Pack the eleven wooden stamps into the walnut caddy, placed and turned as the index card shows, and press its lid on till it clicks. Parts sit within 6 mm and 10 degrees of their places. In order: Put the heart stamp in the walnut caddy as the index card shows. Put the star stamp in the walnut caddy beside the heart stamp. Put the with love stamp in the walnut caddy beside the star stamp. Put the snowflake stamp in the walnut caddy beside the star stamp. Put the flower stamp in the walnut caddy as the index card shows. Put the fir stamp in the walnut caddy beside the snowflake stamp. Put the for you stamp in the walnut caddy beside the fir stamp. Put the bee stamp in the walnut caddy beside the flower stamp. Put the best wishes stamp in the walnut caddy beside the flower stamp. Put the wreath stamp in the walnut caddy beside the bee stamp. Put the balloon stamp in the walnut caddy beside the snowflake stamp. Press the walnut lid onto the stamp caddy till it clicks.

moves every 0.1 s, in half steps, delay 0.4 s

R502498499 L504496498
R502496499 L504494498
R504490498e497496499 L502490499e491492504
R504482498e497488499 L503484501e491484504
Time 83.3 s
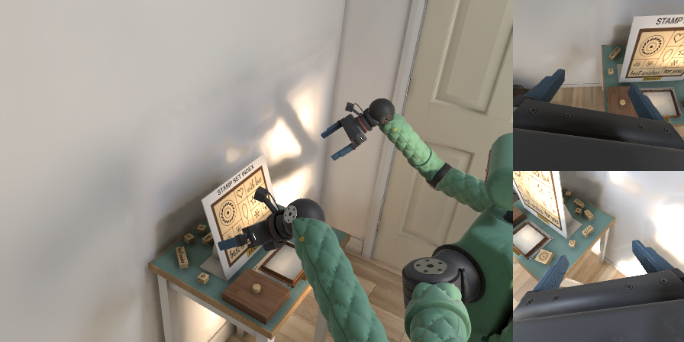C533 R568705609423563495479482596110e694756647 L495690468436564543568520571110e573680328

R504476498e499480498 L504476500e491474504
R503470501e499474498 L504468498e493468503
R504464500e499468498 L504462498e491462504
R504458498e497462499 L504456498e491458504
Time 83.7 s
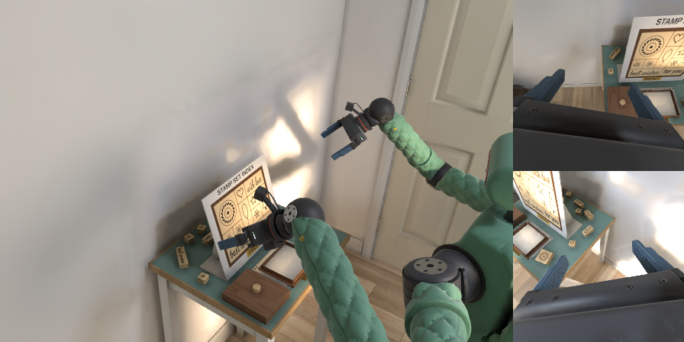C533 R568703609423563495479482596110e694755647 L495688468436564543568520571110e573679328

R502450499e496456500 L503450501e489454505
R502444499e494454501 L502444499e489454505
R503446501e494454501 L502446499e489454505
R504454498e497460499 L504454498e491456504
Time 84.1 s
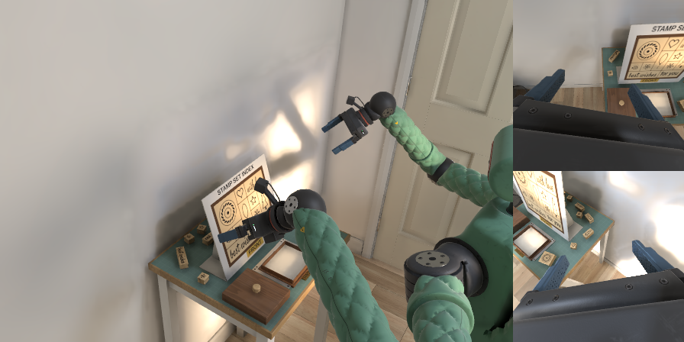C533 R568698609423563495479482596110e694750647 L495683468436564543568520571110e573674328

R504456498e497462499 L504456500e491456504
R504456498e497462499 L504456500e491456504
R503456501e497462499 L504458498e490458503
R503456501e497460499 L504456498e490456503
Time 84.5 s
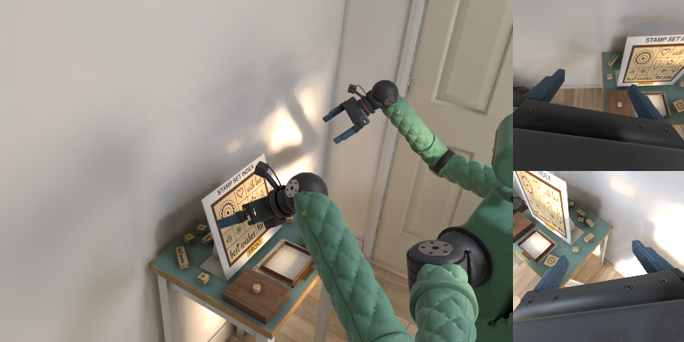C533 R568688609423564495479482596110e694741647 L495672468436564543568520571110e573665329

R502450499e497456499 L502450499e491452504
R504456498e497460499 L504454498e491454504
R504454500e497460499 L504454498e489456505
R504454500e497460499 L504454500e489456505
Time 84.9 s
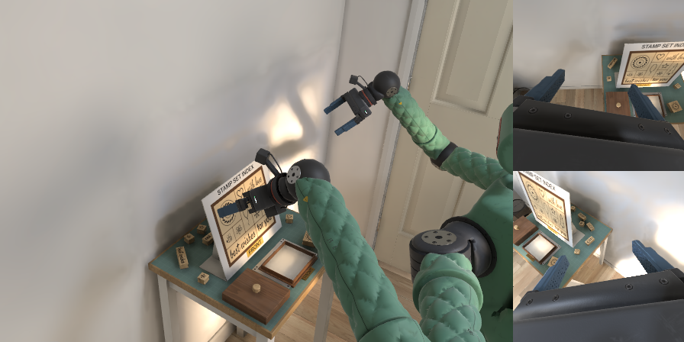C533 R568678609423563495479482596110e694730647 L495663468436564543568520571110e573655329

R504454498e497460499 L503454501e489454505
R504458498e496462497 L504456498e491456504
R502456499e496460497 L504456498e490454503
R502452499e497456499 L504452498e491452504
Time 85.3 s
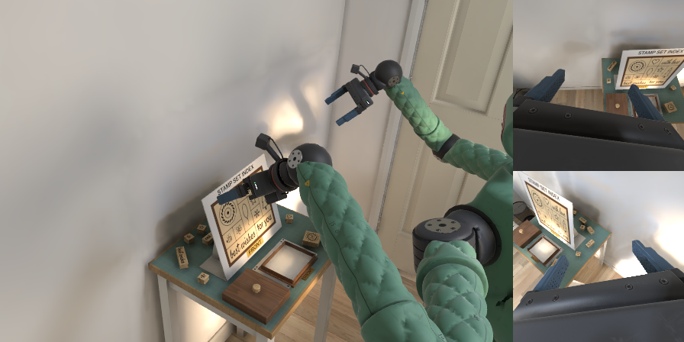C533 R568669609423563495479482596110e694721647 L495654468436564543568520571110e573646329

R504452498e497458499 L504452500e489452505
R504454500e497460499 L504452500e489454505
R504454500e497460499 L504454500e489454505
R504456500e497460499 L502454499e491456504
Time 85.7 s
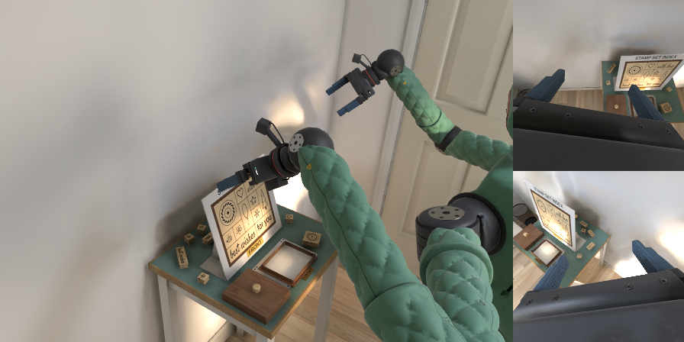C533 R568662609423563495479482596110e694715647 L495646468436564543568520571110e573639328

R504458498e497464499 L504458498e491458504
R504458498e496462497 L504458498e490458503
R502452499e496458497 L504454498e488454503
R504448500e497454499 L504448498e489450505
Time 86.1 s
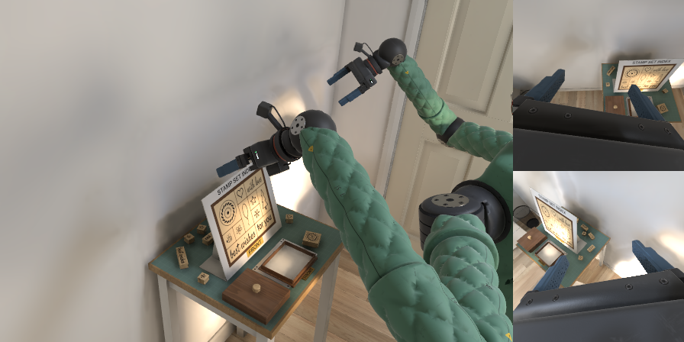C533 R568652609423563495479482596110e694704647 L495636468436564543568520571110e573628329

R504450500e497456499 L504450500e489450505
R504454500e497458499 L504450500e489452505
R502454499e495458498 L504452500e489454505
R504456498e496460497 L504456498e491456504
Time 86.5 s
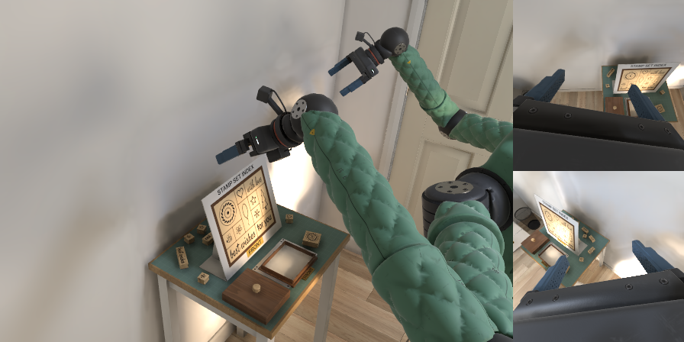C533 R568643609423563495479482596110e694695647 L495628468436564543568520571110e573619328

R504454498e496460497 L504456498e488454503
R504452498e497456499 L504450498e489452505
R504454498e497458499 L504452498e489452505
R504454500e497460499 L504454498e489454505
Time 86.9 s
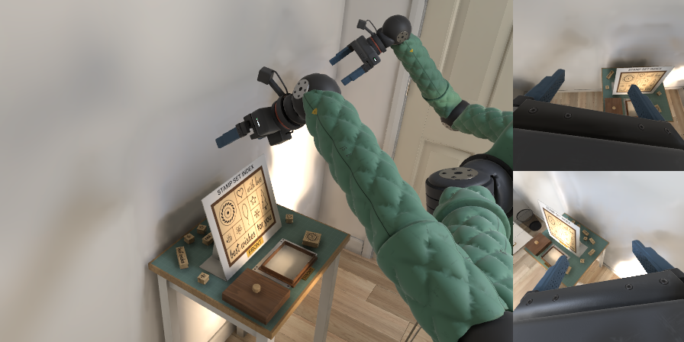C533 R568634609423563495479482596110e694686647 L495619468436564543568520571110e573611328

R504452500e495458498 L504452500e489454505
R504454498e496460500 L504454500e489454505
R504458498e497462499 L504456498e489458505
R504458500e497462499 L504458498e488458503
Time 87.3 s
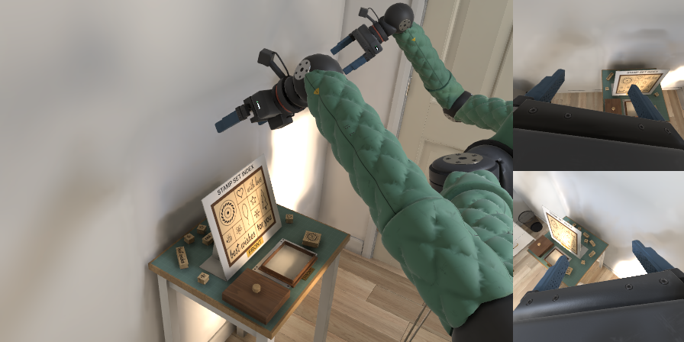C533 R568626609423564495479482596110e694679647 L495611468436564543568520571110e573604328

R504456500e496462497 L504458498e487456504
R504456498e496460497 L504456500e488452503
R504456498e497460499 L504454500e489450505
R504460500e499462498 L504458500e489454505
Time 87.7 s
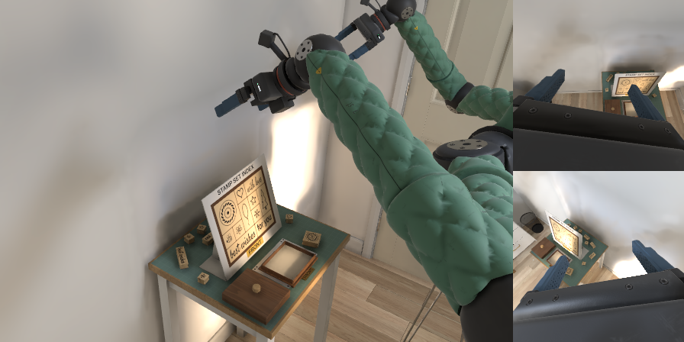C533 R568618609423563495479482596110e694671647 L495602468436564543568520571110e573595328

R504466500e499468498 L504466498e488460503
R504474498e498476496 L504474498e488470503
R504482498e496486497 L504480498e489478505
R504490498 L504486500
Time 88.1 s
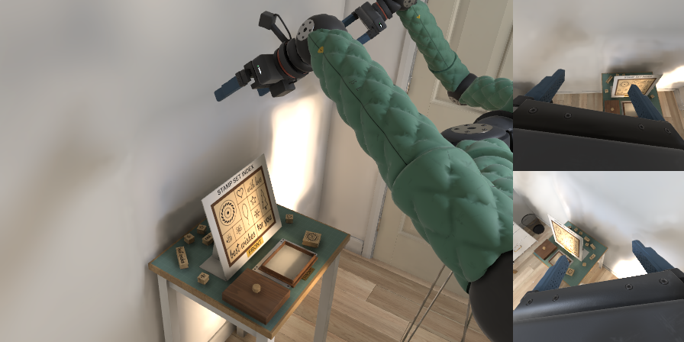C533 R568609609423563495479482596110e694662647 L495594468436564543568520571110e574586328

hold
hold
hold
hold
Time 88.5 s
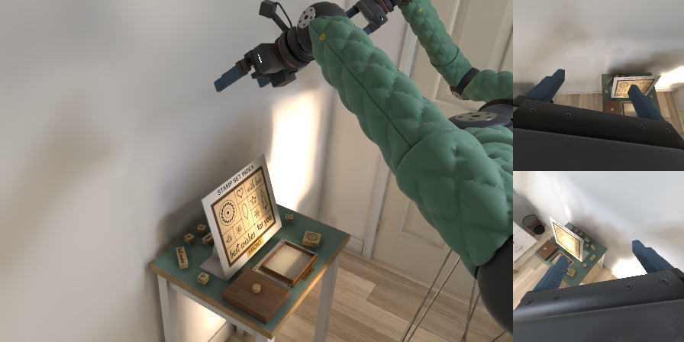C533 R568605609423563495479482596110e695657647 L495590468436564543568520571110e574580328

B500500501
B504502507
B510505519
B518510534
B525514548
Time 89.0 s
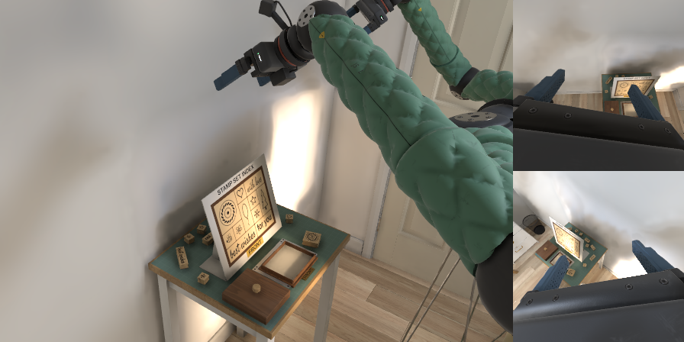C533 R568605609423564495479482596110e695657647 L495590468436564543568520571110e574580328

B530517559
B535520568
B538522574
R509492495 B540524579
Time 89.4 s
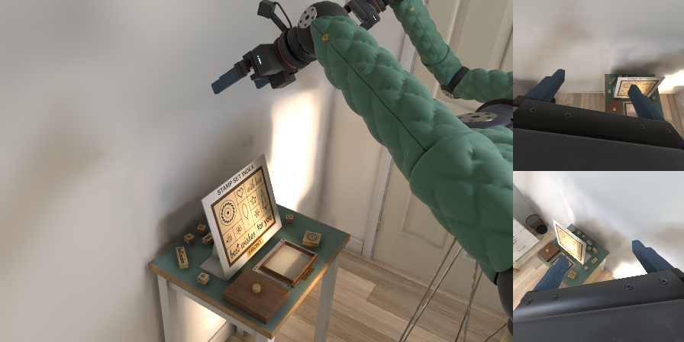C533 R555605604423563490473482595110e672657651 L491589458433563538563521575110e579580324

B539524578
B538523575
B534520568
L508494502 B531518561
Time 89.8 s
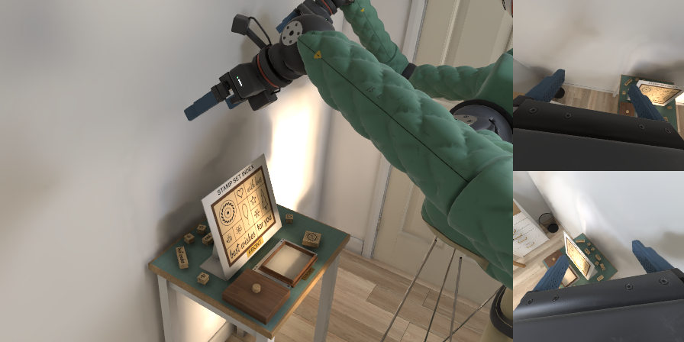C533 R520605588426564477457482589110e634657654 L481590434428564527549520585110e591580316

B526514550
B519510537
B511506522
hold
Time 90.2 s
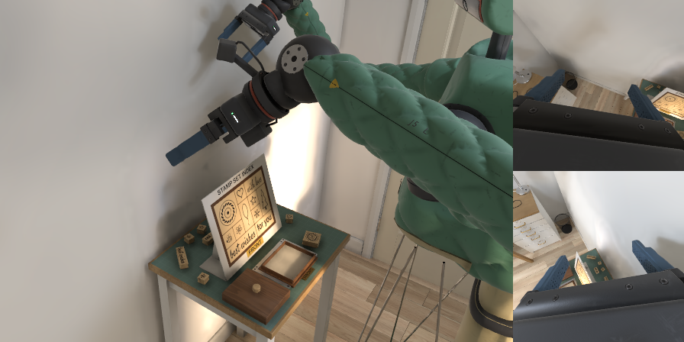C533 R483605559433564462440482578110e581656648 L478590400424564511530520593110e611580309

hold
hold
hold
hold
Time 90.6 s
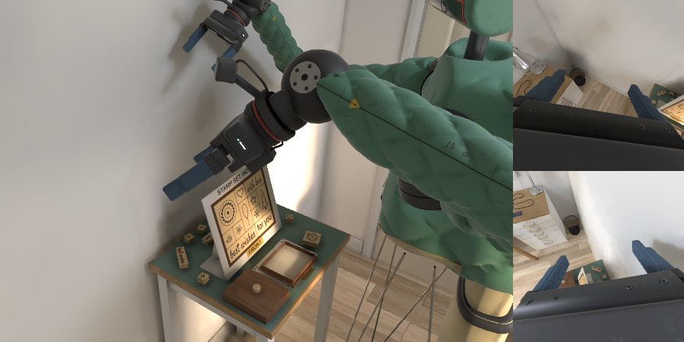C533 R465605542437564455431482570110e553657641 L478590383423564502520520596110e621580307

hold
hold
hold
hold
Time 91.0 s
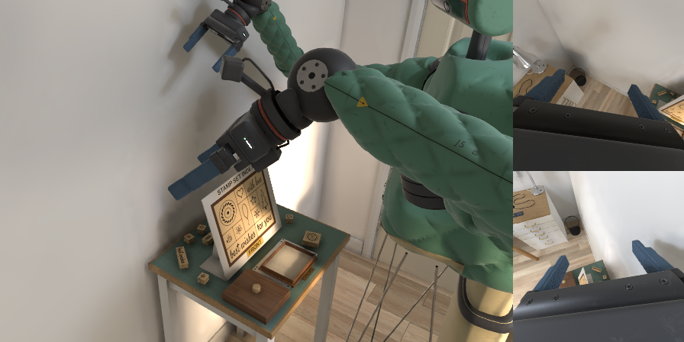C533 R467605542437563455431482570110e553657641 L480589383423563502520520596110e620580307

L508496503
R504498498
R503500492500496500500
R504500484498492502500e498500498
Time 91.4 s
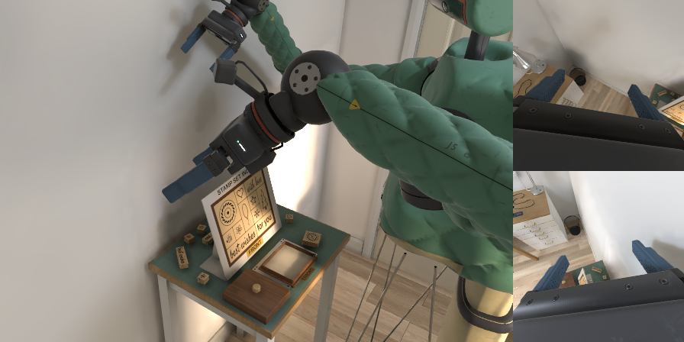C533 R465605542437564455431482570110e553657641 L478590383423564502520520596110e620580307

R509502475496488502500e500500500 L502496500
R514502465496486504500e502496504
R519504458494482503500e500496502
R522502450491478505500e502494504
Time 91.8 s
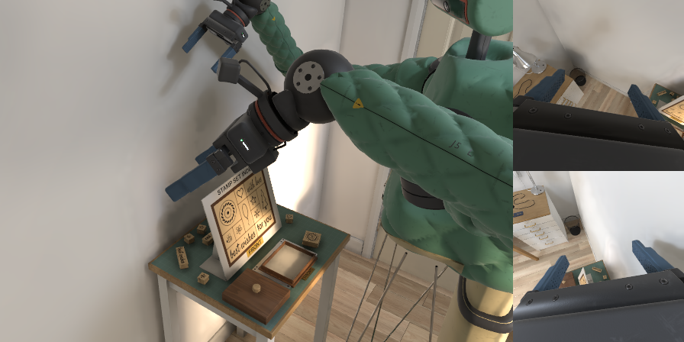C533 R466605541437563455431482570110e553657641 L479590383423564502520520596110e620580307

R525504442489474505500e502496504
R529504437485472504500e502496502
R534506431483470504500e504494504
R536504430481470504500e503492506
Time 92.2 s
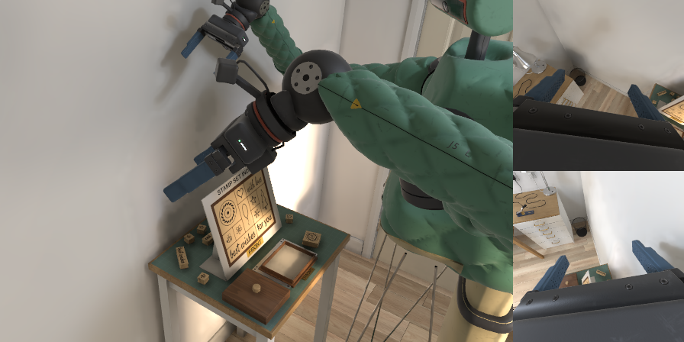C533 R468606533442560445423483562110e554655642 L479590383423564502520520596110e620580307

R540504428477470503500e505492509
R544502431473470503500e505494507
R548498433470472503500e507496507
R547496437468474502500e507492509
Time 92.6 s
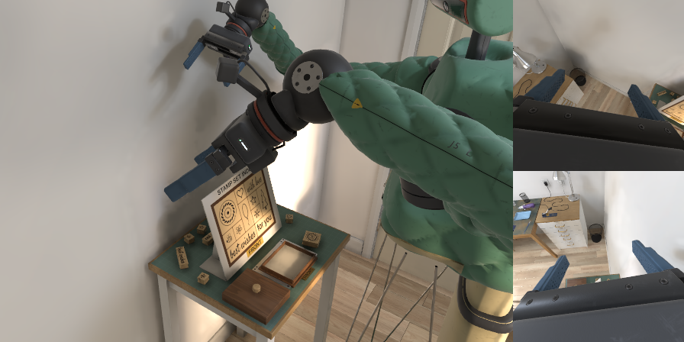C533 R473608521451554431414485549110e554654643 L479590383423564502520520596110e620580307

R543494442466478500500e507488511
R538492448462482498500e507490509
R531490457460488496500e507494507
R524492466458494493500e509494509
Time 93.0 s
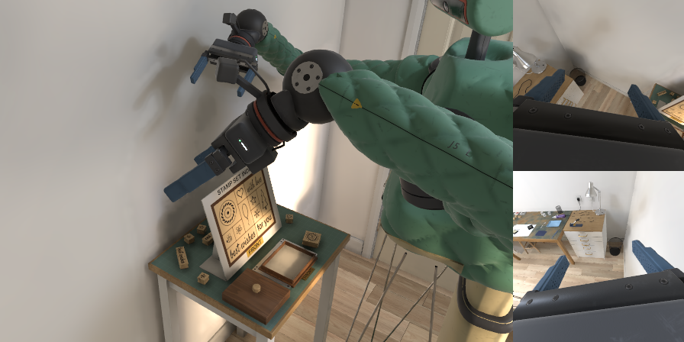C533 R481609506466539415406490533110e556652645 L479590383423564502520520596110e620580307

R513494477459500491500e509494509
R502500486459506489500e511494511
R491508495463514488500e509496507
R482522500466520484500e509500507
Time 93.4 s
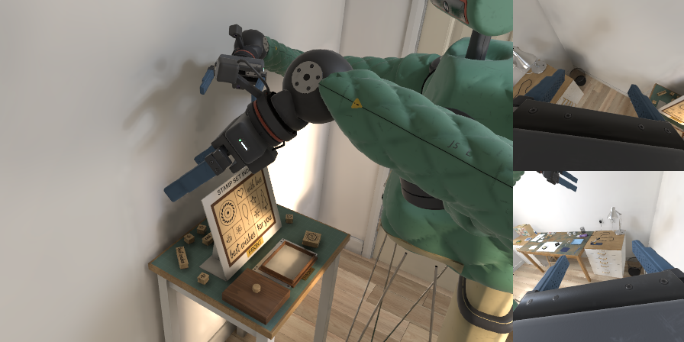C533 R488608495478516404402499522110e558649648 L479590383423564502520520596110e620580307

R475540503470526481500
R471564505476530477500e504504502
R473588505485532476500e500504500
R479614504493534473500e496506496
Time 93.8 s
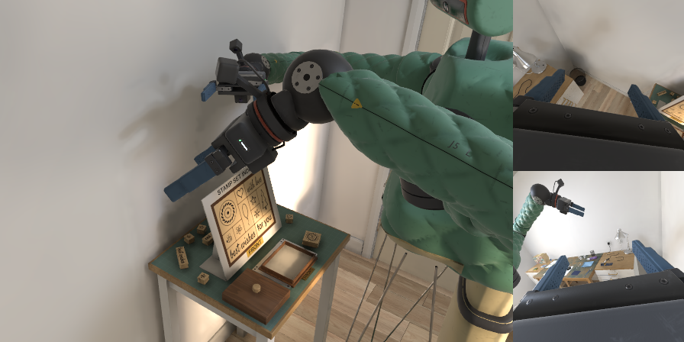C533 R488608492474491404404512525110e561646651 L479590383423564502520520596110e620580307

R492642503499536470500e495508493
R506660503508534467500e491508491
R519676508518534466500e489506491
R533680514524532464500e487504488
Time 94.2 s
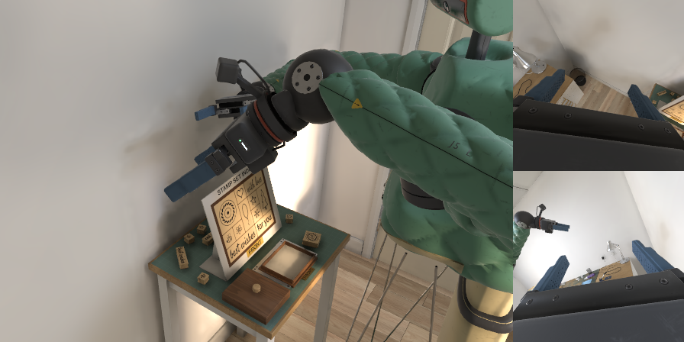C533 R482621492454481413413531539110e562646652 L479590383423564502520520596110e620580307

R546688523530530463500e487502488
R559684531534526464500e487502488
R568672540538524466500e487502490
R575658547542520468500e487500490
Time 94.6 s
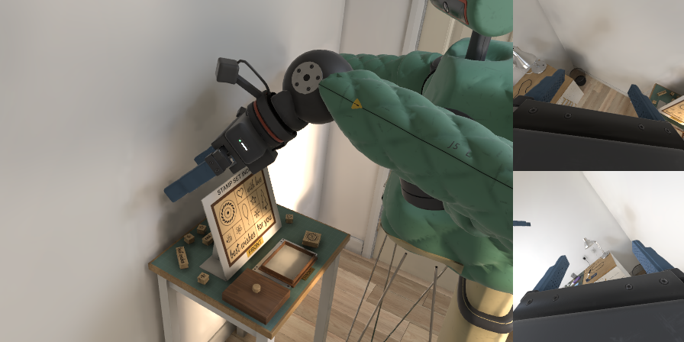C533 R481653493432497427434546560110e562648651 L479590383423564502520520596110e620580307

R581644551542516468500
R586632554542512470500
R586616556539510472500
R583598554537508474500
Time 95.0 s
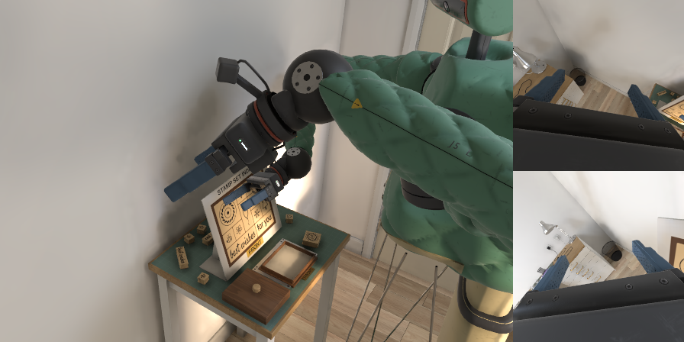C533 R492691499422530445460543581110e561651650 L479590383423564502520520596110e620580307

R579582551535506476500
R569566546531504479500
R562552541526502483500
R551538534522500486500
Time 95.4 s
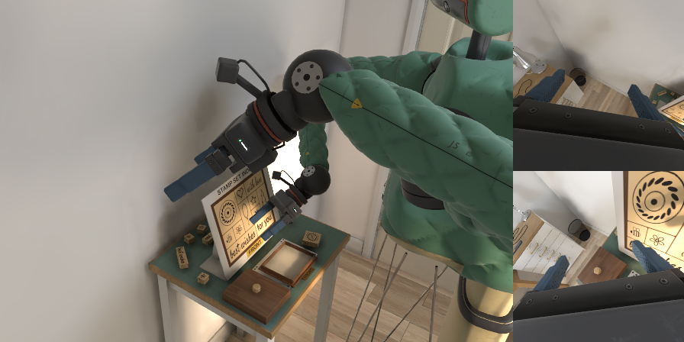C533 R509719510426558465475525594110e560652649 L479590383423564502520520596110e620580307

R539526527515500490500
R524516517509500493500
R513508510504500496500
R506500503502500498500
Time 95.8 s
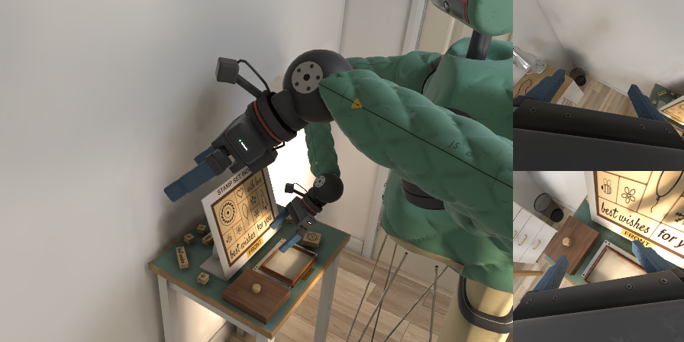C533 R523734519435574481480507598110e559652648 L479590383423564502520520596110e620580307

hold
hold
hold
hold
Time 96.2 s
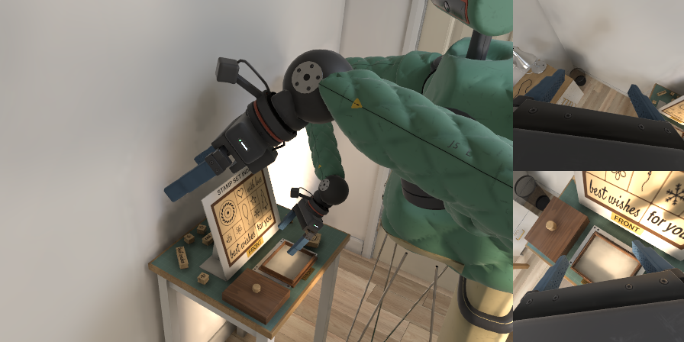C533 R529738523439579488480500598110e559652648 L479590383423564502520520596110e620580307

hold
R504496502
hold
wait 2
E493507
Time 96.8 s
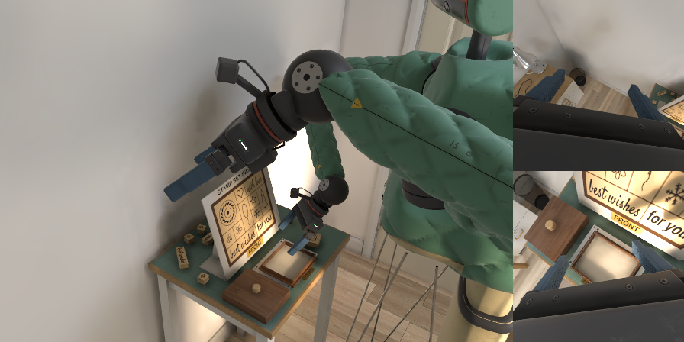C533 R529738523440579488480500598110e559652648 L479590383423564502520520596110e620580307

E471530
E439562
E408594
E391611
E394609
E419583
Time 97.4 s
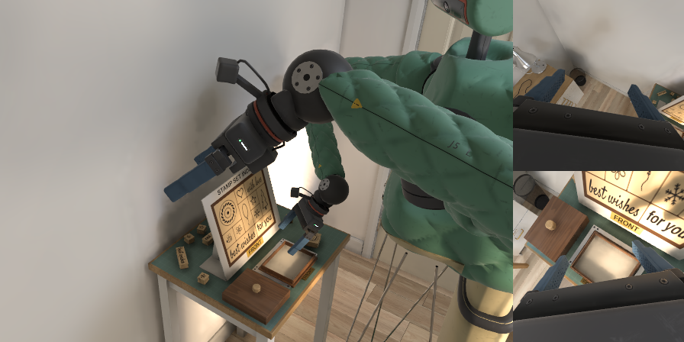C533 R529738523440579488480500598110e559652648 L479590383423564502520520596110e620580307

hold
hold
hold
hold
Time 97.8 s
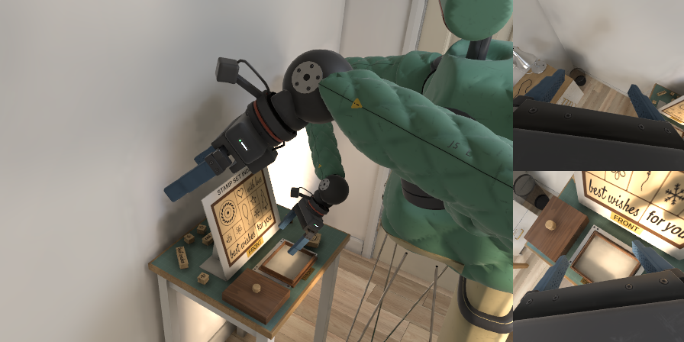C533 R529738523440579488480500598110e559652648 L479590383423564502520520596110e620580307

hold
hold
hold
R504498516500502500492
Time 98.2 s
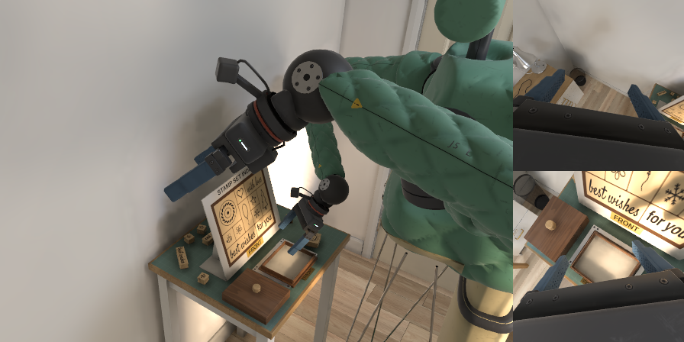C533 R529738523440579488480500598110e559652648 L479590383423564502520520596110e620580307

R507500535500506500468
R509508565500510500500
R513514590500514500463
R516520613501516502500
R516522627501518502481
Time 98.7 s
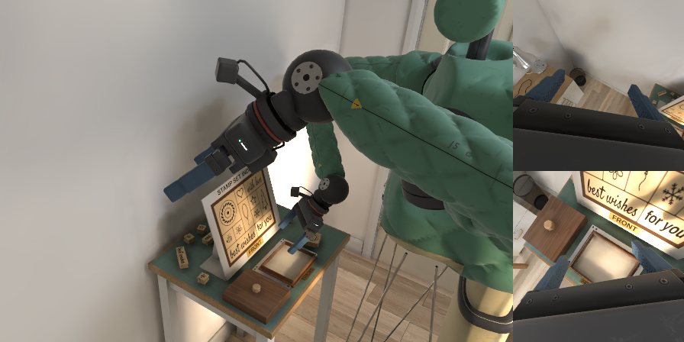C533 R529738526440579489482500598087e562651650 L479590383423564502520520596110e620580307

R516524631500518500500e612466564
R515524625500518500500e613470556
R515522616500518500500e633496548
R515522603500516500500e644518538 L502498499
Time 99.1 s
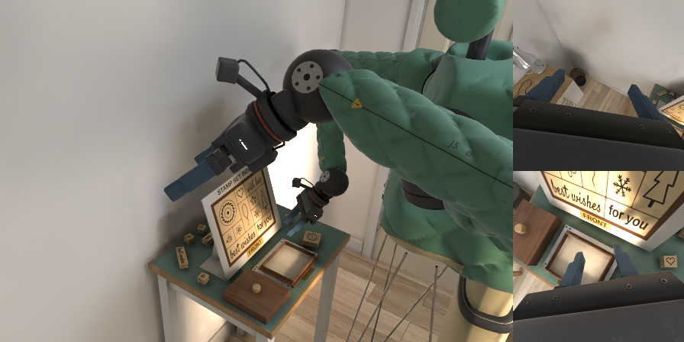C533 R531742544439579495491500600040e575648659 L479590383423564502520520596110e620580307

R512518579500512500500e609516524
R510512554501508502500
R503504523
hold
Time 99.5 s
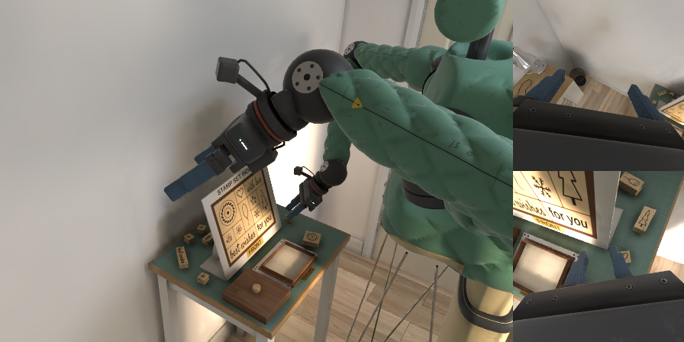C533 R534747569439579502504500600038e600644671 L479590383423564502520520596110e620580307

R500498500
hold
R503500501
R503514501
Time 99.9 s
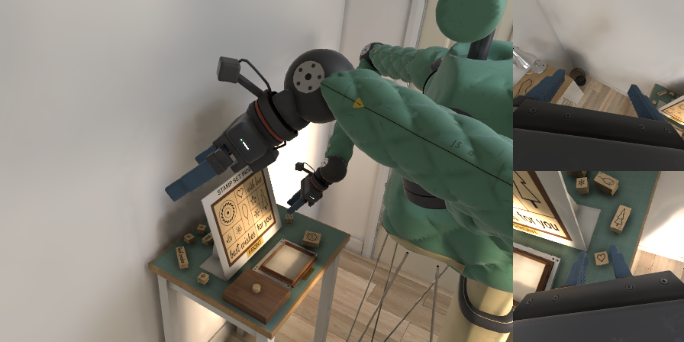C533 R535749578438579505508500600038e616646675 L479589383423564502520520596110e619580307

R503530501
R504542500499498498500
R503540501
R503528501
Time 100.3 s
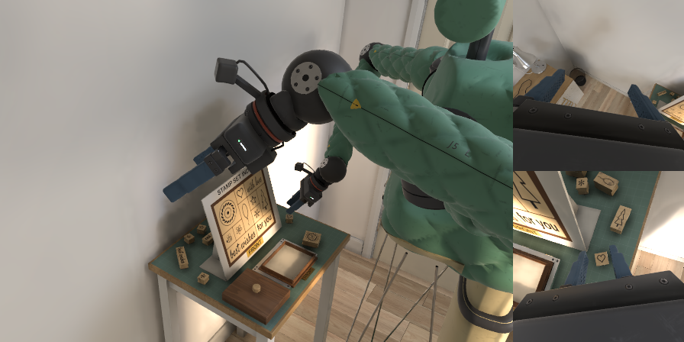C533 R535750578438579506508500600038e616646675 L479590383423564502520520596110e619580307

R502512499500500500462
hold
R503498501
hold
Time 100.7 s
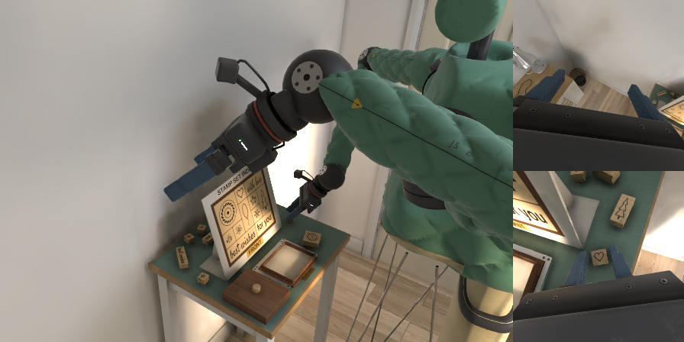C533 R535758578439579505508500600038e614651673 L479590383423564502520520596110e619580307

hold
hold
R501496502
R503484501
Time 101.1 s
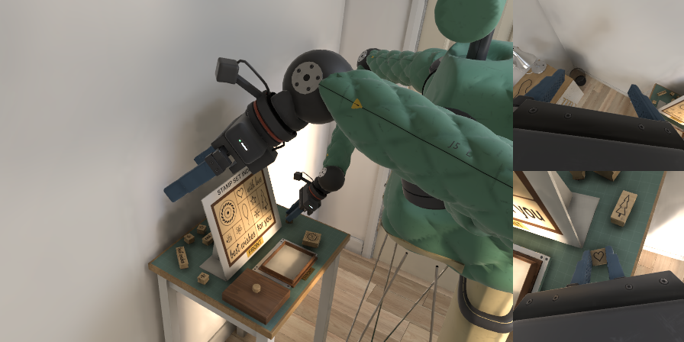C533 R535759578439579505508500600025e614651673 L479590383423564502520520596110e620580307

R502470499
R501458493498504501500
R497456481498506501500
R490460451500514500500e443518482
R482470422503524501500e400548464
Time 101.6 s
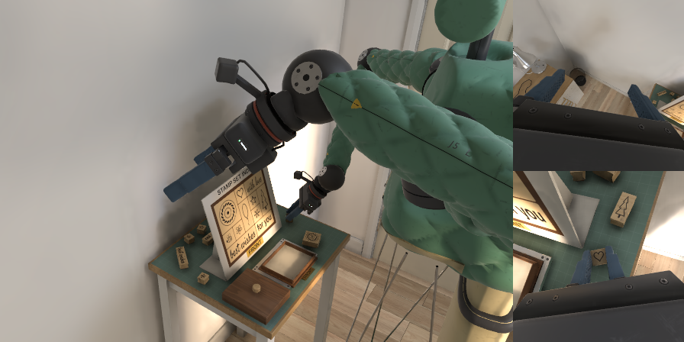C533 R535756578439579505508500600025e615649674 L479590383423564502520520596110e619580307

R476478397503532501500e371582434
R472484386500536500500e366596416
R474488381500536500500e370602401
R476492380500536500500e378604387
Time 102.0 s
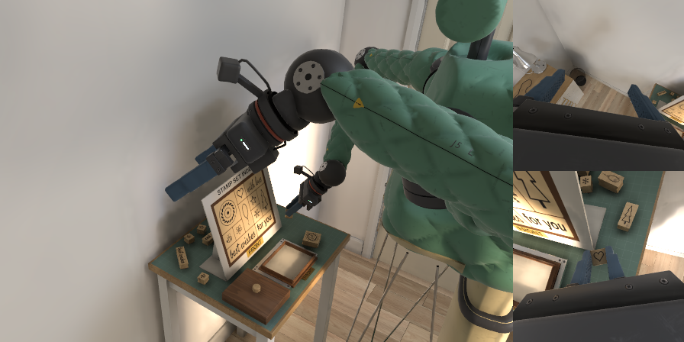C533 R534749572439579508514500599025e611650673 L479589383423564502520520596110e619580307

R479500389501534502500e397600384
R481506406501530502500
R487514437500520500500
R494516467500510500500
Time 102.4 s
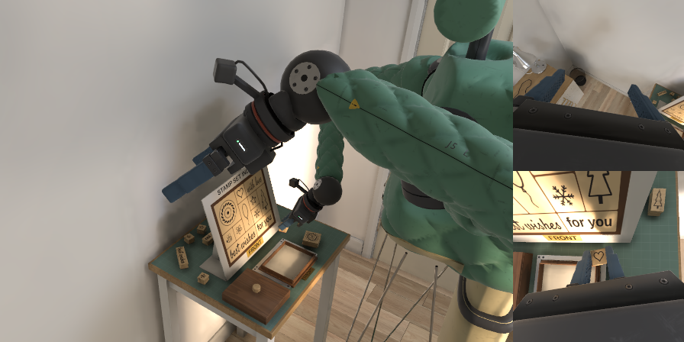C533 R527746545445579525542500591025e579673651 L478590383423564502520520596110e619580307

R499510489
hold
R503498501498500501500
hold
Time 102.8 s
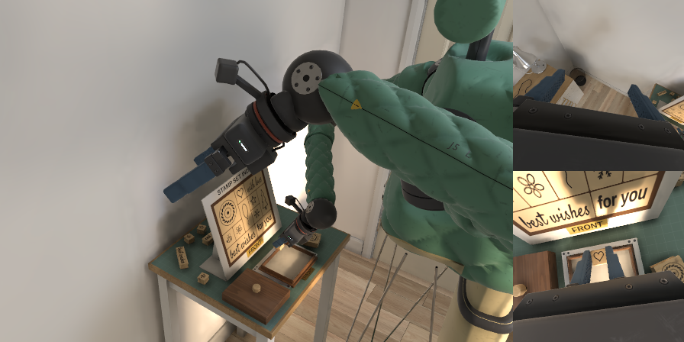C533 R524749532449579534555499584025e569685637 L479590383423564502520520596110e620580307

R502500499
R502510499
R503520501500502500500
R501524502
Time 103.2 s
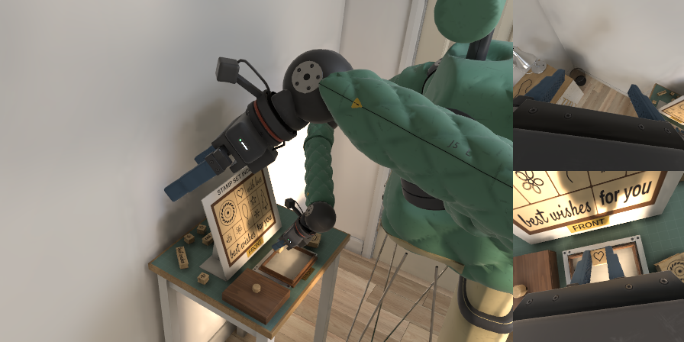C533 R523750531449579534555500583025e568687635 L479590383423564502520520596110e619580307

R501524502
R501518502
R503512501
R503506501
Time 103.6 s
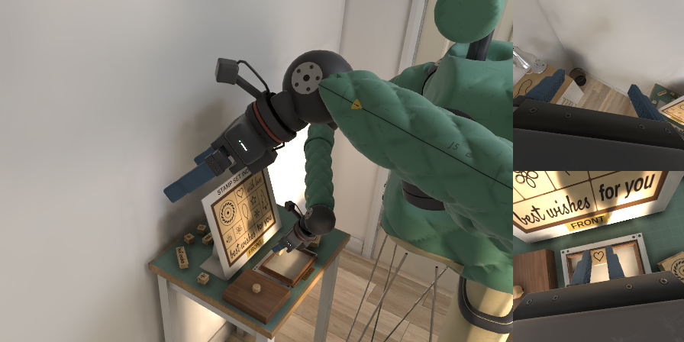C533 R523753530449579534556500583025e569688635 L479590383423564502520520596110e619580307

R503504501500500500510
R503500501500500500508
hold
hold
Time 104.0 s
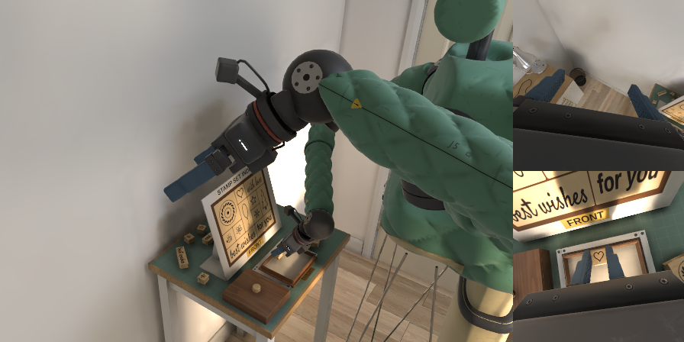C533 R523756531449579534556500583025e569689634 L479590383423564502520520596110e619580307

hold
R503490501
R503482501
R503470501
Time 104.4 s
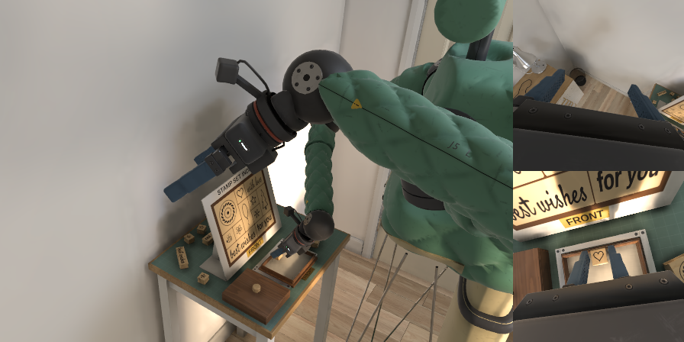C533 R523757531449579534556500583033e570690634 L479590383423564502520520596110e619580307

R503460501
R501452502
R501454502
R503470501
hold
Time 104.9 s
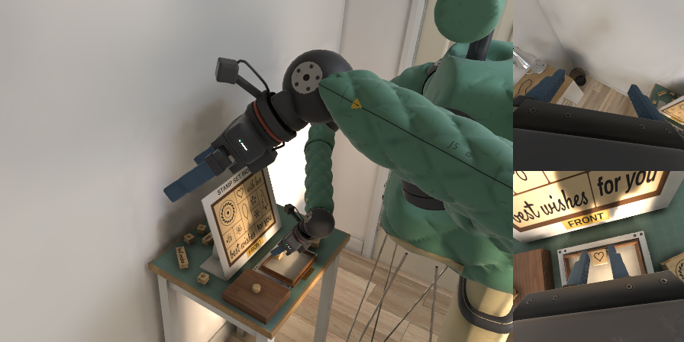C533 R523754531449579534556500583033e569689634 L479590383423564502520520596110e619580307

R503496501
hold
Re487492498
R502498499e469472496
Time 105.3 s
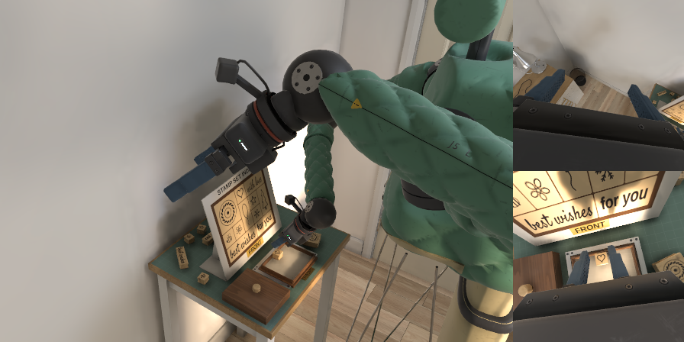C533 R523746531449579534556500583033e568686635 L479590383423564502520520596110e619580307

Re447450494
Re439438491
Re438436489
Re436434486
R503496501500500500500e436434481
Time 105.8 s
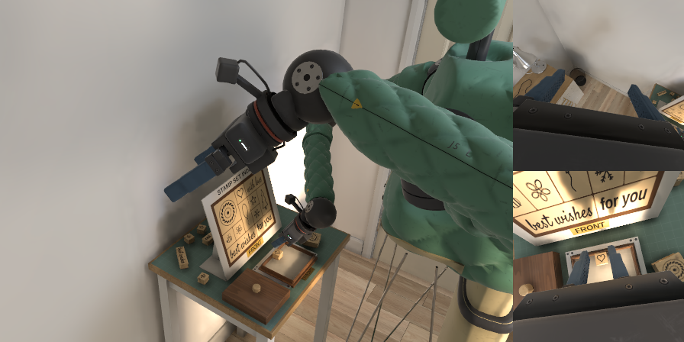C533 R523746531449579534556500583033e565684635 L479590383423564502520520596110e619580307

R503496501e439434478
Re440432475
Re440430471
Re439428464
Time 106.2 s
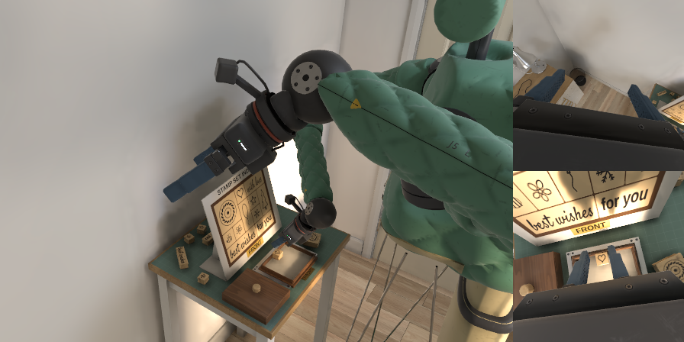C533 R523746531449579534556500583033e553671633 L479590383423564502520520596110e620580307

Re442428462
Re444430457
Re447432455
Re462450466
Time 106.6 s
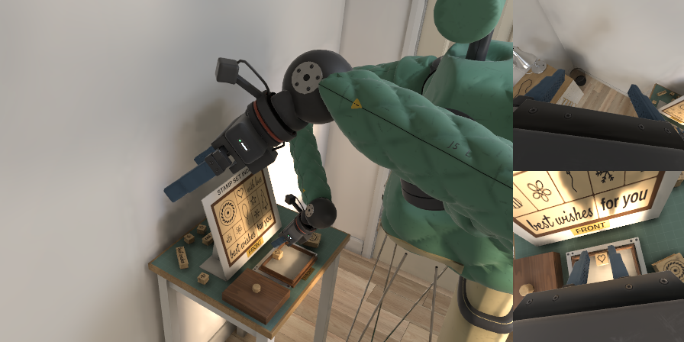C533 R523746531449579534556500583033e538654627 L479590383423564502520520596110e620580307

hold
hold
hold
hold
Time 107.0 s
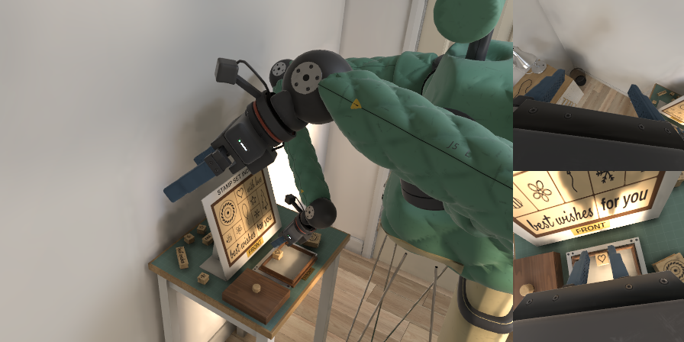C533 R523746531449579534556500583033e530643620 L479590383423564502520520596110e620580307

hold
R501484502500498500500
R497466504502498499500
R487438509503498501500
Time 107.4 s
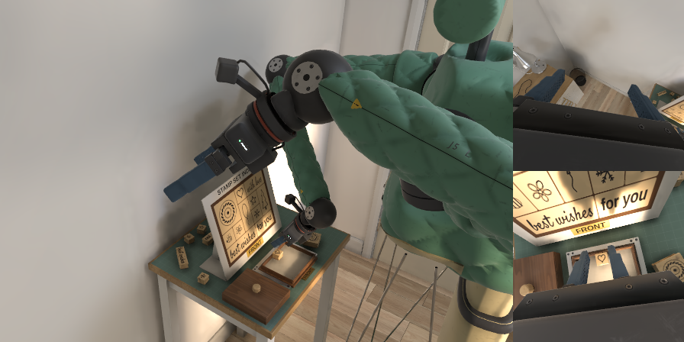C533 R523746531449579534556500583033e528640618 L479590383423564502520520596110e620580307

R476416515504500503503
R462398522504506503500e501412520
R451392528502514504500
R444386531500520504500
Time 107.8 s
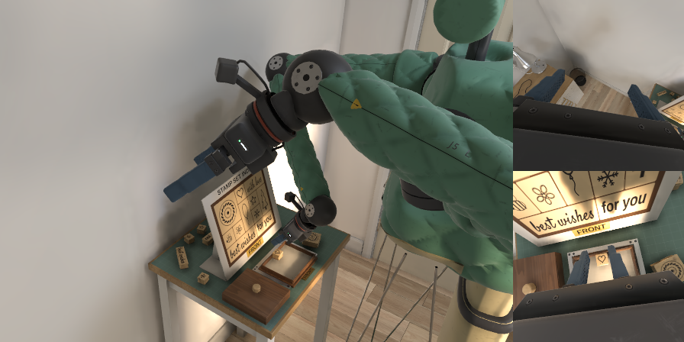C533 R523743531449579534555499583033e528638619 L479590383423564502520520596110e620580307

R446386530500524504500
R450388530502528504500
R452388529502532504503
R447394532502536504500
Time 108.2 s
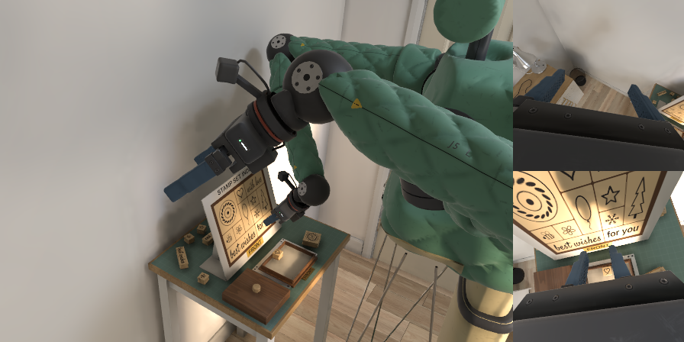C533 R515724535449577538558499581036e529622624 L479590383423564502520520596110e620580307

R440404536504540503500e501422488
R425424541504544500500e492412475
R410444544506546499500e482412457
R404474545507550496500e474444450
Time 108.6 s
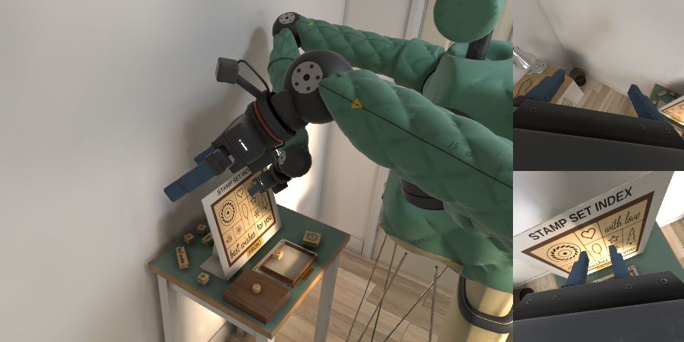C533 R504701541456576547573500568036e533608629 L479590383423564502520520596110e620580307

R404500545506550495500e469490453
R409528543505554493500e461512446
R425556539503552492500e454528438
R445582529502550495500e455558444
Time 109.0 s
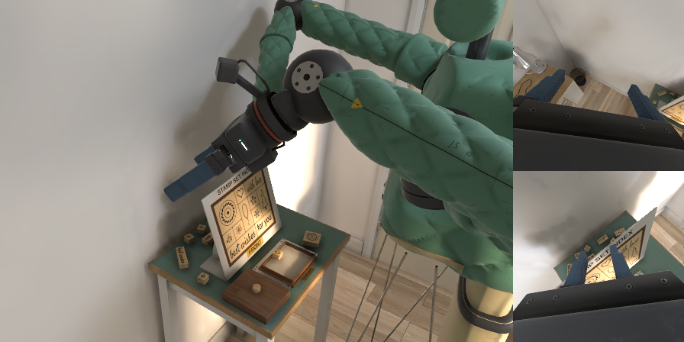C533 R489685549472575561590499543039e533591626 L479589383423564502520520596110e620580307

R467600519500542496500e464586460
R483612511501532497500
R491612509501524502500
R497610506503518505500
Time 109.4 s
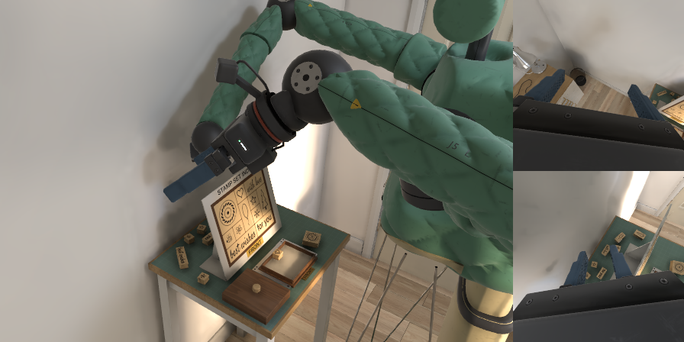C533 R470691557501573569599492507039e526591616 L479590383423564502520520596110e620580307

R497608506504512507500e484582470
R496600505504508507500e483572464
R494596505504506507500e486576464
R497594506504504507500e497590477
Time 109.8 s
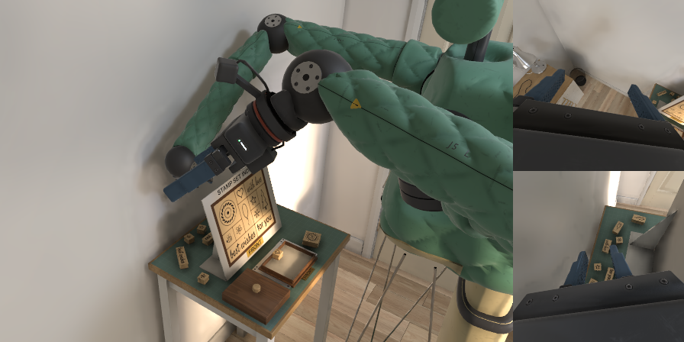C533 R464712560520572566598490481039e520608610 L479590383423564502520520596110e620580307

R494582505505502509500e500578478
R497562506e496554475
R499544503503500505500
R501516502
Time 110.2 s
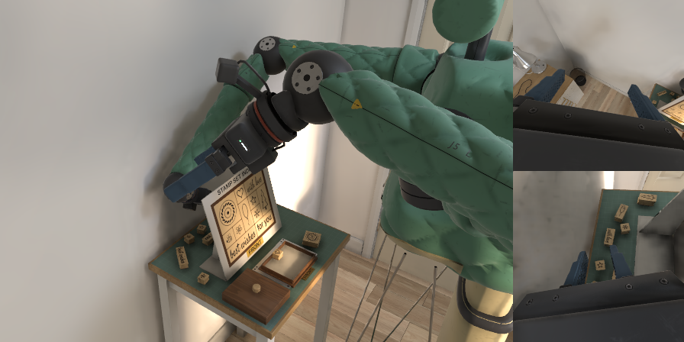C533 R462737561522571567596495473039e518628604 L479590383423564502520520596110e620580307

R503504501
hold
hold
R503514501
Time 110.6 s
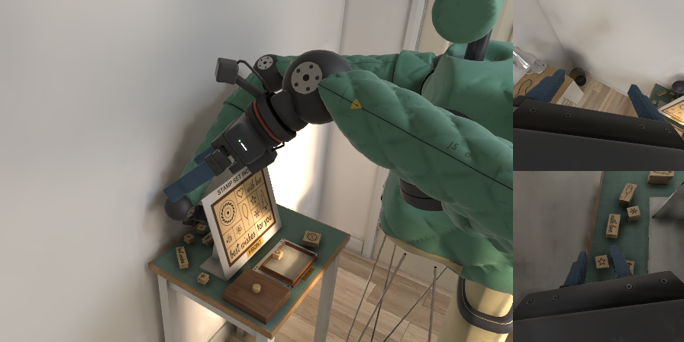C533 R461748562521570568596499472039e518635602 L479590383423564502520520596110e620580307

R503530501
R503542501
R501538502
R503526501
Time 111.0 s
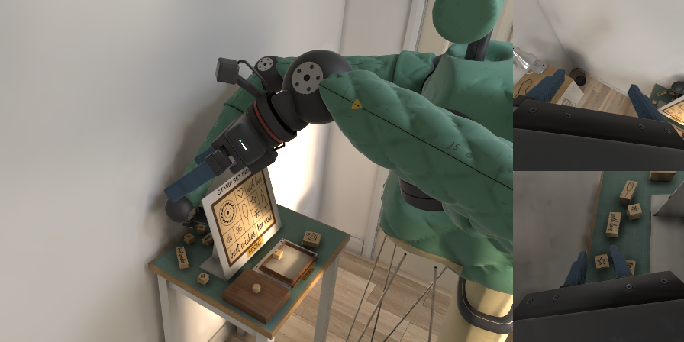C533 R461749562520570569596500472039e518636602 L479590383423564502520520596110e620580307

R504512500498500501461
hold
hold
hold
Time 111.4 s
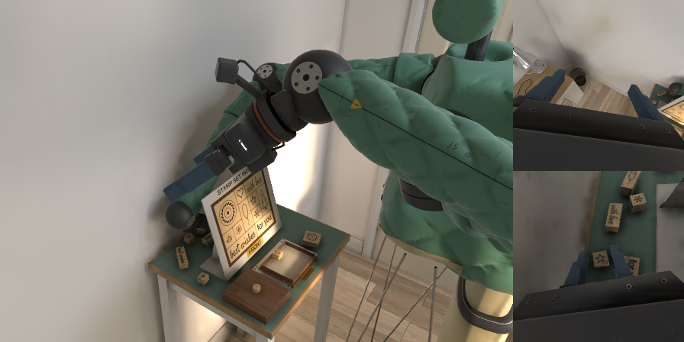C533 R461757562520570569596500472039e518641600 L479590383423564502520520596110e620580307

R501494502
R501482502
R503468501e493482495
R505444497500502500500
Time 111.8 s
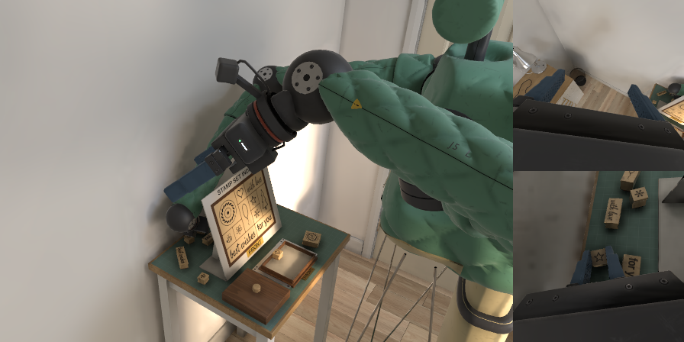C533 R461759562520570568596500472025e518643600 L479590383423564502520520596110e620580307

R509424495500506500500
R512410496502508499500
R513406495501510497500e500452513
R515400494501510497500e499446512
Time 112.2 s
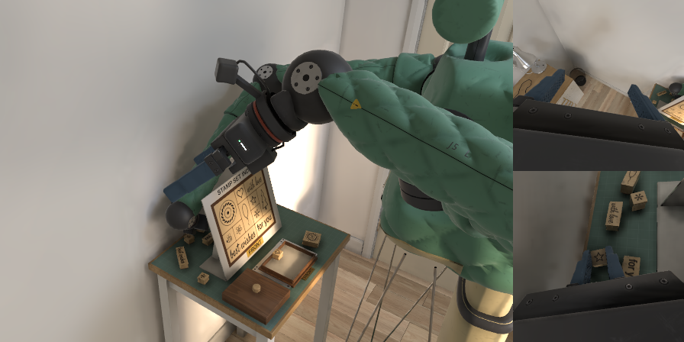C533 R461756563520571568596500472025e518640600 L479590383423564502520520596110e620580307

R515396494499512498500e499446512
R517394493499510498500e504448516
R517386493499510498500e499422507
R520380494499508498500e498396496
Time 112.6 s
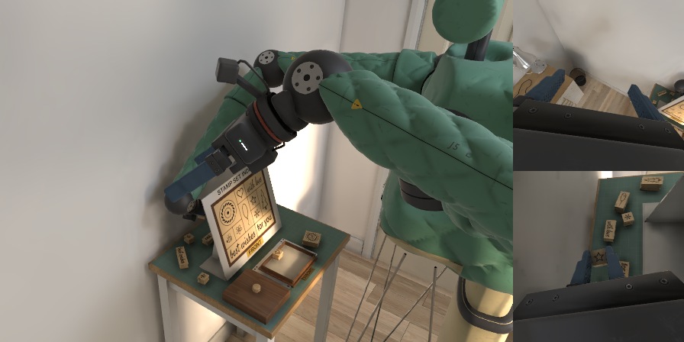C533 R463739561523570567595500468025e518630605 L479590383423564502520520596110e620580307

R521378493e504400500
R530374489499500498500e511416508
R540382486499492498500e515428512
R557394475500480500500
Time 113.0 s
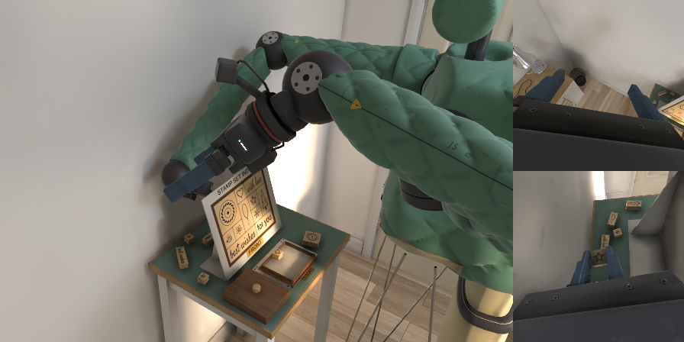C533 R466715560529570565592498461025e520610610 L479590383423564502520520596110e620580307

R576418465503470501500e512430498
R591446453503460501500e504394460
R598472449500454500500e499378433
R599502448500450500500e494422440
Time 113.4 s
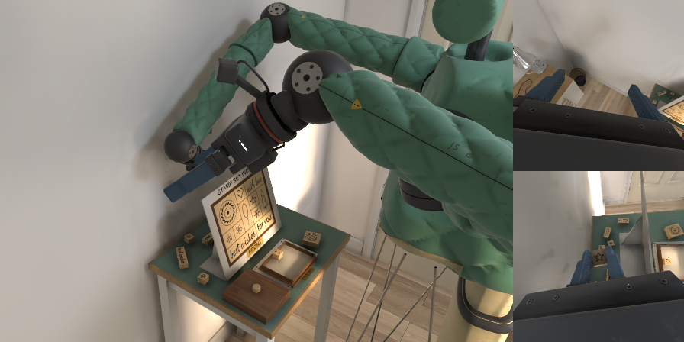C533 R471693557528571565592498462025e523596613 L479589383423564502520520596110e620580307

R599526453500448500500e487476457
R596552459500448500500e476512463
R589566467500448500500e470546473
R581580474499452498500e467568475
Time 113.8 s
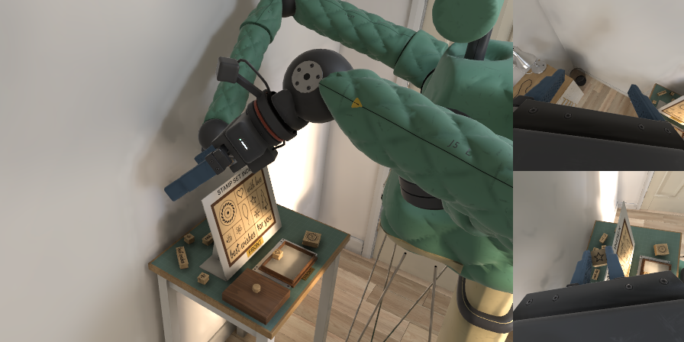C533 R488682549509570571599499488025e525575608 L479590383423564502520520596110e620580307

R576588476499456498500
R572594478499458498500
R567598481501460497500
R560602485501460497500
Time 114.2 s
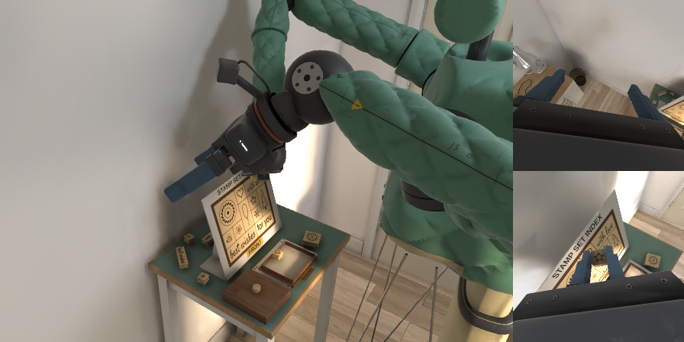C533 R507690540483570570597500525025e522574601 L479590383423564502520520596110e619580307

R557608488499462498500
R547610491500464500500
R542616494498464501500
R528606497496466502500e495614496 Le490498498
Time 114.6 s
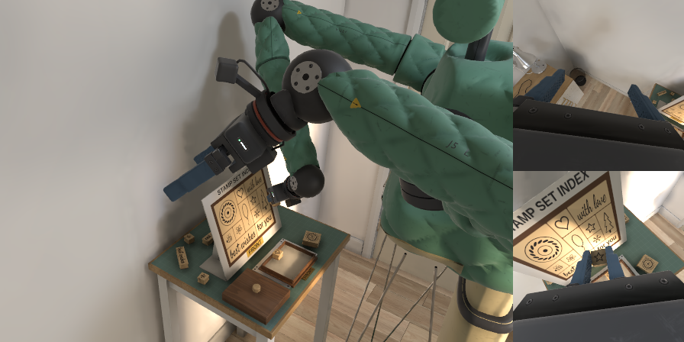C533 R521710535464570561585498552025e514589593 L479590383423564502520520596110e620580307

R520594499496470502500e524640564
R514572502496480502500e534624584
R508544503496488502500e530582559
R503518501e514532527
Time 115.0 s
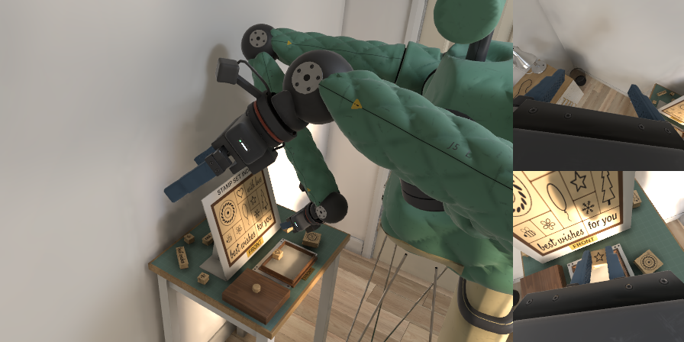C533 R531736533447570548566498575025e508614582 L479590383423564502520520596110e619580307

Re506514508
hold
R502496499501500502500
hold
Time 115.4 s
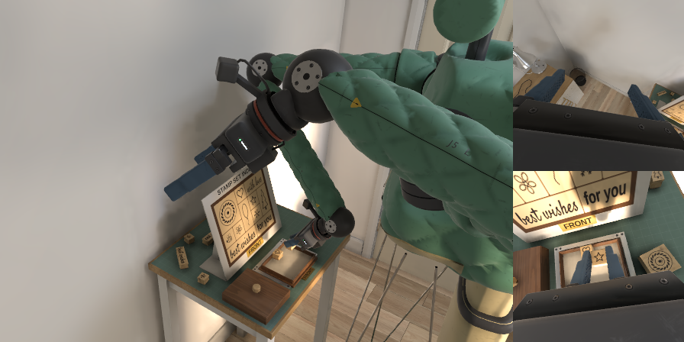C533 R533749533441571539556500583025e514633594 L479589384423564502520520596110e620580307

hold
hold
hold
R504500503
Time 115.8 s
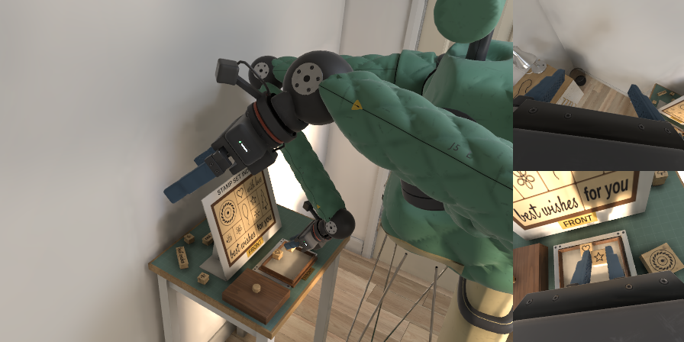C533 R533749532441570539555500583025e514633594 L479590383423564502520520596110e620580307

R504502503e503506505
R504510503e506516512
R503516501e508522516
R501522502e507524510
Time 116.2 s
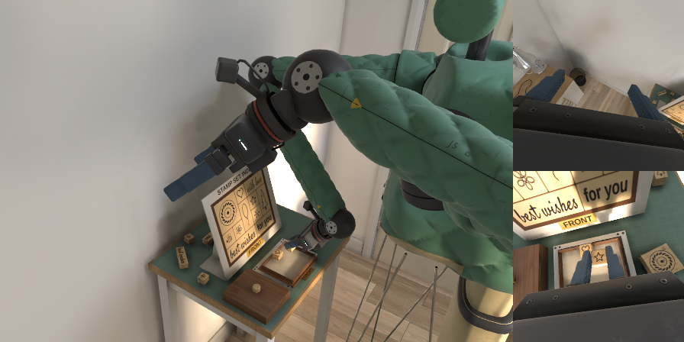C533 R533749533441570539555500583025e514633595 L479590383423564502520520596110e619580307

R501522502e508526507
R503520501e508526507
R503512501e505516506
R503506501e502506504
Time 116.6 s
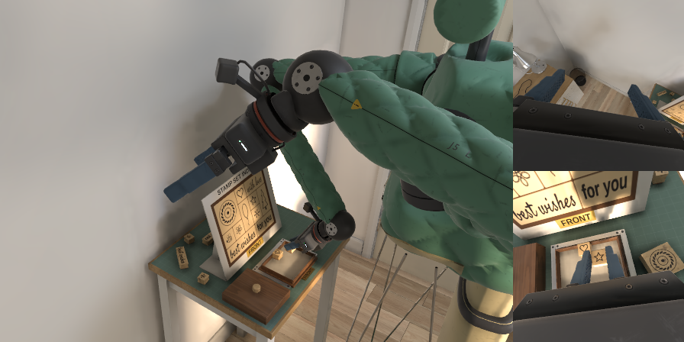C533 R533752533441570539556500583025e515636596 L479590383423564502520520596110e620580307

R503502501500498500510e501502502
R502500499500500500508
R503500501500500500500
hold
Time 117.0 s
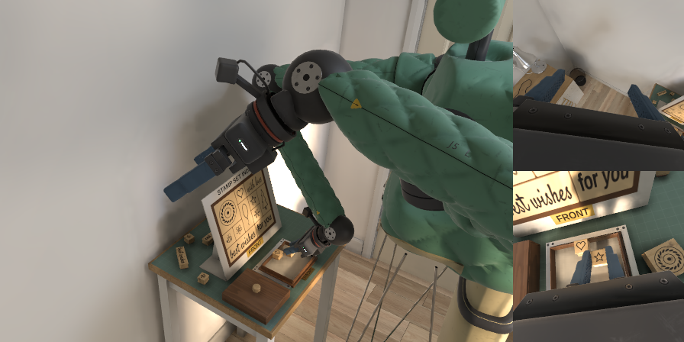C533 R533756533441570539556500583025e517642598 L479590383423564502520520596110e620580307

R503498501
hold
hold
hold
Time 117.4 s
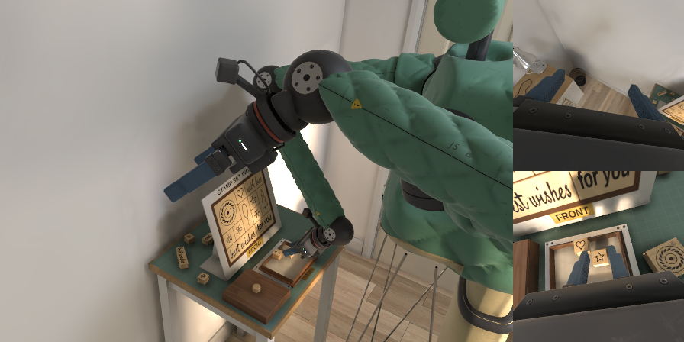C533 R533757533441570539555500583033e518642599 L479590383423564502520520596110e620580307

R503484501e510504520
R503470501500504500500e523512544
R502458504496520497500e527508556
R498450505495536494500e525504548
R495438507492556493500e528506551
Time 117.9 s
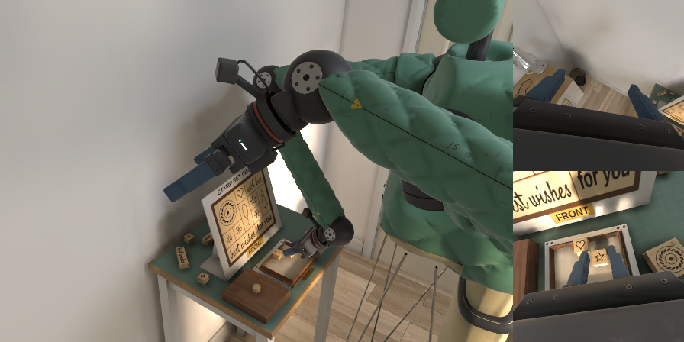C533 R533756533441570539555500583033e517642599 L479590383423564502520520596110e620580307

R494430510493566495503e535518550
R493426513495574498500e521500536
R494428514498574501500e493460508
R492428515499576503500e475422486
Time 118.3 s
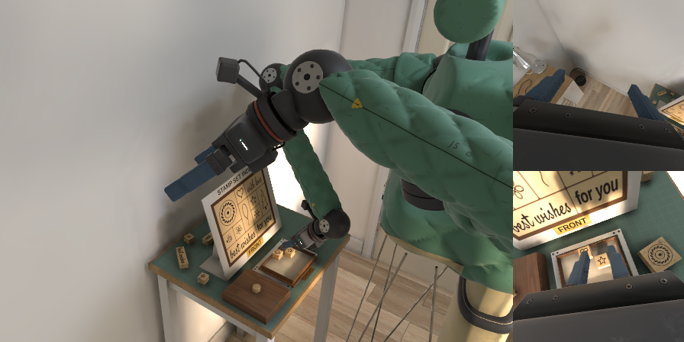C533 R533748533450573547569500573033e523644608 L479590383423564502520520596110e620580307

R491430514501578502500e471402483
R489432514501578502500e474384484
R490436516502576504500e483386489
R490436516501578502500e504418516
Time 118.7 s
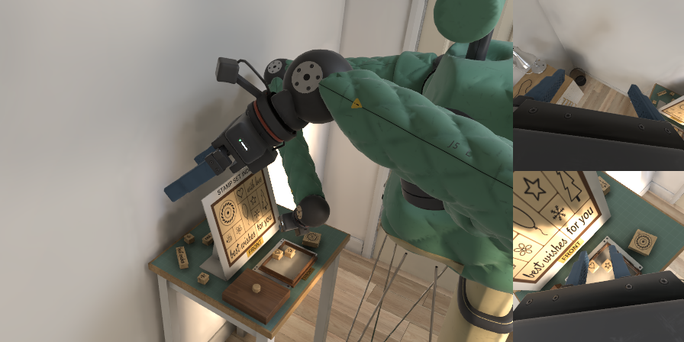C533 R531733536480576562596501529036e526642615 L479590383423564502520520596110e620580307

R491440514500578500500e522460538
R489442514500580500500e525452539 Le490498498
R489442513500580500500e527450538
R488446511499578498500e536470551
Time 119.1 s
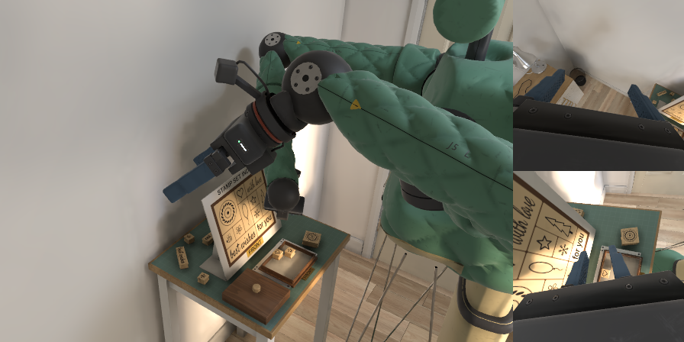C533 R529720539513575565597503476036e522621613 L479590383423564502520520596110e620580307

R486448512497578499503e550490566 Le487500498
R483448515496578502500e557488572
R484452517496578502500
R477444521496578502500
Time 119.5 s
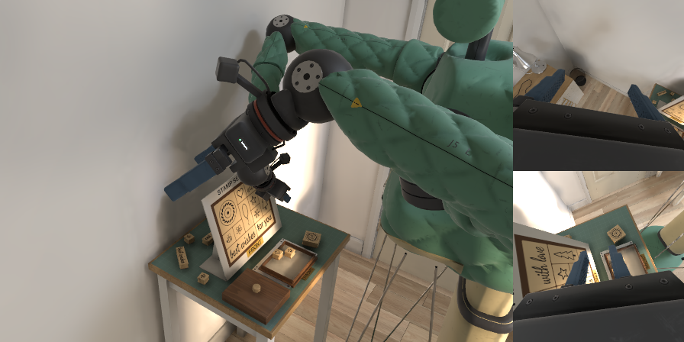C533 R526707541549575544564503424036e530609625 L479590383423564502520520596110e620579307

R475452522496578502500
R472454524496578505500e576492569
R466454526497578506500e579484565
R464454530499578507500e578482559
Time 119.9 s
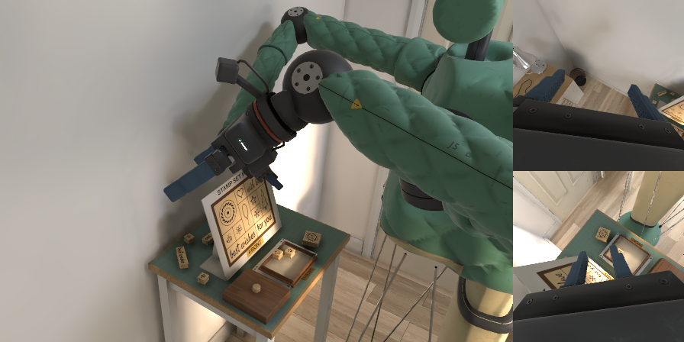C533 R521697544563577510515501401039e543606641 L479590383423564502520520596110e620580307

R460458532499574507500e578484554
R456462536499574507500e578484550
R453470540502574508500
R449474540504576507500
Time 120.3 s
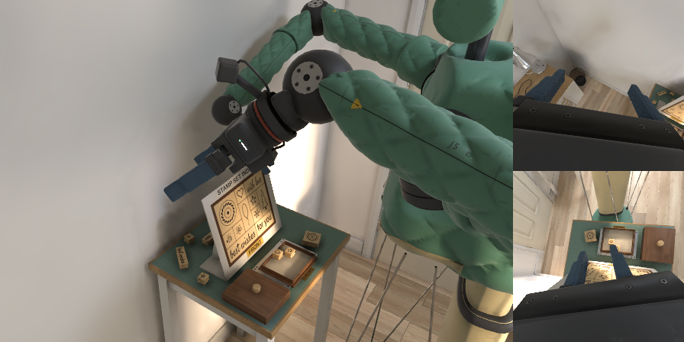C533 R515689549558579479467499406039e556604652 L479590383423564502520520596110e620580307

R449486540504576507500
R444500540504574507500e551492525
R442512541504574507500e537484515
R442534537503572505500
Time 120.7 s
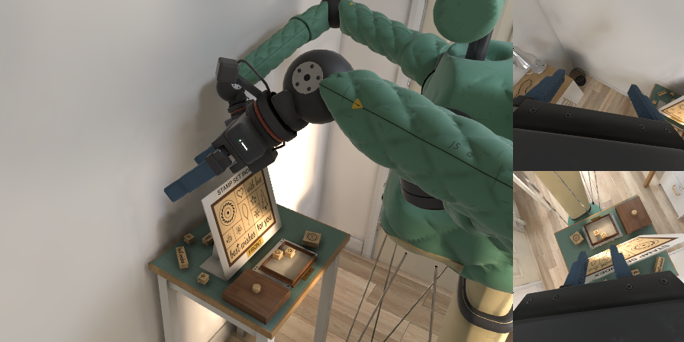C533 R505682556535582454424497436039e572600662 L479590383423564502520520596110e620580307

R447556532503568505500
R450578526502562504500
R456594523502556504500e471510488
R462608518501548502500e453514479
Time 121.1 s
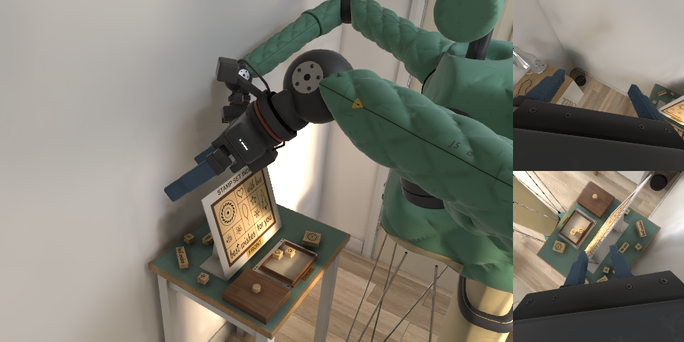C533 R493683564505584445402495483039e584597668 L479590383423564502520520596110e620580307

R469614514502540499500e444520475
R477620512501534497500e441532474
R480622510501530497500e448554478
R482618509501526497500e459580483
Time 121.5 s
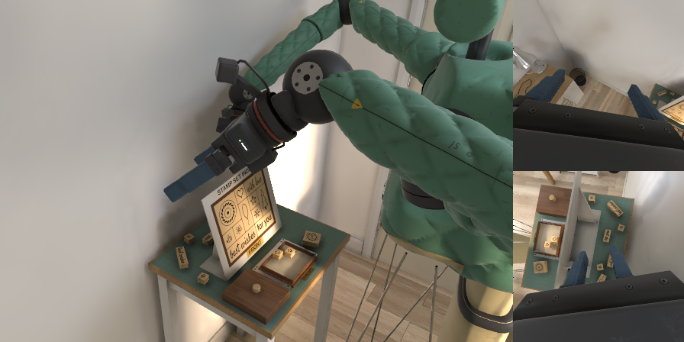C533 R483700569481584449404493526039e584598668 L479590383423564502520520596110e620580307

R487620509500522496500e479608490
R488612508500518496500e483608489
R490598507500514496500e493602490
R494574505500510496500e492578488
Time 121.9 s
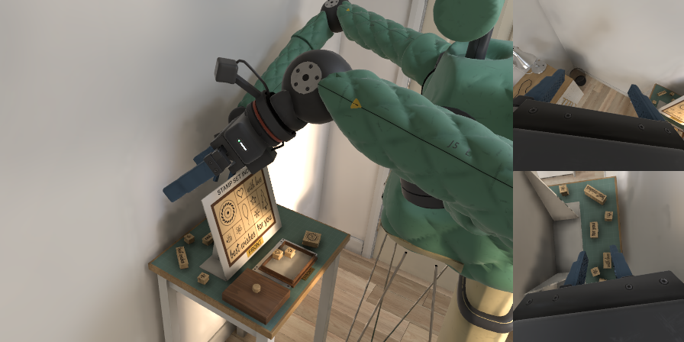C533 R477724572471584455412496548039e574604664 L479590383423564502520520596110e620580307

R497548504499508498500
R498520501500504500500
hold
hold
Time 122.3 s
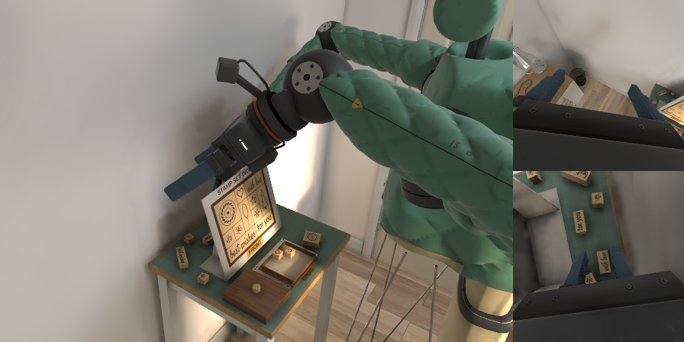C533 R474745573469585458418499558039e571624662 L479590383423564502520520596110e620580307

hold
R504514500
R504532500
R504542500
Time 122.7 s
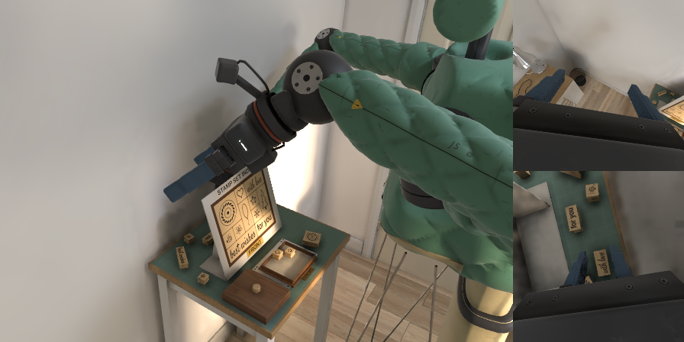C533 R473750573469585458420500560039e571630661 L479590383423564502520520596110e620580307

R503538501
R503526501
R504510500498498501461
R504500500
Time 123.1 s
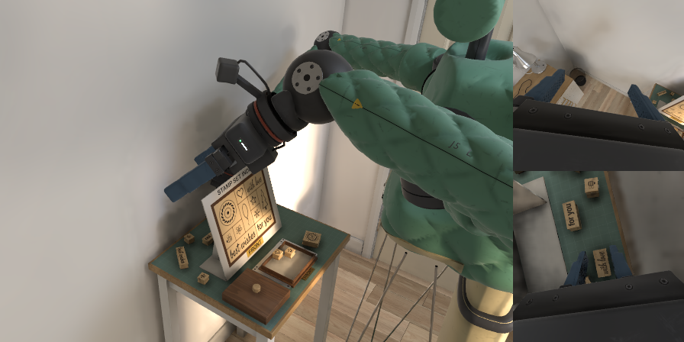C533 R474754573469585458420500560039e571632661 L479590383423564502520520596110e620580307

R503498501
hold
hold
hold
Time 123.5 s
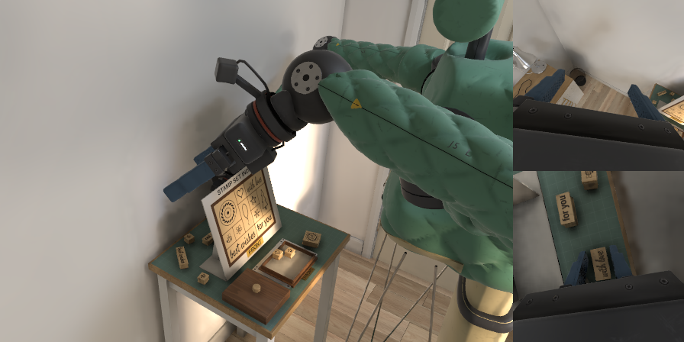C533 R474759574469585457419501559038e570637660 L479590383423564502520520596110e620580307

R502494499e491494496
R503484501
R503466501501500502500
R508442498501498502500
R511418494501494502500e512454514
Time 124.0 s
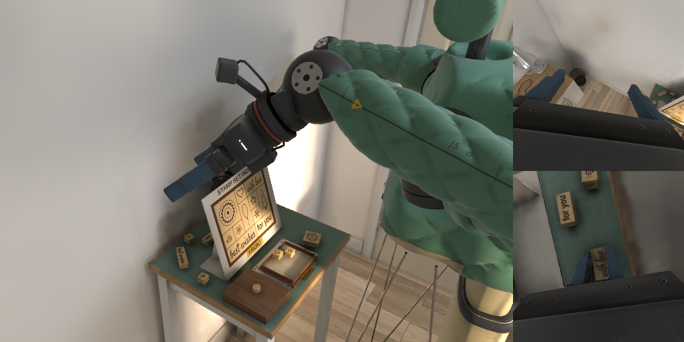C533 R474759574469585457419500559025e570636660 L479590383423564502520520596110e620580307

R514398493502490504500e515446515
R515390490502484504500e520446517
R517384489502482504500e522444516
R517382489501480502500e523450515
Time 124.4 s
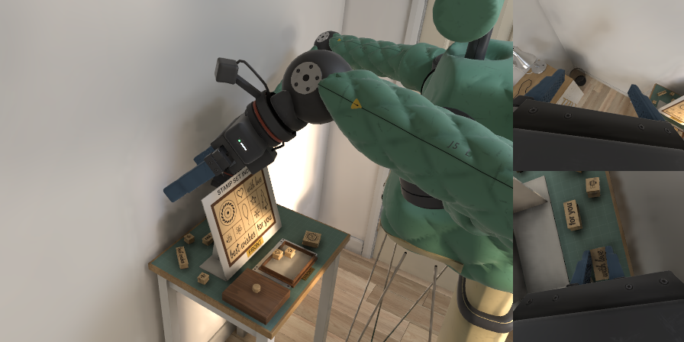C533 R474751573469585458419499559025e571632661 L479590383423564502520520596110e620580307

R518376486500476500500e523452515
R521378484500472500500e521458510
R523376484500470500500e521456510
R527376482500466500500
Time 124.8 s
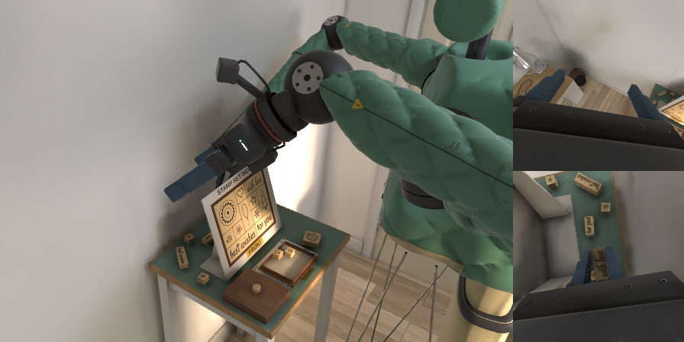C533 R477729571471585456413496550025e576620665 L479590383423564502520520596110e620580307

R531382477501458497500
R540392473500452496500
R549408468498444496500e494482497
R560424464499438498500e487482493
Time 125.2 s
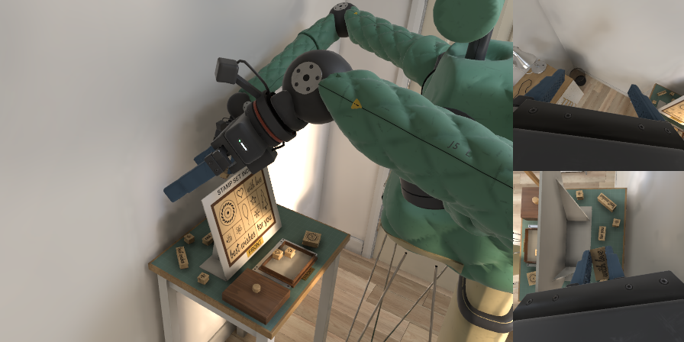C533 R481704568480585452405496532025e582610668 L479590383423564502520520596110e620580307

R570450461499434498500e479496490
R575472459499430498500e468508485
R579496457497428499500e462514484
R578516459497428499500e452516477
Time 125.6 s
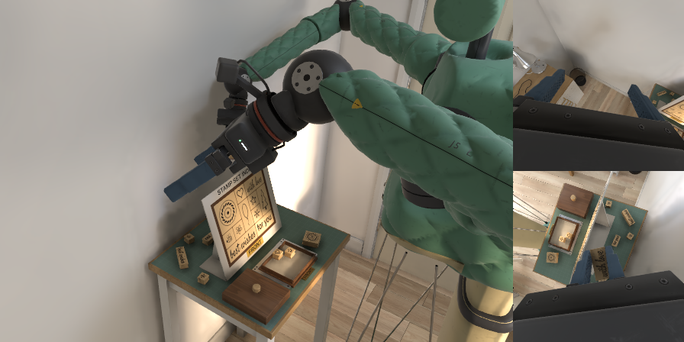C533 R489684562499585448400497497025e584604669 L479590383423564502520520596110e620580307

R575534463499428498500
R566542466501430497500
R562554468502428499500
R558560472502430499500e427526455
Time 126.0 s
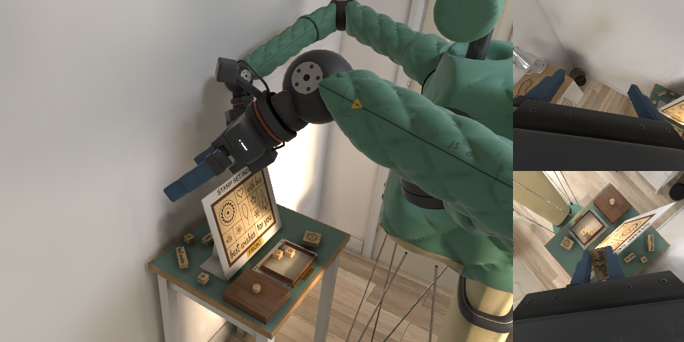C533 R504680554523585453413497451025e579603666 L479590383423564502520520596110e620580307

R552566478503432501500
R547572482503432501500
R543578487500430500500
R540580490500432500500e438542449
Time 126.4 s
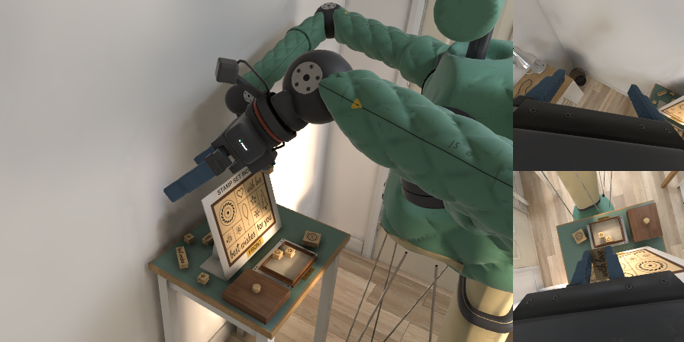C533 R518691546545585473452498412025e565610659 L479590383423564502520520596110e620580307

R535584493498430501500e437542445
R529584496498432501500e443540446
R526588498499434498500e445542445
R522588500500436500500e444536439
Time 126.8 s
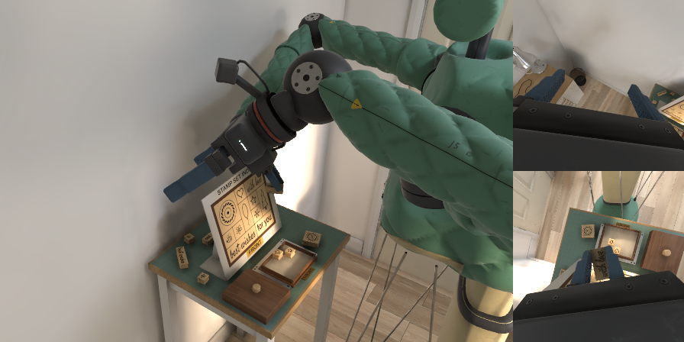C533 R526705543553585495494498400025e555615652 L479590383423564502520520596110e620580307

R519594502501436502500
R513592502501436502500
R509588504502442504500
R506582503502448504500
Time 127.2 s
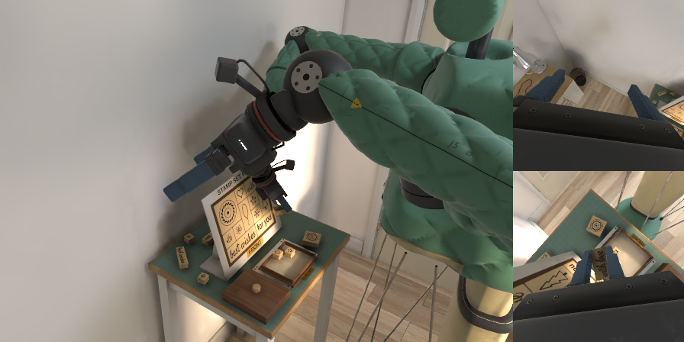C533 R531724542550585519540497409025e544623641 L479590383423564502520520596110e620580307

R504558503500464504500e473524457
R503540501500478504500
R501516502
R503506501500498500500
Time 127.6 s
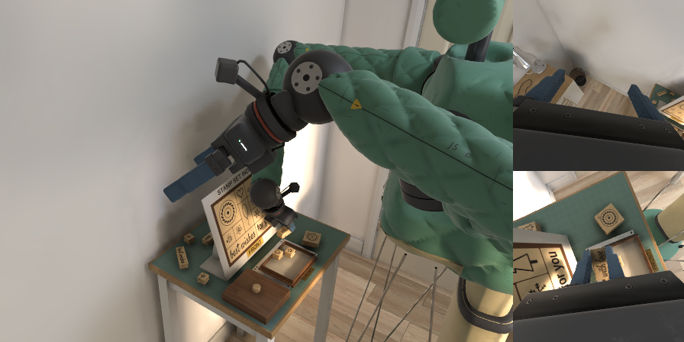C533 R533743543536585539575498433025e534632629 L479590383423564502520520596110e620580307

hold
hold
R502498499
R501500497
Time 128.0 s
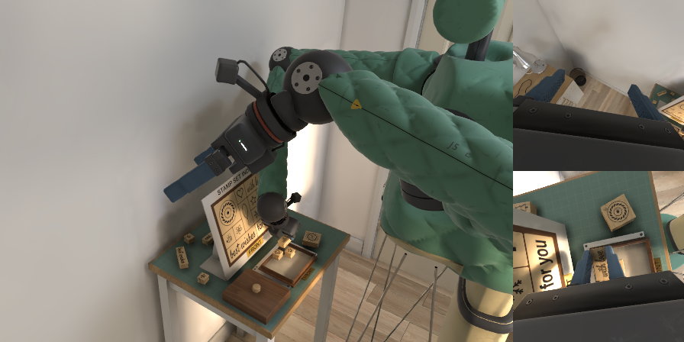C533 R533750543529585544583500445025e531635624 L479590383423564502520520596110e620580307

R501504497
R502506499
R503510501
R503514501
R503516501
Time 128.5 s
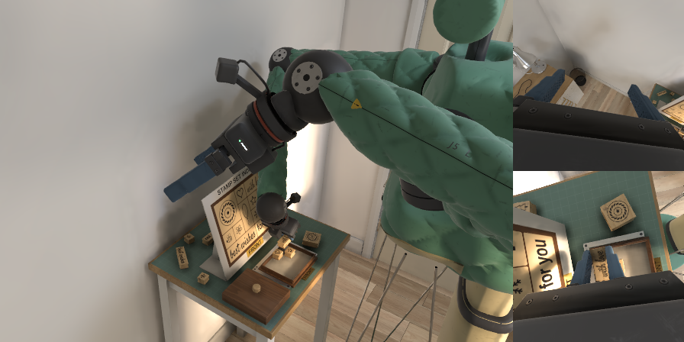C533 R533750542529585544583500445025e530636624 L479590383423564502520520596110e620580307

R503516501
R503514501
R503512501
R503508501
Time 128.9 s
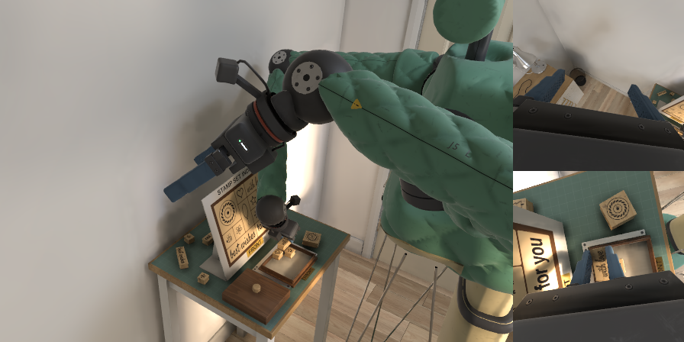C533 R533753542530585544583499444025e530638623 L479590383423564502520520596110e620580307

R503504501500500500510
R503500501500500500508
hold
hold
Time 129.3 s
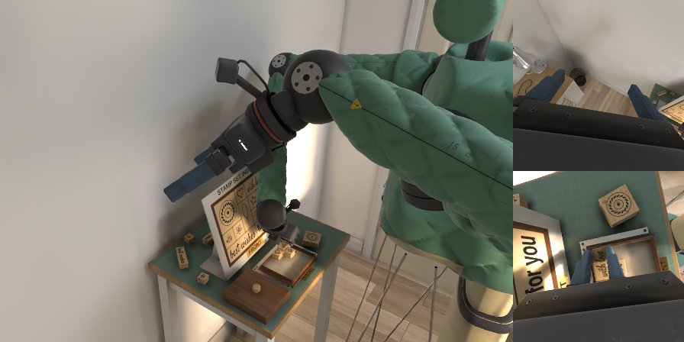C533 R533756542530585544583500445025e531640622 L479590383423564502520520596110e620580307

R503496501
R503484501
R503472501501504502500
R510464506499518503500
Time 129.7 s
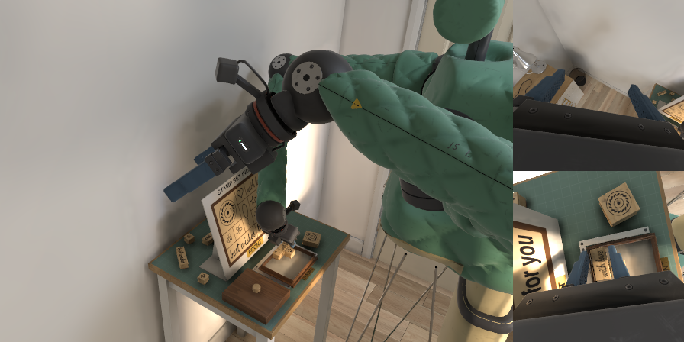C533 R533757542530585544583499445033e531641622 L479590383423564502520520596110e620580307

R523462513498536501500e528486542
R542460528497554499500e554490569
R558460542497564499503e577494588
R571466553497568499500e599494604
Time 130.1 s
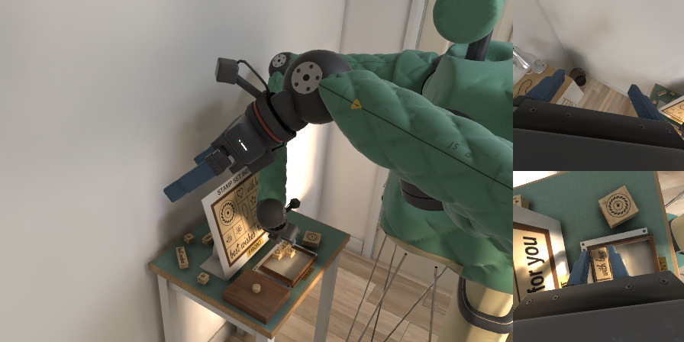C533 R533754542530585544583500444033e531639623 L479590383423564502520520596110e620580307

R572470560498570501500
R568474562498568501500
R561476565498570501500
R548478570498572501500
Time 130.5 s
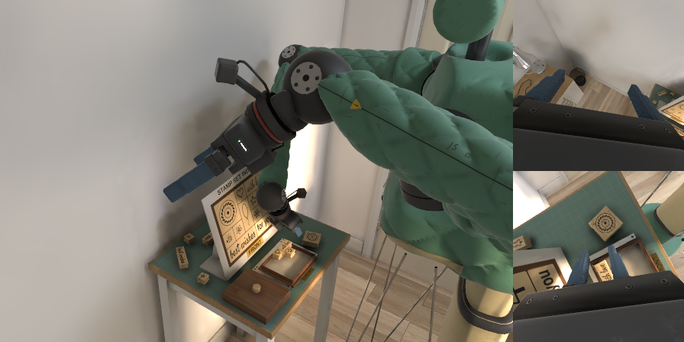C533 R542746548544586527554499416033e547636643 L479590383423564502520520596110e620580307

R532480571500572500500e648480581
R509484574502574499503e635474565
R487486574503576501500
R463492573503572501500
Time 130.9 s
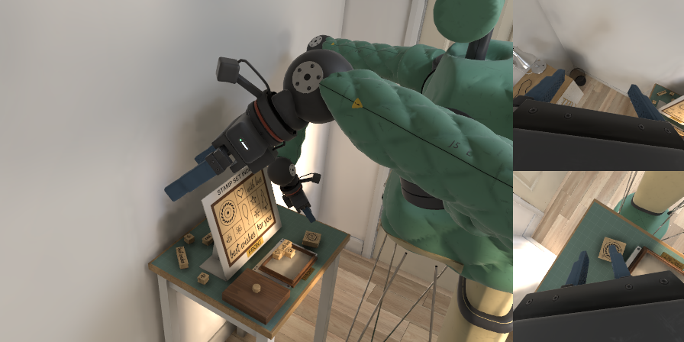C533 R554742560550586506514498401036e568635659 L479590383423564502520520596110e620580307

R446498571503570501500
R432506565500566500500e552496514
R422510563501564502500
R414514556501562502500
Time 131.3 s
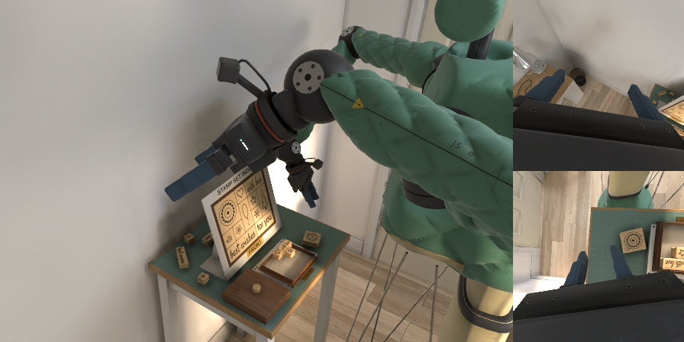C533 R556738574546587481463499407039e597630673 L479589383423564502520520596110e620580307

R408518548501560502500
R403518535499558503500e487512496
R397518522500558504500e471510492
R394514499501556506500
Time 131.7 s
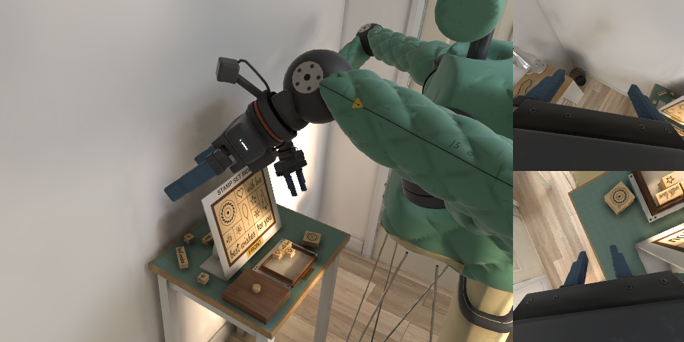C533 R540740590530587461420500440039e612630677 L479590383423564502520520596110e620580307

R393512477503554505500
R396508452503550505500
R399508435503546505500e415514472
R414510425502542504500e412506469
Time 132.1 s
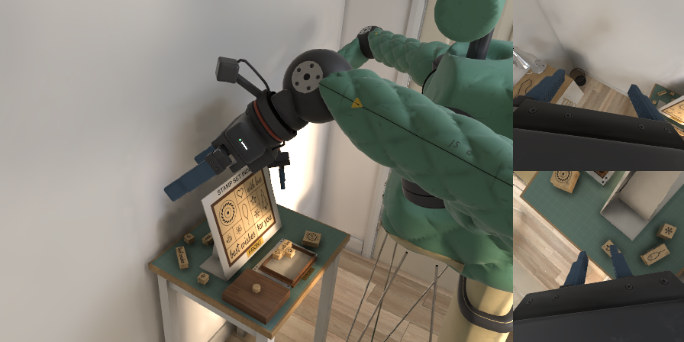C533 R522743596513587453404499472039e610631676 L479589384423564502520520596110e620580307

R430512426502536499500
R456514446500526496500
R479516468499518494500
R496510488
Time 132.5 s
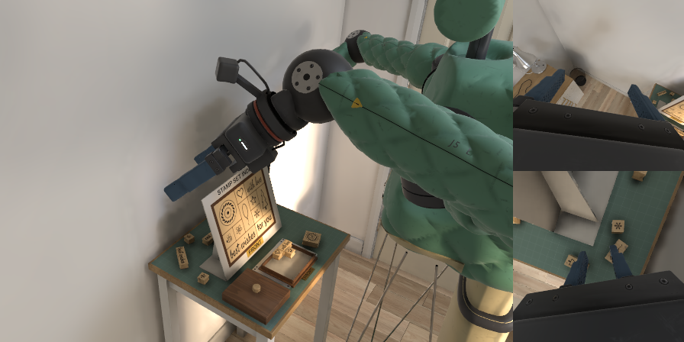C533 R501746589493588453400497508039e597635673 L479590383423564502520520596110e620580307

hold
R504498500500500500500
hold
R502502499
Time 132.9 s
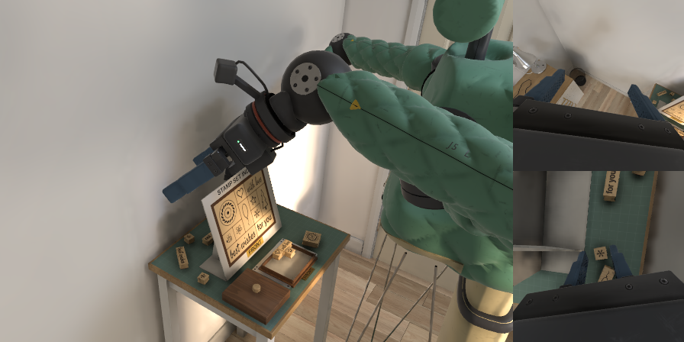C533 R490749578487588455404500529039e584636667 L478590383423564502520520596110e620580307

R503516501
R504532503
R504540503
R501538502499502503500e488520490
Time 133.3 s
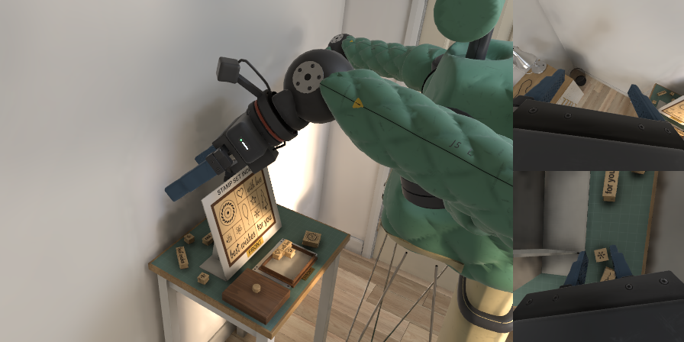C533 R490750577487588455404501529039e584636667 L479589383423564502520520596110e620580307

R503526501e489514492
R503512501500500500461
hold
hold
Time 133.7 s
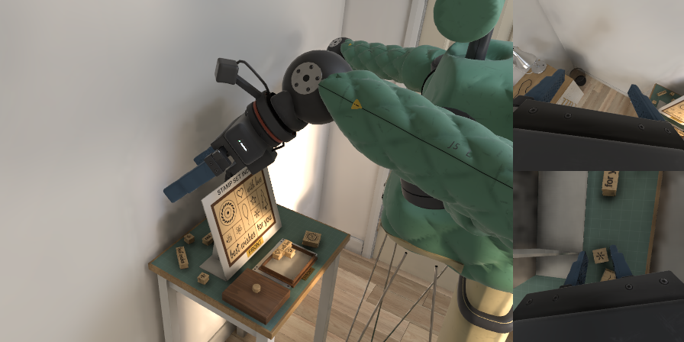C533 R490755577487588455404501529039e583640666 L479590383423564502520520596110e620580307

hold
R503496501
R503484501
R503470501
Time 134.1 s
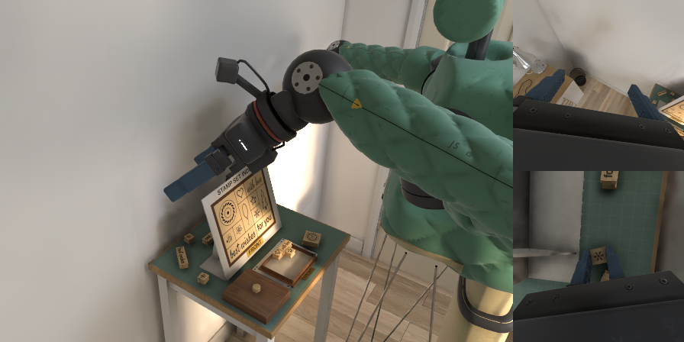C533 R490759577487588455405501530025e582642665 L479590383423564502520520596110e620580307

R505454506501498502500
R513446516500496504500
R535450541500492504500e547472525
R558460564500490500500e568472532
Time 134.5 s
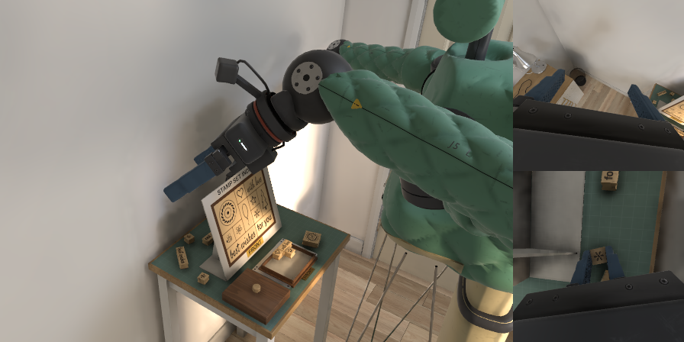C533 R490758577486588455405500530025e583641665 L479590383423564502520520596110e620580307

R582474575499488498500e588478535
R597482569498486496500
R612486550499482498500
R617486521499478498500
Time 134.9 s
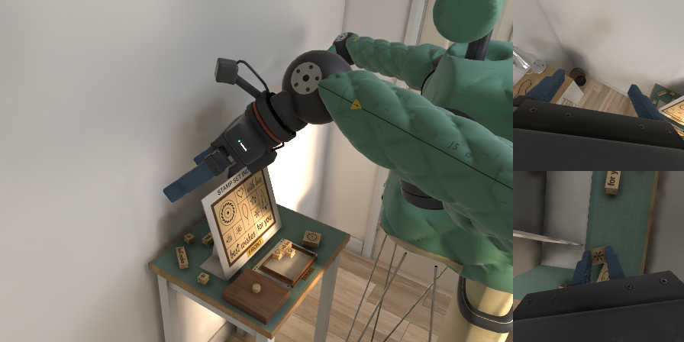C533 R496747585487588455403498525025e593634671 L479590383423564502520520596110e620580307

R619486490500472500500e568490514
R613486462500468500500e546486510
R600486437500464500500e518492504
R592486421500460500500e497502499
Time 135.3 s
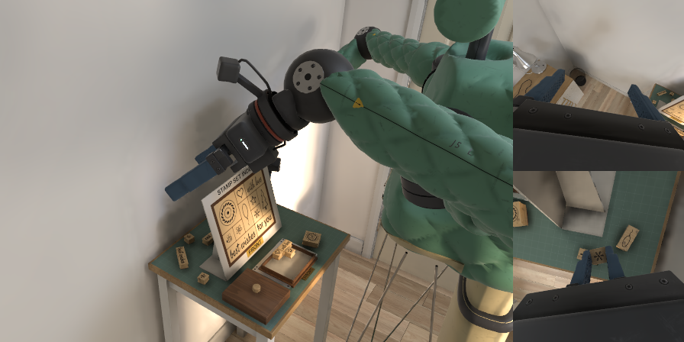C533 R514745595492588453401499516025e609632676 L479589383423564502520520596110e620580307

R576488407500458500500e468508494
R558490400500456500500e435510487
R542494390500454500500e405518477
R526498385500454500500e382520469
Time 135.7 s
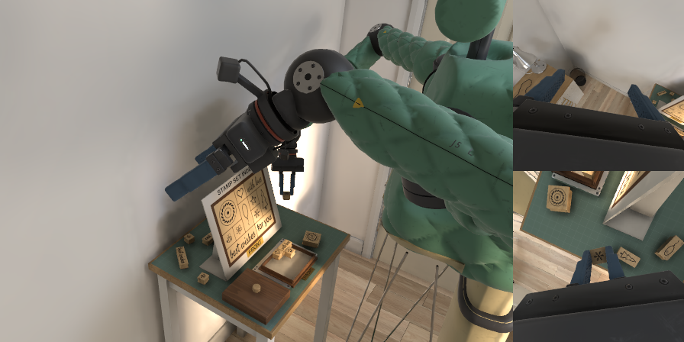C533 R536742586502588453400498493025e620629678 L479589383423564502520520596110e620580307

R512504384500454500500e364528456
R498506384498454501500e356530444
R488512387498454501500e351534431
R481516390498456501500e352532419
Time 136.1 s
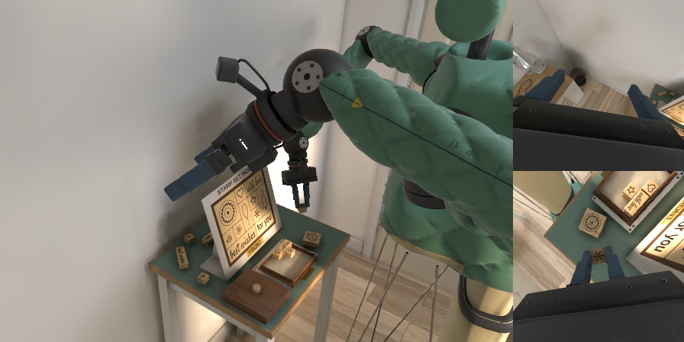C533 R547741565516588456407498462025e610631676 L479589383423564502520520596110e619580307

R480524405500458500500
R481528420502462499500
R487526448504472498500
R494522476502482499500
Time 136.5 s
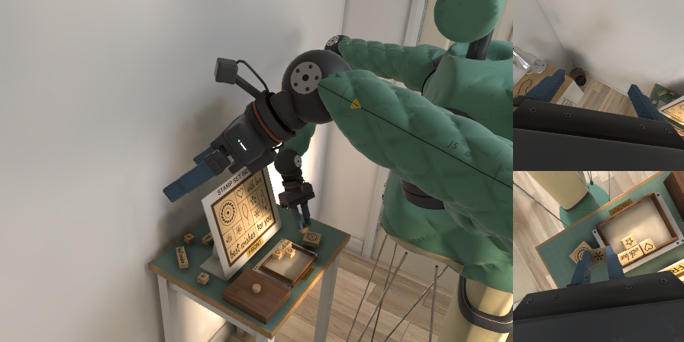C533 R545743542530588463425498434025e581637665 L479590383423564502520520596110e620580307

R500514496
R503504501500498500500
hold
hold
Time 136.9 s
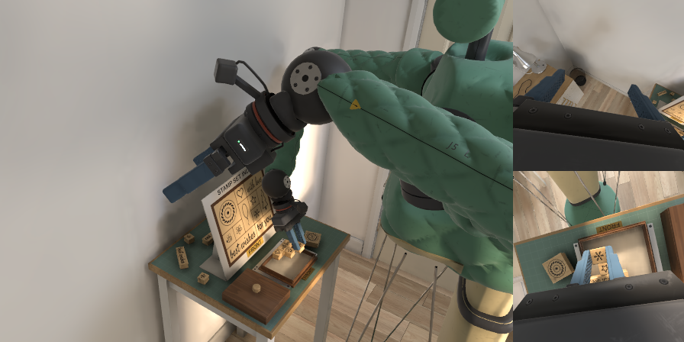C533 R541749527539588473443500418025e557644648 L478590383423564502520520596110e620580307

R501500502
R500502504
R502510504500498500500
R504516503
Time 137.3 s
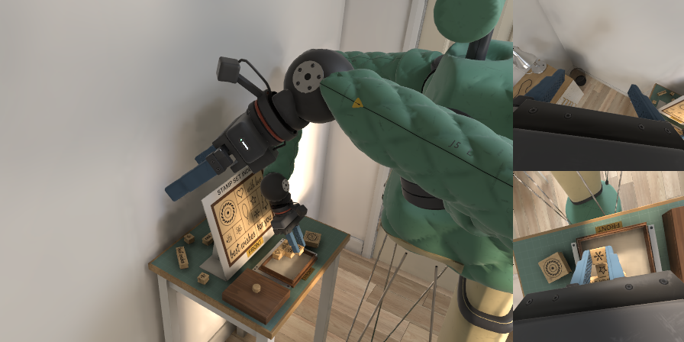C533 R541750527539588474444500417025e556645648 L479589383423564502520520596110e620580307

R503522501
R501522502
R501518502
R501512502e494506492
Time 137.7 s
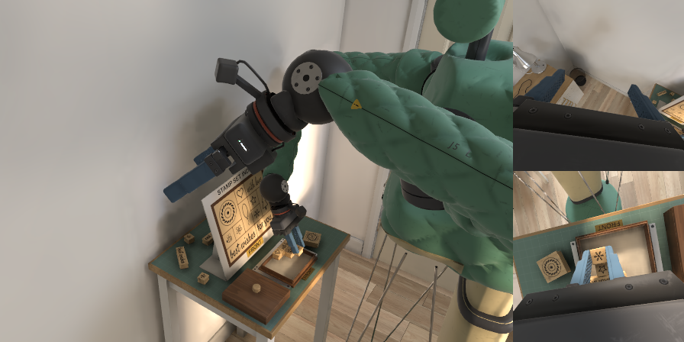C533 R541752527540588474445500417025e556645648 L479590383423564502520520596110e620580307

R501508502e493500495
R503502501500500500510
R502500499500500500508
hold
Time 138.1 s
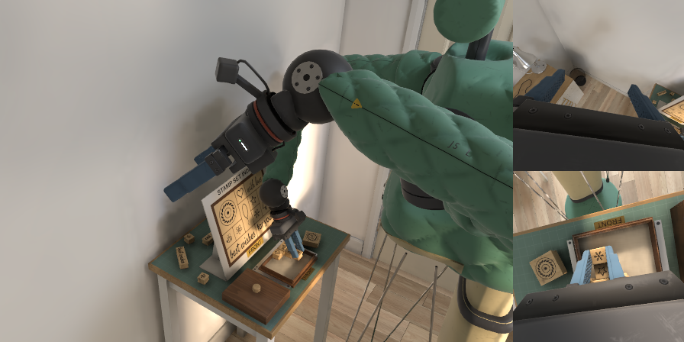C533 R541756528540588474445500417025e556648647 L479590383423564502520520596110e620580307

hold
R503496501
R503490501
R503480501
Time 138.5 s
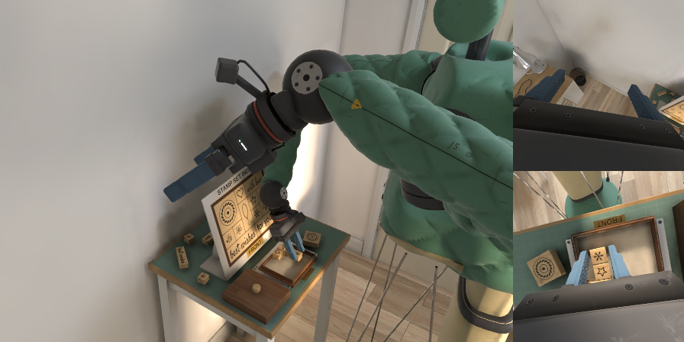C533 R541757528540588474445500417034e555648646 L479590383423564502520520596110e620580307

R503470501
R501462502
R501454502
R503454501
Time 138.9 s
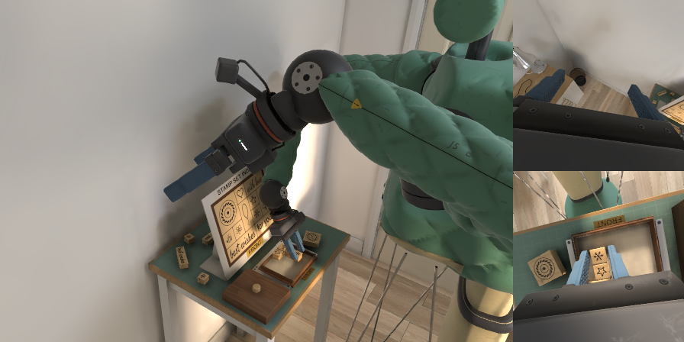C533 R541756528540588474445500417033e555648646 L479590383423564502520520596110e620580307

R503470501
R503486501
hold
hold
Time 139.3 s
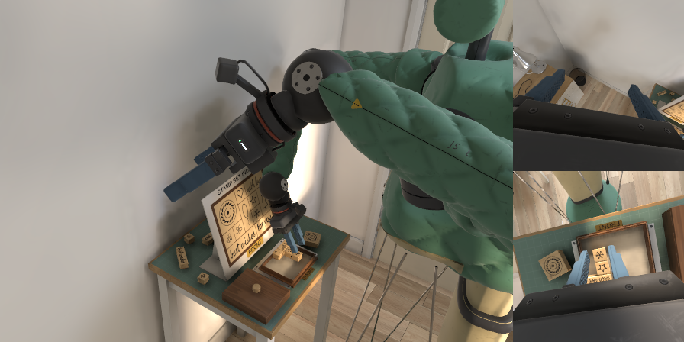C533 R541748528540588474445500417033e556643648 L479590383423564502520520596110e620580307

Re490492494
Re478474489
Re464450483
Re456440476
Re458442475
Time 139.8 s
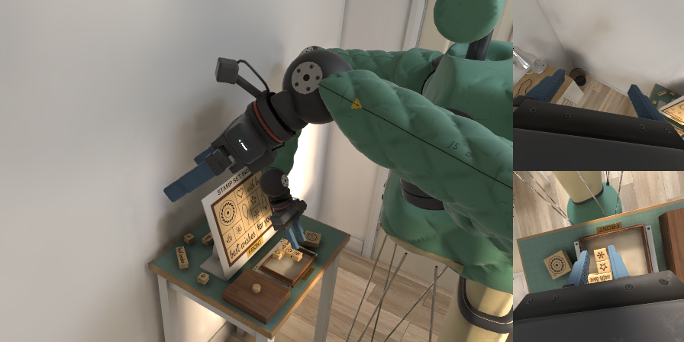C533 R541746528540588474445500417033e556642649 L479590383423564502520520596110e620580307

Re458442472
Re459444469
hold
hold
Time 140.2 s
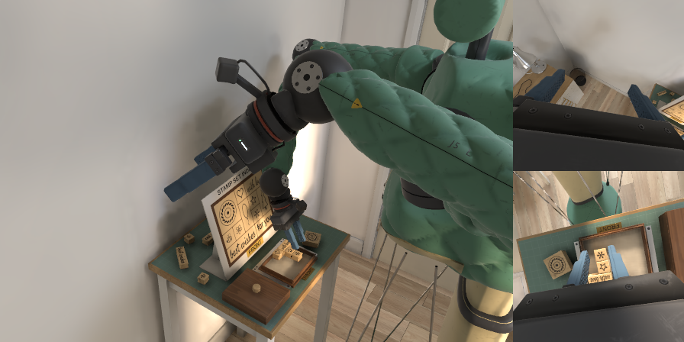C533 R541746528540588474445500417033e550634646 L479590383423564502520520596110e620580307

hold
hold
hold
R500496500
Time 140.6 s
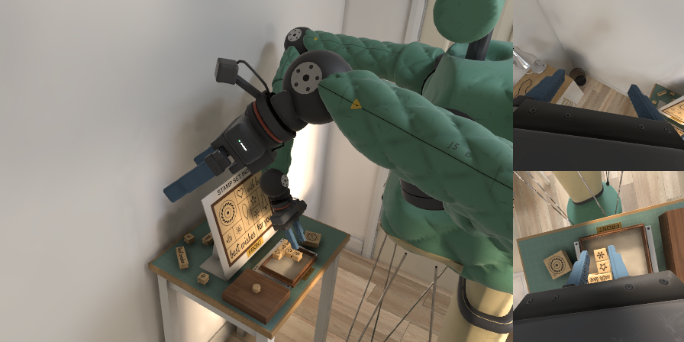C533 R541746528540588474445500417033e543624641 L479590383423564502520520596110e620580307

R499486498498494501500e508512507
R492474493496486502500e512522510
R474460475494476501500
R452450455495468498503
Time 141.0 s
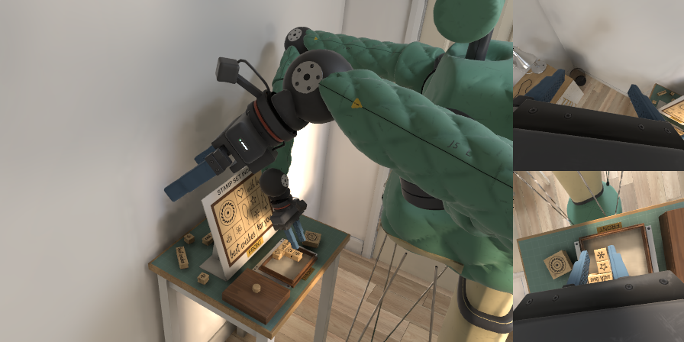C533 R541746528540588474445500417033e543624641 L479590383423564502520520596110e620580307

R431448432497464495500
R419458422501462493500
R414464416503462492500e411500380
R412466417503460494500e414494373
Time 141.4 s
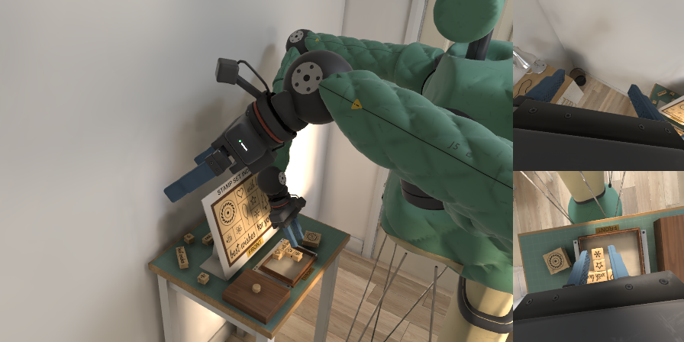C533 R538742526541588476452498412033e544626641 L479590383423564502520520596110e620580307

R410470423503460496500e426500374
R405472430500462496503e436508378
R395476442500470496500e447510385
R387484451500480496500e457516396
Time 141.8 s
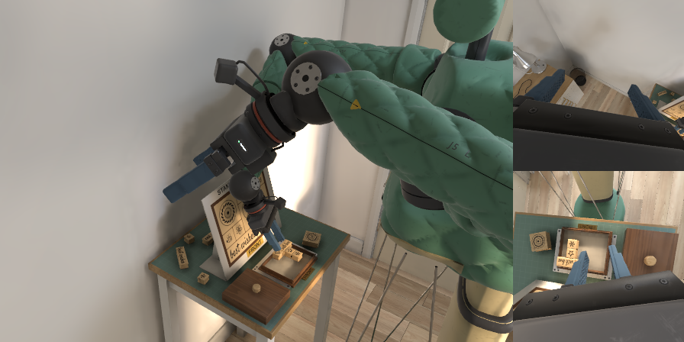C533 R522733511551585488477499403036e528625622 L478590383423564502520520596110e620580307

R380492465497492495500e467522411
R378502478497502495500
R385520499497514495500
R405538518497524495500
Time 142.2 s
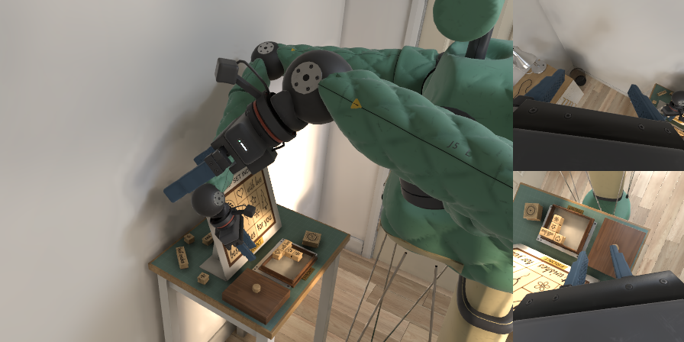C533 R502728496555583502503501400039e515625599 L479590383423564502520520596110e620579307

R441562542497534495500e510566497
R470580559497544495500e524570528
R496582561500552496500e529562548
R508568546503554496500
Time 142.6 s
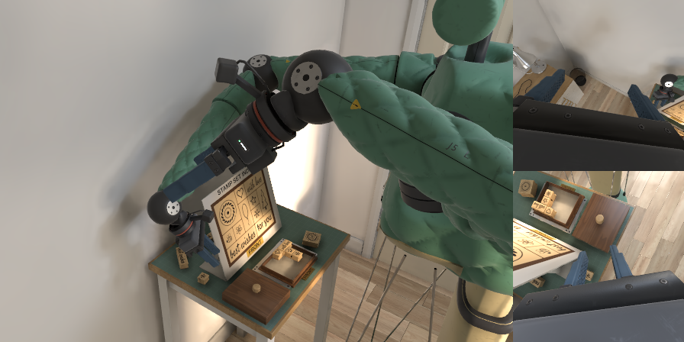C533 R477728490559580501503499400039e510630585 L479590383423564502520520596110e620580307

R508544525504544498500
R506522511502530499500
R503506501
R503502501500506500500
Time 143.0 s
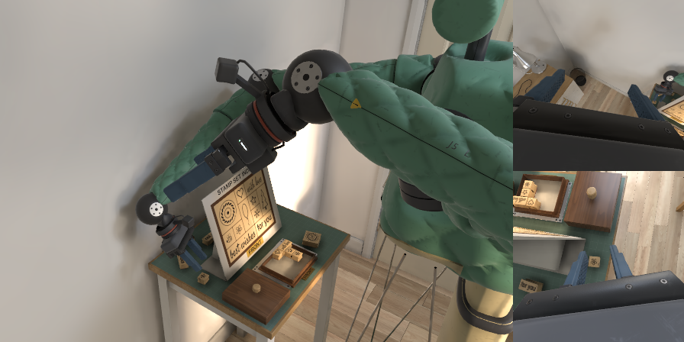C533 R468743500561577482475498403039e514642590 L479590383423564502520520596110e620580307

R503498501
R502496504500500500500
R504496503
R504500503
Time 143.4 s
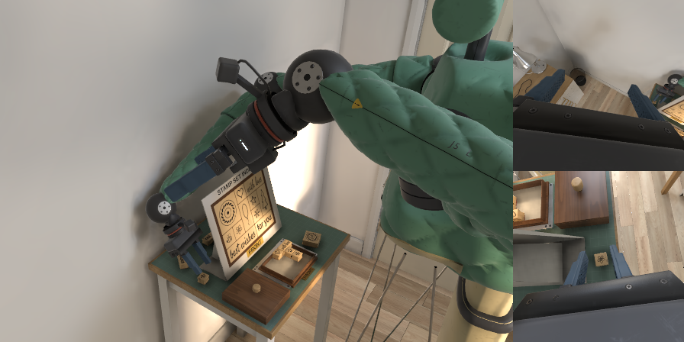C533 R469749503557577470454500411039e518647597 L479590383423564502520520596110e621580307

R504514503
R504528503
R504538500
R501538502500500500500e496528471
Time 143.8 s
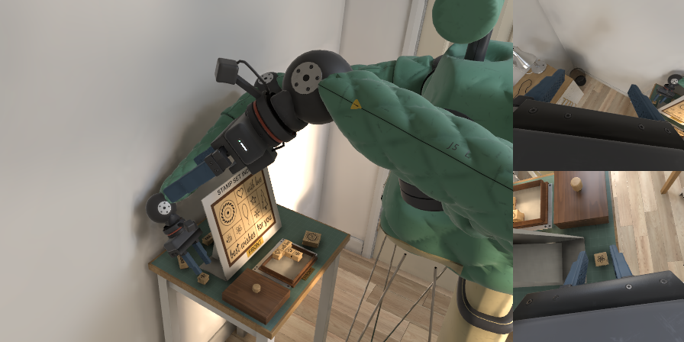C533 R469749503556577470453500412039e518647598 L479590383423564502520520596110e620580307

R503526501
R503512501500500500461
hold
hold
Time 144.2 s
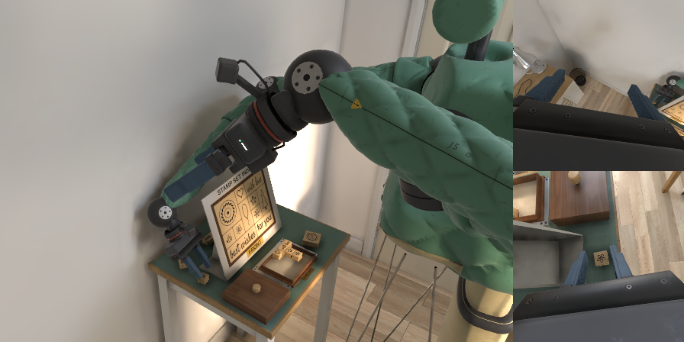C533 R469755503557577470453500412039e519651596 L479590383423564502520520596110e620580307

hold
hold
hold
hold
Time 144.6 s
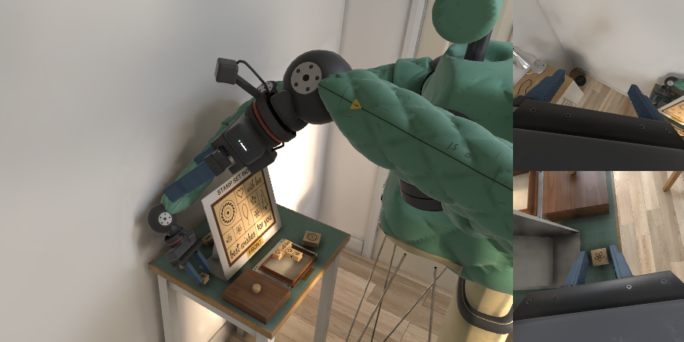C533 R469759503557576470453500412039e519653594 L479590383423564502520520596110e620580307

hold
R503494501
R503482501
R501468502
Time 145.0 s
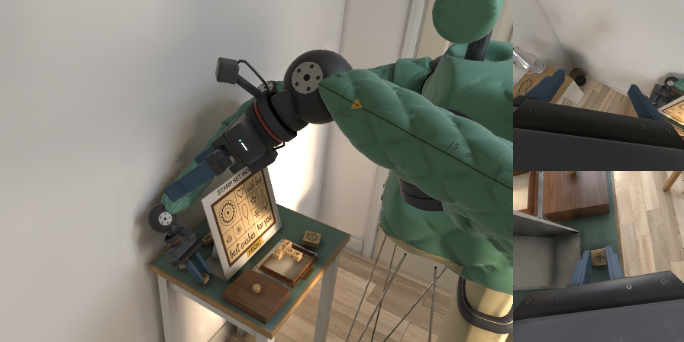C533 R469759503557577470453500412025e519653594 L479590383423564502520520596110e620580307

R501458502500492500500
R502454499500480500500
R500446491499458503500e471468448
R493442483499440503500e460462419
R495440469502428499500e460460397
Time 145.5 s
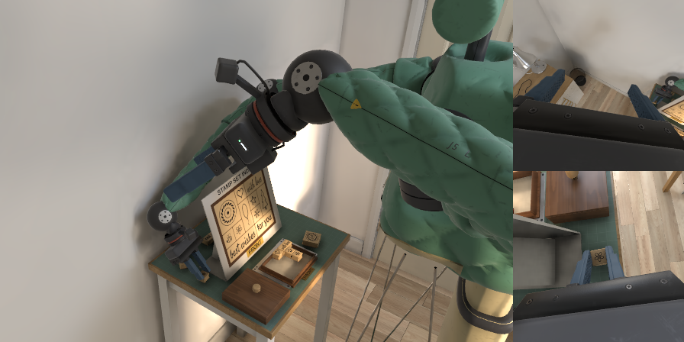C533 R469756503557577470453500412025e519651596 L479590383423564502520520596110e620580307

R504440460504422498500e459462386
R525448465504422500500e468458404
R546460476503422501500e475458425
R568474492502420499500e483460446
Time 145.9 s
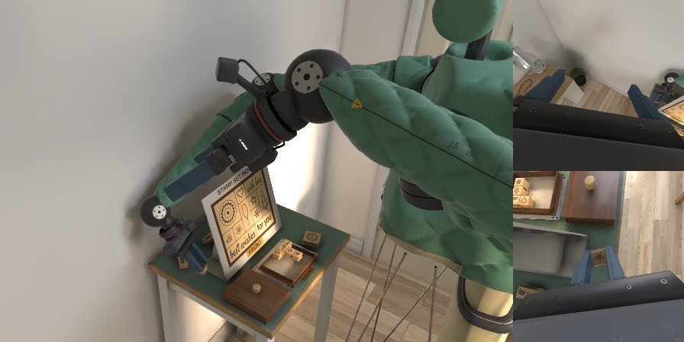C533 R468746502562577485477499403025e514644589 L479590383423564502520520596110e620580307

R581486503502422499500e487464462
R587492511500426500500e490466472
R588498513499428498500e492468477
R586500518499428498500e493464479
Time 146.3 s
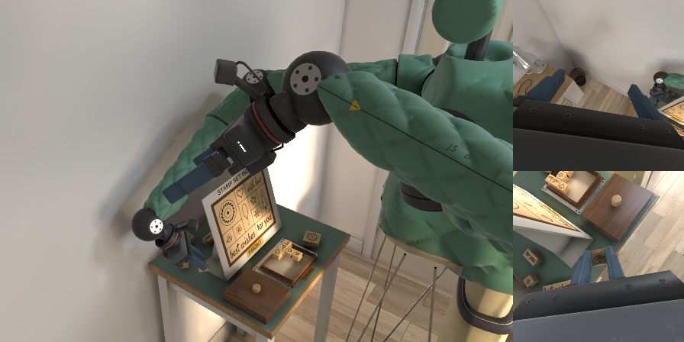C533 R474736494559577525538501407025e507632571 L479590383423564502520520596110e620580307

R587506520499426498500
R578504525500426500500e499490498
R576506528500424500500e502508508
R573508532500424500500
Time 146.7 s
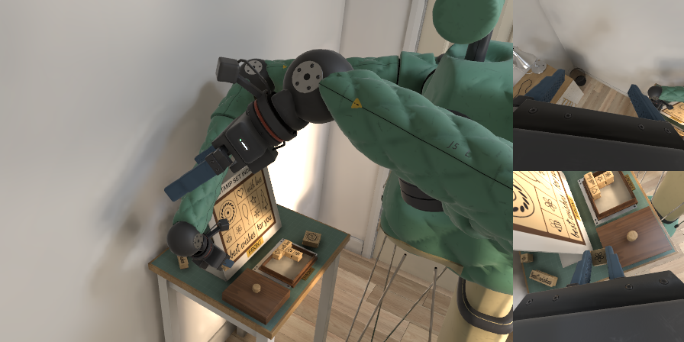C533 R488735496542577549575501434025e506625569 L479589383423564502520520596110e620580307

R573510536502422499500e501502506
R568512539502424499500e503508514
R570520543501426497500e504510516
R567524546501428497500e507518530
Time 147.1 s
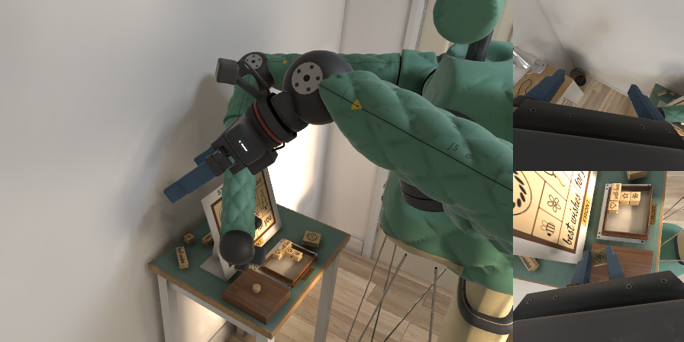C533 R505737500511577563598500482025e506622569 L479590383423564502520520596110e620580307

R563528548501428497500e508518528
R556534543500432500500e511534539
R542532532498438501500e514536545
R526528520498454501500e515538542
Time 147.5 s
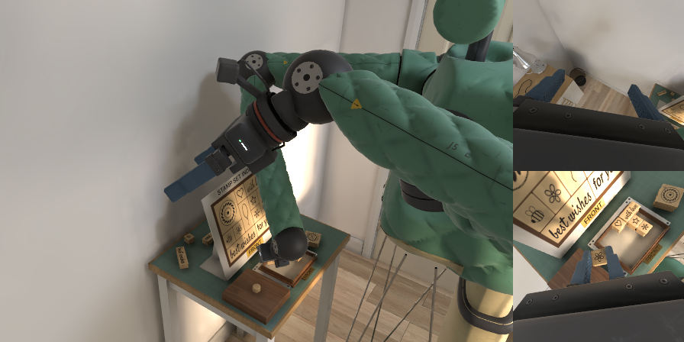C533 R519740508477577560593499536025e506622572 L479590383423564502520520596110e620580307

R511518508499472503500e508522525
R505510502498488501500e505512509
Re501502502
hold
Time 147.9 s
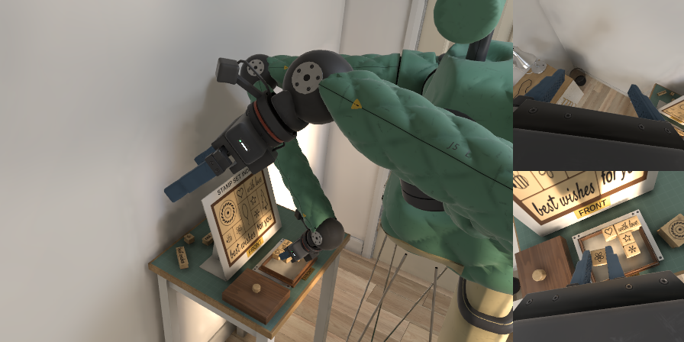C533 R530747517450577540562499579025e509629583 L479590383423564502520520596110e619580307

hold
R501508502e506518508
R501520502e512536519
R503524501e514544518
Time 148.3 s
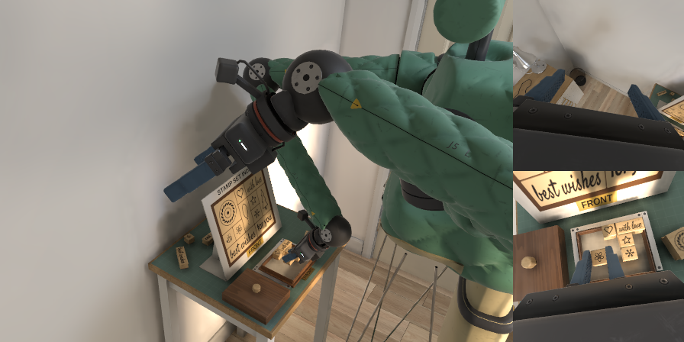C533 R531750518447577535555500583025e510631584 L479590383423564502520520596110e620580307

R504524500e513542516
R502518499e509530509
R503514501
R501506502
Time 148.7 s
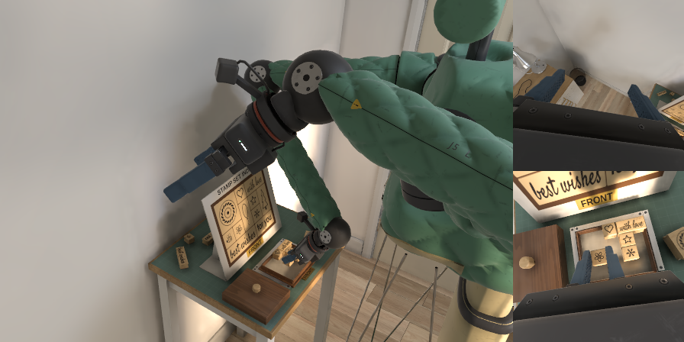C533 R531752518447577536555500583025e511634586 L479590383423564502520520596110e619579307

R503504501501500502510
R503500501501500502508
hold
hold
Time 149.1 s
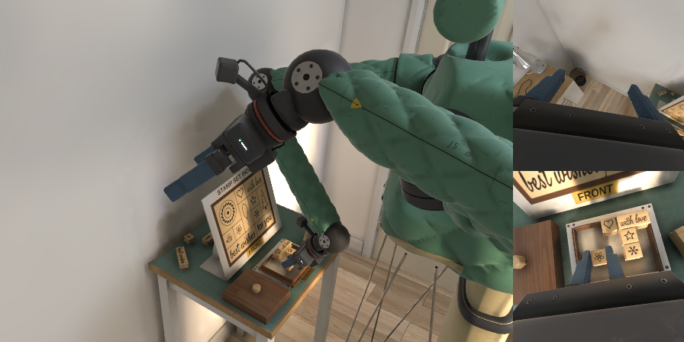C533 R531756518447577535555500583025e513641589 L479590383423564502520520596110e620580307

R503496501
R503484501
R502474504497502499500
R504466516493510490500
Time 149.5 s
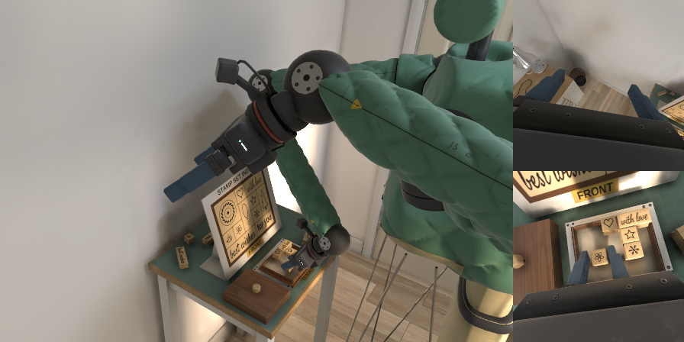C533 R531757518446576536555500583033e513642588 L479590383423564502520520596110e620580307

R507464535486518482503e532474592
R514466570484520477500e555466636
R522470599481518476505e573450658
R530472613479512477500e586432656
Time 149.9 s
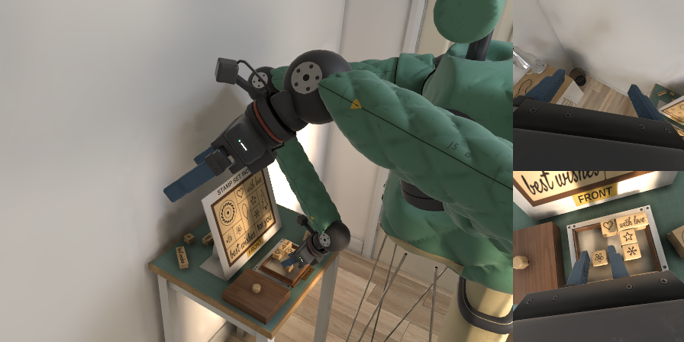C533 R531754518448577535556500583033e513640589 L479590383423564502520520596110e620580307

R534474618478506475500e597418648
R534478618478500475500e609412641
R531482617479498477500e616412629
R529490620483500480500e620418614
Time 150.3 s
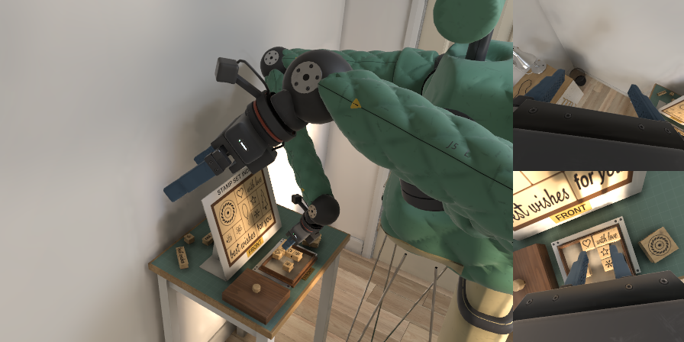C533 R534747533465588531567500575038e524632614 L479590384423564502520520596110e619580307

R520494625484504481500e619422596
R511504625485506483500e620440584
R499504624485508483500e629462580
R487512619485508483500e631490574
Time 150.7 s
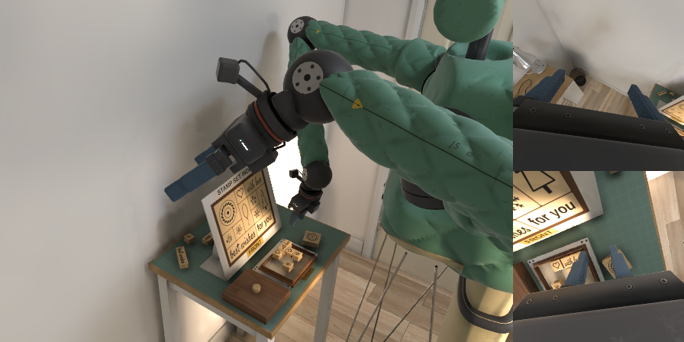C533 R541743560482597516567500574038e552611649 L479589383423564502520520596110e620580307

R472512611480508483500e636526567
R449510580475504482500e606552548
R434512546472500481500e561570527
R419514508474494480500e512584505
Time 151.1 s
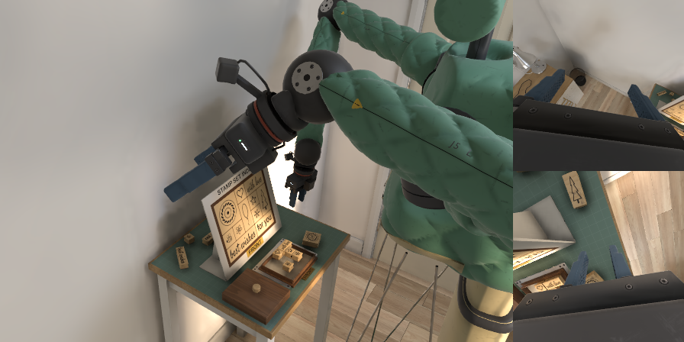C533 R541744582493600507570500571038e572603662 L479590383423564503520520596110e620580307

R419514483478488480500e482594491
R442512476488486486500e467572483
R471512483497486490500e469548484
R492504493503492496500e479518490
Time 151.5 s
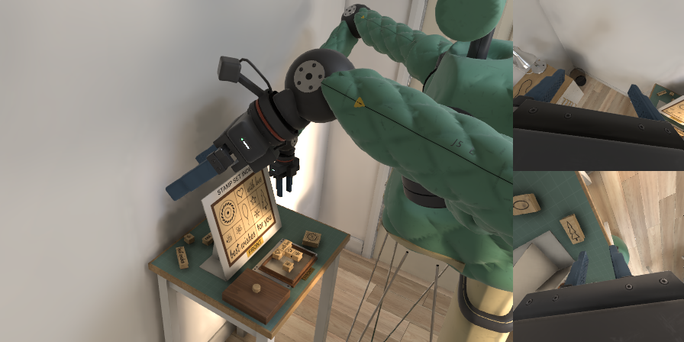C533 R530747597506599489572503570038e594612673 L479589383423564502520520596110e620580307

hold
hold
R504498503
hold
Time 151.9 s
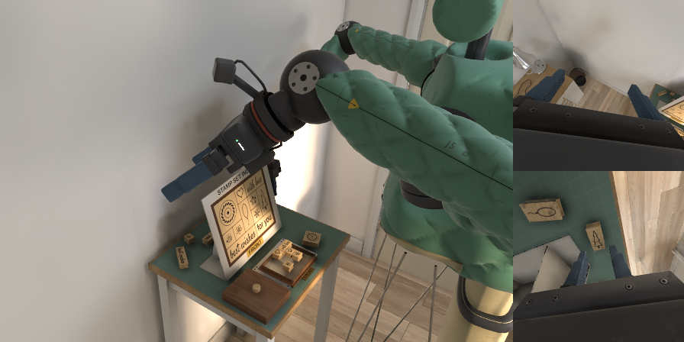C533 R519750593518597484565500576038e589627671 L478590383423564502520520596110e620580307

hold
R500500500
R500500500
hold
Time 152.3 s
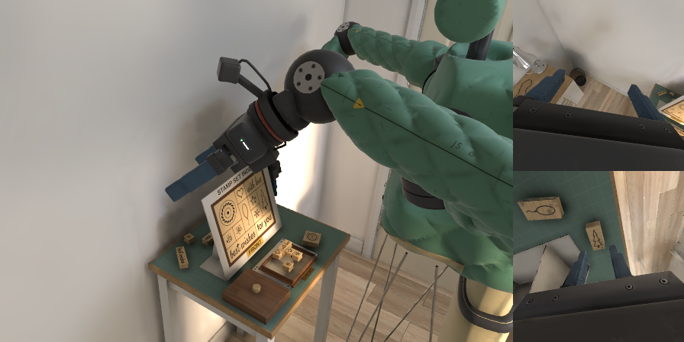C533 R520750593518597484565500576038e589627671 L479589383423564502520520596110e620580307

hold
hold
hold
R503512501
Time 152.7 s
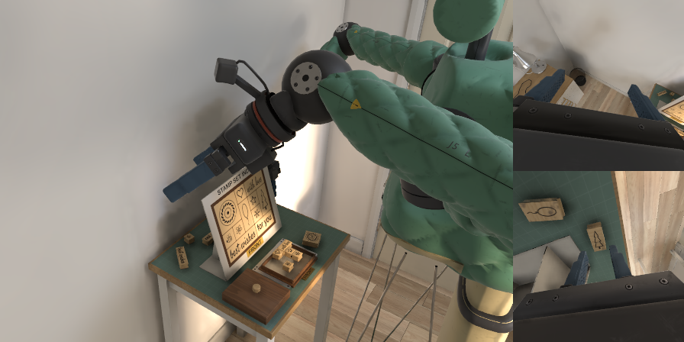C533 R519751593518597484565500576038e589627670 L479590383423564502520520596110e620580307

R504528500500498500500
R504538500
R504536500
R503522501
R503510501500500500462
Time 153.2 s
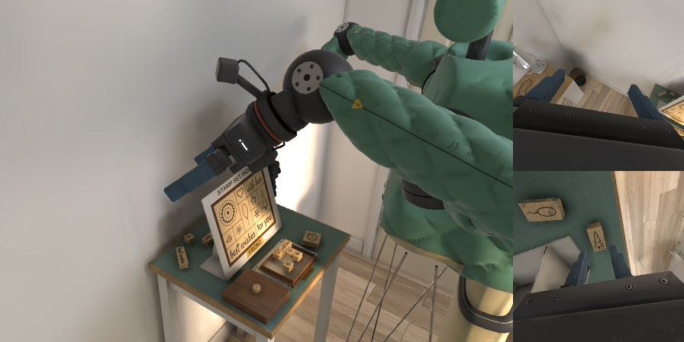C533 R519752593518597484565500576038e588628670 L479590383423564502520520596110e620580307

hold
hold
hold
R503496501
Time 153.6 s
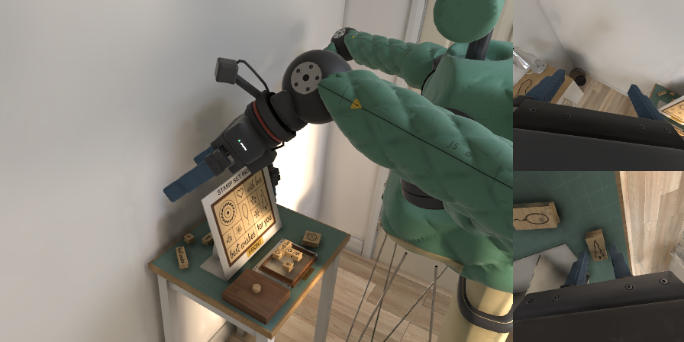C533 R520758593518597485564500577038e587632669 L479590383423564502520520596110e620580307

R503486501
R504472503498500501500e501484502
R506462503496504502500
R514458506494508501500
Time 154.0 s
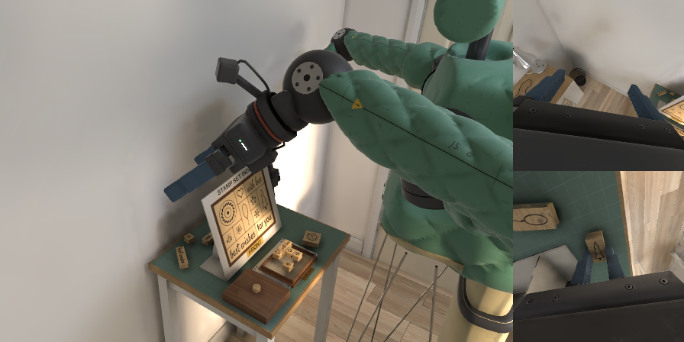C533 R520759593518597485564500577025e587632669 L479590383423564502520520596110e620580307

R542466512496514502500
R569474516496520502500
R590480496499518503500e574488525
R594478469502512499500
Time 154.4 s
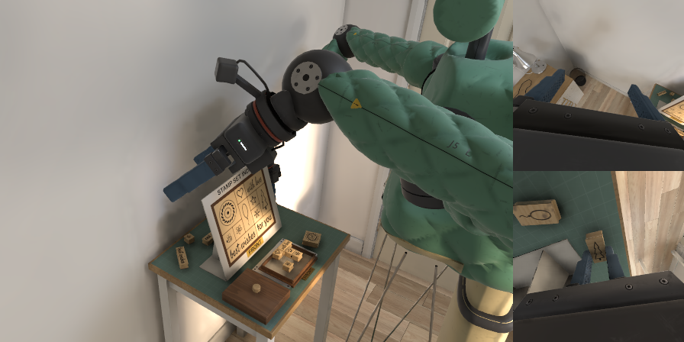C533 R520754593517597483566501575025e589629670 L479590383423564502520520596110e620580307

R586476435
R570476410503500496500
R557480392503494496500
R541482384501490497500e425514476
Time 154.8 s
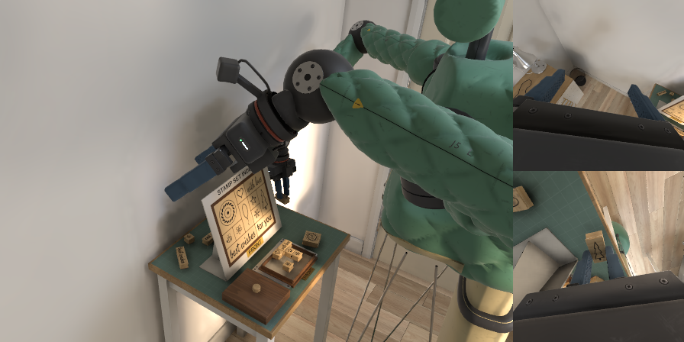C533 R534748594514597480574504567025e603626675 L479589383423564502520520596110e620580307

R526488381499486498500
R512494376499484498500
R495502378502482499500
R479506385502480499500
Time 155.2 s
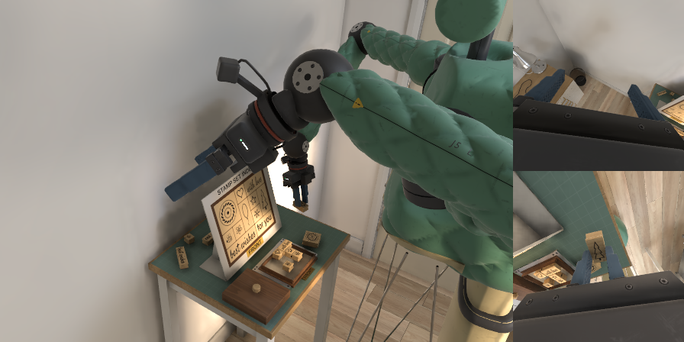C533 R547744575516597482573501568025e603627675 L479590383423564502520520596110e619580307

R471514400500480500500e380532425
R471520414498482501500e400526433
R481524451498488501500e442526453
R492522477e475522477
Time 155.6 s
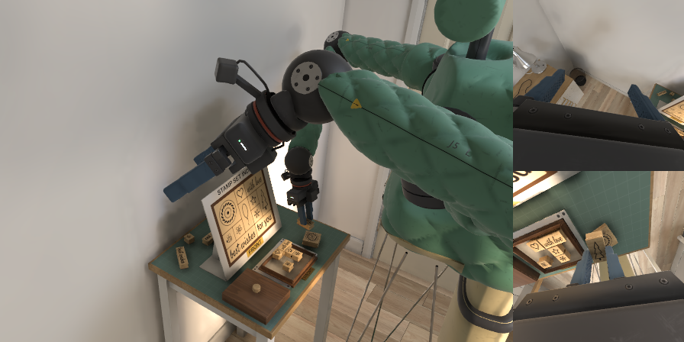C533 R548744551519597485565499576025e580633666 L479590383423564502520520596110e620580307

R501514497498498501500e494512492
R503504501
hold
hold
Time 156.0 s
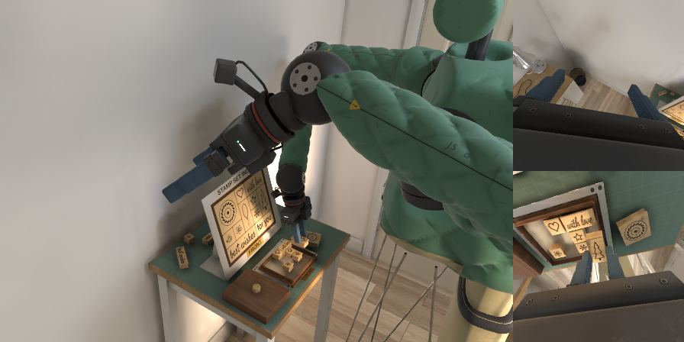C533 R543749536521597487556499583025e561639653 L478590383423564502520520596110e620580307

hold
hold
R503496501
R505496502
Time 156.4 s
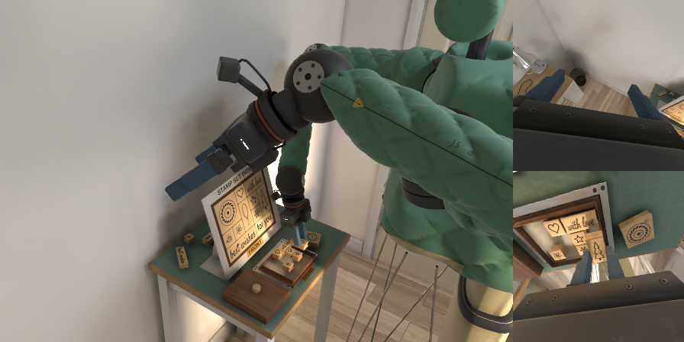C533 R543750535521597486556500583025e560641652 L479589383423564502520520596110e620580307

hold
hold
hold
hold
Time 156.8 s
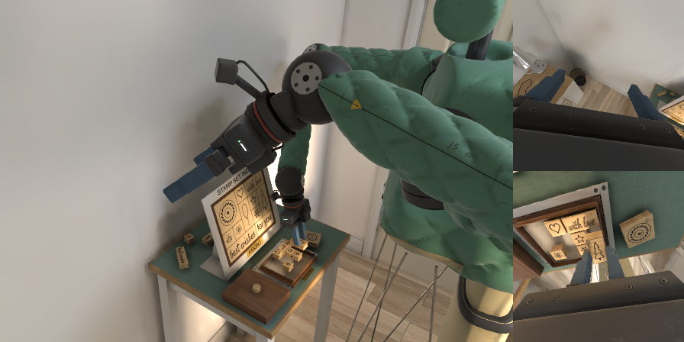C533 R542750535521597486556500583025e560641652 L479590383423564502520520596110e620580307

R500500500
R499502498
R500506500
R502508499
R499506494
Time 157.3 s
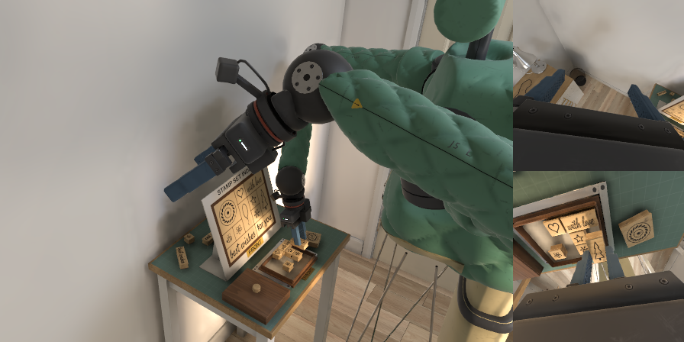C533 R543750535521597486556500583025e560641652 L479590383423564502520520596110e620580307

R494502489
R494498492
hold
R505498504499500503500
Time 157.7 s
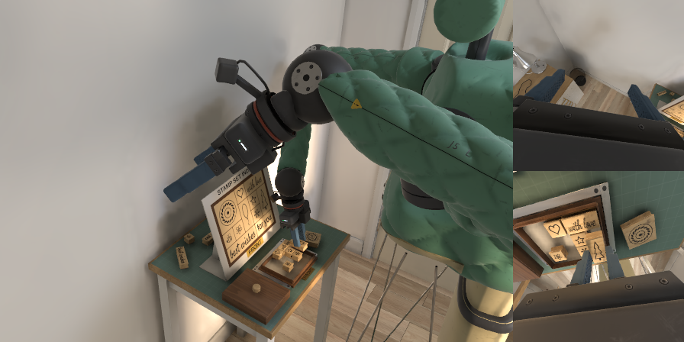C533 R542751535521597486556500583025e559642651 L479590383423564502520520596110e620580307

R509498509
R508492507
R505488504
R501488502
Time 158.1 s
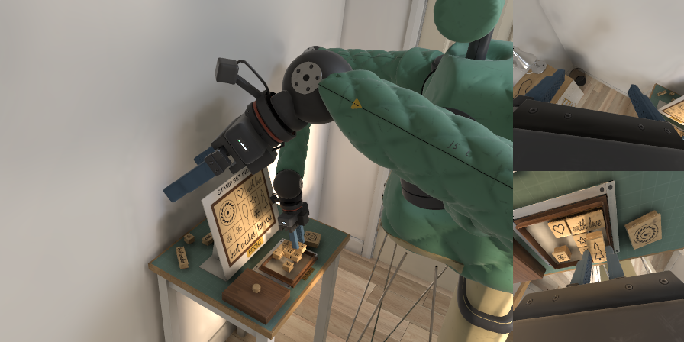C533 R541752533521597486556500583025e558643650 L479590383423564502520520596110e620580307

hold
hold
hold
R504508500
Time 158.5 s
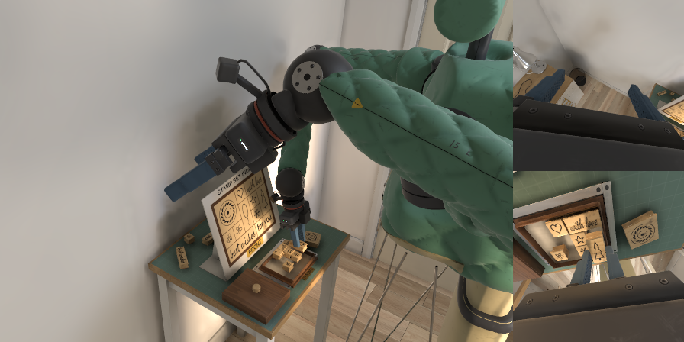C533 R542751535520597486556501583025e560642651 L479590383423564502520520596110e620580307

R505516502
R504520503500498500500
R501518502
R501516502
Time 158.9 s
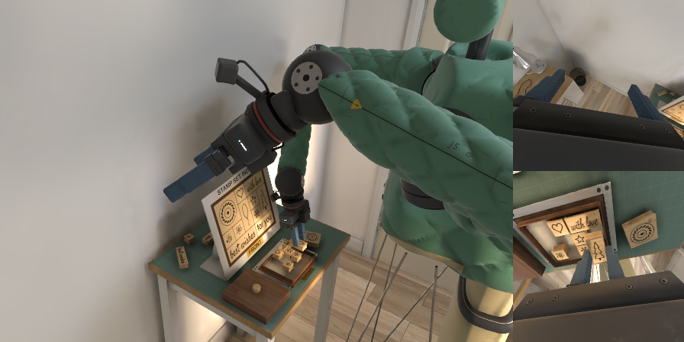C533 R542750534520597486556501583025e559642651 L479590383423564502520520596110e620580307

R503510501500500500510
R503502501500500500508
hold
R503498501
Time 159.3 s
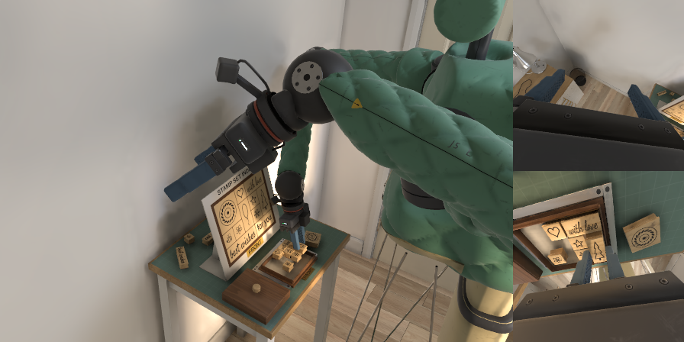C533 R542754535520597486555500584025e559644651 L479590383423564502520520596110e620580307

R503496501
R503486501
R501468502500502500503
R493440504503502501500e492458506
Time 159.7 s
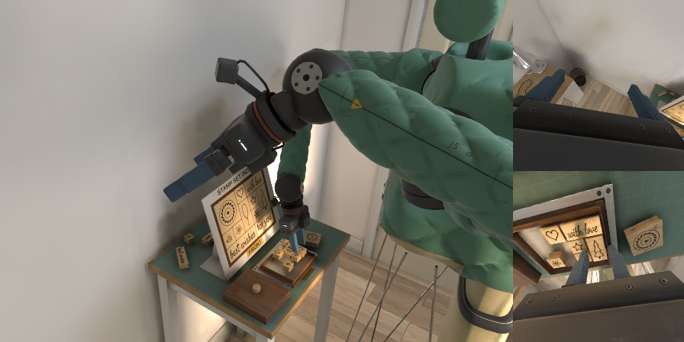C533 R542756535520597486555500584035e559645650 L479590383423564502520520596110e620580307

R486414507504502503510e491438509
R472394512504502503500
R463388515504504503505
R449382520504504503500
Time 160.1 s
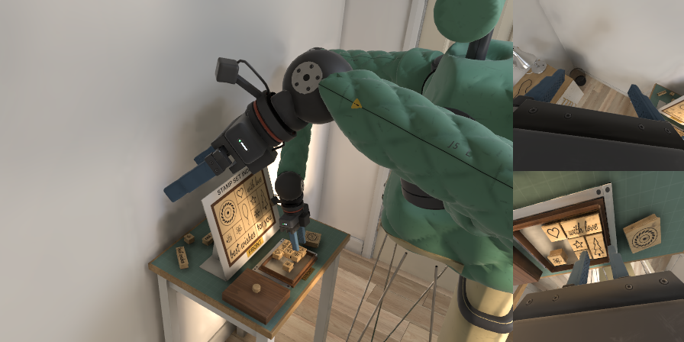C533 R542752535520597486555500583033e559641651 L479590383423564502520520596110e620580307

R445390520504504503506e499422507
R435392522502502504500e500422504
R431398523502500504507e500430500
R423400524502500504500e500436500
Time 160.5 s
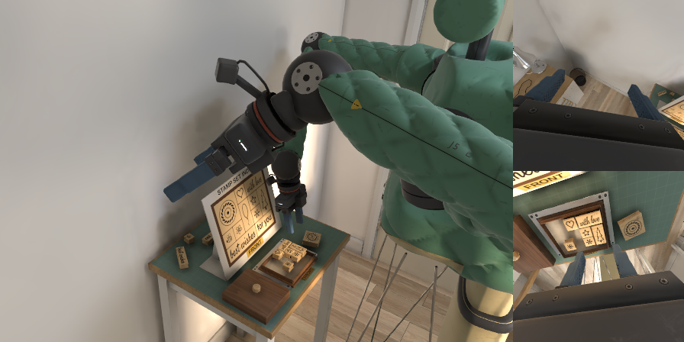C533 R535731537518598489557499582048e560626654 L479590383423564502520520596110e620580307

R420406524503498505504e495440494
R415416524503496505500e490450489
R407416526504496507500e485450485
R406426526505498509500e485456485
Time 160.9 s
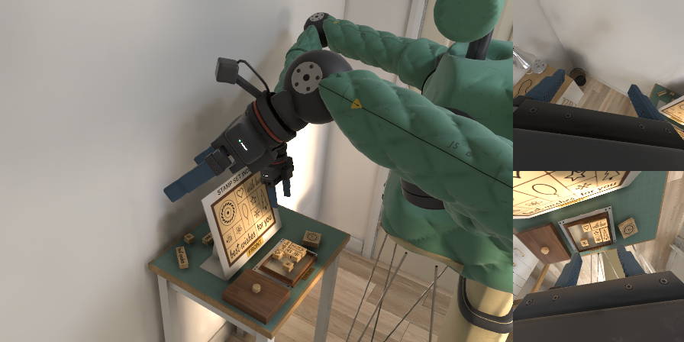C533 R521709542515598490558499581061e560610656 L479590383423564502520520596110e620580307

R404432527505498509500e481462481
R413464523505500509500e475482477
R419500517506502508500e466498473
R426546509508500507500
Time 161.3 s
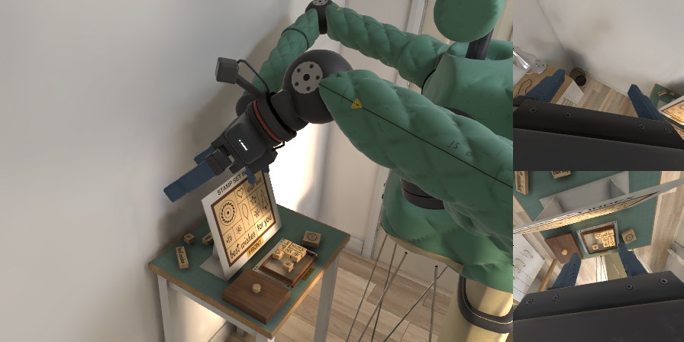C533 R503692547511599493557499582065e559600654 L479590383423564502520520596110e620580307

R434580503507498505500
R449606497505498506500e448560461
R460616496505500506500e455562465
R473612496e460562467
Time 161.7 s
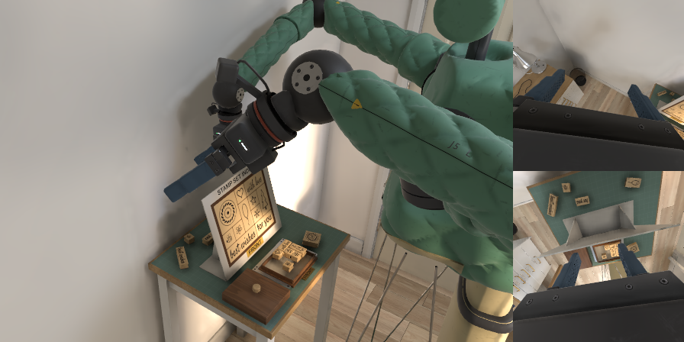C533 R486686550507600496557500582065e555597650 L479590383423564502520520596110e620580307

R483602498502500504500e469564471 Le487498498
R490596498e476560476
R495594498500502504500e478562475
R493590499500504504500
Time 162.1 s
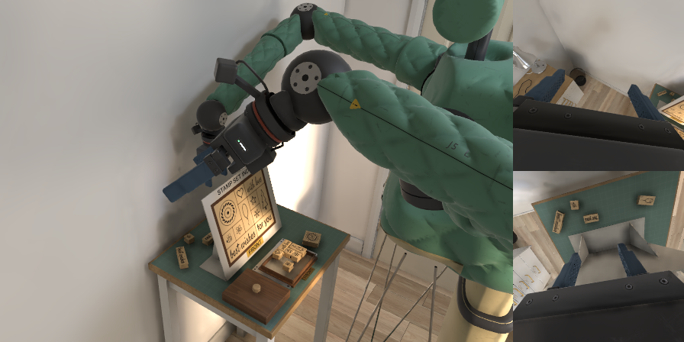C533 R474706550504600500556498583065e546607643 L478590383423564502520520596110e620580307

R496592497499504503500
R498592501499504503500
R498582501e490554480
R501566502498502501500e491542482
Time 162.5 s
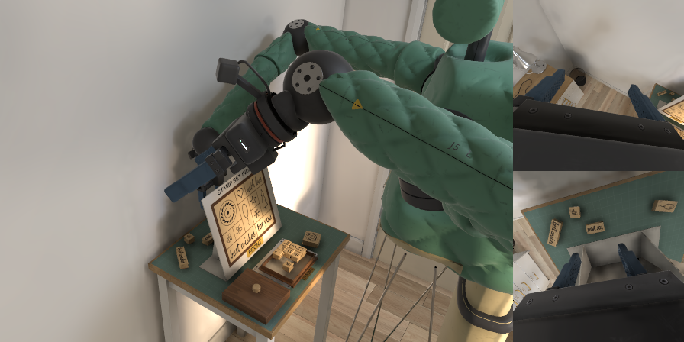C533 R471726550502600501557498582065e541618639 L479590383423564502520520596110e620580307

R502540499498502501500
R503518501
hold
R503498501
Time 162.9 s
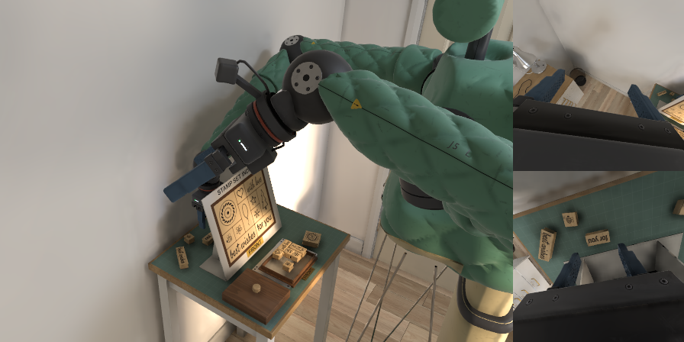C533 R469747549501600501559499581065e539632635 L479590383423564502520520596110e620580307

hold
R503500501
R501514502501500502500
R501528502
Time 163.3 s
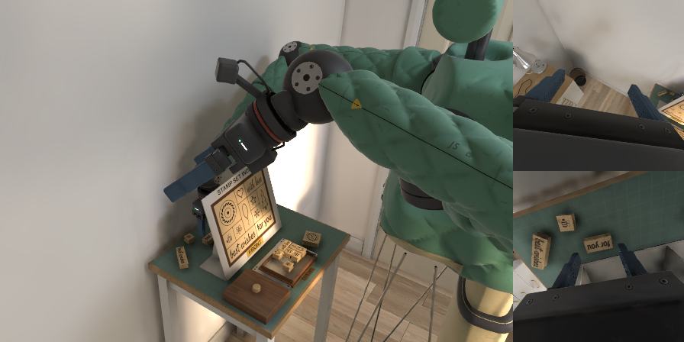C533 R469751549501600500559499580065e539634635 L479590383423564502520520596110e620580307

R502538504
R502536504
R503524501
R503510501499500503460
R502500499499500503460
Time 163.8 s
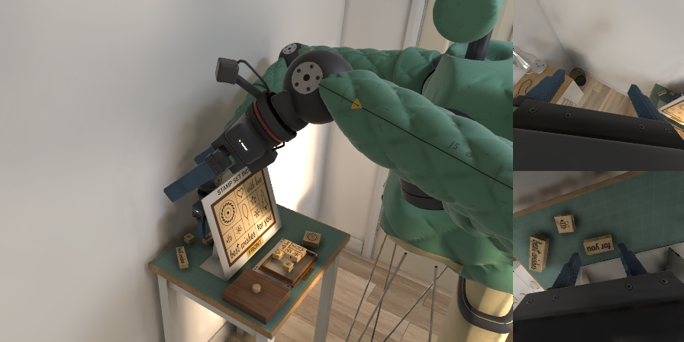C533 R469754549500600500559499580065e539636634 L479590383423564502520520596110e620580307

R503498501500500500460
R503496501500500500460
R503494501500500500490
R503484501500500500490
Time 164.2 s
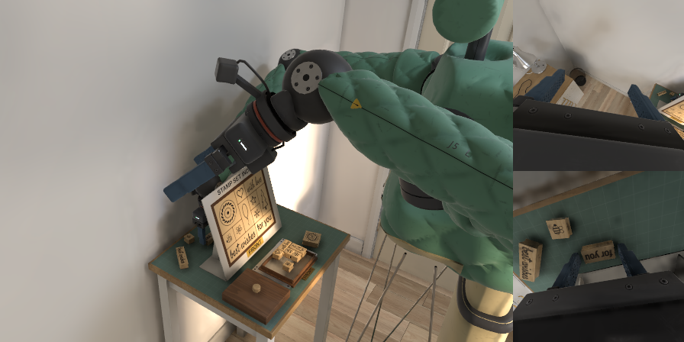C533 R469760550500600500559500580065e539640633 L479590383423564502520520596110e620580307

R500466500500502500490e496480500
R501444502500512500500e495468503
R501426502502524499500
R502418504502534499500
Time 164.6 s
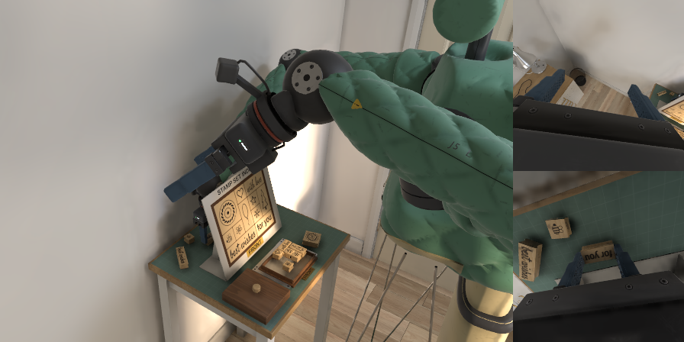C533 R469760550500600500559500580052e539640633 L479590383423564502520520596110e620580307

R498416505502540499500
R498414505502544499500e498458505
R497410506502544499500
R497410506500544500500
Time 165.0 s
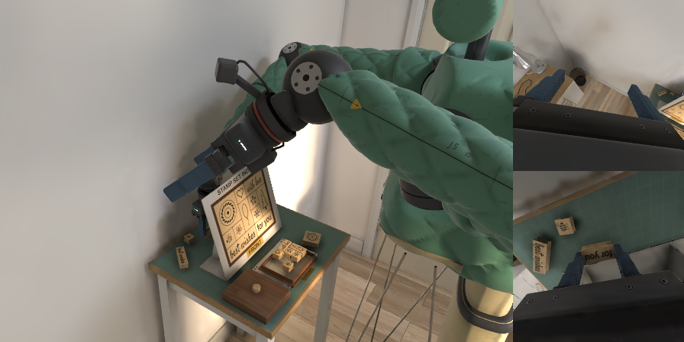C533 R469750550500600501566499575052e539634635 L479590383423564502520520596110e620580307

R497408506500546500500
R497404508500548500500e507458510
R497398508498550501500e507450510
R502392508497554504500e514448513
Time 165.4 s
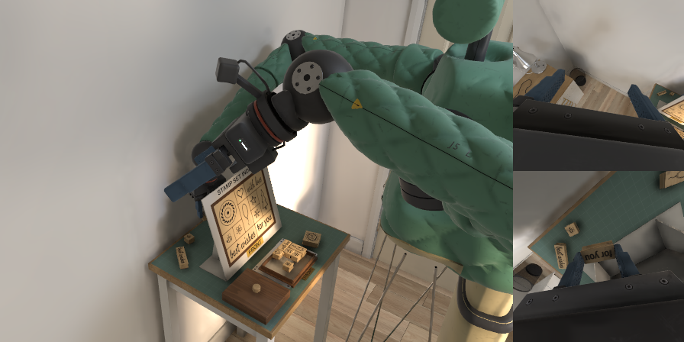C533 R468733551501600502585499552052e541624638 L479590383423564502520520596110e620581307

R509390504497556504500e517450516
R520386499499558503500e514446511
R531392491499558503500e513446507
R556412478501558502500e512456505
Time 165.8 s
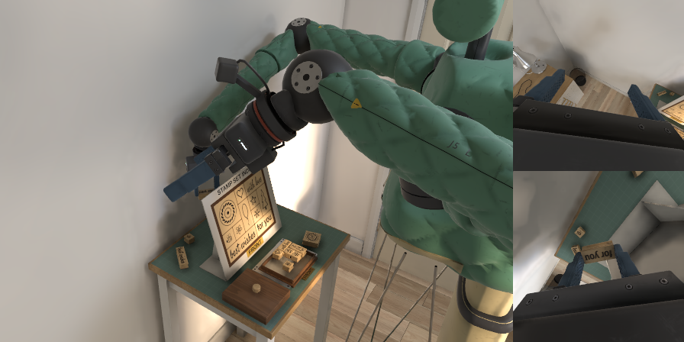C533 R467714552501600501598499521052e544615642 L479589383423564502520520596110e620580307

R575426466500558500500e512462505
R595454457499554498500e507474501
R604482453498550496500e505484502
R610508452497550495500
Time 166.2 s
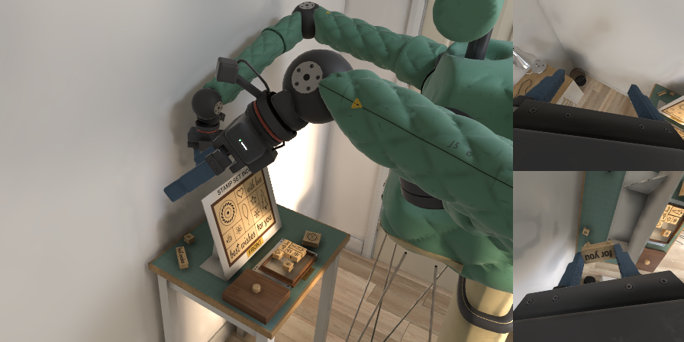C533 R470692552498600501598502481052e548603646 L479590383423564502520520596110e620580307

R609528455497550495500
R608546460495550496500
R601558465496550497500e494540501
R597568470496550497500e494550501
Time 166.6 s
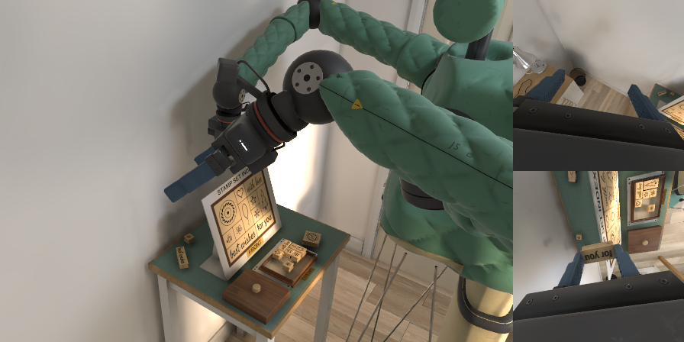C533 R487682543499600501584502445052e552596647 L479590383423564502520520596110e620580307

R591572475497550499500e494556501
R588580479497552499500e498570501 Le487500498
R583580482497552499500e499576498
R580588485499552498500e502590499
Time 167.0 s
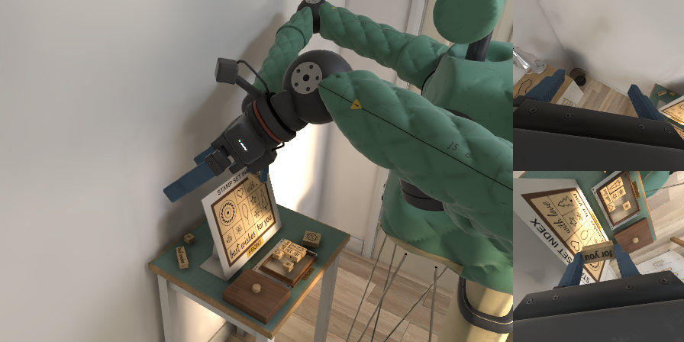C533 R508691535501600499559499419052e552602649 L479590383423564502520520596110e620580307

R575584488500552500500e504586500
R572592492502554499500
R566592493502554499500
R555594494502556499500
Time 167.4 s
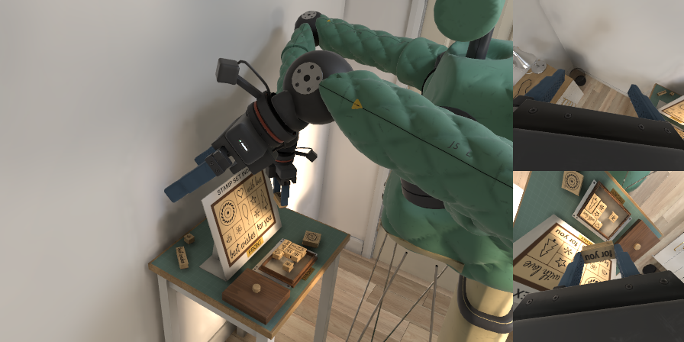C533 R526707530501600497527497404052e552615649 L479590383423564502520520596110e620580307

R551602494502558499500e527610491
R537596497504556500500e526600489
R526586498504548500500e525586487
R515564499503534501500e520562490
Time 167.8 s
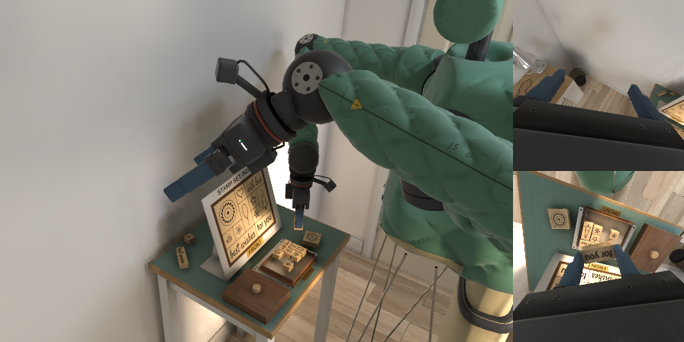C533 R541728527501600497484498401052e555641649 L479590383423564502520520596110e620580307

R506540499501520502500
R503516501
R503504501500504500500
hold
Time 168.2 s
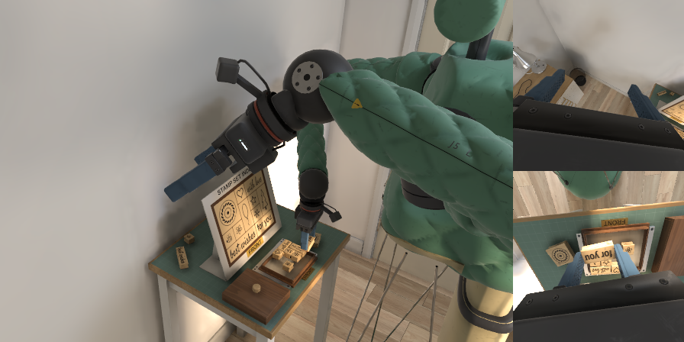C533 R548747527502600500450500414052e561658646 L479590383423564502520520596110e620580307

hold
R499500503
R497502504
R499506503
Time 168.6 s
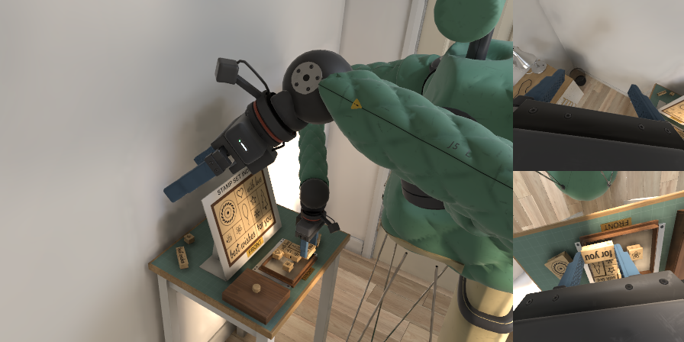C533 R548751526501600500444500417052e562661646 L479590383423564502520520596110e620580307

R503508501
R503512501
R503512501
R501516502
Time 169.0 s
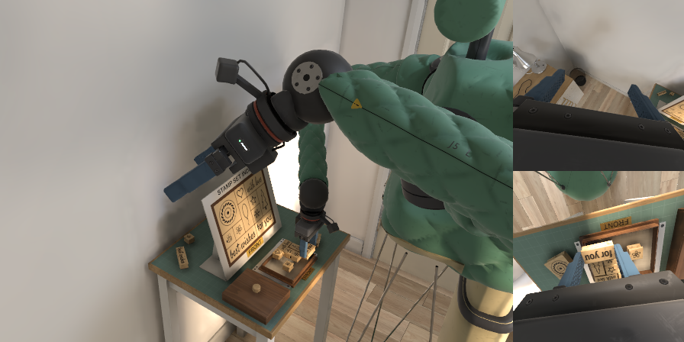C533 R548752527501600500444501417052e562661646 L479590383423564502520520596110e620580307

R501518502
R501516502
R501510502
R501506502e494498497
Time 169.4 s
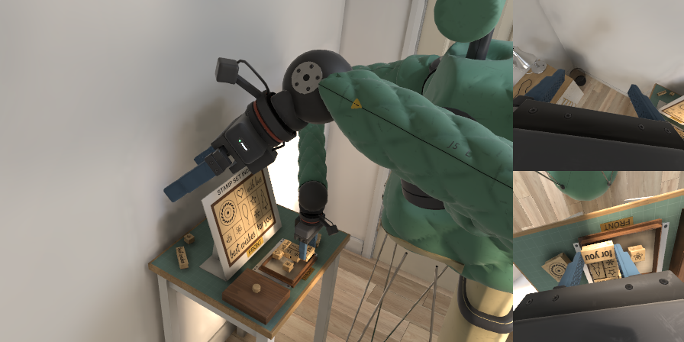C533 R548754527501600500444501417052e562663646 L479590383423564502520520596110e620580307

R501504502501498502510
R503500501501498502508
R503498501500500500500
hold
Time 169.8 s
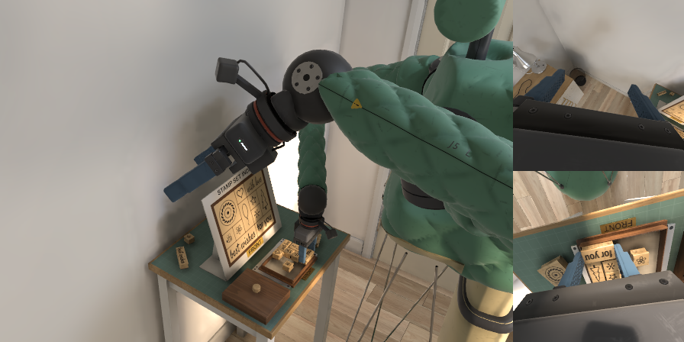C533 R547758527501600500444500417052e563664646 L479590383423564502520520596110e620580307

hold
R503490501
R503482501
R503470501
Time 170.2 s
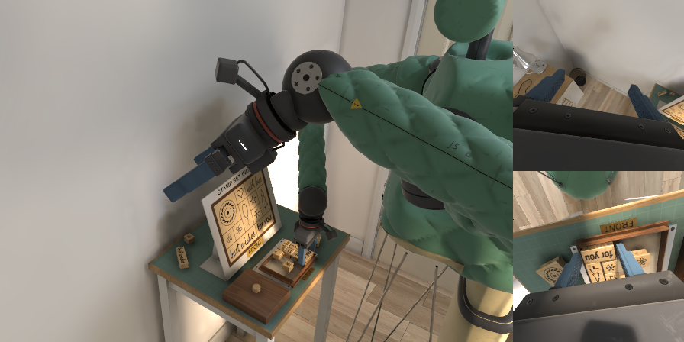C533 R547758527501600500445500417060e562664645 L479590383423564502520520596110e620580307

R503462501
R503454501e489474506
R503454501e488472504
R503468501
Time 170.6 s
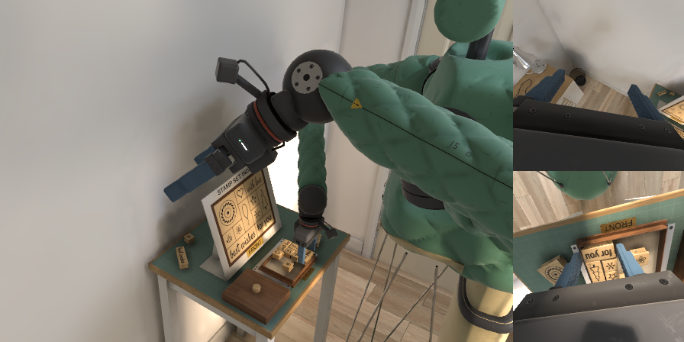C533 R547757527501600500445500417060e562663646 L479590383423564502520520596110e620580307

hold
hold
hold
hold
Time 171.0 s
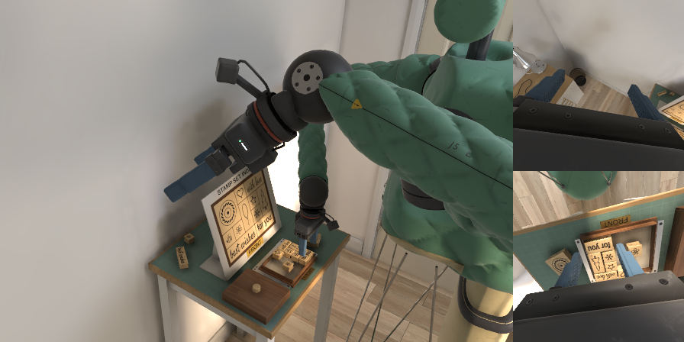C533 R547748527501600500445500417060e561659647 L479590383423564502520520596110e620580307

R502498499e476476492
Re454448485
Re442430480
Re443428478
Re447432476
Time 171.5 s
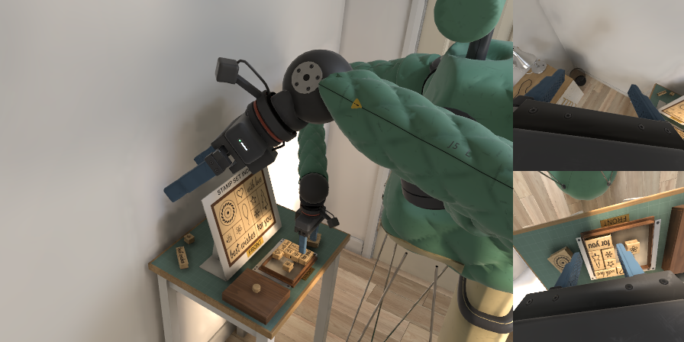C533 R547747527501600500445500417060e561658647 L479590383423564502520520596110e620580307

Re445430468
Re445428463
Re445428459
Re448432457
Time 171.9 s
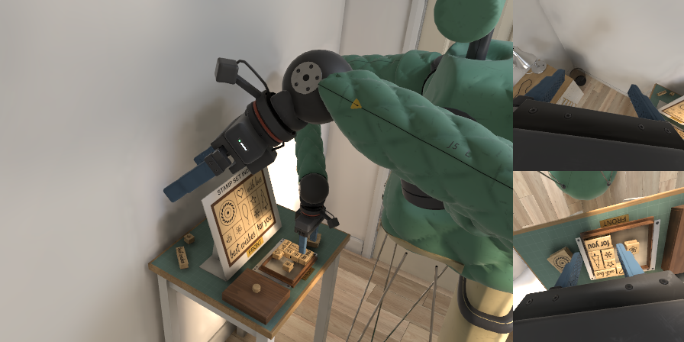C533 R547747527501600500445500417060e552646644 L479590383423564502520520596110e620580307

Re456438462
Re472462472
hold
hold
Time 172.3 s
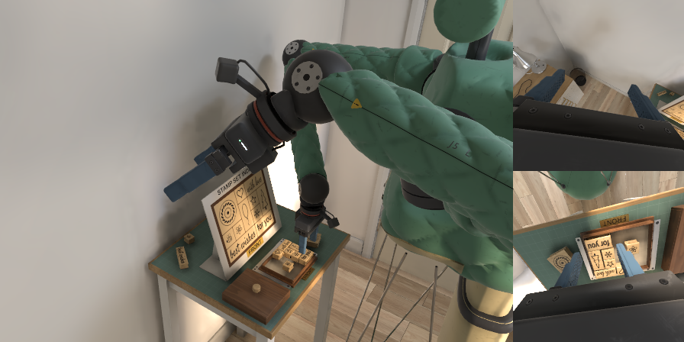C533 R547747527501600500445500417060e541632637 L479590383423564502520520596110e620580307

hold
hold
R493492495499504503497e509516509
R477484485498508505494e524538524
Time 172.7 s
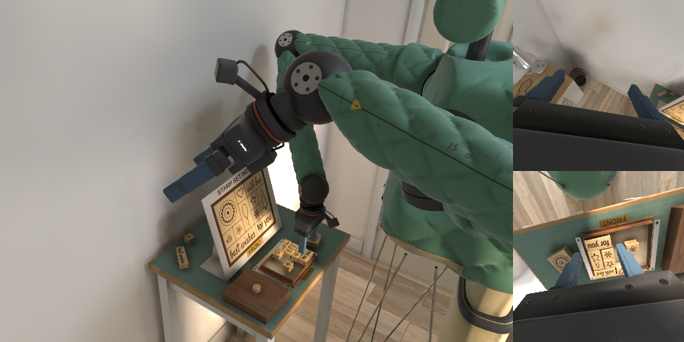C533 R547747527501600500445501417060e535624632 L479590383423564502520520596110e620580307

R451478471498512505500e527560522
R423476456498514505497e502544495
R402476445500514504500e470516464
R391476437500514504500e450496438
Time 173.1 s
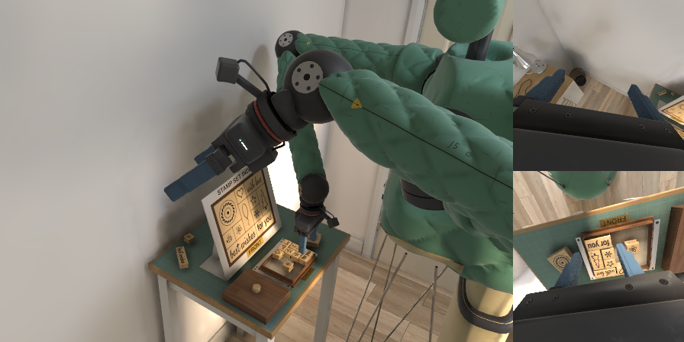C533 R547747527500600500444500417060e536625633 L479590383423564502520520596110e620580307

R386478433501514502500e445490434
R385478436501514502495e448492430
R388478441501514502500e453494432
R387478444502514504496e454494429
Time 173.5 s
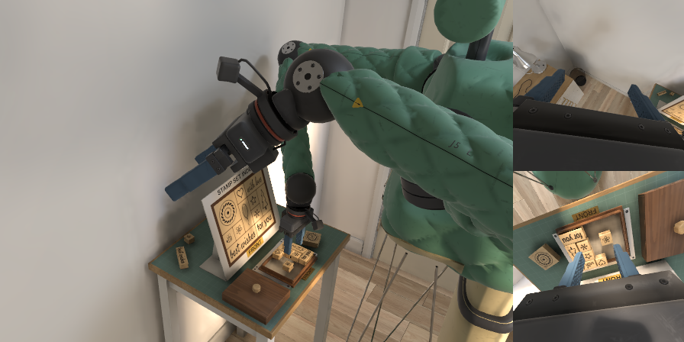C533 R532742519497600499437498423051e537633632 L479589383423564502520520596110e620580307

R386478445504514503500e454494425
R383480448505516502496
R377478458508520503500
R375480472508524503500e464496426
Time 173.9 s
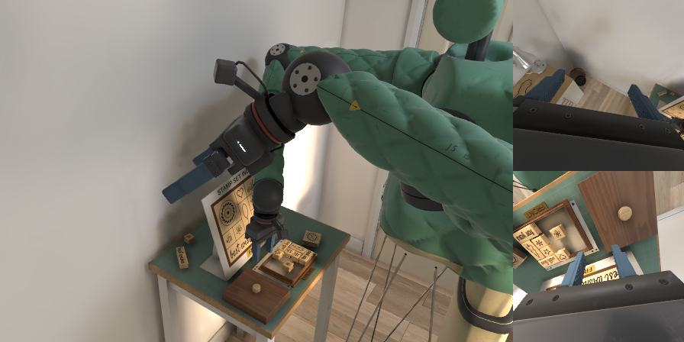C533 R509739505497600501429498430046e526631619 L478590383423564502520520596110e620580307

R376486492510524502500e471496436
R375492511509524500500e477502442
R381502535506520499500e485512458
R391512559506516499500e493518474
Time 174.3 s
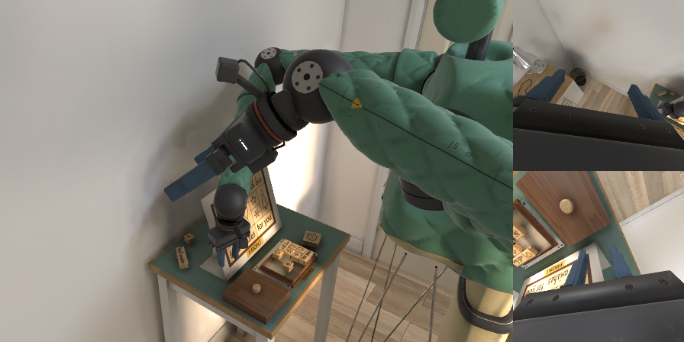C533 R484735495497600505421501438038e518630604 L479590383423564502520520596110e620580307

R419524592505508502500e505520506
R448528613504500503500e515512533
R481532627503492505500
R501530632503486505500
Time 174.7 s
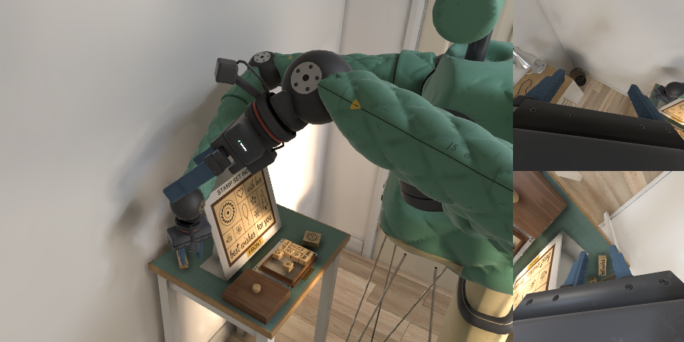C533 R455734497499599512412505453038e513631593 L479590383423564502520520596110e620580307

R517530629503482505500e541506578
R524532620503478505500e540500572
R524530607501474506500e539500566
R525530586499472507500e536508556
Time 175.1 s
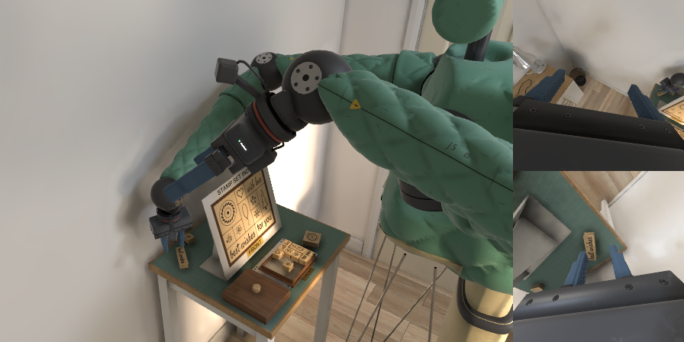C533 R445739516498599514411505454038e516632601 L479590383423564502520520596110e620580307

R518524556498476505500e527508538
R510518528500480504500
R505506509499488503500
hold
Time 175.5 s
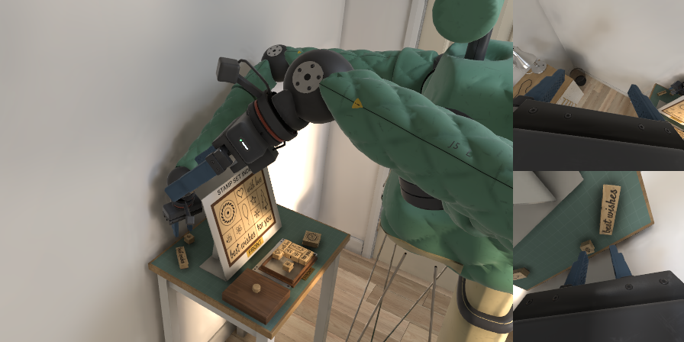C533 R449746541492599515419503441038e526631617 L479590383423564502520520596110e620580307

hold
hold
R504514503
R504532503500498500500
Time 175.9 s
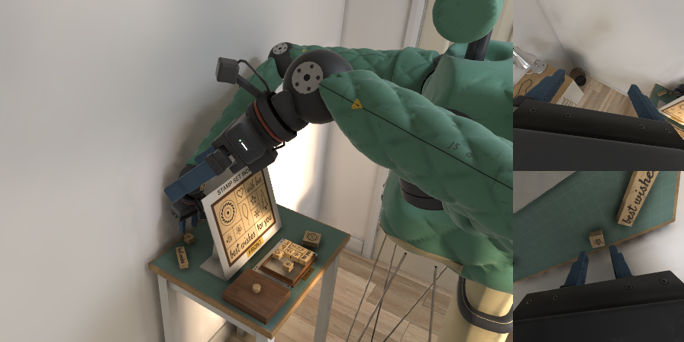C533 R451751549487598513429500430038e530632624 L479590383423564502520520596110e620580307

R504542500
R502538499e492528480
R503526501
R503510501501500502462
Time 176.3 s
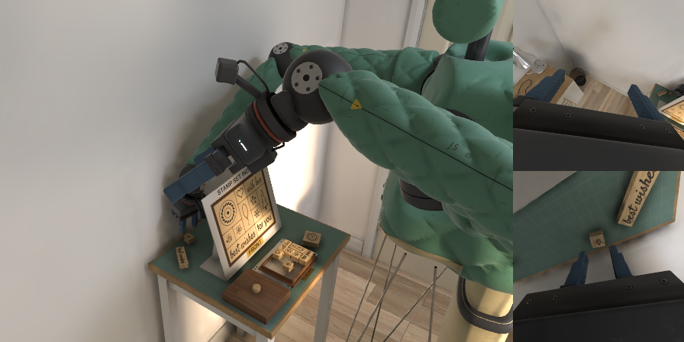C533 R451753549487598513429500430038e530634624 L479590383423564502520520596110e620580307

hold
hold
hold
hold
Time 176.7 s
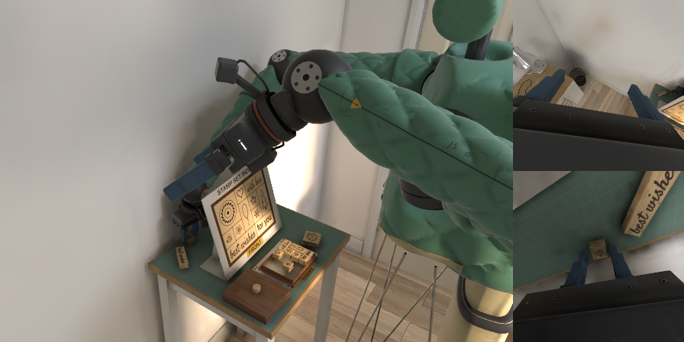C533 R451759549487598513429500429038e530637622 L479590383423564502520520596110e620580307

R502484499
R502468499
R497456495501504497500
R494454485504506495500
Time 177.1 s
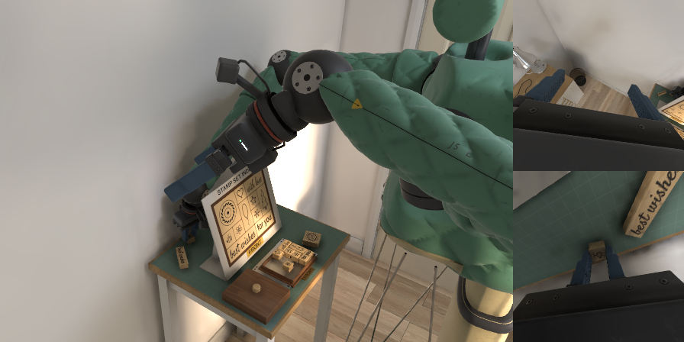C533 R452760549487598513429500429025e530638622 L479590383423564502520520596110e620580307

R483456459504506495500e463482451
R470460434e453488432
R462458409501498497500e452496421
R464460399502494499500e455502417
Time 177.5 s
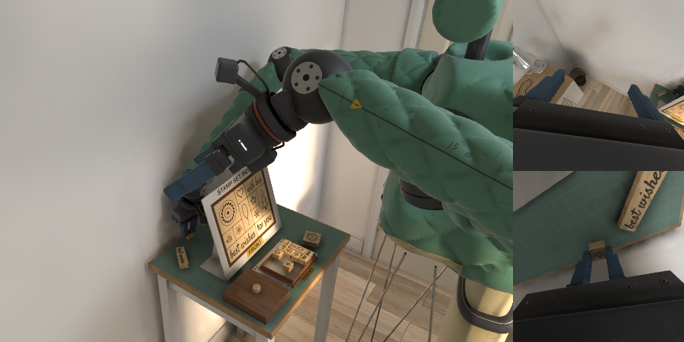C533 R451753547488598514428501431025e529634622 L479590383423564502520520596110e620580307

R471460389500486500500e456498415
R484460382499480503500e458494416
R508460385497470504500e469494432
R534464388496462502500e476490445
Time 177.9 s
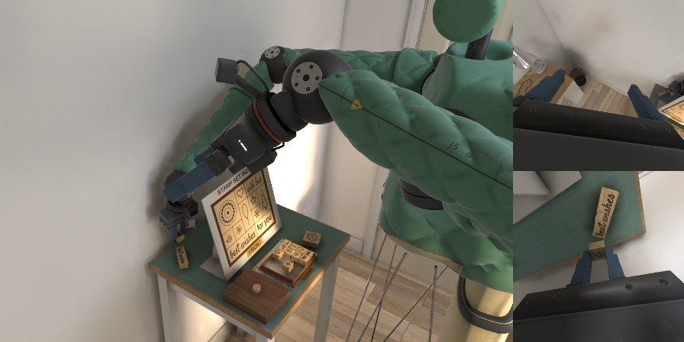C533 R444746533491598515428504431025e522631612 L479590383423564502520520596110e620580307

R561472405498454501500e483488464
R580480420498450501500e489488479
R592486439498448501500e496486493 Le486496498
R603490451500446500500e498488496
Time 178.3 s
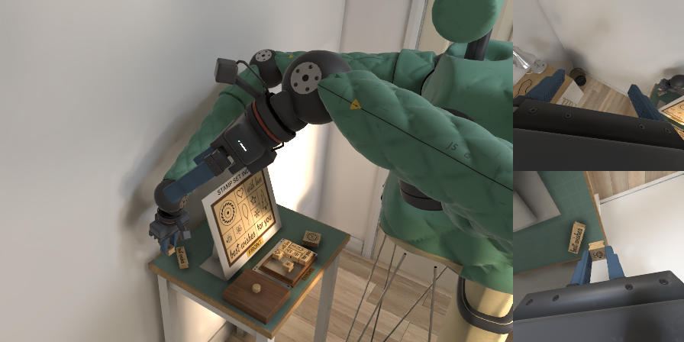C533 R444738507486598512444503417025e514628596 L479590383423564502520520596110e620580307

R610494465500442500500e502484508
R612500478500444500500e505492513
R613506493499444498500e507492519
R615508504499444498500e509490522
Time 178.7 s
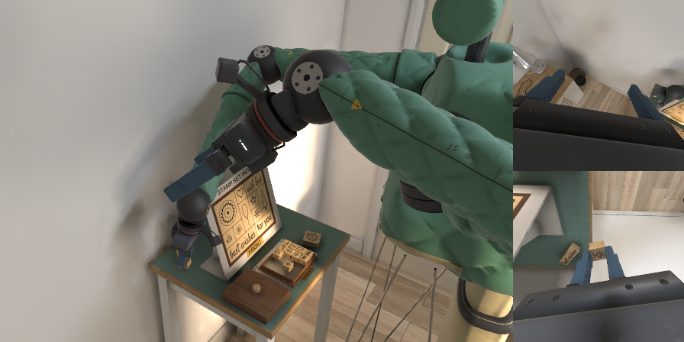C533 R459735494482598507473502404025e513625594 L479589383423564502520520596110e620581307

R614516520499444498500e513492529
R610516531497446499500e518494538
R607518541497448499500e519488542
R609524549498448496500
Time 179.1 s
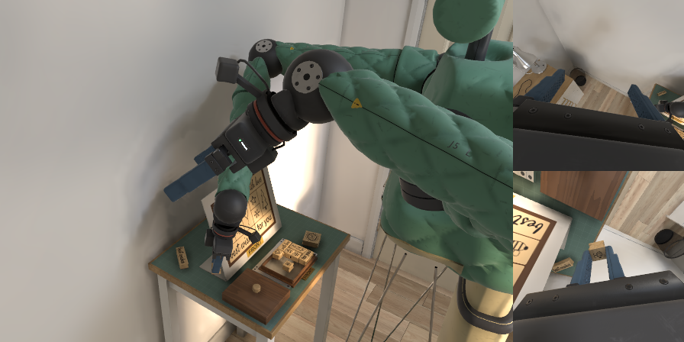C533 R481736490481598499513502401025e514621598 L479590383423564502520520596110e620580307

R605524554498450496500
R602528558499452498500
R590530557499454498500e536526556
R578532550500458500500e544550563
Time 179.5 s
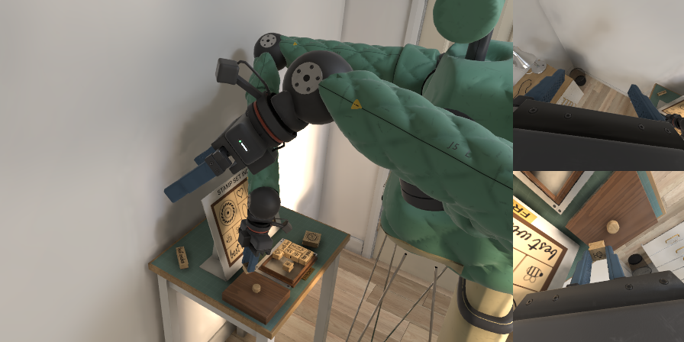C533 R504740496483598491549500413025e518619606 L479590383423564502520520596110e620580307

R552532534500470500500e537554550
R527524517501480502500e522542525
R510514506e507524505
Re500510496
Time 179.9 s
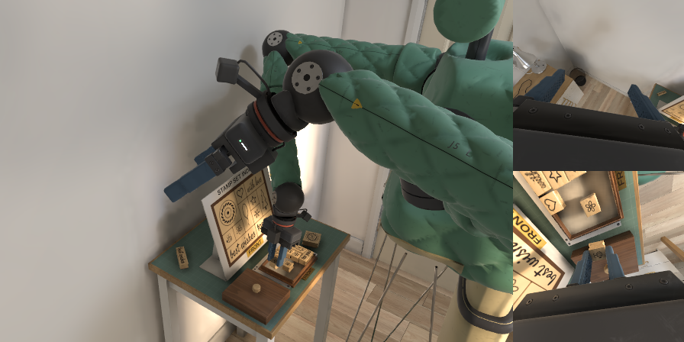C533 R523746507489598485575499434025e525620618 L479590383423564502520520596110e620580307

hold
hold
R504504500500500500500e504516503
R504510500e511532508
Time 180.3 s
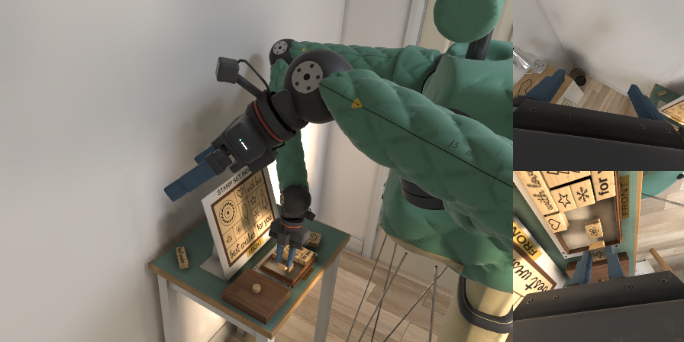C533 R528751511490598484583500444025e530629625 L479590383423564502520520596110e620580307

R503514501e514540511
R503514501e513536507
R504518503e508530503
R503516501e503520496
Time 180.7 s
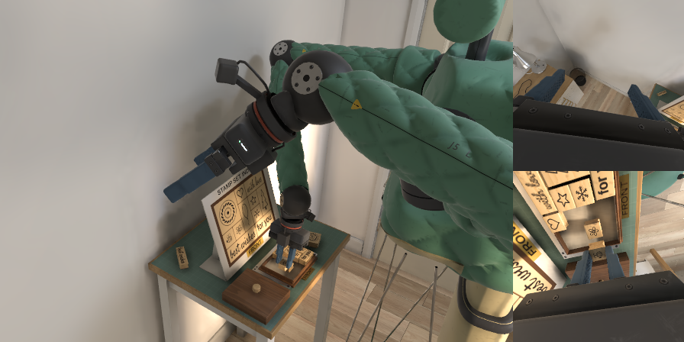C533 R528752510490598485583500444025e532632626 L479590383423564502520520596110e620580307

R503516501e502516499
R503510501e500510496
R504508503
R504502503500500500510
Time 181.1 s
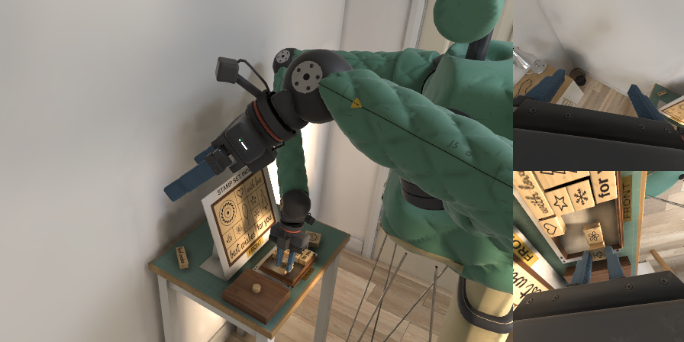C533 R528756511490598485583500444025e534639628 L479590383423564502520520596110e620580307

R504502503500500500508
hold
hold
R502496499
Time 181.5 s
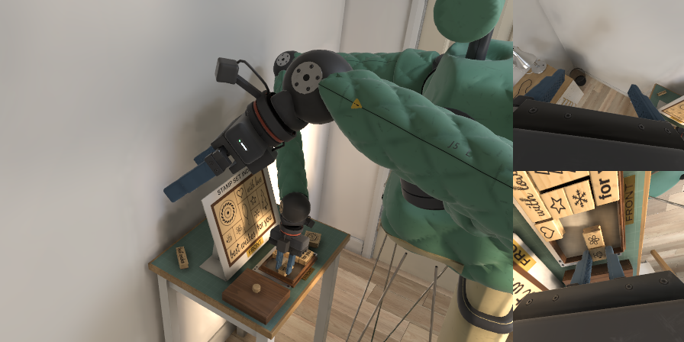C533 R528758511490598485583500444025e535640628 L479590383423564502520520596110e620580307

R502484499
R499472498500502500500
R483462493503512496500
R465460484503526492503
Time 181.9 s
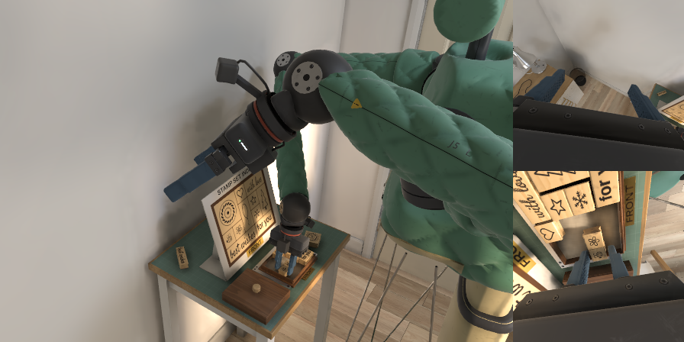C533 R528758511490598485583500444033e535640628 L479590383423564502520520596110e620580307

R435458471503536489500e468478465
R412454460503542489500
R402454454504542491500
R400456450505544493500
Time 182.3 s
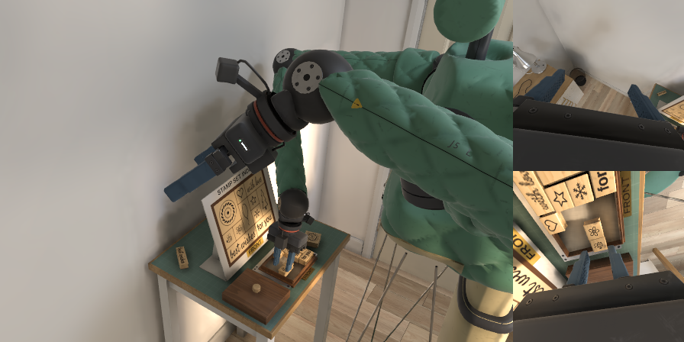C533 R525752509491599487578498437033e533637627 L479590383423564502520520596110e620580307

R401458452508548494500e458494432
R402458454508550494500e458494427
R405462459508552494500e462496432
R398468465508554494500e466500434
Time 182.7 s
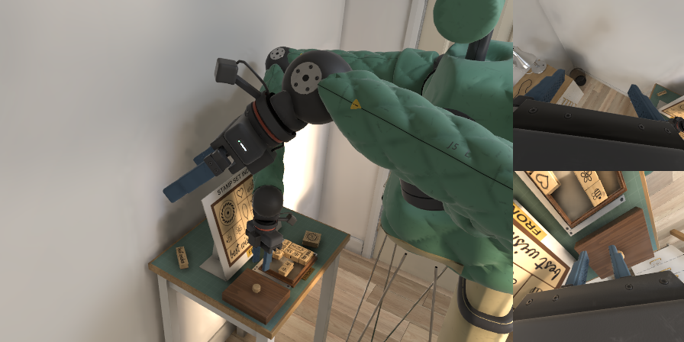C533 R508744502495599491559496419036e528634620 L478590383423564502520520596110e620580307

R395476476508556494500e471510436
R392484488505556493500e477516442
R394494503503556492500e484520456
R397502519500560491500e489524465
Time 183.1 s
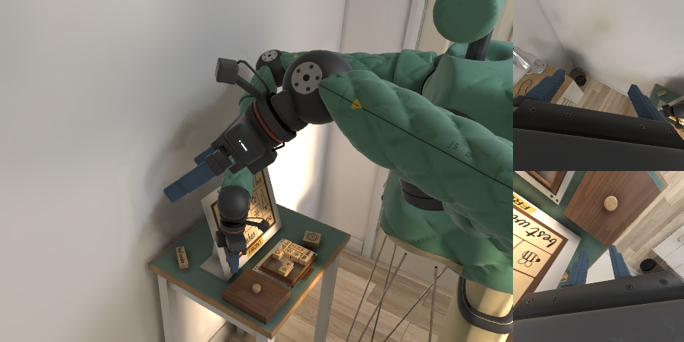C533 R487737492498600498526499404036e520633607 L479590383423564502520520596110e620580307

R415510540498562492500
R430514557496564493500
R452522572495566494500
R473528582495566494500e524534537
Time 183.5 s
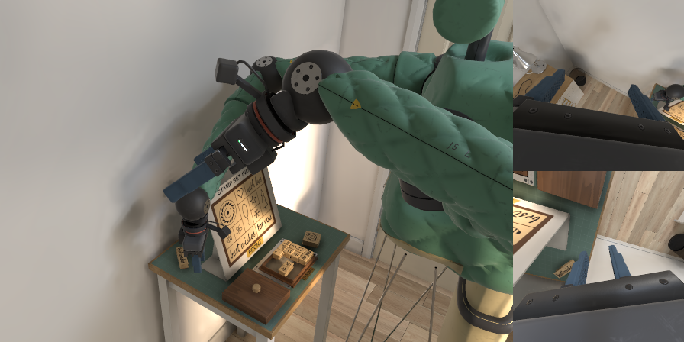C533 R465735490505600501486502401036e515634597 L479590383423564502520520596110e620580307

R487534583494568497500e533532550
R499538577494568497500e536534551
R506542564494568497500e535540545
R506536546495562498500e528536533
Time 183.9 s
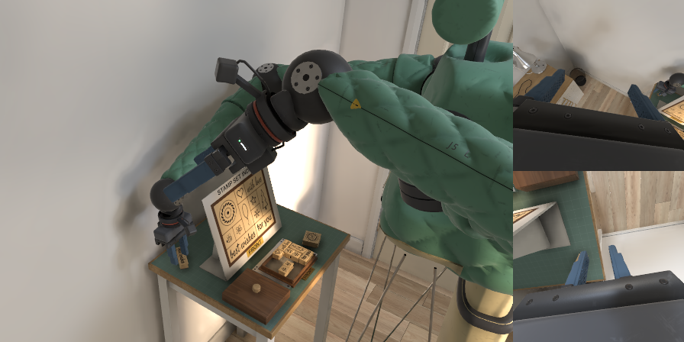C533 R451739502510599495443502418036e517641599 L479590383423564502520520596110e620580307

R506528524496546500500e518528518
R503516510496528502500
R503508501498514501500
hold
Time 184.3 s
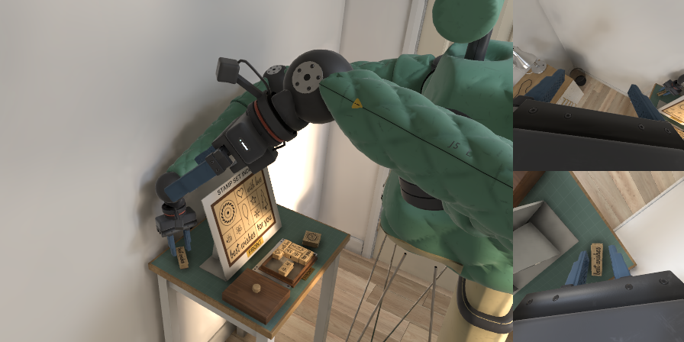C533 R451747517509599486412501453036e525646611 L479590383423564502520520596110e620580307

hold
hold
hold
R504512503
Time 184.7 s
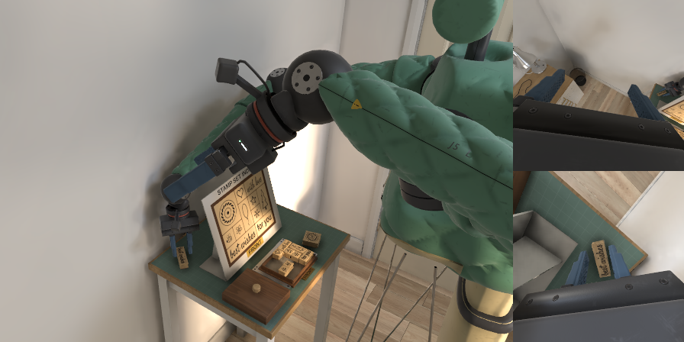C533 R451751519506598482404500470036e528650615 L479590383423564502520520596110e620580307

R504528503
R504540503
R501536502
R503526501
R504510500501500502464
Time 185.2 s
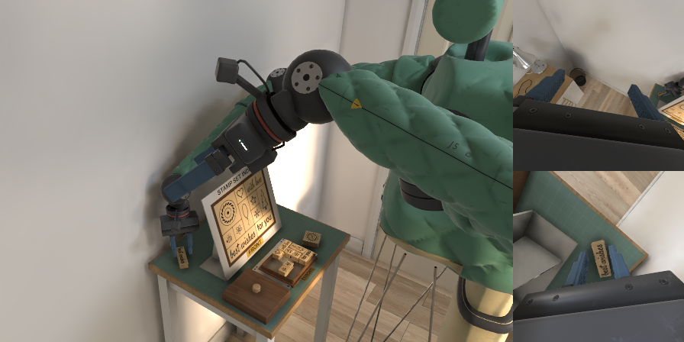C533 R451751519506598483405500470036e528651615 L479590383423564502520520596110e620580307

R503500501
hold
hold
R503494501
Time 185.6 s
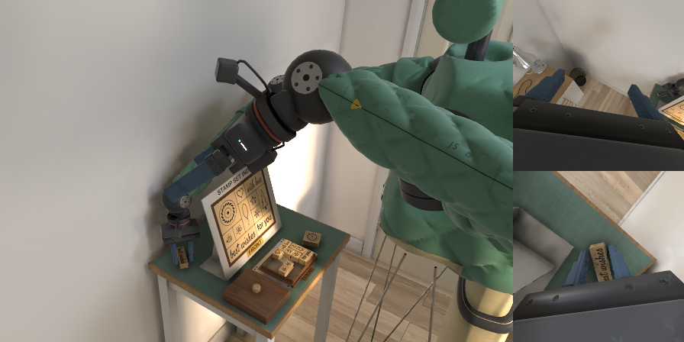C533 R451760519506598482405500470036e529656613 L479590383423564502520520596110e620580307

R503482501
R501468502500498500500e495484498
R501456497500492500500e488476495
R502452490500482500500e485476488
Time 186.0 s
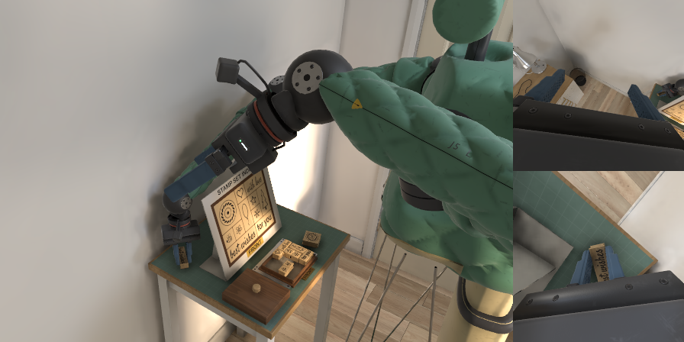C533 R451760519505598483405500470025e529656613 L479590383423564502520520596110e620580307

R499448467499468498500e474480468
R496442441501454497500e462478445
R503444419503446496500e452478426
R516442409503442496500e451476419
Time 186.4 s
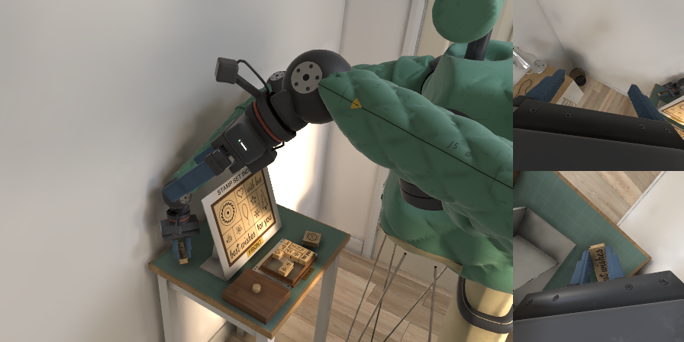C533 R451753518506598483406500465025e528651614 L479590383423564502520520596110e620580307

R538450413503440496500e462478432
R561458426504440498500e473482449
R584468445502438499500e481480467
R599474460500438500500e489482483
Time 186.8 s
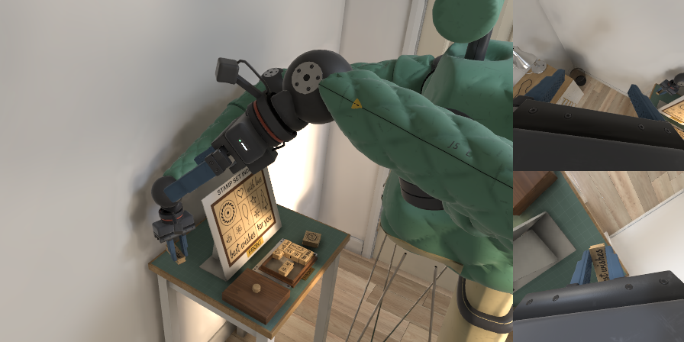C533 R451742503514598488425502434025e520645602 L479590383423564502520520596110e620580307

R608484478497440499500e497488499
R612490489497440499500e501492506
R612496503497444499500e505496513
R614500511497444499500e507494517
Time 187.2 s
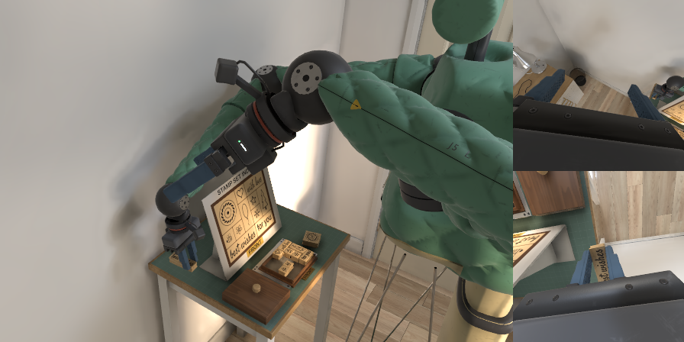C533 R463736492517598496455504411025e517641597 L479590383423564502520520596110e620580307

R615504522497444499500e510494524
R612508534497444499500e513494529
R610512542497446499500e516494535
R607514550498448496500e517492536
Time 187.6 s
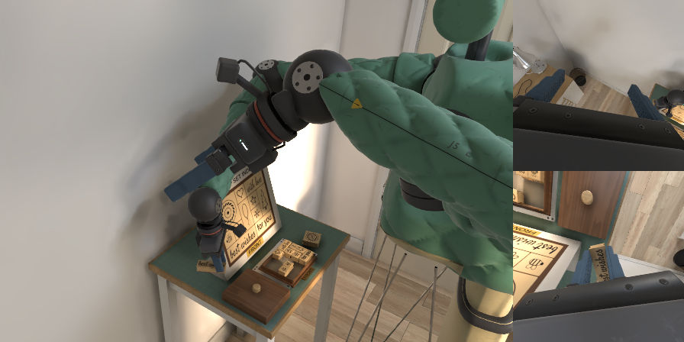C533 R486734490518598501495502400025e517638600 L479590383423564502520520596110e620580307

R606518557498448496500
R602522562499450498500
R601526565499450498500
R597528565499452498500e520494535
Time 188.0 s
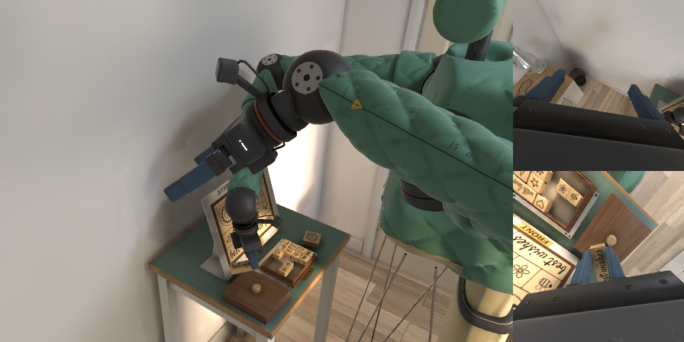C533 R511737498516598507538500407025e521635609 L479590383423564502520520596110e620580307

R589534559500454500500e515496524
R576536551501460502500
R551534532503470501500
R524528517503482501500
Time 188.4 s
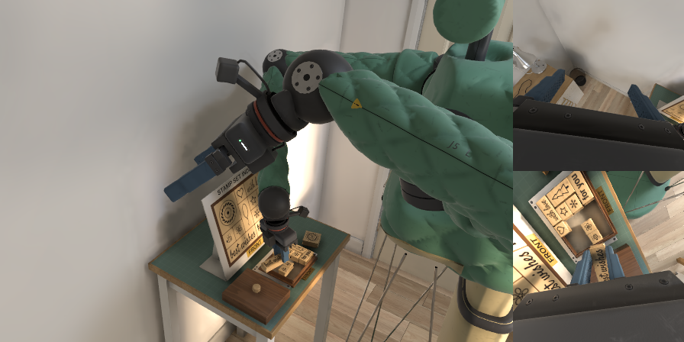C533 R528742509515598511565499424025e525635616 L479590383423564502520520596110e620580307

R507516505
R503506501500498500500
hold
hold
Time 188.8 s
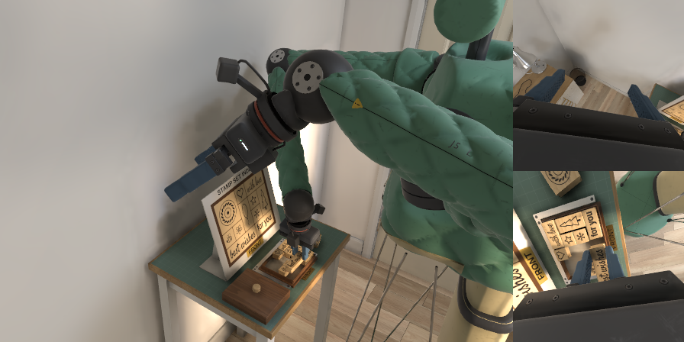C533 R541749518511598515582500443025e528635620 L479590383423564502520520596110e620580307

R504498503
R504502503
R503506501
R501510502
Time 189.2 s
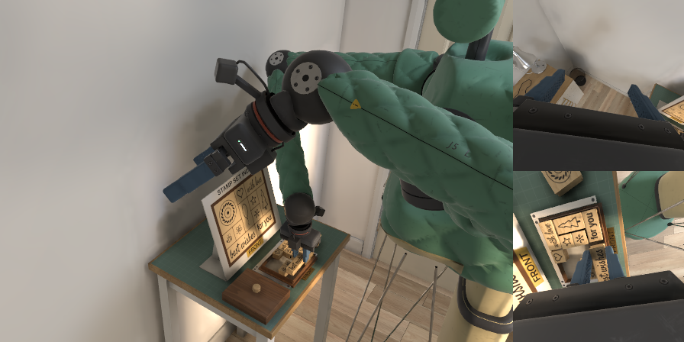C533 R542751518511598515583500444025e528637620 L479590383423564502520520596110e620580307

R496506505
R493502508
R495498507
hold
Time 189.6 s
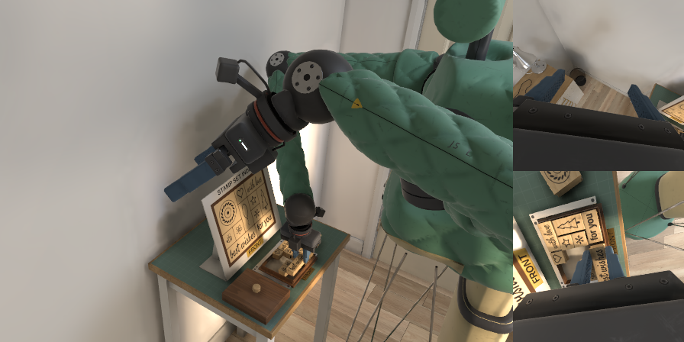C533 R542752518511598515583500444025e528637620 L479590383423564502520520596110e620580307

R505496497
R511496494
R509492495
R504488500
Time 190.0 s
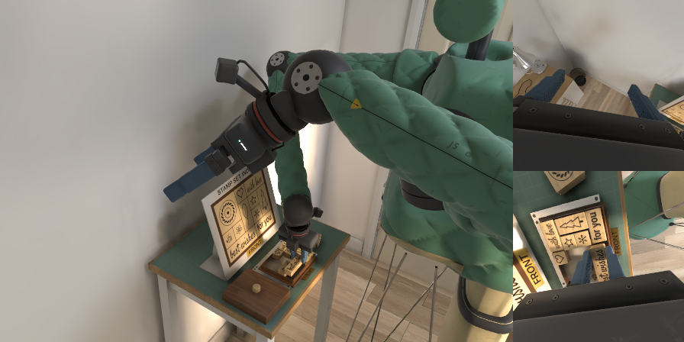C533 R540753519511598515583500444025e529638620 L479590383423564502520520596110e620580307

R503488501
hold
hold
hold
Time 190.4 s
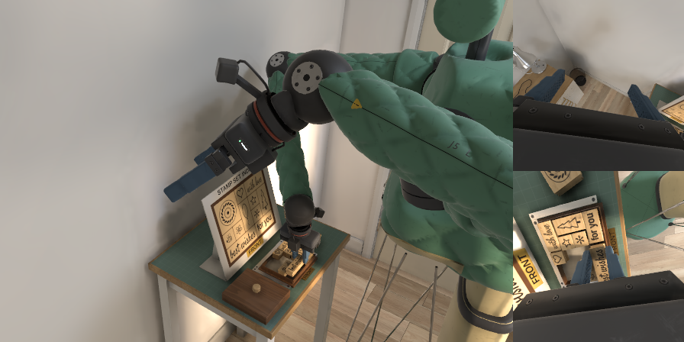C533 R541752518510598515583500444025e528638620 L479590383423564502520520596110e620580307

R503502501
R502508499
R502512499
R503514501
R504516503e496506493
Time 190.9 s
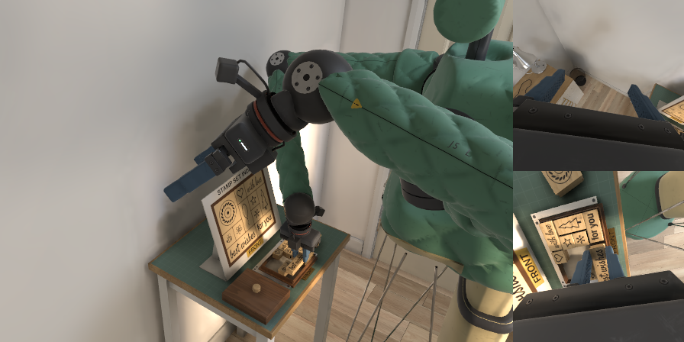C533 R542751518511598515583500444025e528637620 L479590383423564502520520596110e620580307

R504516503
R504514503
R504512503
R503508501
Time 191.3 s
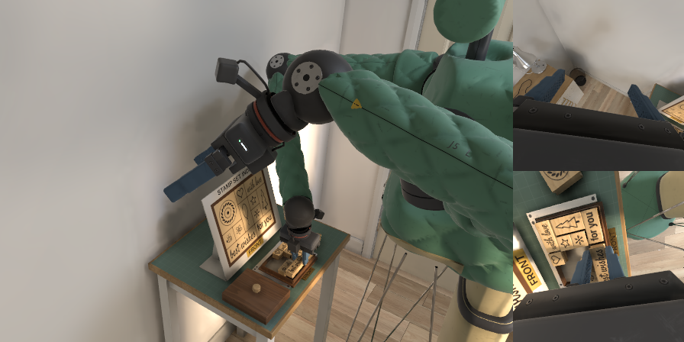C533 R542755518511598515583500444025e528639619 L479590383423564502520520596110e620580307

R502504499500500500510
R503500501498500501508
hold
hold
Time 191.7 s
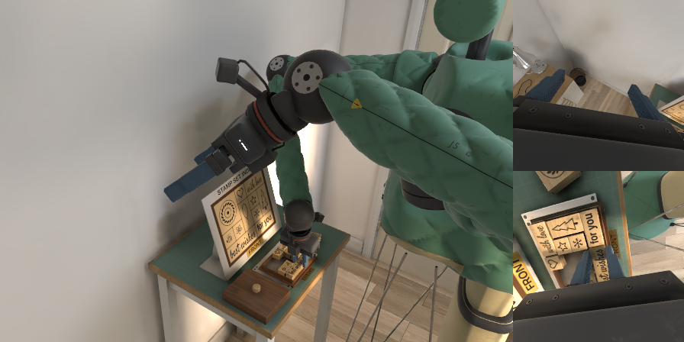C533 R542757519511598515583500444025e528641619 L479590383423564502520520596110e620580307

R503496501
R503486501
R502476504502498499506
R506468512505496497500
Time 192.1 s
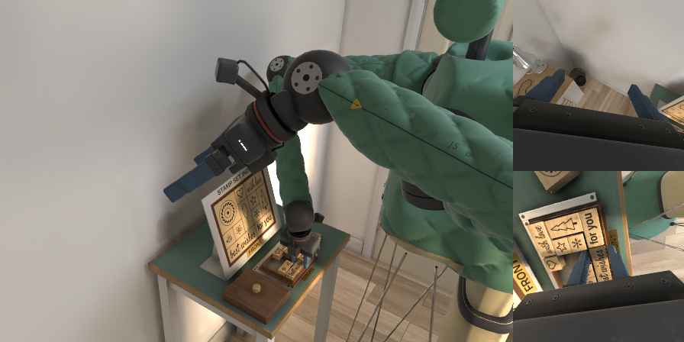C533 R542758519510598515583500444033e529641619 L479590383423564502520520596110e620580307

R512466528511492494521
R523468553520486490500
R530472575526482484511e495468498
R535478590534478482500e506494512
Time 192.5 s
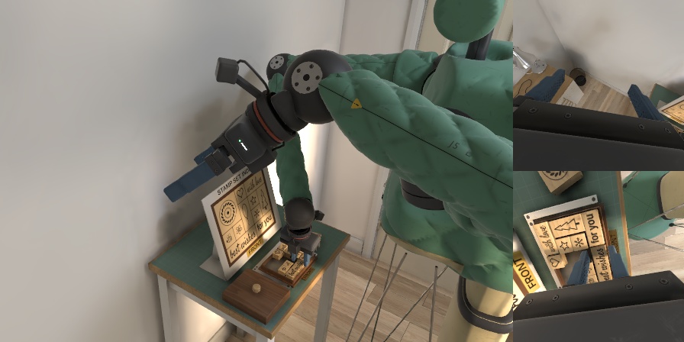C533 R542755519511598516583500445035e529640620 L479590383423564502520520596110e620580307

R538482595536476483500e516518519
R537492589535478484500e522536520
R531500576530482489500e516532514
R521506554523486492500e504522498
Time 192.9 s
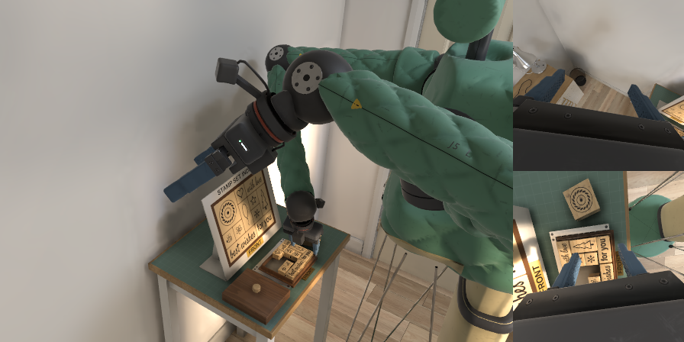C533 R547749533517593534590500456065e528632621 L479590383423564502520520596110e620580307

R514510531513490495500
hold
R503502505
hold
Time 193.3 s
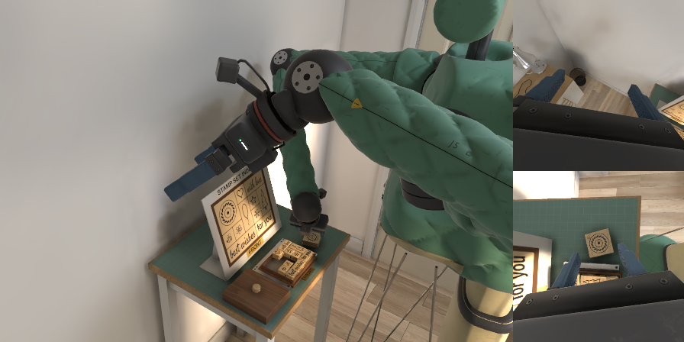C533 R553748547518583553594500467065e532637625 L479590383423564502520520596110e620580307

hold
R505514502503502501500
R505532502
R504544500
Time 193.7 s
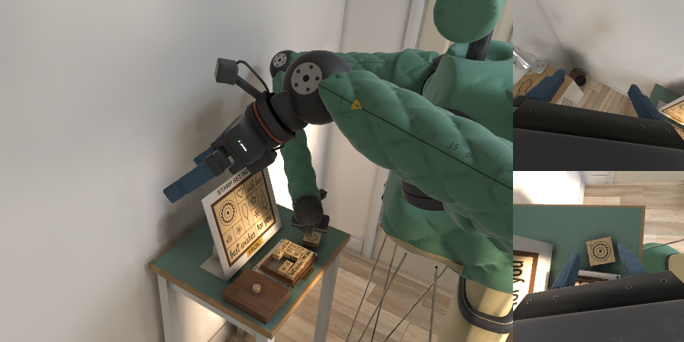C533 R553749550518581556595500470065e531638624 L479590383423564502520520596110e620580307

R503540501
R503528501
R503512501500500500460
R503502501500500500460
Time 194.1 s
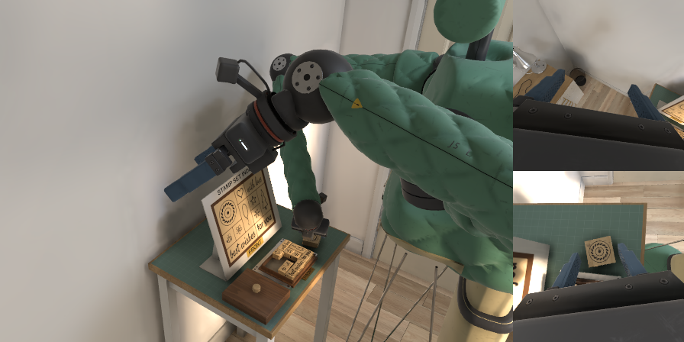C533 R554754550518580557595500469065e531641623 L479590383423564502520520596110e620580307

R503498501500500500460
R503498501500500500460
R503498501500500500490
R503498501500500500490
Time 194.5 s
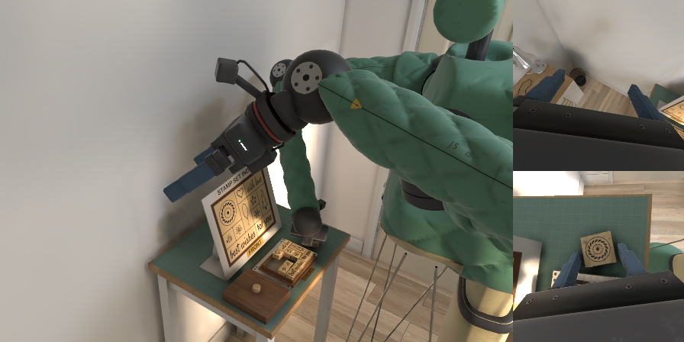C533 R554759550519580558595500469064e532645622 L479590383423564502520520596110e620580307

R503496501500500500490
R503484501
R502470499
R498458496501494502500
R490456489501486502500
R475462473500468500500
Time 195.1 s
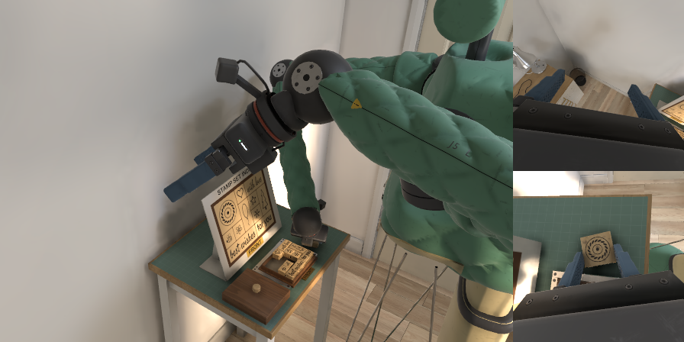C533 R554759550519580558595500469052e532645622 L479590383423564502520520596110e620580307

R460472458500450500500e443460426
R447478446500436500500e434454403
R443482442500432500500
R442486440500428500500
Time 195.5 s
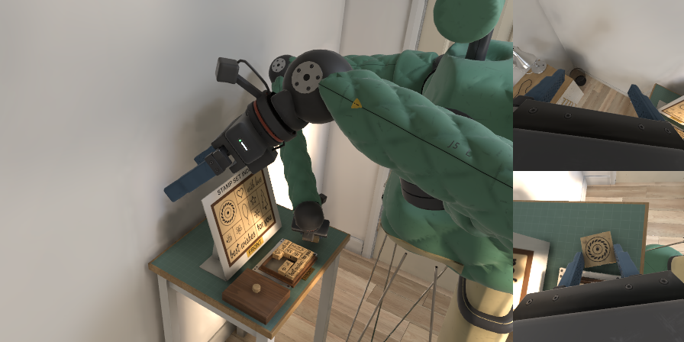C533 R552751548514580559597501475052e528639619 L479590383423564502520520596110e620580307

R444490439500426500500
R442494440498426501500
R445498441498430501500e483486459
R448502448500434500500e503518501
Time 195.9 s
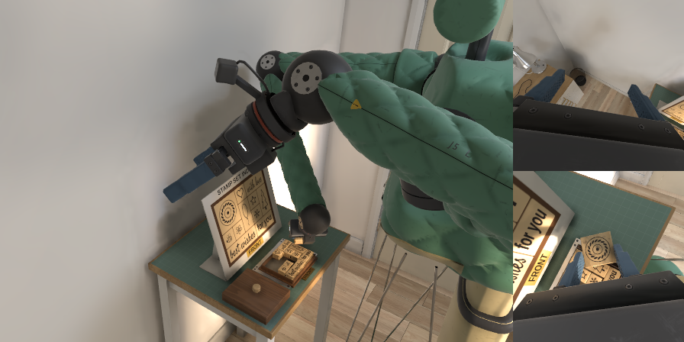C533 R543748539492580560599500513052e519632605 L479590383423564502520520596110e620580307

R456508455500442500500e511534521
R467512467499458503500e510532520
R482516482499476503500e508530512
R494510492e505518509
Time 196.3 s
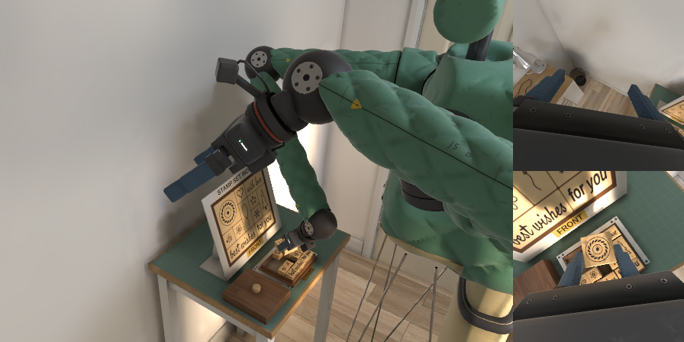C533 R530747526463580548579500561052e511625590 L479590383423564502520520596110e620580307

hold
hold
hold
hold
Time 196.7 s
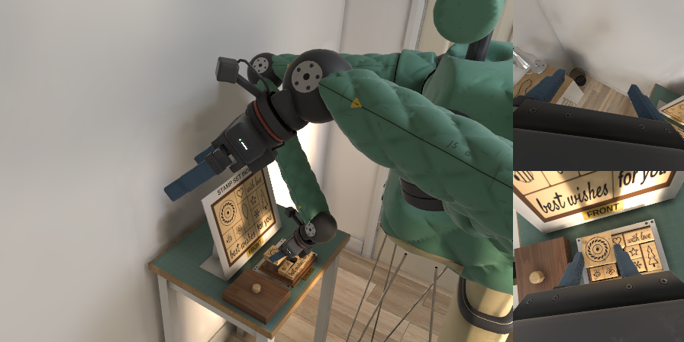C533 R523749519450579535557500582052e513631594 L479590384423564502520520596110e620580307

hold
R504498503
hold
hold
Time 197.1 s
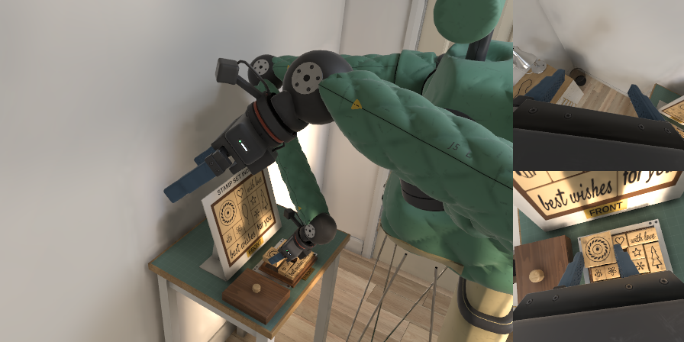C533 R523750518450579534556500583052e514632594 L479590383423564502520520596110e620580307

hold
R503504501e504512507
R503510501e510528515
R503514501e514536522
R503514501498498501500e516536521
R503516501e516538519
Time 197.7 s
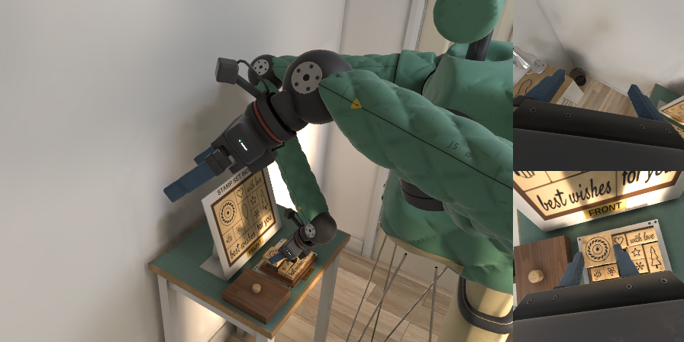C533 R523750519450579534556500583052e514632594 L479590383423564502520520596110e620580307

R504516500e516540514
R503514501e517538516
R504512503e517534516
R503510501e510522511
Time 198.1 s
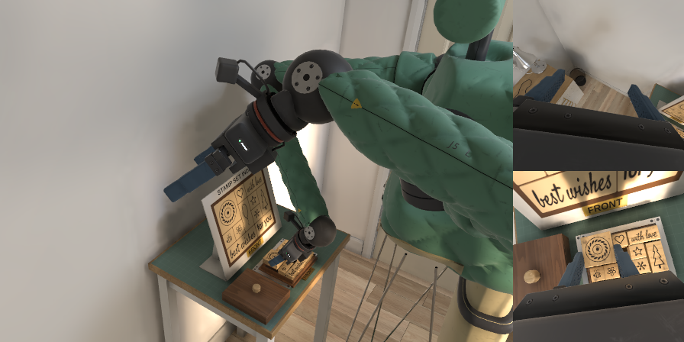C533 R523753519450580534556500583052e517639598 L479590383423564502520520596110e620580307

R503504501500500500510e503510501
R503500501500500500508
hold
hold
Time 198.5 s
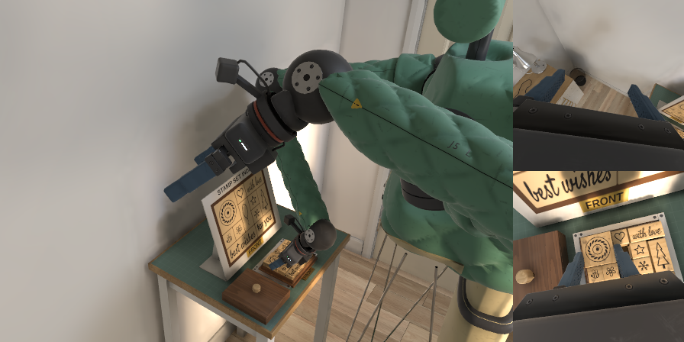C533 R523756519450580533555500583052e520646602 L479590383423564502520520596110e620580307

R501494502
R501484502
R504472503500502500496
R512464519498514496500
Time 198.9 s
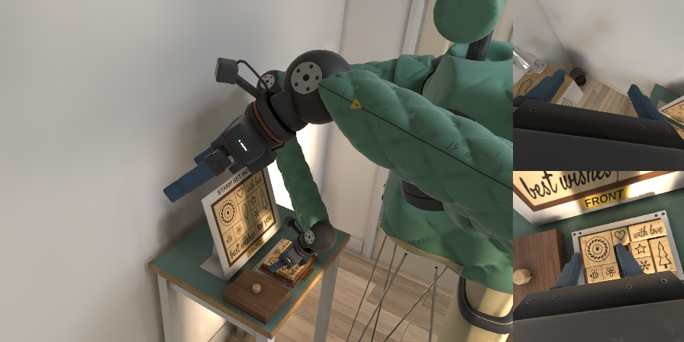C533 R523757519450580533555500583060e521647603 L479590383423564502520520596110e620580307

R521464541495526491496
R532470571493536490500
R545472596491542491497
R551474611490542494500e576484616
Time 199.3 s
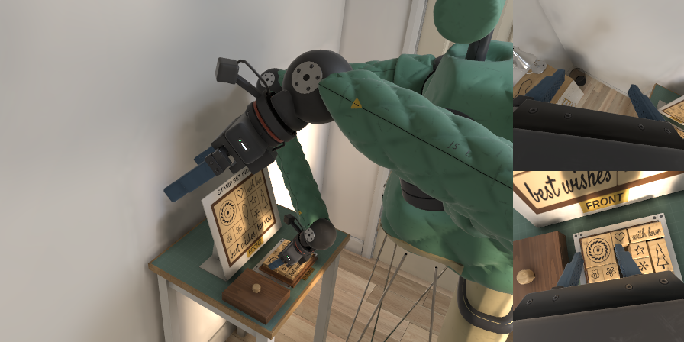C533 R523755519450580533556500583056e521646603 L479590383423564502520520596110e620580307

R550476614491542496497e583478617
R546478611491540496500e591476610
R546478614491540496497e604472613
R539478615489540497500e613462610
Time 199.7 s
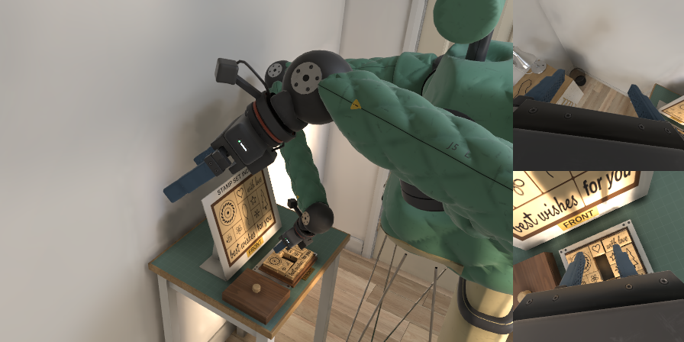C533 R529748531463584540573500568049e530644619 L479590383423564502520520596110e620580307

R536478617489542497495e622458606
R527478617489544497500e630456599
R520480620487546496500e638456588
R503482618485546497500e634454575
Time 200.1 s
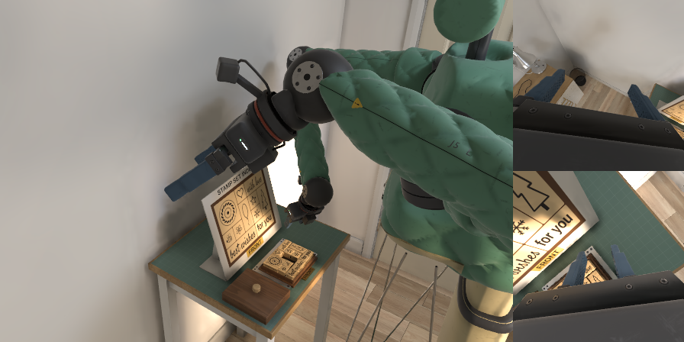C533 R539743558480588542591501541043e555637649 L479590383423564502520520596110e620580307

R485486614483546498500
R463492607483550498500
R445500598481550498500
R423508578482550500500
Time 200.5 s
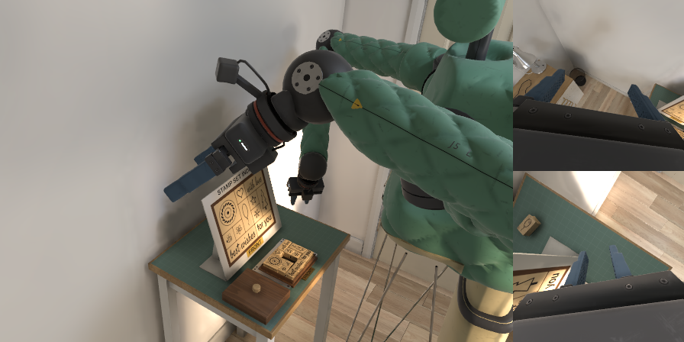C533 R544740579493592539599501515038e577630664 L479590383423564502520520596110e620580307

R410514558481550503500e502508499
R397520527482548505500e467516488
R391522498483548507500e447524480
R397524466486544507500e431536471
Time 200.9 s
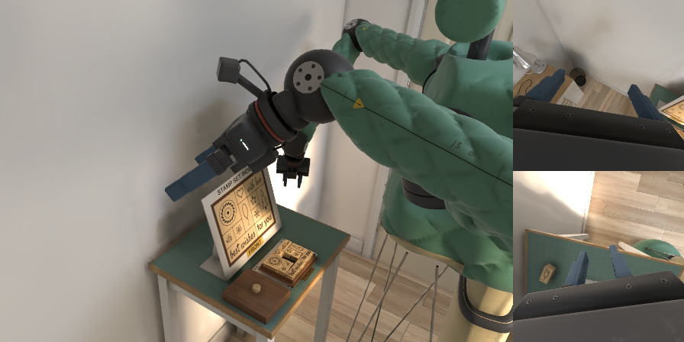C533 R535739602507597525597499476038e600625675 L479589383423564502520520596110e620580307

R403524447487540509500e429540467
R413526437490536512500e433540467
R429526438492532515500e442540467
R456522455496524513500
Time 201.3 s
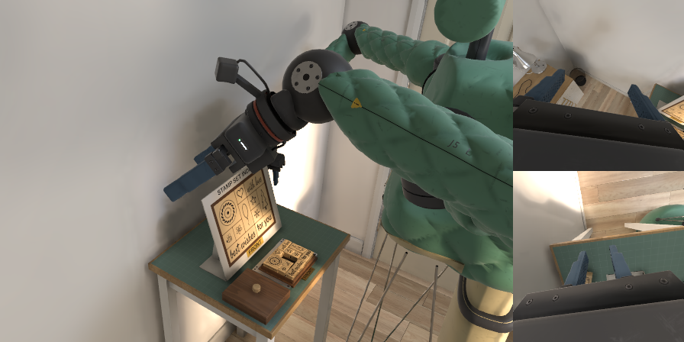C533 R517743607511599511585497448038e595627673 L479590383423564502520520596110e620580307

R477516474498516513500
R494508489498508510500
R501502497
hold
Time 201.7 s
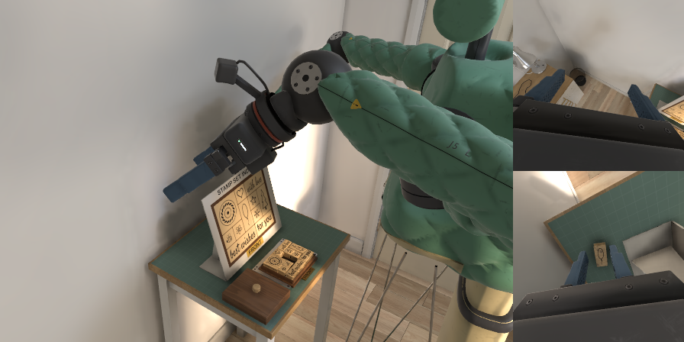C533 R498748596506600502569497428038e582635666 L479590383423564502520520596110e620580307

hold
hold
hold
R502498499
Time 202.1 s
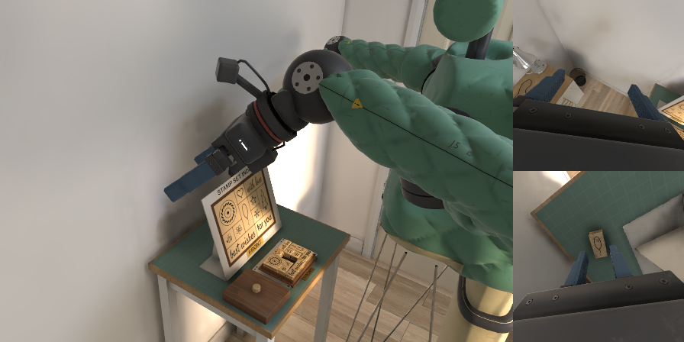C533 R495751593500600500563500422038e581638665 L479590383423564502520520596110e620580307

hold
hold
hold
R501512502
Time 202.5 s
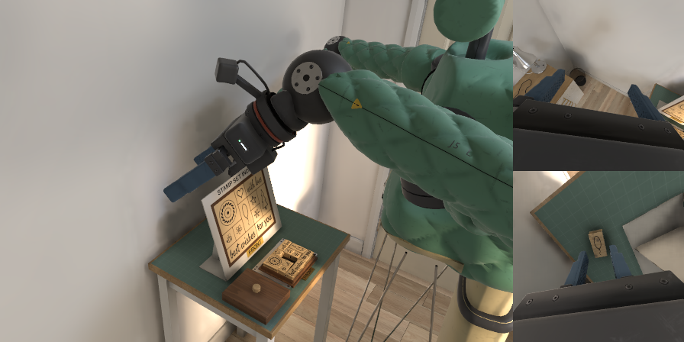C533 R495751592499600500563500423038e580638665 L479590383423564502520520596110e620580307

R501528502501500497500
R500536500
R500534500
R503524501
R503510501501500502462
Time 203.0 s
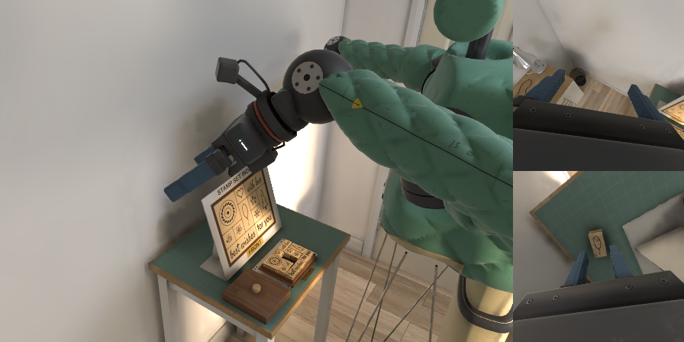C533 R494752592499600500563500423038e580638665 L479590383423564502520520596110e620580307

R503500501
hold
hold
hold
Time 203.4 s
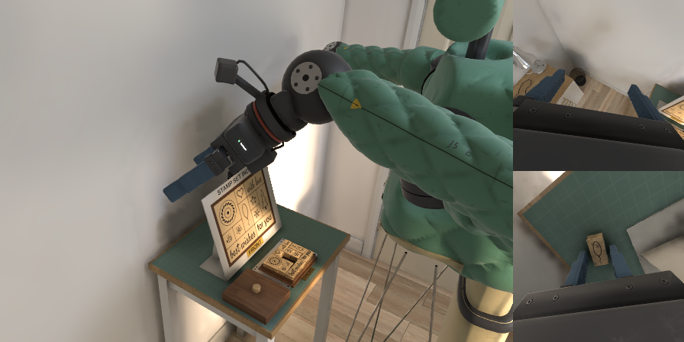C533 R494759592501600500563500423038e578643663 L479590383423564502520520596110e620580307

hold
R503496501
R503484501e496492500
R504468503498498501500e497480504
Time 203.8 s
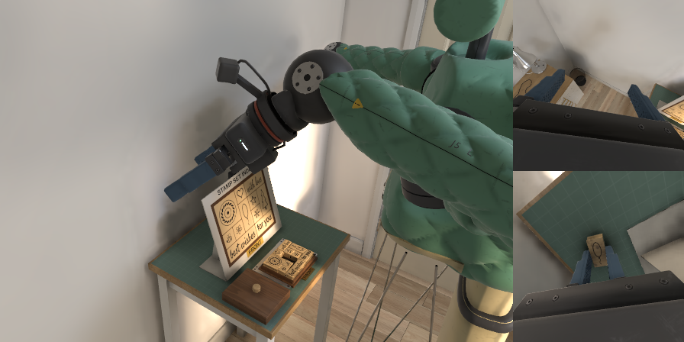C533 R494759592500600501563500423025e578643663 L479590383423564502520520596110e620580307

R507456505496494497500
R518456513495490496500
R543464534495480496500
R570472552497472499500
R599478548498462501500
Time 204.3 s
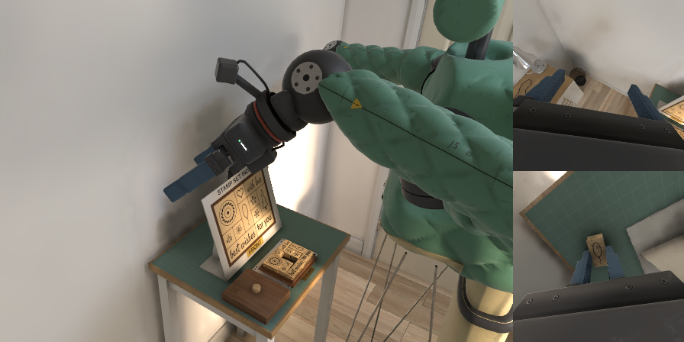C533 R494756593500600500564500423025e579639664 L479590383423564502520520596110e620580307

R616478532501456502500e589470537
R620476505504452503500e578472529
R613476480504452503500e564474523
R605478455502448504500e545486513
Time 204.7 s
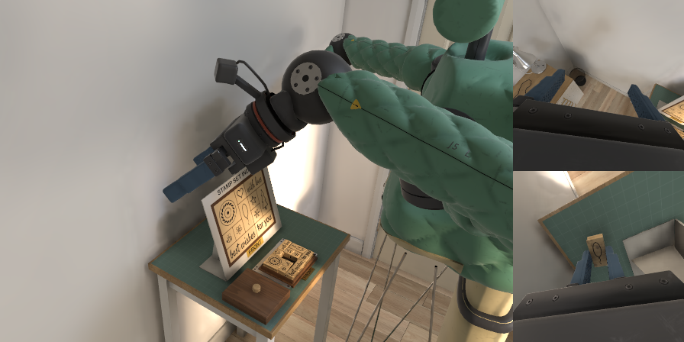C533 R502750598502600498573497432025e588635669 L479590383423564503520520596110e620580307

R593480436501444502500e524492508
R576484420501442502500e489498497
R559490406500442500500
R542494395500442500500
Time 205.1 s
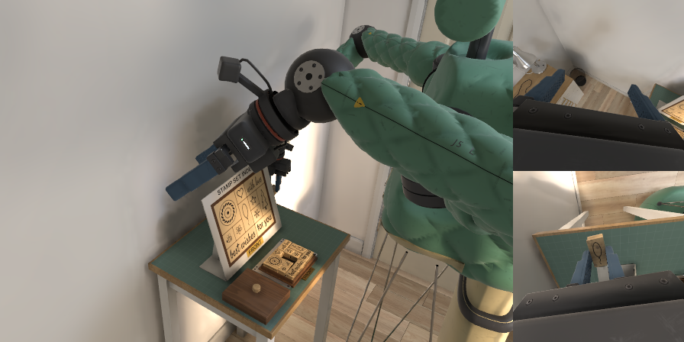C533 R525745600500600500591500459025e605630675 L479589383423563502520520596110e620580307

R526498390499442498500
R510502384499444498500
R496504385499448498500e367516443
R487506380501448497500
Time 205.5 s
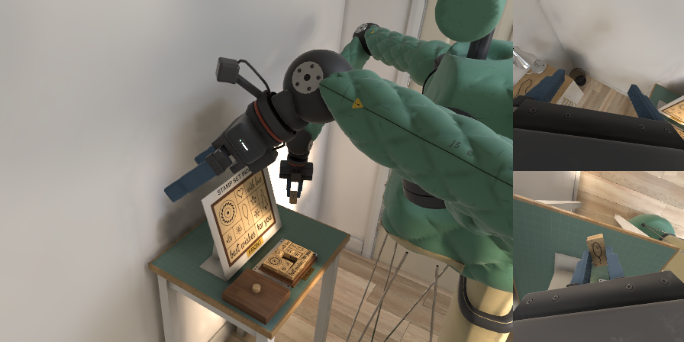C533 R541742585498600501600502498025e605629676 L479590383423564502520520596110e620580307

R481504381501450497500
R475508382501452497500
R470512385500452500500
R470516394500454500500
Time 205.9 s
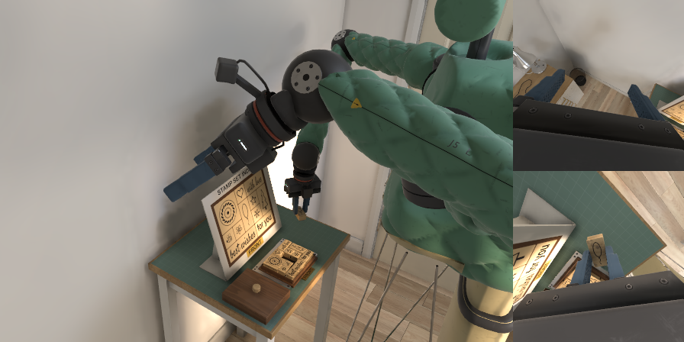C533 R543743558499600500591500541025e575634663 L479590383423564502520520596110e620580307

R473520413498458501500e410514414
R482522444496468502500e442508440
R491520471496478502500e468506465
R499512494e493508490
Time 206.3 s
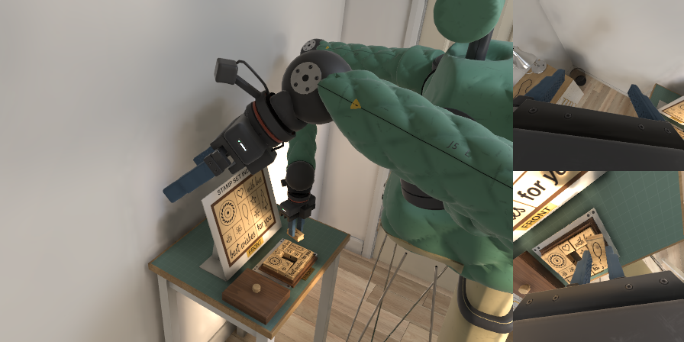C533 R538745537501600501574498567025e555637649 L479590383423564502520520596110e620580307

Re497504495
hold
hold
R502500499
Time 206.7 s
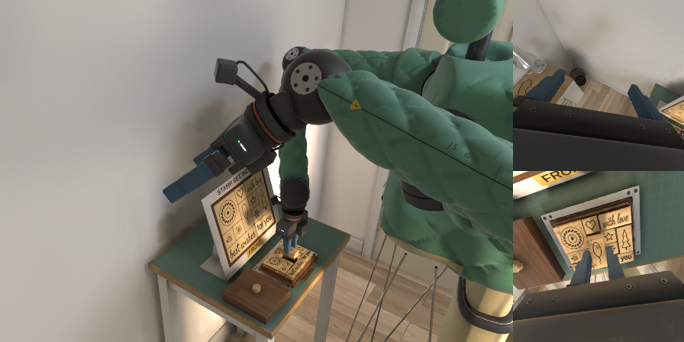C533 R533750524500600500557499582025e542639637 L479590383423564502520520596110e620580307

R503502496
R504506498
R504510503
R505506506
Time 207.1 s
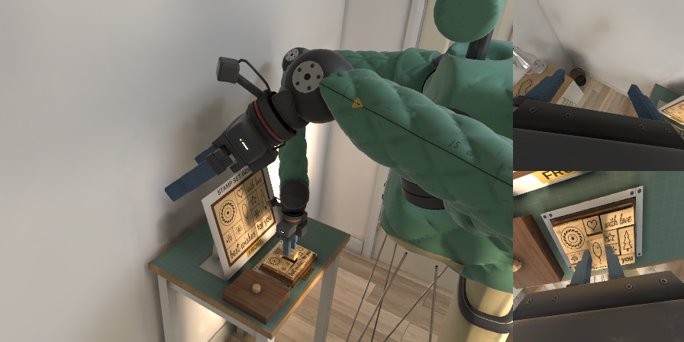C533 R533751524500600500556500583025e542640636 L479590383423564502520520596110e620580307

R507500510
R506498508
hold
R501498497
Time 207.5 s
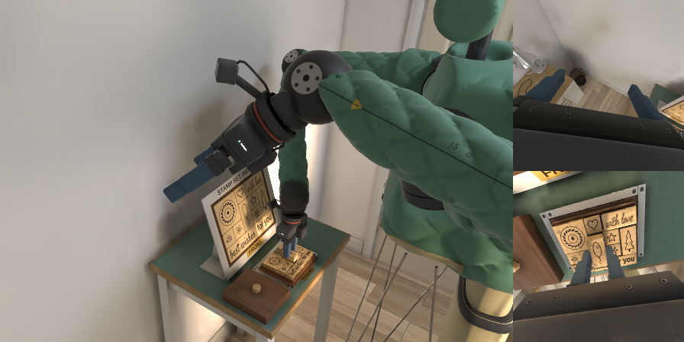C533 R533753524500600500556500583025e542641636 L479590383423564502520520596110e620580307

R496496493
R497492495
R501488497
R503488501
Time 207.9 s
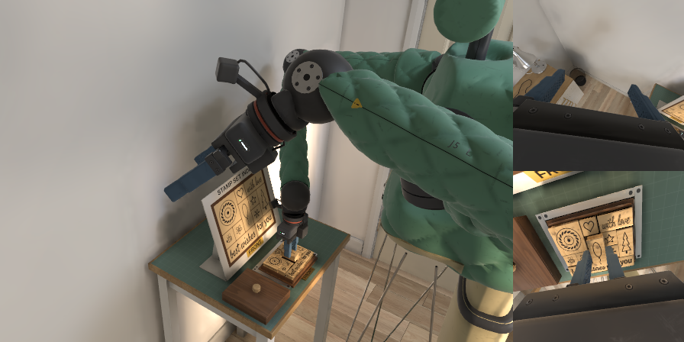C533 R534753525500600500556500583025e543641637 L479590383423564502520520596110e620580307

hold
hold
hold
R504502500
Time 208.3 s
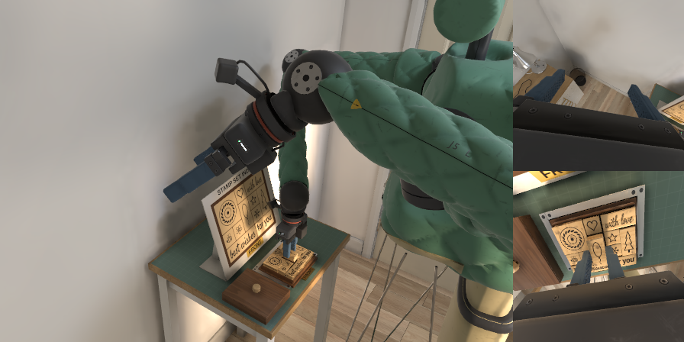C533 R533752524500600500556500583025e542641636 L479590383423564502520520596110e620580307

R504508500501498502500
R504512500
R503512501
R503514501
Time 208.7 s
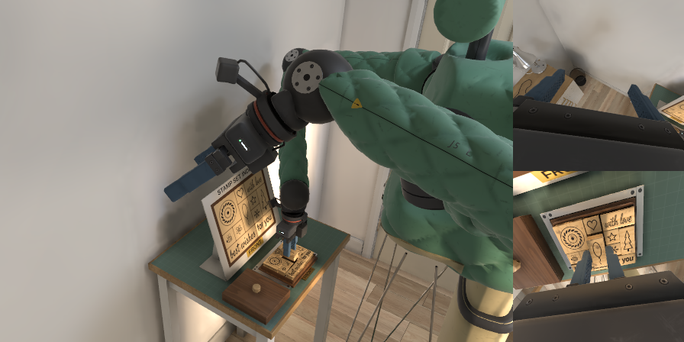C533 R533751524500600500556500583025e542640636 L479590383423564502520520596110e620580307

R503514501
R503512501
R501506502500500500510
R501502502500500500508
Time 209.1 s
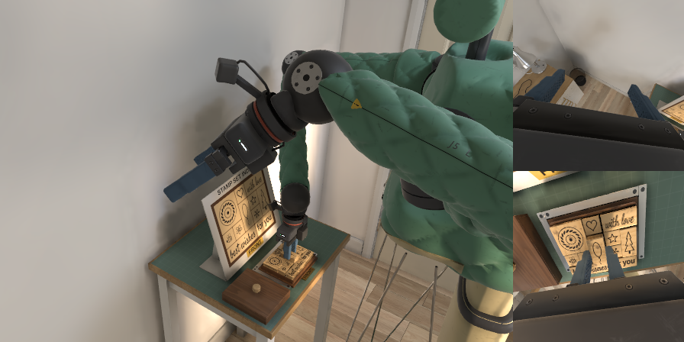C533 R534754524500600500555500583025e542642636 L479590383423564502520520596110e620580307

hold
hold
R504496500
R503486501
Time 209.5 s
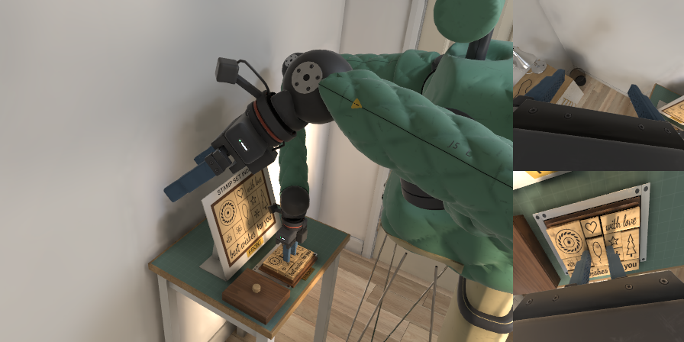C533 R533756524500600501555500583035e542644635 L479590383423564502520520596110e620580307

R498474496501500502500
R484466477506498511500
R467464454514496522505
R451464431519494533500
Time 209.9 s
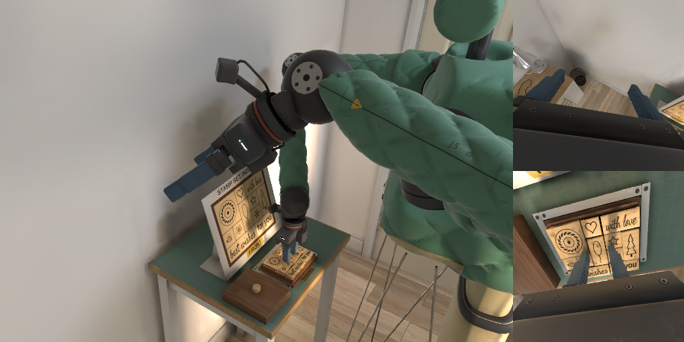C533 R534756524500600500555500583033e542644635 L479590383423564502520520596110e620580307

R439466417525494539507
R433472411527492543500
R432476409526492545500e416498347
R436484416523492544500
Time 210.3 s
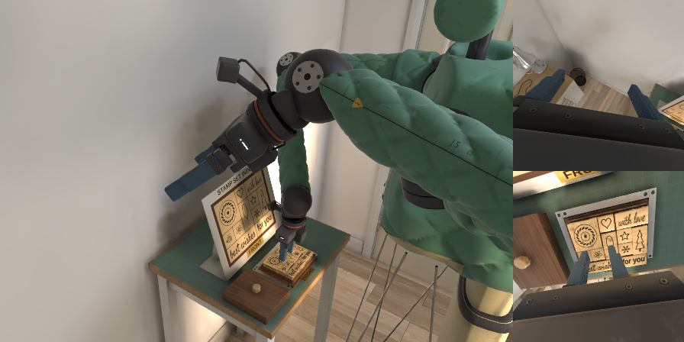C533 R529750518490599507554500584033e537642630 L479589383423564502520520596110e620580307

R442490422521494541500
R458498445516496530500
R476504467510498520500
R492506489
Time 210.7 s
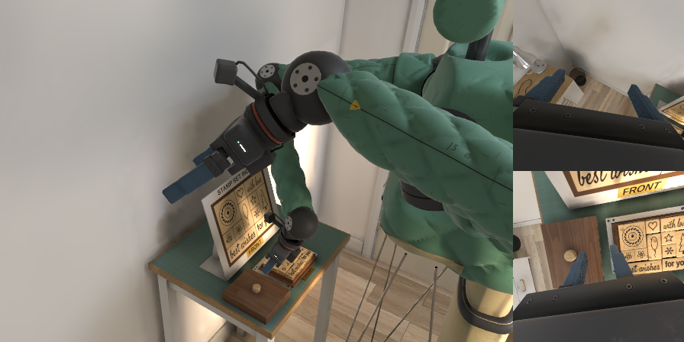C533 R513745497458587523548500587040e516642596 L479590383423564502520520596110e620580307

R499502498
hold
hold
R503514501
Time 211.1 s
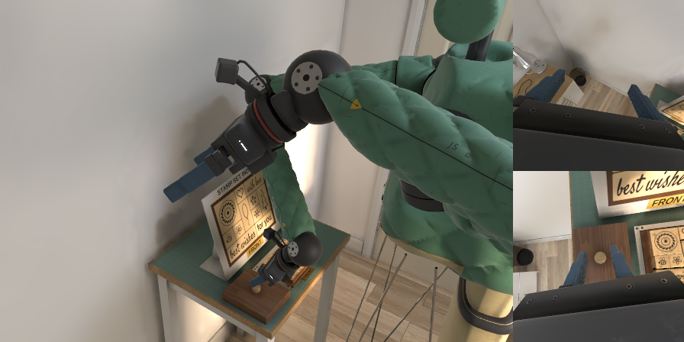C533 R507745489445578529547500588040e512643582 L479590383423564502520520596110e619579307

R503530501
R503540501
R501536502
R503524501
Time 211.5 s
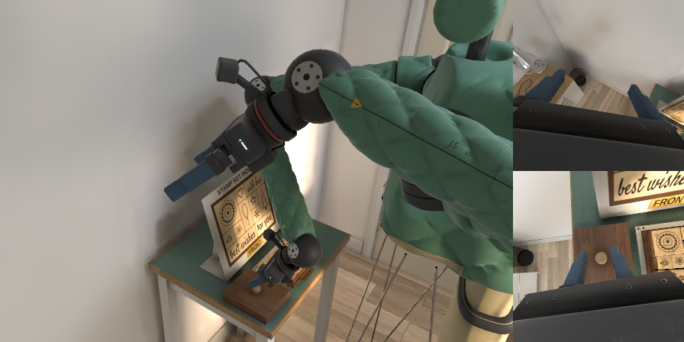C533 R506746489445578529547500588040e512644581 L479590383423564502520520596110e620579307

R503510501500500500460
hold
hold
hold
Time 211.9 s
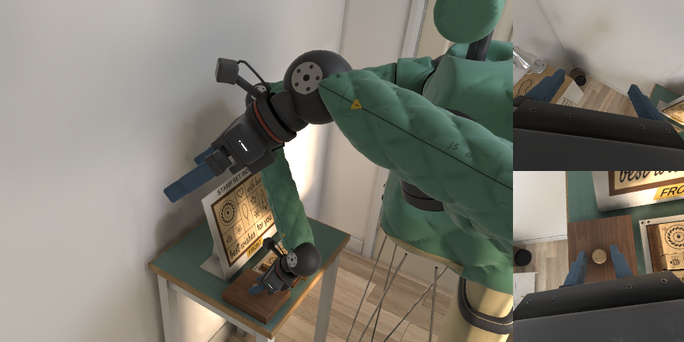C533 R506754489445578530547500588040e512649580 L479590383423564502520520596110e620579307

hold
hold
R501496502
R503484501
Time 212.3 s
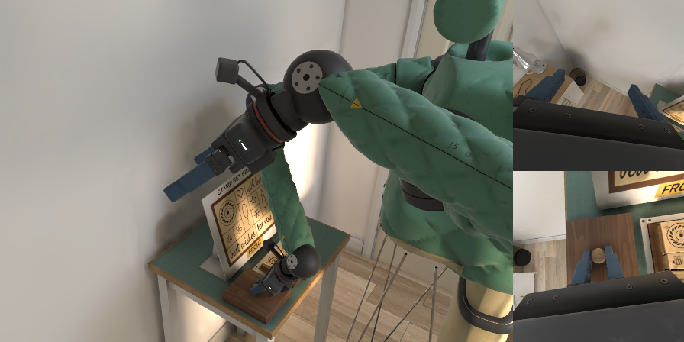C533 R506754489445578530547500588023e513650580 L479590383423564502520520596110e620579307

R503468501500498500500
R504454503500496500500
R509450509500490500500e492456511
R518460522500472500500e493440522
R530476536500454500500
R537484549500440500500
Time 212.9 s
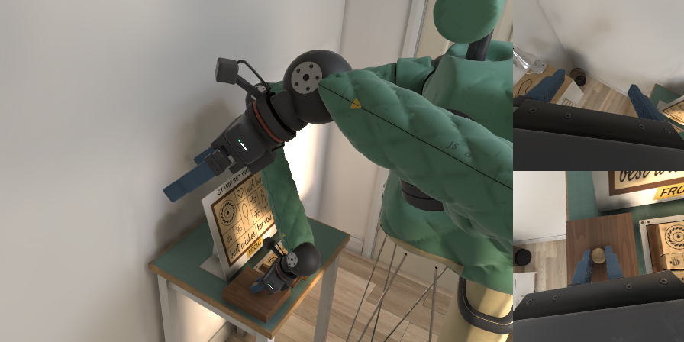C533 R506752489445578529546500589023e512648580 L479590383423564502520520596110e620579307

R545488556500430500500e529452600
R546490557500426500500e558486641
R548492558500424500500e583506664
R547494559498422501500e600500671
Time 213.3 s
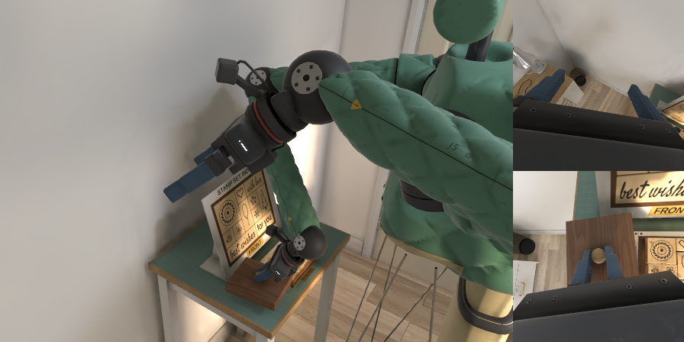C533 R510744494439578515524500597023e512632589 L479590383423564502520520596110e620580307

R546496557498424501500e610496659
R545498556500424500500e610482643
R545500556500424500500e607472625
R543504552499428498500e593468596
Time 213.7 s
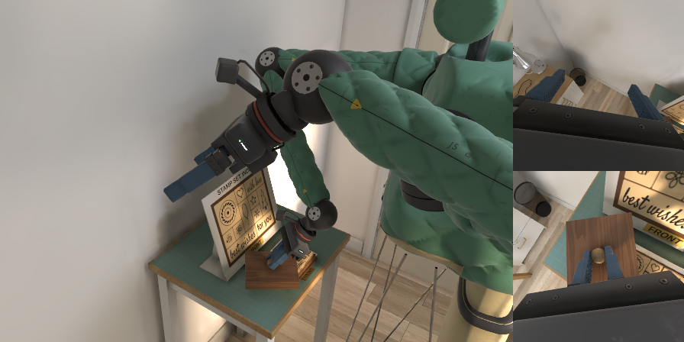C533 R518743504439578488479499598023e522631611 L479590383423564502520520596110e620580307

R537506546499438498500e567466564
R524508533497456499500e534470532
R513514520498474501500e507484505
R506510508500488500500e495494494
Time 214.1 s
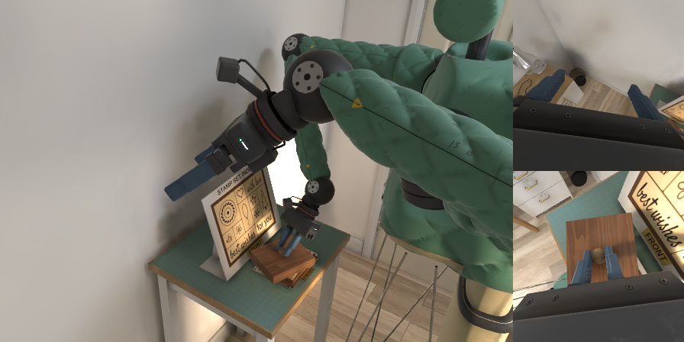C533 R527743515454578458432499573023e544628641 L479590383423564502520520596110e620580307

hold
hold
hold
R502506504
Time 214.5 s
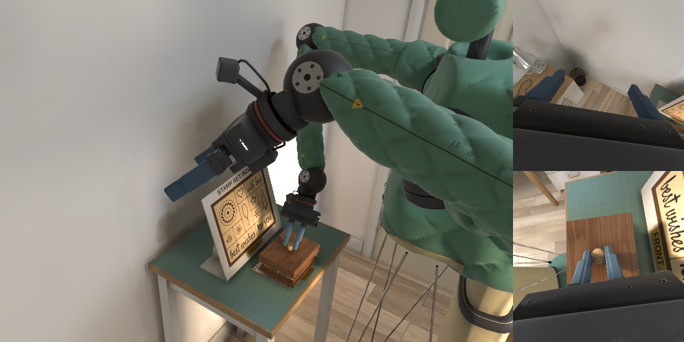C533 R533745522470577444412500547023e554623650 L479590383423564502520520596110e620580307

R502516504
R501520502
R502518499
R503516501
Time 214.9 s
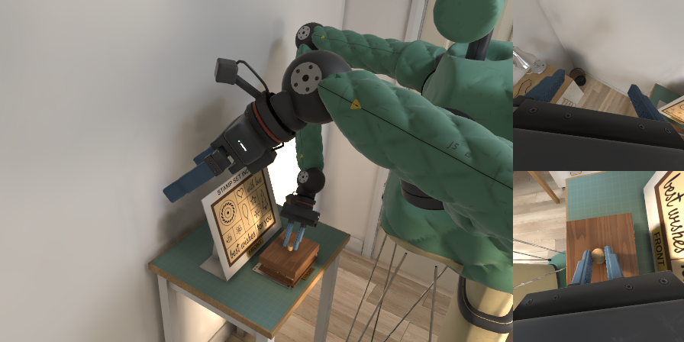C533 R533745522472578444411500545023e553622650 L479590383423564502520520596110e620580307

R503514501
R501512502
R503510501
R503512501
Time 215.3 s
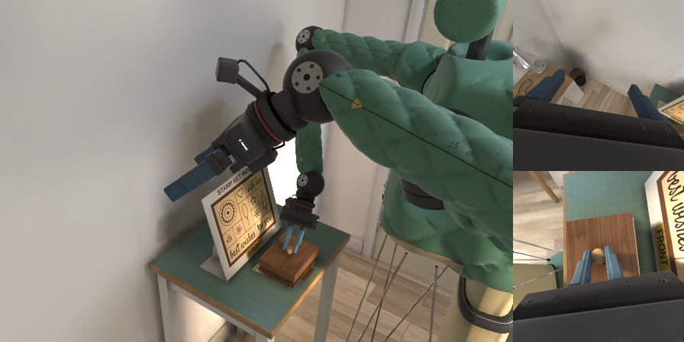C533 R533749523472578444411500545023e553626650 L479590383423564502520520596110e620580307

R503516501
R503522501
R503526501
hold
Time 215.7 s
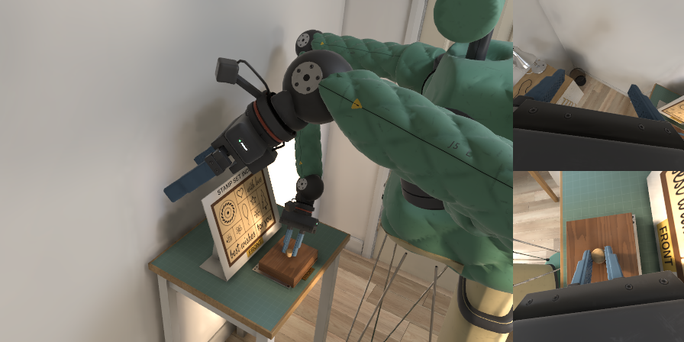C533 R533752523472578444411500545023e554629650 L479590383423564502520520596110e620580307

R503522501
hold
hold
R503510501
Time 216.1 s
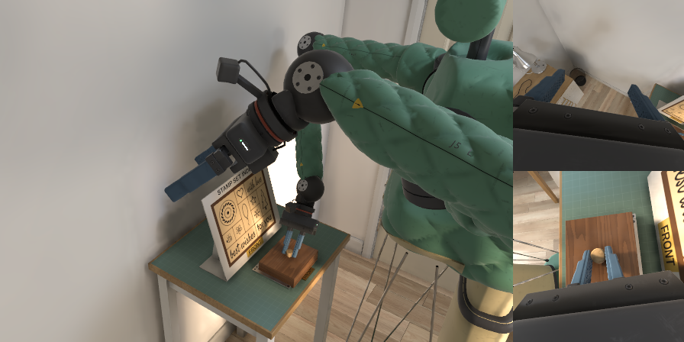C533 R533753523471577443411500545023e555631650 L479590383423564502520520596110e620580307

R503500501
R504494503
R504490503
R503488501
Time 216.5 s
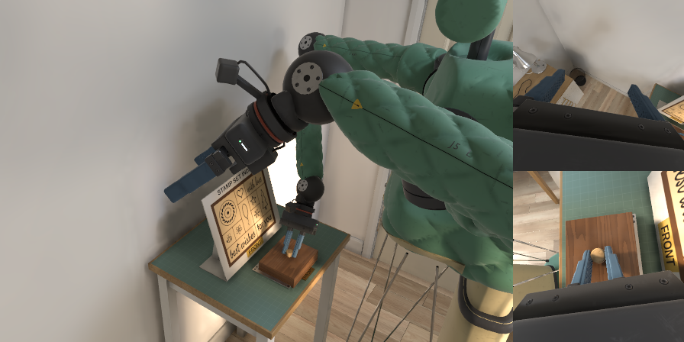C533 R533753523471577443411500545023e556631651 L479590383423564502520520596110e619580307

hold
hold
hold
hold
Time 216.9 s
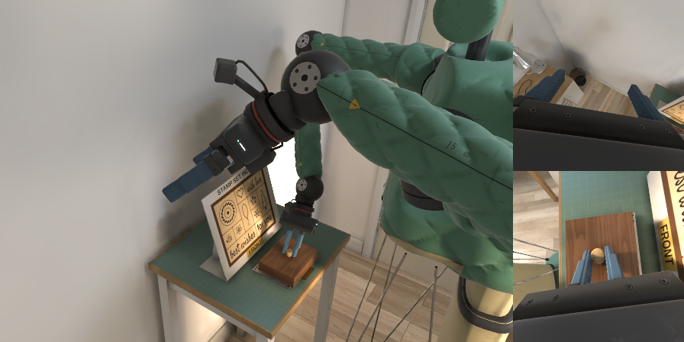C533 R532753523472578444411500545023e554629649 L478590383423564502520520596110e620580307

R503500501
R503504501
R504504503
R504500503500500500517
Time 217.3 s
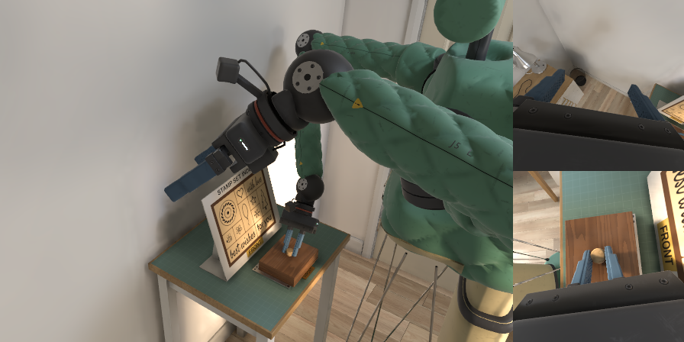C533 R533752523472578444411500545023e553628649 L479589383423564502520520596110e620580307

hold
hold
hold
R501498502
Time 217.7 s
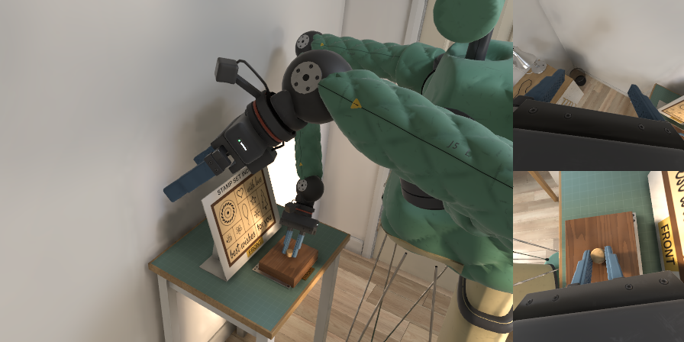C533 R533753523472578444411500545023e554629649 L479590383423564502520520596110e620580307

R501486502
R501470502
R505456506
R508446516
R512430536
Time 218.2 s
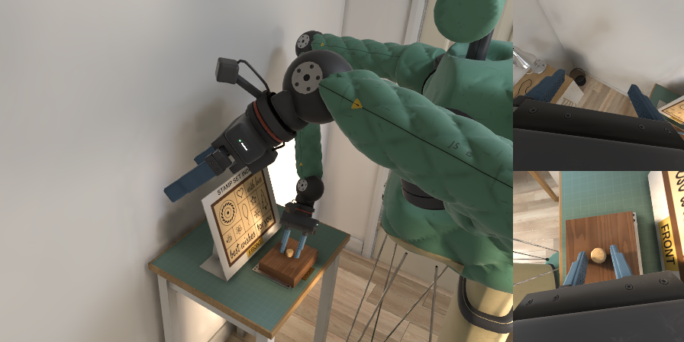C533 R533753523472578444411500545040e553628649 L479590383423564502520520596110e620580307

R517414554
R521408561e562398542
R521414557e579420547
R515436542e568446539
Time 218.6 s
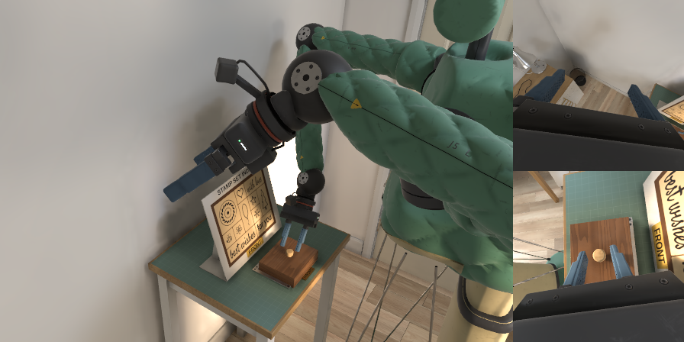C533 R533746524472578444411500545040e554622651 L479590383423564502520520596110e620580307

R509458527e546470523
R504480512e519484510
R500494504e503494501
Re496500497
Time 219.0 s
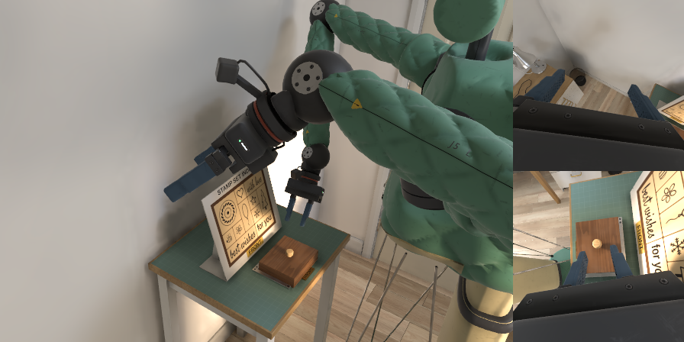C533 R537729535471578444411500546040e567603660 L479590383423564502520520596110e620580307

Re496500497
Re496498497
R505498502
hold
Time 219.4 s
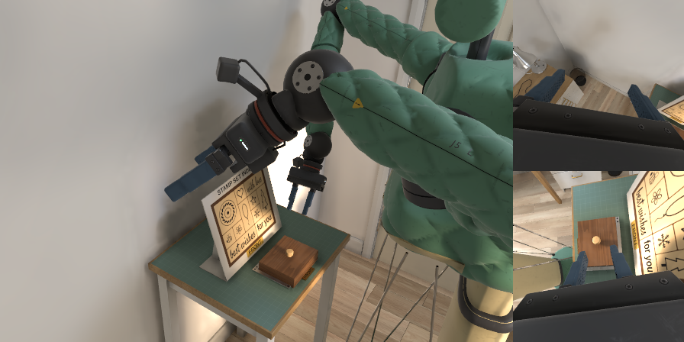C533 R537723539472578444411500545040e574599663 L479590383423564502520520596110e620580307

hold
hold
hold
hold
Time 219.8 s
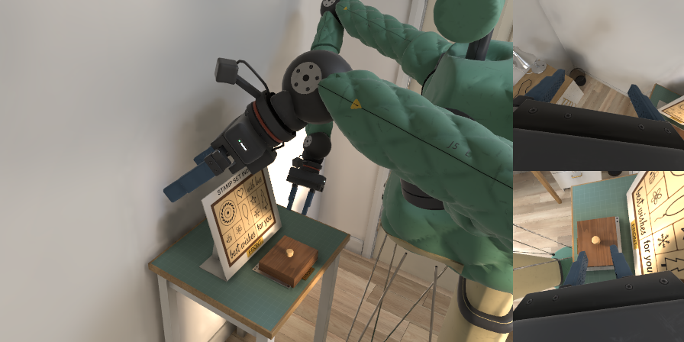C533 R537724539472578444411500545040e574599663 L479590383423564502520520596110e620580307

hold
hold
hold
hold
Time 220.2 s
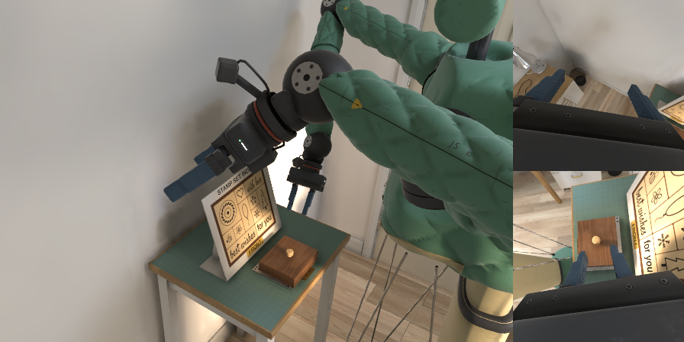C533 R537723539472578444411500545040e574599663 L479590383423564502520520596110e620580307

hold
hold
hold
hold
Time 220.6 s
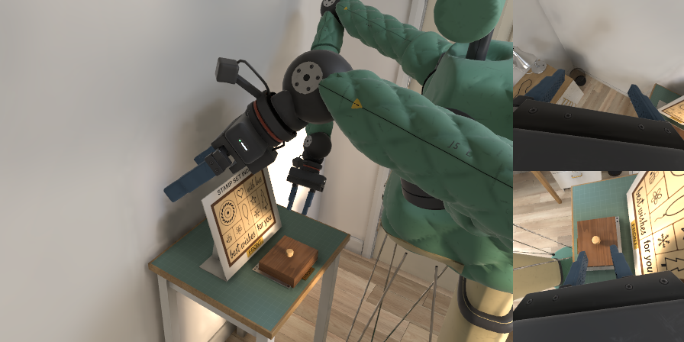C533 R537723539472578444411500545040e574599663 L479590383423564502520520596110e620580307

hold
hold
hold
hold
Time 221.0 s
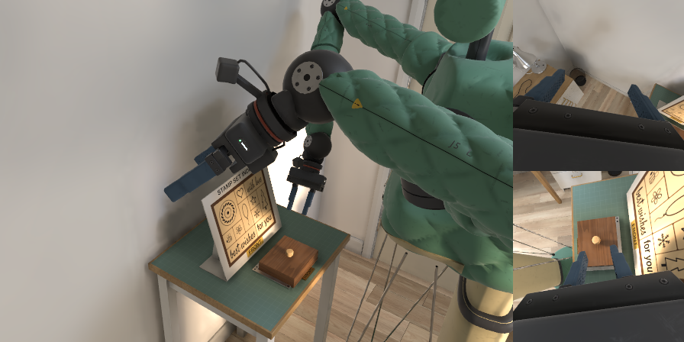C533 R537723539472578444411500545040e574599663 L479590383423564502520520596110e620580307

done
